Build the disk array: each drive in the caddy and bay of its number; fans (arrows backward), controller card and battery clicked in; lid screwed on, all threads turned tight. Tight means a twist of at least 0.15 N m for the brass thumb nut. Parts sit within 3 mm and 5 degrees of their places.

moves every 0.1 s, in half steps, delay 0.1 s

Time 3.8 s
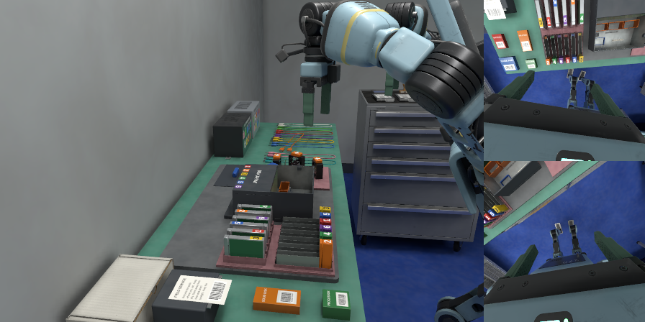C520 R612558543500600499549501587110e658531598 L541558468500600500548499588110e582528407

hold
R501494499e484512504 L501494499e506490500
R501478499501500501500e462524505 L501478499e514468501
R501460499e455516501 L503458500501500501500e521448502
R501448499e476488495 L503446500e521440505
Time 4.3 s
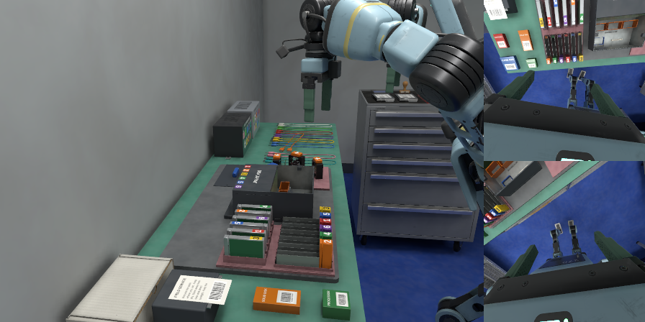C520 R612554543499600500548501587110e654533599 L542554467500600501548499588110e583525408

R503446497500500500500e496464490 L503444497e518440508
R501450499e507456493 L501450499e515444508
R500458500e509458495 L500458500e513448505
R499470501e509464498 L497470503e508452503
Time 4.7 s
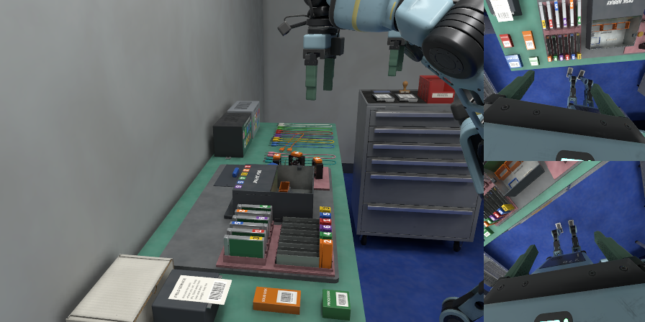C520 R613542543499600500549501587110e651527597 L542542467500600501548499588110e588512409

R494484503499500499500e507472502 L494486503499500499500e504460504
R494500503 L494504503
R497506503
hold
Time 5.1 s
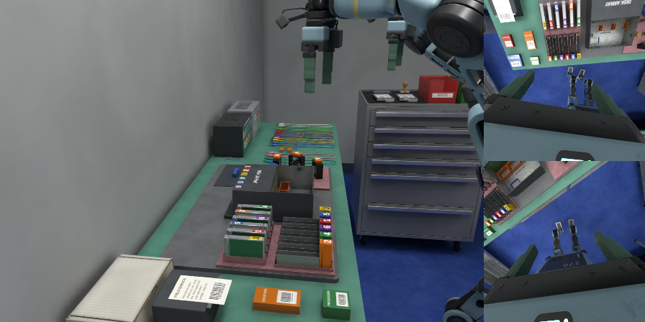C520 R612540543500600499549501587110e653521597 L541540468501600500548499588110e589504410

hold
hold
B501500502
B503501508
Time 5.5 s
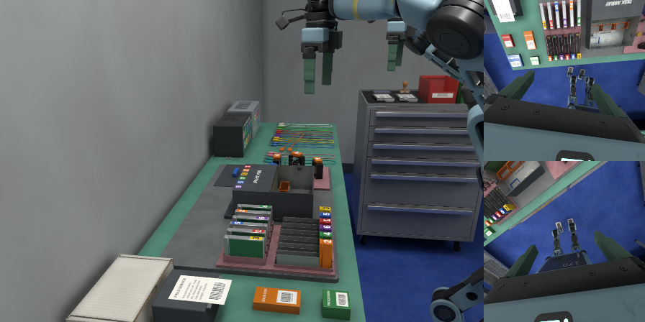C520 R612540543499600499549501587110e653522597 L542540468500600500548499588110e588505410

B507502519
B512503531
B516505542
B519506552
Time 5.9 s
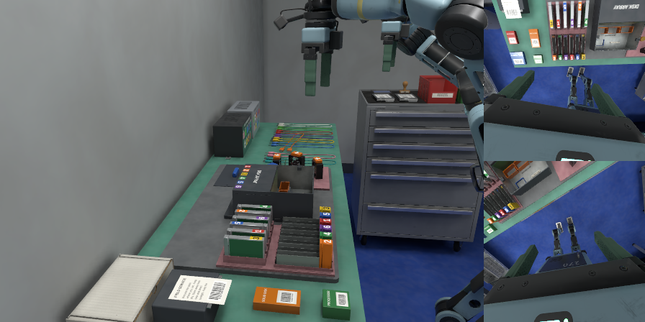C520 R605540539499600499543501590110e644522596 L539540459500600501542499591110e590505406

B522507560
B525508567
B527509572
B528510576
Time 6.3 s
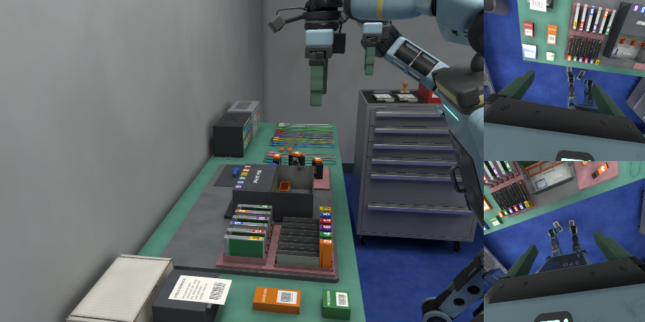C520 R585540525500600499525501597110e615522589 L536540434500600501524499597110e595505392

B528510577
B528510578
B528509576
B527509572
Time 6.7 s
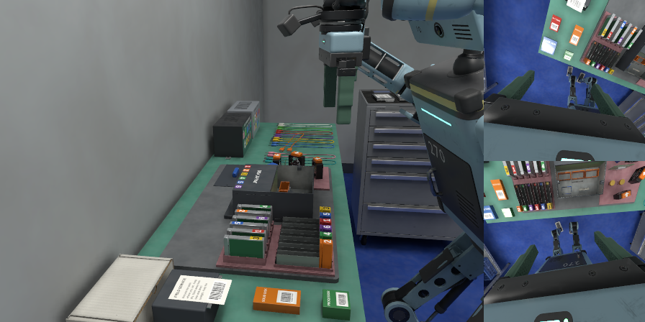C520 R565540503500600499502501600110e579522572 L539540403500600501501499600110e606505376

B525508567
B522507561
B519506553
B515505543
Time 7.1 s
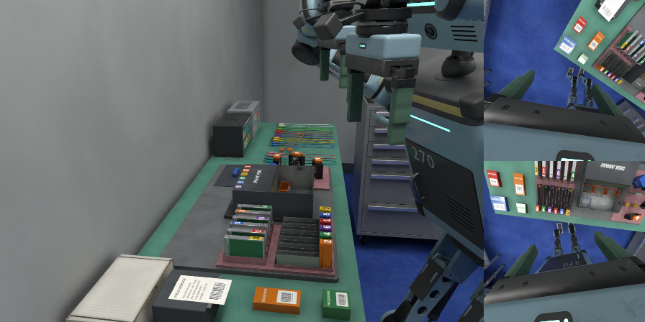C520 R552540481500600499482501598110e552522551 L546540378500600501481499598110e618505365

B512504532
B508502521
B504501509
hold
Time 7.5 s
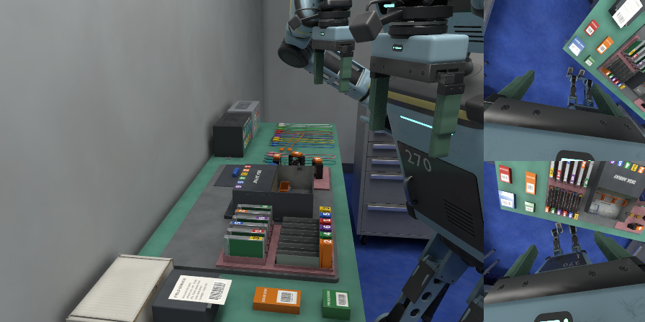C520 R548540470500600499473501596110e540522538 L551540367500600501473499596110e625505360

hold
hold
hold
hold
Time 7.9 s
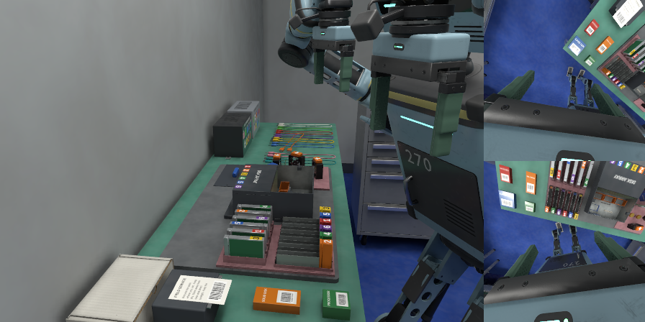C520 R549540471500600499473501596110e540522538 L551540368500600501473499596110e625505360

R487518498500524500460e505492512
R476538497500552500460
R466556496500572500460
R456566494500586500460
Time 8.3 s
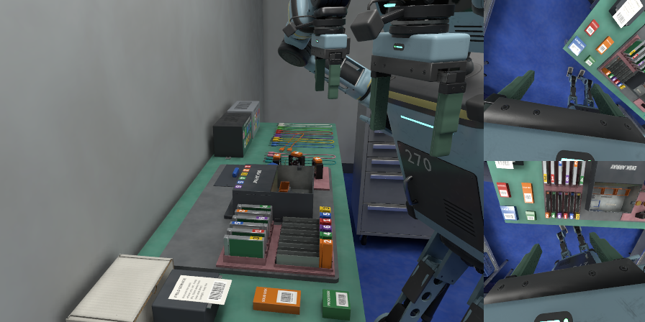C520 R545545470500600499499501600086e540521540 L551540368500600501473499596110e625504360

R452570492500592500460e495512515
R455570492500594500460
R456570494500594503500
R455568492500594503500
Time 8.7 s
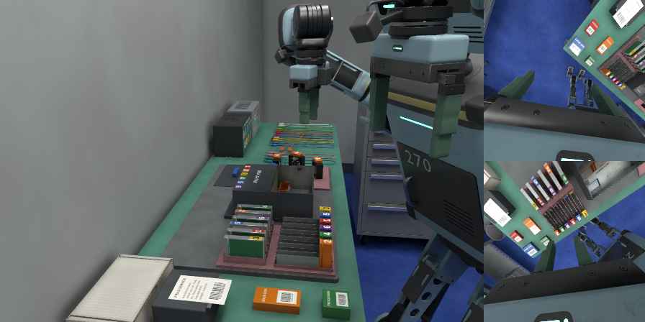C520 R535561469500600500563500578028e538524543 L551540368500600501473499596110e625505359

R455570492500594500500e494510500
R455570492500594500500
R455570492499594501500
R455572492499594501500
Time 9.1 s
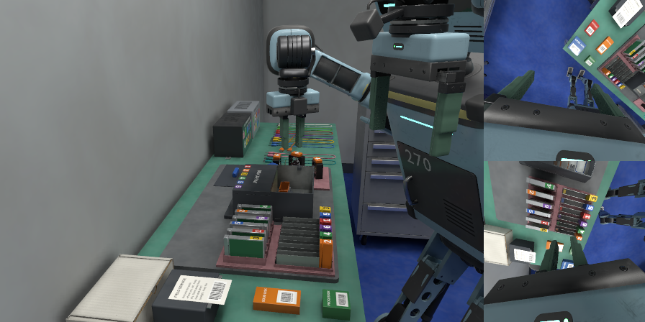C520 R525576467500600501598500518024e537527543 L551540368500600501473499596110e625504360

R454568494499594501500
R455568492499594501500
R455570492500594500500e494514484
R455570492500594500500
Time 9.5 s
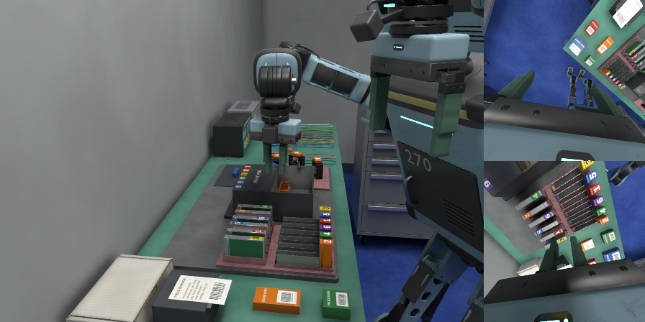C520 R515591466500600500586500449024e534532540 L551540368500600501473499596110e625504359

R455570492500594503500
R456570494499594501500
R455568492499594501500
R458568492500590500500
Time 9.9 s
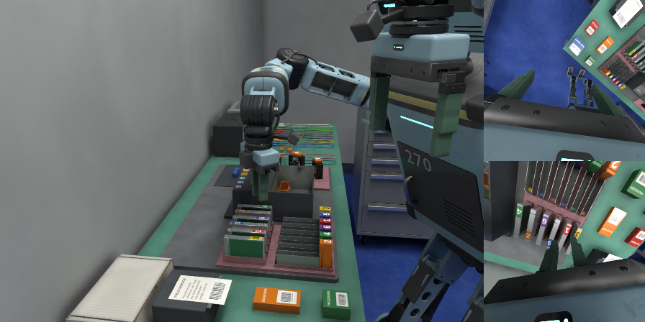C520 R505607464500600500532500405024e532537535 L551540368500600501473499596110e625504359

R466564493500574500500
R475556496500554500500
R485536498500530503500
R494514500
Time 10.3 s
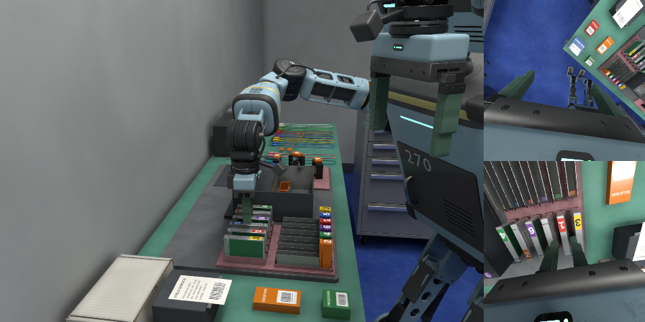C520 R498620463501600500483500401024e530544530 L551540368500600501473499596110e625504359

R500502500
hold
hold
R500500500
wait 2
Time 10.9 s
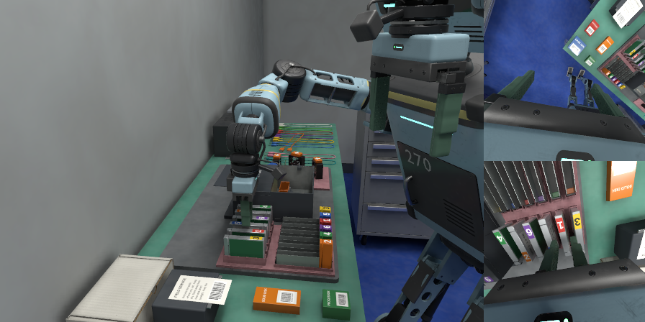C520 R498621463500600500482500402024e530545530 L551540368500600501473499596110e625504359

R499524501499502499500
R496546504e496520496
R496554504
R499544501
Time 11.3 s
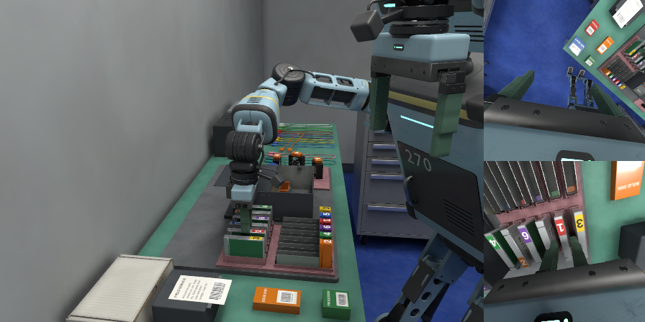C520 R497627464500600500481500402024e530547529 L551540368500600501473499596110e625504359

R503530500
hold
hold
hold
R500500500500500500476
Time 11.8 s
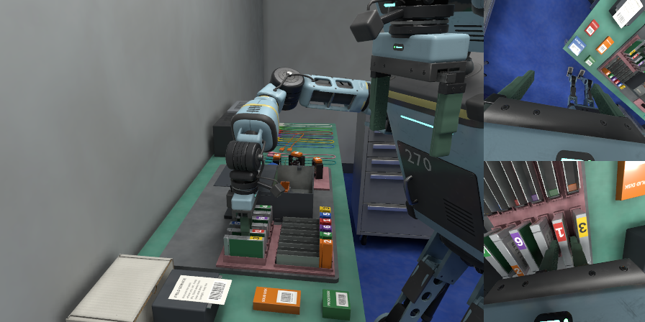C520 R498632464500600500481500402024e529550528 L551540368500600501473499596110e625504359

hold
hold
hold
R500496500
R500476500
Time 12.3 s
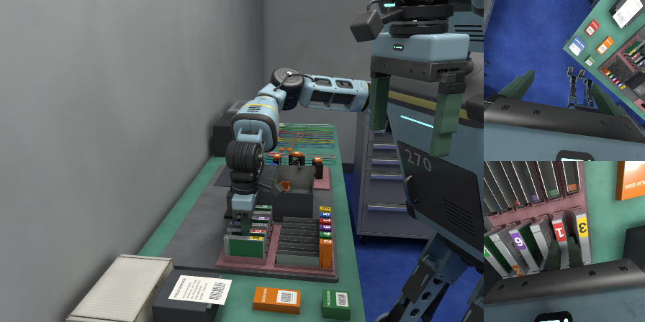C520 R498632464500600500481500402014e529550528 L551540368500600501473499596110e625504359

R499448499
R500420500
R508406503
R539416513
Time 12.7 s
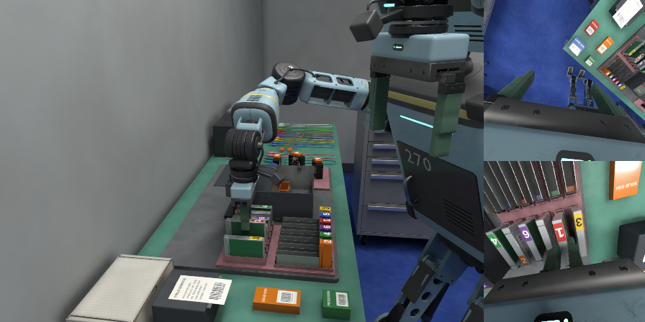C520 R498622464500600499481500402014e530545530 L551540368500600501473499596110e625504359

R577442525
R603472533e517452552 Le500502500
R612492536e519458548
R607508535
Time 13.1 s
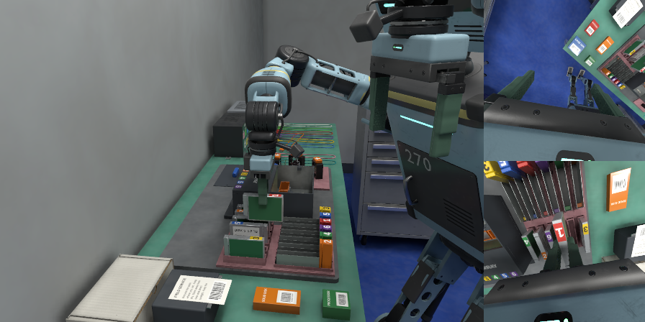C520 R512609468500600499481499402014e533534539 L551540368500600501473499596110e625504359

R593520531500502497500
R561544520
R529558508
R510544502
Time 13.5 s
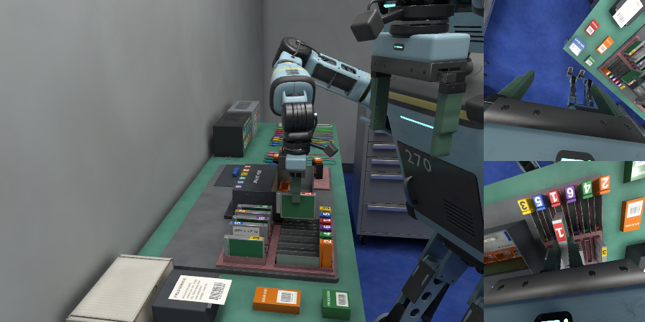C520 R531614474500600499480499402014e535531546 L551540368500600501473499596110e625505359

R503518500
R500502500
R500500500
hold
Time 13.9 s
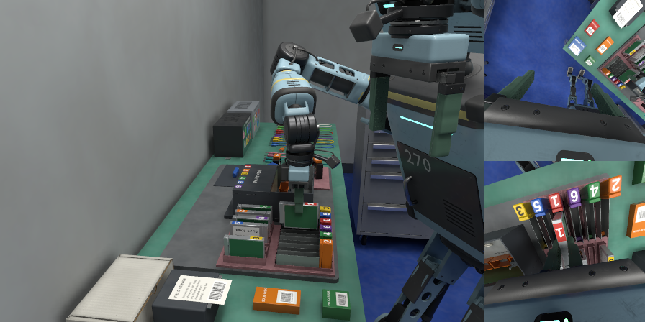C520 R532620474501600499480500402014e534534545 L551540368500600501473499596110e625505359

R500500500
hold
hold
R504514499500498500500
R507530499
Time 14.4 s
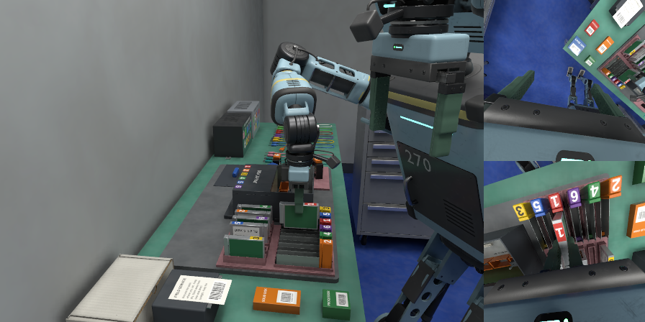C520 R532620474501600499480499402014e534534545 L551540368500600501473499596110e625505360

R506542497
R504544499
R503538500
R500526500e496510490
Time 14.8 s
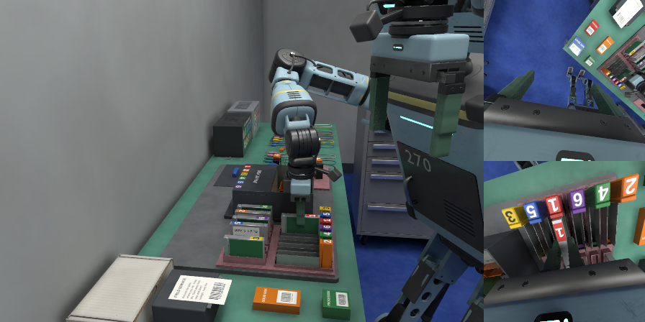C520 R533629474501600500481500402014e532538542 L551540368500600501473499596110e625505359

R500512500e501498489
Re502496493
R500504500
hold
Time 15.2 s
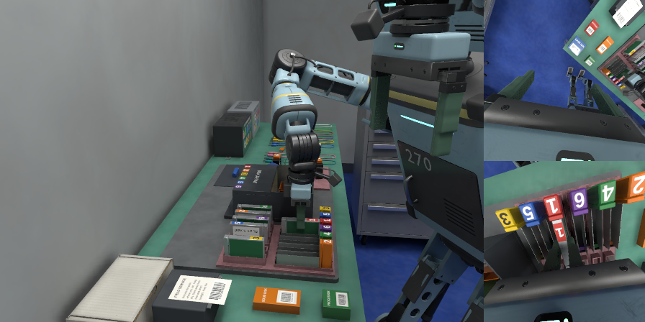C520 R533631474500600500481500402014e532539541 L551540368500600501473499596110e625504360

R500504500500500500510
hold
hold
hold
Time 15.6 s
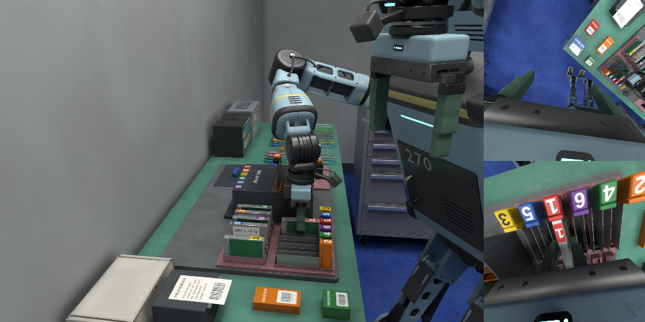C520 R533632474500600500481500402024e532539540 L551540368500600501473499596110e625504359

R500494500
R500472500
R504450499
R533454494
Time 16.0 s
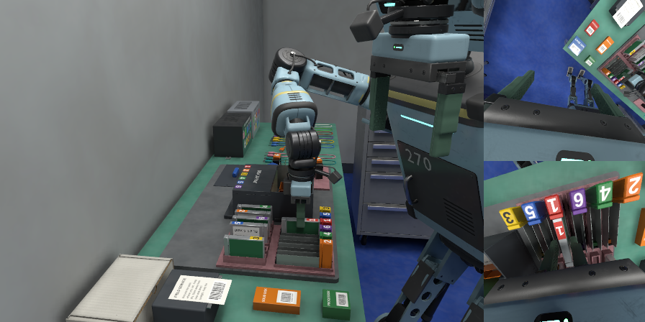C520 R533628474500600500481500402024e532538541 L551540368500600501473499596110e625504359

R561472490
R573490488
R569502486
R544518492
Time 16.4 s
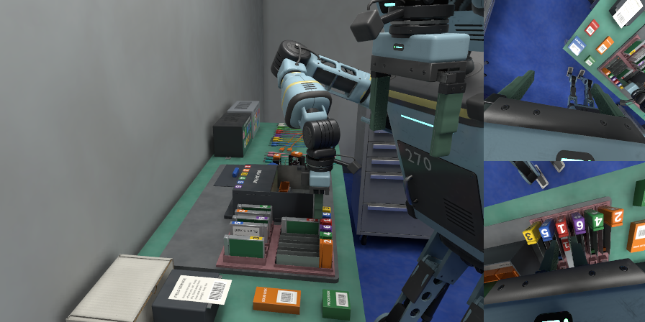C520 R546623471500600500481500402024e534532539 L551540368500600501473499596110e625504359

R519530497500500500500
R504538499
R500538500
R500524500
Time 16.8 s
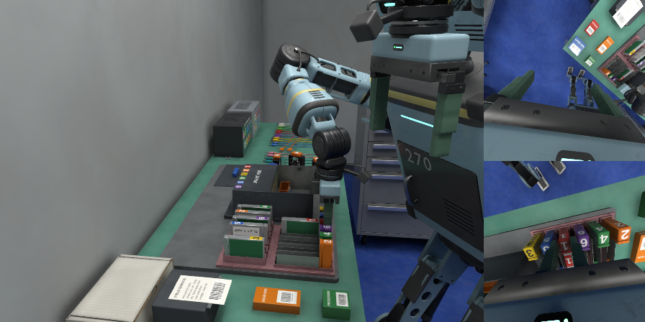C520 R550630470500600500481500402024e533535535 L551540368500600501473499596110e625504359

hold
hold
R500500500500500500476
hold
hold
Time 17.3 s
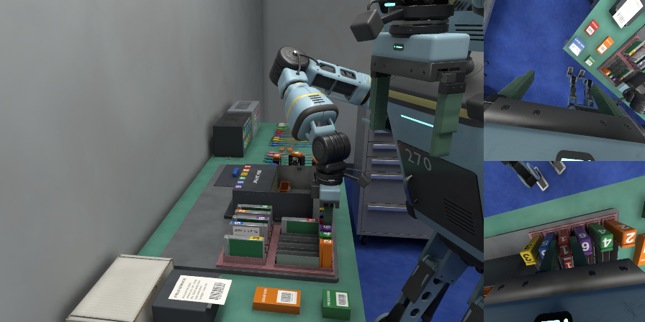C520 R550631470500600500481500402020e532536534 L551540368500600501473499596110e625504359

hold
R500496500
R499476501
R497450500e512466513 Le500502500
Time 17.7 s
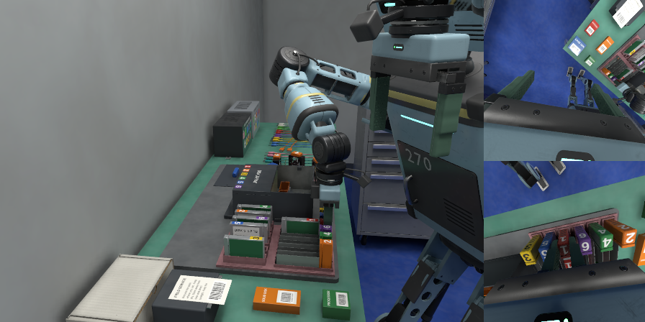C520 R550631470500600500481500402019e532536534 L551540368500600501473499596110e625504359

R499424499
R500406500501498501500
R494392508501492501500
R483394520501480501500
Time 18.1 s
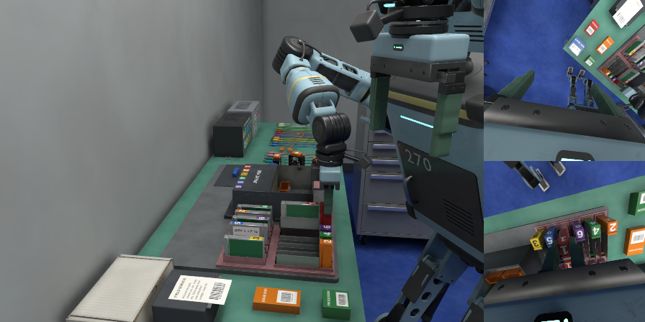C520 R550616470500600500481500402019e536528538 L551540368500600501473499596110e625504359

R464430549500452500500e505516582
R443472577500424500500e485580611
R432496589500416500500e492588610
R432500589500416500500
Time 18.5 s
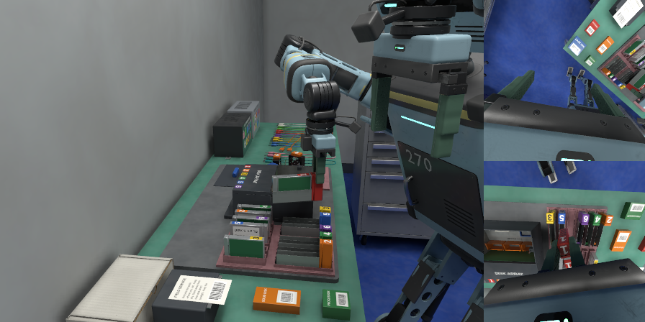C520 R543601480500600500516500401019e537532556 L551540367500600501473499596110e625505359

R438498584501418501500
R441498581500418503500
R440498579500420503500
R437500582501420501500e531526561
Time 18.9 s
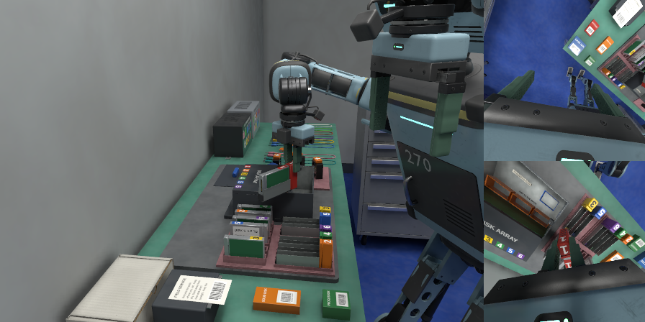C520 R529601500500600500570499429019e541543575 L551540367500600501473499596110e625505359

R438498581500420500500e532520552
R440498579499420501500e532518547
R441498581499420501500e531520542
R441498581499420501500e527520535
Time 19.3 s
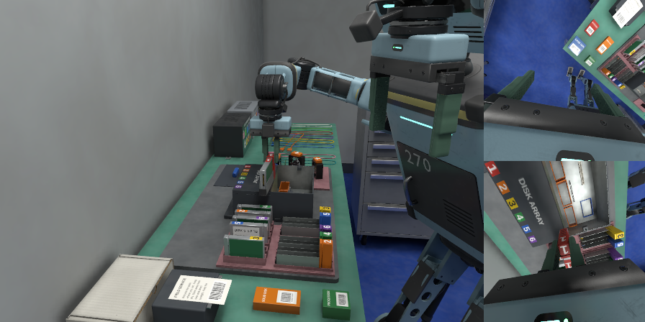C520 R516601518501600500598499480019e548548587 L551540368500600501473499596110e625505359

R438498581500420500500e520514525
R438498581500420500500e517514522
R440496579499420501500e515510516
R441498581499420501500e512508513
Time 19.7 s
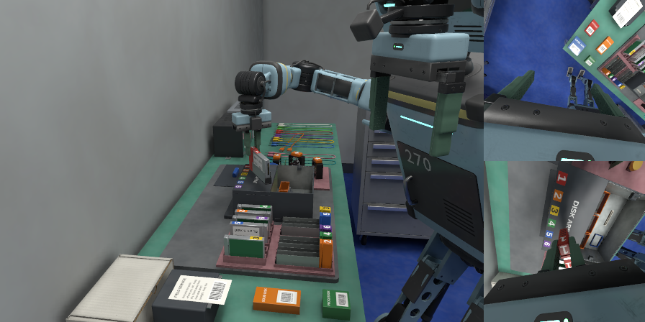C520 R503601536501600500592499539019e553552593 L551540368500600501473499596110e625505359

R440494579499420501500
R441502578500420500500
R443500574500424500500
R450506564500434500500
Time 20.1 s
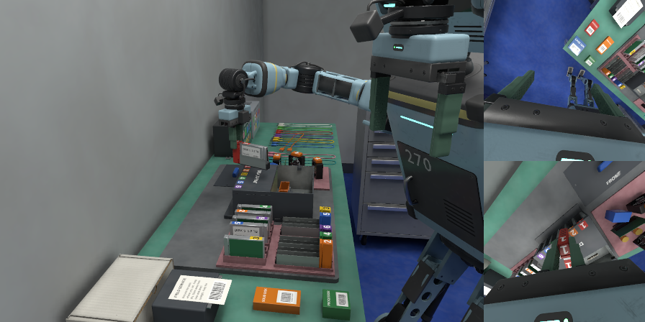C520 R490601554500600499555501584019e554554595 L551540368500600501473499596110e625505359

R462512551500448500500
R479512527500470500500
R493506507
R499502499500498500500
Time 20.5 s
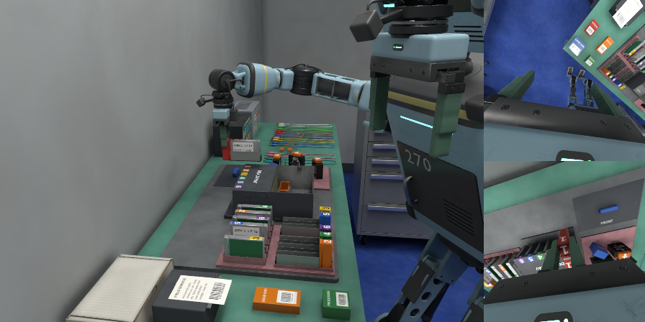C520 R482603565500600499520501598019e553555594 L551540368500600501473499596110e625504359

hold
hold
R497498500
R471500504501500499500
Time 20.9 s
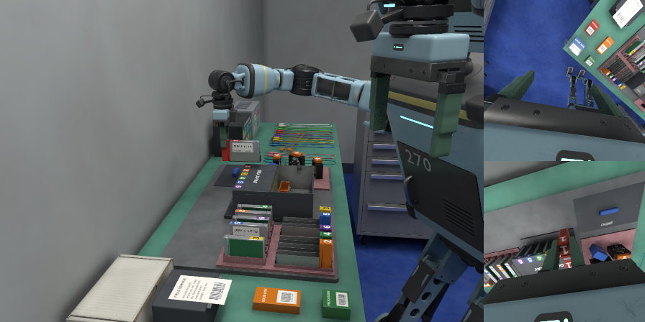C520 R482603565500600499519501598019e553555594 L551540368500600501473499596110e625504359

R443502509
R426514511
R422526512
R443552509
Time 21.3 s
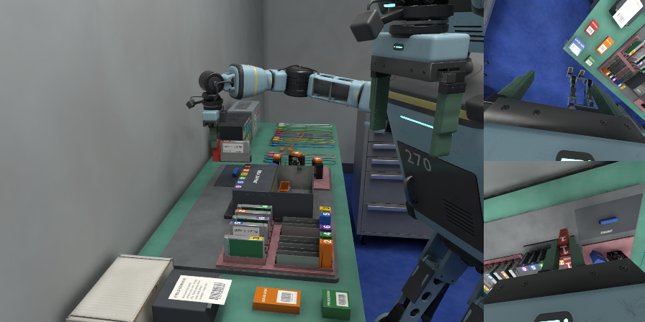C520 R471605567500600500519500598019e545555586 L551540368500600501473499596110e625504359

R474580504e477528472
R494594503e493532493
R503586500
R510564496
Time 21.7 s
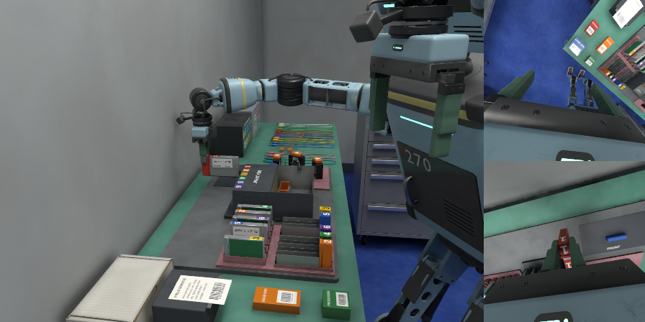C520 R463620568500600500519500598019e540561578 L551540368500600501473499596110e625505359

R516536496
R524516497
R531504496
R544500492
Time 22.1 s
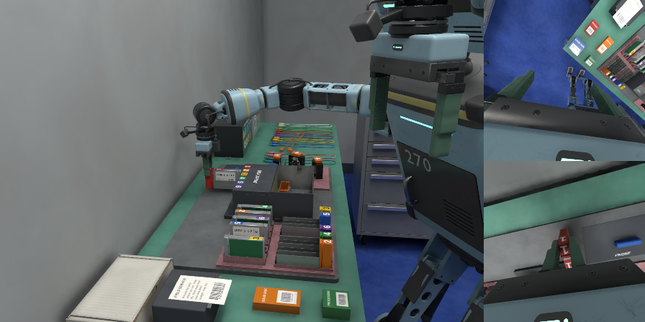C520 R466630568500600500519500598019e542564581 L551540368500600501473499596110e625505359

R559500490
R571500486
R579500485
R576500485
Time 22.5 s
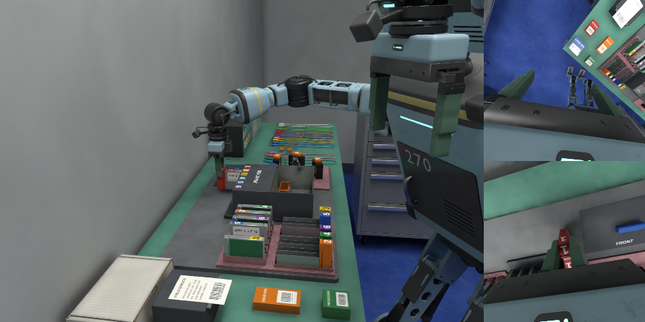C520 R478631565500600500519500598019e550563591 L551540368500600501473499596110e625505359

R567500488
R551500491
R537500493
R519500497
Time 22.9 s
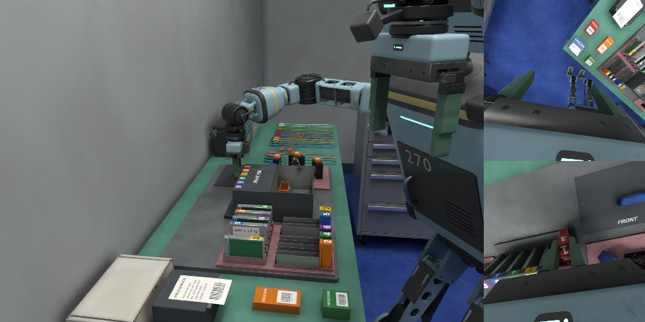C520 R492631563500600500519500598019e559564600 L551540368500600501473499596110e625505359

R506502497
R503502497499500496500
R503502497
hold
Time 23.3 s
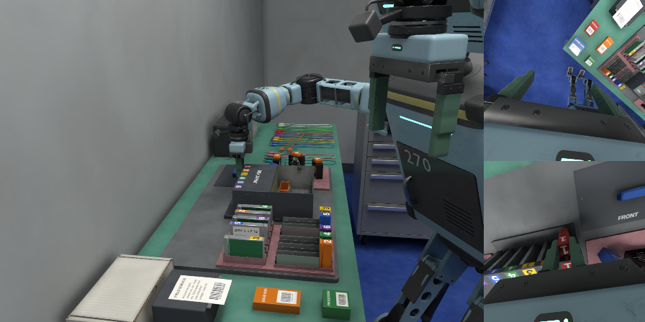C520 R494631563500600500519500598019e560564601 L551540368500600501473499596110e625505359

hold
R503502497499500499510
R503502497499500499505
hold
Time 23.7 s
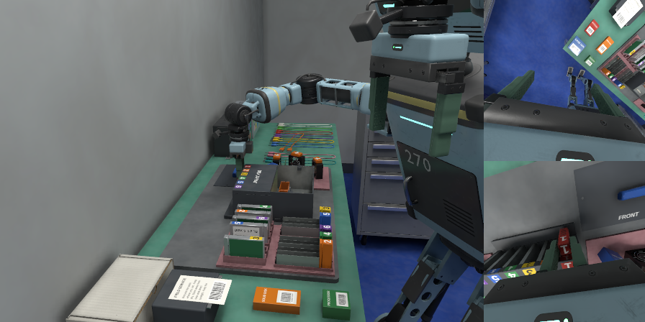C520 R494631562500600500519500598027e560564601 L551540368500600501473499596110e625505359

hold
R499494501
R499472501
R500446497
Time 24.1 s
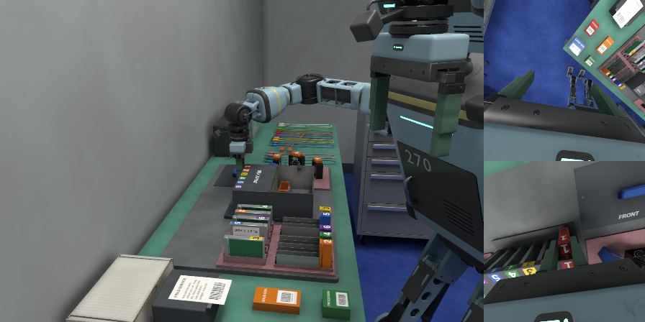C520 R494630562501600500519500598024e560564601 L551540368500600501473499596110e625505359

R502424485e497474497
R505422463
R509448424
R515482392501500499500
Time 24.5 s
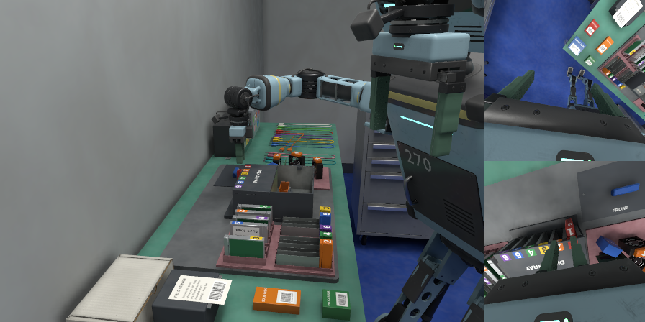C520 R495615557500600499519501598024e559559600 L551540368500600501473499596110e625504360

R514498379
R513500377e446484441
R516500378
R516500378
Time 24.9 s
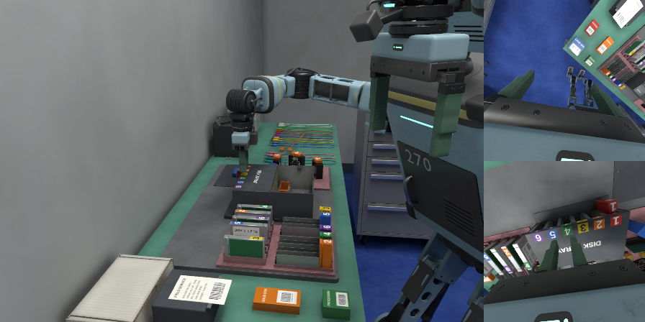C520 R498613530500600500519499598024e549557590 L551540368500600501473499596110e625504359

R517504379
R515500380
R514500382e457488415
R512508394
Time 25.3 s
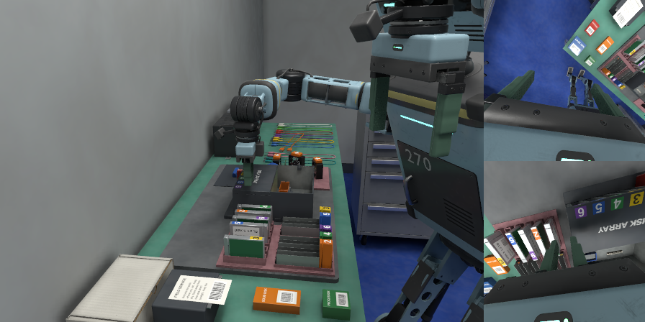C520 R501614504501600500519499598024e538555574 L551540368500600500473499596110e625504359

R511528423
R505542452
R502534479
R499514496
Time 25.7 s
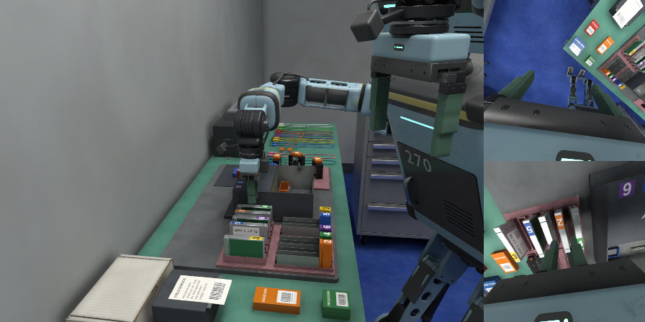C520 R503620489501600501519499598024e532556559 L551540367500600501473499596110e625505359

R500504500
hold
hold
R500504500
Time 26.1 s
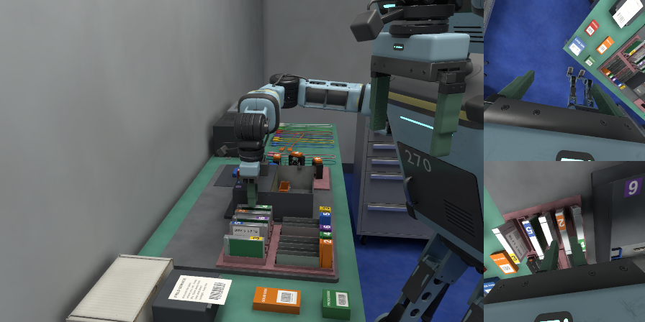C520 R503621488501600500519500598024e531557559 L551540368500600501473499596110e625505360

R499524501
R500546503499502501500
R500552503
R500546500
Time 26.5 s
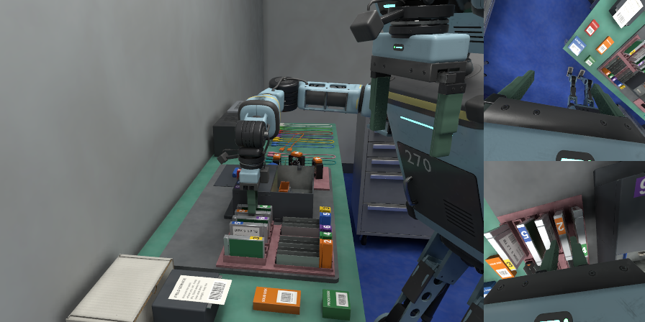C520 R503628489500600500520500598024e531560559 L551540368500600501473499596110e625505359

R499528499
hold
hold
R501500501
R501500501500500500476
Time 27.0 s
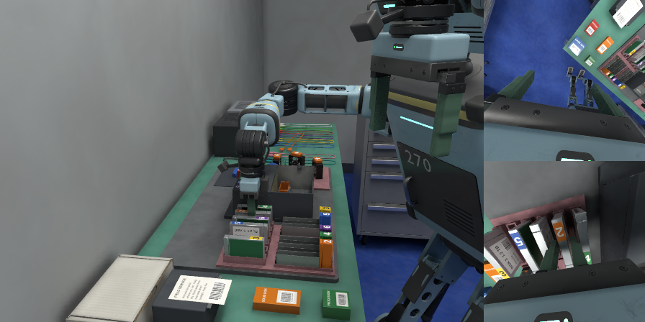C520 R502632489500600500520500598024e531563559 L551540368500600501473499596110e625505359

hold
hold
hold
R500496500
R500476500
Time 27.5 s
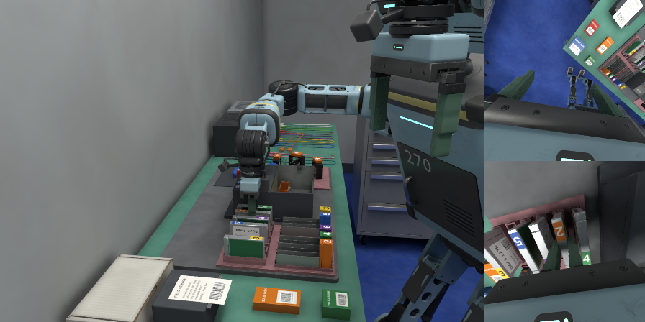C520 R502632489500600500520500598014e531563559 L551540368500600501473499596110e625505359

R499450499e503470503
R499422499
R500408497500504500500
R509416486500530500500
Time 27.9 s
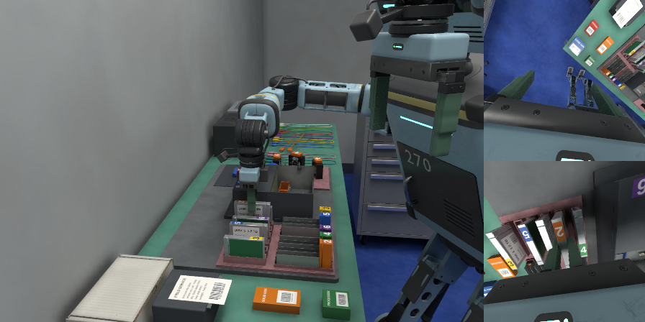C520 R502623489500600499520501598014e531558559 L551540368500600501473499596110e625505360

R517438474500562500500
R523466463500582500500e497472473
R526488460500590500500e496480469
R527498459500594500500e494488467
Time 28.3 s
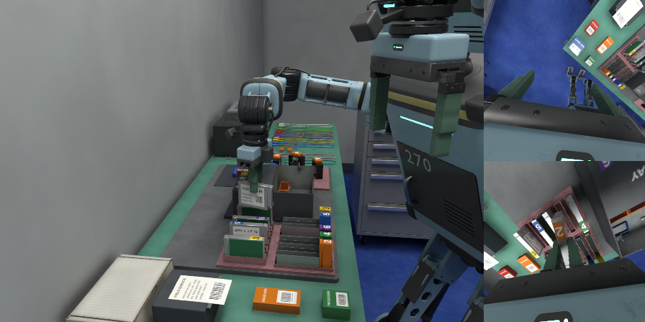C520 R505609484500600499556501583014e532551556 L551540368500600501473499596110e625505359

R526500460500596500500e495488464
R526500460500596500500e496486466
R526498460500594500500e497484464
R527500459500594500500
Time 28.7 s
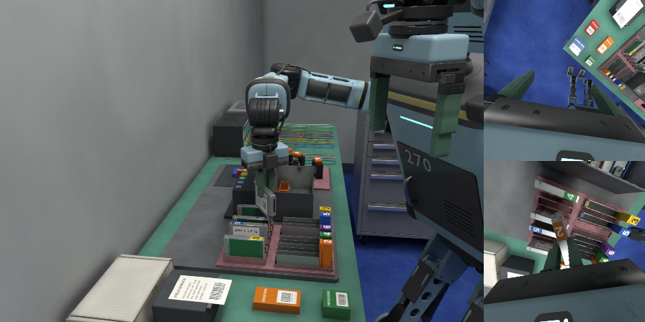C520 R511609475500600500597500526014e530548549 L551540368500600501473499596110e625505359

R525498459499596501500
R526498460500596500500
R527500459500596500500
R527500459500596500500e503482459
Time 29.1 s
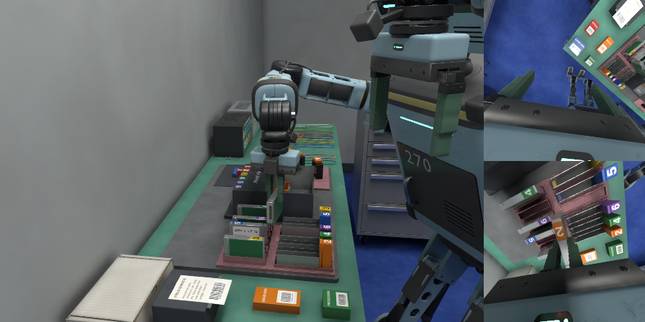C520 R517609466500600500590500456014e530545541 L551540368500600501473499596110e625505360

R526498460500596500500e506476459
R526498460500596500500
R526502460500594500500
R524506461500590500500
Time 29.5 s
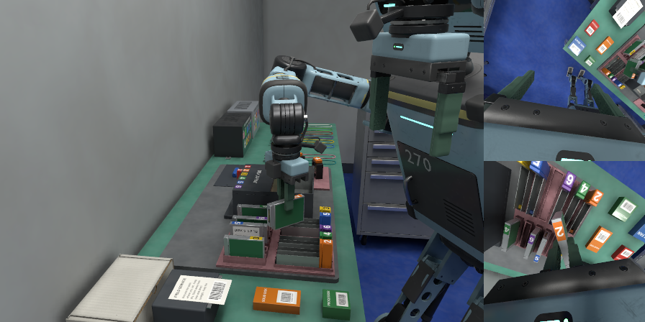C520 R522609457500600500539500408014e531541532 L551540368500600501473499596110e625504359

R520518466499580501500
R515542478499552501500
R508556490500524500500
R501542499
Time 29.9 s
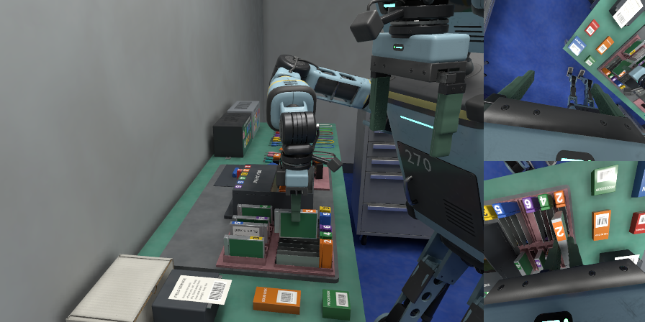C520 R527614449500600500484500401014e532541524 L551540367500600501473499596110e625504359

R500516500500502500500
R500502500
hold
R500500500
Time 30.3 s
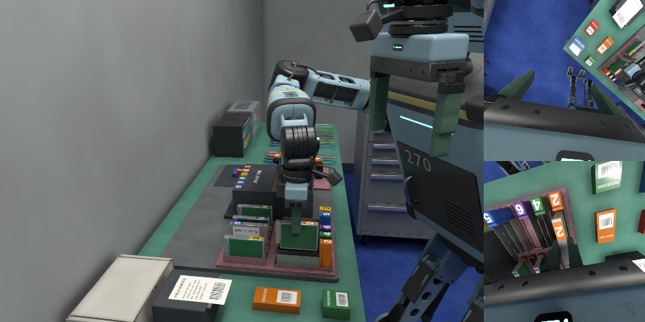C520 R527620449500600500481500402014e531544523 L551540368500600501473499596110e625504359

hold
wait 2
R504514499499502499500
R506530497
R506542497499500499500
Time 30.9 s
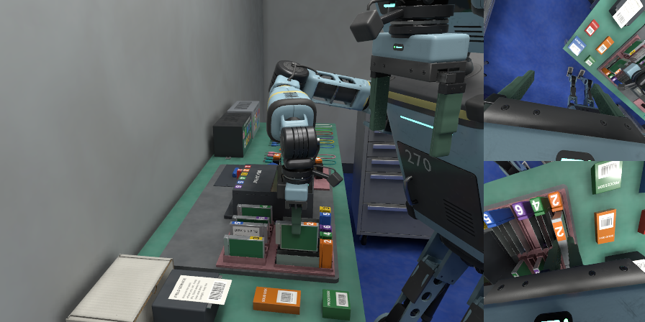C520 R527621449500600500480500402014e531545523 L551540368500600501473499596110e625504359

R504544499e498518491
R503538500
R501526501
R500512500
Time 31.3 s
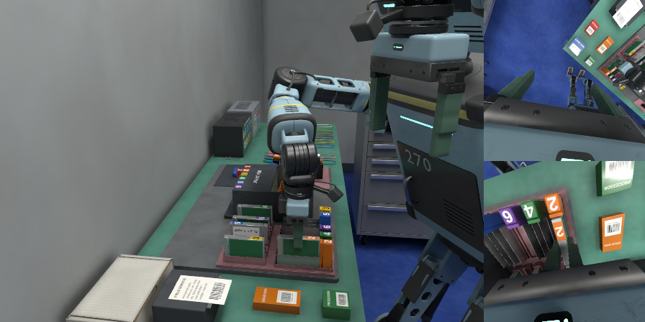C520 R528630449501600499480499402014e530549521 L551540368500600501473499596110e625504359

hold
hold
hold
R500502500500500500510
hold
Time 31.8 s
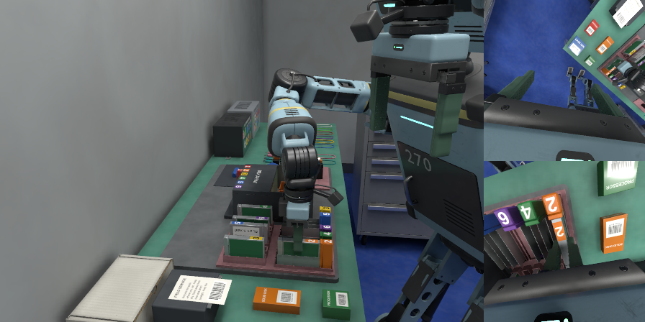C520 R528632449500600499480499402014e530550521 L551540368500600501473499596110e625504359

R500502500
hold
R500484500
R500458500
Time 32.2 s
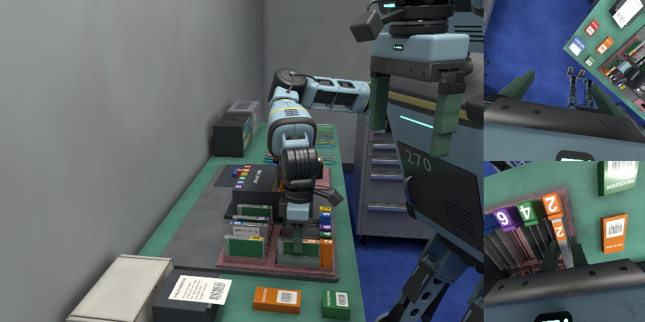C520 R528632449500600499480499402024e530550521 L551540368500600501473499596110e625504359

R519448497
R549462491
R570482488
R576496485
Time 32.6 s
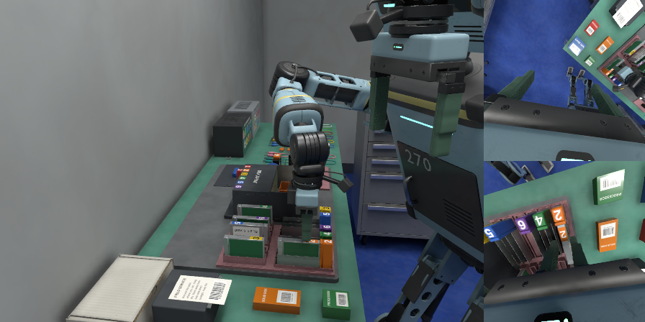C520 R535623448500600499480499402024e531545521 L551540368500600501473499596110e625504359

R560510489
R531524496
R510536499
R501540499
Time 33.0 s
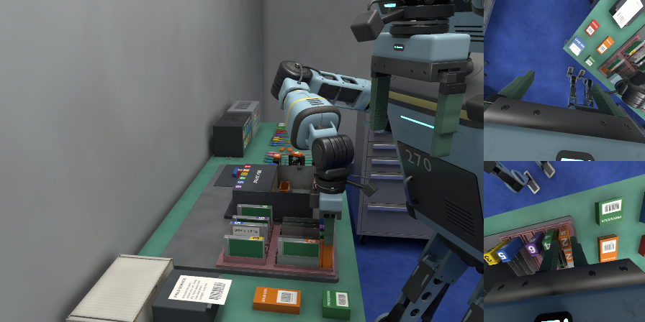C520 R545626446500600499480499402024e532544517 L551540368500600501473499596110e625504359

R500532500e501510489
Re502500493
R500502500
hold
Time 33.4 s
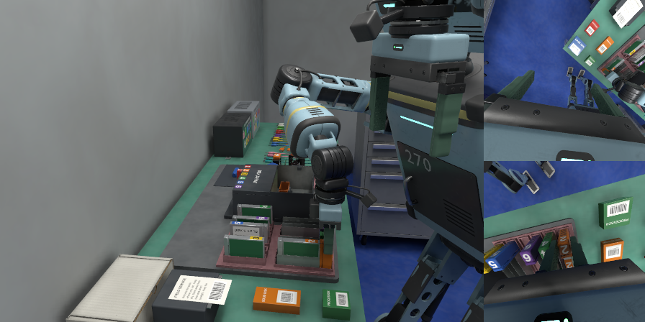C520 R545631445500600499480499402024e532547515 L551540368500600501473499596110e625504359

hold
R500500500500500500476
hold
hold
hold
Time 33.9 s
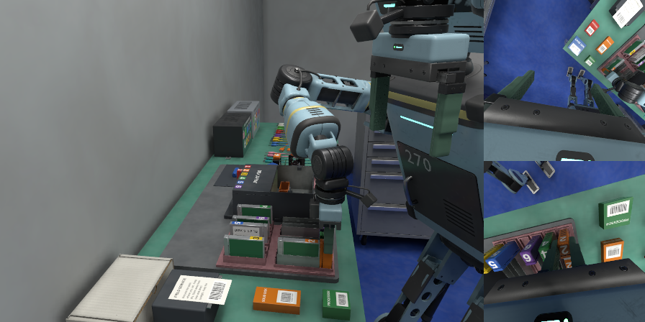C520 R545631445500600499480499402019e532547515 L551540368500600501473499596110e625505359

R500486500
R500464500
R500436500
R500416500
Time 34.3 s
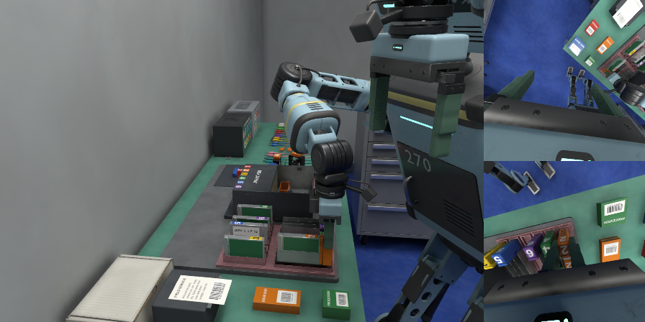C520 R545626446501600499480499402019e532545516 L551540368500600501473499596110e625505359

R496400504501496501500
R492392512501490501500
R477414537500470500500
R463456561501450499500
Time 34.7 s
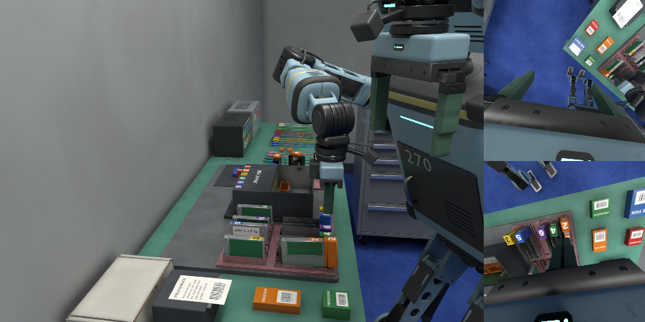C520 R544604447499600499486499401000e534535521 L551540367500600501473499596110e625505359

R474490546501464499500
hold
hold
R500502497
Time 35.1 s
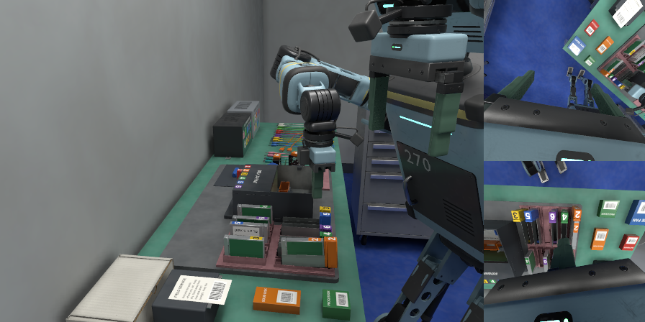C520 R540602455500600499507499400000e533534531 L551540368500600501473499596110e625505359

hold
hold
R506518489500510500524
R514540477500518500500
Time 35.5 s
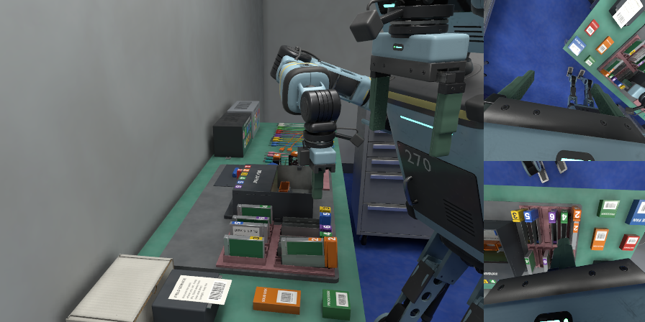C520 R540602455500600500506500400000e533535531 L551540368500600501473499596110e625505359

R520556466500526500500
R521562464499530501500
R518560470500524500500
R512548481500516500500
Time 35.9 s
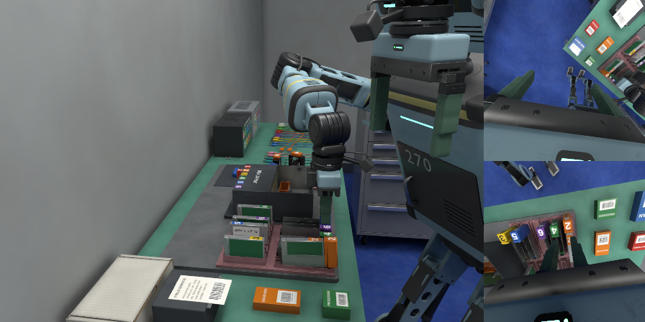C520 R544614448500600500486500401024e533539522 L551540367500600501473499596110e625505359

R506530489499510501500
R502514496
R500506500500500500500
hold
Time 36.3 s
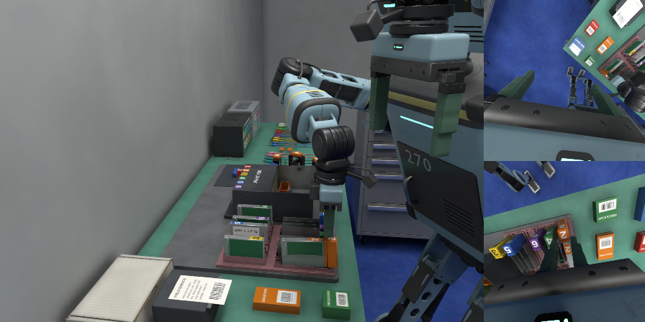C520 R545620446500600499480499402024e532542518 L551540368500600501473499596110e625505359

hold
R510492499499500493500
R519486497498500489500
R513490496499500490500
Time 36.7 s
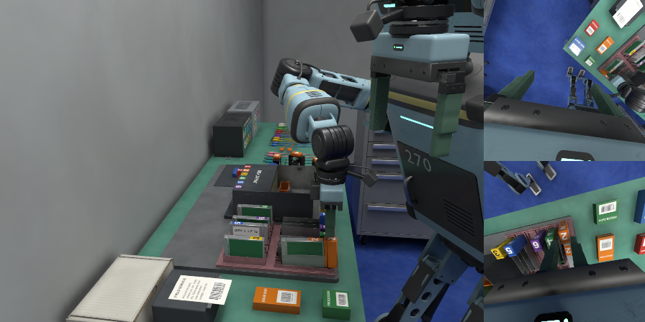C520 R546619445503600499480500402024e532542518 L551540368500600501473499596110e625505359

R506496497
hold
hold
hold
R503522500
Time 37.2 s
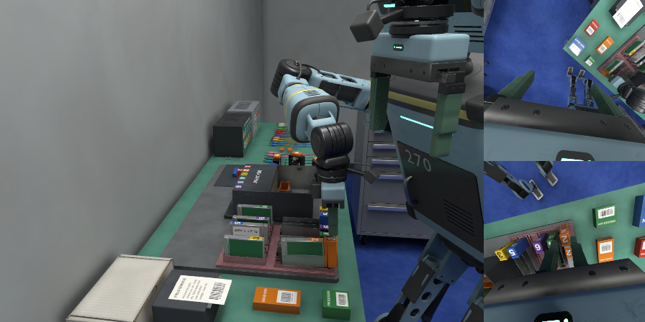C520 R548618445506600499480500402024e532543519 L551540368500600501473499596110e625505359

R504544499
R504552499500500497500
R500544500
R500526500
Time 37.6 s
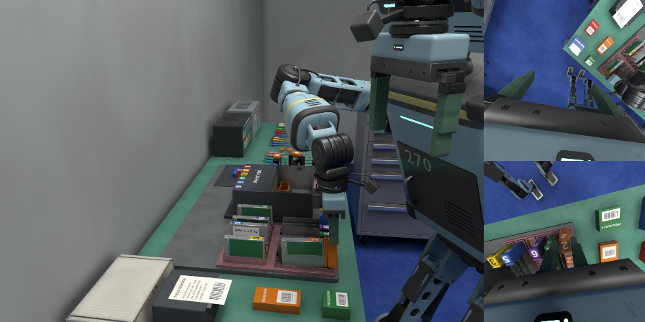C520 R548626445507600499481500402024e531547517 L551540368500600501473499596110e625505359

R500508500
hold
hold
R500500500500500500476
hold
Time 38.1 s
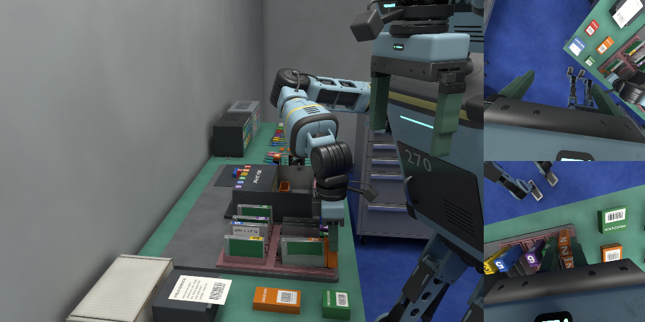C520 R548629445507600499481500402024e531549517 L551540368500600501473499596110e625505359

hold
hold
R500496500
R500476500
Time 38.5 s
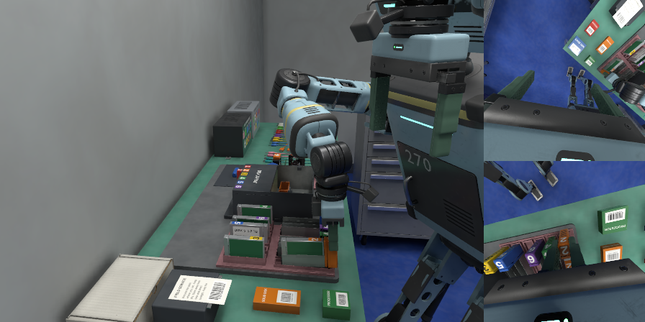C520 R548629445507600499481500402019e531549517 L551540368500600501473499596110e625505359

R499450501e505466509
R497426500
R499408501
R491398514500488503500
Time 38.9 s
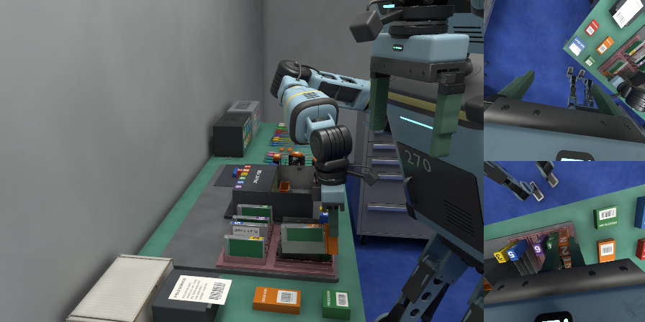C520 R548617445508600499481500402019e532544518 L551540368500600501473499596110e625505359

R479406533500474503500
R460442563501450501500
R442478591501428501500
R434496603501418501500
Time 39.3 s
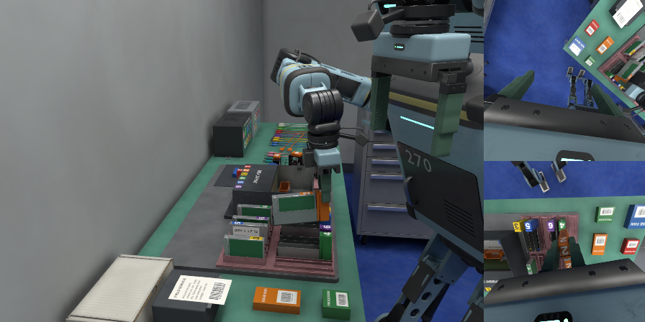C520 R542601455506600501509500400019e533536528 L551540367500600501473499596110e625505359

R436498605500416503500e500518598
R436498602499414501500e507518597
R436498602499414501500e513522597
R434498603500416503500e517524590
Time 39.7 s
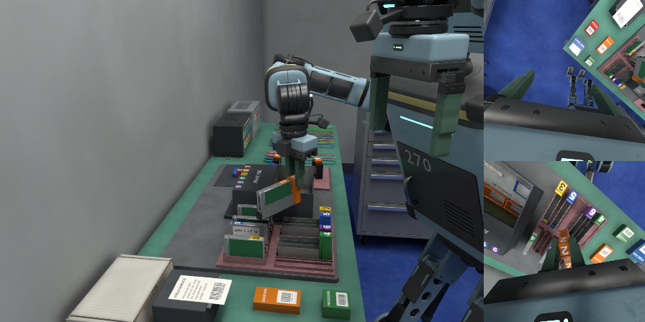C520 R528601478505600503566499425019e532541550 L551539368500600501473499596110e625505359

R434500603500416503500e523524590
R436496599499416501500e526520579
R439498596499418501500e529520574
R439496593499420501500e531518567
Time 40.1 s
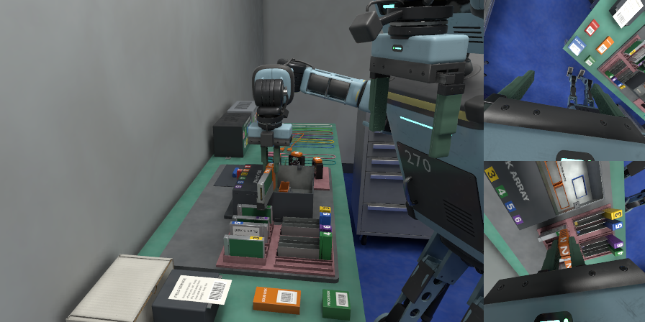C520 R514601500501600504598500478019e537547569 L551540368500600501473499596110e625505359

R442498594497422500500e531520561
R442498591497422500500e531518555
R441500592497422500500e528518545
R439494591497422500500e525512537
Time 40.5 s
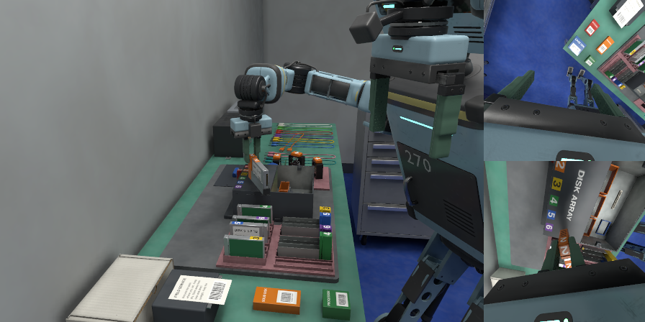C520 R502601521499600503593500536019e544551582 L551540368500600501473499596110e625505359

R442498591499422499500e524512532
R444500589500424500500e519508524
R444498589499424499500
R445496585499428499500
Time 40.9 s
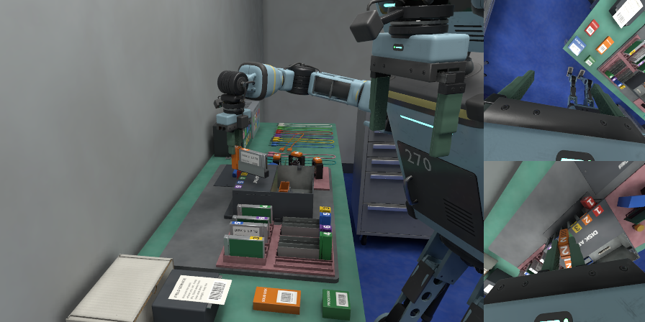C520 R489601541499600501559500581019e548553589 L551540368500600501473499596110e625504359

R454508574499438499500
R465514556500450500500
R480512532501470499500
R494506511
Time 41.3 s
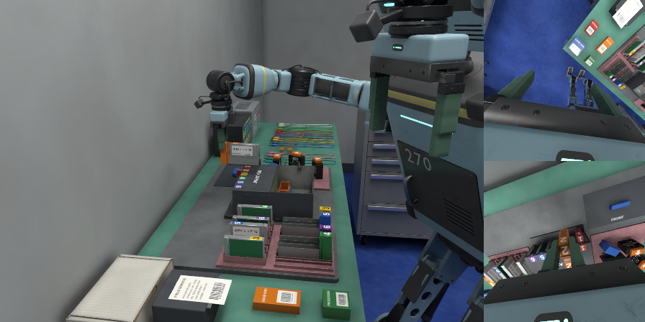C520 R480603556499600500521500598019e549555590 L551540368500600501473499596110e625504359

R501502499500498500500
hold
hold
hold
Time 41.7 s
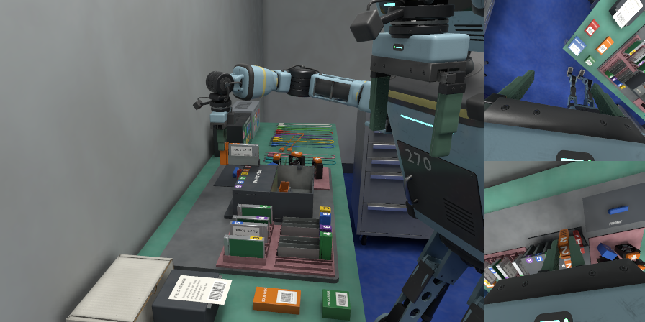C520 R480603557499600500519500598019e549556590 L551540368500600501473499596110e625504359

R466500504500500497500
R433504510499500496500
R420520510
R423538511
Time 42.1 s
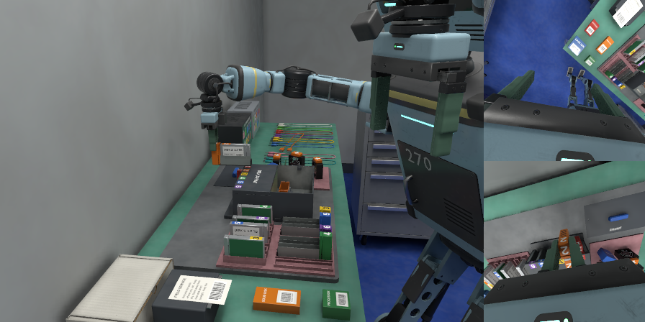C520 R471604558501600499519501598019e545556584 L551540368500600501473499596110e625504359

R446564509
R477592505
R499598501
R507580499
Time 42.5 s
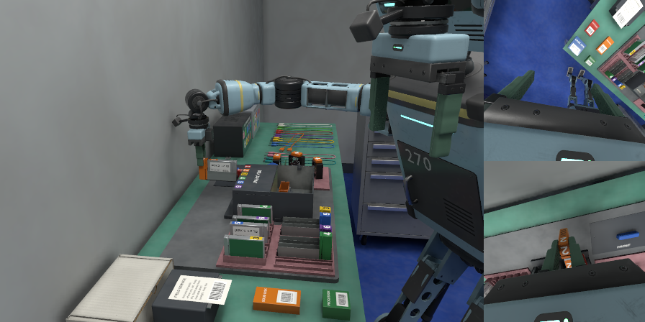C520 R461621560500600500519500598019e537562573 L551540367500600501473499596110e625504359

R514550495499500499500
R524526494e514502525
R531508493
R536506495
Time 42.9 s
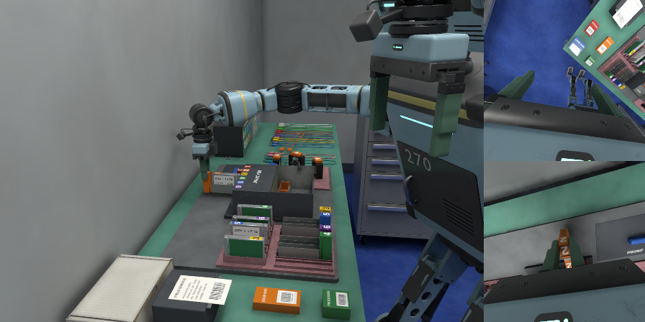C520 R465630559501600499519501598019e538566576 L551540367500600501473499596110e625504359

R529504496
hold
hold
R506504497
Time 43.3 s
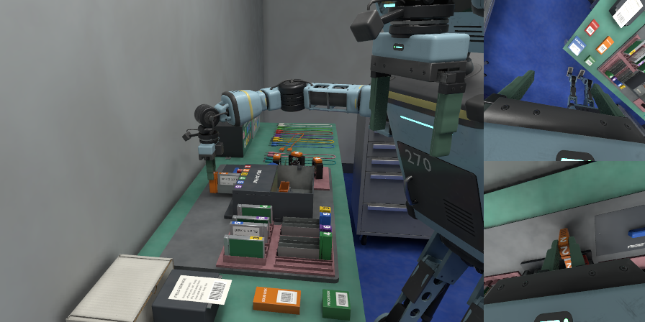C520 R469630558501600499519501598019e541565581 L551540368500600501473499596110e625505359

R527502494
R553502490
R573502488
R579504485
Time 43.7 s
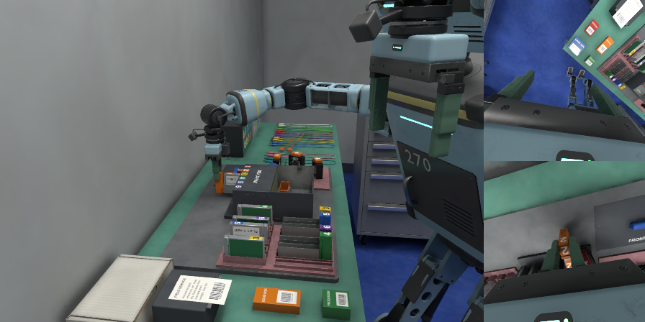C520 R476630557501600499519500598019e545565586 L551540368500600501473499596110e625505359

R571504486
R559504487
R543504491
R530504491
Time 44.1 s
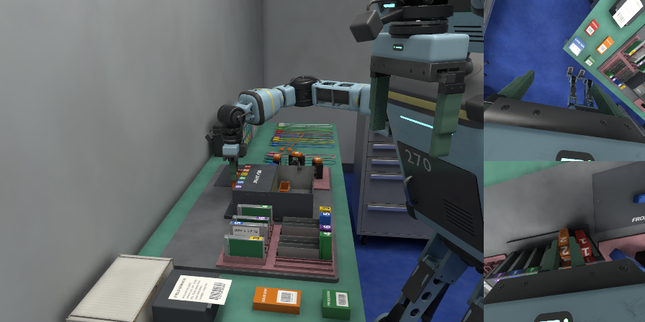C520 R490630555501600499519500598019e553565595 L551540368500600501473499596110e625505359

hold
R503504497
hold
hold
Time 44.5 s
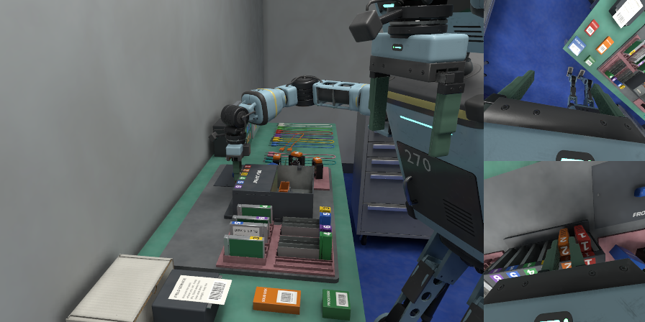C520 R492630554501600499519500598019e555565597 L551540368500600501473499596110e625505359

hold
R503504497499500501510
R503504497499500501505
hold
hold
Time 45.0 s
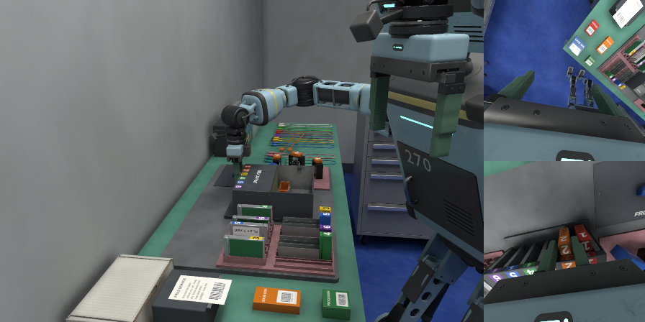C520 R492631554501600499519501598029e555565597 L551540368500600501473499596110e625505359

hold
hold
hold
hold
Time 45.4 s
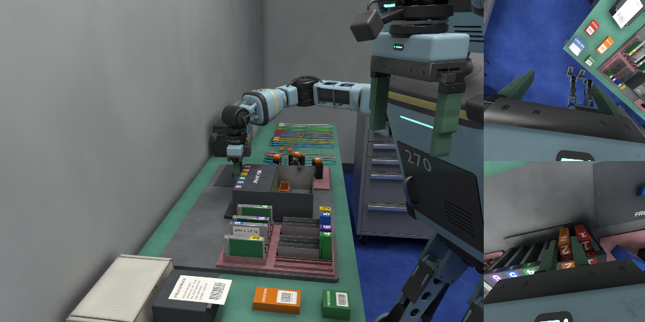C520 R492631554500600499519501598024e555565597 L551540368500600501473499596110e625505359

R500496500
R500476500
R500450497500502500500
R499426487503512500500e496476496
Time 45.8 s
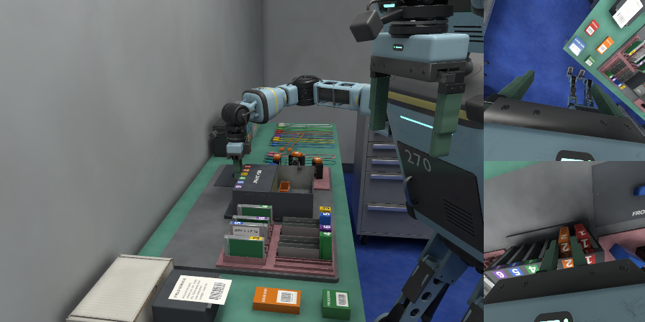C520 R492627554500600499519501598024e555565597 L551540368500600501473499596110e625505359

R501418472501526499500e489468488
R503444441500552500500
R504480415500576500500
R504500404500588500500
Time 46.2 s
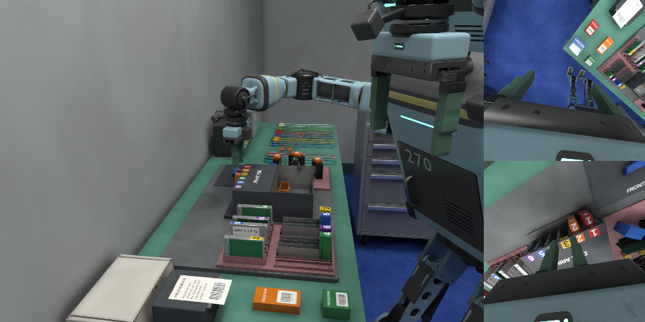C520 R493613544500600499547501588024e553559595 L551540368500600501473499596110e625504360

R504502404500590500500
R504500404500590500500e459488446
R505500401500592500500e459486440
R503500400499594501500e459488434
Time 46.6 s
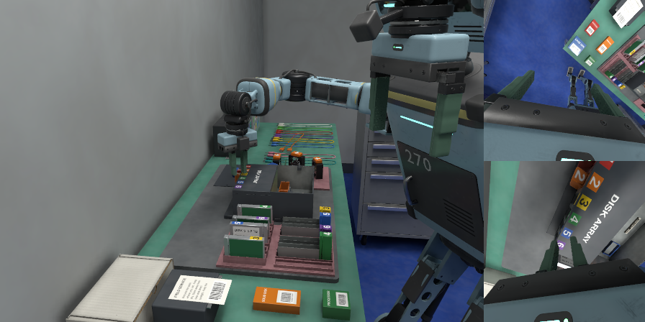C520 R493613523500600500591500540024e544558584 L551540368500600501473499596110e625504359

R505500398499594501500
R506500400500594500500
R505500398499596499500
R505500395499598501500
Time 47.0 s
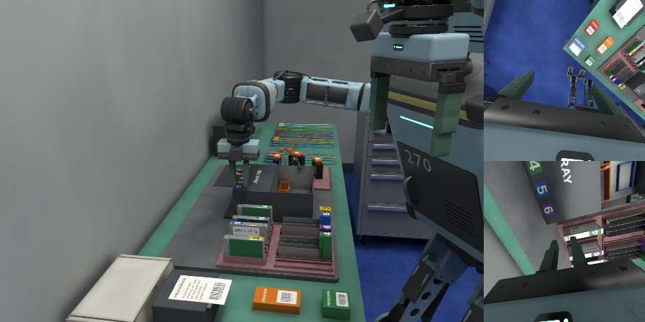C520 R494614501500600500596500471024e535556569 L551540368500600501473499596110e625505360

R505500395499598501500e476490414
R505502395499598501500e479488406
R503500394500598500500
R505500395500598500500
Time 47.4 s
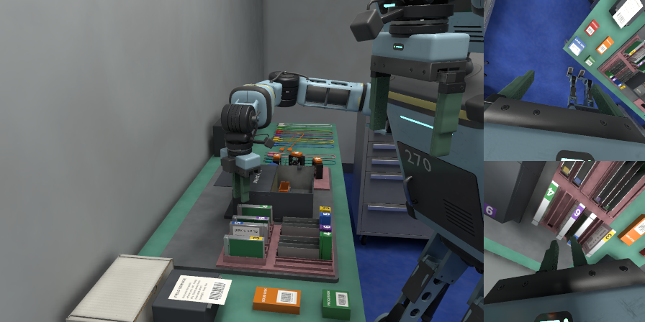C520 R495614478500600500552500414024e530554550 L551540368500600500473499596110e625504360

R505500398499596501500
R504512412499582501500
R504536439499556501500
R502544466500532500500
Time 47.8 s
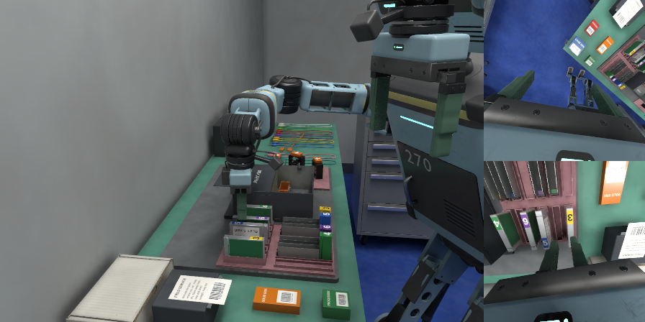C520 R496615458500600500490500400024e528554529 L551540367500600501473499596110e625504360

R499528487500514500500
R499510499
R500502503
hold
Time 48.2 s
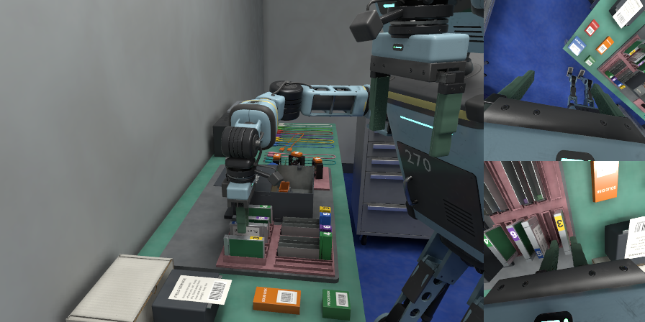C520 R496621455500600500480500402024e529558524 L551540368500600501473499596110e625505359

hold
hold
R501524501
R503548503
R503556503
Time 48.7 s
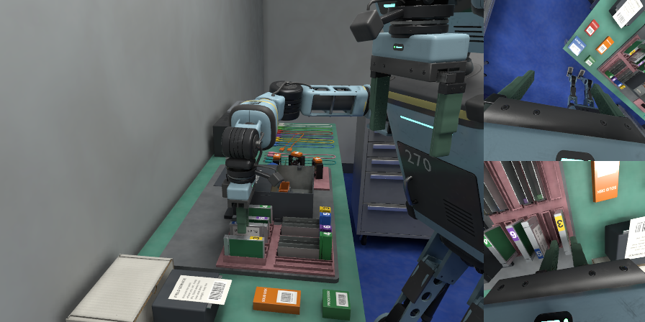C520 R496623455499600500480500402024e528559524 L551540368500600501473499596110e625504359

R500546500499500499500
R500526500
R500508500
hold
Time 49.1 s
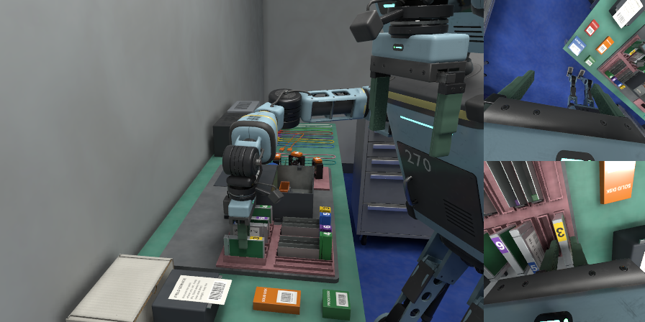C520 R496632456500600500480500402024e528564524 L551540368500600501473499596110e625505359

R500500500
R500500500500500500476
hold
hold
hold
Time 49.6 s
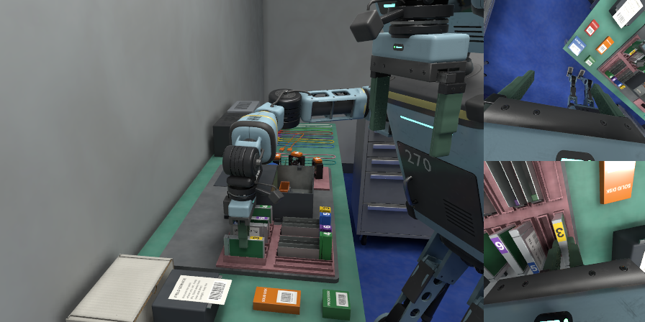C520 R496632455500600500480500402014e528564524 L551540368500600501473499596110e625505359

R500496500
R500476500
R500450500
R500422500
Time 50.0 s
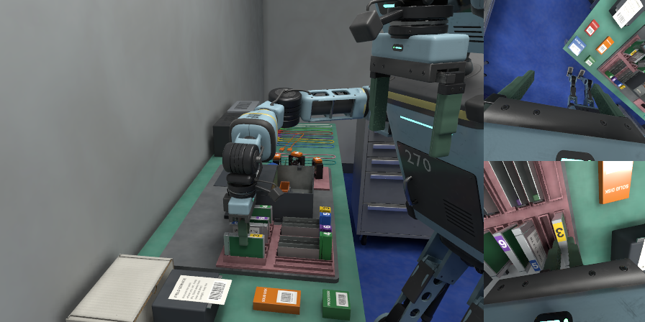C520 R496629456500600500480500402014e528563524 L551540368500600501473499596110e625505359

R501404501
R505392506
R518394516e506436519
R546428542e504452558
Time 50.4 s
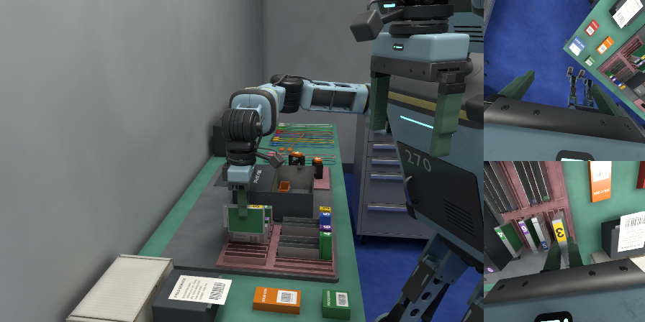C520 R497608456500600499481499402014e529553526 L551540368500600501473499596110e625505359

R572466567e504470591
R585492582
R590498583
R591500582501500499500
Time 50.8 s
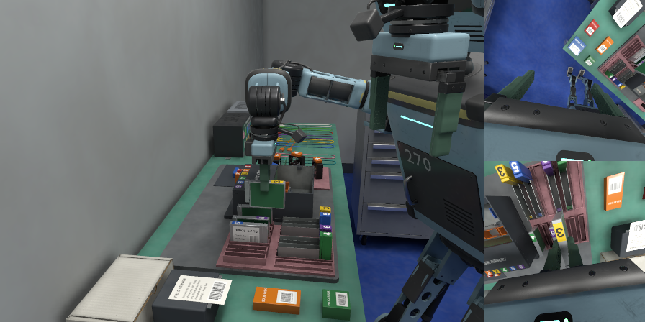C520 R512601471499600499481499402014e530545543 L551540368500600501473499596110e625504359

R588500579
R580510573
R569526564
R545550540e511516542
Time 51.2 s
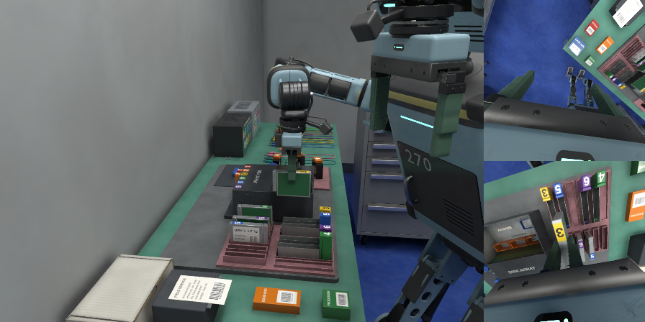C520 R531602487499600500481499402014e535545562 L551540368500600501473499596110e625504359

R522570518
R506572503
R500562500
R500538500
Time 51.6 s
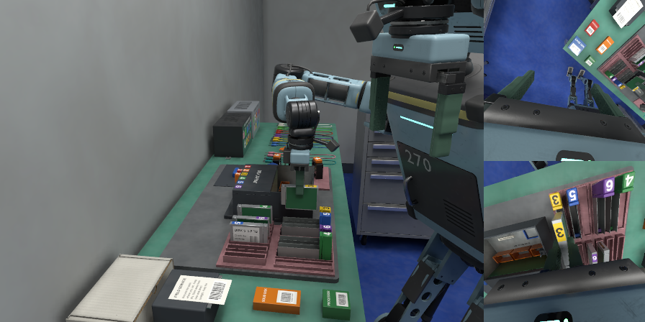C520 R535617491500600500480500402014e535551567 L551540367500600501473499596110e625505359

R503514500
R501502499
R500502500
hold
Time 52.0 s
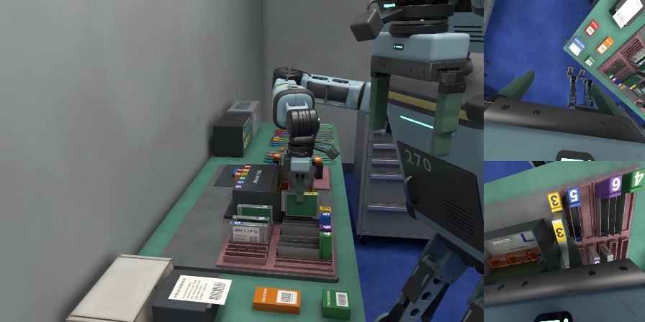C520 R535620491500600500481500402014e535553567 L551540368500600501473499596110e625505360

hold
hold
R504512499
R508528500
R507540499
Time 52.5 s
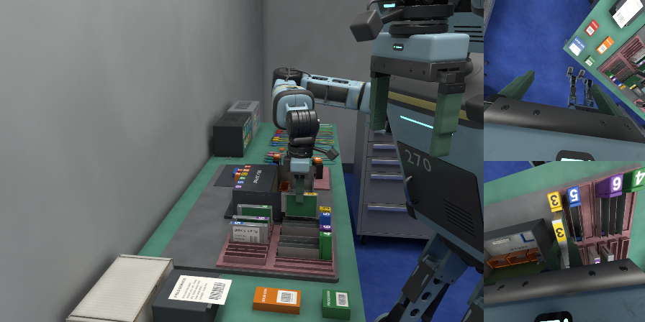C520 R535621491500600500480500402014e534554566 L551540368500600501473499596110e625505359

R504544499
R501536501
R500524500
R500512500
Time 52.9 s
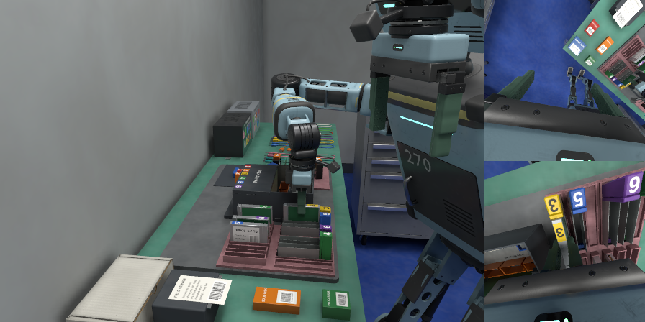C520 R536630491500600500481500402014e534559566 L551540368500600501473499596110e625505359

hold
hold
R501504501500500500510
hold
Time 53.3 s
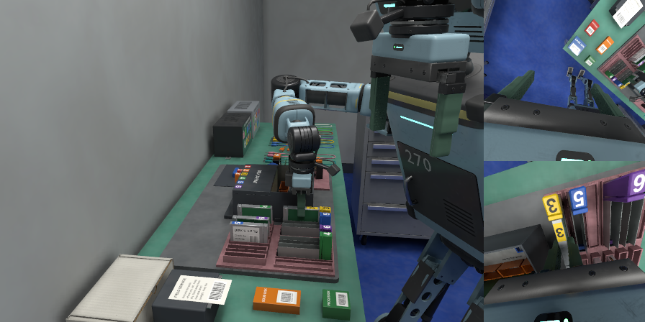C520 R536632491500600500481500402014e534560565 L551540368500600501473499596110e625505359

R500502500
hold
R500484500e501484501
R500458500
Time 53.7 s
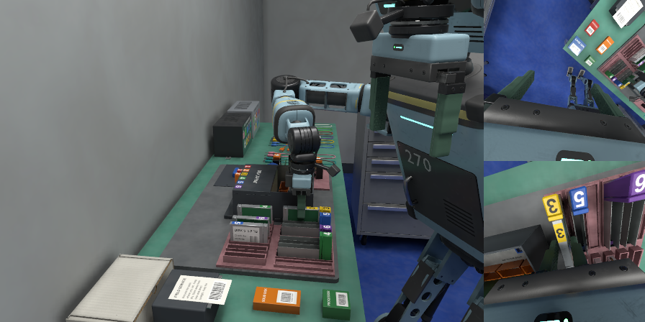C520 R536632491500600500481500402024e533560565 L551540368500600501473499596110e625505359

R517448498
R547462492
R567480488
R574496486
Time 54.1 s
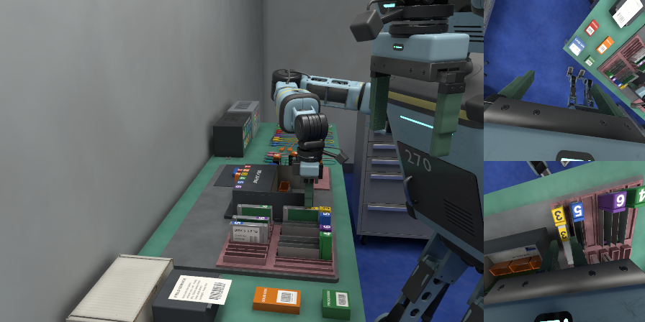C520 R543623490499600500481500402024e534555565 L551540368500600501473499596110e625505359

R559510490
R530526494e492508483
R510536499e495514491
R501538499e496520496
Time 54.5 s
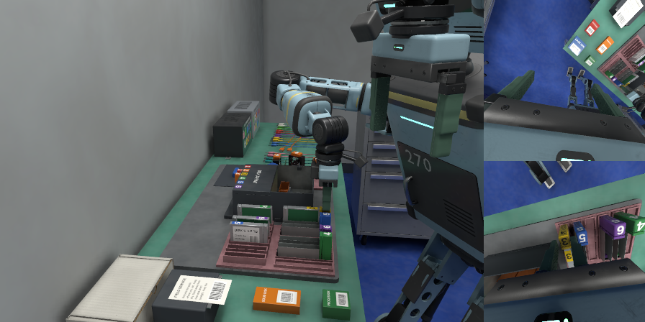C520 R553626488499600500481500402024e532555560 L551540367500600501473499596110e625505359

R500530500e497518497
R500516500
hold
hold
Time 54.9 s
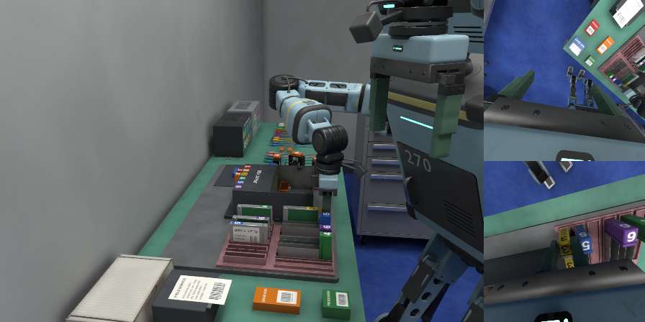C520 R553632488500600500481500402024e531559559 L551540368500600501473499596110e625505359

hold
R500500500500500500476
hold
hold
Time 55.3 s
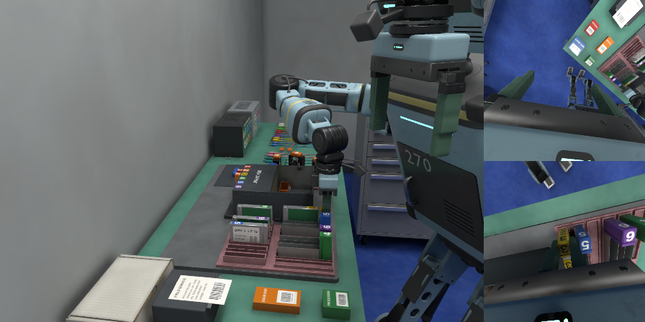C520 R553632488500600500481500402019e531559559 L551540368500600501473499596110e625505359

hold
R500486500
R500464500
R499438501
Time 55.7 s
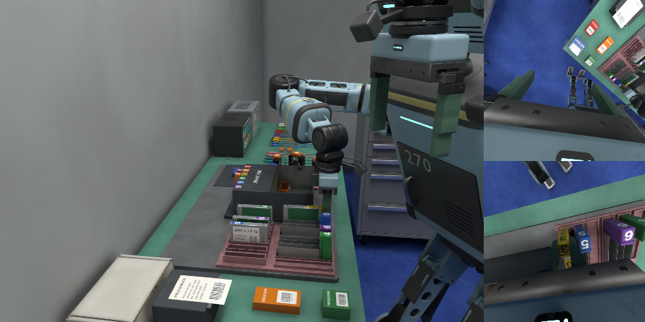C520 R553630488500600500480500402019e531558559 L551540368500600501473499596110e625505359

R500416500
R496400501500496500500e515442513
R490392507500490500500e520440519
R472410520501470501500e518472535
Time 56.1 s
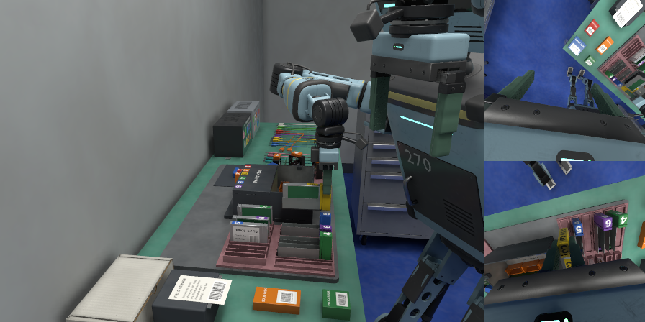C520 R552610488500600499483500402019e534549562 L551540368500600501473499596110e625505360

R451452539501442501500e517512552
R435486551500424500500e521528562
R432496554499420501500e526524561
R434498552500420503500e525520551
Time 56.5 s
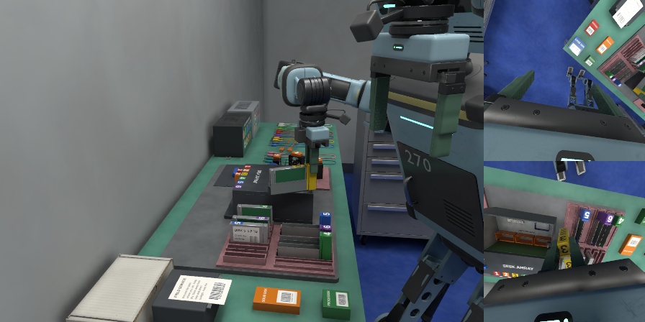C520 R542601497501600499527499404019e538548572 L551540368500600501473499596110e625505359

R434498552500418503500e524518541
R432498554501416501500e524514541
R432498554501416501500
R430498553500416503500
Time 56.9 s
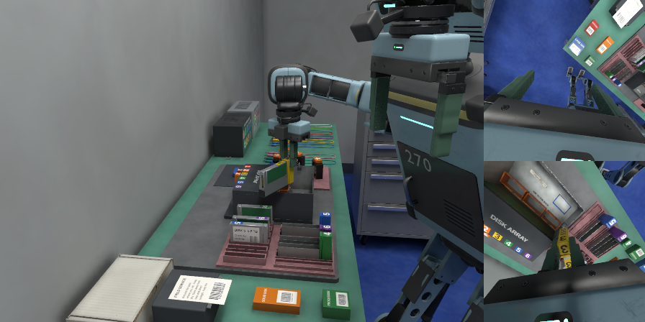C520 R527601509501600500577499437019e543552582 L551540368500600501473499596110e625505359

R430498553499416501500
R432498554499418501500
R432498554499418501500
R432498554499416501500e508500509
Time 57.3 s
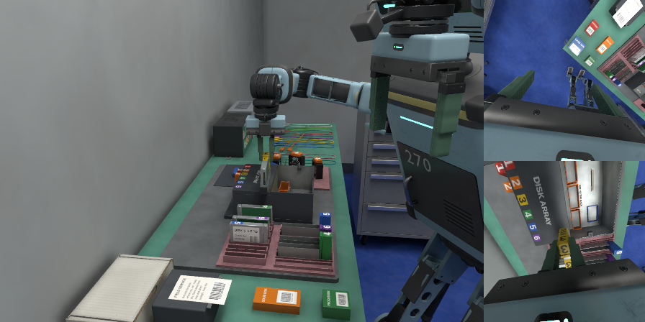C520 R512601521501600500600499493019e547556588 L551540368500600501473499596110e625505359

R432498554500416500500
R431496552499416501500
R431498552499416501500
R432498554499416501500
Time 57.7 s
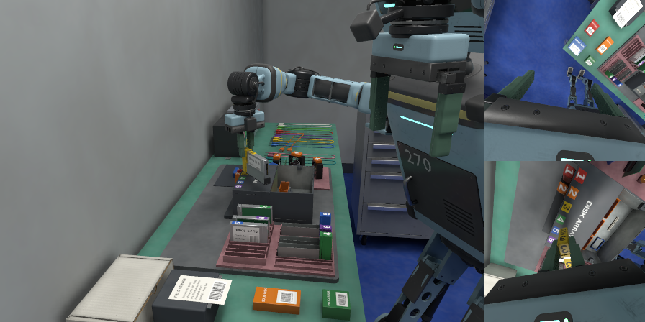C520 R498601533501600499585500553019e548557589 L551540368500600501473499596110e625505359

R432498554500416500500
R434498552500418500500
R443506544500428500500e489498485
R454514536500442500500e491498487
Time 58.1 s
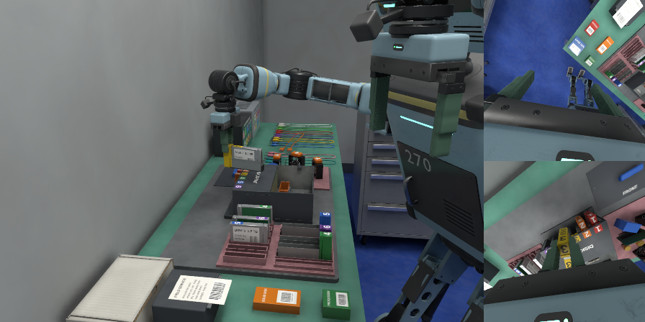C520 R483601545501600500539500592019e546558587 L551540368500600501473499596110e625505359

R474512519500466500500
R491508505
hold
R503500500
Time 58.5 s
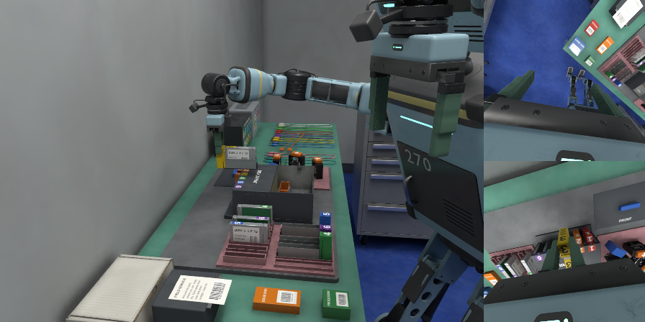C520 R478603548500600500519500598019e545558585 L551540368500600501473499596110e625504359

hold
hold
hold
R466498507
R430502512
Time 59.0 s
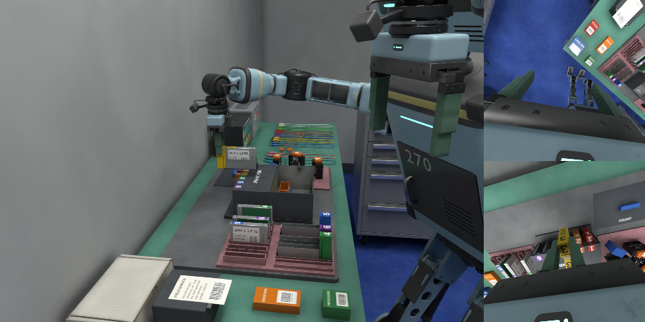C520 R478604548500600500519500598019e545558585 L551540368500600501473499596110e625504359

R419524512
R424550512
R451578509
R483598505
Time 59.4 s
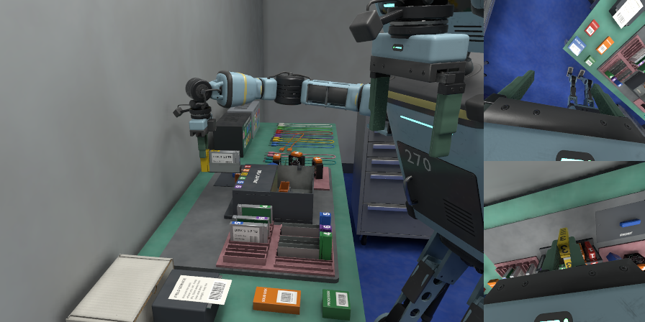C520 R463609551501600499519500598019e536560572 L551540367500600501473499596110e625504359

R501594501
R510570499
R520540495
R530518494
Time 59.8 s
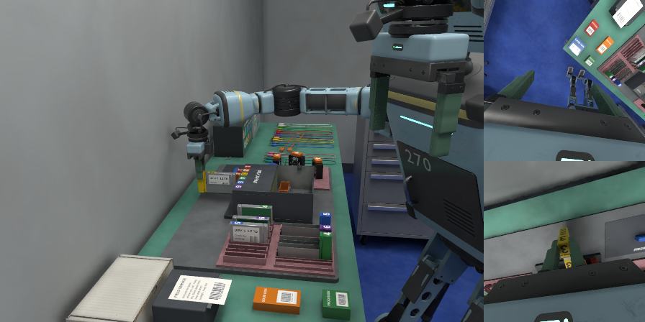C520 R461628552500600500519500598019e536568570 L551540368500600501473499596110e625504359

R541504492
R553500490
R569500486
R584500485
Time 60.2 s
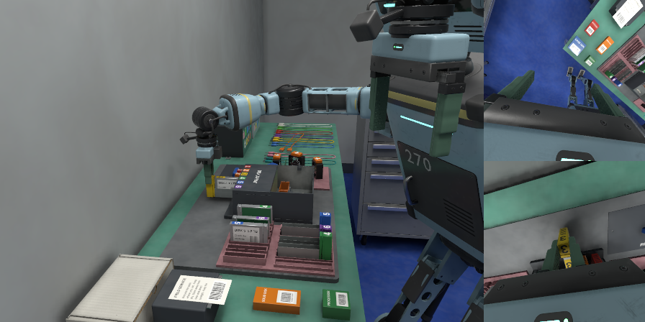C520 R470630550500600500519500598019e540569579 L551540368500600501473499596110e625504359

R587500486e543492556
R579500485e533490543
R559500487
R539500492
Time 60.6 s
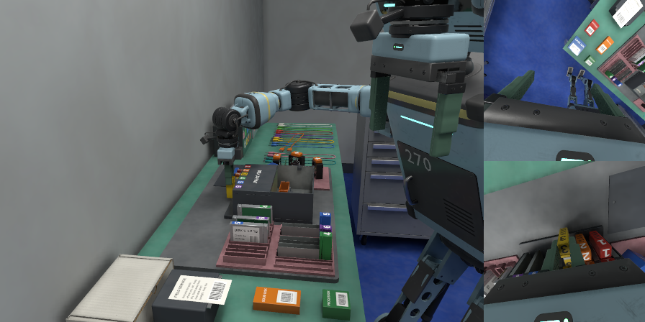C520 R487630547500600500519500598019e549567591 L551540368500600501473499596110e625505359

R517500498499500499500
R504500499
hold
R503500497500500497500
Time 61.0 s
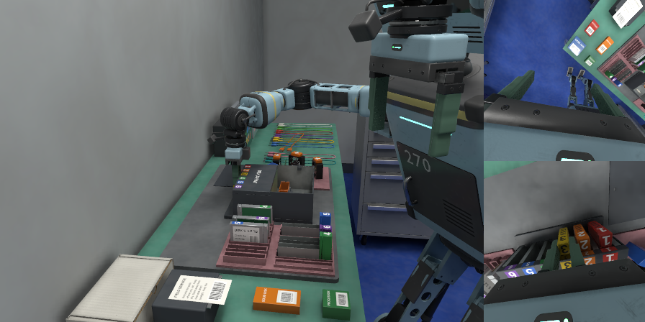C520 R491630546500600500520500598019e551567593 L551540368500600501473499596110e625505360

hold
hold
R504502499500500497510
R504502499499500499505
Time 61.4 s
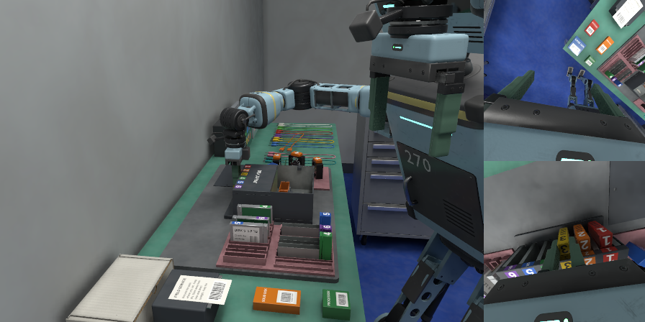C520 R491630546500600500520500598019e551567593 L551540368500600501473499596110e625505359

hold
R501500499
R501498499
R501480499
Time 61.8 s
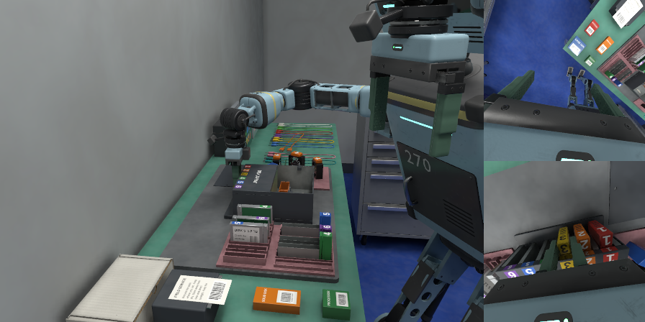C520 R491631546500600499519501598024e551567593 L551540368500600501473499596110e625505359

R501454499
R502428493500512500500
R503414486500526500500
R510434469501552499500
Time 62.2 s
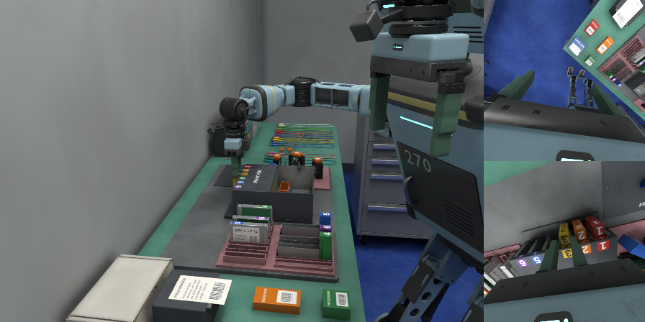C520 R492620545501600499525501597024e551565593 L551540368500600501473499596110e625505359

R512472457501580499500
R512498448500594500500e482492481
R512500448500596500500
R512500448500598500500
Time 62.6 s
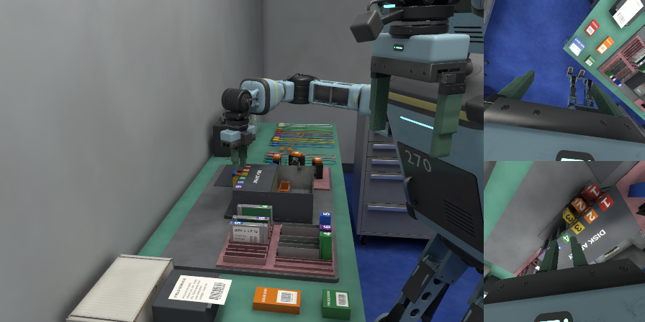C520 R494614535500600499575500566024e549562590 L551540368500600501473499596110e625505359

R515500448500598500500
R515500448500598500500
R514500450500596500500
R512502448500598500500e483492475
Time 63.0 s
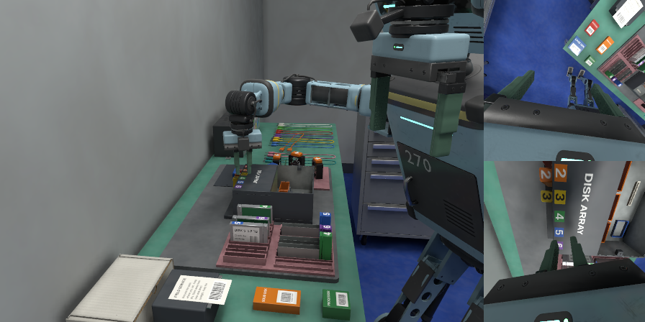C520 R497613524500600500600500500024e545562586 L551540368500600501473499596110e625505360

R512500448500598500500
R514498450500598500500
R515500448500598500500
R515500448500596500500
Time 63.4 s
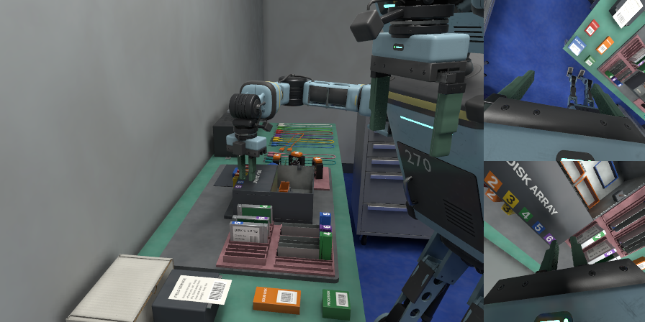C520 R500614513500600500574500433024e540561579 L551540368500600501473499596110e625505360

R514500450499596501500e482492465
R514502450499596501500
R512502451500592500500
R510524461499574499500
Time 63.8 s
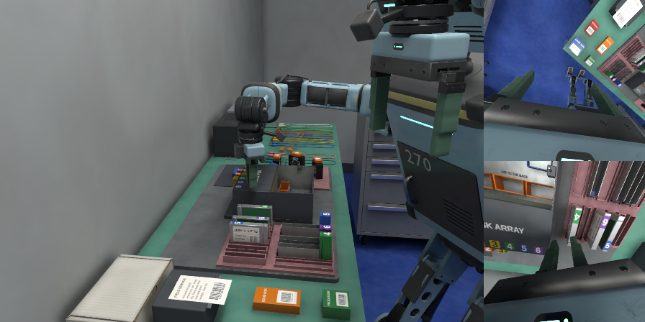C520 R503614502499600500512500401024e537560572 L551540368500600501473499596110e625504360

R507544475500550500500
R503540489500526500500
R502518496
R500504500
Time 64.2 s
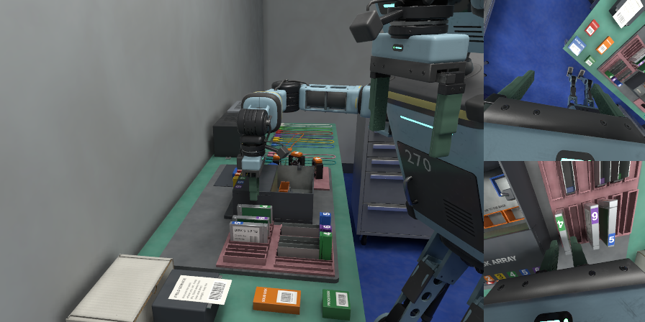C520 R504621497500600500480500402024e534563567 L551540368500600501473499596110e625505359

hold
hold
R500526503
R500548503
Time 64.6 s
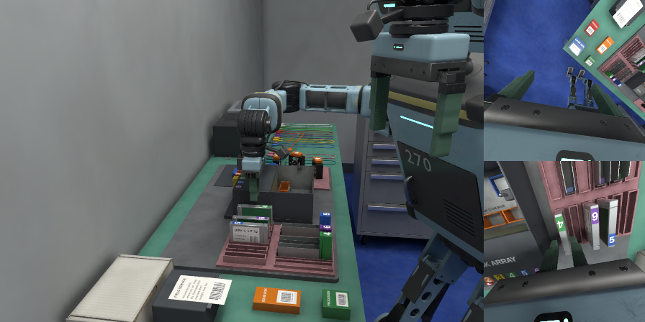C520 R504621497499600500481499402024e534564568 L551540368500600501473499596110e625504359

R500554503
R500546500
R500528500e499506496
hold
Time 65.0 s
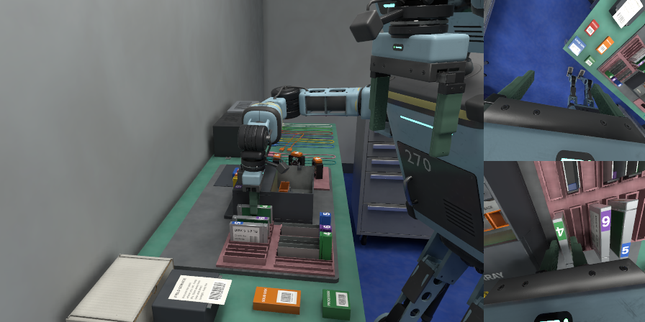C520 R504632497500600500481500402024e534569568 L551540368500600501473499596110e625505359

R500498500500500500500
hold
R500502500500500500476
hold
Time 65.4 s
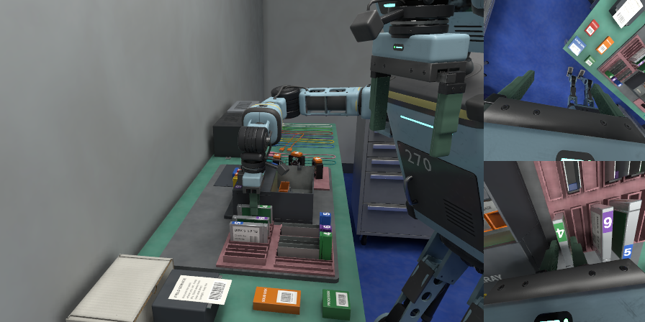C520 R504633497500600500481500402024e534568567 L551540368500600501473499596110e625504359

hold
hold
R500494500
R500472500
R500444500
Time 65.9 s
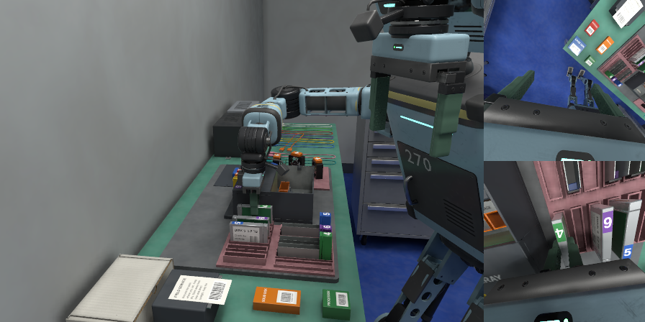C520 R504633497500600500481500402014e534568567 L551540368500600501473499596110e625504359

R500414500
R502394496
R508388485
R521396467e493448471
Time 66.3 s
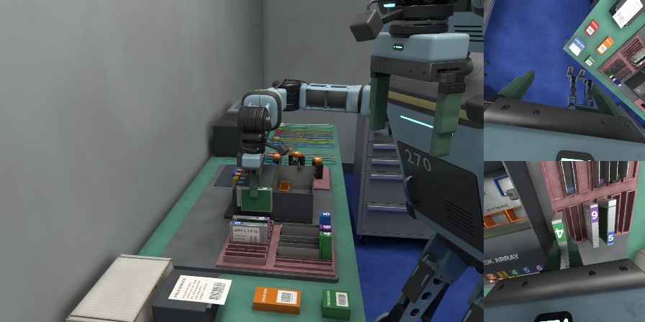C520 R504616497500600500481500402014e534561568 L551540368500600501473499596110e625504359

R541434435e487460453
R560474405e479478427
R569498391e477490410
R567500390e483488410
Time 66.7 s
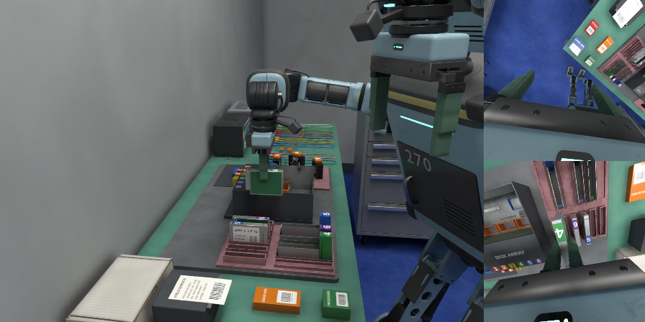C520 R512601484500600500481500402014e532553558 L551540368500600501473499596110e625504360

R564506398
R556514411
R540544440
R520570468
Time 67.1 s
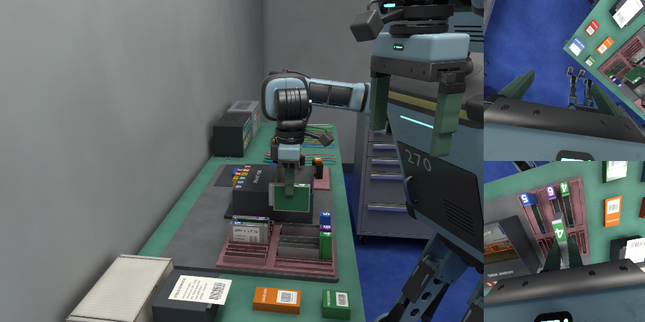C520 R526603462500600500481500402014e529552538 L551540368500600501473499596110e625504360

R506578492
R500566500
R501540501
R500516500
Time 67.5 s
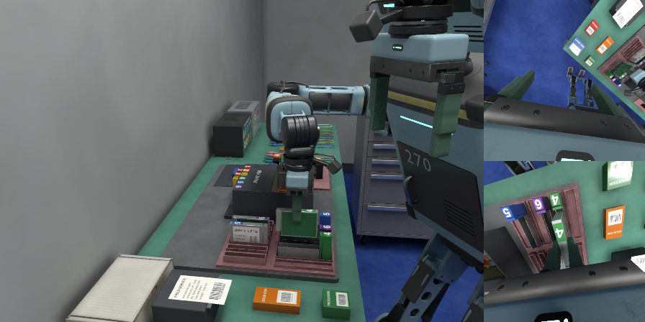C520 R528618458500600500481500402014e528560534 L551540368500600501473499596110e625504359

hold
hold
hold
R501500501
hold
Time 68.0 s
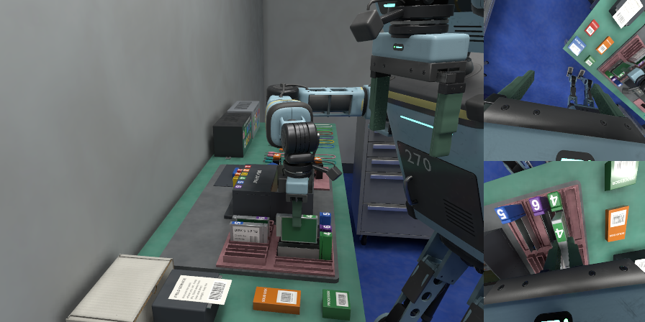C520 R528620458500600500481500402014e528561534 L551540368500600501473499596110e625504359

hold
hold
R503512500500500503500
R508528500
R508540500
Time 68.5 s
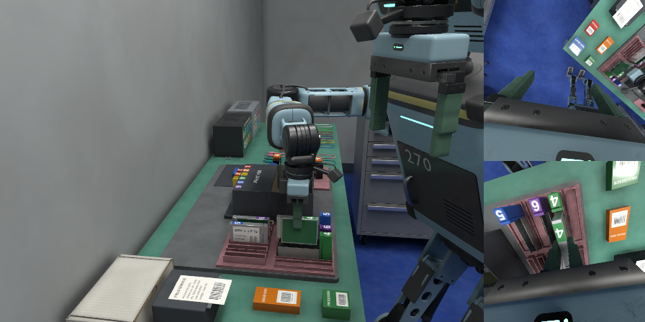C520 R529622458499600500481500402014e528562534 L551540368500600501473499596110e625504359

R504544499
R501540499
R501528499
R501512499
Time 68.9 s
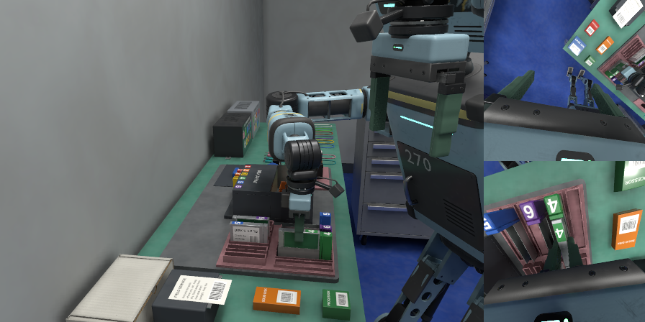C520 R530631458498600500481500402014e528567534 L551540368500600501473499596110e625504359

hold
hold
R500502500501500501510
hold
hold
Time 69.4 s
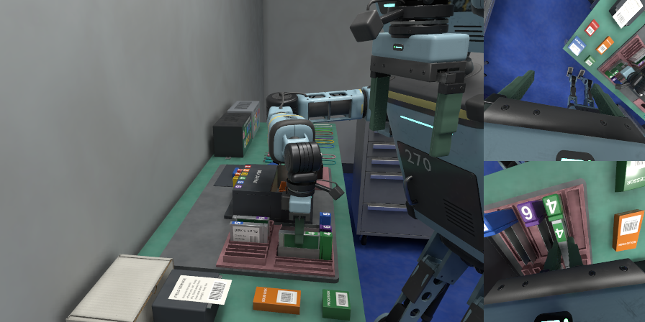C520 R530632457498600500481500402020e528567533 L551540368500600501473499596110e625504359

hold
R500484500
R500458500
R517450498
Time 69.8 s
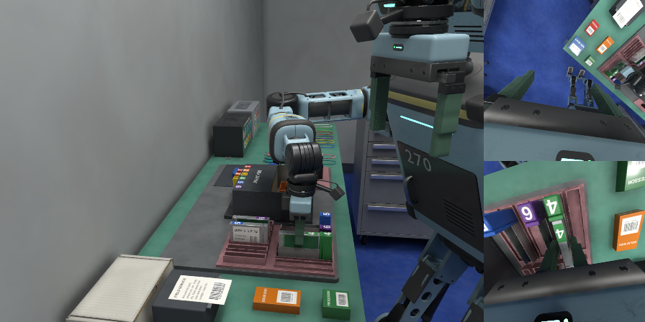C520 R530631457498600501481500402024e528567533 L551540368500600501473499596110e625504359

R546462494499500499500e500474492
R566480486
R570496485500500497500
R556510490
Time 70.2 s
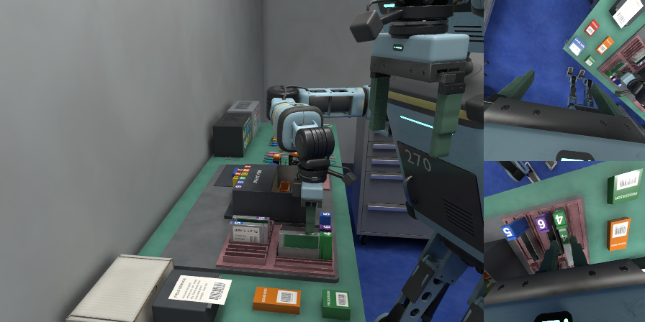C520 R538623456498600500481499402024e528562531 L551540368500600501473499596110e625505359

R530524494
R509534498
R500540500
R500532500
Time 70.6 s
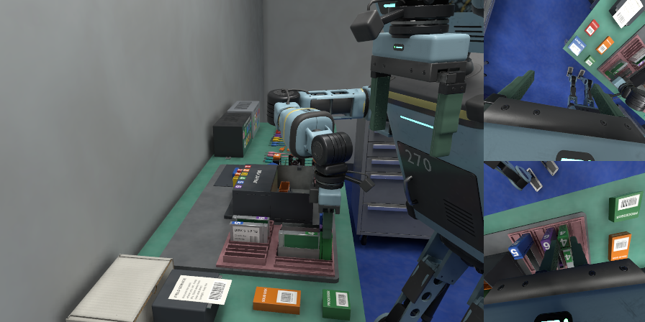C520 R546627454499600500481500402024e528565528 L551540368500600501473499596110e625505359

R500516500
hold
hold
hold
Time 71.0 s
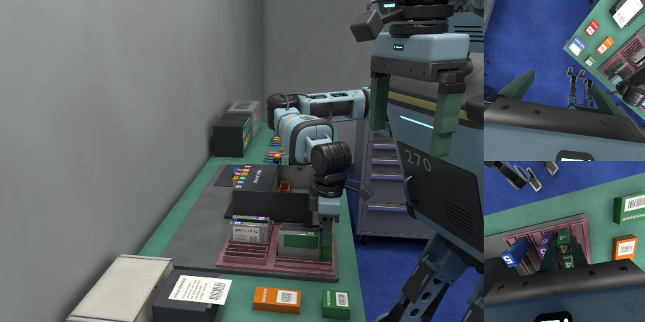C520 R546632454499600500481500402024e528567528 L551540368500600501473499596110e625504359

R500500500500500500476
hold
hold
hold
R500486500
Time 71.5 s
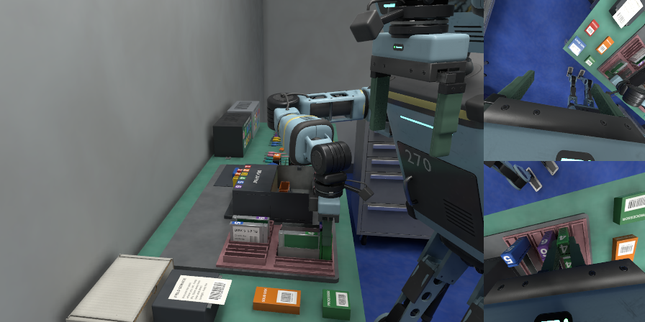C520 R546632454499600500481500402019e528567528 L551540368500600501473499596110e625505359

R500464500
R500436500
R500414500
R496400501500496500500
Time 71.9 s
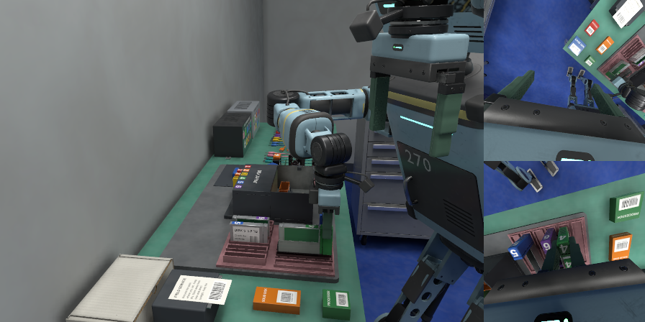C520 R546625454500600500481500402019e528564528 L551540368500600501473499596110e625505359

R490390509500490500500
R473410530501470501500
R451450559501438501500e501480567
R436484578500418500500e502504588
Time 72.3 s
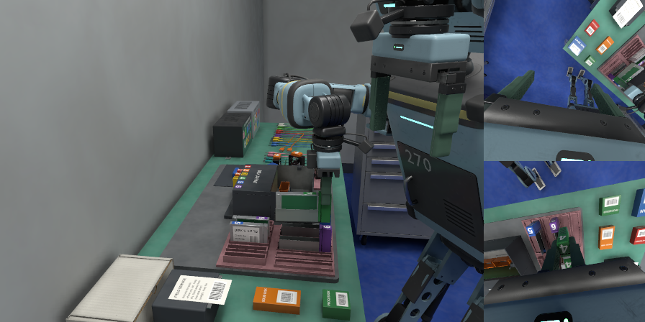C520 R544603457500600500492500400019e528553532 L551540367500600501473499596110e625504359

R432496583500414500500e506512589
R434498582501414501500
R436498578500414503500
R436498578500414503500
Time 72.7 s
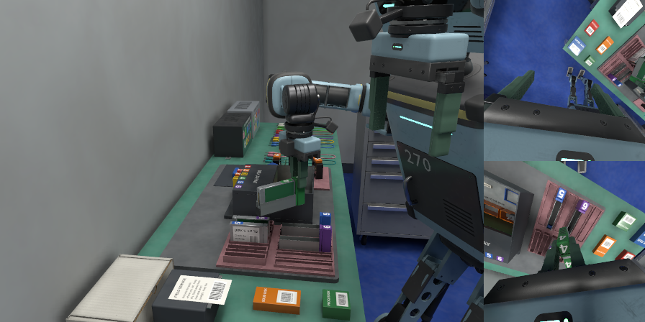C520 R530601475501600500552499414019e530555551 L551540368500600501473499596110e625504360

R434498576501416501500
R434498576500416500500
R437498576500418500500
R439498575499418501500
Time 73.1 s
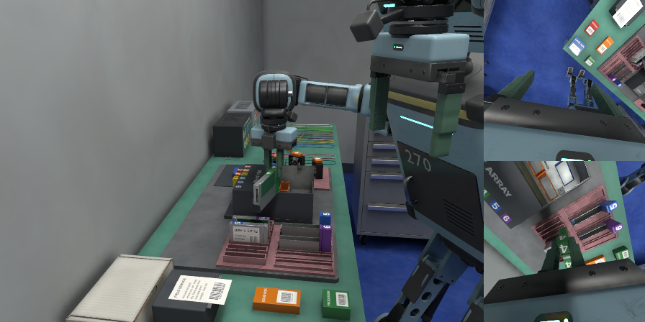C520 R516601492501600500592499462019e534558565 L551540368500600501473499596110e625505359

R440498574499418501500e521500543
R439498572499420501500
R437498574499420501500
R439498575500420500500
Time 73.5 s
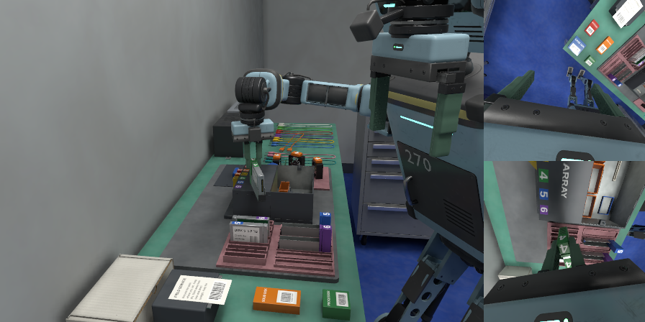C520 R502601508500600499598500521019e538559575 L551540368500600501473499596110e625504359

R439498572501420501500
R439498572500420500500
R440498574500420500500
R441500572500422500500
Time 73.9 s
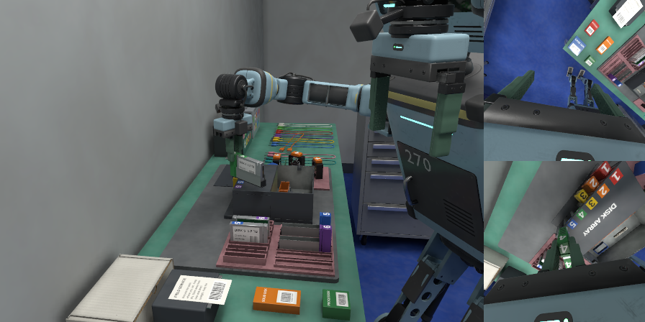C520 R489601525500600500569500573019e541561579 L551540368500600501473499596110e625505359

R448508564500430500500
R458514549500444500500
R476512527500466500500
R493506507
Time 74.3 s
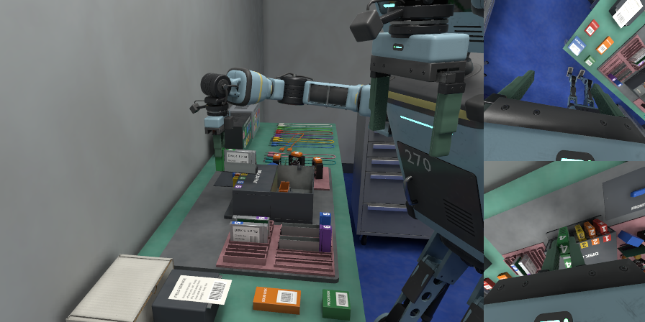C520 R478603539500600500525500597019e541561580 L551540368500600501473499596110e625505359

R501502499
hold
R500498500499500499500
hold
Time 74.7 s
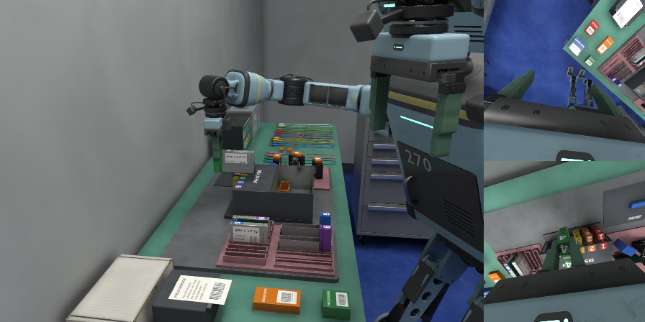C520 R477604540500600500519500598019e541562580 L551540368500600501473499596110e625504359

hold
hold
hold
R467500506
R432504511
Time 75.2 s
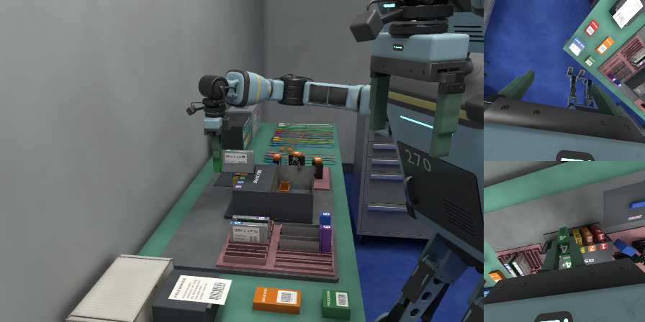C520 R477604540500600500519500598019e541562580 L551540368500600501473499596110e625504359

R420528513
R426554511501500499500
R454582509
R484600504
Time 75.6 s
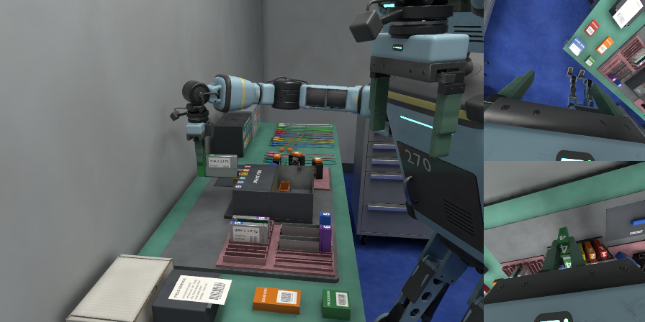C520 R462610543501600499519500598019e534563567 L551540368500600501473499596110e625505359

R504592502
R513566499
R521536497e512510525
R530516494499500499500
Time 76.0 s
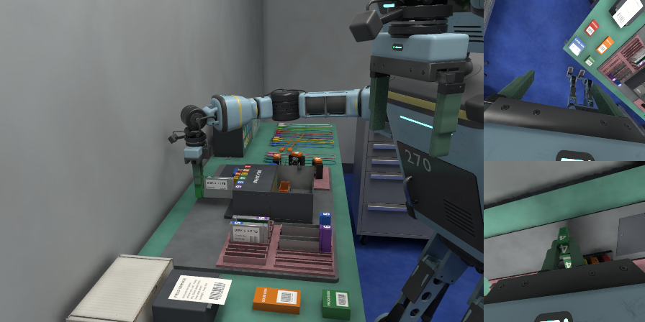C520 R460628543501600500519500598019e534571565 L551540368500600501473499596110e625504360

R541502492
R554500491
R570500488
R583498484
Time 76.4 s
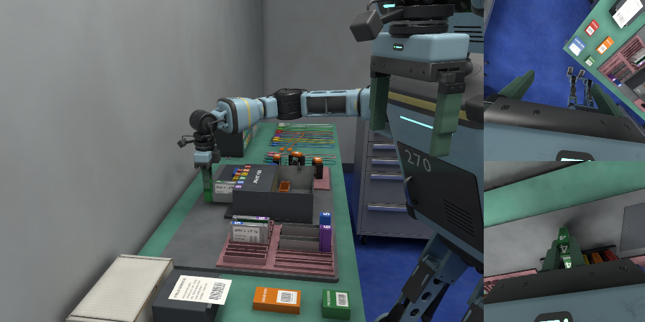C520 R469631541500600500519500598019e538572575 L551540368500600501473499596110e625505359

R586500484
R576500485
R557500488
R537500493
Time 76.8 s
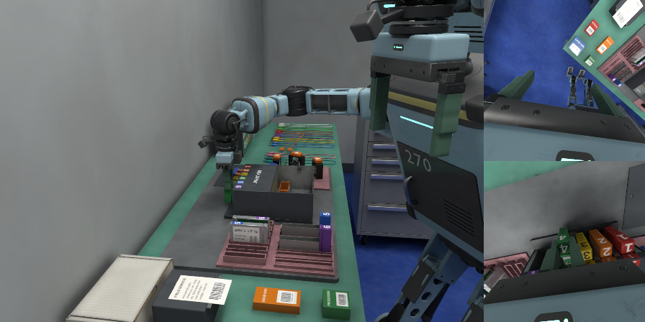C520 R486631538500600500519500598019e545572586 L551540368500600501473499596110e625505359

R516500496
R506500497
hold
hold
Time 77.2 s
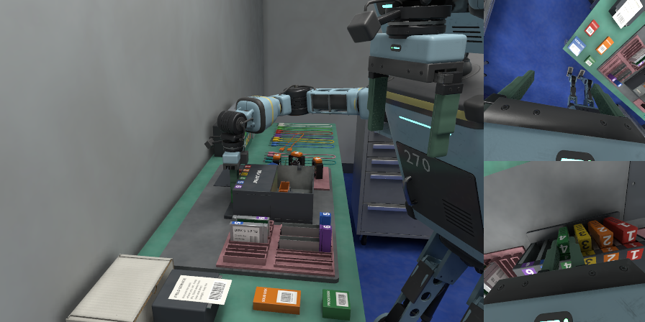C520 R490631537500600500519500598019e547572588 L551540368500600501473499596110e625505359

hold
R506500497500500500510
R506500497500500500505
hold
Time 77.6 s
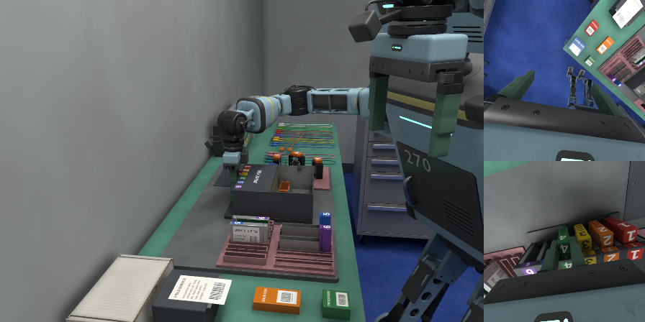C520 R490631537500600500519500598027e547572588 L551540368500600501473499596110e625505359

hold
R506498497
R506476497
R506448495
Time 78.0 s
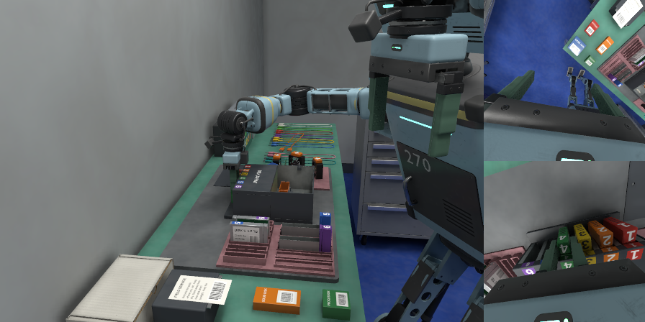C520 R490630537500600500519500598024e547572588 L551540368500600501473499596110e625505359

R508420479
R510412458
R518430416e468472459
R519470388e456484437
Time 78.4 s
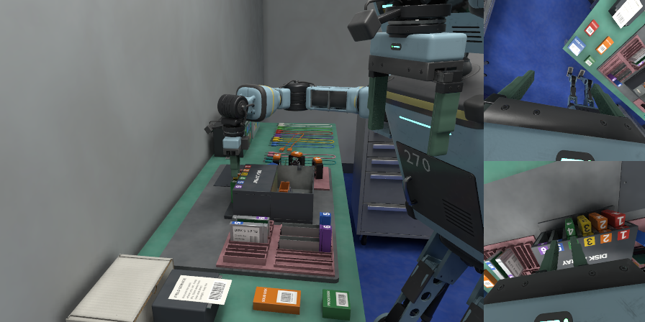C520 R491615531499600499519501598024e546568587 L551540368500600500473500596110e625505360

R517498373e451498423
R516502372e453500413
R519502372e457500409
R519498372
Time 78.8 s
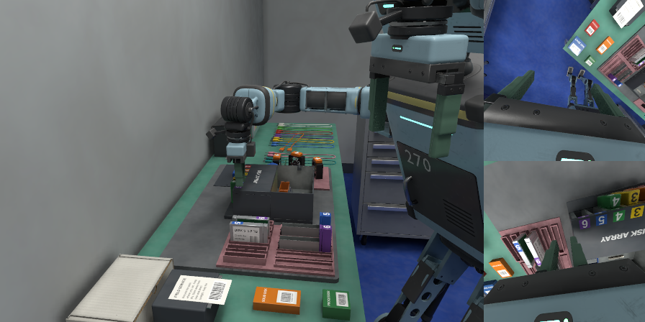C520 R495614504501600500519500598024e536566571 L551540368500600501473500596110e625505359

R520502376
R517504382
R514524409
R508544441
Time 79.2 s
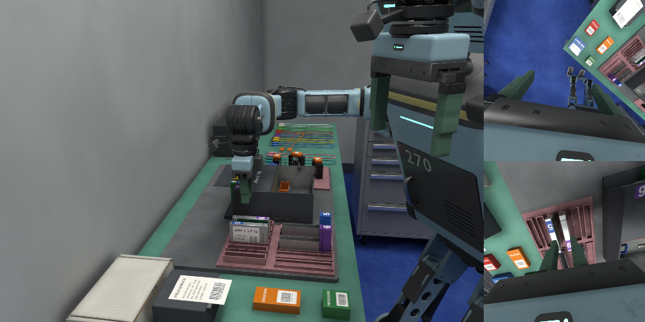C520 R499614477501600500519500598024e529566550 L551540367500600501473499596110e625505360

R504538472
R502518493
R500504500
R499502501
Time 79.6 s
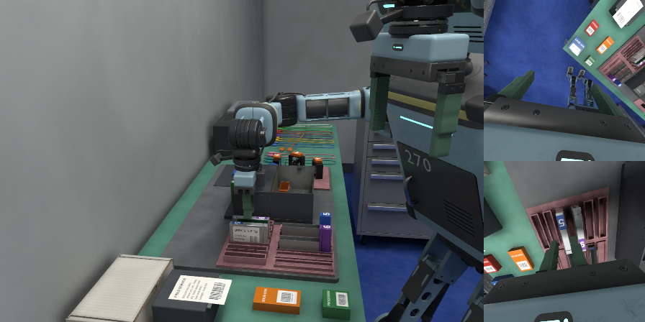C520 R499621472501600500520500598024e528569543 L551540368500600501473499596110e625505360

hold
hold
hold
R501524501
R500548503499500501500
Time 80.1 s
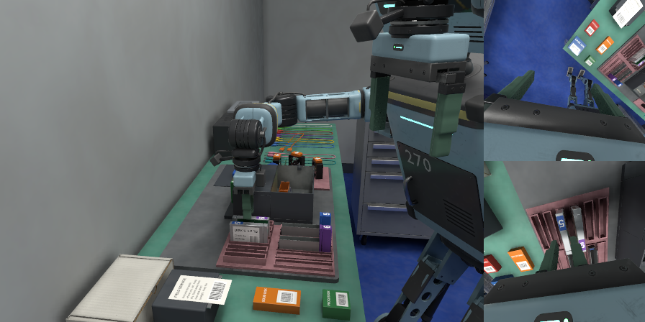C520 R499621472500600500519500598024e528569543 L551540368500600501473499596110e625505359

R499556501
R497544500
R500528500
hold
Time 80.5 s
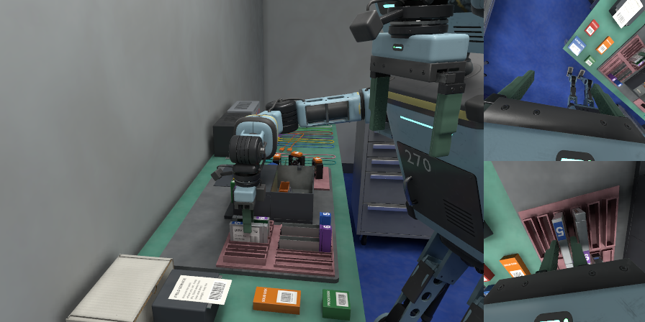C520 R499632472500600499519501598024e528574543 L551540368500600501473499596110e625505359

hold
hold
R500500500500500500476
hold
hold
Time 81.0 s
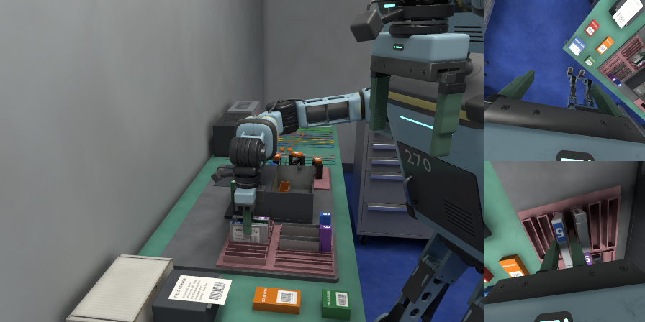C520 R499633472500600499519501598015e529575543 L551540368500600501473499596110e625505359

hold
R500486500
R500464500
R500434500
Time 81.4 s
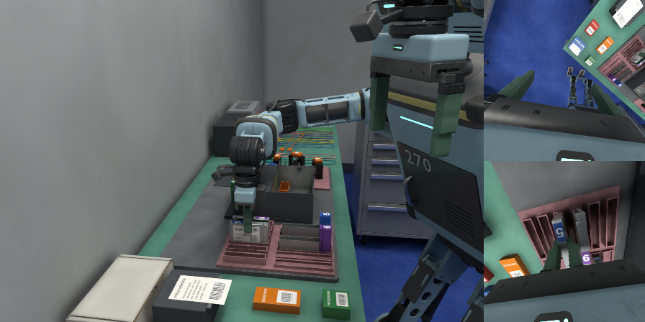C520 R499631472500600499519501598014e529575543 L551540368500600501473499596110e625505359

R500410500
R507410502500516500500
R518426505500548500500
R528452510500574500500e502472514
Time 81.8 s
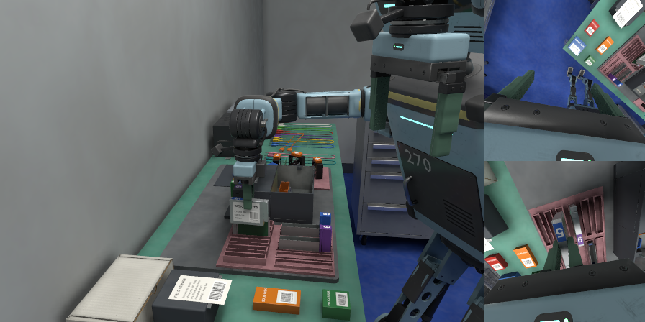C520 R500613472500600499529501596014e528567544 L551540368500600501473499596110e625505360

R534478510500588500500e503484519
R535496512501592499500e502496517
R538502512501596499500e502502520
R536498513500596500500e503500521
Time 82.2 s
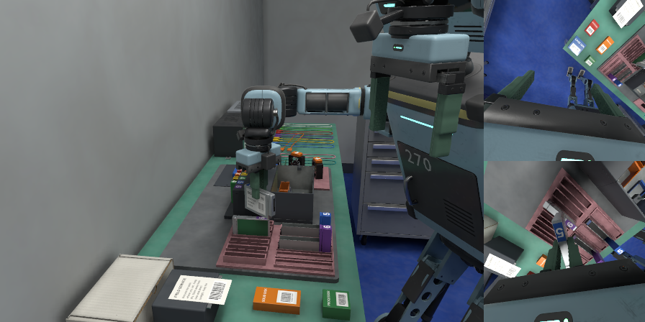C520 R507609475500600500581500558014e529563547 L551540368500600501473499596110e625504359

R536496513500596500500e505498520
R538498512500596500500e503500519
R536500510500596500500e503500519
R536500510500596500500e504500516
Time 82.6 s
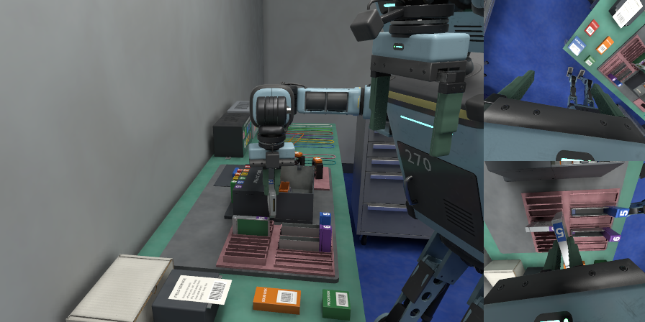C520 R516609477499600500600501490014e529563552 L551540368500600501473499596110e625504360

R535498512500596500500e504496516
R538500512499596499500e504498516
R538500512499596499500e504498516
R535498512500596500500
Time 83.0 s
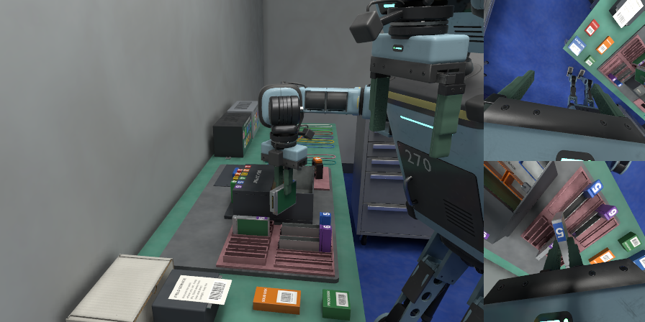C520 R524609480500600500569500427014e530563555 L551540368500600501473499596110e625505359

R536500510500596500500
R535504509500592500500
R534514510500588500500
R525532510500568497500
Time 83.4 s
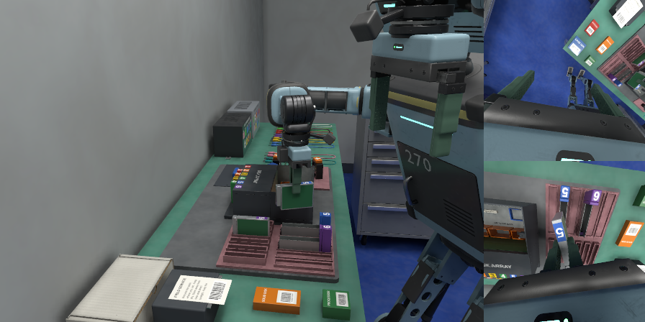C520 R531610482500600500506500400014e531563558 L551540368500600501473499596110e625505359

R513552505499536499500
R504552502500512500500e501520501
R501530499
hold
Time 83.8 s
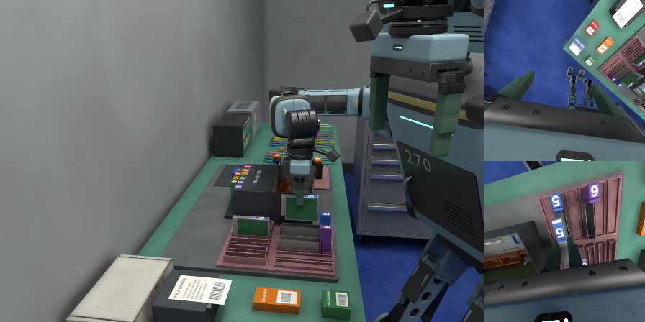C520 R534620483500600500481500402014e531568559 L551540368500600501473499596110e625505359

R500502500500500500500
hold
hold
hold
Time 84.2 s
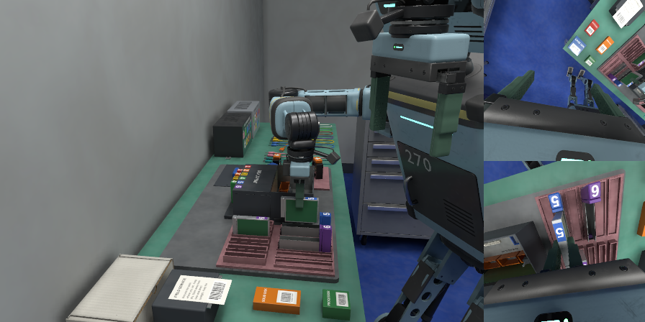C520 R534620483500600500481500402014e531568559 L551540368500600501473499596110e625504359

hold
R503512500
R506528500501502501500
R507542499
R504544499
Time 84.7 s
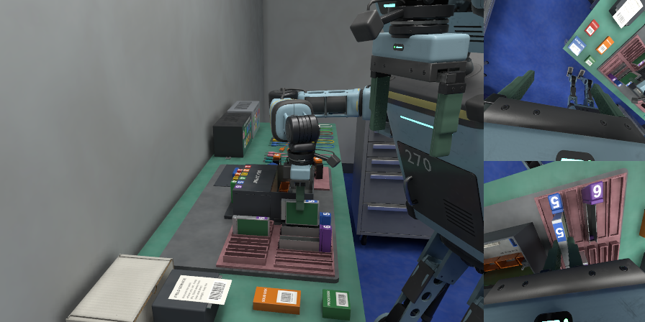C520 R534623483500600500480500402014e531569559 L551540368500600501473499596110e625505359

R503538500
R500526500
R500514500
hold
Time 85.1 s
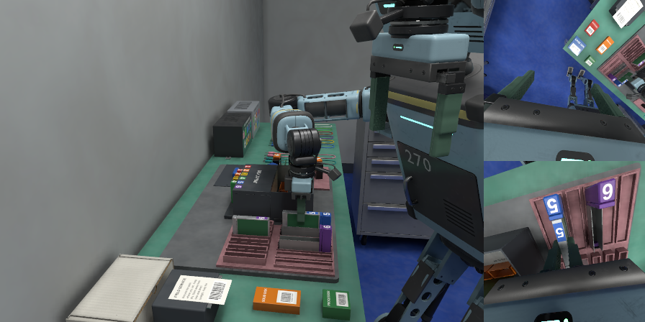C520 R535632483499600501480501402014e532574559 L551540368500600501473499596110e625505359

hold
R500504500500500500510
hold
hold
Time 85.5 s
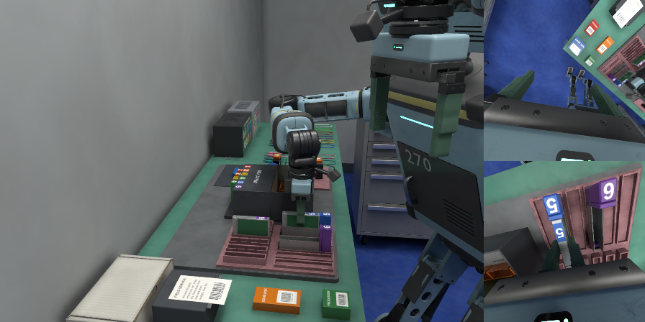C520 R535632483500600501480501402024e532574559 L551540368500600501473499596110e625504359

hold
R501484501
R501456501
R517448498
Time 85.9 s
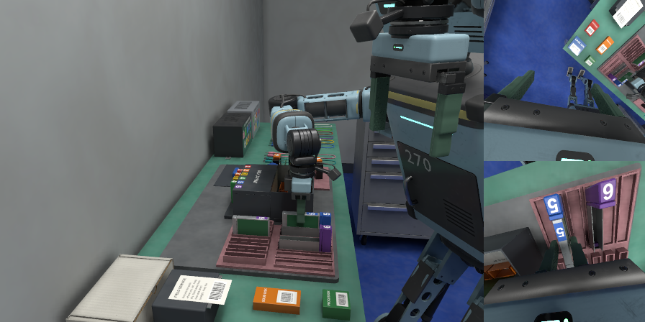C520 R535630483500600501480501402024e532574559 L551540368500600501473499596110e625505359

R547460492
R568480489e493488477
R573494488e493494474
R559512490e494506476
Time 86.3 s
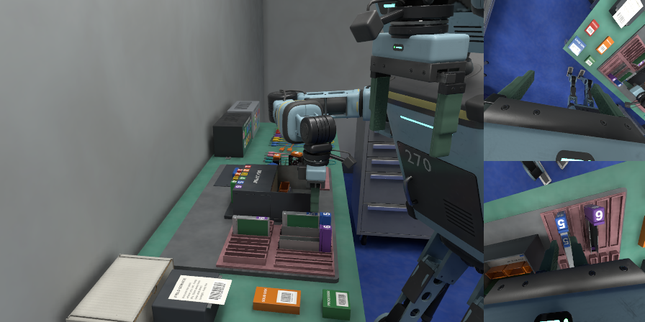C520 R545623481499600501480500402024e531570557 L551540368500600501473499596110e625505359

R531526496
R511536498
R501538499499500499500
R501540504
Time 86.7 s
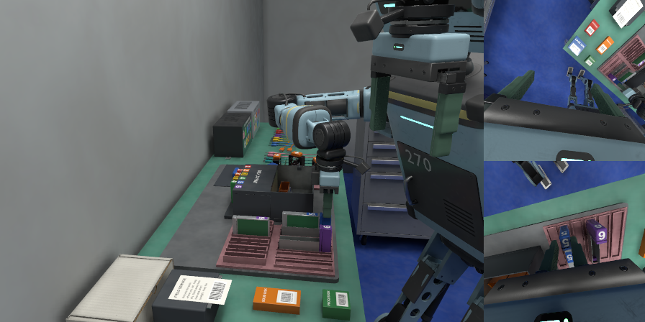C520 R551626479499600500480499402024e530572553 L551540368500600501473499596110e625504359

R501540507
R501538507
hold
hold
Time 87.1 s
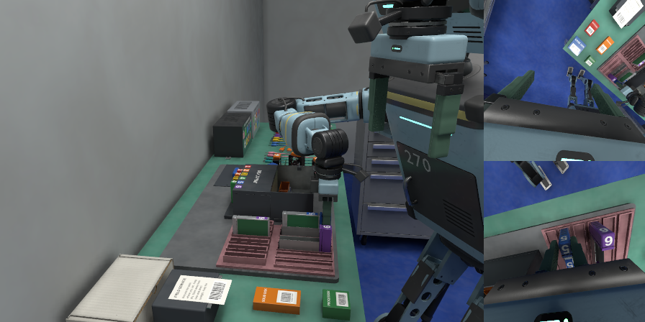C520 R551632480500600500480500402024e530575553 L551540368500600501473499596110e625505359

hold
R500500500500500500476
hold
hold
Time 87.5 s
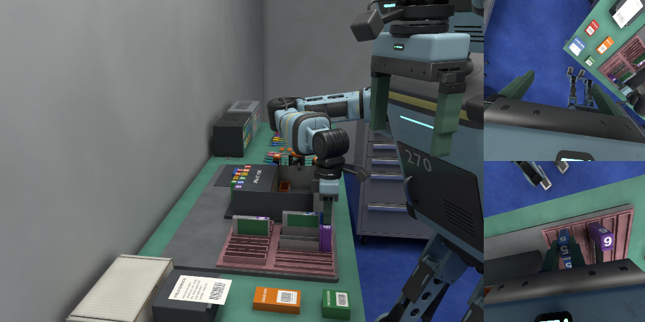C520 R552632480500600500480500402019e530575553 L551540368500600501473499596110e625505360

R499500501
R499496501
R499476501
R499450501
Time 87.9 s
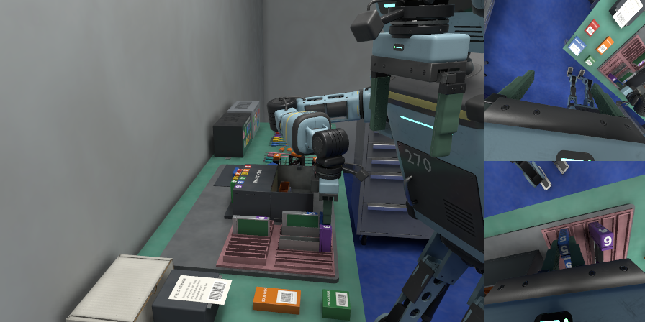C520 R552631480501600500480500402019e530575553 L551540368500600501473499596110e625505359

R500426500
R500408500
R493394504501494501500e499434501
R483394511501482501500e502436509
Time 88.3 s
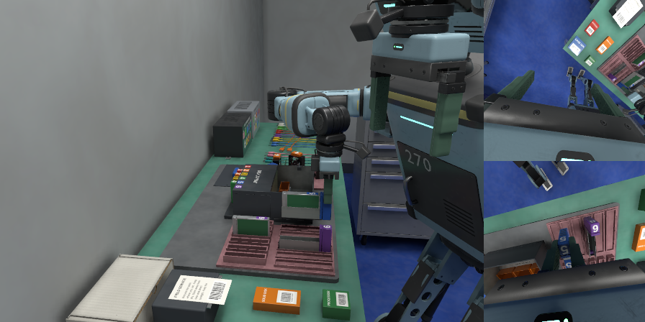C520 R552614480500600500481500402019e530567553 L551540368500600501473499596110e625505360

R462430524501456501500e509466530
R440470538500430500500e513500547
R429492546500420500500e517510557
R428498549501418501500
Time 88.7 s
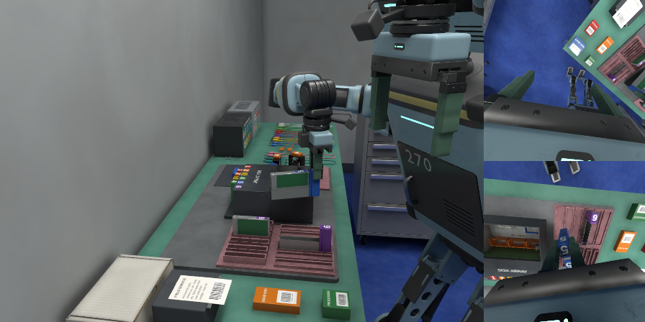C520 R542601486501600500519500402019e531560559 L551540368500600501473499596110e625504359

R430496545500416503500
R431500544499416501500
R430500545499416501500
R429498546500416503500
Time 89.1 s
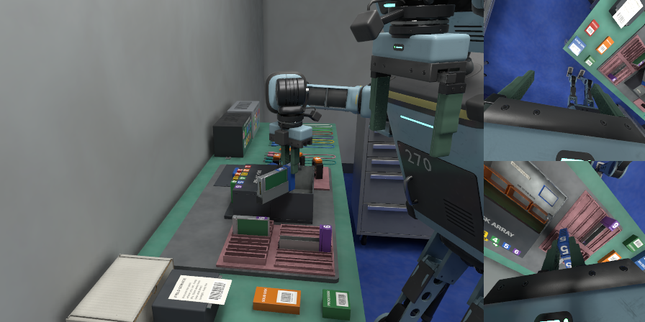C520 R527601496501600500573499432019e535563570 L551540367500600501473499596110e625504359

R430498548500416503500
R431498546501418501500e513498526
R430496545499418501500e512496522
R429496543499416501500e508500515
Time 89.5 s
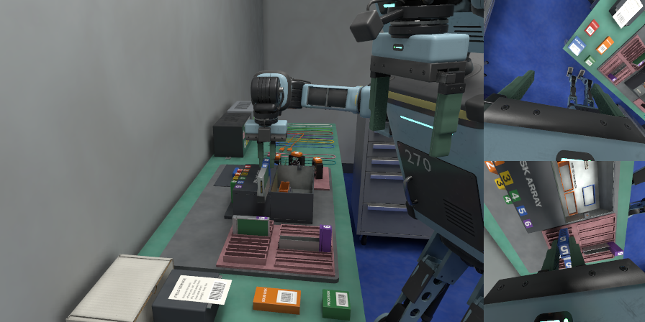C520 R512601507500600501599500487019e538564576 L551540368500600501473499596110e625505359

R430498545499416501500e507500510
R431500546500416500500
R430498545500416500500
R430500545500416500500
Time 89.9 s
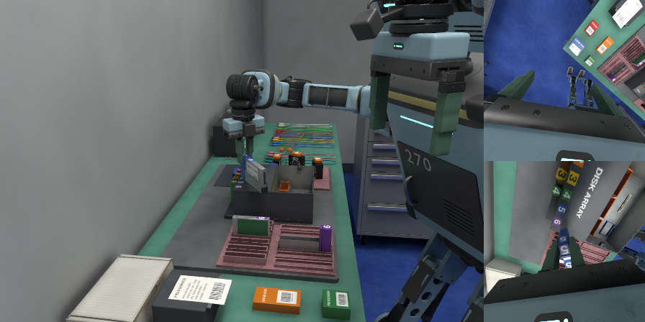C520 R496601517500600500588500547019e540564578 L551540368500600501473499596110e625504360

R430496545499416501500
R431496546499418501500
R436502542500424500500
R447512534500434500500
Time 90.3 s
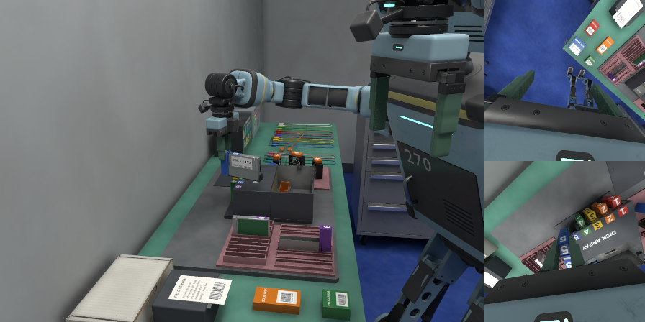C520 R481601528500600500545500589019e539563576 L551540368500600501473499596110e625504359

R465514521500456500500
R487510509500482500500
R499504501500496500500
hold
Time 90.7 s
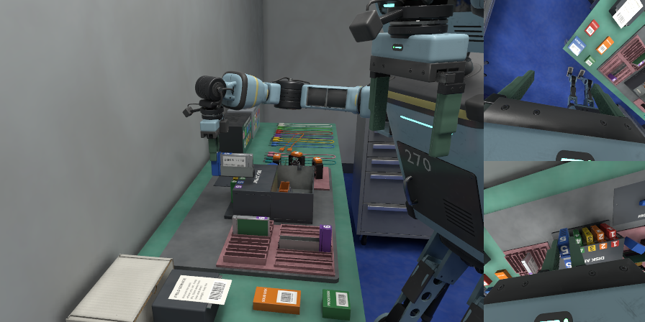C520 R475603532500600500520500598019e537564574 L551540368500600501473499596110e625504359

hold
R494498500
R464500505
R434504511
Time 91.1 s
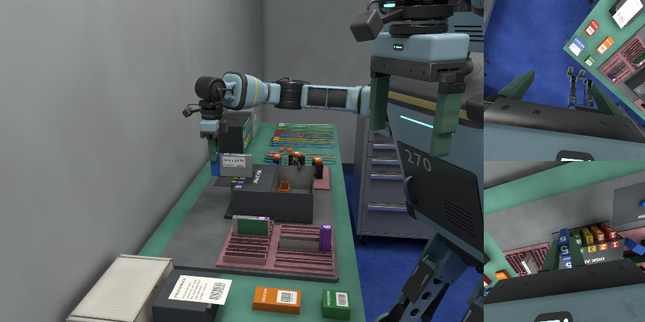C520 R474604532500600500520500598019e537564574 L551540368500600501473499596110e625504359

R423524511500498497500
R426546511
R450574508
R481598503
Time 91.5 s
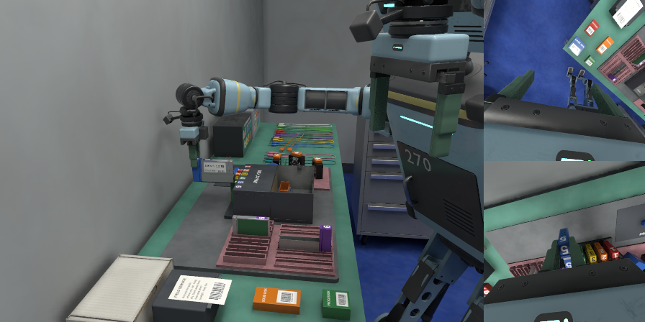C520 R458611535501600499519500598019e531564560 L551540367500600501473499596110e625504359

R501596501
R510574499
R519542497
R527520494
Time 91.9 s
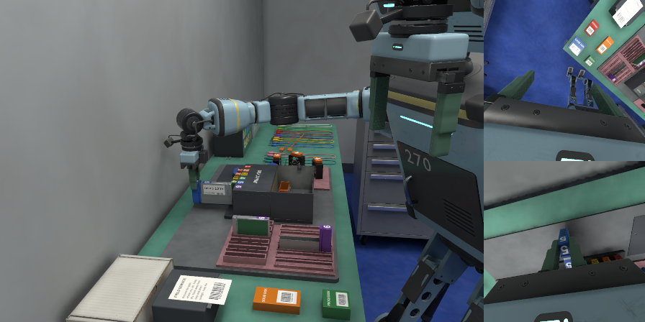C520 R458629535500600500519500598019e531572558 L551540368500600501473499596110e625504360

R539504492
R551500491
R568500489499500499500
R584502485
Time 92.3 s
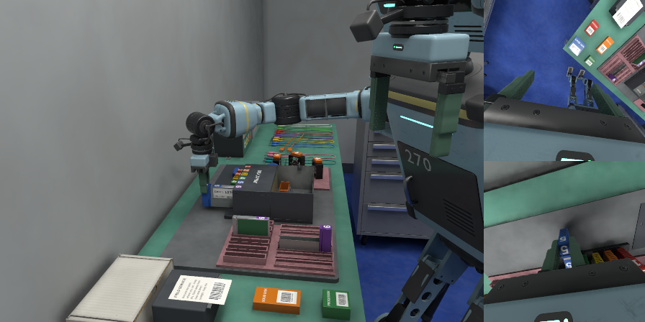C520 R467630533500600500519500598019e535575567 L551540368500600501473499596110e625504359

R587502486
R580502487e528496548
R561502487
R541502492
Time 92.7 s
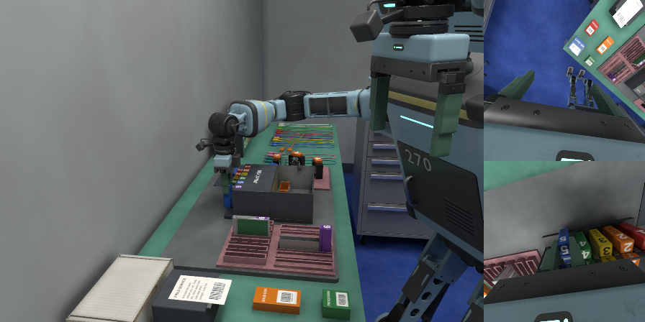C520 R485630530500600500519500598019e542575580 L551540368500600501473499596110e625504359

R520502495
R506502497
R503502497
hold
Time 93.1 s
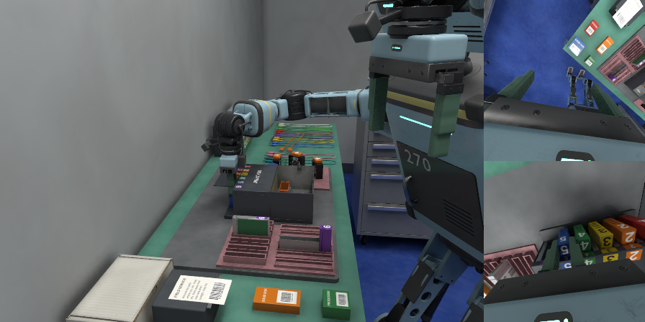C520 R488630529500600500519500598019e543575583 L551540368500600501473499596110e625504359

hold
hold
R504504499500500500510
R504504499500500500505
R503504497
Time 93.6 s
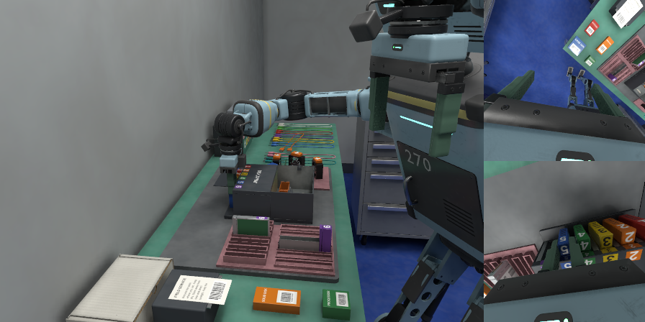C520 R488630529499600500520500598019e543575583 L551540368500600501473499596110e625504359

hold
R500492497
R499470499
R500442497500504500500
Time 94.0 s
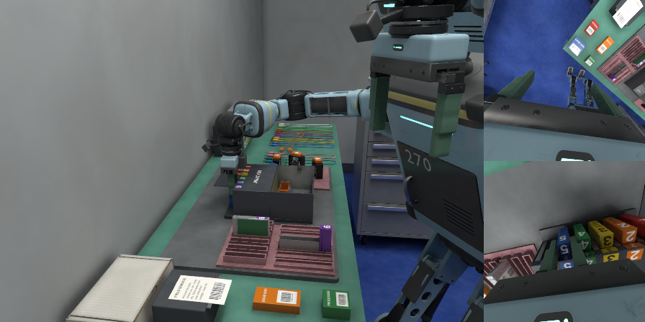C520 R488631529500600500519500598024e543575583 L551540368500600501473499596110e625504359

R502420493500514500500
R505420482500532500500
R507450464500562500500
R512484454500588500500
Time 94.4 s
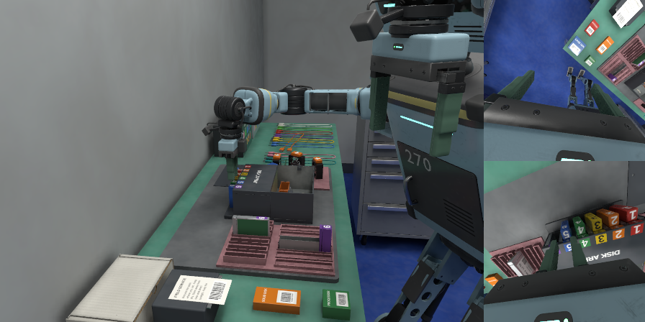C520 R489616527500600499531501595024e542570582 L551540368500600501473499596110e625504360

R512498448500596500500
R512500448500598500500e483498472
R515502448500598500500e483496469
R515500448500598500500
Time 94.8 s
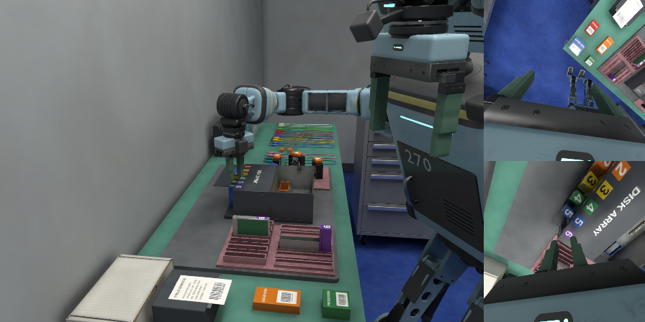C520 R491614516500600500584500554024e538570576 L551540368500600501473499596110e625505359

R515500448499598499500
R514502450499598499500
R512500448500596500500
R512500448500596500500
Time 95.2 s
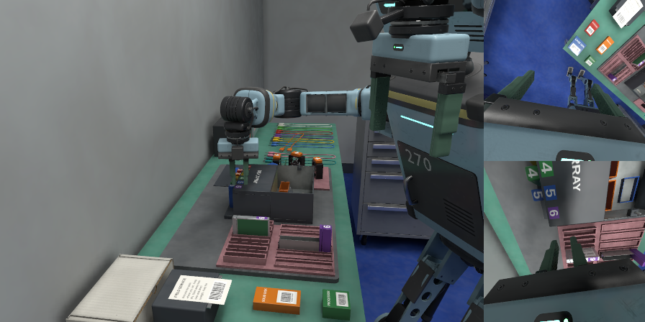C520 R494614505500600500599500484024e535570569 L551540368500600501473499596110e625504359

R515500448500598500500
R514500450500598500500
R514500450499598501500e488498463
R514500450499598501500
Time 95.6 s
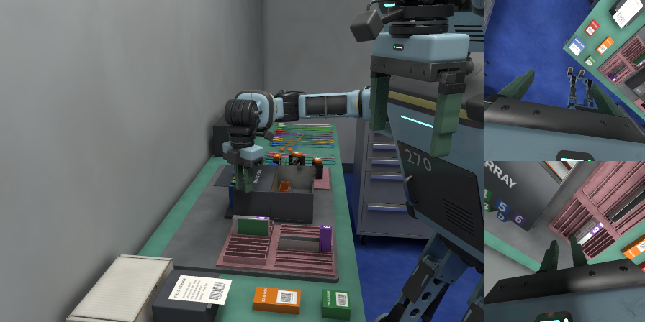C520 R497614494500600500563500422024e532572561 L551540368500600501473499596110e625504359

R514500450500594500500
R513510455500584500500
R510532466500564500500
R505546479500540500500
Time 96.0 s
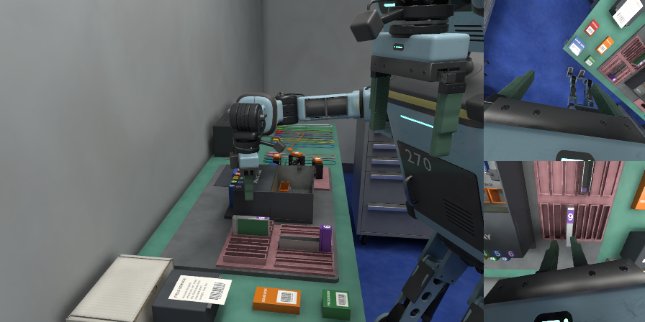C520 R500614483499600500499500400024e530572553 L551540368500600501473499596110e625504360

R502534490500518500500
hold
R500502500
hold
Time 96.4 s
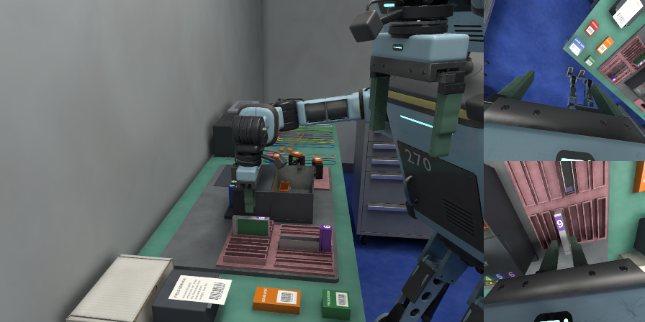C520 R501621480499600500481500402024e530576550 L551540368500600501473499596110e625504359

hold
hold
R501524504499502499500
R501548504
R501556504
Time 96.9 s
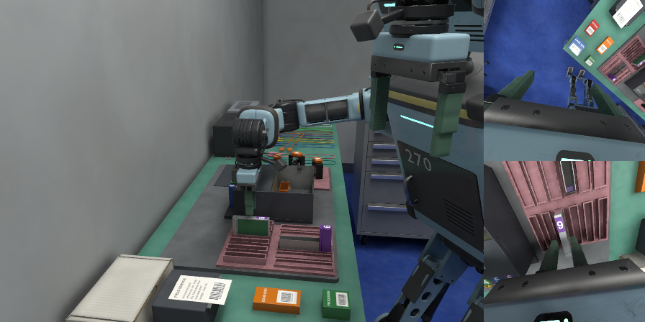C520 R501625481500600500480500402024e530577551 L551540367500600501473499596110e625504359

R500546500
R500528500
hold
hold
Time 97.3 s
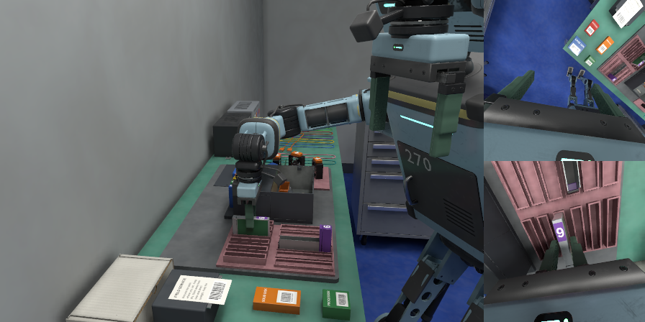C520 R501633481500600500480500402024e531581551 L551540368500600501473499596110e625504359

R500500500500500500476
hold
hold
hold
R501496499
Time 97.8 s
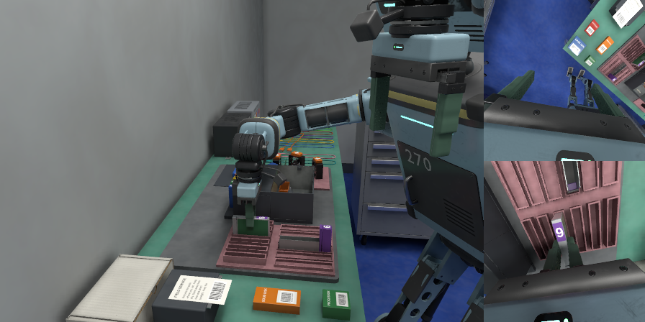C520 R501633481500600500480500402014e531581551 L551540368500600501473499596110e625504359

R501476499
R500450500
R500422500
R506410497
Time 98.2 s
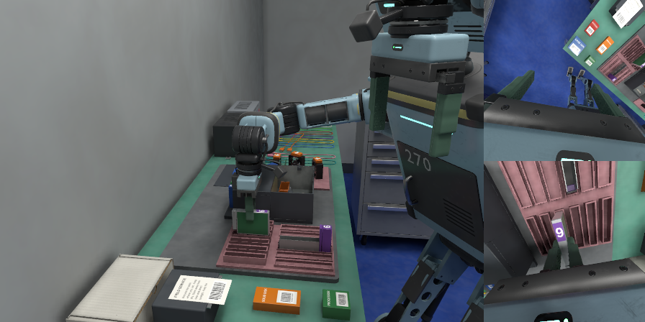C520 R501626481500600500480500402014e531579551 L551540368500600501473499596110e625504359

R532414484
R562434470e492454488
R587464459e492458483
R600490452e496482474
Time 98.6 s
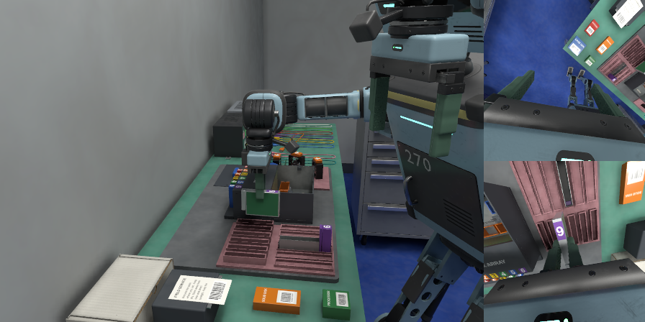C520 R510609476500600500480499402014e529570550 L551540368500600501473499596110e625505359

R596510453e496504466
R581524461e497514467
R551548475e499526482
R522556488499500499500
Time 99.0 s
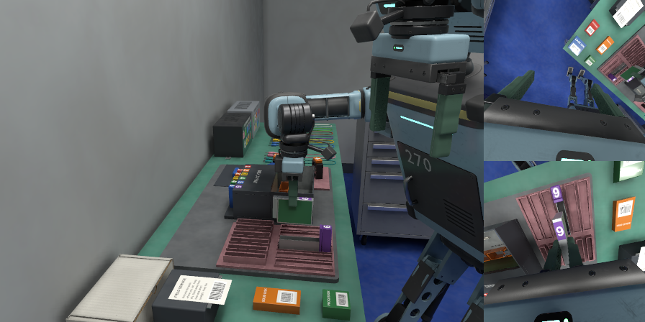C520 R529613467500600500480500402014e528569543 L551540367500600501473499596110e625505359

R506542497
R501516501
R500502500
R500502500
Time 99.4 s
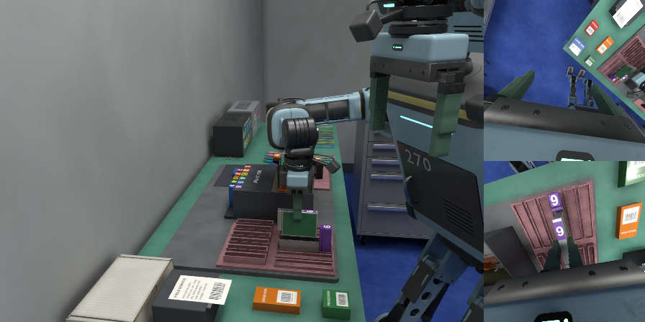C520 R530620466500600499480499402014e528574543 L551540368500600501473499596110e625504359

hold
hold
hold
R506512500500500497500
R510528499502498496500
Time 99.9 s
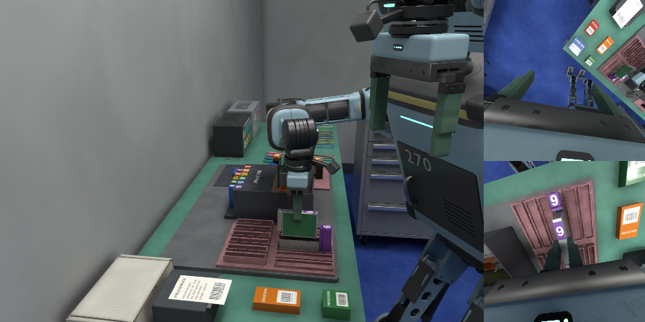C520 R530620466500600499480499402014e528574543 L551540368500600501473499596110e625504359

R509540498
R503540497
R501534501
R501524501
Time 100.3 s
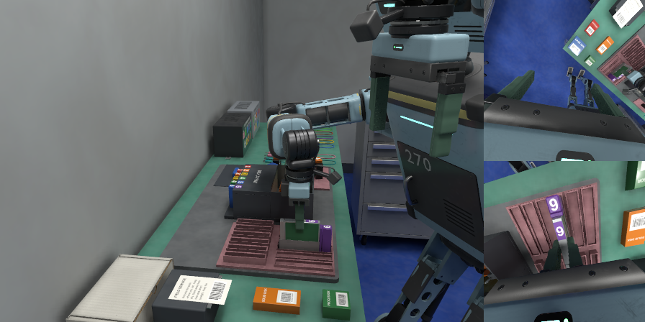C520 R532628466502600500481501402014e529578542 L551540368500600501473499596110e625504359

R500512500
hold
hold
R500506500500500500510
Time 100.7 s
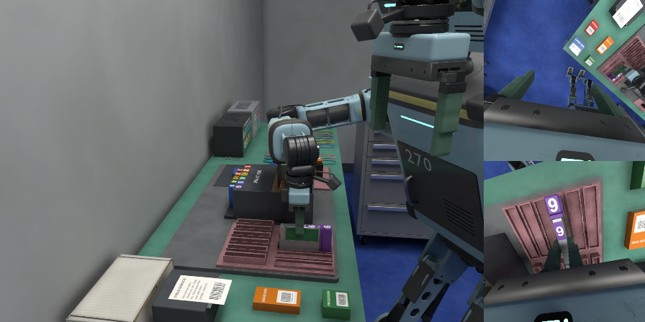C520 R532631466502600500481500402014e529580543 L551540368500600501473499596110e625504359

hold
hold
hold
R500496500
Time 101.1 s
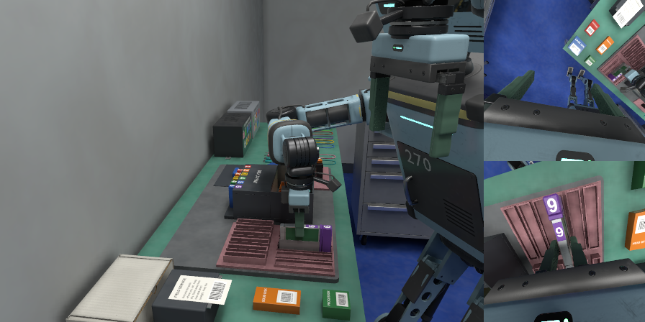C520 R532632466502600500481501402024e529580543 L551540368500600501473499596110e625504359

R500482500
R500466500
R497456500
R494456500
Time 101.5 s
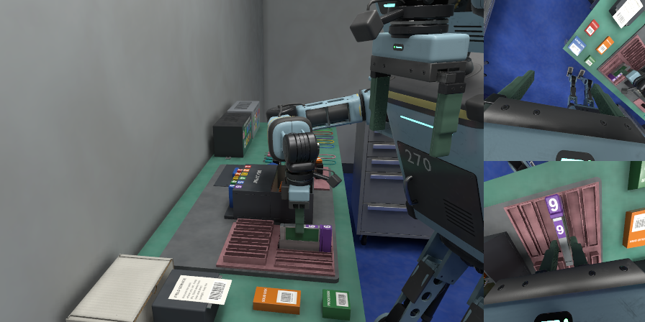C520 R532628466502600500481500402024e529578542 L551540368500600501473499596110e625504359

R479470503500500503500
R464486505
R470496506500500503500
R486500502
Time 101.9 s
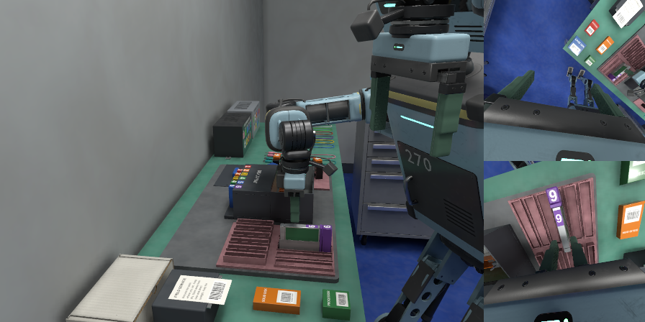C520 R527621467501600500481500402024e529575543 L551540368500600501473499596110e625504359

hold
R497500500
hold
R500500500
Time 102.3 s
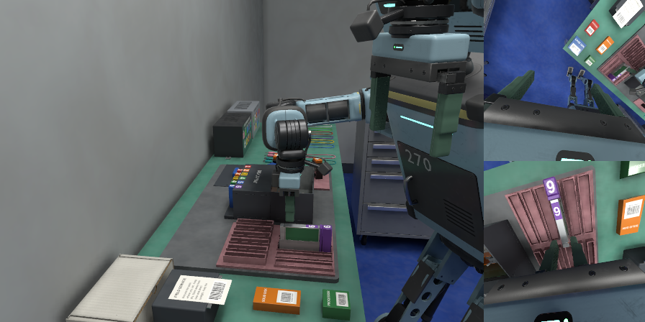C520 R525621467500600500481500402024e529574543 L551540368500600501473499596110e625504359

hold
hold
R500500500500500500484
hold
hold
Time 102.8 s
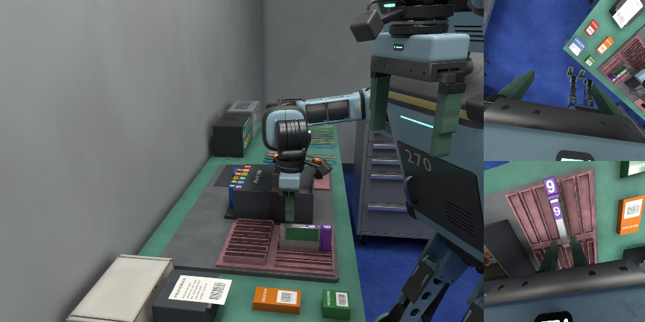C520 R525621467500600500481500402019e529574543 L551540368500600501473499596110e625504359

hold
R500502500
R501516501
R501528501501502501500
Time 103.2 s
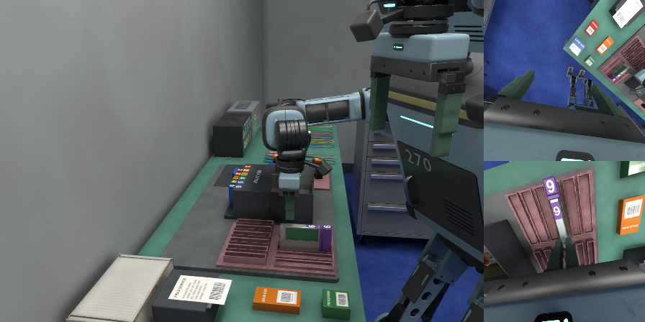C520 R525622467500600500481500402007e529574543 L551540368500600501473499596110e625504359

R501526501
R501518499500500500500
R500516500
R500512500
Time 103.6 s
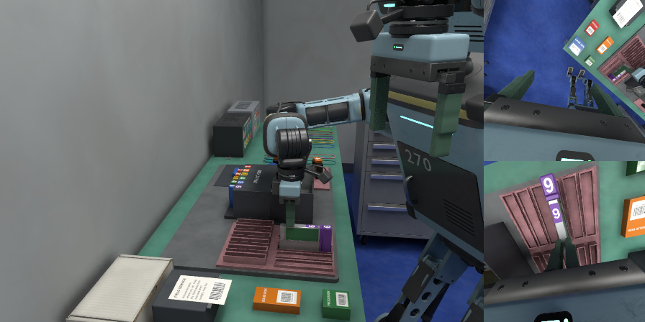C520 R526627467500600500480500402007e529577543 L551540368500600501473499596110e625504359

R500506500
R500504500
R500502500
hold
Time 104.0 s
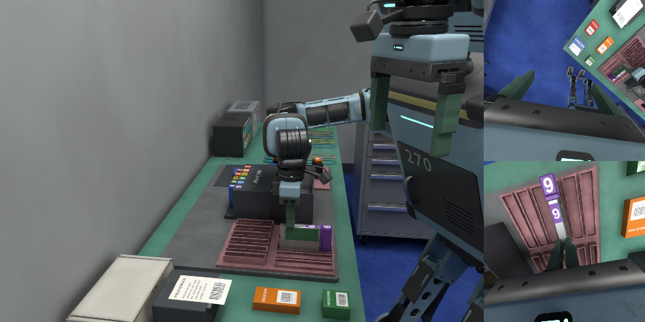C520 R526627467500600500480500402007e529577543 L551540368500600501473499596110e625504359

hold
R499486501
R499474501
R500478500
hold
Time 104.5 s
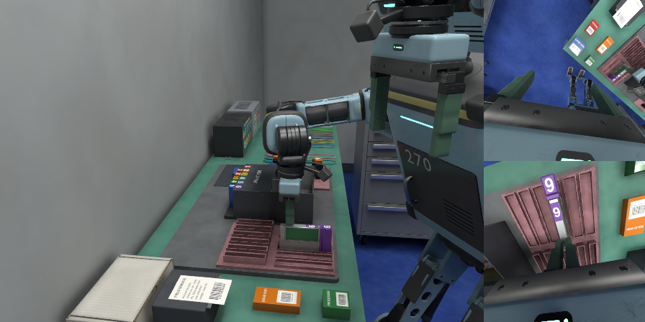C520 R525624467500600500480500402007e529576543 L551540368500600501473499596110e625504359

hold
hold
R520484495500500500517
R543470491
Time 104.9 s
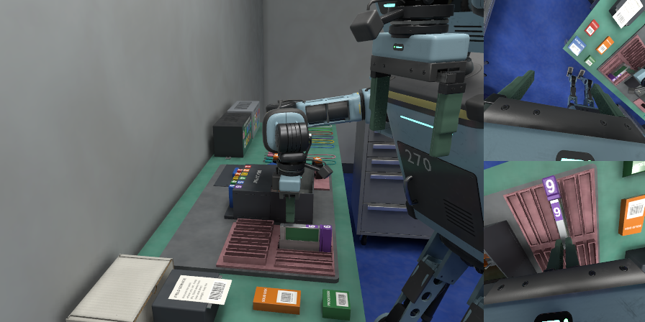C520 R526623467500600500480500402007e529575543 L551540368500600501473499596110e625504359

R571474486e495484480
R591488484
R584502485
R564510487
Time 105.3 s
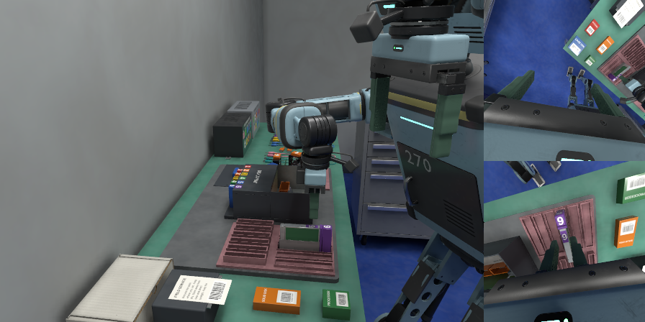C520 R542618464499600500481500402024e528573539 L551540368500600501473499596110e625505359

R536514492
R511508498
hold
R500502500
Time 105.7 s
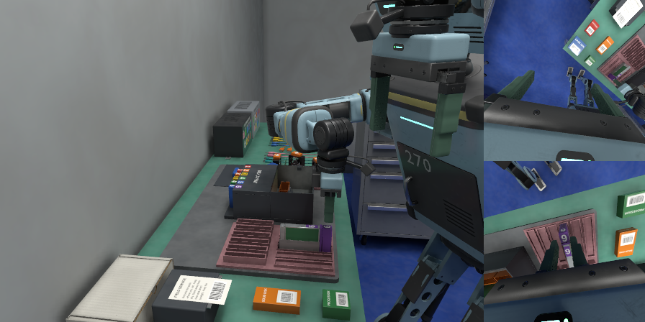C520 R549620462499600500480500402024e528575535 L551540368500600501473499596110e625505360

hold
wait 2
R499524501
R499548501
R500554503500498497500
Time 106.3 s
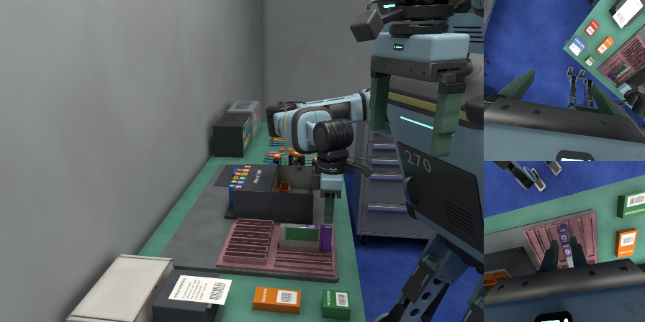C520 R549622462499600500480500402024e528576536 L551540368500600501473499596110e625505360

R500544500
R500528500500500500500
hold
hold
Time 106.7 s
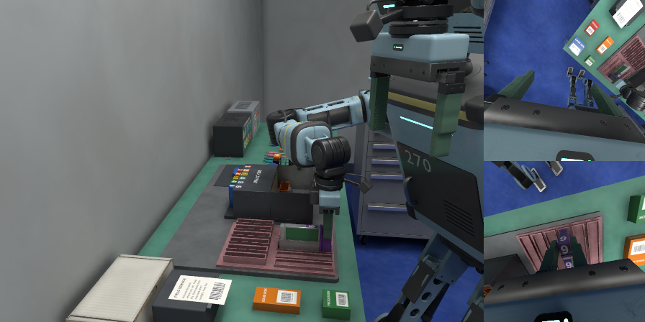C520 R548632463501600501481501402024e529581537 L551540368500600501473499596110e625505360

hold
R500500500500500500476
hold
hold
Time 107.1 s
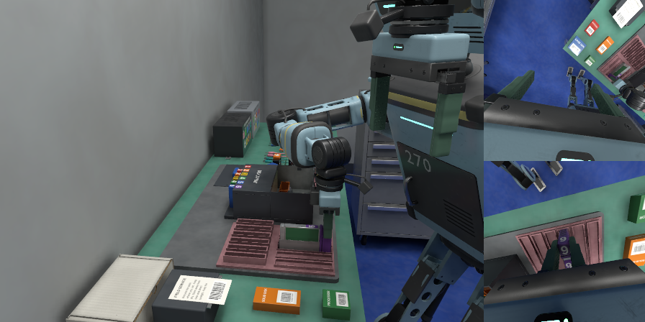C520 R548632463500600500481500402019e529581537 L551540368500600501473499596110e625505359

hold
R500486500
R500464500
R499438499
R500416500
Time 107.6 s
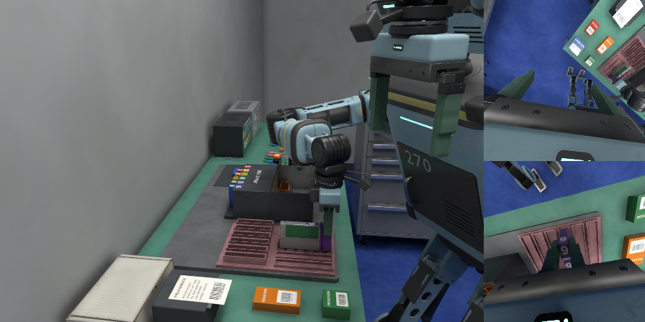C520 R548629463501600500481500402019e529580536 L551540368500600501473499596110e625505360

R497400503500496503500e494432497
R491390505501492501500e496406504
R474408519501472501500e499424523
R450452540500440500500e502472547
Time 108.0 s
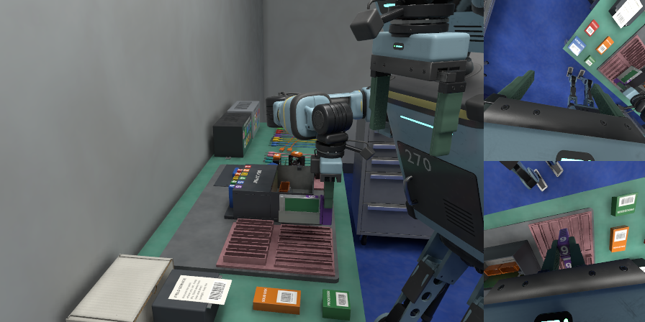C520 R548608463500600500484500401019e528565536 L551539368500600501473499596110e625504360

R432482554500420500500e504500564
R428494558500416500500e507508564
R429496556501416501500e509506557
R431498555500418503500e510506553
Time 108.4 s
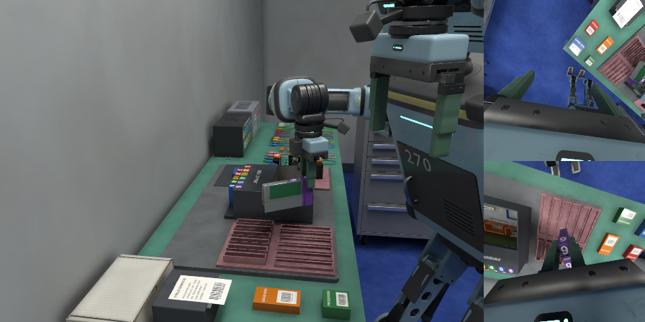C520 R535601474501600500536500407019e529563548 L551540368500600501473499596110e625504359

R432498554500418503500e512506552
R431500555501416501500e512504546
R430500553500416500500e512502540
R430500553500416500500
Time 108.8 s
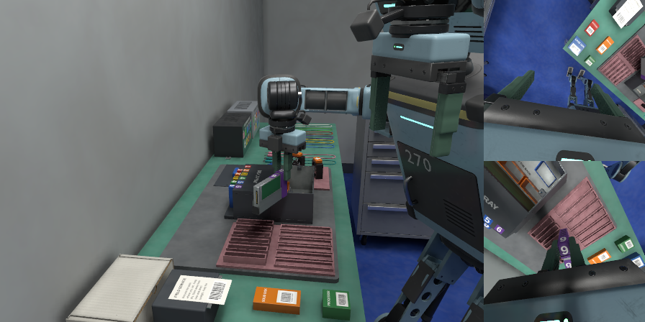C520 R520601486500600501584500445019e531564559 L551540368500600501473499596110e625505359

R431498555499416501500
R431498555499416501500
R432496554499416501500
R432498554500416503500
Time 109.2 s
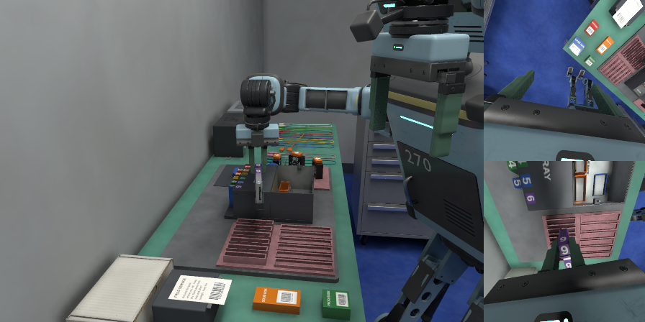C520 R505601498500600501600500504019e534565566 L551540368500600501473499596110e625505359

R431498552500416503500
R430498553500416500500
R431498555500416500500
R432498554500418500500
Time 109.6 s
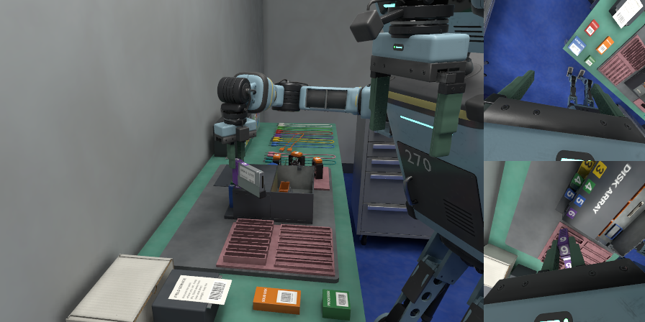C520 R490601510499600501578500562019e535565569 L551540368500600501473499596110e625505359

R435500551500422500500
R444508543500430500500
R459514532500446500500
R478512517500470500500
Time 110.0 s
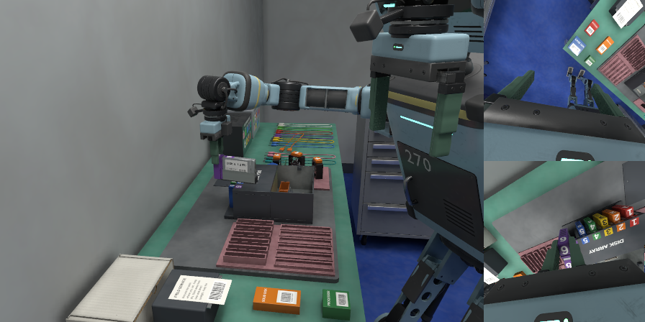C520 R476602521499600500532500595019e535564569 L551540368500600501473499596110e625504359

R494506503
hold
R501500499
hold
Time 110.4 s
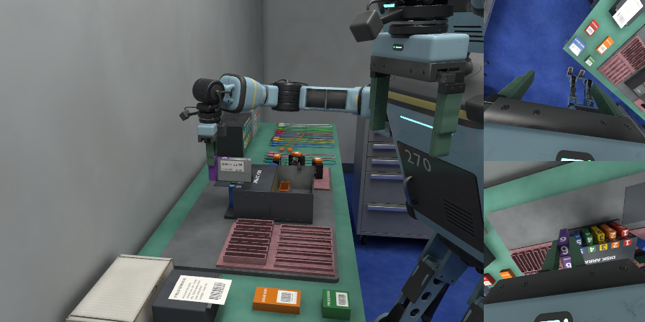C520 R474604523499600500519500598019e535564568 L551540368500600501473499596110e625505359

hold
hold
R471498504499500499500
R441498510499500496500
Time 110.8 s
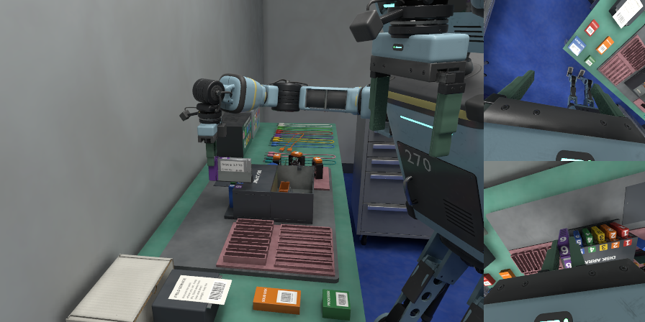C520 R473604524499600500519500598019e535565568 L551540368500600501473499596110e625505359

R433508510
R437520508
R444528510
R464554508
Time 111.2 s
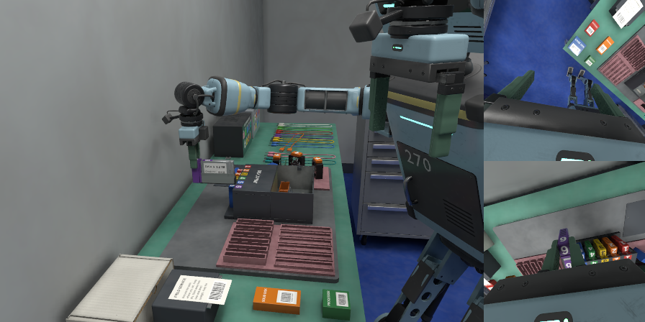C520 R459607526501600499519501598019e530563556 L551540368500600501473499596110e625505359

R486586502
R499594501
R503580500
R511554498
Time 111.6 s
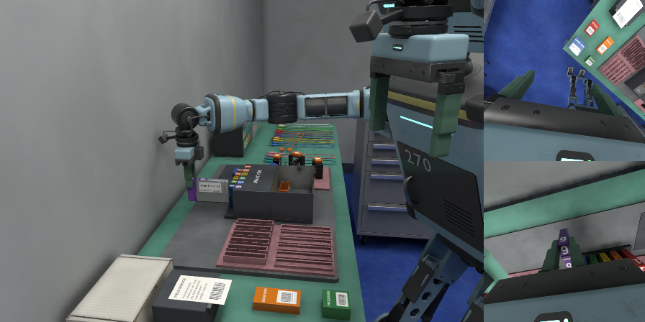C520 R456624527500600500519500598019e529570550 L551540368500600501473499596110e625505359

R520530495
R527512497
R534504496
R547498492
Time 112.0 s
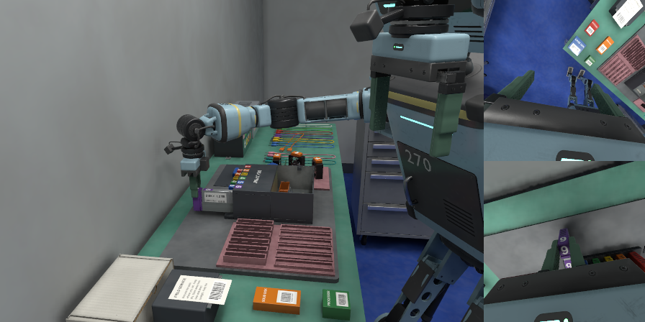C520 R460631526500600500519500598019e531574555 L551540368500600501473499596110e625504359

R561498487
R574498486
R581498485
R574498486499500496500
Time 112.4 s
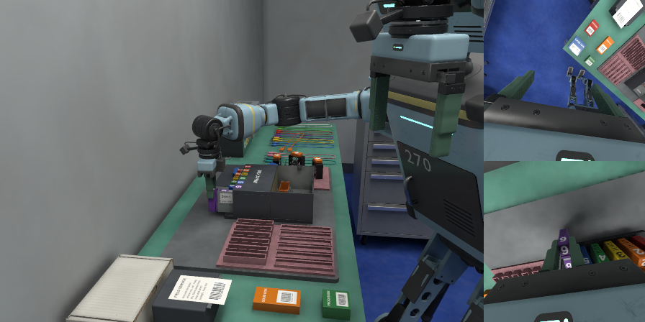C520 R474631523499600500519500598019e535576567 L551540368500600501473499596110e625505359

R561500487e517496533
R546498491
R531498493
hold
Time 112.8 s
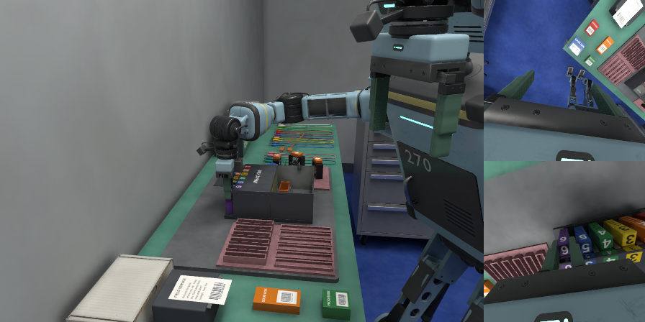C520 R486631521500600500519500598019e539576576 L551540368500600501473499596110e625505359

R506502497
R504500499
R504500499
hold
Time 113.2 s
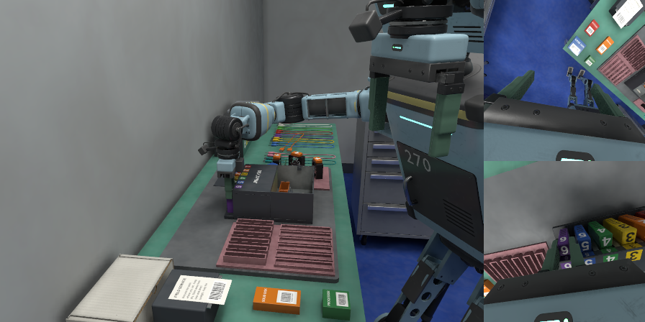C520 R486631521500600500519500598019e539576576 L551540368500600501473499596110e625505359

hold
R504502499499500499510
R504502499499500499505
R501500499
hold
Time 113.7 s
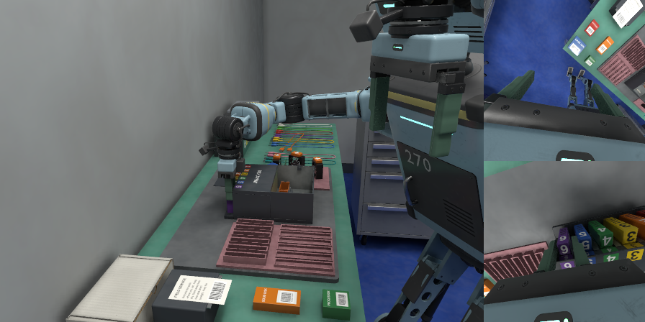C520 R486631521500600499519501598026e540576577 L551540368500600501473499596110e625505359

R499488499
R500466500
R500442500
R500420500
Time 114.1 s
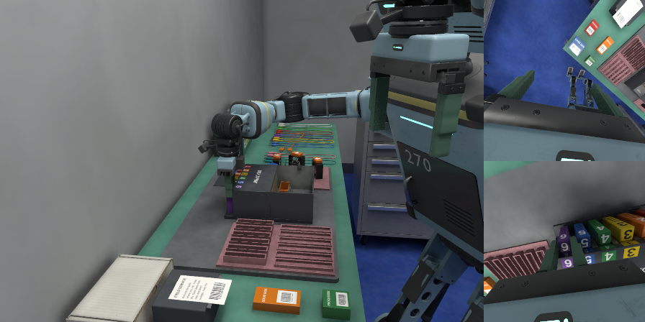C520 R486627521500600499519501598024e539575576 L551540368500600501473499596110e625505359

R500414500
R500428500501500499500
R500452500
R500478500
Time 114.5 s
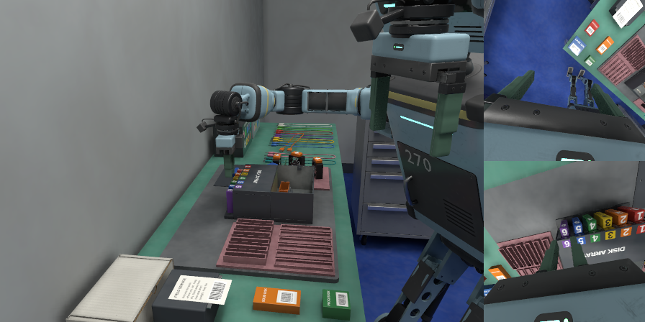C520 R486611521500600499520501598024e538568576 L551540368500600501473499596110e625505359

hold
hold
R500500500
B494503500
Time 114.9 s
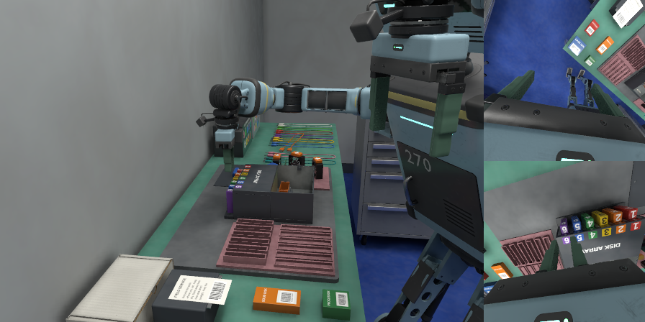C520 R486608521501600499520500598024e538567575 L551540368500600501473499596110e625505359

B485507500
B482509500
B487507500
hold
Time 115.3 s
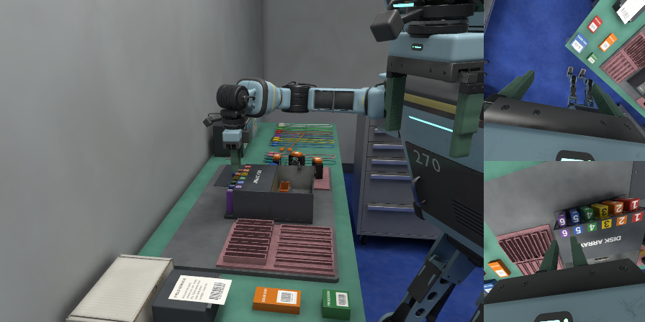C520 R493607519501600499519500598024e543567574 L558540366500600501473499596110e630505359

hold
hold
hold
hold
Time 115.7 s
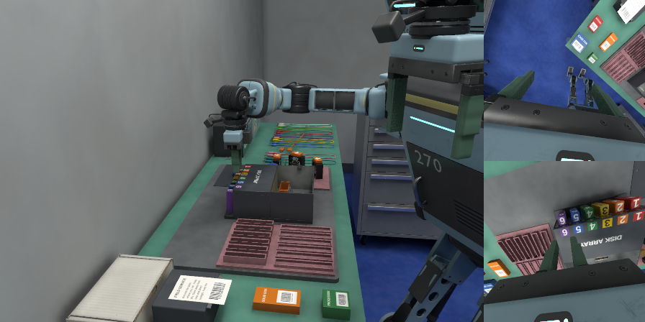C520 R492608520501600499520500598024e545567574 L557540366500600501473500596110e632505358

hold
hold
hold
hold
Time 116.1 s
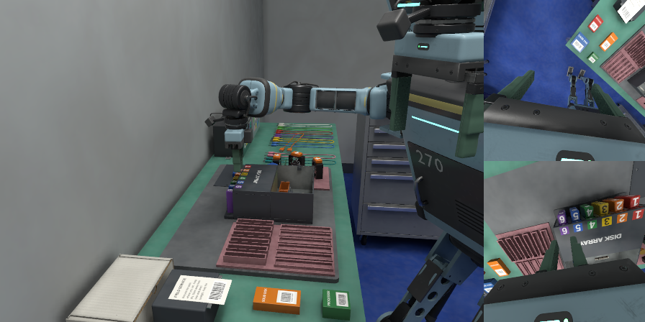C520 R493608519501600499520500598024e545567574 L558540366500600501473499596110e632505358

R514502528500500500526
R527504559
R537506588500502500500
R542506602
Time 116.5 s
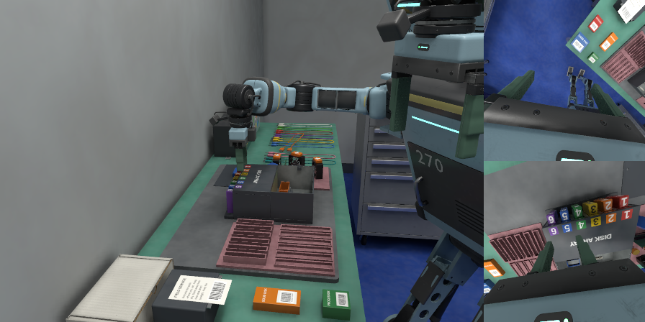C520 R497609528501600500520500598049e548568580 L558540366500600501473499596110e632505358

R546508607
R549510607
R546508607500502500500
R546508610
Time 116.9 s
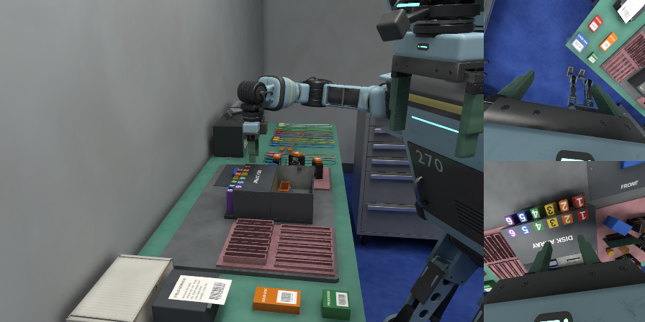C520 R507610551500600499520500598050e563568597 L558540366500600501473499596110e632505358

R547508608
R546508607500502500500
R547508608
R547508608501502499500
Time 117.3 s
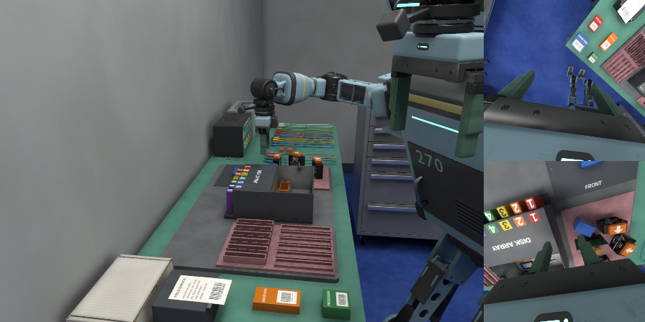C520 R518612575500600499522501598050e583565609 L558540366500600501473499596110e632505358

R545508605
R542510600500502500500e569490519
R534522582
R524530556
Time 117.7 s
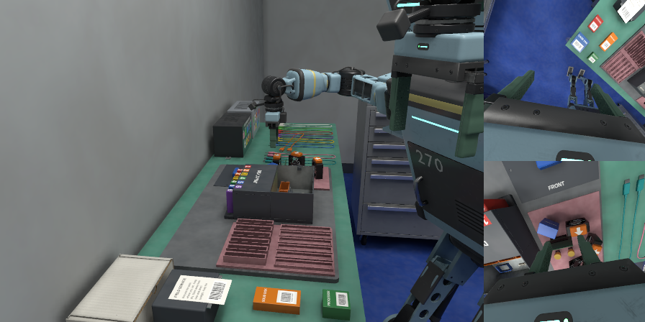C520 R527614597500600499523501597050e600562615 L558540366500600501473499596110e632505358

R513524529
R502512509
hold
hold
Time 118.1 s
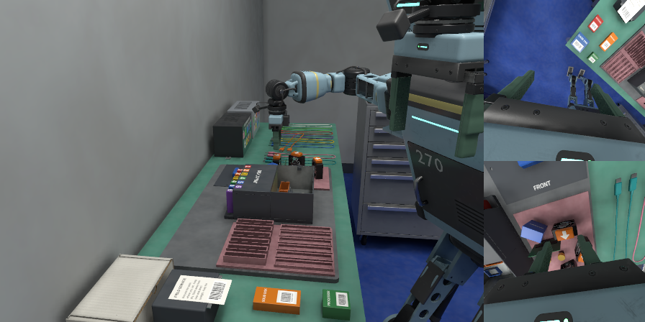C520 R530619602500600499523501597050e605561616 L558540366500600501473499596110e632505358

R500500500
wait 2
R499522501
R500544503
R500552503
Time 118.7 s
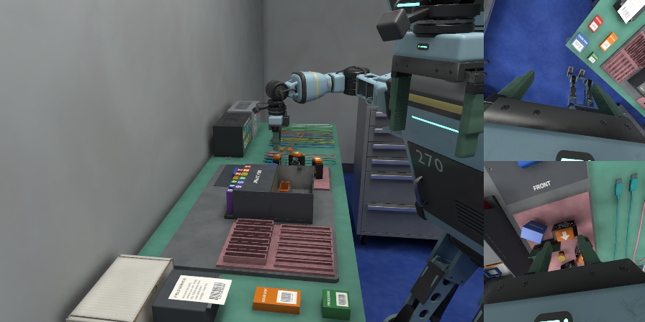C520 R530620602500600500523500597050e605561616 L558540366500600501473499596110e632504358

R500544500
R500526500
hold
hold
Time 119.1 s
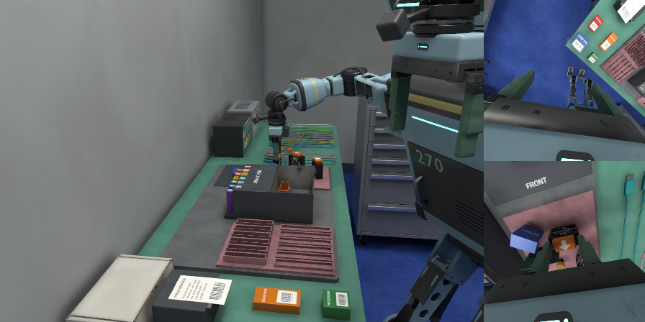C520 R530629603500600500523500597050e604561616 L558540366500600501473499596110e632504358

hold
R500500500503500500460
R500500500501500499460
R500500500500500500460
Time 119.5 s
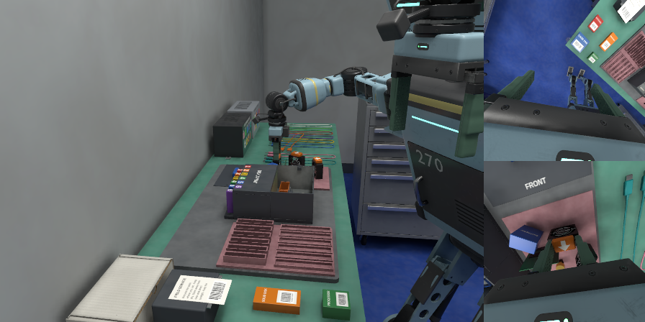C520 R530630603500600501523499597039e604561616 L558540366500600501473499596110e632504358

hold
R500486500
R500462500
R499434499
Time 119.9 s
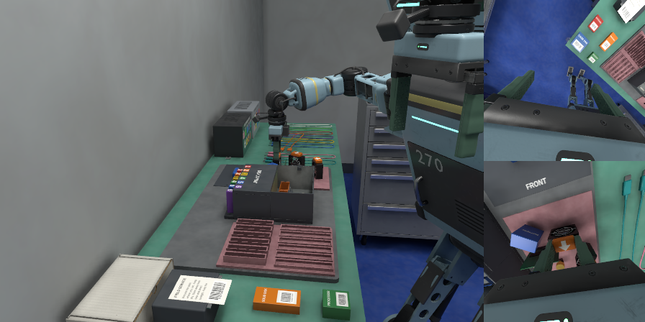C520 R530627603500600501523500597039e604561616 L558540366500600501473499596110e632505358

R499410499
R500396492e497504500
R498392477
R497414446
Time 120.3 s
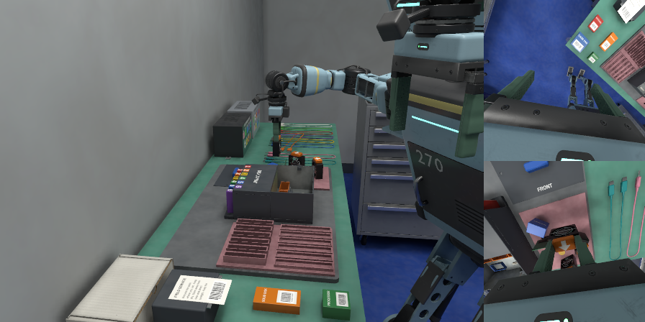C520 R530608601500600500523500597039e605561616 L558540366500600501473499596110e632504358

R496456409
R494488384
R493500377500498500500
R492502375
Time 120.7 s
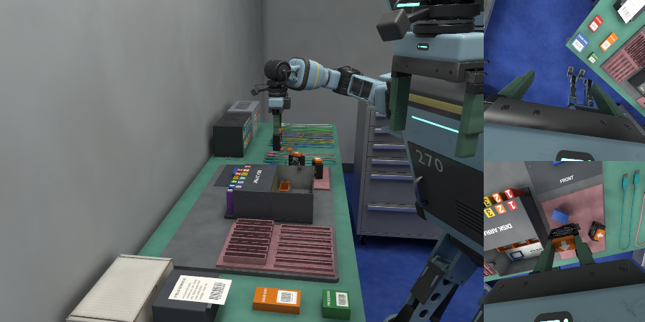C520 R528599581500600501523499597039e597561614 L558540366500600501473499596110e632505358

R494502375499498499500
R494500375499498499500
R493500377e414508456
R493500377499498501500
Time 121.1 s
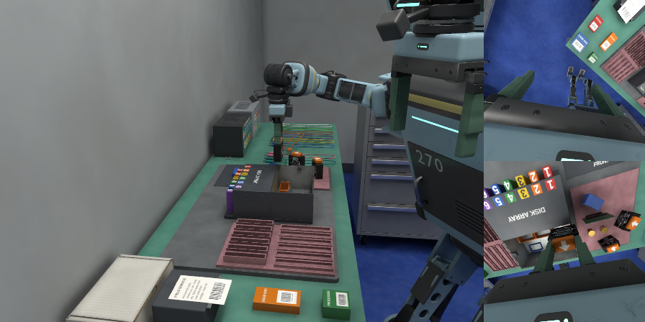C520 R527599554500600501522499598039e580564608 L558540366500600500473499596110e632505358

R494498378
R495502382499498499500
R495508388
R496528412500498500500
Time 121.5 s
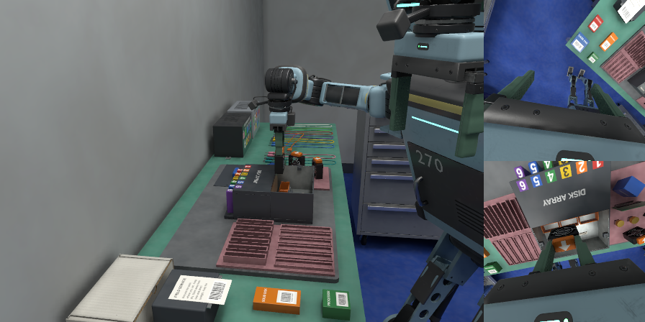C520 R525599528501600501520499598039e561566595 L558540366500600501473499596110e632505358

R497558449
R500574479
R502572496
R501554501
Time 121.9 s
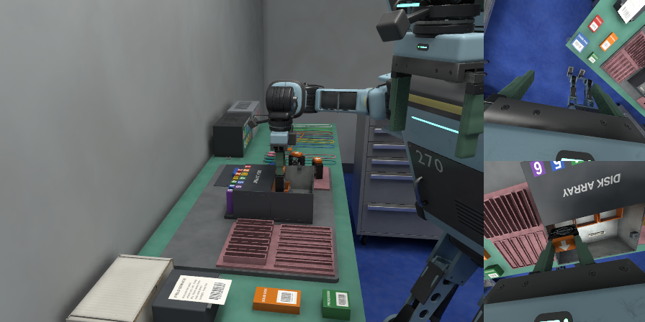C520 R524612517501600501520499598039e553571586 L558540366500600501473499596110e632505358

R499526501
R500508500
R500502500
Re500492500
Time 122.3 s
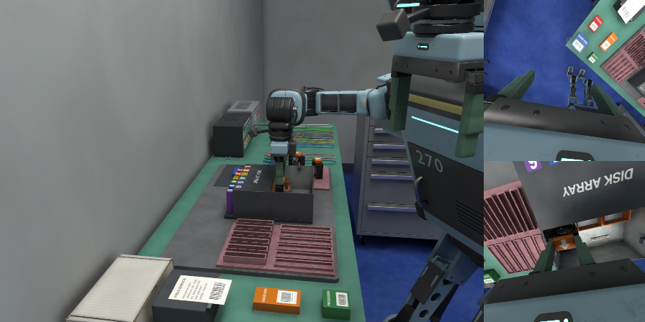C520 R525617517500600501520499598039e554574587 L558540366500600501473499596110e632505358

hold
hold
hold
R500500500
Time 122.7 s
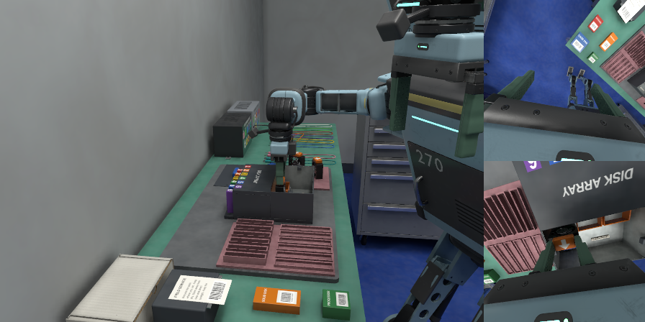C520 R524617518500600501520499598039e554573587 L558540366500600501473499596110e632504358

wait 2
R501510499499500501500
R503522497497498503500
R501530499
R501530501
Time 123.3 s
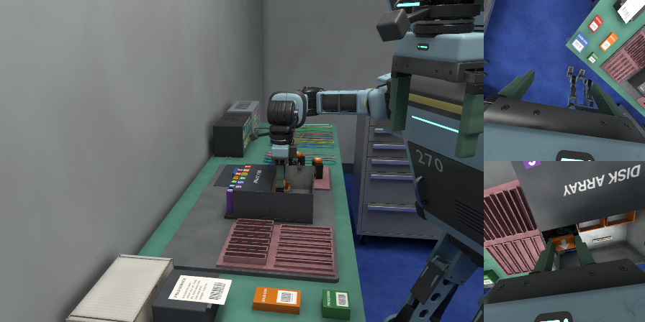C520 R525621517499600500519501598039e555573588 L558540366500600501473499596110e632504358

R500520500
hold
hold
hold
R500520500
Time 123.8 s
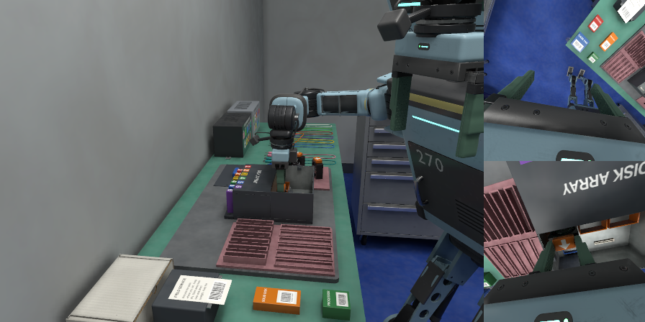C520 R525623517499600500519501598039e555575588 L558540366500600501473499596110e632504358

R500532500
R500532500
R500534500
R500538500
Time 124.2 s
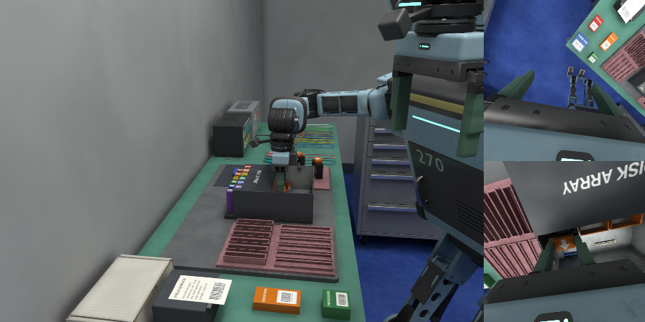C520 R525626517499600500519501598039e555576588 L558540366500600501473499596110e632504358

R500532500
R500530500
hold
hold
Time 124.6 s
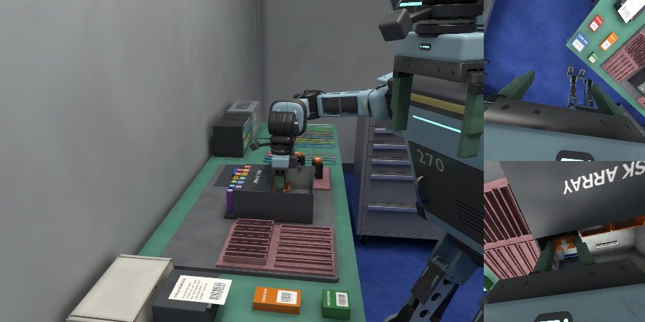C520 R525628517499600500519500598039e555577588 L558540366500600501473499596110e632504358

R500518500
R500508500
R500502500
R500496500
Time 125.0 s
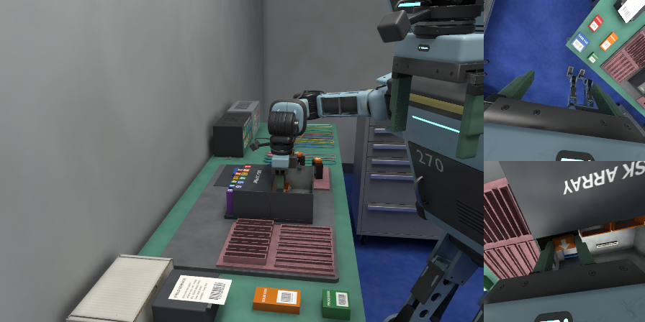C520 R525628517499600500519500598039e555577588 L558540366500600501473499596110e632505358

hold
hold
hold
hold
R500496500500500500511
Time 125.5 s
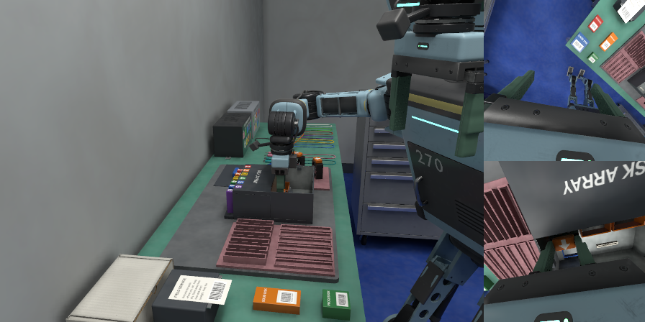C520 R525628517499600500519500598039e555577588 L558540366500600501473499596110e632504358

hold
hold
hold
R500498500
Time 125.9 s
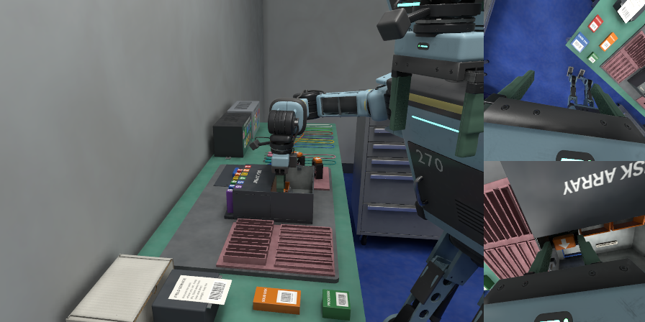C520 R525627517499600500519500598050e555576588 L558540366500600501473499596110e632504358

R501478501
R503454503500504500500
R511442517500520500500
R521444538499542499500
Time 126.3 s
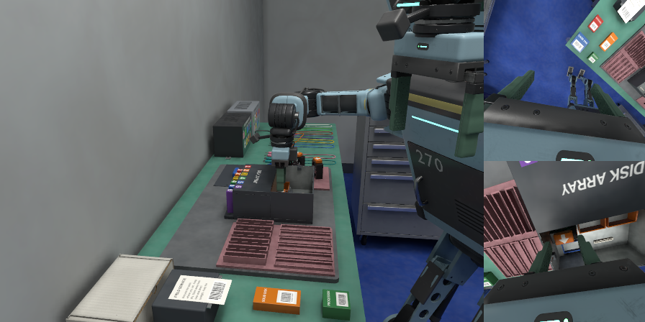C520 R525620518499600500522501598050e555575588 L558540366500600501473499596110e632504358

R533466560499566499500
R542490576500586500500
R547502581501594499500
R547500581500594497500
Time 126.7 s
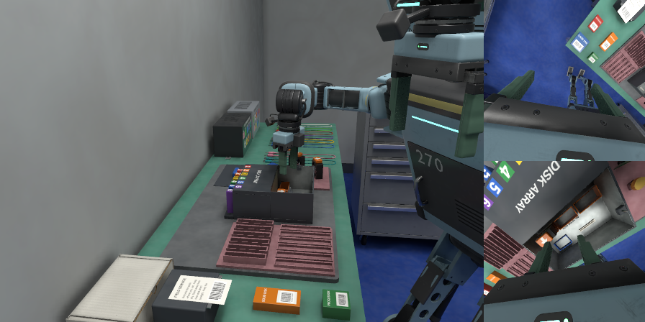C520 R533614532499600500569501573050e565570598 L558540366500600501473499596110e632504358

R547500581499594499500
R546500583500594500500
R547500581501592499500
R546500580500592500500e605474535
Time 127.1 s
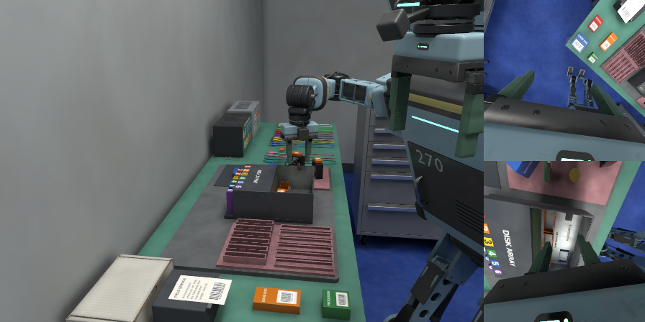C520 R543614549499600500599501511050e585565611 L558540366500600501473499596110e632504358

R546500580500594500500
R547500581500594500500
R547500581500594500500
R546500583500594500500
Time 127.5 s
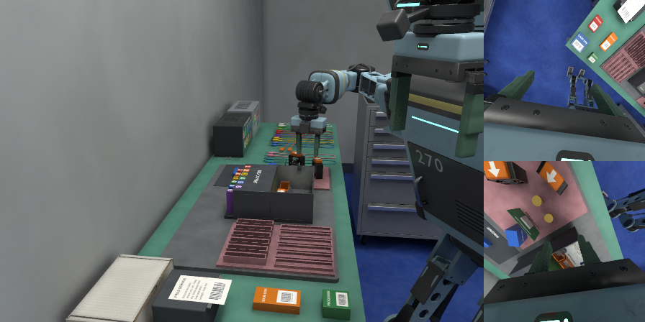C520 R554614567499600500582501443050e609559616 L558540366500600501473499596110e632505358

R544500581500592497500e601478495
R545504578500588497500e590488489
R537512564500574500500e571490486
R526520547501554501500e549490488
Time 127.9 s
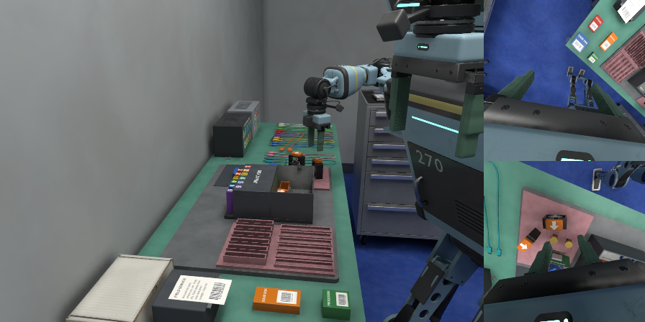C520 R564615584500600500529500404050e632554615 L558540366500600501473499596110e632505358

R514518525501528499500
R504512507501510499500
hold
hold
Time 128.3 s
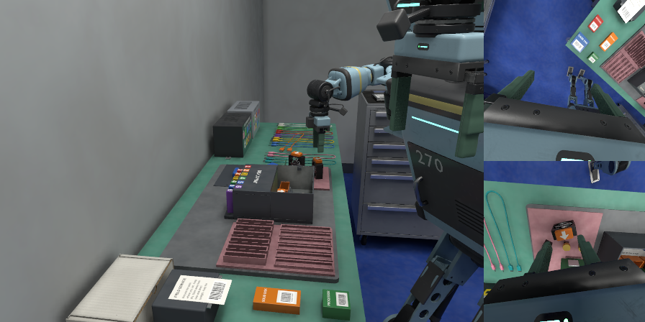C520 R566618589500600501510501400050e638552614 L558540366500600501473499596110e632505358

R500500500500498500500
hold
hold
R500524500
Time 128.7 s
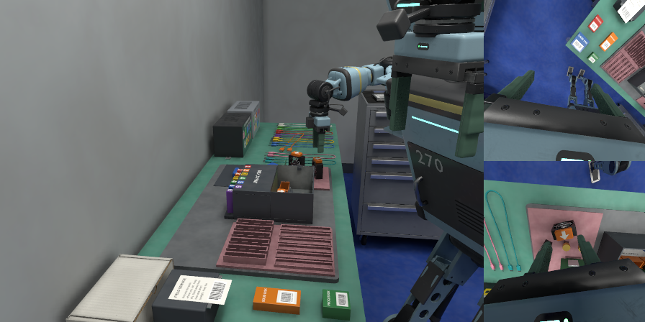C520 R566618589500600501510501401050e638552614 L558540366500600501473499596110e632505358

R500548503499498501500
R500554503
R500546500e493510504
R501526499
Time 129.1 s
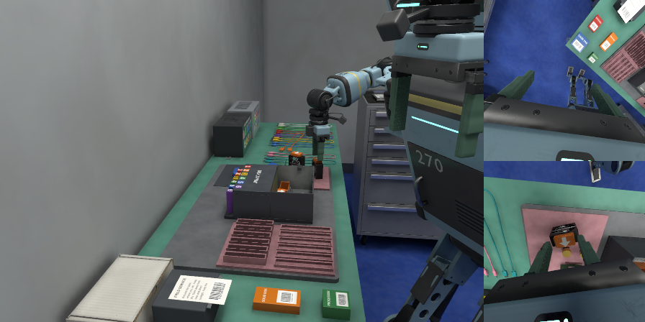C520 R566627589500600500511500401050e637552614 L558540366500600501473499596110e632505358

R500508500
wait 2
R500500500500500500460
R500500500500500500460
R500500500500500500460
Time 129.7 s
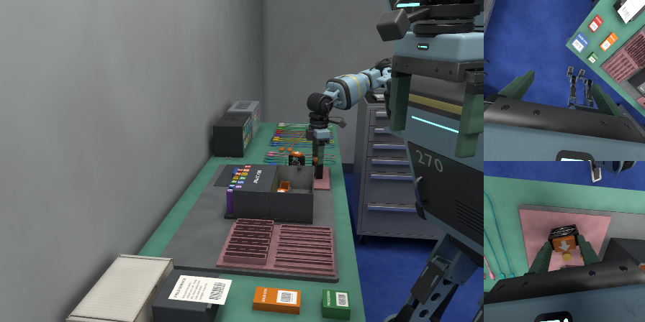C520 R566630589500600500511500401049e636554614 L558540366500600501473499596110e632505358

R500500500500500500490
R500486500500500500490
R500462500500500500490
R500432500
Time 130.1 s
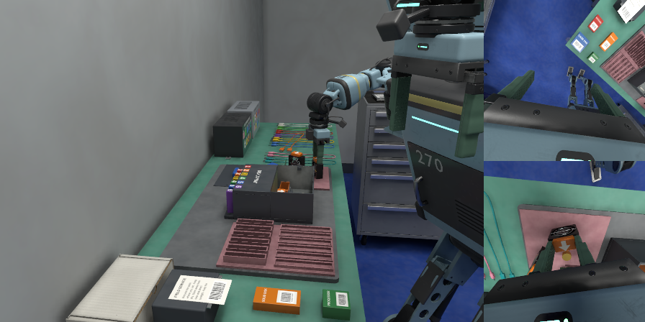C520 R566629589500600500511500401039e636553614 L558540366500600501473499596110e632505358

R500406500e517496495
R495394494500492500500e504500499
R489392485500476500500e484500504
R476418468499452499500e453504511
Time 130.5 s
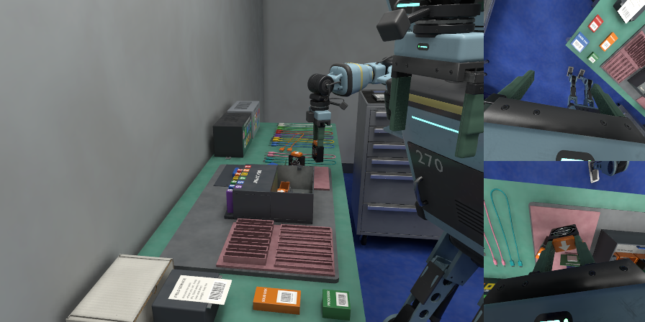C520 R566610588499600500513500401039e639552613 L558540366500600501473499596110e632505358

R463460447499424499500e424512515
R455492436501404499500e409518516
R452500433500398500500e403520510
R452500433500400500500e399522502
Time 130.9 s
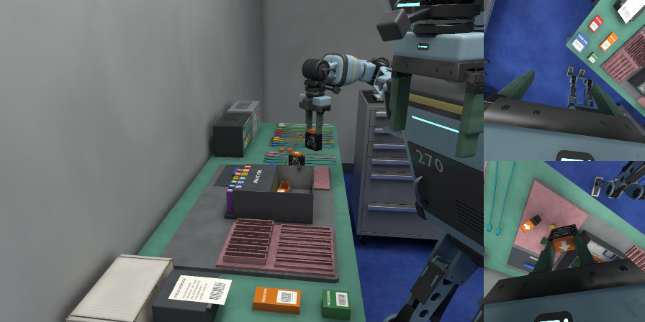C520 R559599578500600500561500421039e625555616 L558540366500600501473499596110e632504358

R454502431500400500500
R455500433499400501500
R453500434499400501500
R453500434500400500500
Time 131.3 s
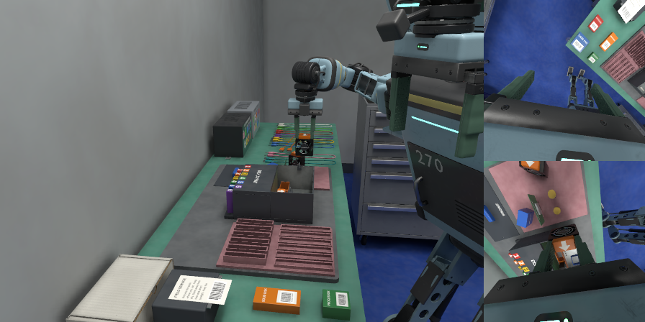C520 R549599564500600500599500485039e603559616 L558540366500600501473499596110e632505358

R454500431500400500500
R454500431500402500500
R455500433500400500500
R455502436500402500500e419514452
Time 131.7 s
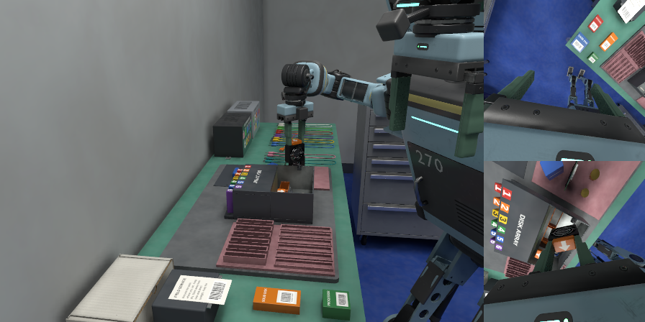C520 R538599549500600500582500557039e582564609 L558540366500600501473499596110e632505358

R456506437500406500500
R465524450500424500500
R482558471500454500500
R492576488499478501500
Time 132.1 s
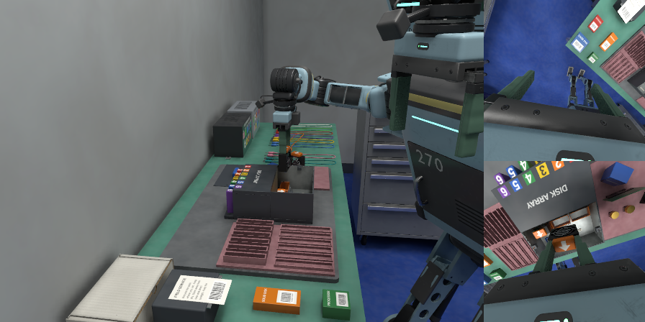C520 R529601536501600500529499596039e566568599 L558540366500600501473499596110e632504358

R499576496
R501554499
R500528500
R500508500
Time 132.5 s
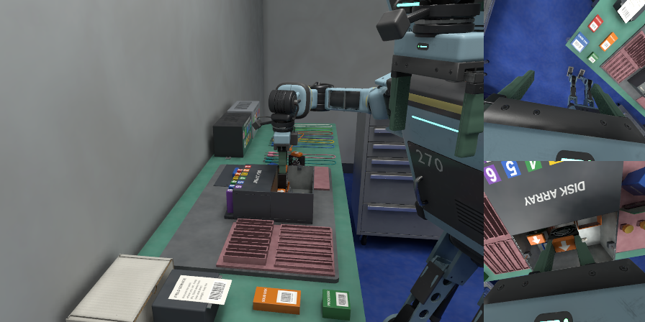C520 R528616534500600500519500598039e567573599 L558540366500600501473499596110e632504358

hold
R500500500
hold
R500500500
hold
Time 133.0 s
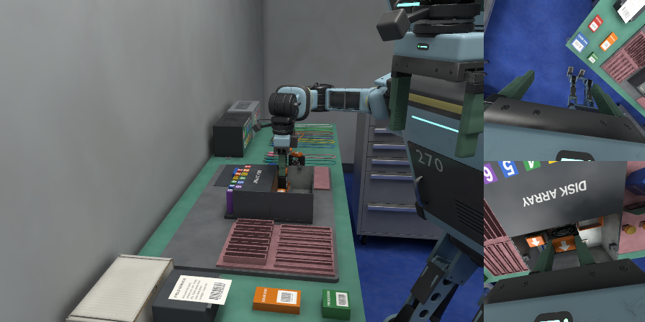C520 R528618534500600500520500598039e567573600 L558540366500600501473499596110e632504358

hold
R500508500
R499518501
R499522501500498500500
R501520501
R501522501
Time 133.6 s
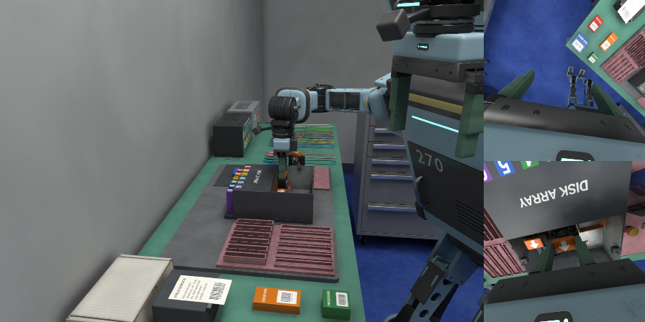C520 R528621535500600500519500598039e567574600 L558540366500600501473499596110e632504358

R500524500
R500516500
hold
hold
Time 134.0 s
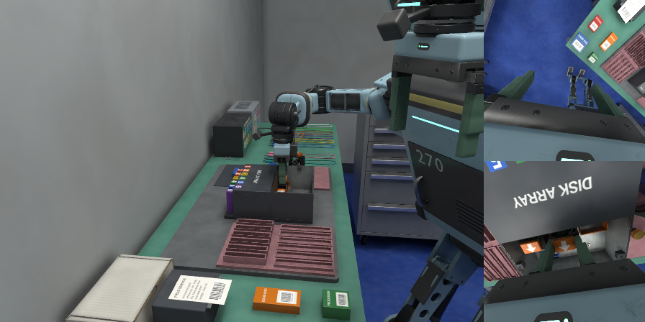C520 R528625535500600500519500598039e568575600 L558540366500600501473499596110e632504358

hold
R500518500
R500530500
R500530500
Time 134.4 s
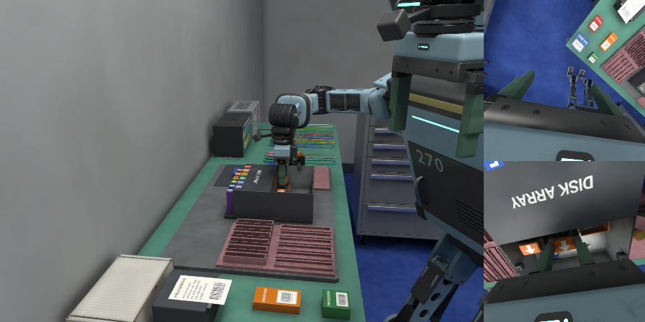C520 R528626535500600500519500598039e568575600 L558540366500600501473499596110e632504358

R500534500
R500534500
R500532500
hold
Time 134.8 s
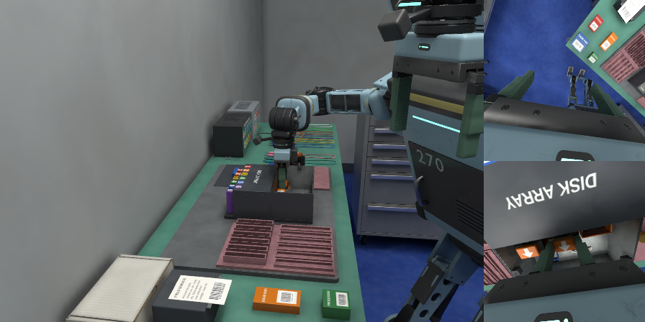C520 R528629535500600500519500598039e568576600 L558540366500600501473499596110e632504358

R500530500
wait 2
R500518500
R500508500
R500500500
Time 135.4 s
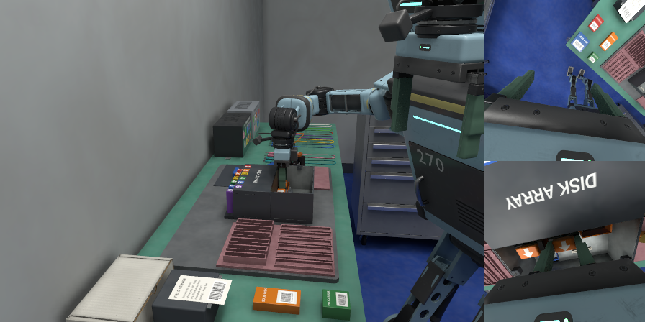C520 R528629535500600500519500598039e568576600 L558540366500600501473499596110e632505358

R500496500
R500494500
hold
hold
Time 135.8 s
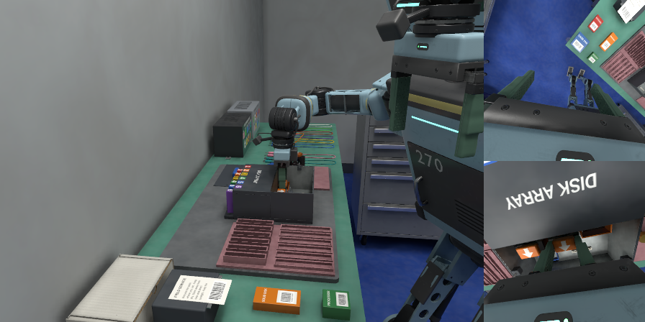C520 R528629535500600500519500598039e568576600 L558540366500600501473499596110e632505358

hold
R500496500500500500511
hold
hold
hold
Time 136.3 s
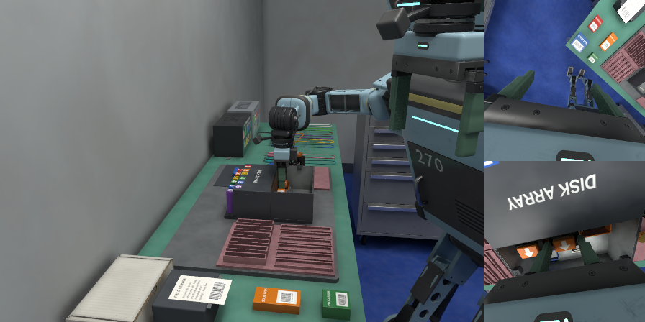C520 R528628535500600500519500598050e568576600 L558540366500600501473499596110e632504358

R500498500
R500478500
R503454503500504500500
R508438520500516500500
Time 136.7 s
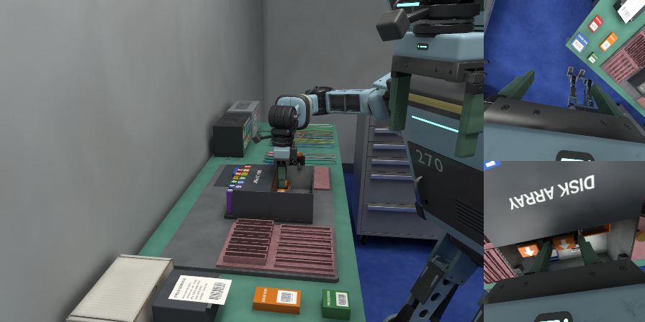C520 R528626535500600500519500598050e568575600 L558540366500600501473499596110e632504358

R512438543500534500500
R521462576500560500500
R528488602501582499500
R533500613500592497500
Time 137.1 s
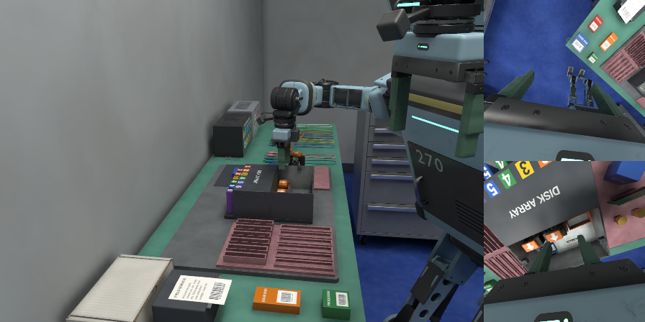C520 R531614544500600500544500590050e576569606 L558540366500600501473499596110e632504358

R533500613500594500500
R533500613500592500500e606460530
R533502613500592500500
R532502612500592500500
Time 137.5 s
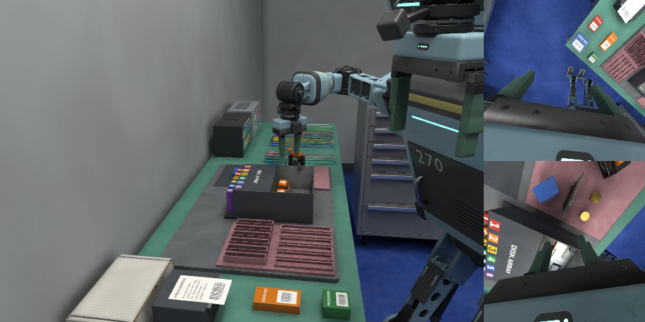C520 R538614568500600500591500541050e599559615 L558540366500600501473499596110e632504358

R533500613501592499500
R533500613501592499500e575474499
R529502609500588500500e565482497
R523512587500572500500e543488496
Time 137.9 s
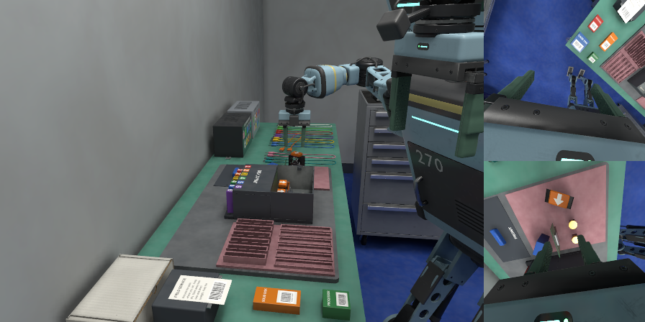C520 R545614593500600500596500472050e618552616 L558540366500600501473499596110e632505358

R517522563501552499500e526492498
R510520532501526499500
R502510511
hold
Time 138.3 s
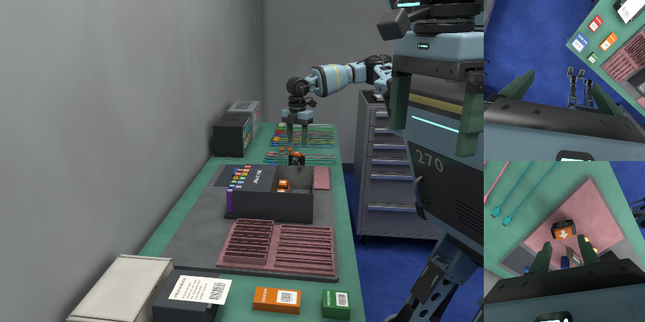C520 R550617607500600499577499436050e625551616 L558540366500600501473499596110e632504358

hold
hold
R500526500501500501500
R500550500
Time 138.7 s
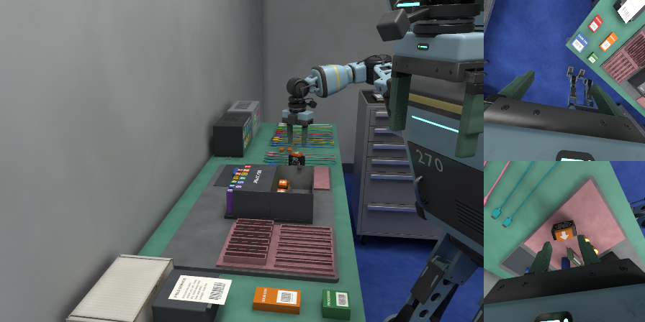C520 R550618608500600500577500436050e625551616 L558540366500600501473499596110e632504358

R500556500
R500548500
R500528500
hold
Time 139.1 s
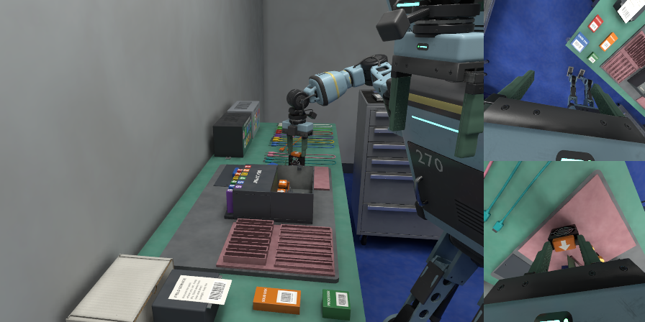C520 R550630608500600500577500436050e623551616 L558540366500600501473499596110e632504358

hold
hold
R500502500500500500460
R500502500500500500460
R500502500500500500460
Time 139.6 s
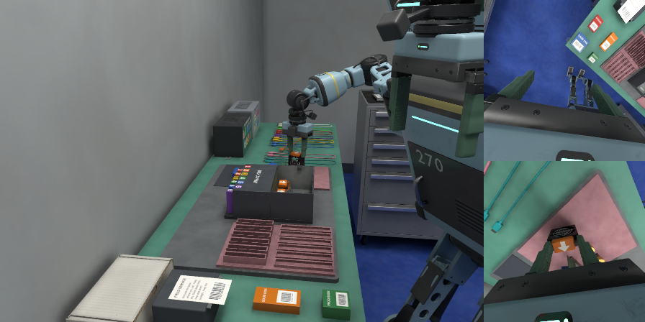C520 R550630608500600500577501436040e622551616 L558540366500600501473499596110e632504358

hold
R500498500
R500476500
R500448500e514498498
R500418500e517498498
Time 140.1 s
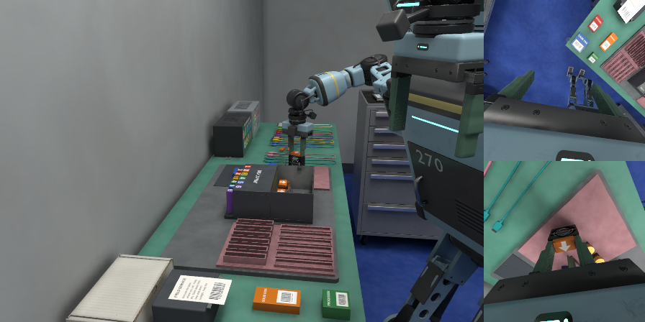C520 R550628608500600500577500436039e623551616 L558540366500600501473499596110e632504358

R499398499500498500500e514494498
R495388488500488500500e504494499
R490398471501470499500e487500501
R481436441500440500500e467508503
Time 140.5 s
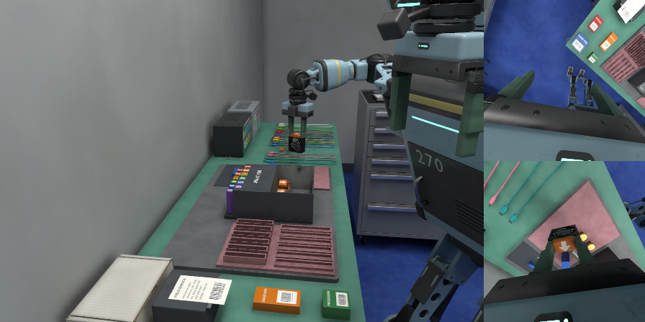C520 R549607607499600500579501439039e626550615 L558540366500600501473499596110e632505358

R473476417500412500500e450516505
R470498405500402500500e439522504
R469502404499400499500
R470502405499400499500
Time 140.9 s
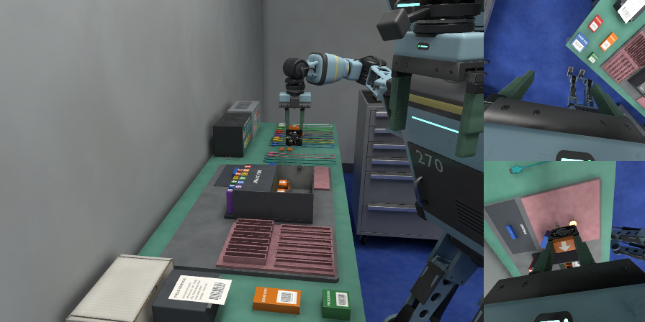C520 R544599591499600501600501492039e616553616 L558540366500600501473499596110e632505358

R470500405499400499500
R470500405500400500500
R472500407499402501500
R472502410499404501500
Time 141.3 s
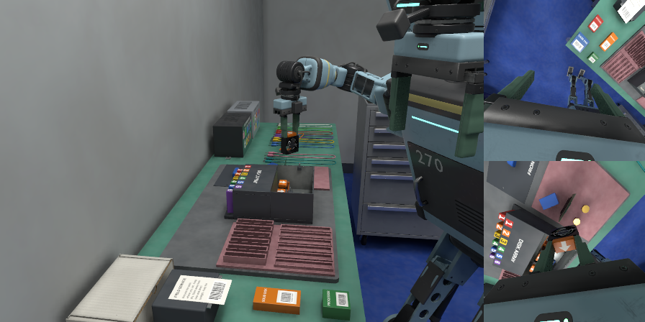C520 R537599570500600500577500563039e598559615 L558540366500600501473499596110e632505358

R474510415500410500500
R483540440500436500500
R490568468499466499500
R498576489499486499500
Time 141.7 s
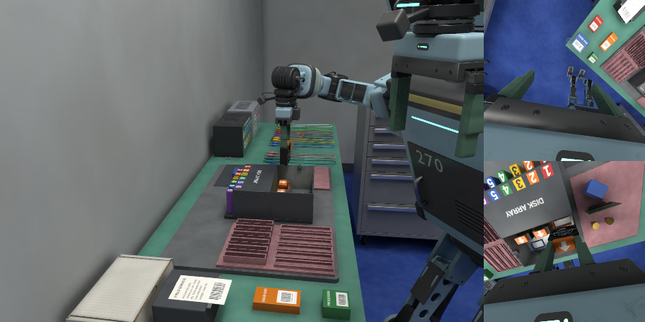C520 R532603553500600500525500597039e582566609 L558540366500600501473499596110e632505358

R500566497
R500542500
R500518500
hold
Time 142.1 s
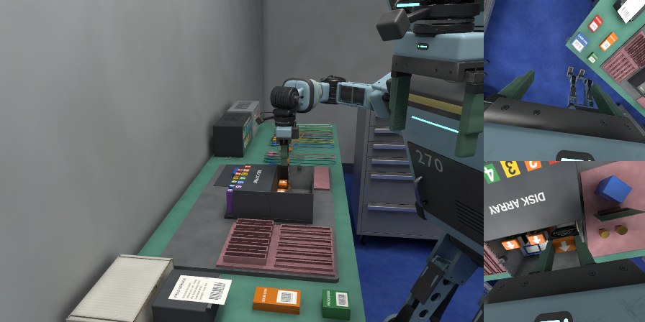C520 R531616551501600499519500598039e582568609 L558540366500600501473499596110e632505358

hold
hold
R500500500
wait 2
R501510501
R500518503
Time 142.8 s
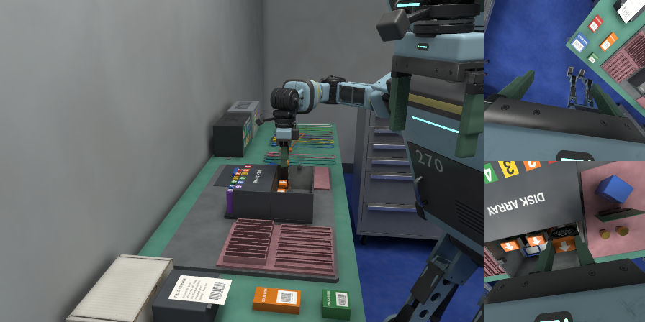C520 R531617551500600500519500598039e582568609 L558540366500600501473499596110e632505358

R500522503501500499500
R500522500
R500524500
R500526500
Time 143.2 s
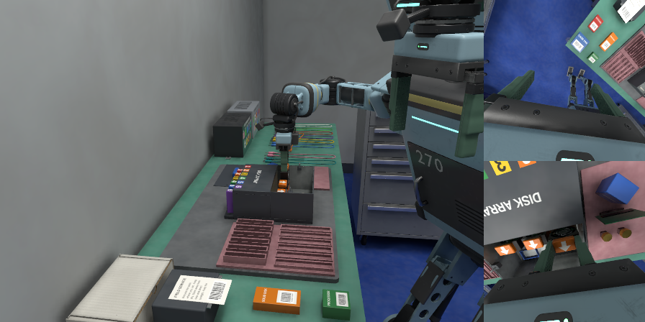C520 R531621552501600500519500598039e582569609 L558540366500600501473499596110e632505358

hold
R503506500
R503506500
hold
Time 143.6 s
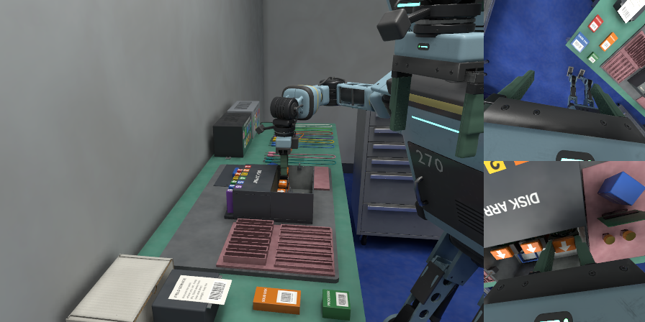C520 R531624552500600500519500598039e582569609 L558540366500600501473499596110e632505358

R503508500
R503520500
R503532500
R503534500
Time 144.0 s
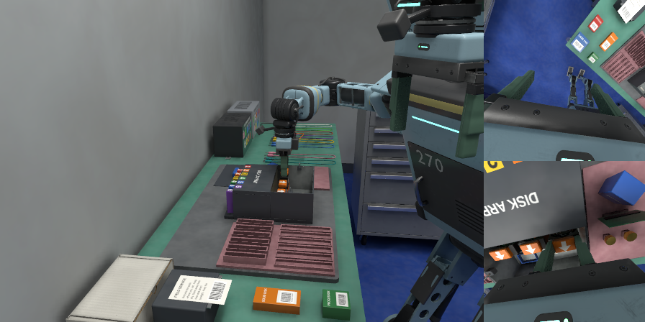C520 R531626552500600500519500598039e582569609 L558540366500600501473499596110e632505358

R503534500
R503540500
R501544501
hold
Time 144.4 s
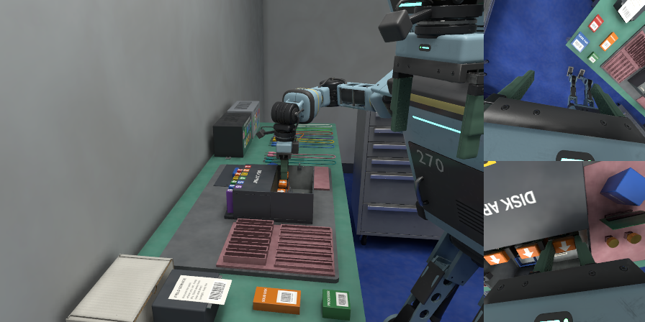C520 R531629552500600500519500598039e582570609 L558540366500600501473499596110e632505358

R503528500
hold
hold
R503518500
R503508500
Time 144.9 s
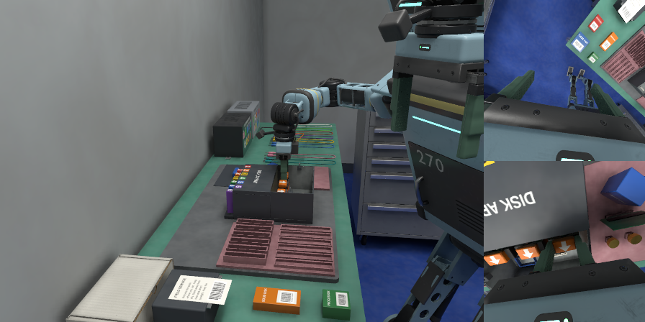C520 R531629552500600500519500598039e582570609 L558540366500600501473499596110e632505358

R503502500
R503496500
hold
hold
hold
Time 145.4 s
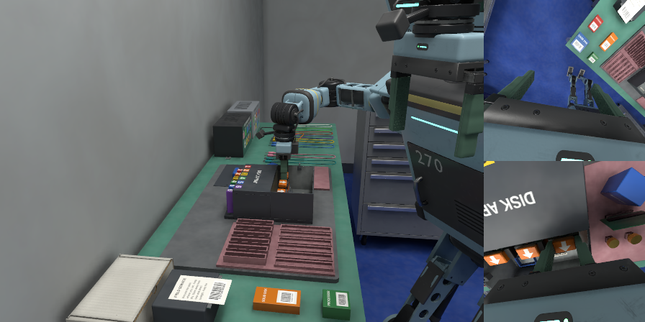C520 R531629552500600500519500598039e582570609 L558540366500600501473499596110e632505358

hold
R503496500499500499510
R503496500499500499508
hold
hold
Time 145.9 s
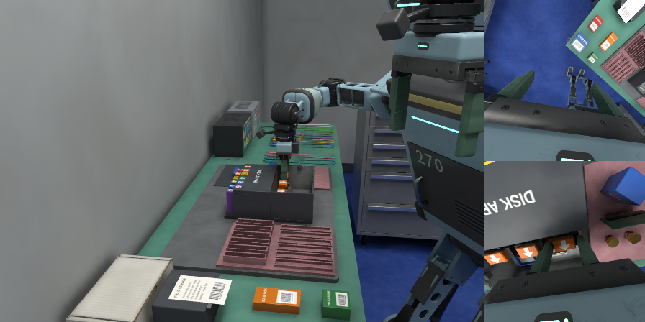C520 R532628552500600500519500598047e582570609 L558540366500600501473499596110e632505358

R497488500
R497464500
R500444503501512499500
R502434509501532499500
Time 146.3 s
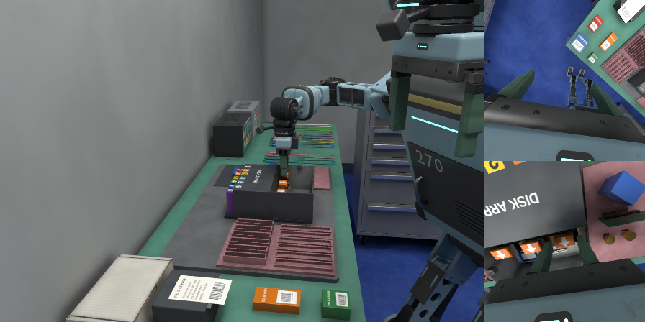C520 R531623552501600500520500598047e582569609 L558540366500600501473499596110e632505358

R502448514500556500500
R502476520500580500500
R502496523501592499500
R502502523500596500500
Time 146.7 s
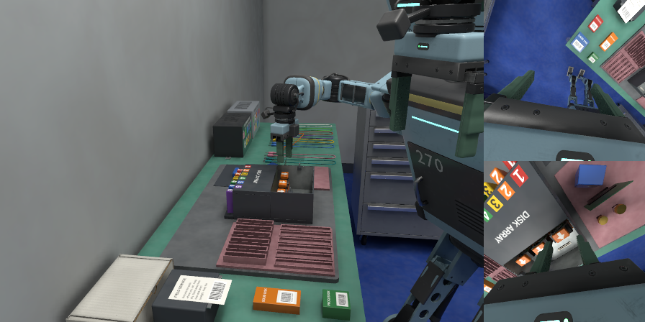C520 R532614555501600500563500578047e584566610 L558540366500600501473499596110e632505358

R502500523500598500500
R503500521500598500500
R503500524500596500500
R503502524500596500500
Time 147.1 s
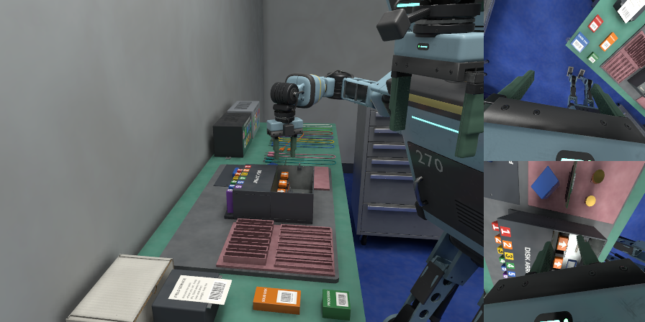C520 R532614560500600500599500516047e588564612 L558540366500600501473499596110e632505358

R502500523500596500500
R503500521501596499500e515498505 Le500500500
R503500521501596499500
R502500523500596500500
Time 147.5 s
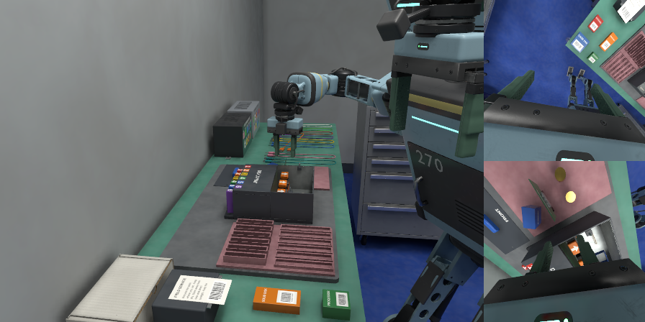C520 R533614565500600500584499446047e592562613 L558540366500600501473499596110e632505358

R503502524500596500500
R502500523500598500500
R502500523500598500500
R502500523500596500500
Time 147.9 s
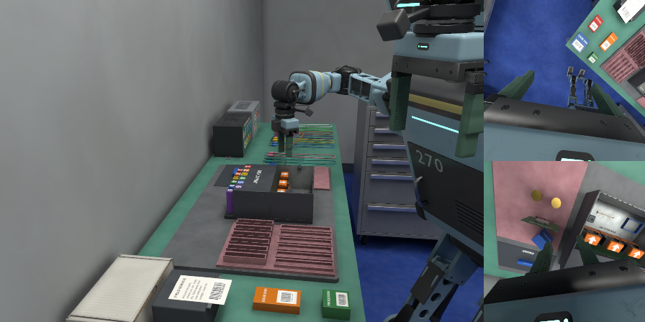C520 R534614570500600499527499404047e596560614 L558540366500600501473499596110e632505358

R502500523500596500500
R503500524500596500500e517496504
R503500524500596500500
R502500523500598500500
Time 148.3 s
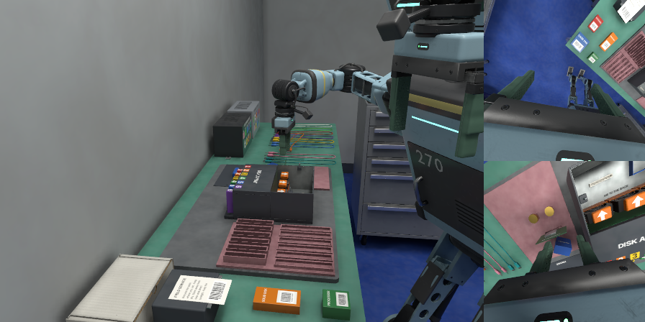C520 R534614575499600499456499410047e600558615 L558540366500600501473499596110e632505358

R502500523500598500500
R502500523500596500500
R503500524500594500500
R503500521499594499500e513498502
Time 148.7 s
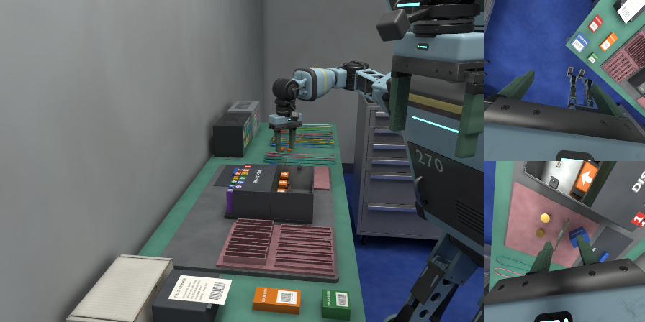C520 R535614580499600500407499462047e603556615 L558540366500600501473499596110e632505358

R503512519499582499500
R502530514500562500500
R501534510500540500500
R500520503
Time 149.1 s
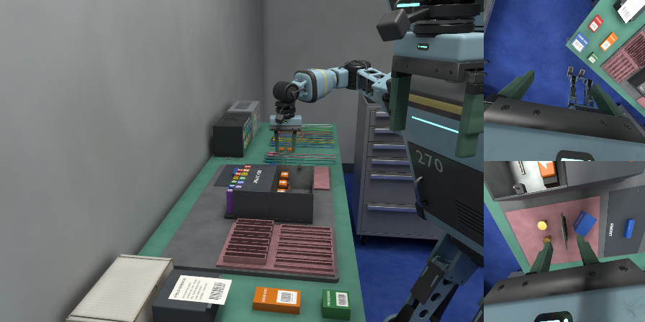C520 R535618584499600500401499516047e605555616 L558540366500600501473499596110e632505358

R500508500
hold
R500502500
hold
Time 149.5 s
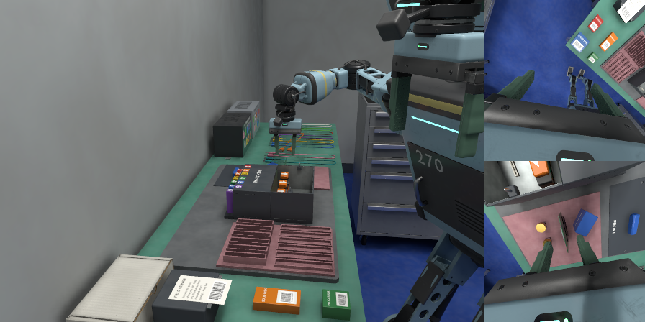C520 R535620584499600500402499520047e605555616 L558540366500600501473499596110e632505358

hold
hold
R500498500500500500473
hold
R500500500
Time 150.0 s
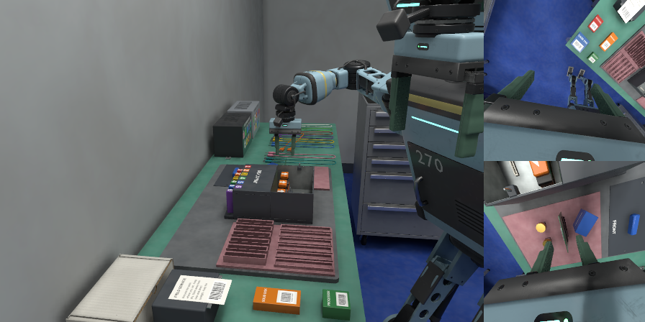C520 R535620584499600500402499519037e605555616 L558540366500600501473499596110e632505358

hold
R500514500
R503534500501500501500
R503548500
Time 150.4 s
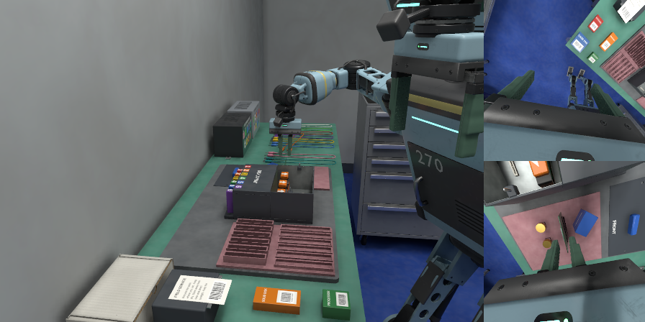C520 R535621584499600500402499519020e605555616 L558540366500600501473499596110e632505358

R500550500501500501500
R500536500
R500516500
hold
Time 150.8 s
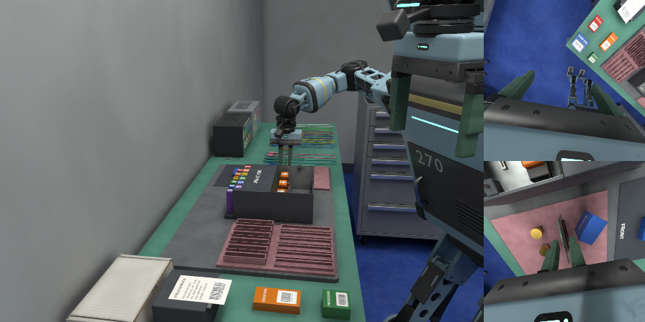C520 R535631584498600501402498519020e604556615 L558540366500600501473499596110e632505358

R500500500
hold
R501500501500500500480
hold
R500500500
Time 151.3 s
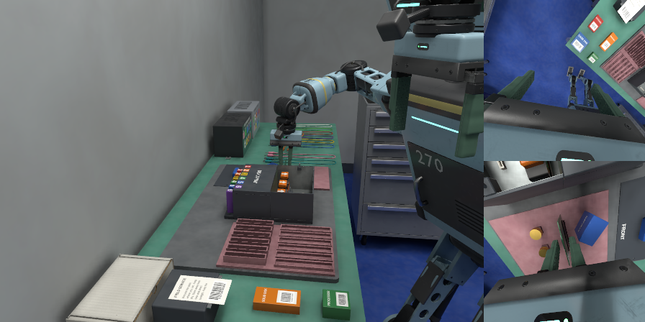C520 R535631585498600501402498519016e604556615 L558540366500600501473499596110e632505358

hold
R501488499
R501464499
R500436500
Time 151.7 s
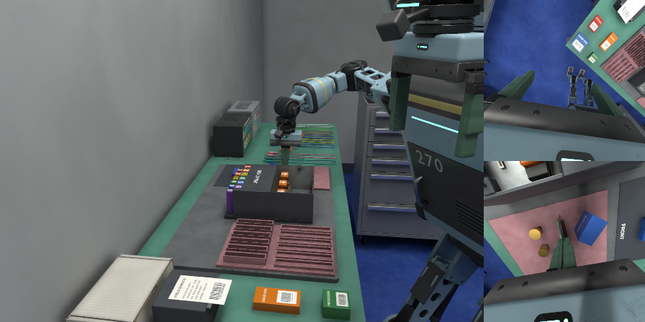C520 R535630585497600501402497519000e604555615 L558540366500600501473499596110e632505358

R500412500e513500502
R500398497501494499500
R499390493501484499500
R504414480501460499500
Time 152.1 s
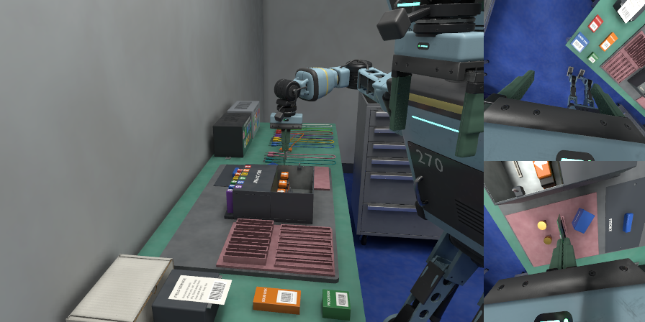C520 R536612584498600501402497518000e607555616 L558540366500600501473499596110e632504358

R509456465500430500500
R511488455499410499500
R511498452499404499500
R509500454500404500500
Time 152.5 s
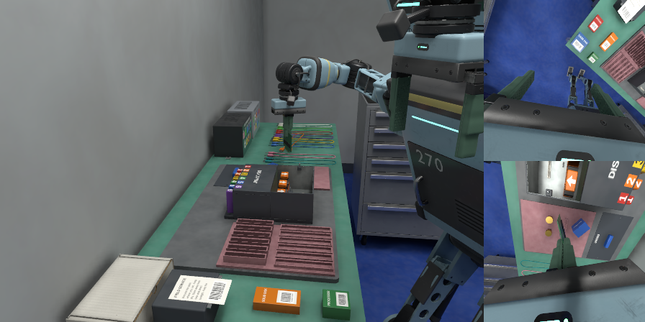C520 R537601578498600500404498472000e604555615 L558540366500600501473499596110e632504358

R509502454500404500500e479516498
R511502452500404500500
R511500452500404500500
R512498454501406499500
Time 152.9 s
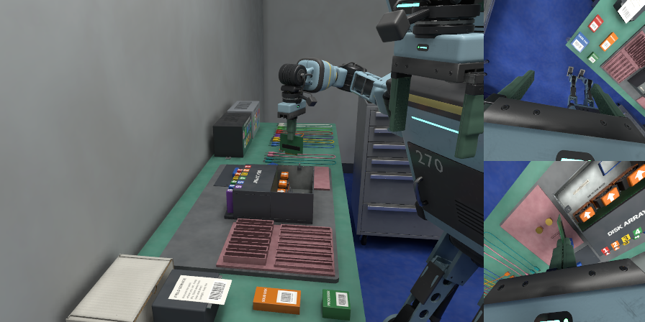C520 R539601567499600499447498415000e599558615 L558540366500600501473499596110e632505358

R511500452501406499500
R511500452500404500500
R511500455500404500500
R511500455500404500500
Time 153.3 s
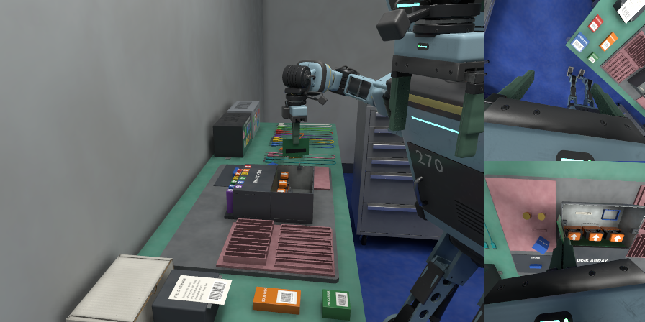C520 R541601557500600500516500401000e592561613 L558540366500600501473499596110e632505358

R509500454500404500500
R511500452500406500500
R511500455500408500500
R509516462500420500500e470510484
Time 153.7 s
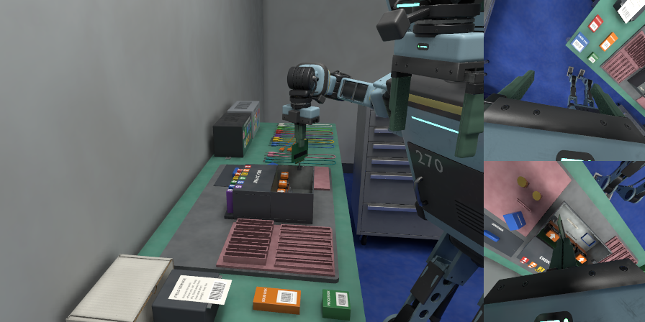C520 R544601547500600500577500437000e583565610 L558540366500600501473499596110e632505358

R506544471500440500500
R505566482500462500500
R503574492499484499500
R501570499
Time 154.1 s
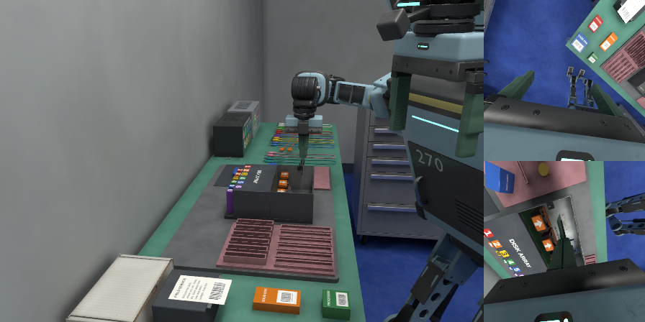C520 R545609540500600500598500479000e579568608 L558540366500600501473499596110e632504358

R500566500
R500550500
R500526500
R500508500
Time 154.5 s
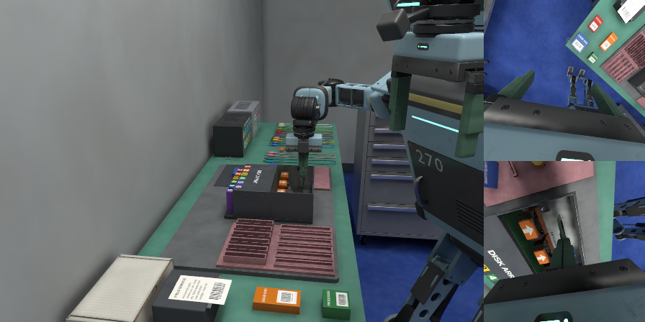C520 R545623540501600500598499480000e580570608 L558540366500600501473499596110e632504358

R500502500
hold
hold
hold
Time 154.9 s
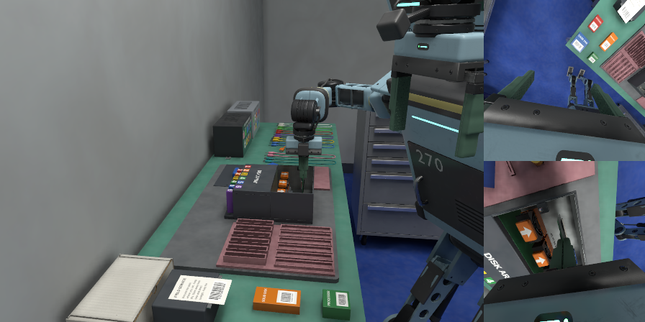C520 R545624540500600500598500480000e581570608 L558540366500600501473499596110e632504358

R500500500500498500500
hold
hold
R500508500501500501500
R500518500501498501500
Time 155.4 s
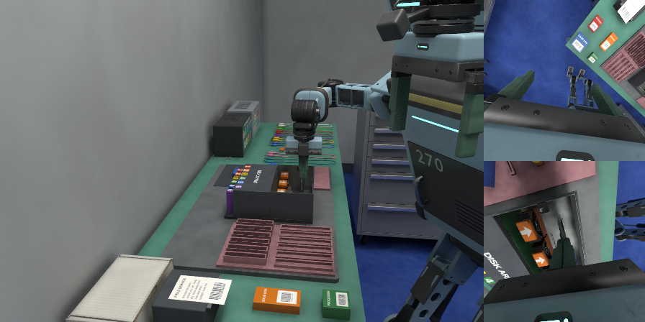C520 R545624540500600500598500481000e581570608 L558540366500600501473499596110e632504358

R500522500501498501500
R501518501
R500512500
R500508500
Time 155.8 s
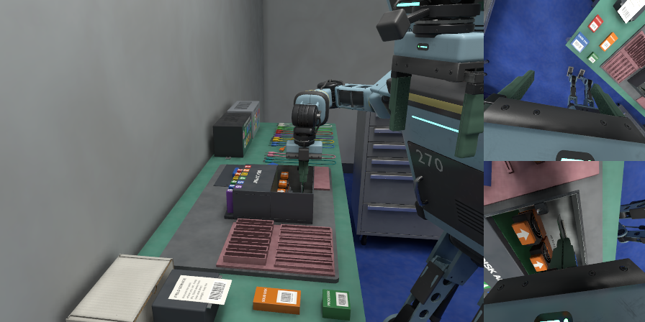C520 R545628540499600501598501481000e580571608 L558540366500600501473499596110e632504358

R500514500
R500522500
hold
hold
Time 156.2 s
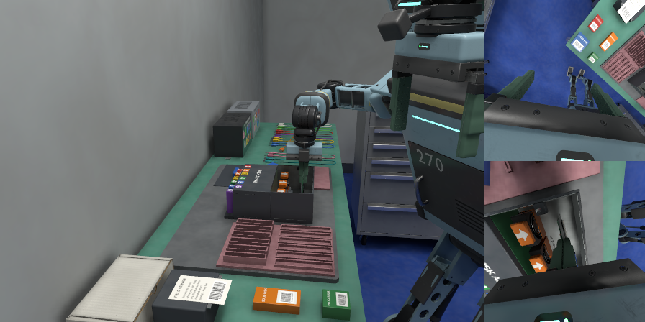C520 R545629540499600501598501481000e580571608 L558540366500600501473499596110e632504358

hold
hold
R501514501
R501506501
R501500501
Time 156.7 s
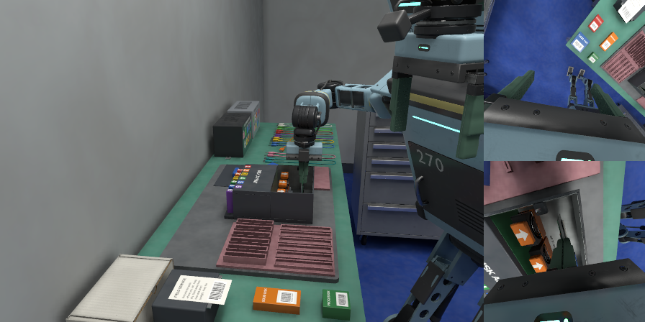C520 R545629540499600501598501481000e580571608 L558540366500600501473499596110e632504358

R501494501
hold
hold
hold
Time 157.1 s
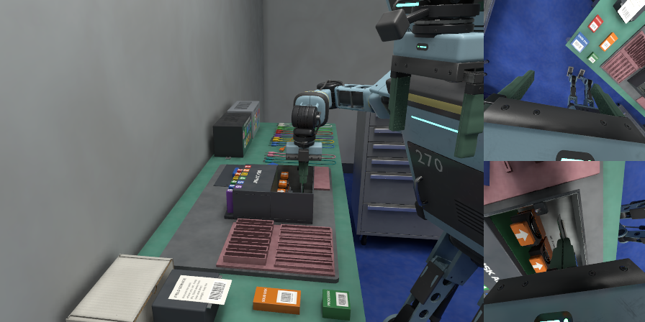C520 R545629540500600501598501481000e580571608 L558540366500600501473499596110e632504358

hold
R501494501500500500528
hold
hold
R500500500
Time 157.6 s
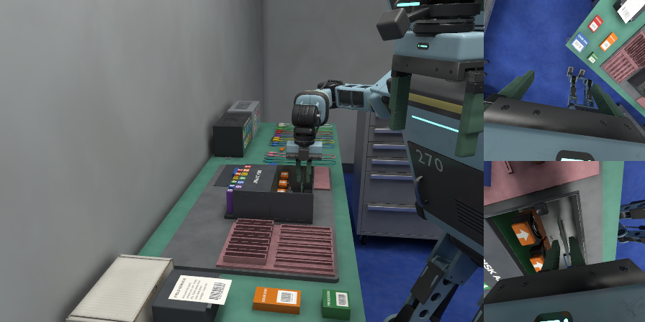C520 R545628540499600501598501481026e581571608 L558540366500600501473499596110e632504358

R499498499
R500482500
R500466500
R499460501
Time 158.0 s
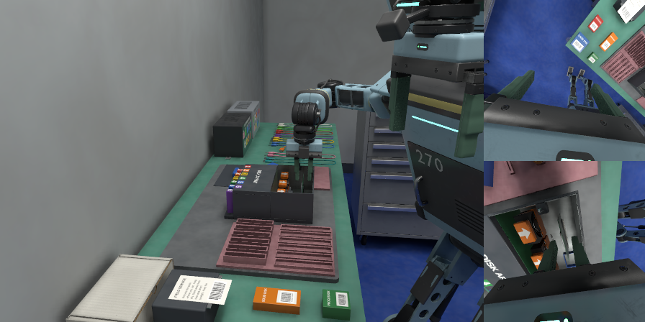C520 R545626540500600501598501481028e581571608 L558540366500600501473499596110e632504358

R500464500
R500480500
R500494500
hold
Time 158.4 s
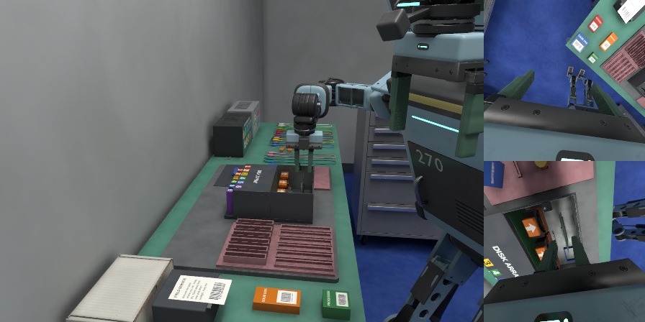C520 R545619540499600501598501481028e580569608 L558540366500600501473499596110e632504358

hold
R494480511500516500534
R486464523500534500500
R478472541500558500500
R472492555500580500500
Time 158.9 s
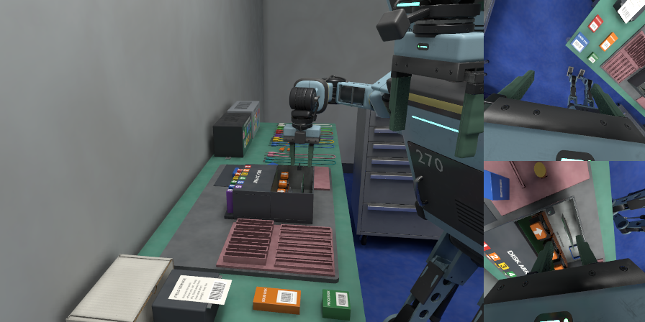C520 R543615544499600501593501465051e582568609 L558540366500600501473499596110e632504358

R467500562500590500500
R466500561500590500500
R466500561500590500500
R467500562500592500500
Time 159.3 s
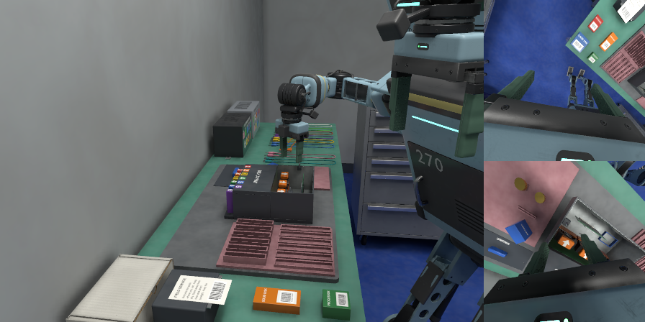C520 R536614557500600500551500414062e589563612 L558540366500600501473499596110e632504358

R467500562501592501500
R467500562501590501500e512498508
R466502561500590500500
R466500561500590500500
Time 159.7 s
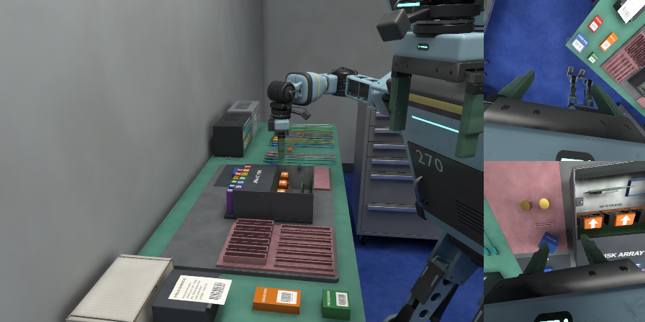C520 R529614571500600500485500401062e593561613 L558540366500600501473499596110e632504358

R468504559501588501500
R471512554501578501500
R481534536500554500500
R491552519501530499500
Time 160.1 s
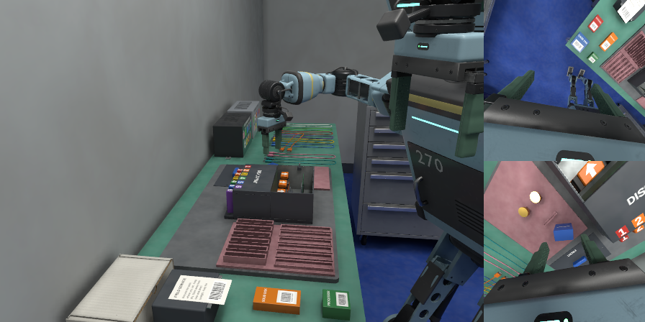C520 R523616583500600500430500428062e593561613 L558540366500600501473499596110e632505358

R495540507
R499518501
hold
hold
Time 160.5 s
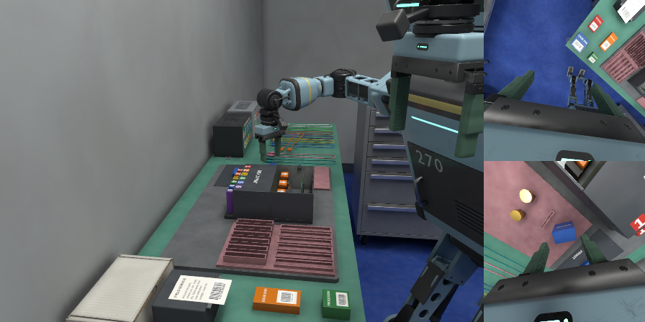C520 R522623584501600501425501434062e592562613 L558540366500600501473499596110e632505358

hold
hold
R501524499499500501500
R501548499
R501554499
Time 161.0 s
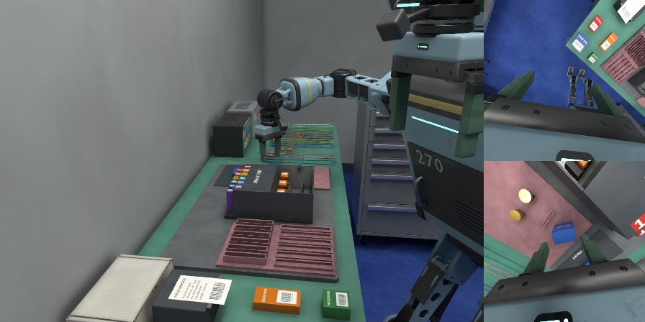C520 R522625584500600500425500434062e593562613 L558540366500600501473499596110e632505358

R500546497
R501528499
R500510500
hold
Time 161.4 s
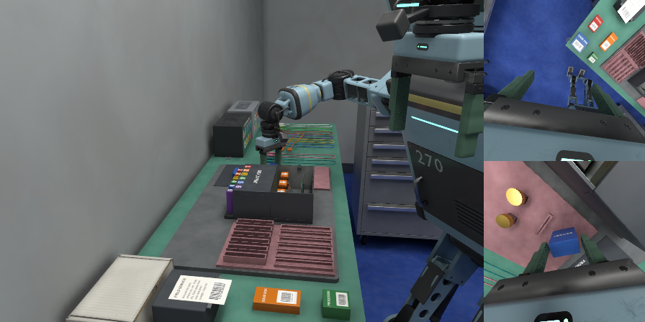C520 R522635584500600500425500434062e591563613 L558540366500600501473499596110e632505358

hold
R500500500499500501460
R500500500499500501460
R501500501500500500460
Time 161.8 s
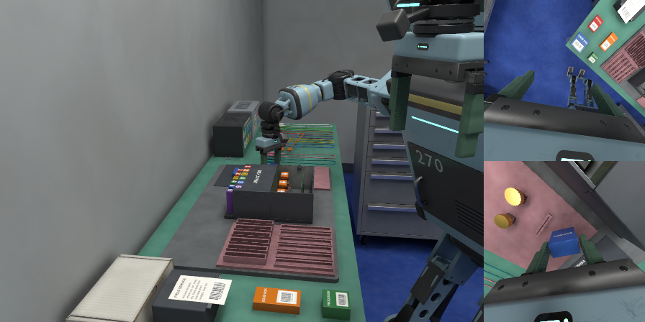C520 R522635584499600500425499434050e592563613 L558540366500600501473499596110e632505358

R500500500500500500490
R500496500500500500490
R500472500500500500490
R500444500
R500414500
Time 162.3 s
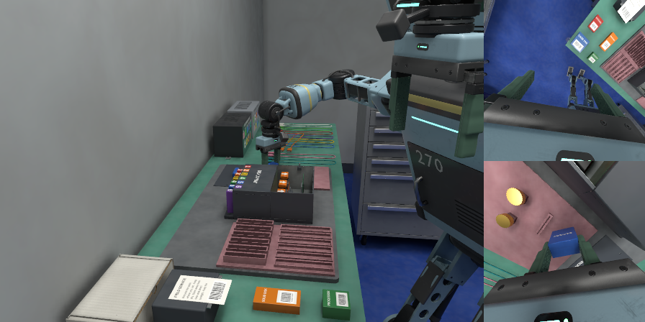C520 R522632584499600500425499434049e592563613 L558540366500600501473499596110e632505358

R500396497
R505392479501494499500
R512402454501488499500
R521440419500478500500
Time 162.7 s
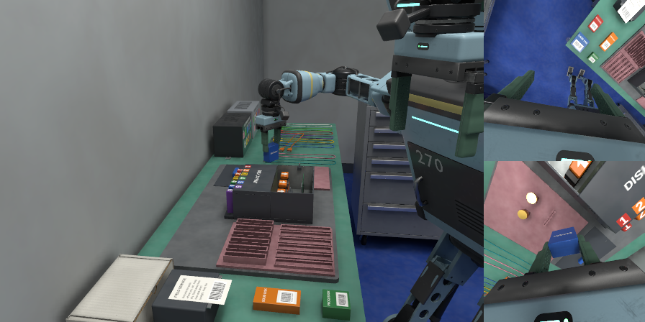C520 R523612582499600500426499433049e593561613 L558540366500600501473499596110e632505358

R529480389500470500500
R534500374500466500500
R534500374499464499500e438528473
R534500374499464499500e424530461
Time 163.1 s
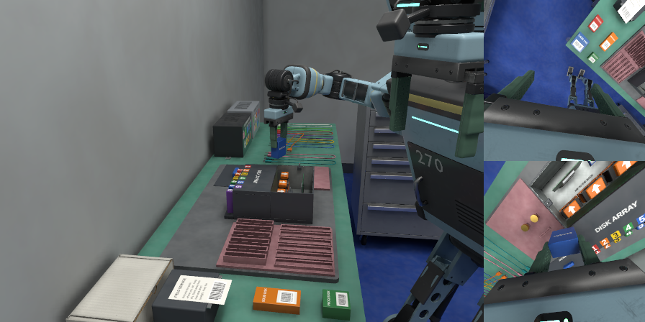C520 R528604561499600500441500419049e585565610 L558540366500600501473499596110e632505358

R533500375500466500500e416532449
R534502374499466499500e409536436
R531500380497466500500e415522431
R530524399499472499500e432516437
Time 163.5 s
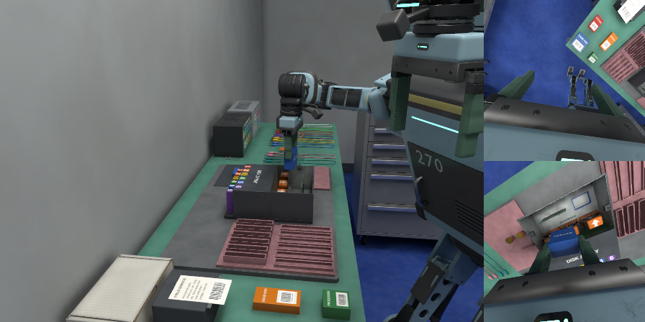C520 R535604533499600500464500407049e567572600 L558539366500600500473499596110e632504358

R522544423500478500500e454520450
R512564457500488500500e481528476
R503574486
R501576501
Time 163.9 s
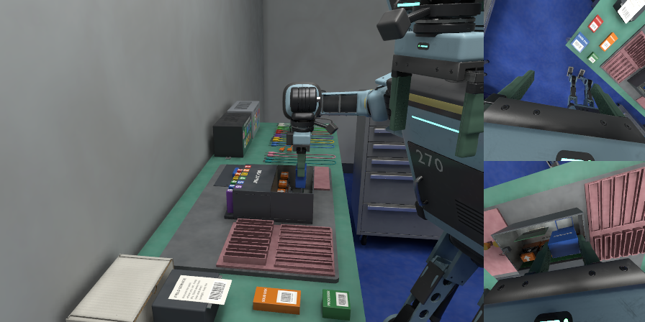C520 R540613516500600500480500402049e556576589 L558540366500600501473499596110e632504358

R500566503
R500542500
R500518500
hold
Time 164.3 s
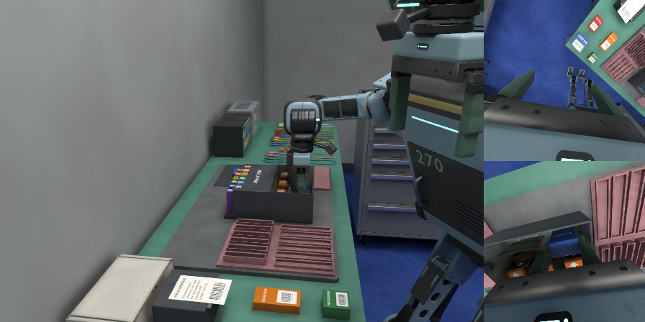C520 R540627516500600500480500402049e558582590 L558540366500600501473499596110e632505358

hold
R500500500
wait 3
R501508501500498500500
R501518501
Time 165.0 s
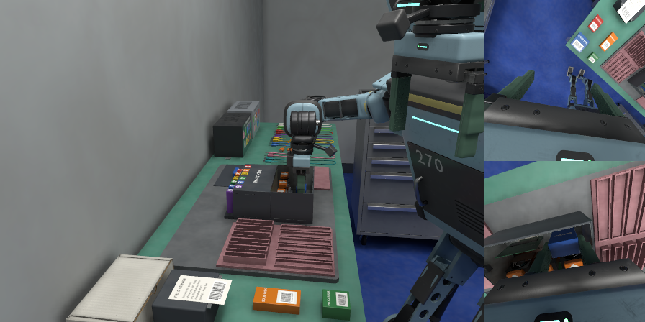C520 R540627516500600500480500402049e559582590 L558540366500600501473499596110e632505358

R501522501
R500520500
R500520500
R500518500
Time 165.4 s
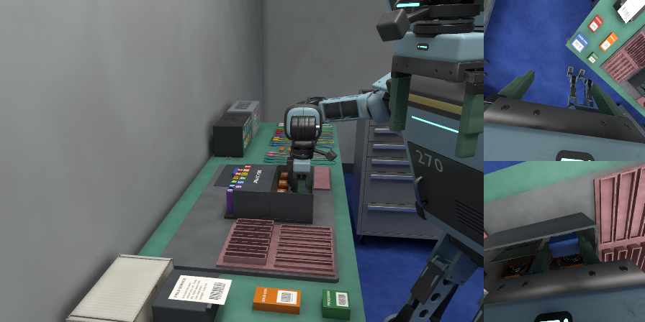C520 R540632516500600500481500402049e559584590 L558540366500600501473499596110e632505358

R500518500
R500522500
R500526500499500499500
R500524500
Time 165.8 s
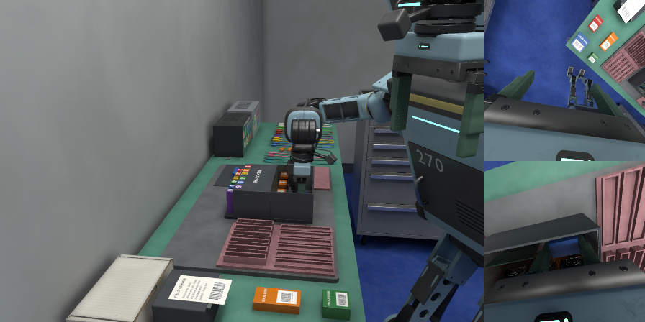C520 R540634516499600500481500402049e560585590 L558540366500600501473499596110e632505358

R500526500
hold
hold
R500516500
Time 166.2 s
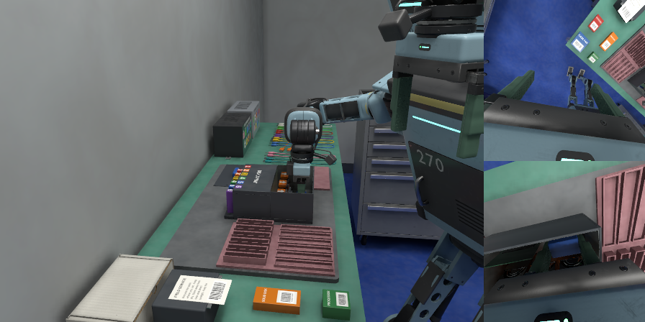C520 R540634516500600500481500402049e560585590 L558540366500600501473499596110e632505358

R500506500
R500500500
R500496500
hold
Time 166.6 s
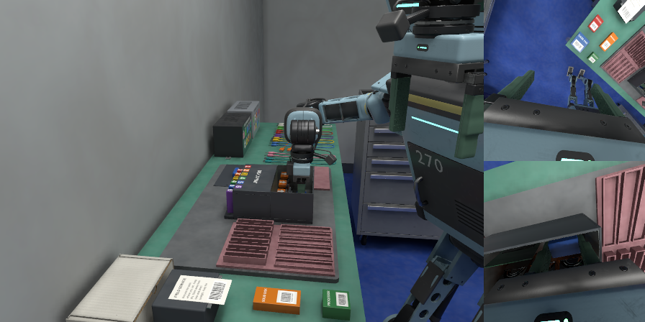C520 R540634516500600500481500402049e560585590 L558540366500600501473499596110e632505358

hold
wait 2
R500496500500500500511
hold
hold
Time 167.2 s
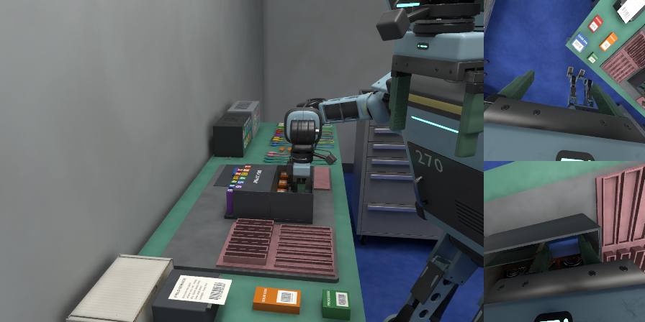C520 R540634516500600500481500402052e560585590 L558540366500600501473499596110e632505358

hold
R500492500
R500474500
R500462500
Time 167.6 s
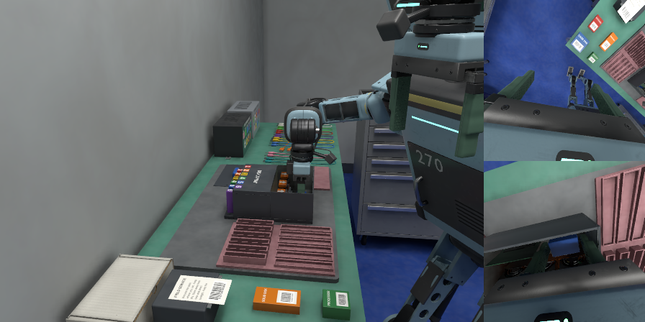C520 R540633516500600500481500402060e560584590 L558540366500600501473499596110e632505358

R500460500
R501472501
R500488500
R500498500
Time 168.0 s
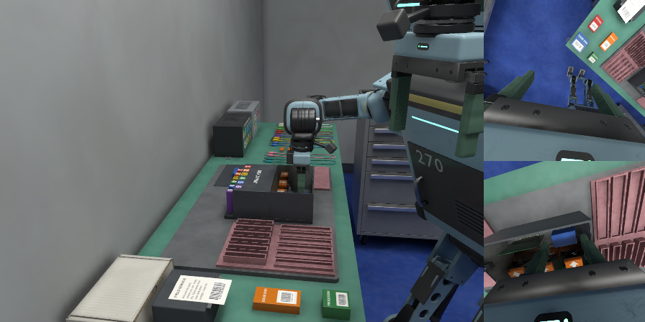C520 R540625516500600500481500402060e559582590 L558540366500600501473499596110e632505358

hold
hold
R498470504500500500514
R491442514e498470507
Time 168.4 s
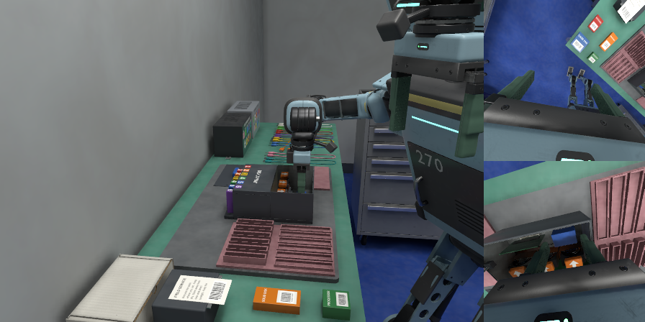C520 R540624516500600500481500402060e559582590 L558540366500600501473499596110e632505358

R471448545e520462528
R454468577
R443484595
R439498602
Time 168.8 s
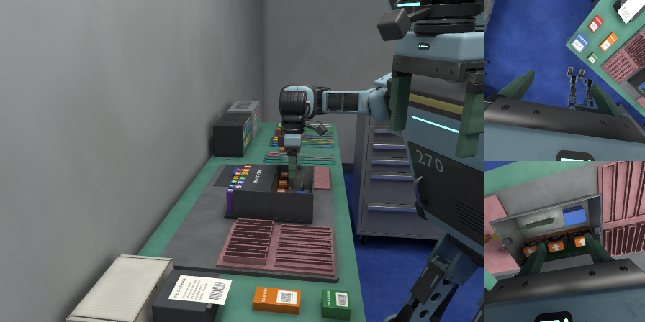C520 R533614528500600499481499402074e563575596 L558540366500600501473499596110e632504358

R439502602
R439500602
R439500602
R439502602
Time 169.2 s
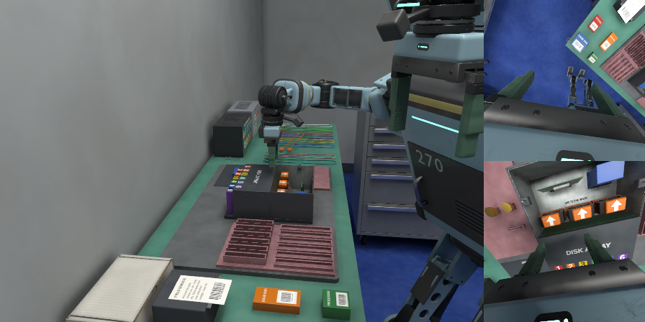C520 R520614551500600499481499402074e573571604 L558540366500600501473499596110e632505358

R439500602
R437500600
R439500599
R437500600
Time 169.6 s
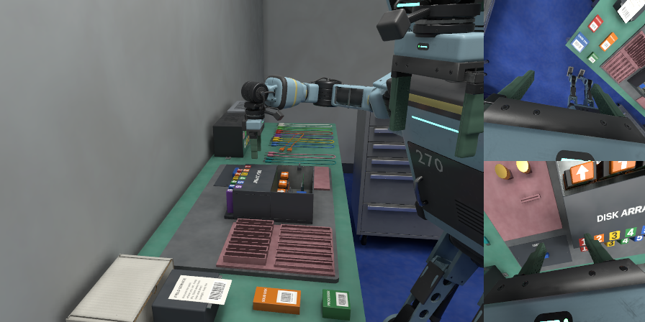C520 R507614573500600499481499402074e576570606 L558540366500600501473499596110e632505358

R437500600
R439504599e467502479
R445514588503500500500e463502474
R454528572
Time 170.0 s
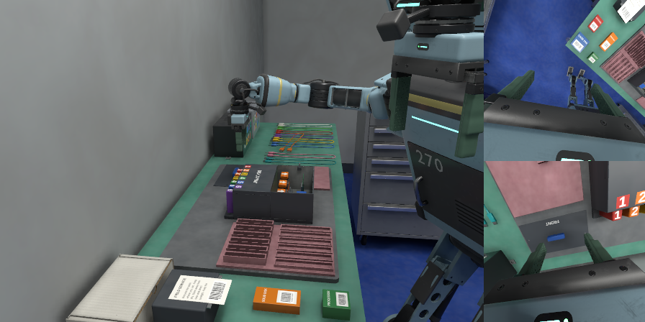C520 R494615595500600499481499402074e571571603 L558540366500600501473499596110e632505358

R473552541
R487568515
R496572501
R499564499
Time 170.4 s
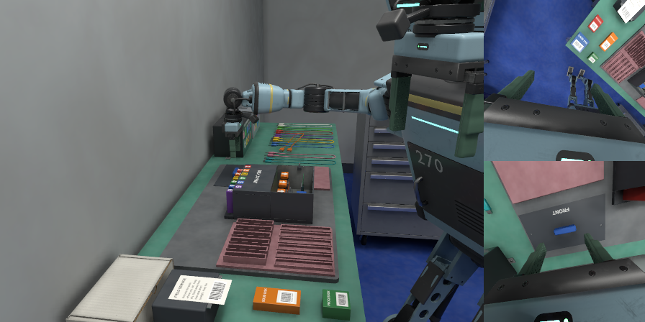C520 R490627603501600499481500402074e566574599 L558540366500600501473499596110e632505358

R499540499
R499516499
R500504500
hold
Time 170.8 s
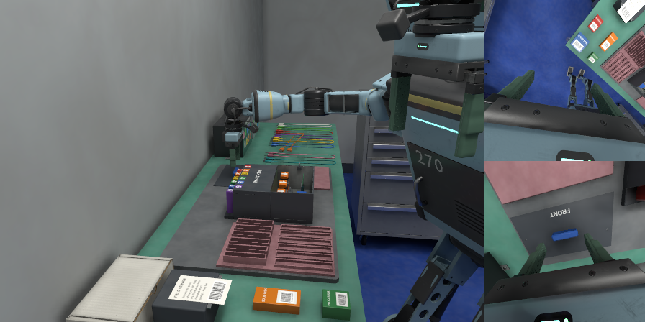C520 R489634603500600500481500402074e566576598 L558540366500600501473499596110e632505358

hold
hold
R499526499
R499550499499502501500
R500556497
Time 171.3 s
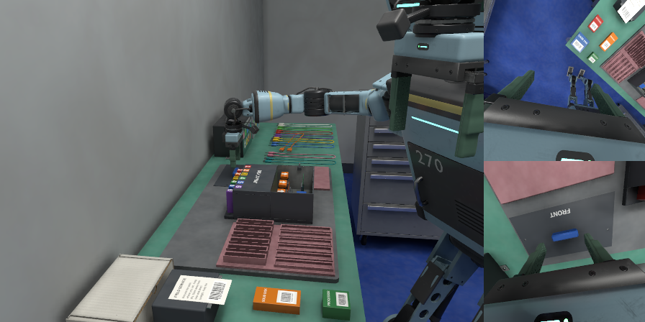C520 R489636603500600500481500402074e566577598 L558540366500600501473499596110e632505358

R500546500
R500528500
hold
hold
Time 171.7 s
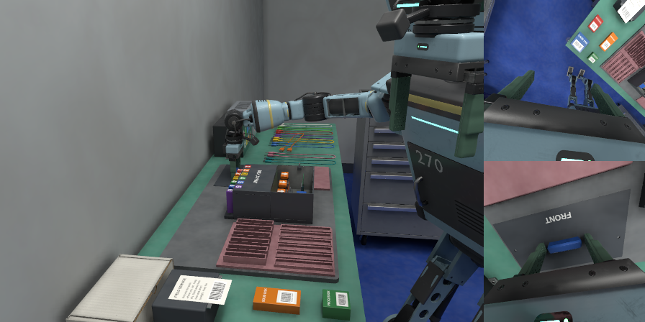C520 R489646603500600499480499402074e565580597 L558540366500600501473499596110e632505358

hold
R500500500500500500460
R500500500500500500460
R500500500500500500460
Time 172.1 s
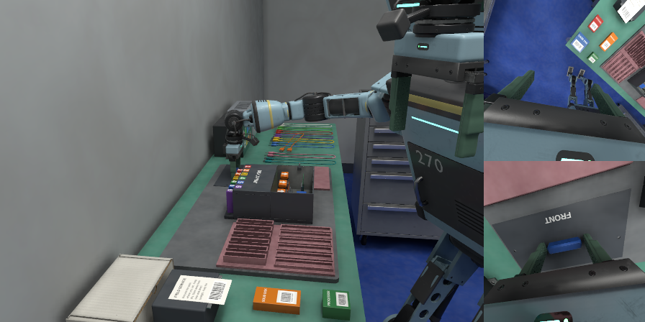C520 R489646603500600499480499402064e565580597 L558540366500600501473499596110e632505358

R500500500500500500460
R500500500500500500490
R500500500500500500490
R500484500500500500490
R500456500
R499420501501500501500
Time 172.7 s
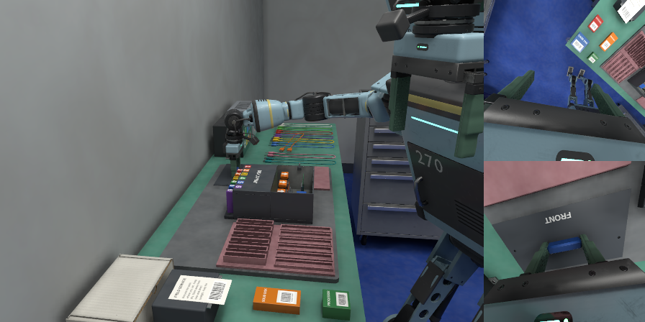C520 R489644603500600499480499402059e565580597 L558540366500600501473499596110e632505358

R500388500
R503378492500488500500
R510388478500470500500
R518420457500444500500
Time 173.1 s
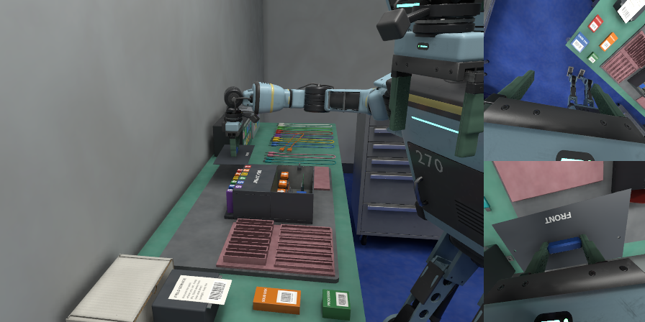C520 R490621602499600500487500401059e567574599 L558540366500600501473499596110e632505358

R527460438500418500500
R532486428500402497500
R533496424499398499500
R533496424499398499500
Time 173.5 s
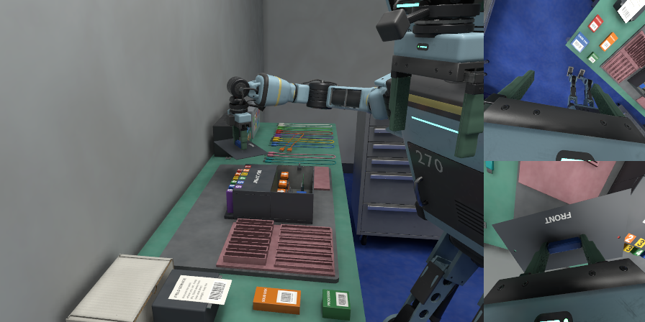C520 R495613588500600500548500412059e570571602 L558540366500600501473499596110e632505358

R535496425499398499500
R533496424500398500500e501494501
R533496424500398500500e500494500
R533494424499398499500
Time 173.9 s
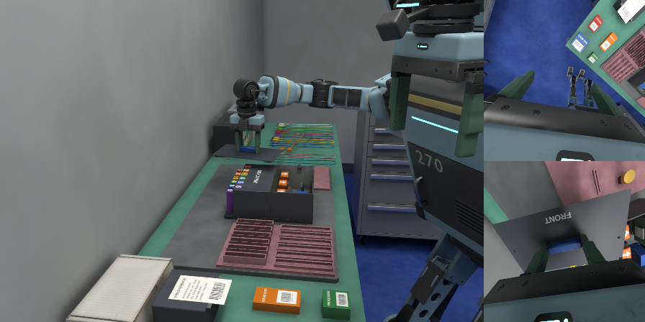C520 R502612572500600500596500471059e571570603 L558540366500600501473499596110e632505358

R533496424499398499500
R533496424499398499500
R533494424500398500500
R532494425500398500500
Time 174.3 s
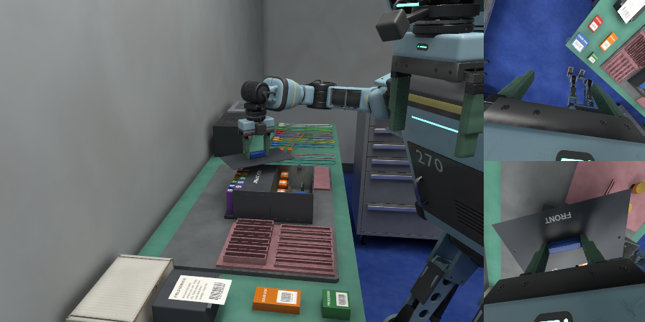C520 R510612555501600500589500547059e570571602 L558540366500600501473499596110e632504358

R532494425500398500500
R530500432500408500500e478504482
R525508445500424500500e481500485
R516512464499450499500e486504488
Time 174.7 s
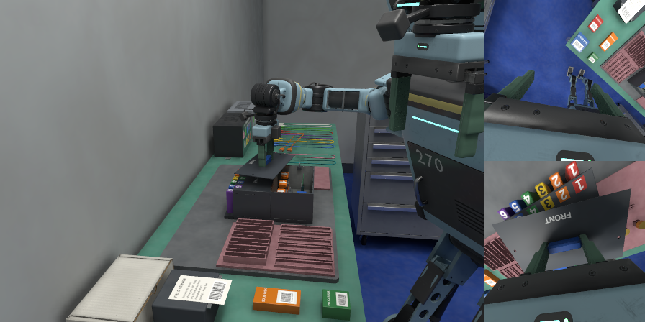C520 R516612540500600501536500593059e565573598 L558540366500600501473499596110e632504358

R508508482499476499500
R502502496
hold
hold
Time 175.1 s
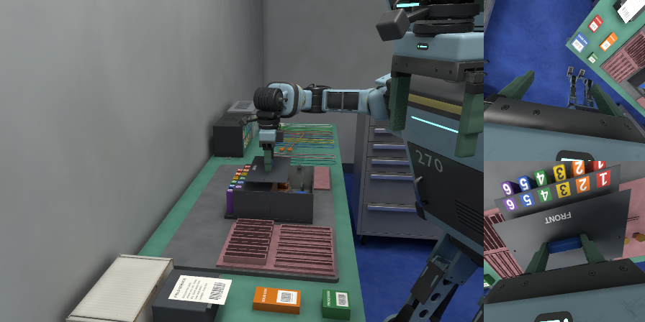C520 R517614536500600500519500598059e563573596 L558540366500600501473499596110e632505358

hold
R500500500
hold
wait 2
R529496496
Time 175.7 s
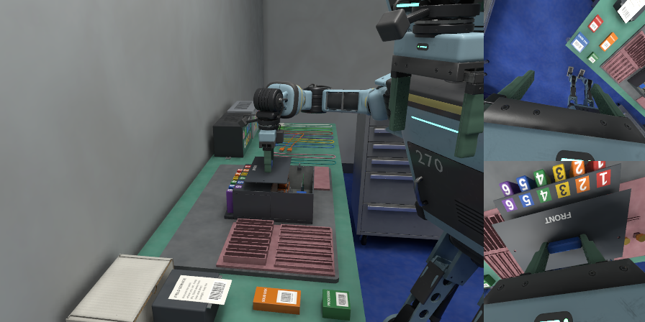C520 R517614536500600500519500598059e563574596 L558540366500600501473499596110e632505358

R559498490
R576498488
R578500488
R559508490
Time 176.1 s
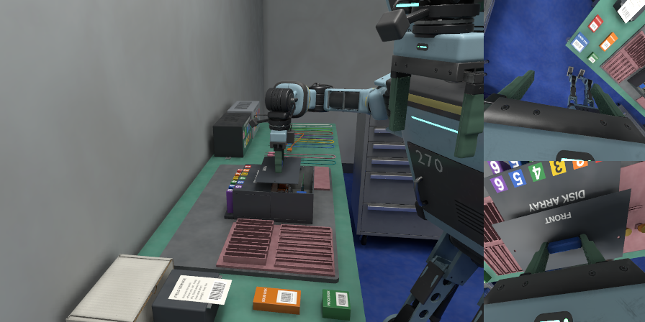C520 R528614534500600500520500598059e567573599 L558540366500600501473499596110e632505358

R534518493
R516520496
R506518500
R500520500
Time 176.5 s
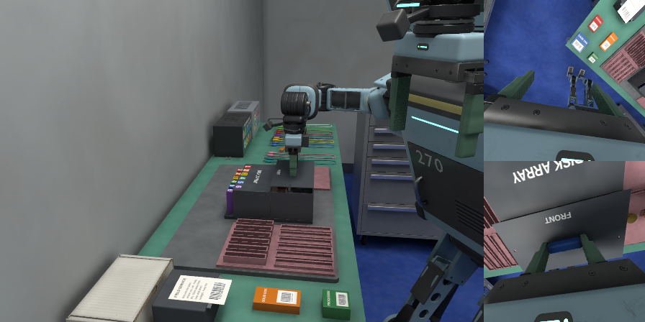C520 R537617533500600500520500598059e569573601 L558540366500600501473499596110e632505358

R500522500
R500514500
hold
R500504500500500500500
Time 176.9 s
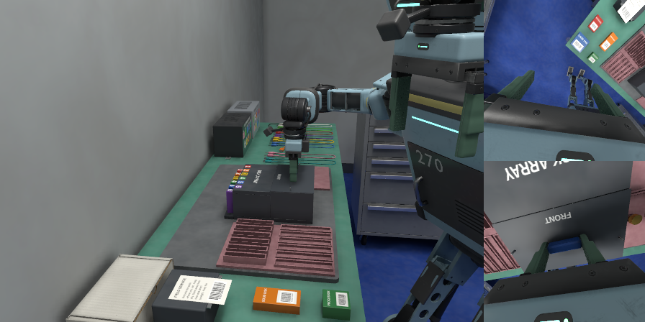C520 R537621533500600501520499598059e570574601 L558540366500600501473499596110e632505358

hold
R500506500500500500510
R500506500500500500508
hold
hold
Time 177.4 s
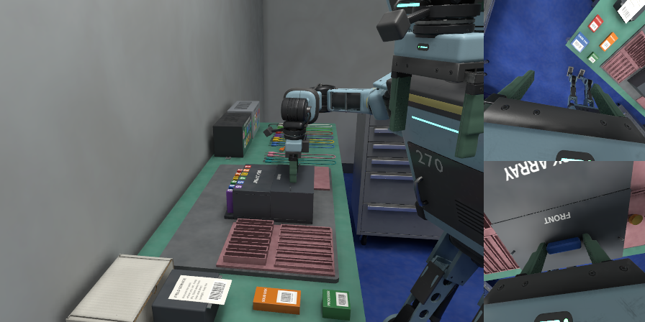C520 R537621533500600500520500598068e570574601 L558540366500600501473499596110e632505358

R500498500
R500476500
R501452507500498500500
R512454546500482500500
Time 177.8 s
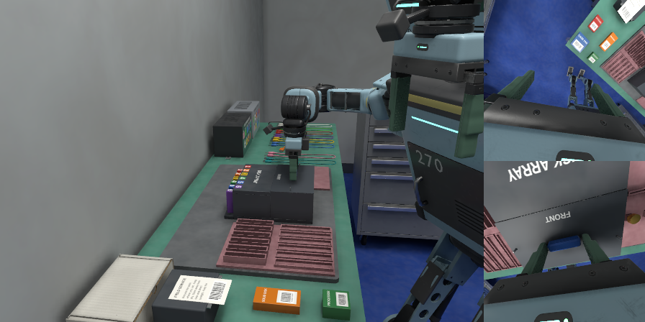C520 R536618533500600500519500598067e570574601 L558540366500600501473499596110e632505358

R524474592500466500500
R531490618500456500500
R534498623500452500500
R534500623500452500500e633444536
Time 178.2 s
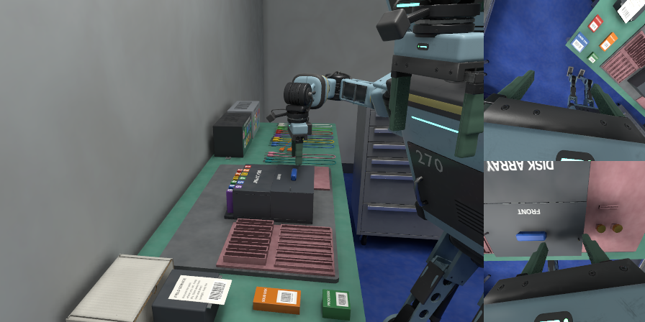C520 R542613553500600500494500600067e586565611 L558540366500600501473499596110e632505358

R530506616500454500500
R523532587500464500500
R516560559500476500500
R507572529
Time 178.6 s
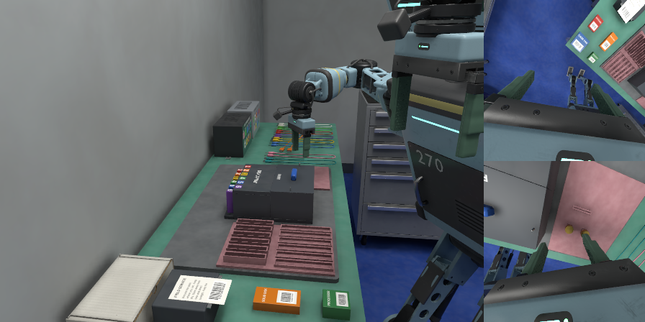C520 R548617574500600500465500594067e611554616 L558540366500600501473499596110e632505358

R502568509
R499544499
R499518499
hold
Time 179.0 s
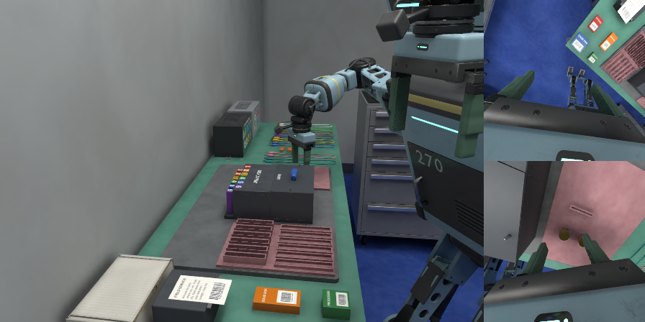C520 R548629577500600500462500593067e612553616 L558540366500600501473499596110e632505358

hold
hold
R500500500500498500473
hold
hold
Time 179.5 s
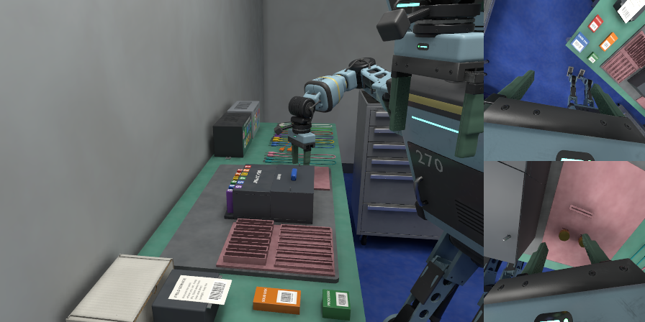C520 R548629577499600500462500592061e611554616 L558540366500600501473499596110e632505358

hold
R500504500
R501524499501500499500
R504546499
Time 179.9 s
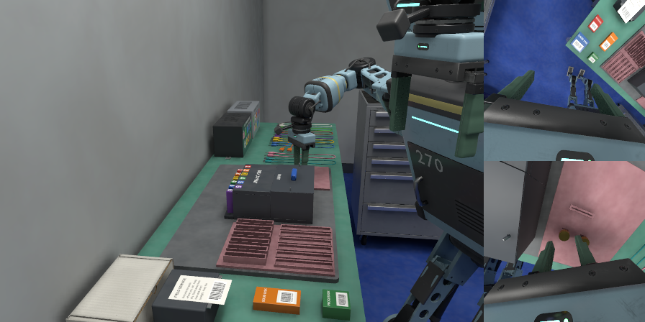C520 R548630577499600500462500592040e611554616 L558540366500600501473499596110e632505358

R503554500
R500548500
R500528500
hold
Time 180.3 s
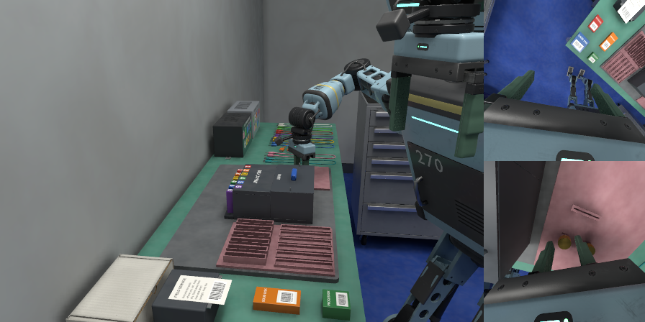C520 R549640577500600500462500592040e607555616 L558540366500600501473499596110e632505358

hold
hold
R500500500500500500460
hold
hold
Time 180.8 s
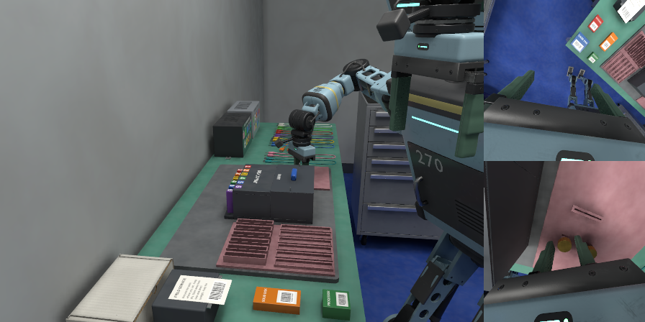C520 R549641577500600501462500592032e607555616 L558540366500600501473499596110e632505358

hold
hold
hold
R500484500
R500456500e518498502
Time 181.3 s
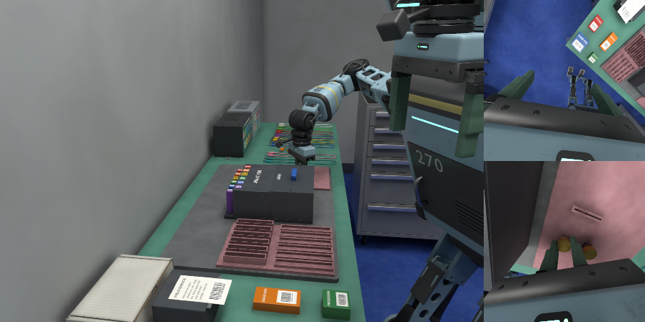C520 R549641577500600501461500592023e607555616 L558540366500600501473499596110e632505358

R500422500e530494503
R499396501e531490501
R496388487500496500500
R490394463500488500500
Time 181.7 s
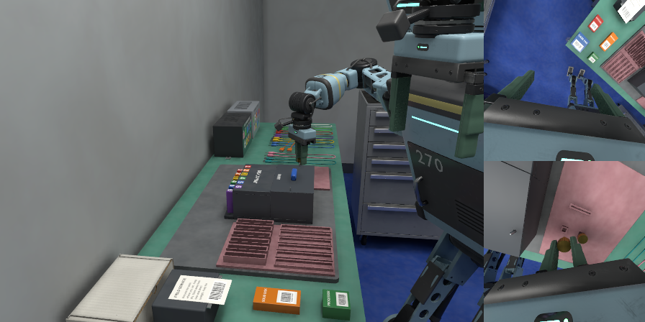C520 R549623577500600500461500592023e612554616 L558540366500600501473499596110e632505358

R481422431501478499500
R472462398501470499500
R467490378500466500500
R466496374500464500500
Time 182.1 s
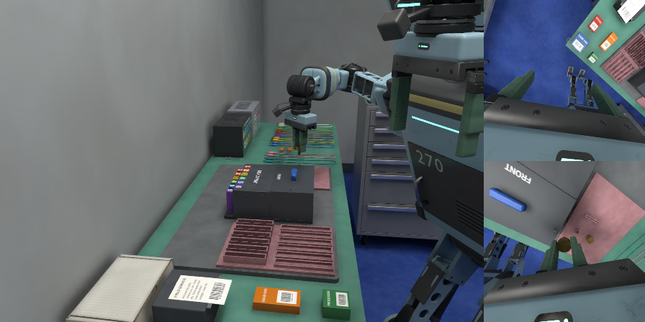C520 R544609559500600501446499584023e601558615 L558540366500600501473499596110e632505358

R467496375500462500500
R467494375499462501500e370548426
R469494374499464501500e378536411
R469494374500464500500e388528401
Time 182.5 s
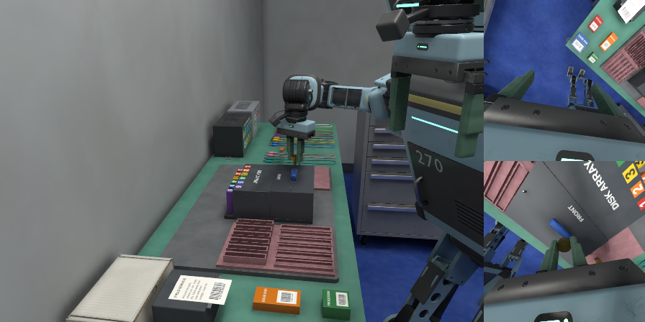C520 R537608532499600501424499565023e571570603 L558540366500600500473500596110e632505358

R473502387499466499500e412510407
R476510408499472501500e438498426
R484514441499482501500e464492454
R494510476e487490482
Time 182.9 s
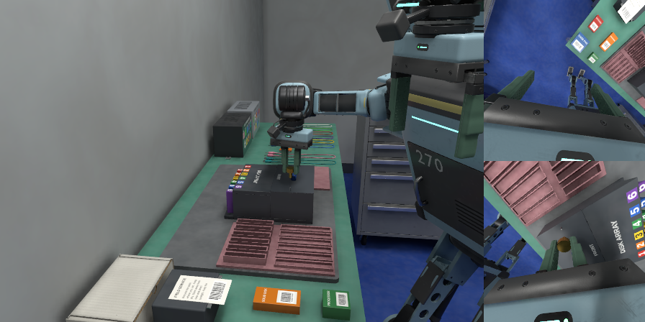C520 R531609510500600501411499546023e551573583 L558540366500600501473499596110e632504358

R499502496e499490499
R501502501
hold
hold
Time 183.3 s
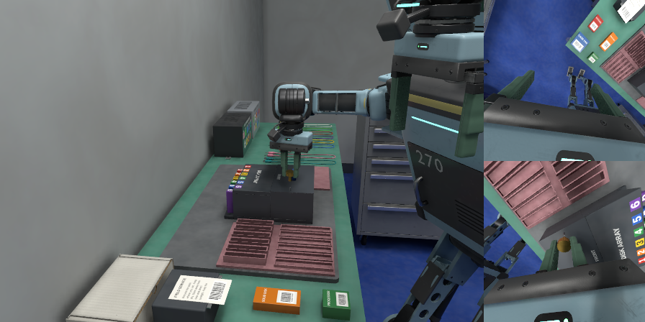C520 R531610508500600500411500545023e549572581 L558540366500600501473499596110e632505358

hold
hold
R500512500
R500524500
R500528500
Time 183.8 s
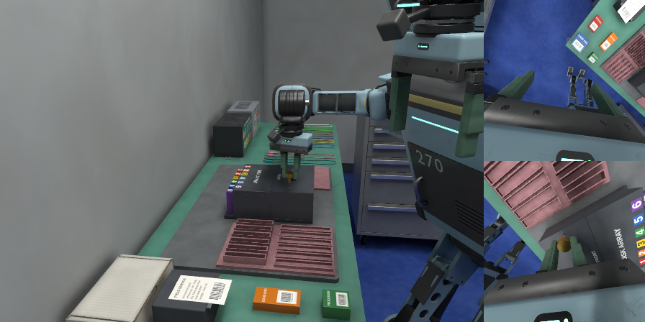C520 R531612508500600500411500545023e549572581 L558540366500600501473499596110e632505358

R500524500
R500522500
R500520500500500500500
R500512500
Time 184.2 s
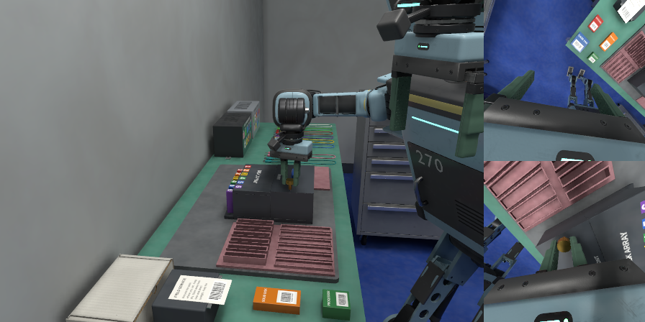C520 R531617508500600500411500545023e550575581 L558540366500600501473499596110e632505358

hold
hold
R500506500500544500500
R500506500500590500500
R500506500500608500500
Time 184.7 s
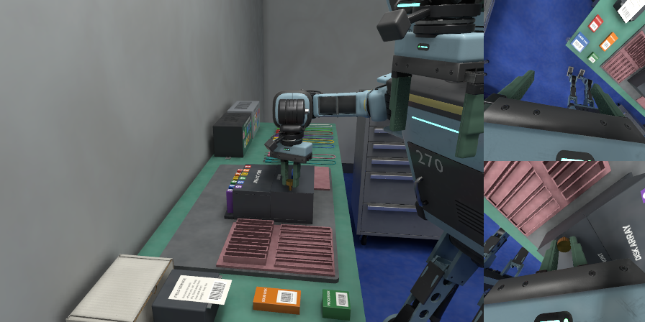C520 R531617508500600500423500564023e550575581 L558540366500600501473499596110e632505358

R500506500500612500500e500500500
R499506501500610500500
R499506501500610500500
R499506501500612500500
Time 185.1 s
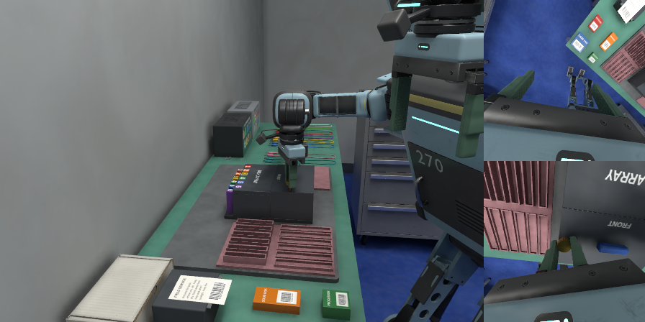C520 R531617508500600500493500600023e550575581 L558540366500600501473499596110e632505358

R499506501500612500500
R499506501500610500500e501500501
R499506501500610500500
R499506501500610500500
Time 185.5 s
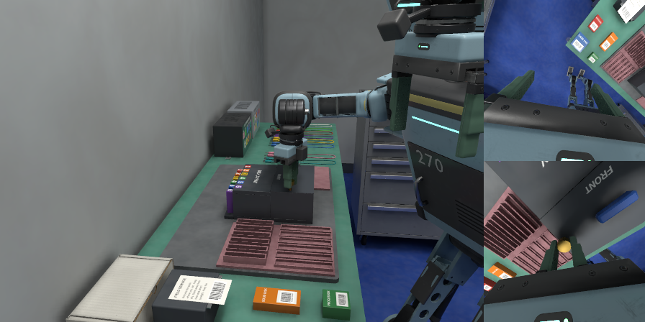C520 R531617508500600500568500573023e550576581 L558540366500600501473499596110e632505358

R498506504500612500500
R500506503500612500500
R500506503500612500500e503500503
R500506503500610500500
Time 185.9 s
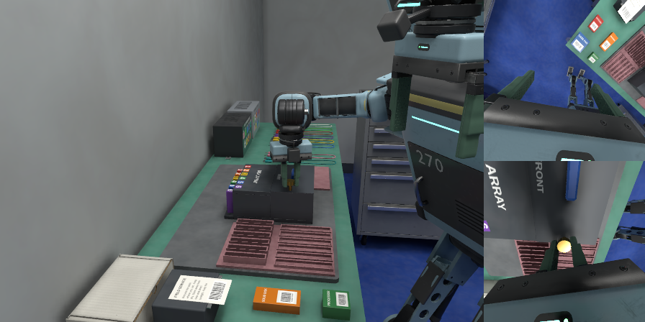C520 R531617508500600500600500500023e550577581 L558540366500600501473499596110e632505358

R500506503500610500500
R501506504500612500500
R501506504500612500500
R503506503500610500500
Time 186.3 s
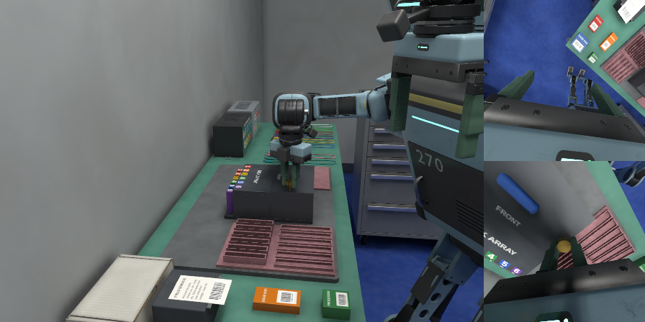C520 R530617508500600500568500427023e550577581 L558540366500600501473499596110e632504358

R503506503500610500500e500500500
R503506503501610499500
R503506503501612499500
R501506501500610500500
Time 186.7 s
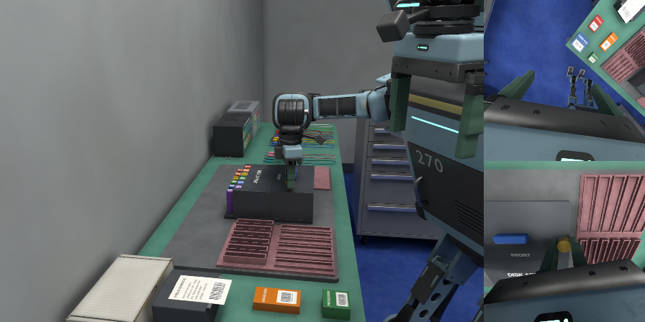C520 R530617508500600500493500400023e550578581 L558540366500600501473499596110e632505358

R503506500500610500500
R503506500500610500500e501500501
R503506500499610499500
R503506500499610499500
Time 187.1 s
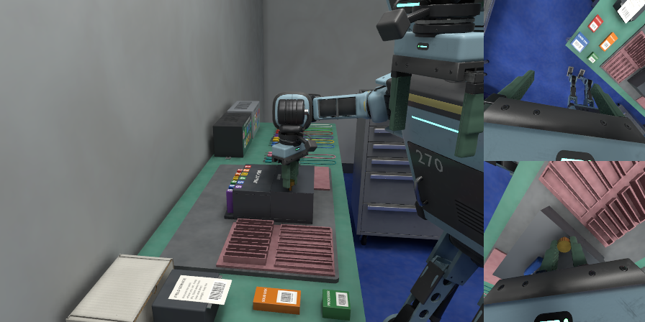C520 R530617508500600500423500437023e550578581 L558540366500600501473499596110e632505358

R501506499500604500500
R501506499500566500500
hold
hold
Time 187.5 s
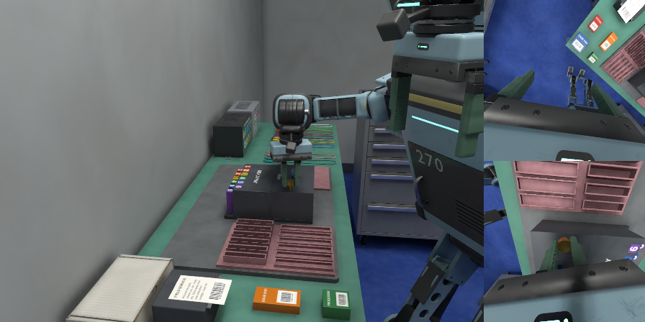C520 R531617508500600500400500491023e550579581 L558540366500600501473499596110e632504358

R500506500500502500500
hold
hold
R500504500500500500510
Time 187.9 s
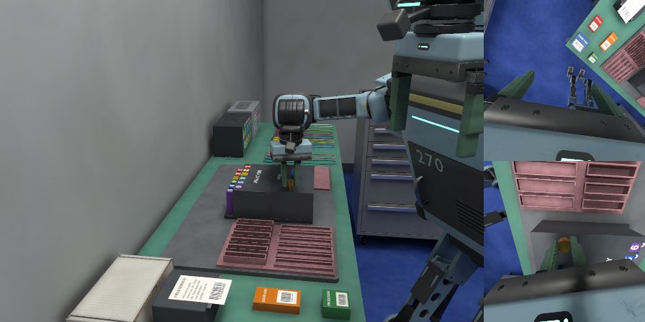C520 R531617508500600500400500492023e550579581 L558540366500600501473499596110e632504358

R500502500500492500509
R500500500500454500500
R500498500500414500500
R500498500500394500500e500492503
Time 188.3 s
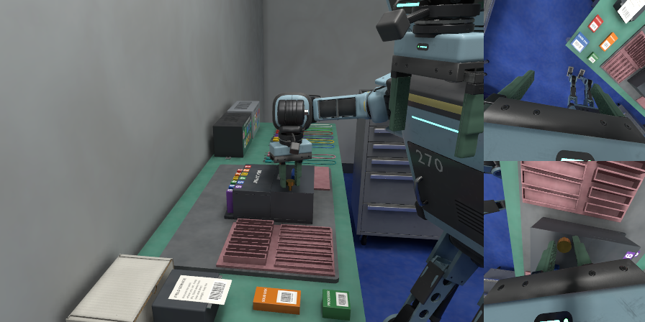C520 R531617508500600500405500468032e550579581 L558540366500600501473499596110e632504358

R500500500500390500500
R500500500500390500500
R500500500500390500500
R500500500500390500500
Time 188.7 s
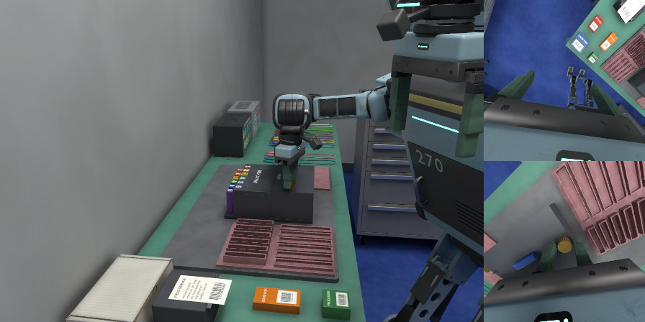C520 R531617508500600500458500409032e550578581 L558540366500600501473499596110e632504358

R500500500500390500500
R500500500500388500500e500492503
R500500500500388500500
R500500500500390500500
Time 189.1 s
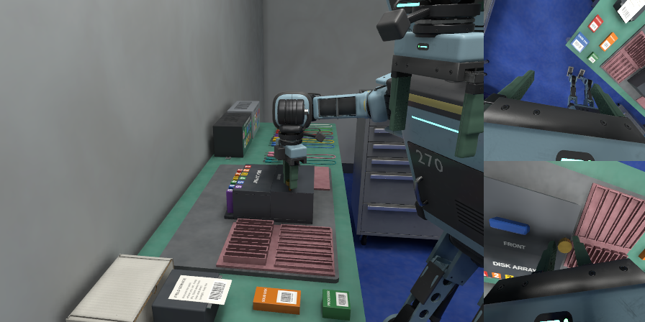C520 R531617508500600500539500408032e550578581 L558540366500600501473499596110e632505358

R500502500500390500500
R500502500500390500500
R500500500500390500500
R500500500500390500500e500492503
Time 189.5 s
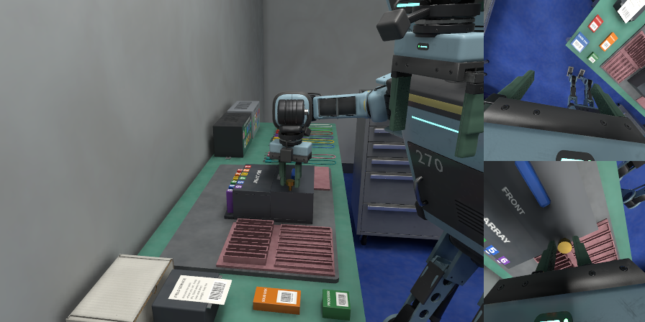C520 R531617508500600500594500467032e550577581 L558540366500600501473499596110e632505358

R500500500500390500500
R500500500500388500500
R500500500500388500500
R500500500500390500500
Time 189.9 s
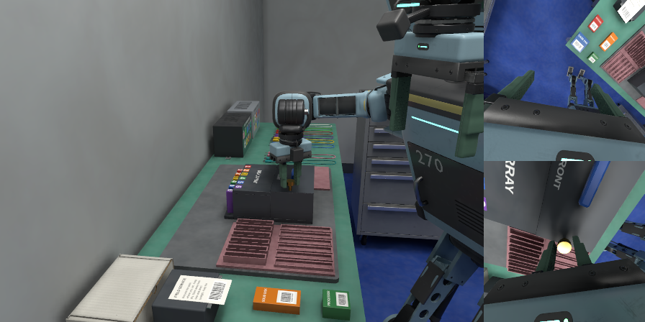C520 R531617508500600500588500547032e550576581 L558540366500600501473499596110e632505358

R500500500500390500500
R500500500500390500500
R500500500500390500500e500492500
R500500500500388500500
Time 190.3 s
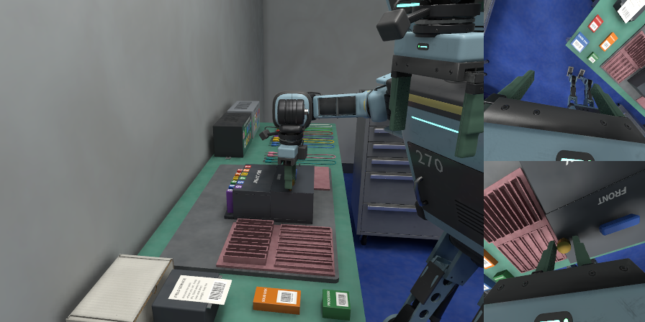C520 R531617508500600500525500597032e550577581 L558540366500600501473499596110e632505358

R500500500500388500500
R501502501501390499500
R500500500500390500500
R500500500500390500500
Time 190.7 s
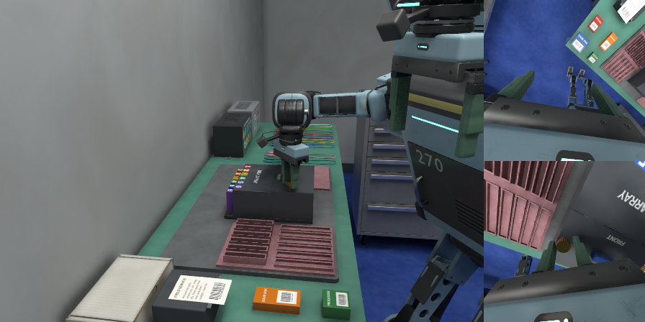C520 R531617509500600500446500584032e550576581 L558540366500600501473499596110e632504358

R500500500500398500500e499492501
R500500500500436500500
R500500500500476500500
R500500500
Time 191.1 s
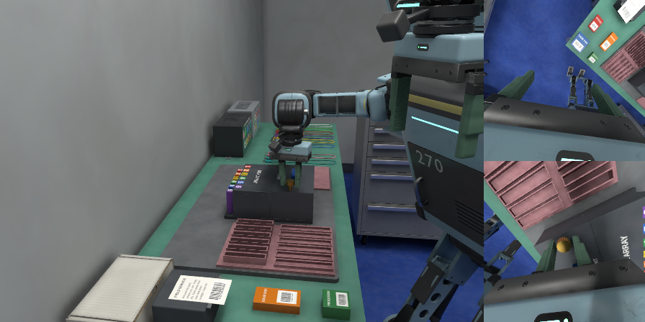C520 R531617509500600500408500539032e550575582 L558540366500600501473499596110e632505358

hold
R500500500500500500492
hold
R500500500500500500492
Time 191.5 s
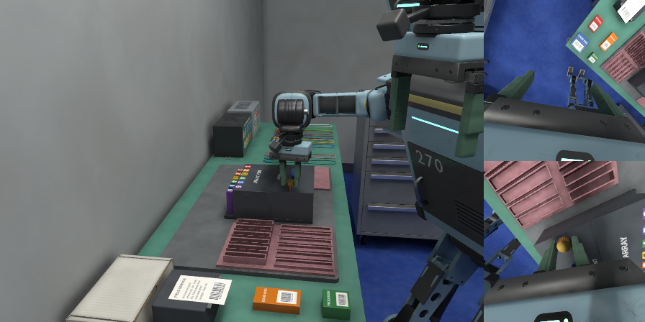C520 R531617508501600500408501538025e550575582 L558540366500600501473499596110e632505358

R500500500501500501492
hold
R499500501500500500492
R499500501500508500500
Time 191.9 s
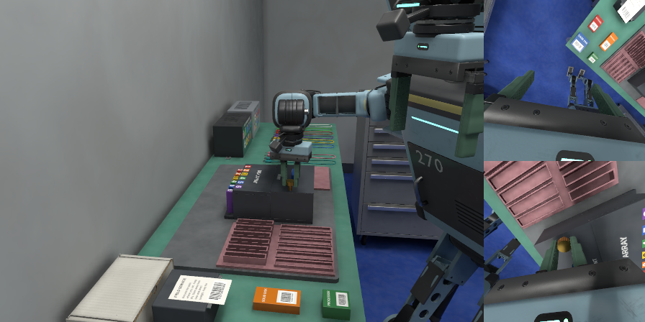C520 R531617508500600500408500538023e550575581 L558540366500600501473499596110e632505358

R500500500500548500500
R500500500500588500500
R499500501500606500500
R499500501500610500500
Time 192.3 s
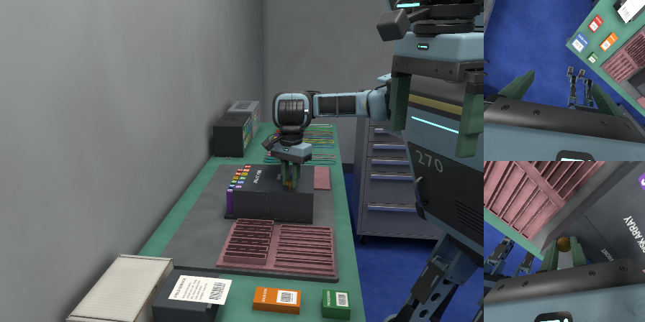C520 R531617508500600500433500574023e550575581 L558540366500600501473499596110e632505358

R499500501500610500500
R497500503500612500500e500496500
R497500503501612501500
R497500503501612501500
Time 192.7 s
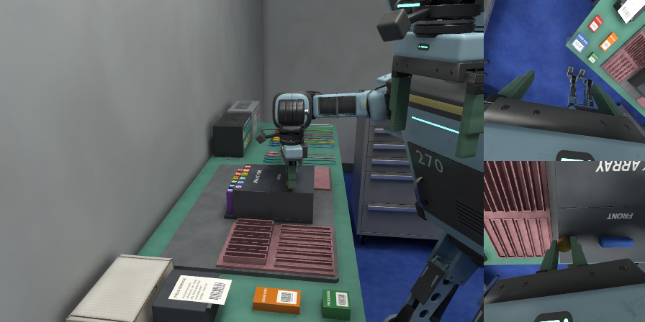C520 R531617508500600500509500600023e550576581 L558540366500600501473499596110e632505358

R497500503500612500500
R497500503500610500500
R498500504501610501500
R498500504501612501500e501496501
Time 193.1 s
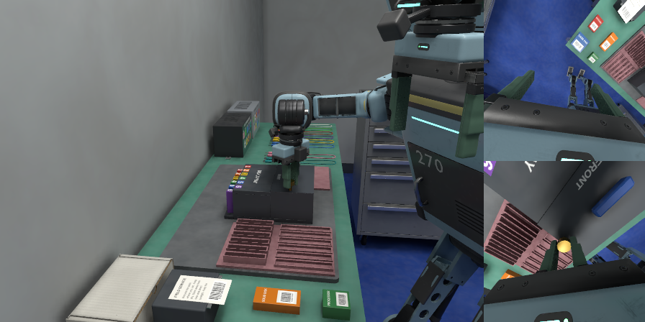C520 R531617508500600500579500561023e550577581 L558540366500600501473499596110e632505358

R498500504500612500500
R500500506500612500500
R500500506501610499500
R500500506501610499500
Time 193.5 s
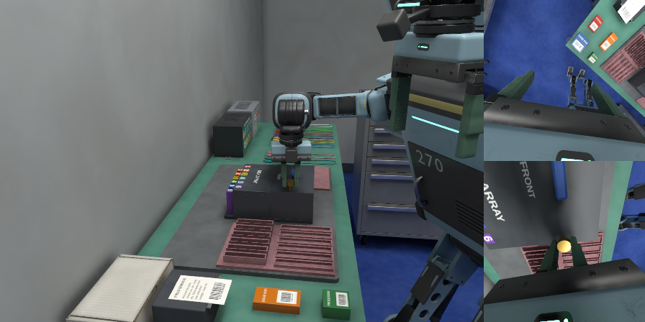C520 R531617508500600500598500482023e550577581 L558540366500600501473499596110e632504358

R500500506501612499500
R501500504501612499500e500494503
R501500504501612499500
R501500504501610499500
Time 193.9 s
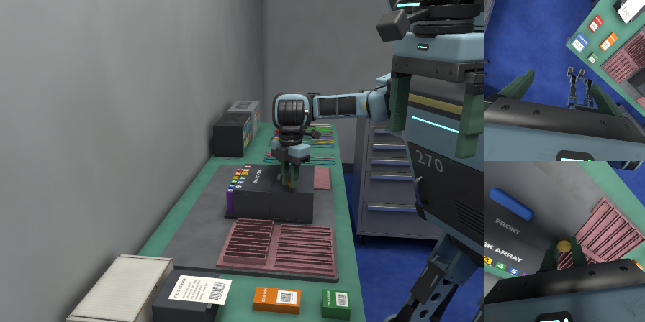C520 R530617508500600500553500415023e550577581 L558540366500600501473499596110e632505358

R501500504501610499500
R503500503500610500500
R503500503500610500500
R503500503500610500500
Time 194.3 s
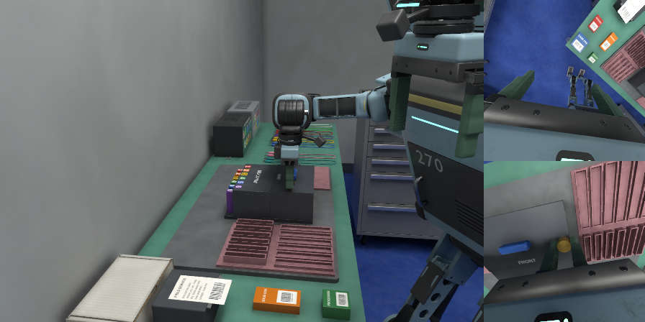C520 R530617508500600500473500404023e550578581 L558540366500600501473499596110e632505358

R503500503500612500500
R501500501499612499500e501498501
R501498501500610500500
R501498501500604500500
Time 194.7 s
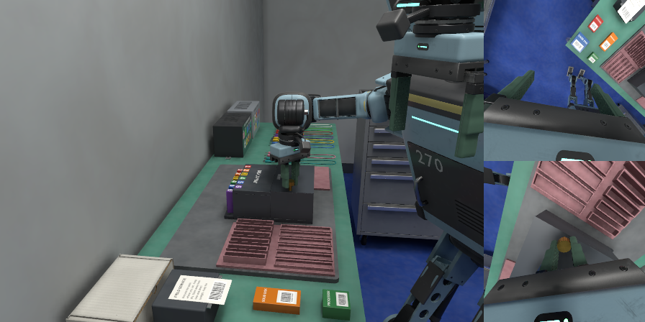C520 R530618509500600500411500455023e550579581 L558540366500600501473499596110e632505358

R500498500500566500500
hold
R500498500
R500498500500500500500
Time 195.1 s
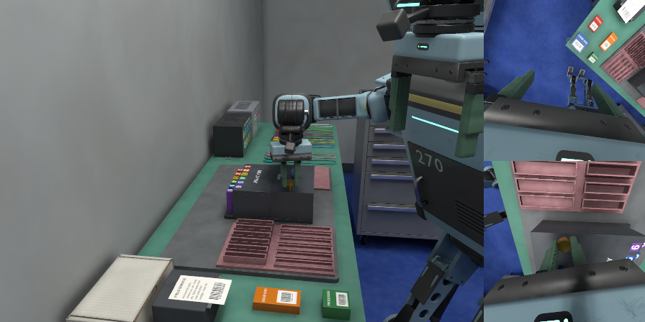C520 R531618509500600500400500492023e550579581 L558540366500600501473499596110e632505358

hold
R500498500500500500510
R500500500500500500509
R500502500500492500500
R500502500500454500500
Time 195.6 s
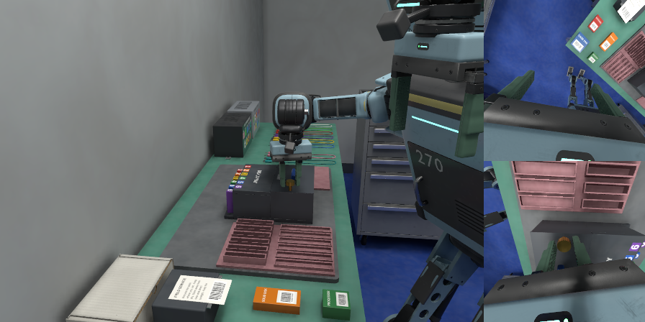C520 R531617509500600500400500492032e550579581 L558540366500600501473499596110e632504358

R500502500500414500500
R500500500500394500500
R500500500500390500500e500492503
R500500500500388500500
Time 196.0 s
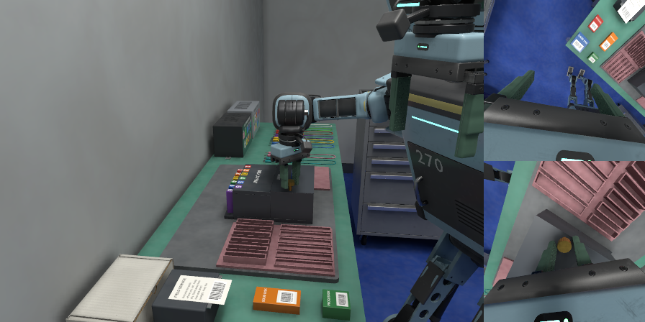C520 R530618508500600500425500434032e550579581 L558540366500600501473499596110e632505358

R500500500500388500500
R500500500500390500500
R500500500500390500500
R500500500500390500500
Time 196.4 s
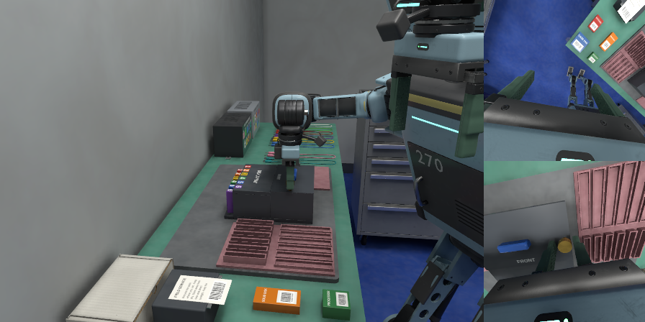C520 R531618509500600500498500400032e550578581 L558540366500600501473499596110e632505358

R500500500500388500500e499492501
R500500500500388500500
R500500500500390500500
R500498500500390500500
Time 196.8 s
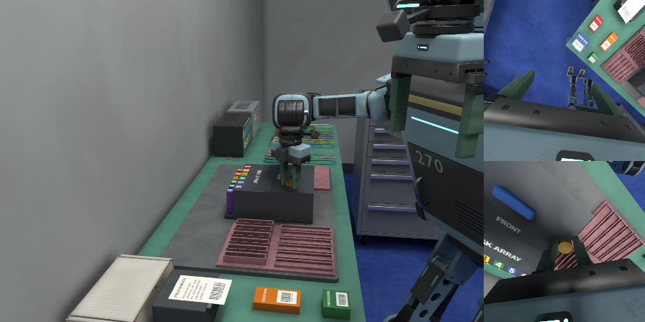C520 R530618509500600500573500431032e550577581 L558540366500600501473499596110e632505358

R500500500500390500500
R500500500500390500500
R500500500500390500500e501492501
R500500500500388500500
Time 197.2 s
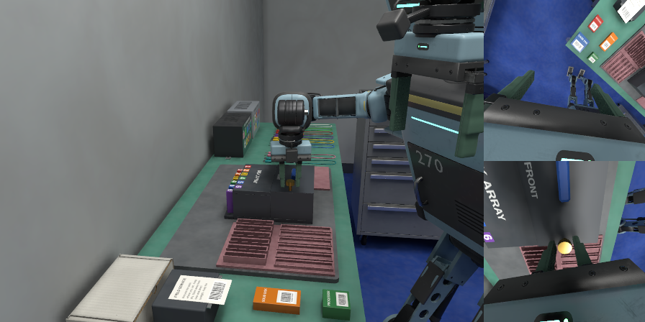C520 R530618509500600500600500507032e550577581 L558540366500600501473499596110e632505358

R500500500500388500500
R501502501501390499500
R500500500500390500500
R500500500500390500500
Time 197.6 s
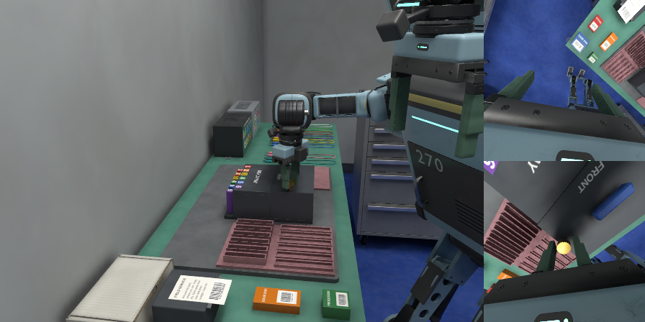C520 R531618509500600501562500578032e550576581 L558540366500600501473499596110e632504358

R500500500500390500500
R500498500500388500500e499492501
R500500500500388500500
R500500500501390499500
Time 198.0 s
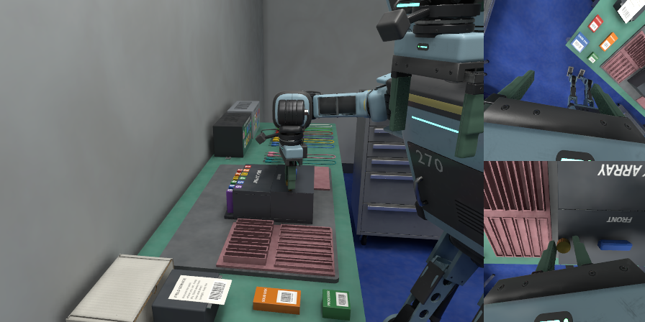C520 R530618509500600500484500599032e550576582 L558540366500600501473499596110e632505358

R500498500500390500500
R500500500500390500500
R500502500500396500500
R500500500500434500500e500492500
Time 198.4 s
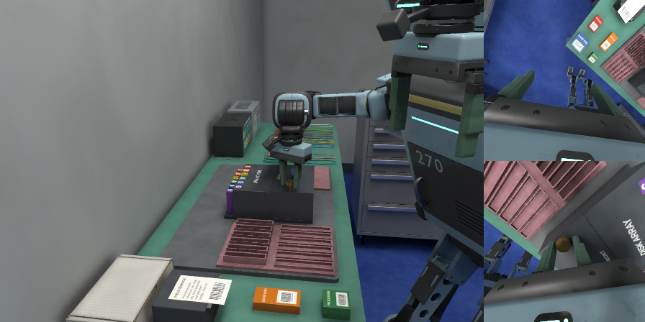C520 R531618509500600500417500556032e550576582 L558540366500600501473499596110e632505358

hold
hold
hold
R500500500500500500492
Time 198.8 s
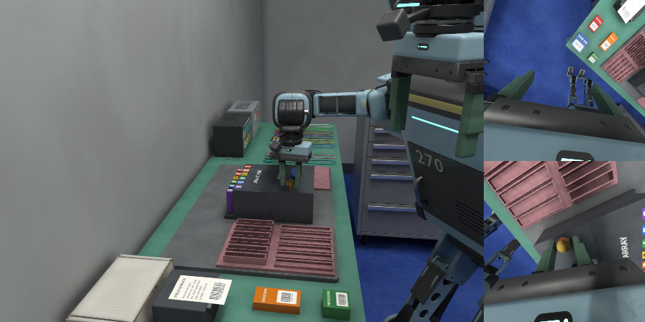C520 R531618509500600500408500539032e550575582 L558540366500600501473499596110e632505358

hold
hold
R499500499500500500492
hold
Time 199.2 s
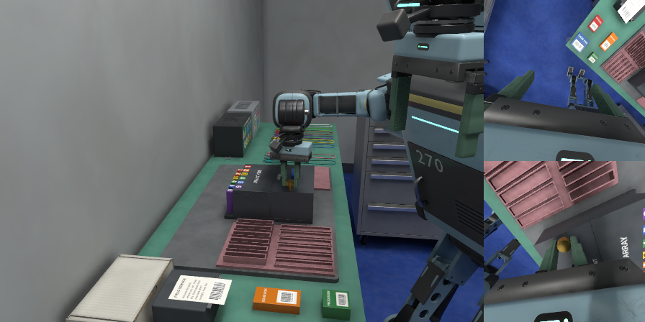C520 R531618509500600500408500538024e550575582 L558540366500600501473499596110e632505358

hold
R499500501500508500500
R499500501500546500492
R497500500500588500500
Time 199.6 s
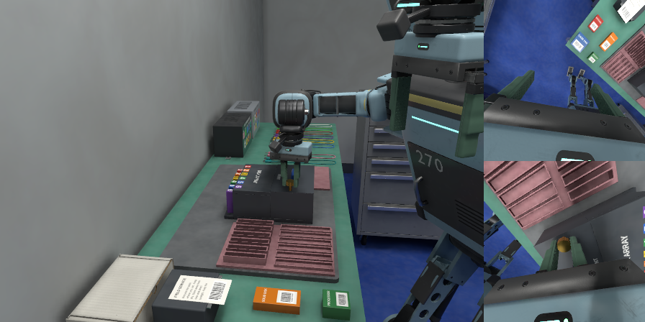C520 R531618509500600500410500544023e550575582 L558540366500600501473499596110e632505358

R497500500500608500500
R497500500500612500500
R497500500500612500500
R496500501500612500500e501496504
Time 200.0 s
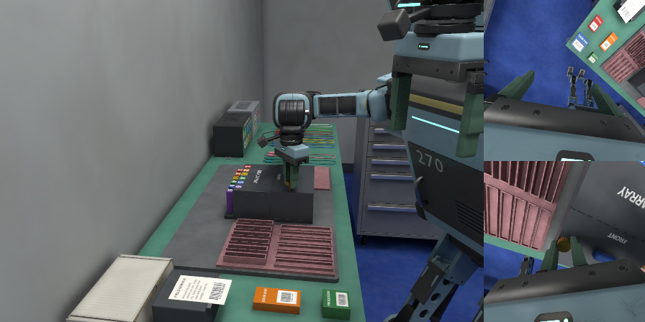C520 R531618508500600500467500595023e550576581 L558540366500600501473499596110e632505358

R497500503500612500500
R497500503500614500500
R496500504500612500500
R496500504500612500500
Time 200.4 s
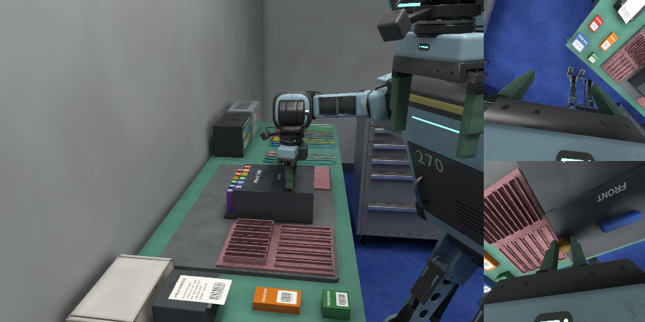C520 R531618508500600500548500588023e550576581 L558540366500600501473499596110e632505358

R497500506501614501500
R497500506501614501500e501498501
R497500506501612501500
R498500507500612500500
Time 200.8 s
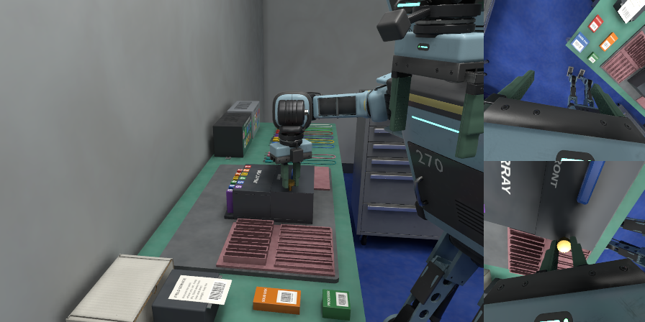C520 R531618508500600500597500524023e550577581 L558540366500600501473499596110e632504358

R498500507501614499500
R500500506501612499500
R500500506503612500500e499496501
R500500506501614499500
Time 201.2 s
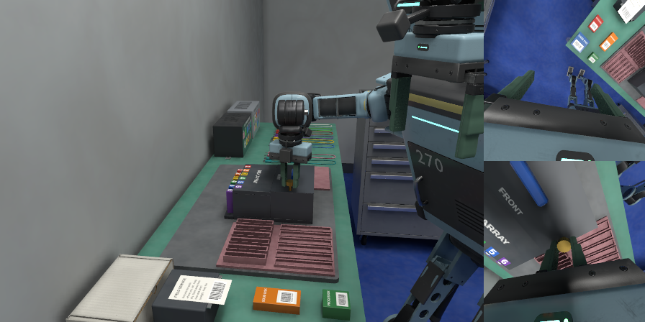C520 R530618508500600500583500445023e550578581 L558540366500600501473499596110e632504358

R503500506501612499500
R503500506501612499500
R503500506501612499500
R503500503501612499500
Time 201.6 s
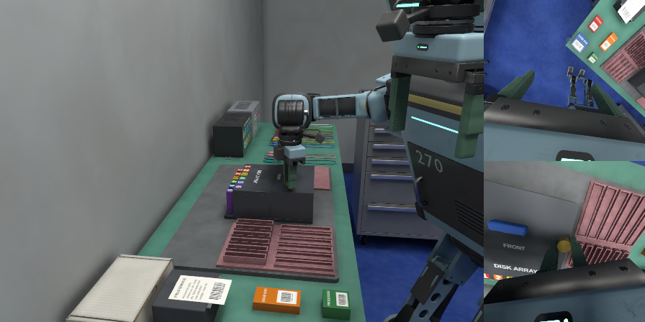C520 R530618508500600500515500401023e550578581 L558540366500600501473499596110e632505358

R503500503501612499500e500498500
R503500503501612499500
R503500503501612499500
R501500501500612500500
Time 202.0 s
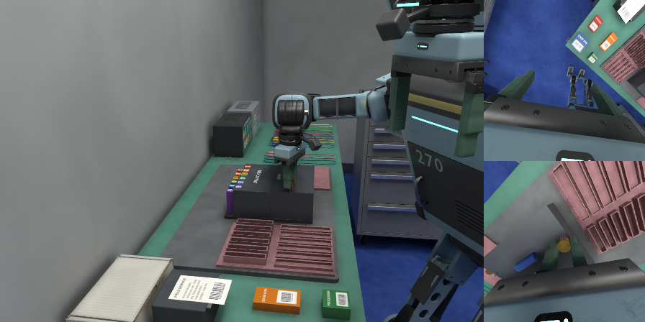C520 R530618508500600500437500422023e550578581 L558540366500600501473499596110e632504358

R501500501500610500500
R501500501499604499500
R500500500499566499500e500496500
hold
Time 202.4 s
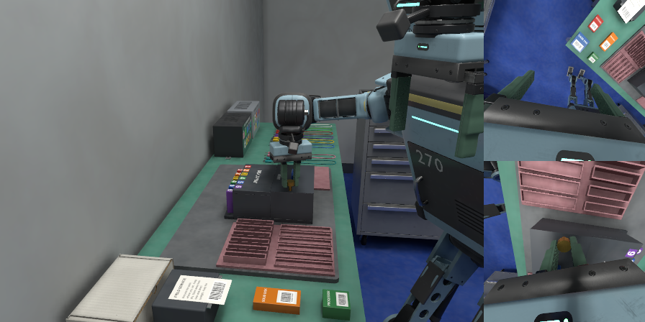C520 R531618509500600500401500488023e550580581 L558540366500600501473499596110e632504358

R500500500500504500500
hold
hold
R500500500500500500510
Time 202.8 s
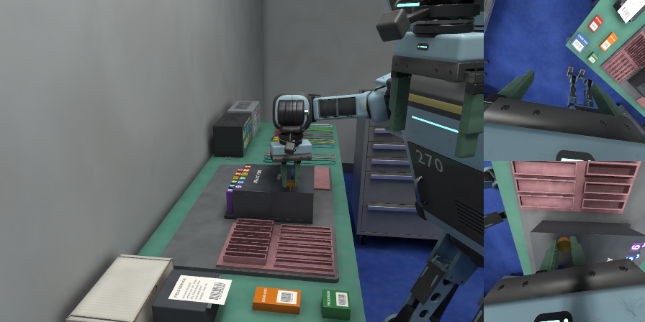C520 R531618509500600500400500492023e550579581 L558540366500600501473499596110e632505358

R500500500500500500509
hold
hold
R500500500500492500500
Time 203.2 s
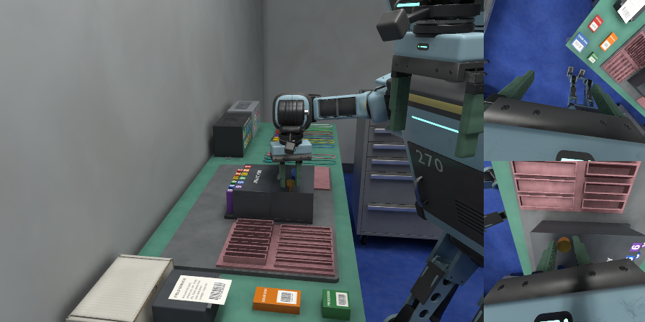C520 R531618509500600500400500493032e550579581 L558540366500600501473499596110e632504358

R500500500500454500500
R500500500500412500500
R500500500500392500500
R500500500500390500500
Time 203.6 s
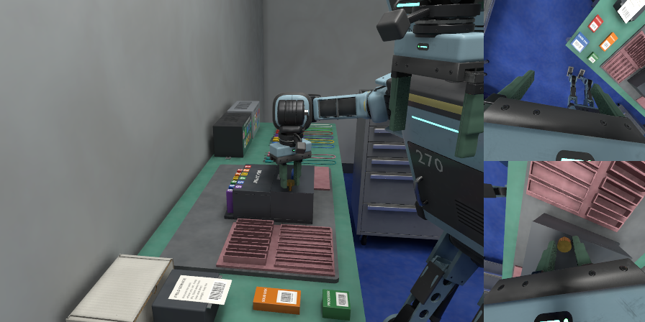C520 R531618509500600500413500450032e550579581 L558540366500600501473499596110e632504358

R500500500500390500500
R500500500500390500500
R500500500500388500500e499490501
R500500500500388500500
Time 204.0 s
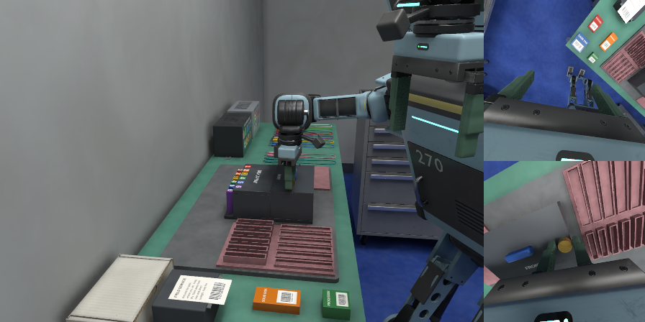C520 R531618509500600500478500403032e550579581 L558540366500600501473499596110e632504358

R500498500500390500500
R500500500500390500500
R500500500500390500500
R500500500500390500500
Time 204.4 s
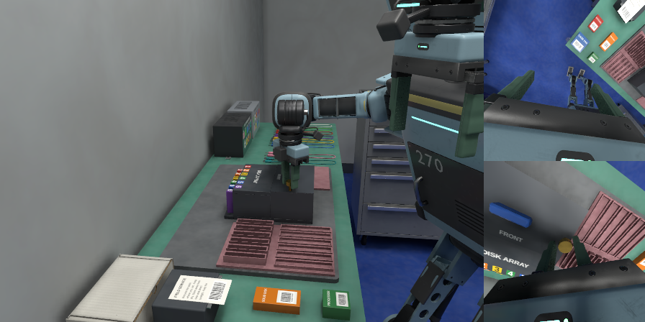C520 R531618509500600500557500418032e550578581 L558540366500600501473499596110e632505358

R500500500500390500500
R500500500500388500500e500492503
R500500500500388500500
R500500500500390500500
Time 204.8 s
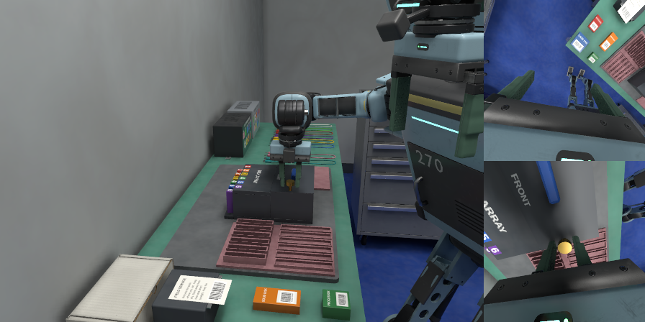C520 R531618509500600501599500487032e550577581 L558540366500600501473499596110e632505358

R500500500500390500500
R500500500500388500500
R500500500500388500500
R500500500500390500500e501492501
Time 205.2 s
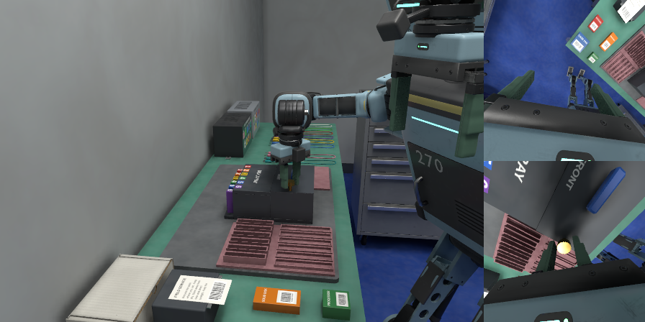C520 R531618509500600500577500564032e550577581 L558540366500600501473499596110e632505358

R500500500500390500500
R500500500501390499500
R500502500501390499500
R500500500500390500500
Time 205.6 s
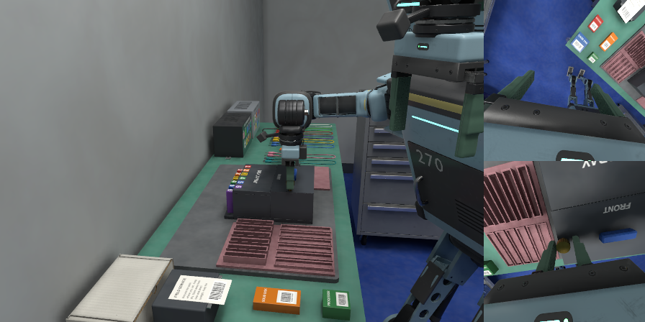C520 R531618509500600501505499600032e550576581 L558540366500600501473499596110e632504358

R500500500500388500500
R500500500500388500500
R500500500500390500500e499492501
R500500500500398500500
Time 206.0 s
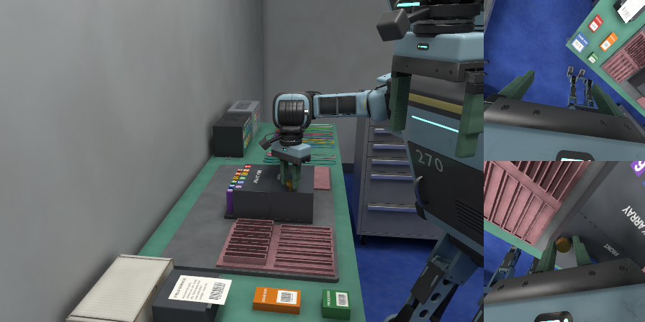C520 R530618509500600500429500571032e550576581 L558540366500600501473499596110e632504358

R500498500500436500500
R500498500500476500500
hold
hold
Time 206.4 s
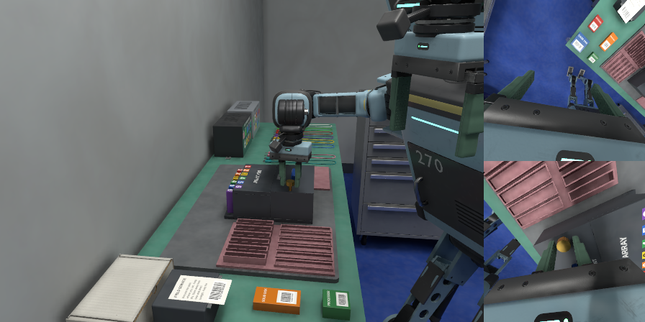C520 R531618509500600500407500538032e550575582 L558540366500600501473499596110e632505358

R500500500500500500492
hold
R500500500500500500492
hold
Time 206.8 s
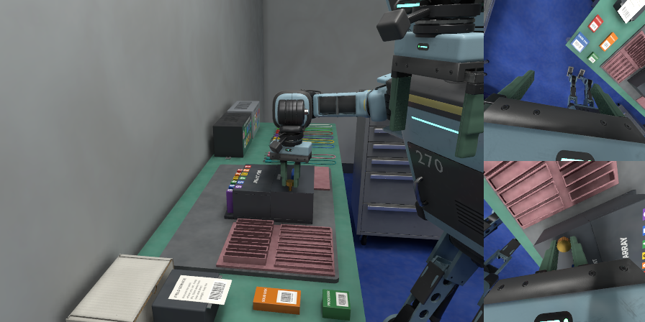C520 R531618509500600500407500538024e550575582 L558540366500600501473499596110e632505358

R499500501500508500500
R499500501500546500492
R499500501500588500500
R497500500500608500500
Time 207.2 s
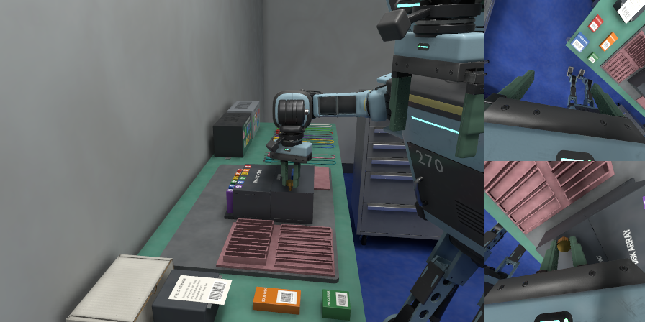C520 R531618508500600500418500558023e550575582 L558540366500600501473499596110e632505358

R497500500500614500500
R497500500500614500500e500498500
R497500503500612500500
R497500503500612500500
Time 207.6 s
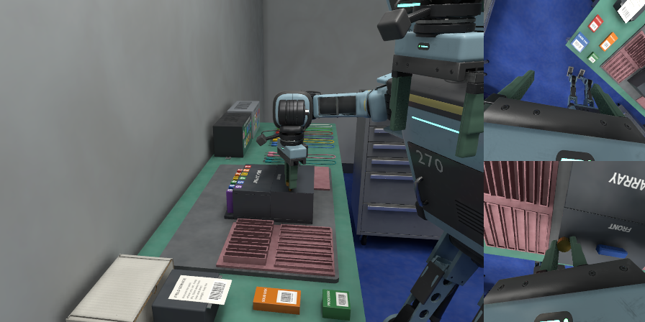C520 R531618508500600500487500599023e550576581 L558540366500600501473499596110e632505358

R497500503500614500500
R497500503500614500500
R497500503500612500500e500496500
R497500506500612500500
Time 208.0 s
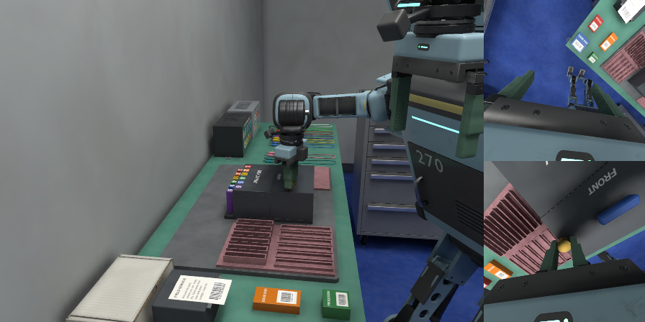C520 R531618508500600500565500576023e550577581 L558540366500600501473499596110e632505358

R497500506500614500500
R497500506500614500500
R498500504500614500500
R500500506500612500500
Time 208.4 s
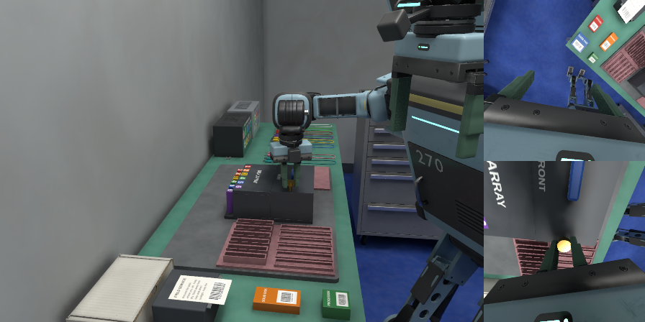C520 R531618508500600500600500504023e550577581 L558540366500600501473499596110e632505358

R500500506500612500500e501496504
R500500506500612500500
R500500506501614499500
R501500504501614499500
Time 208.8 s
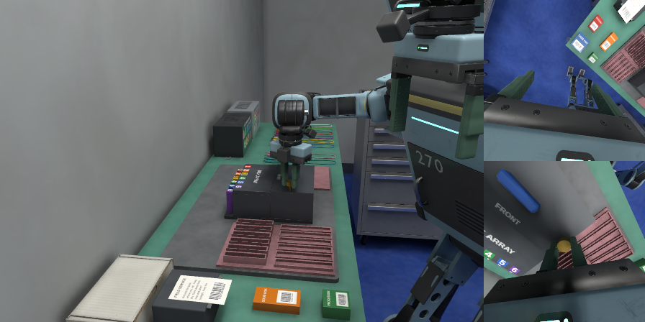C520 R530618508500600500570500429023e550577581 L558540366500600501473499596110e632505358

R501500504500612500500
R501500504500612500500
R503500503500612500500e501498501
R503500503500612500500
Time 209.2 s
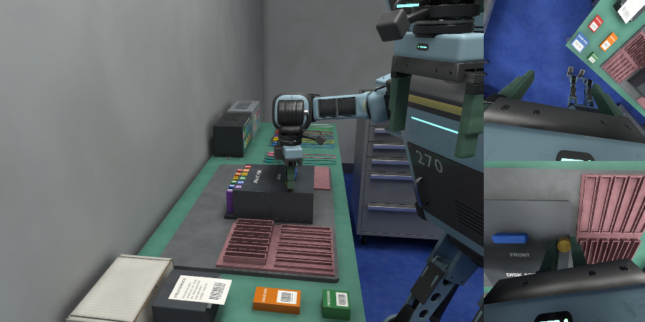C520 R530618508500600500494500400023e550578581 L558540366500600501473499596110e632505358

R503500503500612500500
R503500503500612500500
R501500501500612500500
R501500501500614500500e500498500
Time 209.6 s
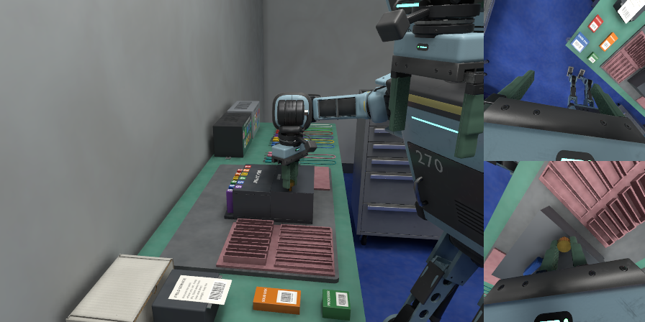C520 R530618508500600500423500437023e550579581 L558540366500600501473499596110e632505358

R501500501500604500500
R500500500500564500500
R500500500500524500500
hold
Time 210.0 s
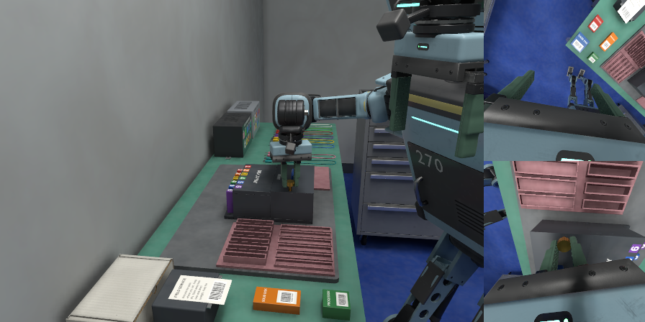C520 R531618509500600500400500492023e550579581 L558540366500600501473499596110e632505358

hold
R500500500500500500510
R500500500500500500509
hold
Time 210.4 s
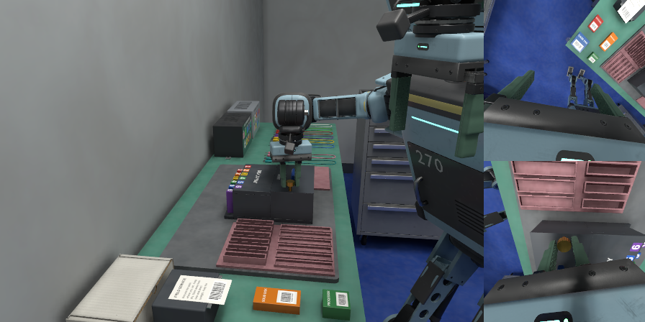C520 R531618509500600500400500493032e550579581 L558540366500600501473499596110e632505358

hold
R500500500500492500500
R500500500500452500500
R500500500500412500500
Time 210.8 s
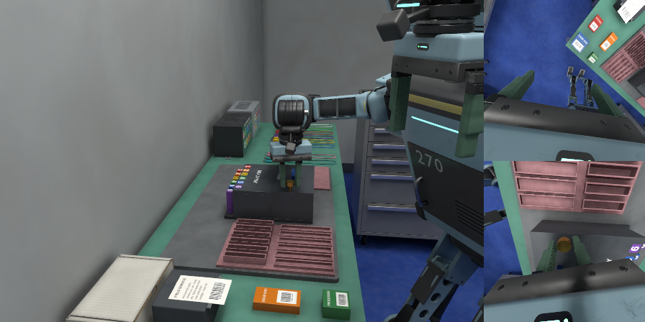C520 R531618509500600500401500486032e550579581 L558540366500600501473499596110e632505358

R500500500500394500500
R500500500500390500500
R500500500500388500500
R500500500500390500500e500492503
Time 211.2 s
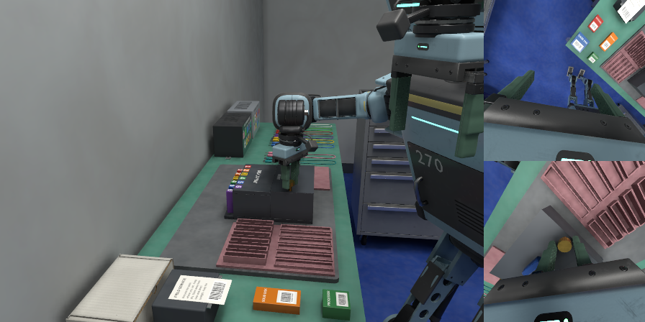C520 R531618509500600500440500420032e550579581 L558540366500600501473499596110e632505358

R500500500500390500500
R500498500500388500500
R500500500500390500500
R500500500500390500500
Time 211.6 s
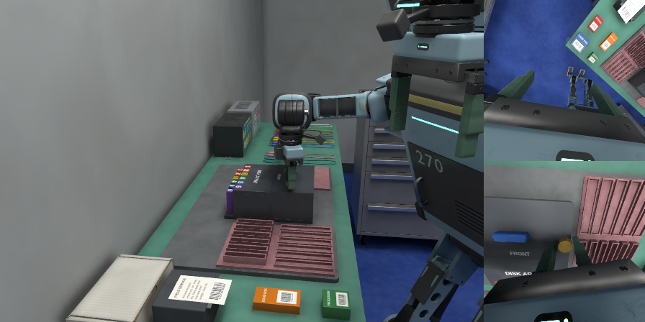C520 R531618509500600500519500402032e550578581 L558540366500600501473499596110e632505358

R500500500500390500500
R500500500500388500500e500492500
R500500500500388500500
R500500500500390500500
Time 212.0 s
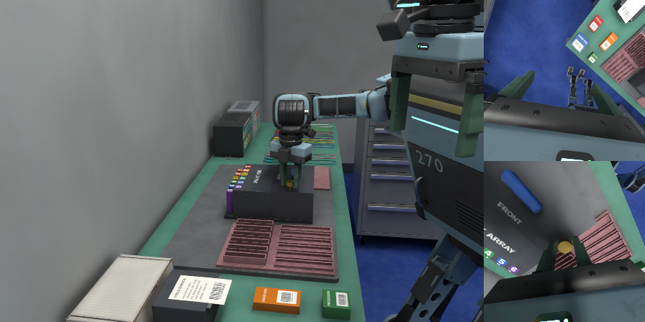C520 R531618509500600500585500448032e550577581 L558540366500600501473499596110e632505358

R500500500500390500500
R500500500500390500500
R500500500500390500500
R500500500500388500500e499492499
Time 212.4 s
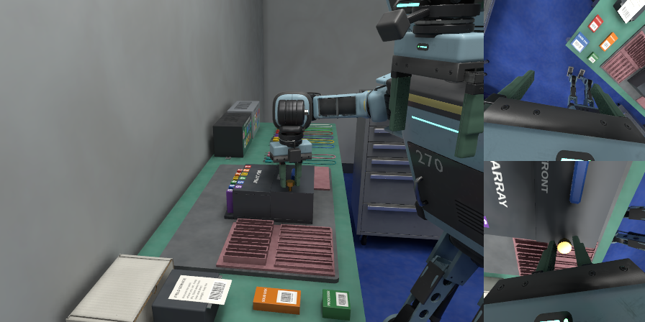C520 R531618509500600500596500528032e550577581 L558540366500600501473499596110e632505358

R500500500500388500500
R500500500500390500500
R500500500501390499500
R500500500501390499500
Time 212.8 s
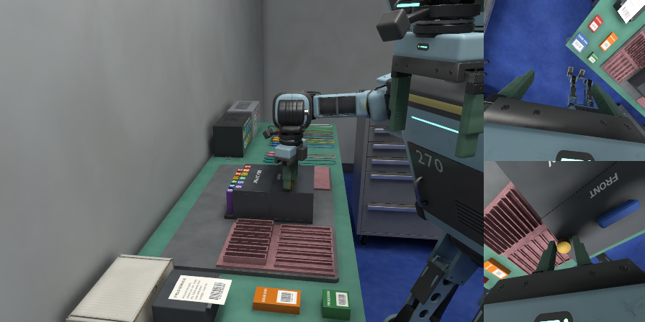C520 R531618509500600500544500590032e550576582 L558540366500600501473499596110e632505358

R500500500500390500500
R500500500500390500500e500492503
R500500500500388500500
R500500500500388500500
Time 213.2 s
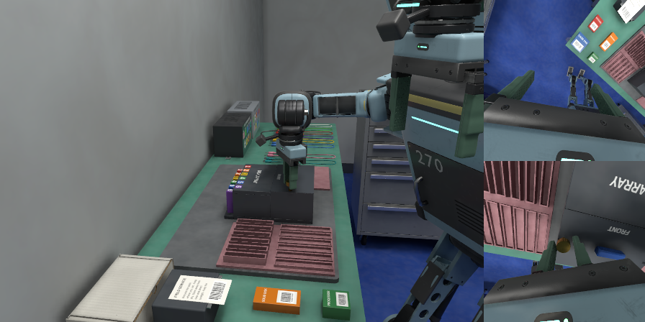C520 R531618509500600500464500593032e550576582 L558540366500600501473499596110e632505358

R500500500500390500500
R500500500500396500500
R500500500500434500500
hold
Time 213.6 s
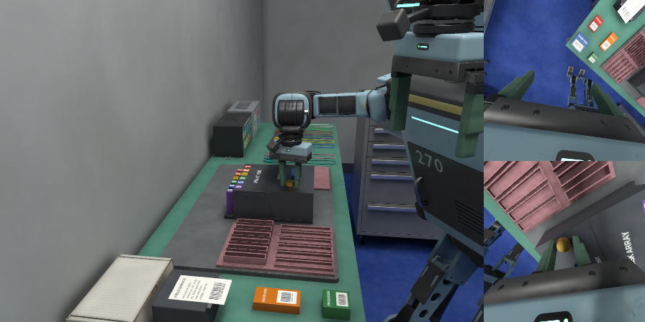C520 R531618509500600500409500542032e550576582 L558540366500600501473499596110e632505358

hold
R500500500500500500500
hold
R500500500500500500492
hold
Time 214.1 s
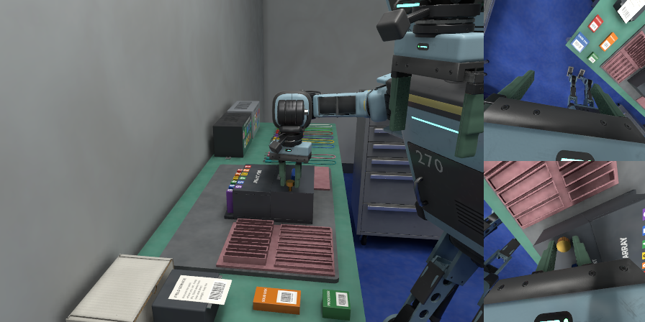C520 R531618509500600500407500538031e550576582 L558540366500600501473499596110e632505358

R500500500500500500492
hold
R497500500500508500492
R497500500500544500500
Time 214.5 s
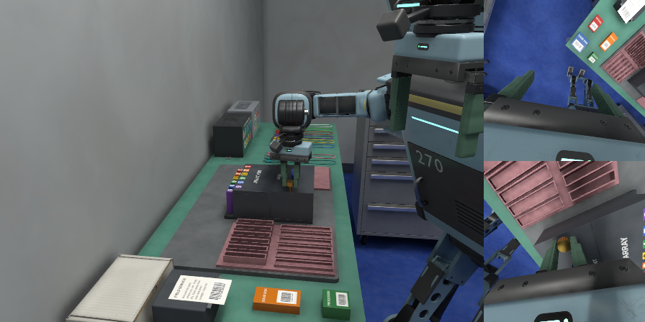C520 R531618509500600500408500538023e550576582 L558540366500600501473499596110e632505358

R497500500500584500500e500496500
R497500500500602500500
R497500500500606500500
R497500500500606500500
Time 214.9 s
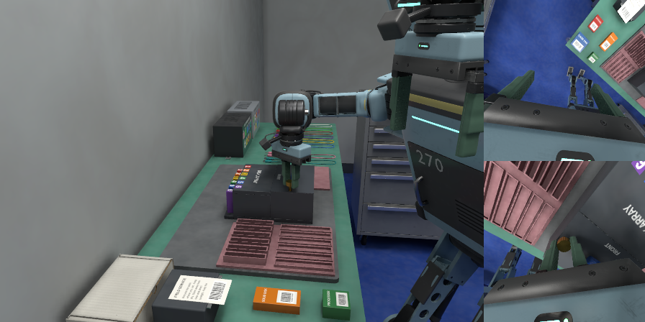C520 R531618508500600500445500584023e550575582 L558540366500600501473499596110e632504358

R496500501500608500500
R497500503500608500500
R497500503500606500500e501496501
R497500503500606500500
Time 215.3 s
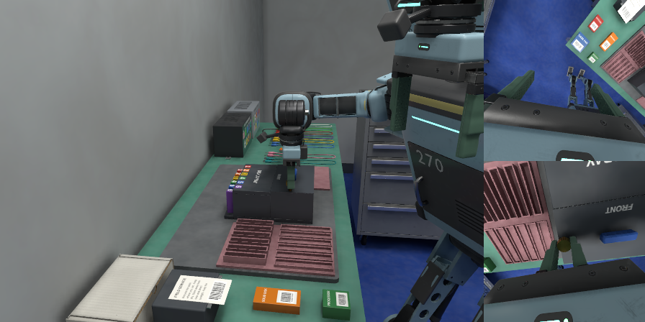C520 R531618508500600500521500598023e550577581 L558540366500600501473499596110e632505358

R496500504500608500500
R496500504500608500500
R497500506501608501500
R497500506501608501500
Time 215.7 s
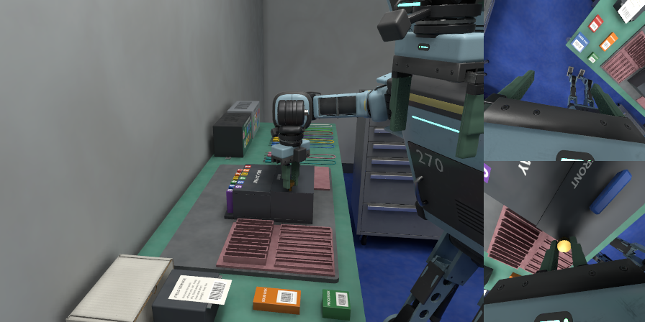C520 R531618508500600500584500555023e550577581 L558540366500600501473499596110e632504358

R498500504500608500500e500496503
R498500504500608500500
R498500504501608499500
R500500503501610499500
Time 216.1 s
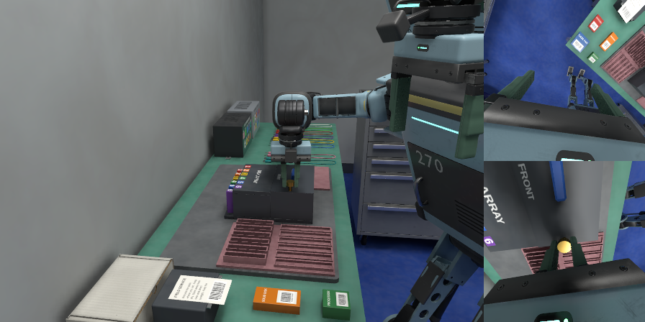C520 R531618508500600500598500480024e550577581 L558540366500600501473499596110e632505358

R500500500501608501500
R497500500501606501500
R497500500500608500500e501498501
R499500501500610500500
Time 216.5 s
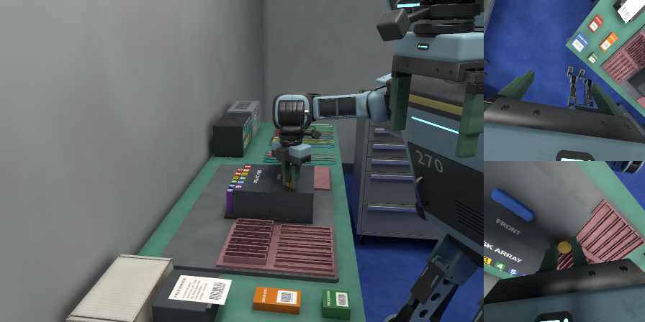C520 R531618508500600500555500416024e550578581 L558540366500600501473499596110e632505358

R499500501500600500500
R499500501500564500500
R499500501500524500500
R500500503
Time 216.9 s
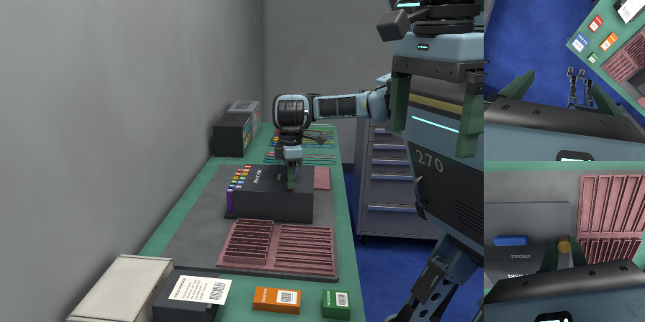C520 R531618508500600500501500400023e550578581 L558540366500600501473499596110e632505358

hold
R500500503501504501500
R500500503501516501500
R500500503500526500500
R500500503500520500500
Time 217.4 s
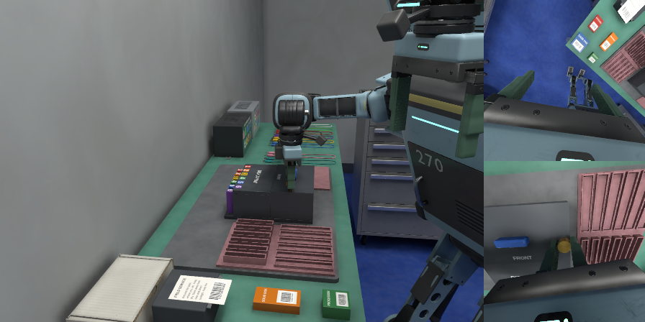C520 R531618508500600500495500400023e550578581 L558540366500600501473499596110e632505358

hold
hold
R497500503501502499517
hold
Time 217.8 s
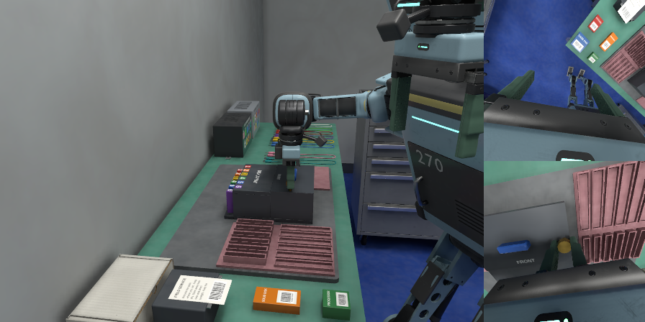C520 R531618508500600500488500401023e550578581 L558540366500600501473499596110e632505358

hold
hold
R500496500
R501476499
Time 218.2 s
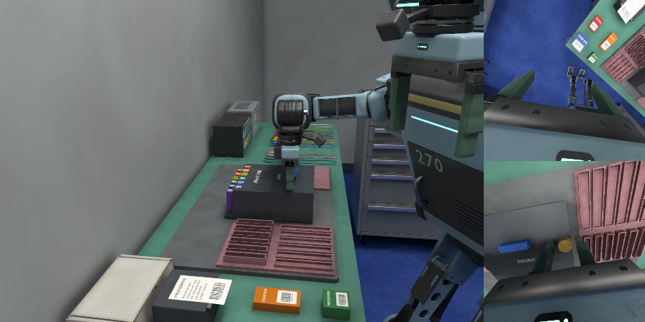C520 R530618509500600500487500401040e550578581 L558540366500600501473499596110e632505358

R503456506500496500500
R510458537500476500500
R517472572500452500500
R524488597500432500500
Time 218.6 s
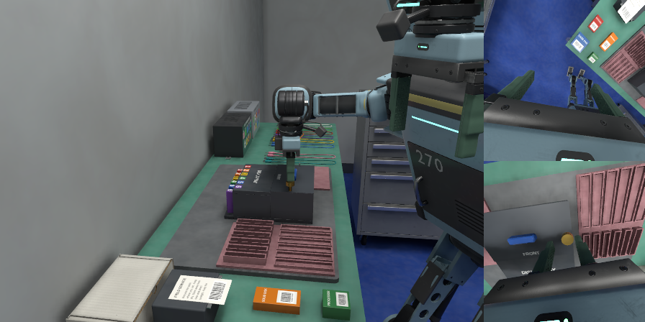C520 R531611512500600500494501400040e551575583 L558540366500600501473499596110e632504358

R527498610500424500500
R529502612500422500500
R526502609500422500500
R526500606500424500500
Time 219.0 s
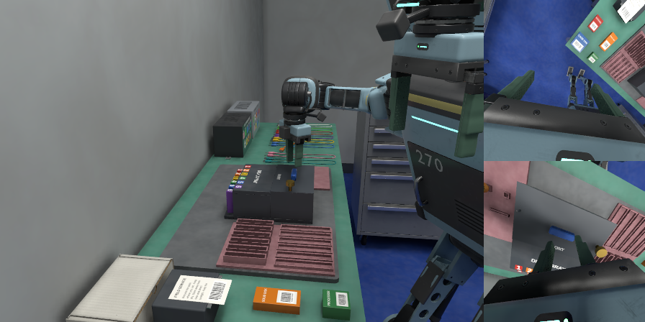C520 R537609534500600500546500411040e570570602 L558540366500600501473499596110e632505358

R525500604500426500500
R526502603501426499500
R526502603501426499500e608464529
R524500603500426500500
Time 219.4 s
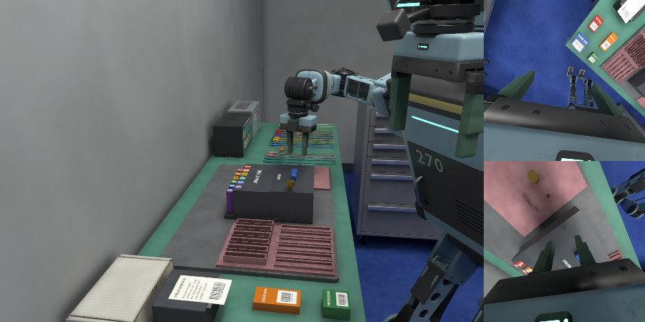C520 R543609557500600500586500449040e595561614 L558540366500600501473499596110e632505358

R524500603500426500500
R525508599500430500500
R521522589500436500500e567486499
R517540569501450499500
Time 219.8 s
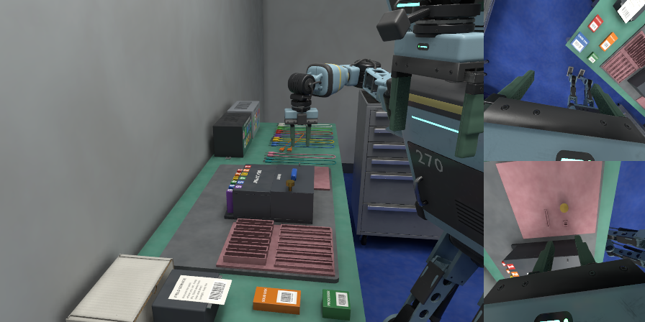C520 R549610579500600500600500501040e616554616 L558540366500600501473499596110e632505358

R508558536501472499500
R502570511500490500500
R499568501
R500554500
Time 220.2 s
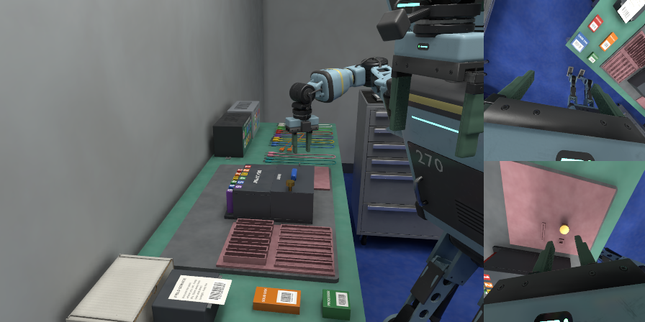C520 R551622589500600500597500525040e621553616 L558540366500600501473499596110e632505358

R500532500
R500512500
hold
R501500499
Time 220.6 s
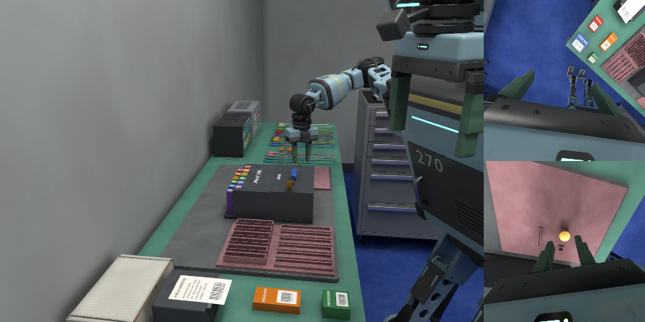C520 R551630589500600500597500524040e619553616 L558540366500600501473499596110e632505358

hold
R500500500
hold
hold
R500524500e493510501
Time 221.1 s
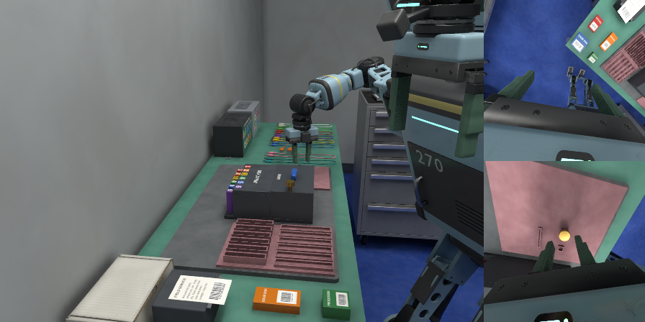C520 R551630589500600500597500524040e620553616 L558540366500600501473499596110e632505358

R500546500
R500552500
R500544500
R500526500
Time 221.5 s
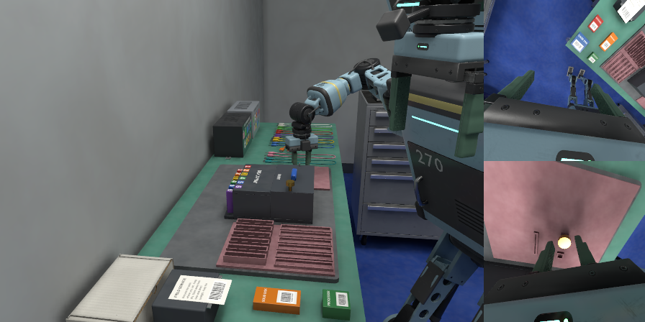C520 R551639589500600500597500524040e617555617 L558540366500600501473499596110e632504358

hold
hold
hold
R500500500500500500492
hold
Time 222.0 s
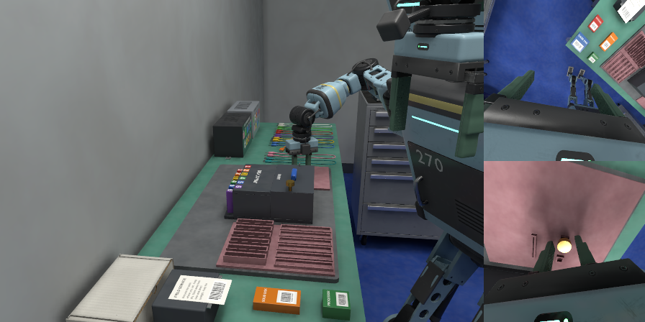C520 R551641589500600500597500524040e616555617 L558540366500600501473499596110e632504358

R500500500500500500492
R500500500500500500492
R500500500500500500492
R500500500500500500492
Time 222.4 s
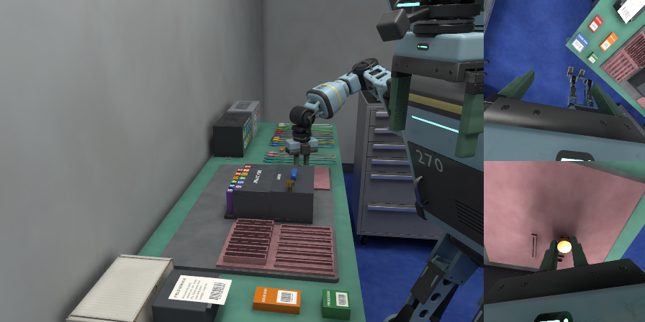C520 R551641589500600500597500524025e616555617 L558540366500600501473499596110e632504358

hold
R500500500500500500492
R500494500
R500470500
R500440500
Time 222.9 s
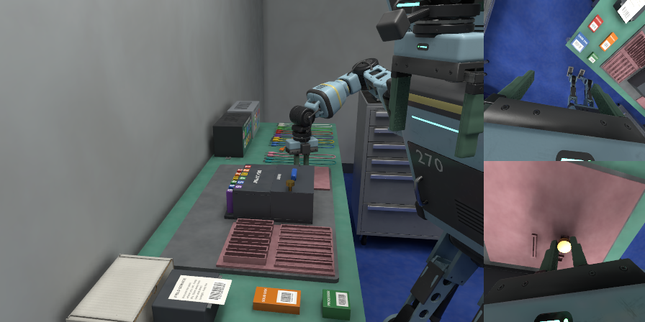C520 R551640589500600500597500524023e616555617 L558540366500600501473499596110e632504358

R500410500e528494498
R499390499501496499500e527498500
R496390487501478499500e511500501
R496406474500456500500e494502500
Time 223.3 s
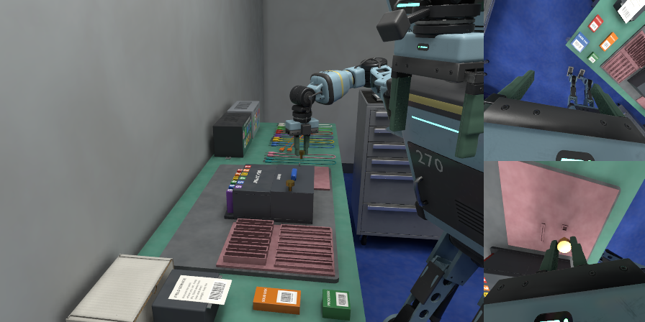C520 R551619589500600500596500527023e621553616 L558540366500600501473499596110e632505358

R492444459500430500500e477510502
R490478447500408500500e460514501
R487494441500400500500e455512501
R488496443500398500500e453514499
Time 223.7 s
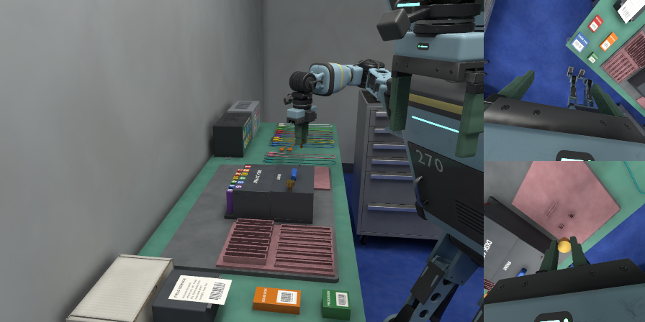C520 R549609579499600500566500575023e618555617 L558540366500600501473499596110e632504358

R488496443501398499500
R488494443500400500500
R488494443499400499500
R490496444499402499500
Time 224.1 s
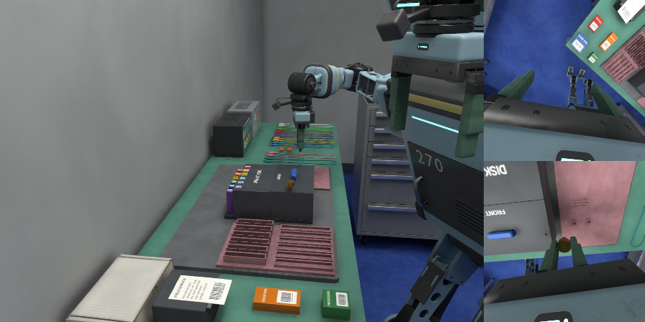C520 R546608567500600500496500600023e607558616 L558540366500600501473499596110e632505358

R491504451500416500500
R493512463500436500500
R495512480500464500500
R499508493
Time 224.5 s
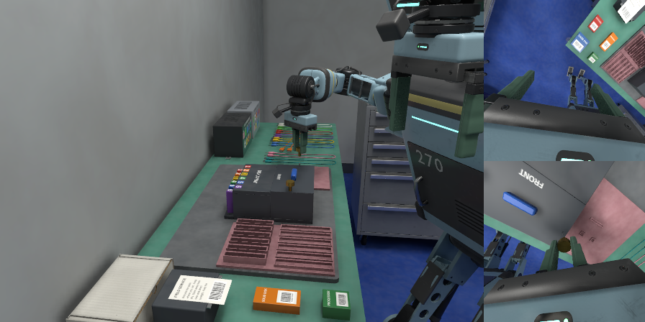C520 R545609557500600500443500582023e596561614 L558540366500600501473499596110e632505358

R500504500499498501500
hold
hold
hold
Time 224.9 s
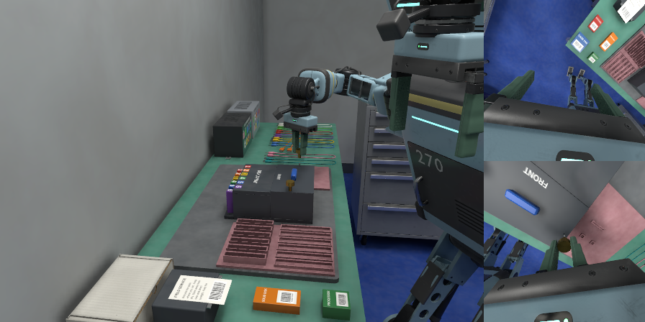C520 R544610557500600500441500581023e596561614 L558540366500600501473499596110e632504358

R500500500
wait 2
R500512500501500499500
R501524499
R501526499
R500522500
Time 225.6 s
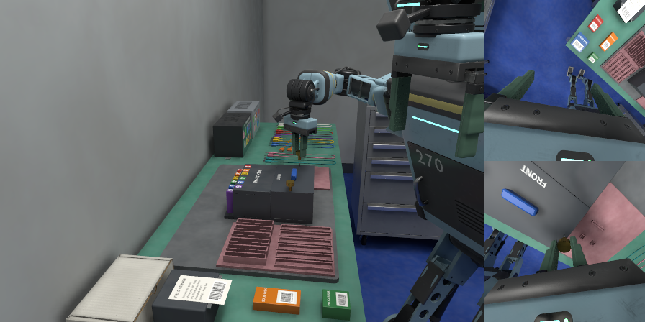C520 R544612557500600501441500581023e595561614 L558540366500600501473499596110e632505358

R501520501
R500520500
R500512500
hold
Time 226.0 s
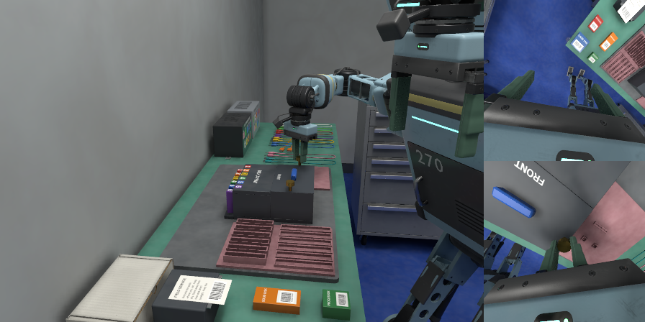C520 R544617557500600500441500581023e596561614 L558540366500600501473499596110e632504358

hold
R500506500500546500500
R500506500500590500500
R500506500500608500500
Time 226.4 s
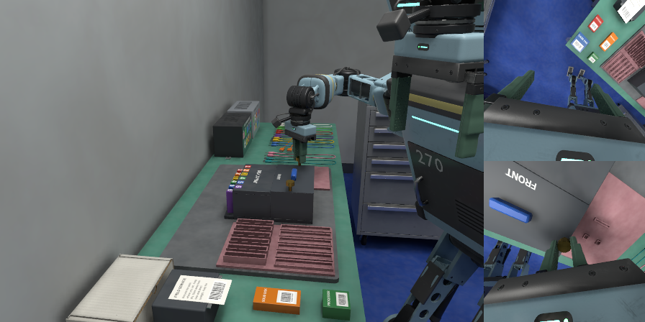C520 R544617557500600500461500592023e596561614 L558540366500600501473499596110e632505358

R500506500500610500500
R500506500500610500500e497506500
R500506500500612500500
R500506500501610501500
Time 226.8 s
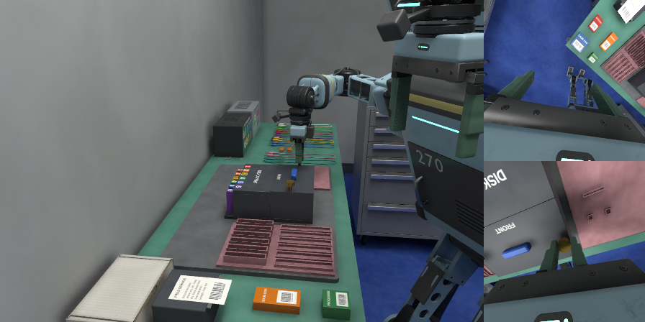C520 R544617557500600500540500592023e596561614 L558540366500600501473499596110e632505358

R501506499501610501500
R501506499500610500500
R501506499500610500500
R501506499500610500500
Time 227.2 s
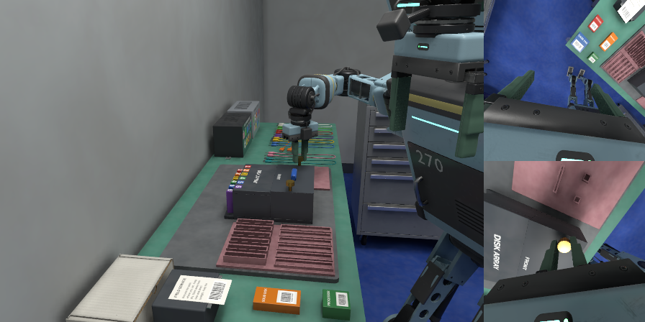C520 R545617557500600501594500533023e596561614 L558540366500600501473499596110e632505358

R500506500500610500500
R499506499500610500500
R499506499499612501500
R499506499499612501500e500508503
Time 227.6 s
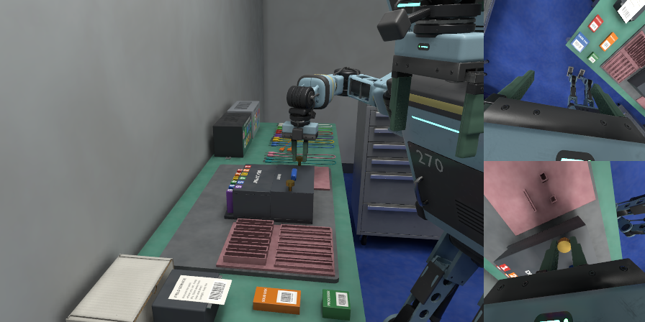C520 R545617557500600501589500454023e595561614 L558540366500600501473499596110e632505358

R500506500500610500500
R500506500500610500500
R500506500500612500500
R499506499501610501500
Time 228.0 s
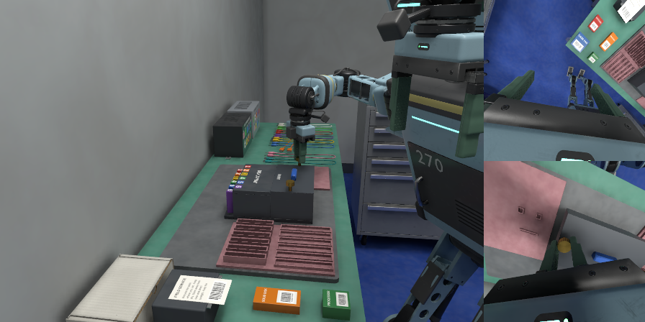C520 R545617557500600501527500404023e596562614 L558540366500600501473499596110e632505358

R499506499501610501500
R500506500500610500500
R500506500500612500500
R500506500500612500500
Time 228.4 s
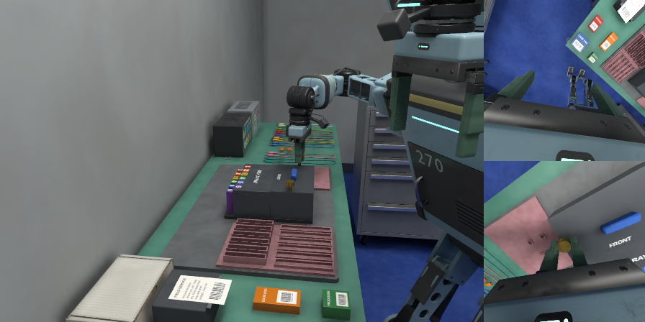C520 R545617557500600501448501414023e596561614 L558540366500600501473499596110e632505358

R500506500500610500500
R500506500500610500500
R500506500500610500500
R500506500500610500500
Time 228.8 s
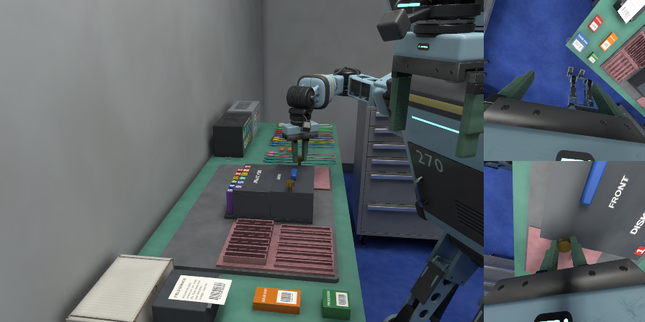C520 R545617557500600500402500480023e596561614 L558540366500600501473499596110e632505358

R500506500500604500500
R500506500500566500500
hold
hold
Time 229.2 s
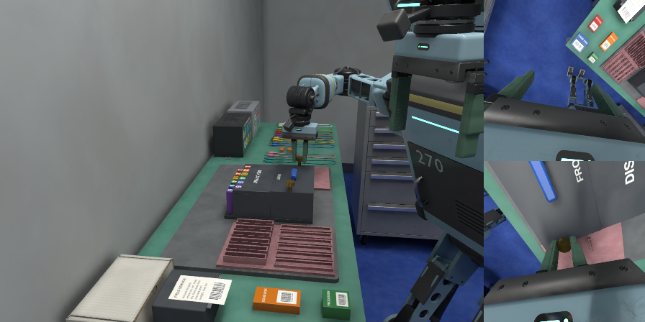C520 R545617557500600500407500537023e596561614 L558540366500600501473499596110e632505358

hold
R500502500500502500510
R500500500500494500509
R500500500500454500500e497508500
R500500500500412500500
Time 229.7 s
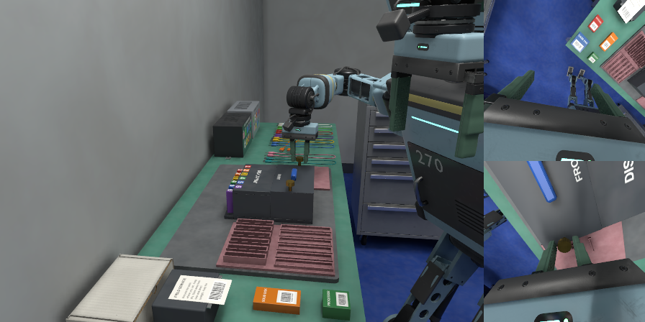C520 R544617557500600500407500536032e596561614 L558540366500600501473499596110e632505358

R500498500500394500500
R500498500500390500500
R500500500500390500500
R500502500500390500500
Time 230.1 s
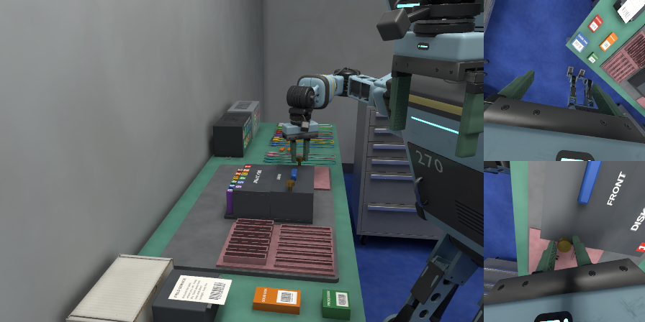C520 R545617557500600500406500465032e596561614 L558540366500600501473499596110e632505358

R500500500500390500500
R500500500500390500500
R500500500500390500500
R500500500500388500500
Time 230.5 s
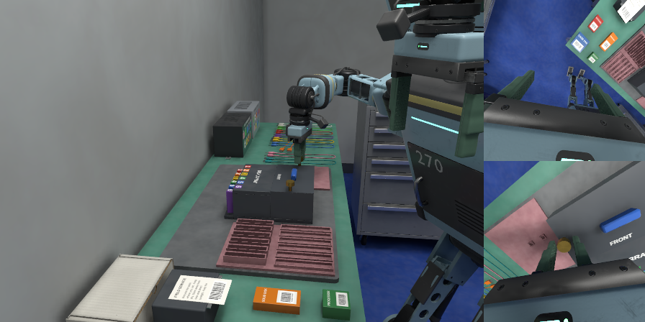C520 R545617557500600501462501407032e595561614 L558540366500600501473499596110e632505358

R500500500500388500500
R500502500500390500500e499506501
R500500500499390499500
R500500500499390499500
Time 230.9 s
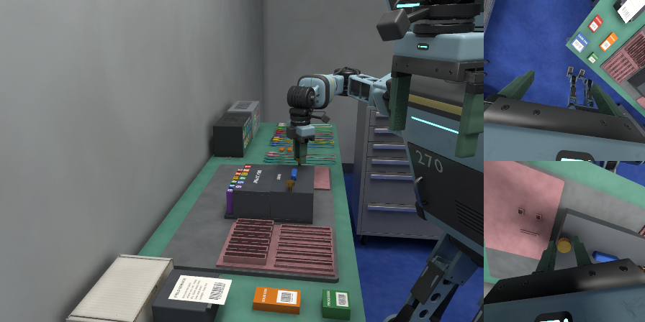C520 R545617557500600501543501410032e596561614 L558540366500600501473499596110e632505358

R500502500501390499500
R500500500500390500500
R500500500500390500500
R500500500500388500500
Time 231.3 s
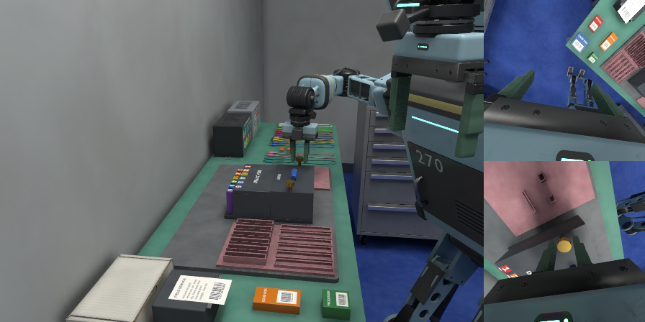C520 R544617557500600501596500470032e595561614 L558540366500600501473499596110e632505358

R500500500500390500500
R500500500499390499500
R500500500499390499500
R500500500500390500500e499506501
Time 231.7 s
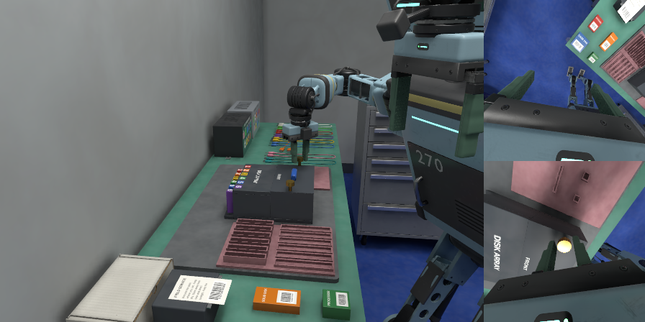C520 R545617557500600501586500551032e596561614 L558540366500600501473499596110e632505358

R500500500500388500500
R500500500500388500500
R500500500501390499500
R500500500500390500500
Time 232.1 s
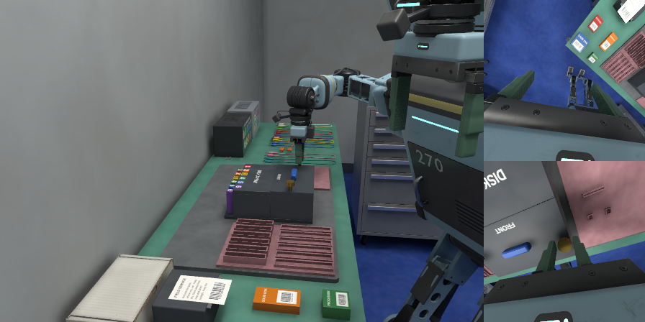C520 R545617557500600500521500598032e596561614 L558540366500600501473499596110e632504358

R500500500500390500500
R500500500500398500500
R500500500500436500500
R500500500500476500500
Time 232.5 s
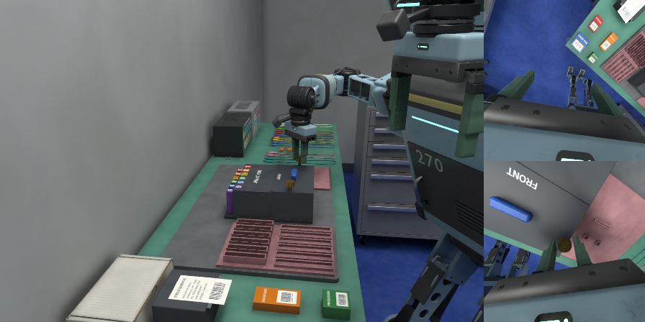C520 R545617557500600501444499583032e596561614 L558540366500600501473499596110e632504358

hold
hold
R500500500500502500492
hold
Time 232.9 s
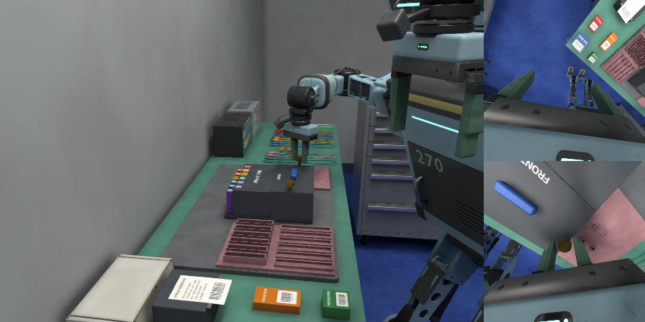C520 R545617557500600501435499576032e596561614 L558540366500600501473499596110e632505358

R500500500500500500492
hold
R500500500500508500500
R500500500500546500500
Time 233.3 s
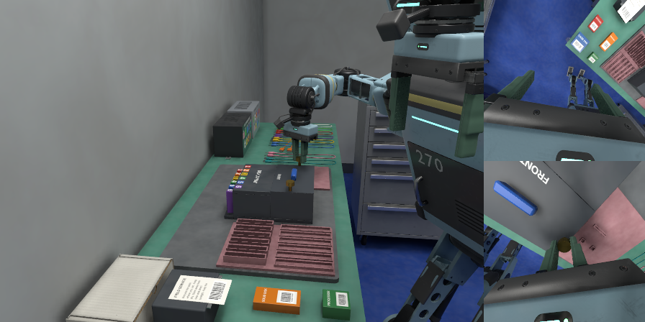C520 R544617557500600501435499576023e596561614 L558540366500600501473499596110e632505358

R500500500500588500492
R500500500500606500500
R500500500500610500500e499506501
R500500500500610500500
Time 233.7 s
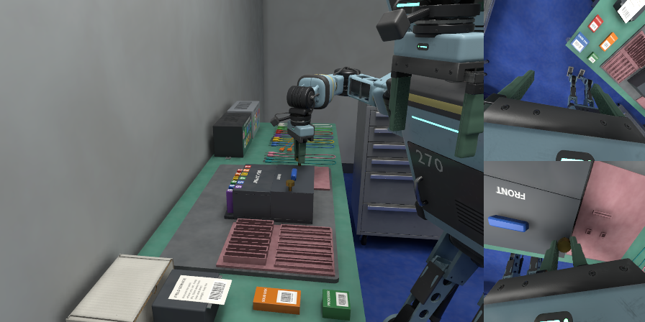C520 R544617557500600501484499599023e596561614 L558540366500600501473499596110e632505358

R500500500500610500500
R500500500500610500500
R500500500500612500500
R500500500500612500500
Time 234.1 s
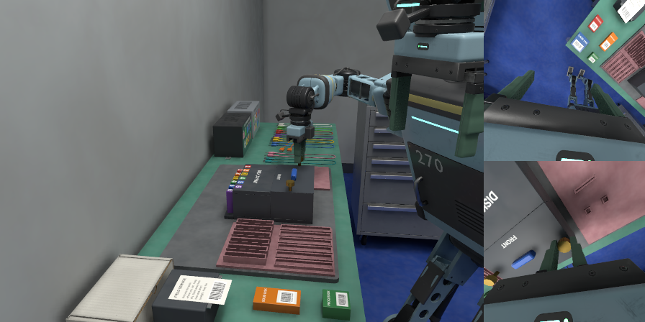C520 R544617557500600500562500579023e596561614 L558540366500600501473499596110e632505358

R500500500501610501500
R500500500501610501500
R500500500500610500500
R499500499500612500500
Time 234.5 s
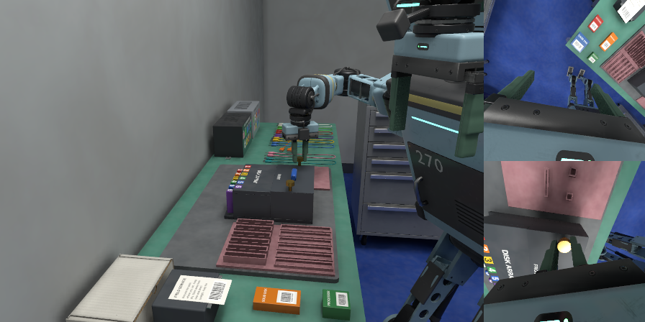C520 R545617557500600501600500507023e596561614 L558540366500600501473499596110e632505358

R499500499500612500500e499506501
R499500499501610501500
R499500499501610501500
R500500500501610501500
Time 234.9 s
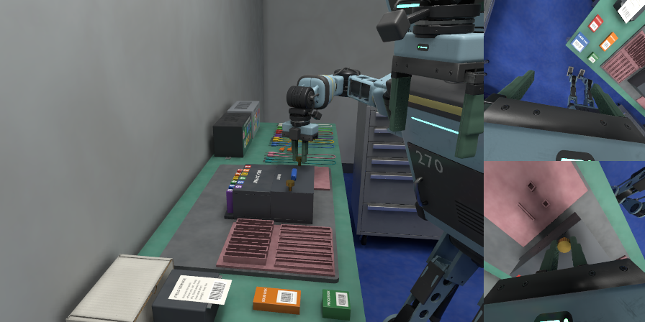C520 R545617557500600501573500431023e595562614 L558540366500600501473499596110e632505358

R499500499501610501500
R499500499501610501500
R499500499501610501500
R500500500501612501500
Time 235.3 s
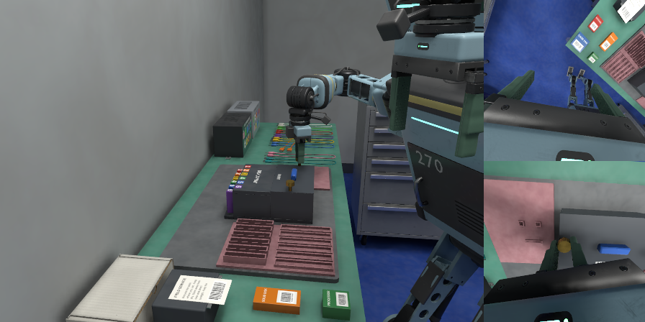C520 R545617557501600500499500400023e595561614 L558540366500600501473499596110e632505358

R500500500501612501500
R500500500501610501500e499506501
R500500500501610501500
R500500500500610500500
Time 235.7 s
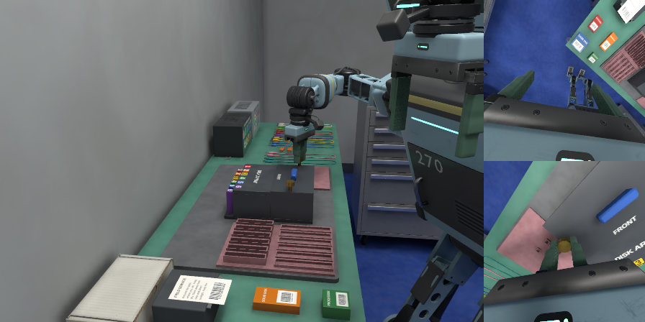C520 R545617557500600500425500434023e596561614 L558540366500600501473499596110e632505358

R500500500500612500500
R500500500500612500500
R500500500500602500500
R500500500500564500500
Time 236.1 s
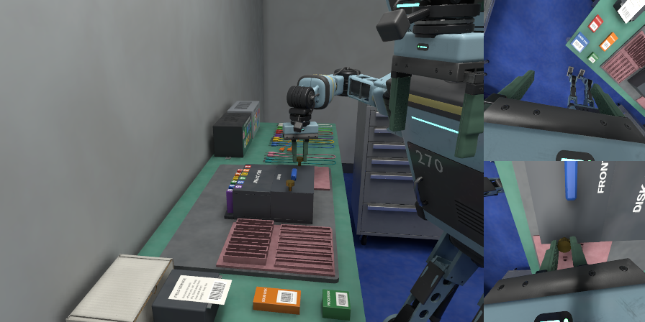C520 R545617557500600500401500511023e596561614 L558540366500600501473499596110e632505358

R500500500500524500500
hold
hold
R500500500500500500510
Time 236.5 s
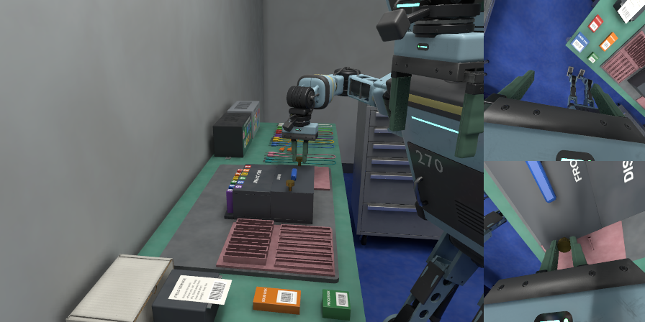C520 R544617557500600500408500539023e596561614 L558540366500600501473499596110e632505358

R500500500500500500509
hold
hold
R500500500500492500500
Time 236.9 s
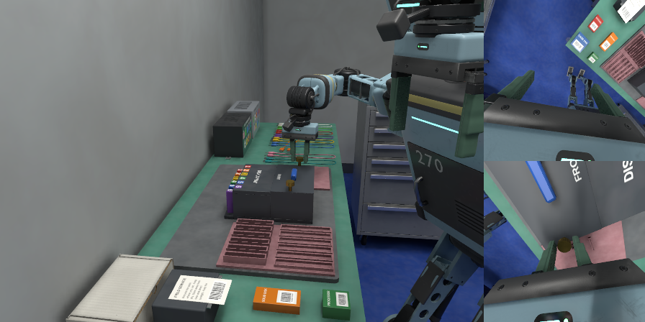C520 R545617557500600500408500539032e596561614 L558540366500600501473499596110e632505358

R500500500500454500500
R500500500500412500500
R500500500500392500500
R500500500500390500500
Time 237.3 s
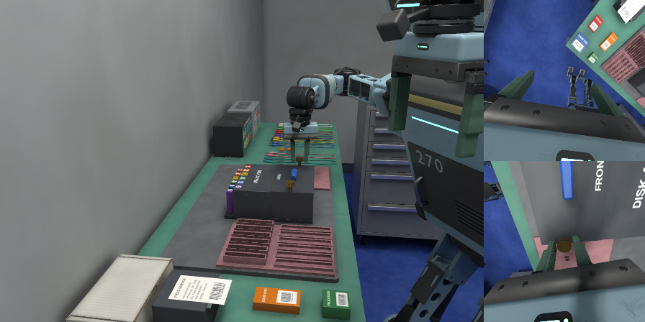C520 R545617557500600500400500496032e596561614 L558540366500600501473499596110e632505358

R500500500500390500500e496510501
R500500500500388500500
R500498500500388500500
R501500501501390499500
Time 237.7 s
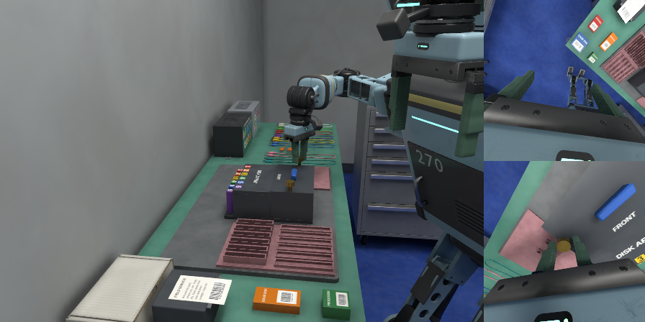C520 R544617557500600500436500423032e596562614 L558540366500600501473499596110e632504358

R500500500500390500500
R500500500500390500500
R500500500500390500500
R500500500500388500500
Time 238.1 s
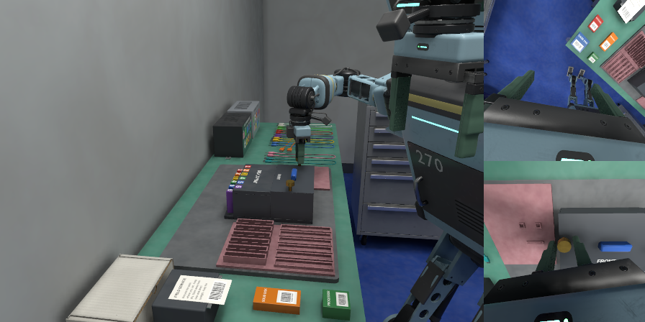C520 R545617557500600501513501401032e596562614 L558540366500600501473499596110e632505358

R500500500499388499500
R500500500499390499500
R500500500500390500500
R500500500500390500500
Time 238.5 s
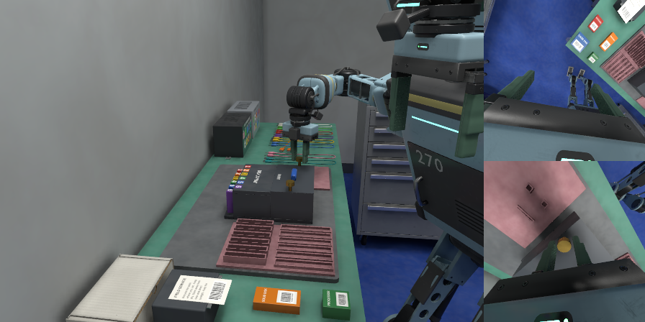C520 R545617557500600500582500443032e596561614 L558540366500600501473499596110e632505358

R500500500500388500500
R500500500500388500500
R500500500500390500500
R500500500500390500500e497508500
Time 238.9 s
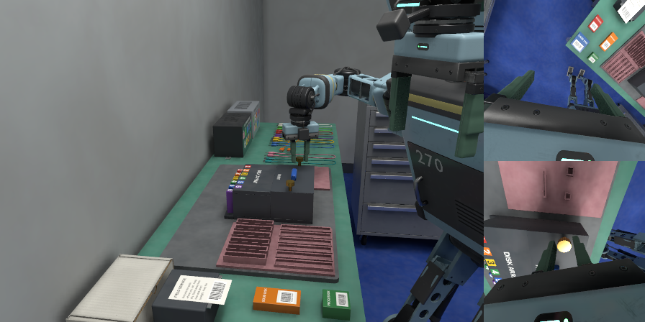C520 R545617557500600501597500523032e596561614 L558540366500600501473499596110e632505358

R500500500500390500500
R500500500500388500500
R500500500501390499500
R500500500501390499500
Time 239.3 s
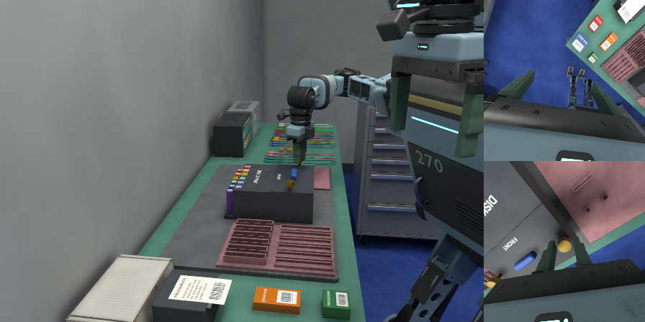C520 R545617557500600501549500587032e596562614 L558540366500600501473499596110e632505358

R500500500499388499500
R500500500499390499500
R500500500500390500500
R500500500500396500500
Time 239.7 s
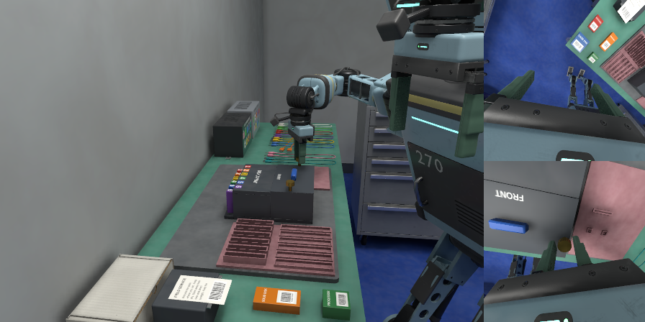C520 R545617557500600500469500595032e596561614 L558540366500600501473499596110e632505358

R500500500500434500500
hold
hold
R500500500500500500500
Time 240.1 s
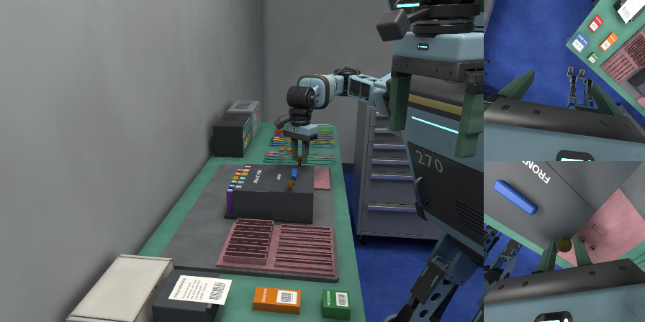C520 R545617557500600500435500576032e596561614 L558540366500600501473499596110e632505358

hold
R500500500500500500492
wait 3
R500500500500500500492
hold
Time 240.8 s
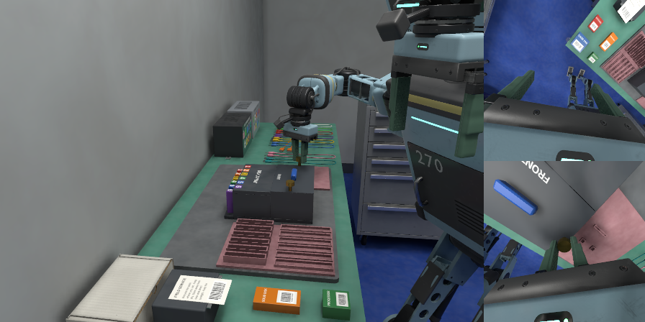C520 R545617557500600500435500576024e596561614 L558540366500600501473499596110e632505358

R500500500500508500492
R500500500500546500500
R500500500500588500500
R500500500500606500500
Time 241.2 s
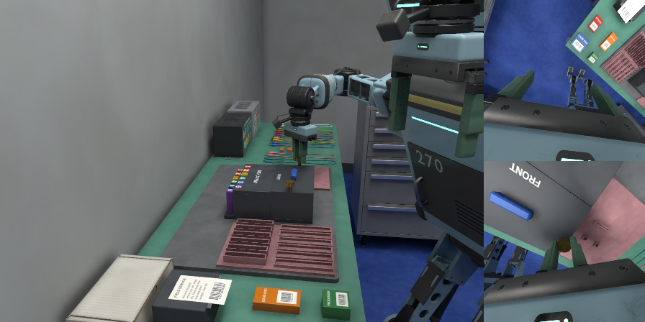C520 R544617557500600500454500589023e596561614 L558540366500600501473499596110e632505358

R500500500500610500500e500506503
R500500500500610500500
R500500500500612500500
R500500500501612501500
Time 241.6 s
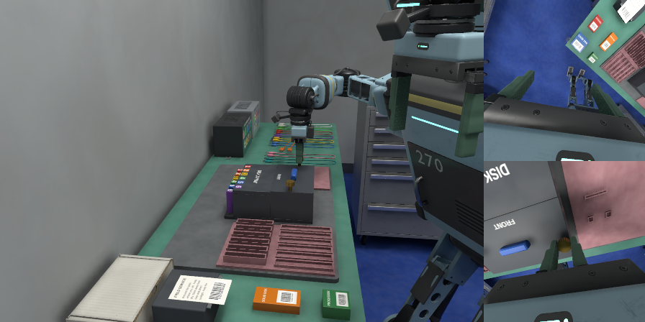C520 R545617557500600500534500594023e596562614 L558540366500600501473499596110e632505358

R500500500501610501500
R500500500500610500500
R500500500500612500500
R500500500500612500500
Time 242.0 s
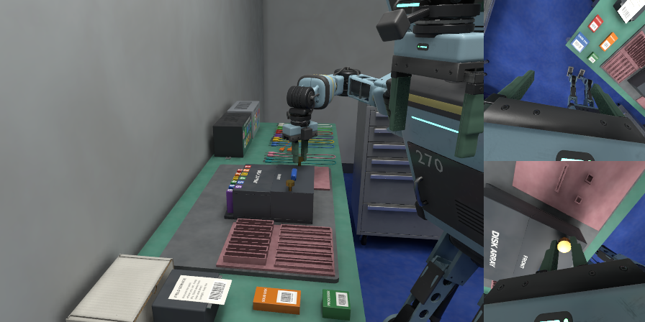C520 R545617557500600500592500538023e596561614 L558540366500600501473499596110e632505358

R500500500500610500500
R500500500500610500500
R500500500500610500500
R500500500500610500500e497506500
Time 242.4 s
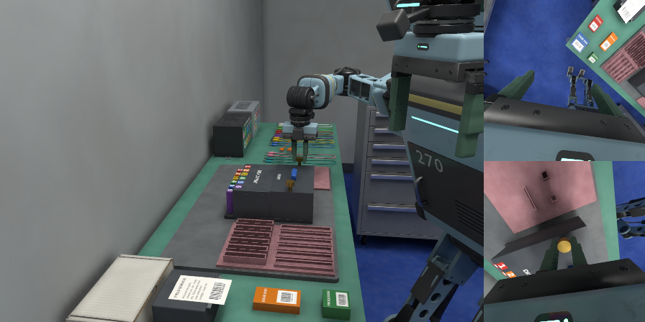C520 R545617557500600500591500458023e596561614 L558540366500600501473499596110e632505358

R500500500501612501500
R500500500501612501500
R500500500500610500500
R500498500500610500500
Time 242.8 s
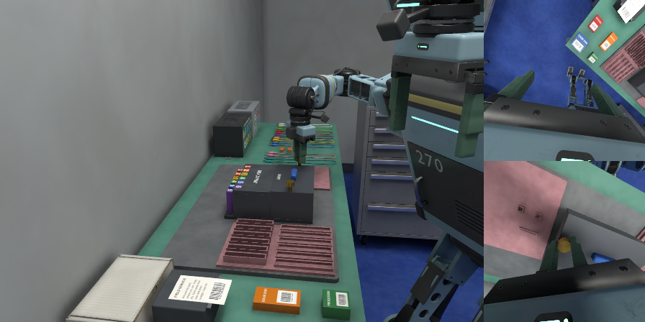C520 R545617557500600500530500405023e596561614 L558540366500600501473499596110e632505358

R500498500501612501500
R500498500501612501500
R500498500501610499500
R500498500501610499500
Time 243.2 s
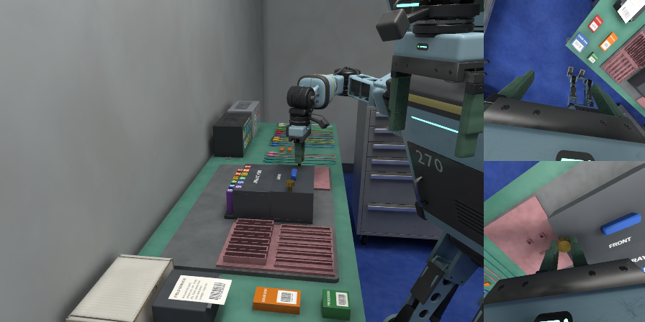C520 R545617557500600500450500414023e596561614 L558540366500600501473499596110e632505358

R500498500501612501500
R500498500501612501500e499506501
R500498500500610500500
R500498500500610500500
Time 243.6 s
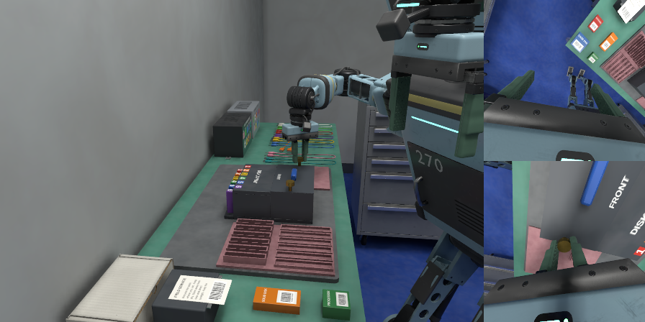C520 R545617557500600500402500479023e596561614 L558540366500600501473499596110e632505358

R500498500500604500500
R500498500500566500500
hold
hold
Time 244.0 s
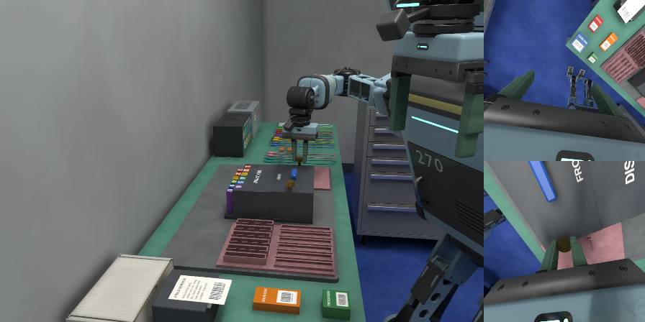C520 R545617557500600500407500538023e596561614 L558540366500600501473499596110e632505358

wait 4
R500496500
hold
hold
R500496500500500500510
R500496500500500500509
hold
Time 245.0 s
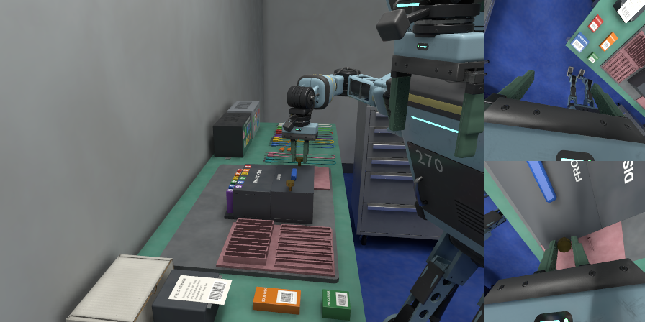C520 R544617557500600500407500538033e596561614 L558540366500600501473499596110e632505358

hold
R500502500500476500500
R500502500500432500500
R500500500500400500500
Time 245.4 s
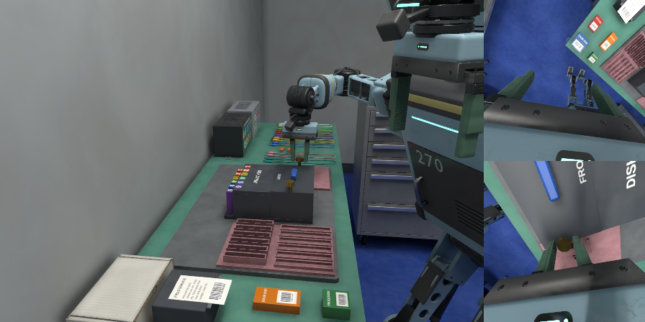C520 R544617557500600500403500524032e596561614 L558540366500600501473499596110e632505358

R500500500500390500500
R500500500500390500500
R500500500500390500500
R500500500500390500500e497508500
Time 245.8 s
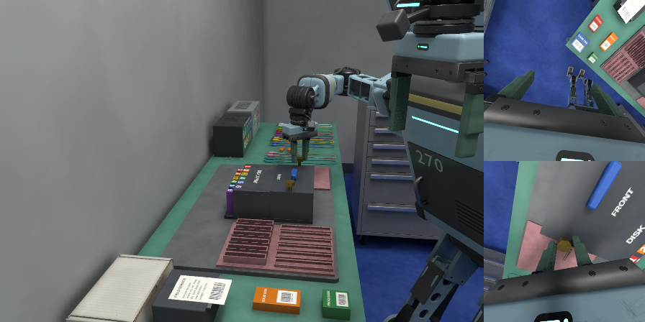C520 R544617557500600500416500446032e596561614 L558540366500600501473499596110e632505358

R500500500500390500500
R500498500500390500500
R500500500501390499500
R500500500501388499500
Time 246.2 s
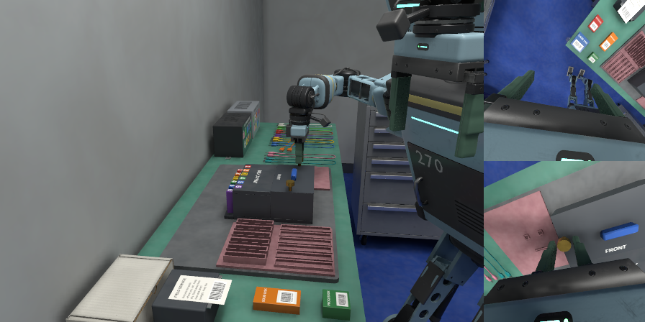C520 R544617557500600501483501402032e596562614 L558540366500600501473499596110e632505358

R500500500500390500500
R500500500499390499500
R500500500499388499500
R500500500500388500500
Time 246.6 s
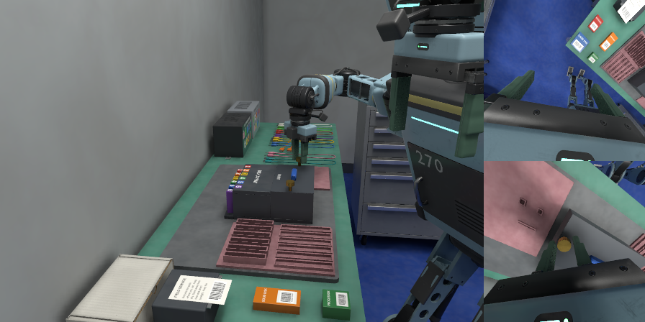C520 R544617557500600501561500421032e595561614 L558540366500600501473499596110e632505358

R500500500500390500500
R500500500500390500500
R500500500499390499500
R500500500499390499500
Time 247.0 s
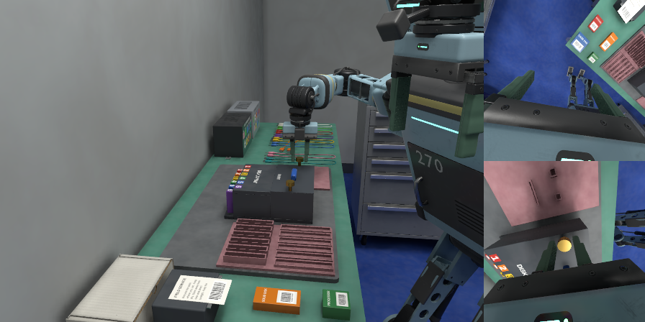C520 R544617557500600501600500492032e595561614 L558540366500600501473499596110e632505358

R500500500500390500500e500506503
R500500500500390500500
R500500500500388500500
R501502501500390500500
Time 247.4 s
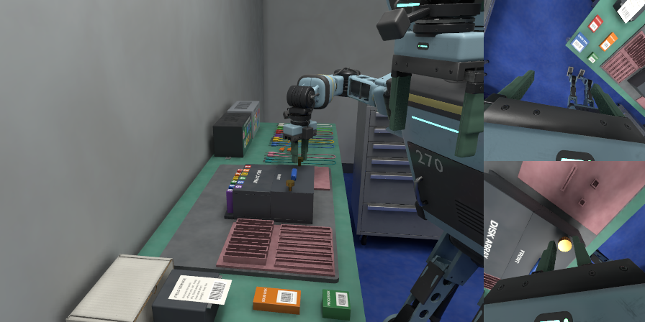C520 R544617557500600501574500568032e596562614 L558540366500600501473499596110e632505358

R500500500500390500500
R500498500500388500500
R500500500500388497500
R500500500501390499500
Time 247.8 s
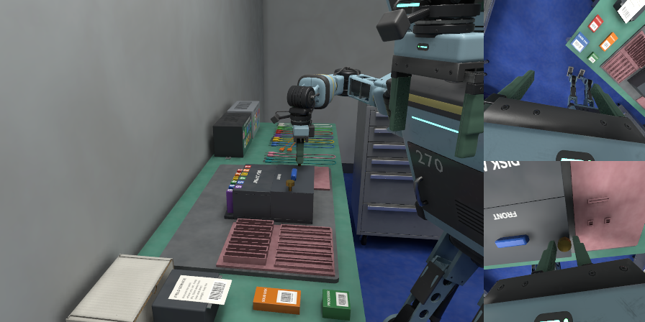C520 R545617557500600500499500600032e596561614 L558540366500600501473499596110e632505358

R499500499500390500500
R500500500500414500500
R500500500500458500500
hold
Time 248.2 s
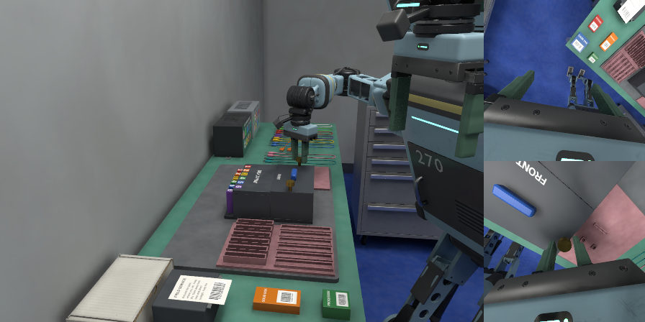C520 R544617557500600501436499577032e595561614 L558540366500600501473499596110e632505358

R500500500
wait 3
R500502500
hold
hold
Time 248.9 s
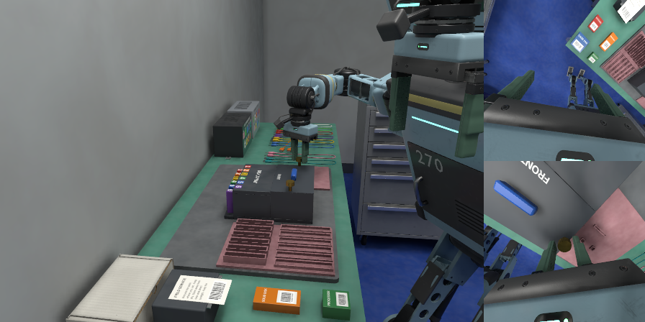C520 R544617557500600501435499576032e595561614 L558540366500600501473499596110e632505358

hold
R500500500500500500492
hold
R500500500500500500492
R500500500500500500492
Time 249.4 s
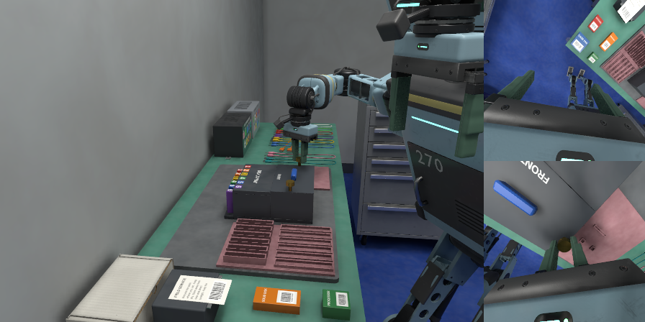C520 R544617557500600501435499576024e595561614 L558540366500600501473499596110e632505358

hold
R500500500500500500492
R500500500500524500500
R500500500500568500500e499506501
R500500500500600500500
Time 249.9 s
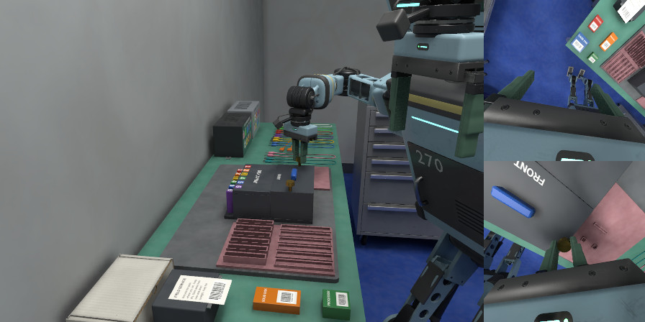C520 R544617557500600501446499584023e595561614 L558540366500600501473499596110e632505358

R500500500500610500500
R500500500500610500500
R500500500500610500500
R500500500500612500500
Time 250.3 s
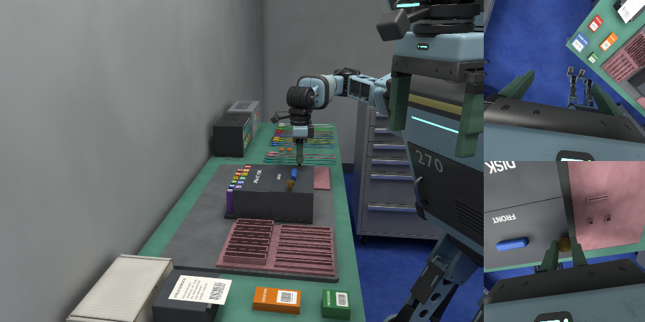C520 R544617557500600501524499597023e595561614 L558540366500600501473499596110e632505358

R500500500501612501500
R500500500501610501500
R500500500501610501500
R500500500500610500500e499506501
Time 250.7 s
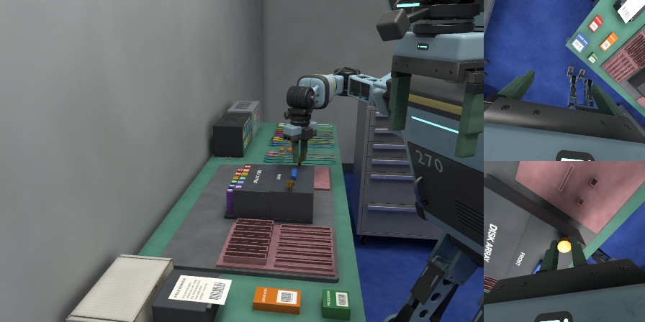C520 R544617557500600501588500547023e596561614 L558540366500600501473499596110e632505358

R500500500500610500500
R499500499501610501500
R499500499501612501500
R499500499501612501500
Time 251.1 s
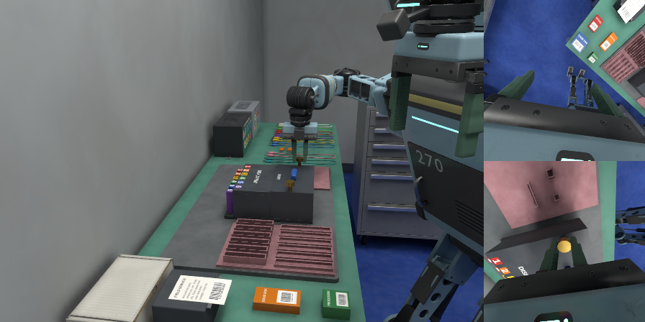C520 R545617557500600501594500467023e596562614 L558540366500600501473499596110e632505358

R499500499501610501500
R499500499501610501500
R499500499501610501500
R499500499501610501500
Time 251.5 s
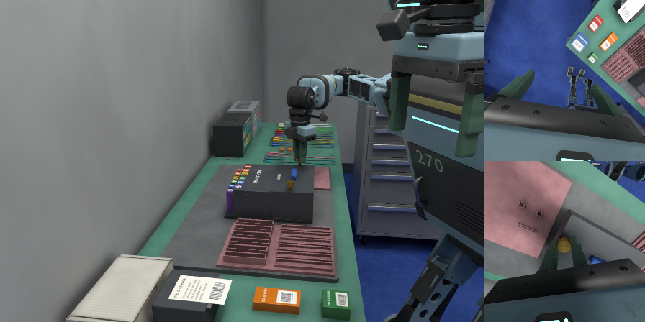C520 R545617557501600500539500408023e595561614 L558540366500600501473499596110e632505358

R499500499501610501500
R499500499501612501500
R500498500501612501500e497506500
R500498500501610501500
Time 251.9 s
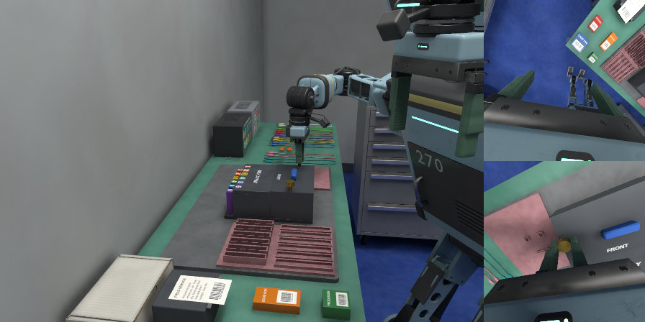C520 R545617557501600500459500409023e596561614 L558540366500600501473499596110e632505358

R500498500501610501500
R500498500503610500500
R500498500503610500500
R500498500500612500500
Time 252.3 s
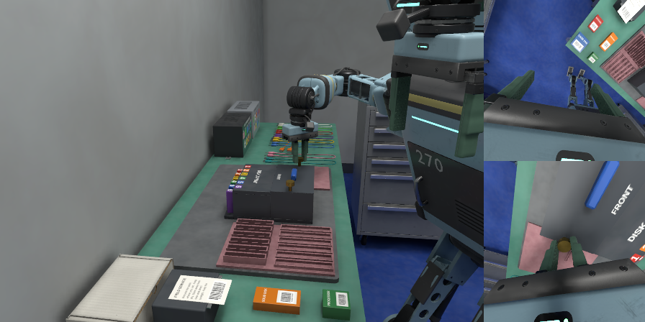C520 R545617557500600500405500468023e596561614 L558540366500600501473499596110e632504358

R500498500500612500500
R500498500500586500500
R500498500500542500500
hold
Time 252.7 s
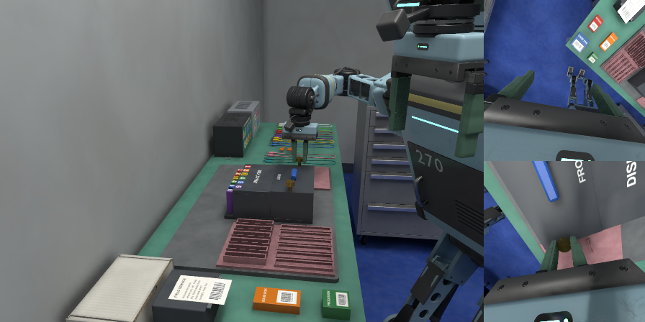C520 R544617557500600500407500536023e596561614 L558540366500600501473499596110e632504358

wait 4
R500496500
hold
hold
R500498500500500500510
R500498500500492500509
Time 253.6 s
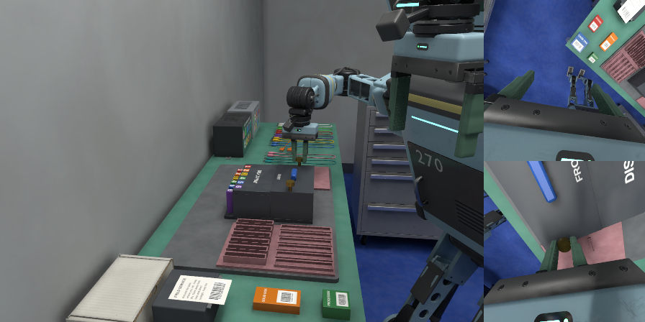C520 R544617557500600500407500538023e596561614 L558540366500600501473499596110e632505358

R500500500500454500500
R500502500500414500500
R501500501500394500500
R503500500501390499500e499506501
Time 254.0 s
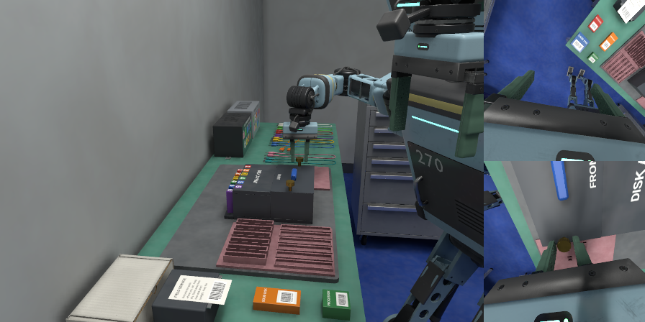C520 R544617557500600500400500505032e596561614 L558540366500600501473499596110e632504358

R501500499501390499500
R499500499500388500500
R500500500499388499500
R501500501499390499500
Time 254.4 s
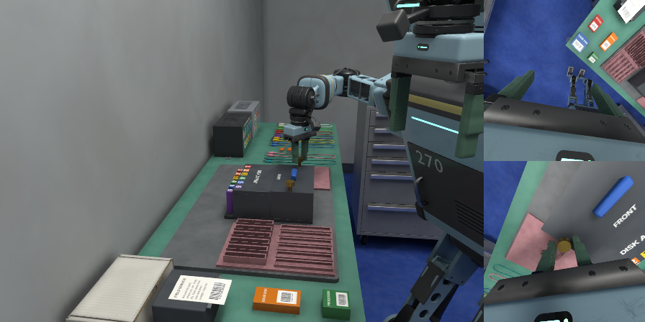C520 R544617557500600501429501430032e595561614 L558540366500600501473499596110e632505358

R500500500500390500500
R500500500500390500500
R500500500500388500500
R499500501500390500500
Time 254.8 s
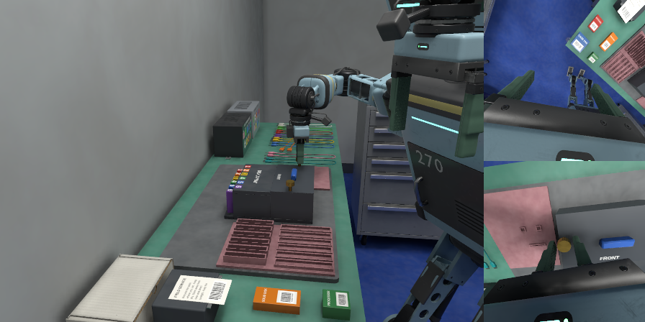C520 R545617557500600501504501400032e595561614 L558540366500600501473499596110e632505358

R500500500500390500500e500506503
R500500500499390499500
R499500499499390499500
R500500500500390500500
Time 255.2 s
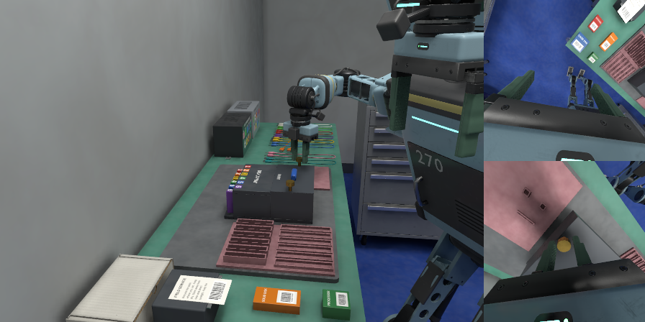C520 R545617557500600501576500435032e596562614 L558540366500600501473499596110e632504358

R500500500500388500500
R500500500500388500500
R500500500500390500500
R500500500500390500500
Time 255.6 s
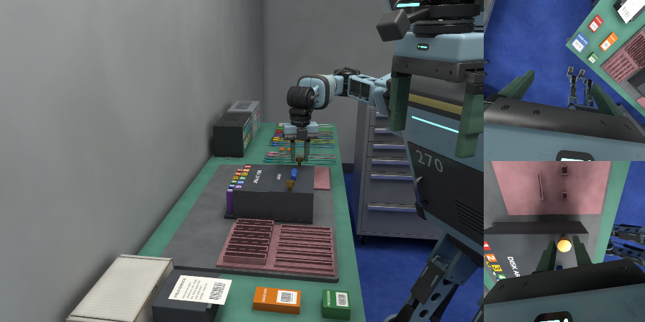C520 R544617557500600501599500513032e595561614 L558540366500600501473499596110e632505358

R500500500499390499500
R500500500499390499500
R500500500500388500500
R500500500500388500500e496510501
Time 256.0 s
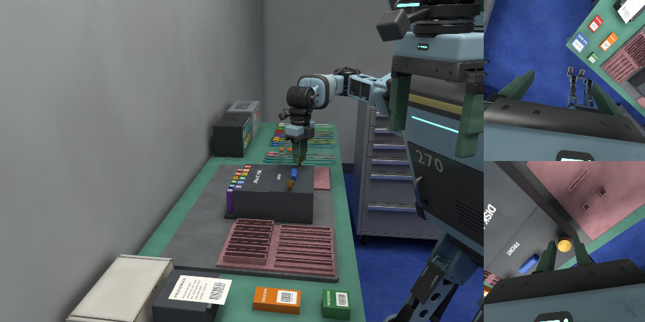C520 R545617557500600500558500581032e596561614 L558540366500600501473499596110e632505358

R500500500500390500500
R500500500500390500500
R501500501501390499500
R500498500500398500500
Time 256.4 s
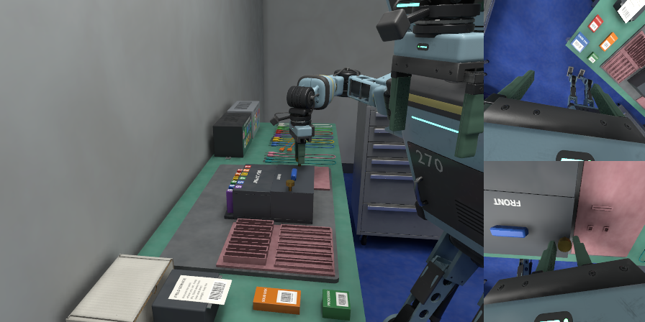C520 R545617557500600500479500598032e596562614 L558540366500600501473499596110e632505358

R500500500500434500500
hold
hold
hold
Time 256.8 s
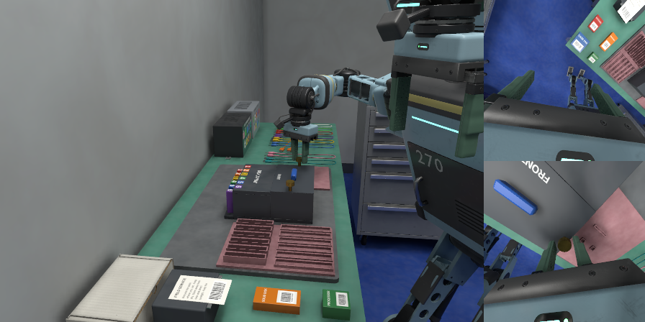C520 R545617557500600501435500576032e596562614 L558540366500600501473499596110e632505358

hold
hold
R500502500
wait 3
R500500500500500500492
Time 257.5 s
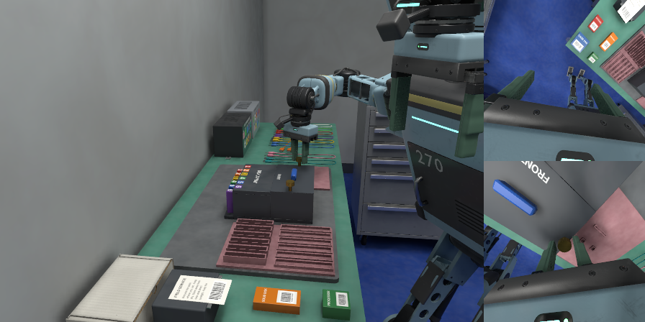C520 R545617557500600501435500576032e596562614 L558540366500600501473499596110e632505358

hold
hold
R500500500500500500492
hold
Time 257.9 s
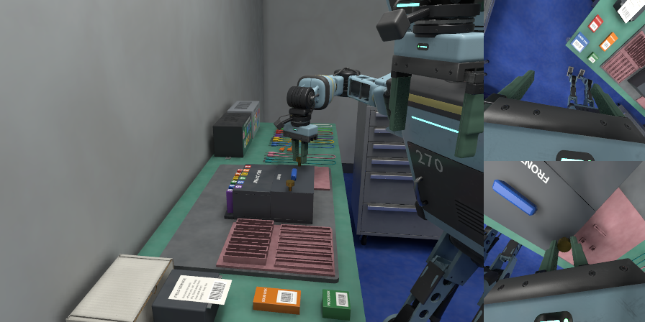C520 R545617557500600501435499576024e596562614 L558540366500600501473499596110e632505358

hold
R500500500500522500500
R500500500500564500492
R500500500500594500500
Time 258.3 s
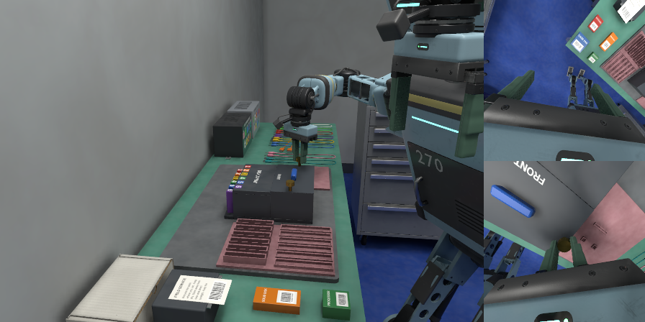C520 R545617557500600501445499584023e596562614 L558540366500600501473499596110e632505358

R500500500500604500500
R500500500500606500500
R500500500500606500500
R500500500501606501500
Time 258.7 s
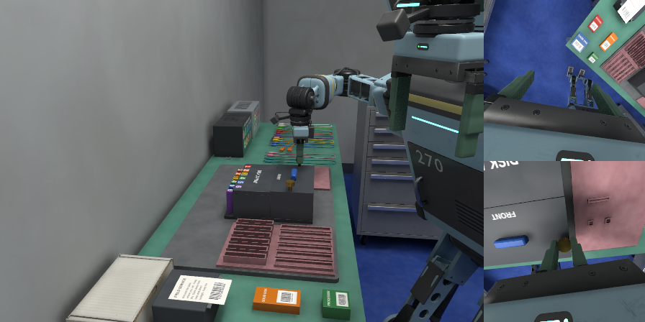C520 R545617557500600500519500598023e596561614 L558540366500600501473499596110e632505358

R500500500501606501500
R500500500501604501500
R500500500500604500500
R500500500500606500500e499506501
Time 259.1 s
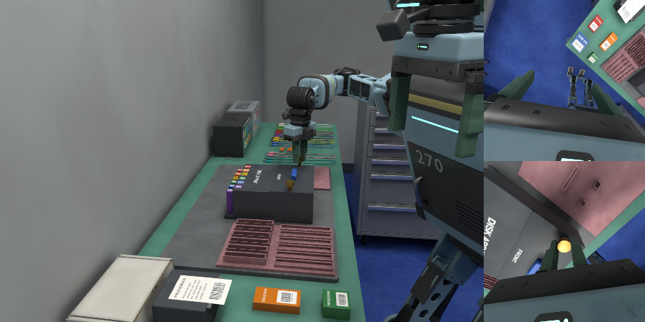C520 R545617557500600500583500556023e596561614 L558540366500600501473499596110e632505358

R500500500501606501500
R500500500501604501500
R500500500500606500500
R500500500500606500500
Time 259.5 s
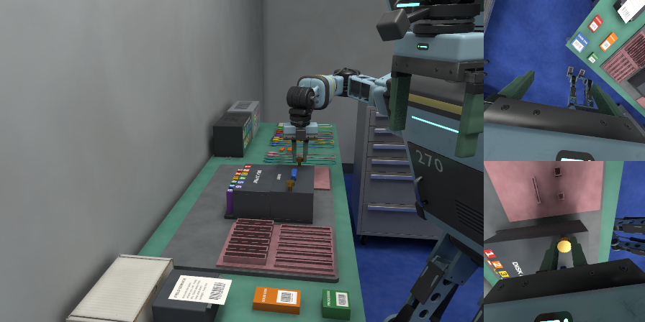C520 R545617557500600501598500481024e595562614 L558540366500600501473499596110e632505358

R500500500501606501500
R500500500501608501500
R500500500500608500500
R500500500500608500500
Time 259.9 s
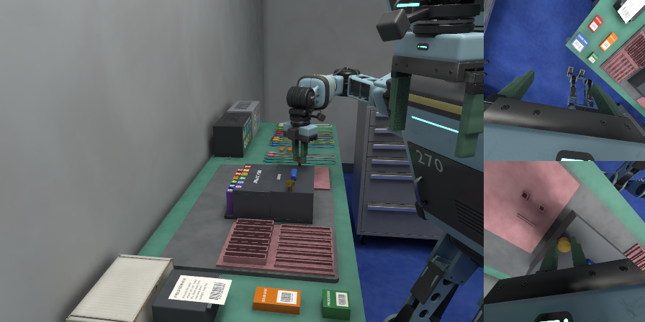C520 R544617557500600501556501417024e595561614 L558540366500600501473499596110e632505358

R500498500501608501500
R500500500501608501500
R500500500500608500500e500506503
R500500500500584500500
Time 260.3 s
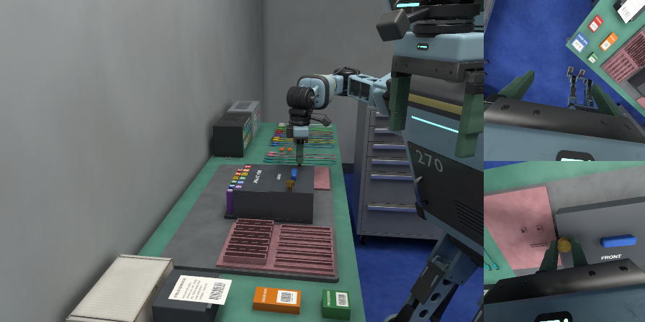C520 R545617557500600501480501402024e595561614 L558540366500600501473499596110e632505358

R500500500500542500500
hold
hold
R500500500500516500500
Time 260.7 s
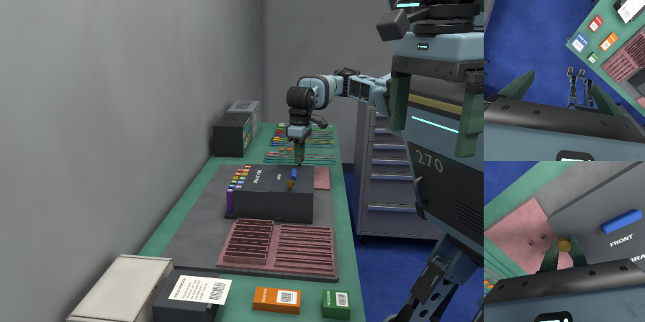C520 R544617557500600500454501411023e595562614 L558540366500600501473499596110e632505358

R500500500500528500500
R500500500501522501500
hold
R500500500500504500500
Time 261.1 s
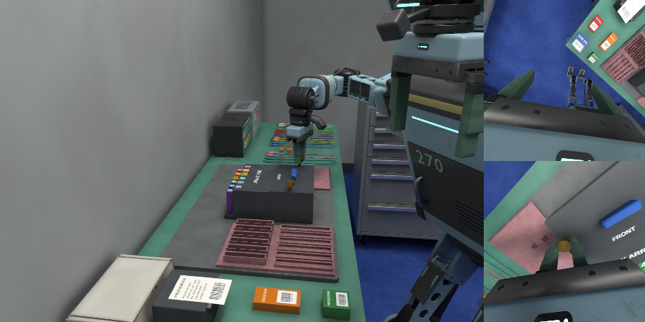C520 R545617557500600501443501418023e596562614 L558540366500600501473499596110e632505358

hold
R500500500500508500500
R500500500500540500500
R500500500500574500500
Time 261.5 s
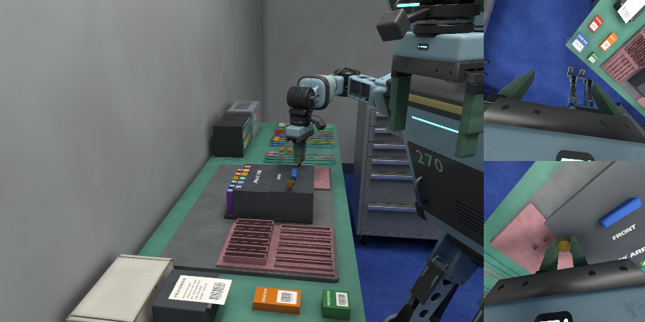C520 R545617557500600501438500421024e596562614 L558540366500600501473499596110e632505358

R500500500500590500500
R500500500500588500500
R500500500500558500500
hold
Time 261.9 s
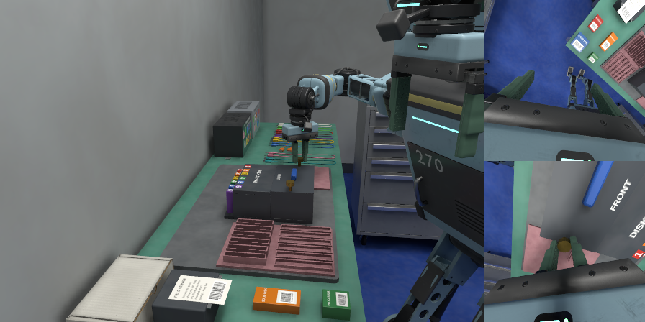C520 R545617557500600500405500470023e596561614 L558540366500600501473499596110e632505358

hold
R500500500500502500500
hold
hold
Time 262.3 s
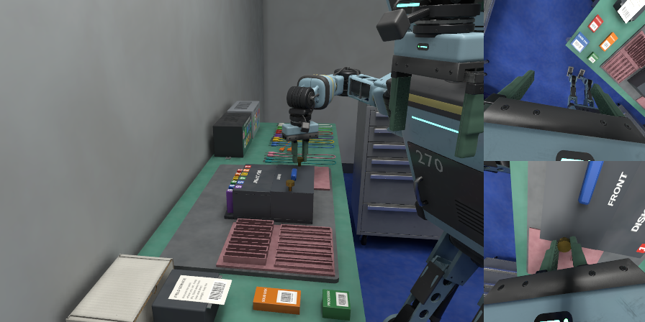C520 R545617557500600500403500474023e596561614 L558540366500600501473499596110e632505358

R500500500500516500500
R500500500500528500500
R500500500500520500500
hold
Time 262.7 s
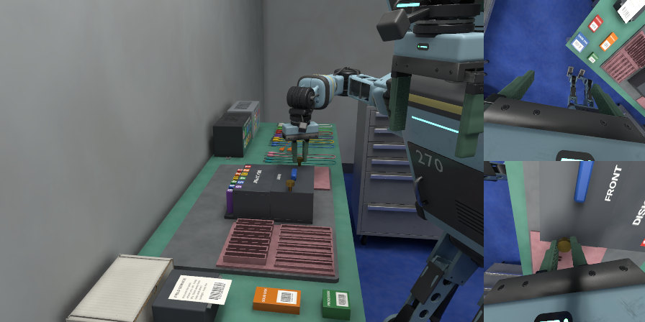C520 R545617557500600500401500485023e596561614 L558540366500600501473499596110e632505358

R500500500500504500500
hold
R500500500500504500537
hold
hold
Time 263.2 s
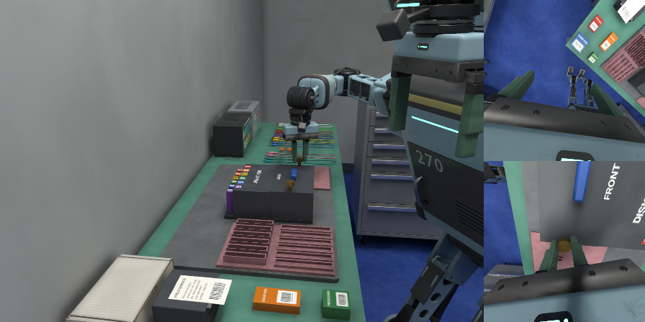C520 R545617557500600500401500487031e596561614 L558540366500600501473499596110e632505358

hold
hold
hold
R500494500
R500472500
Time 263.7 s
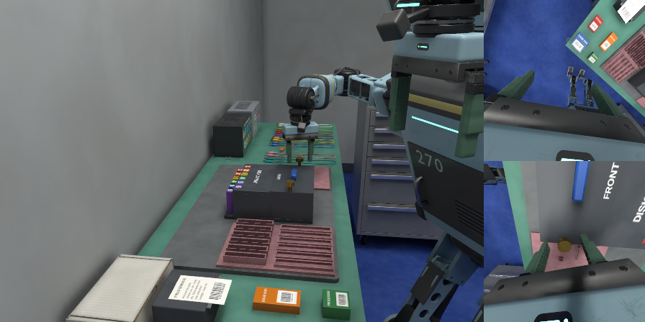C520 R545617557500600500401500488060e596561614 L558540366500600501473499596110e632505358

R500448500
R513424499
R526410496
R533420494
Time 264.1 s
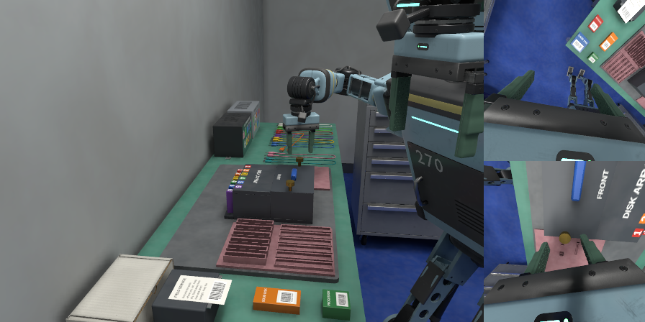C520 R545607557500600500401500488060e596560614 L558540366500600501473499596110e632505358

R533442494501500499500
R521468497
hold
hold
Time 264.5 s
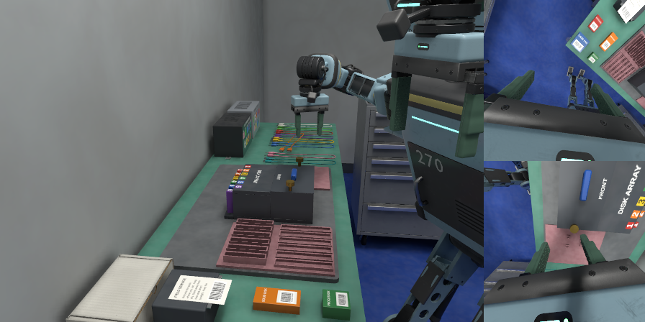C520 R552593556500600501401500488060e596560614 L558540366500600501473499596110e632505358

R500502500
hold
hold
hold
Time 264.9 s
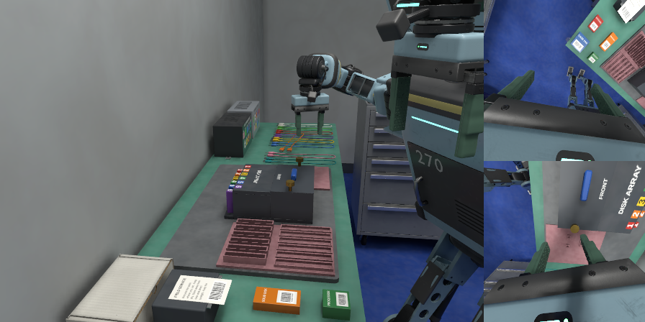C520 R552593556500600501401500488060e596560614 L558540366500600501473499596110e632505358

hold
hold
hold
hold
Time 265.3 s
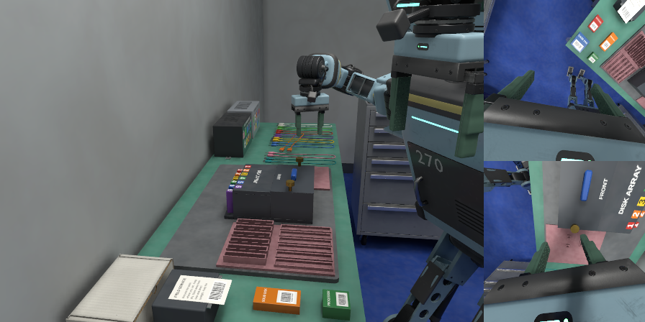C520 R552593556500600501401500488060e596560614 L558540366500600501473499596110e632505358

hold
hold
hold
hold
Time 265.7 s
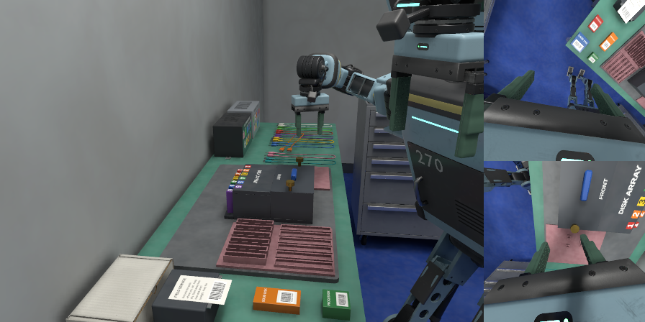C520 R552593556500600501401500488060e596560614 L558540366500600501473499596110e632505358

done
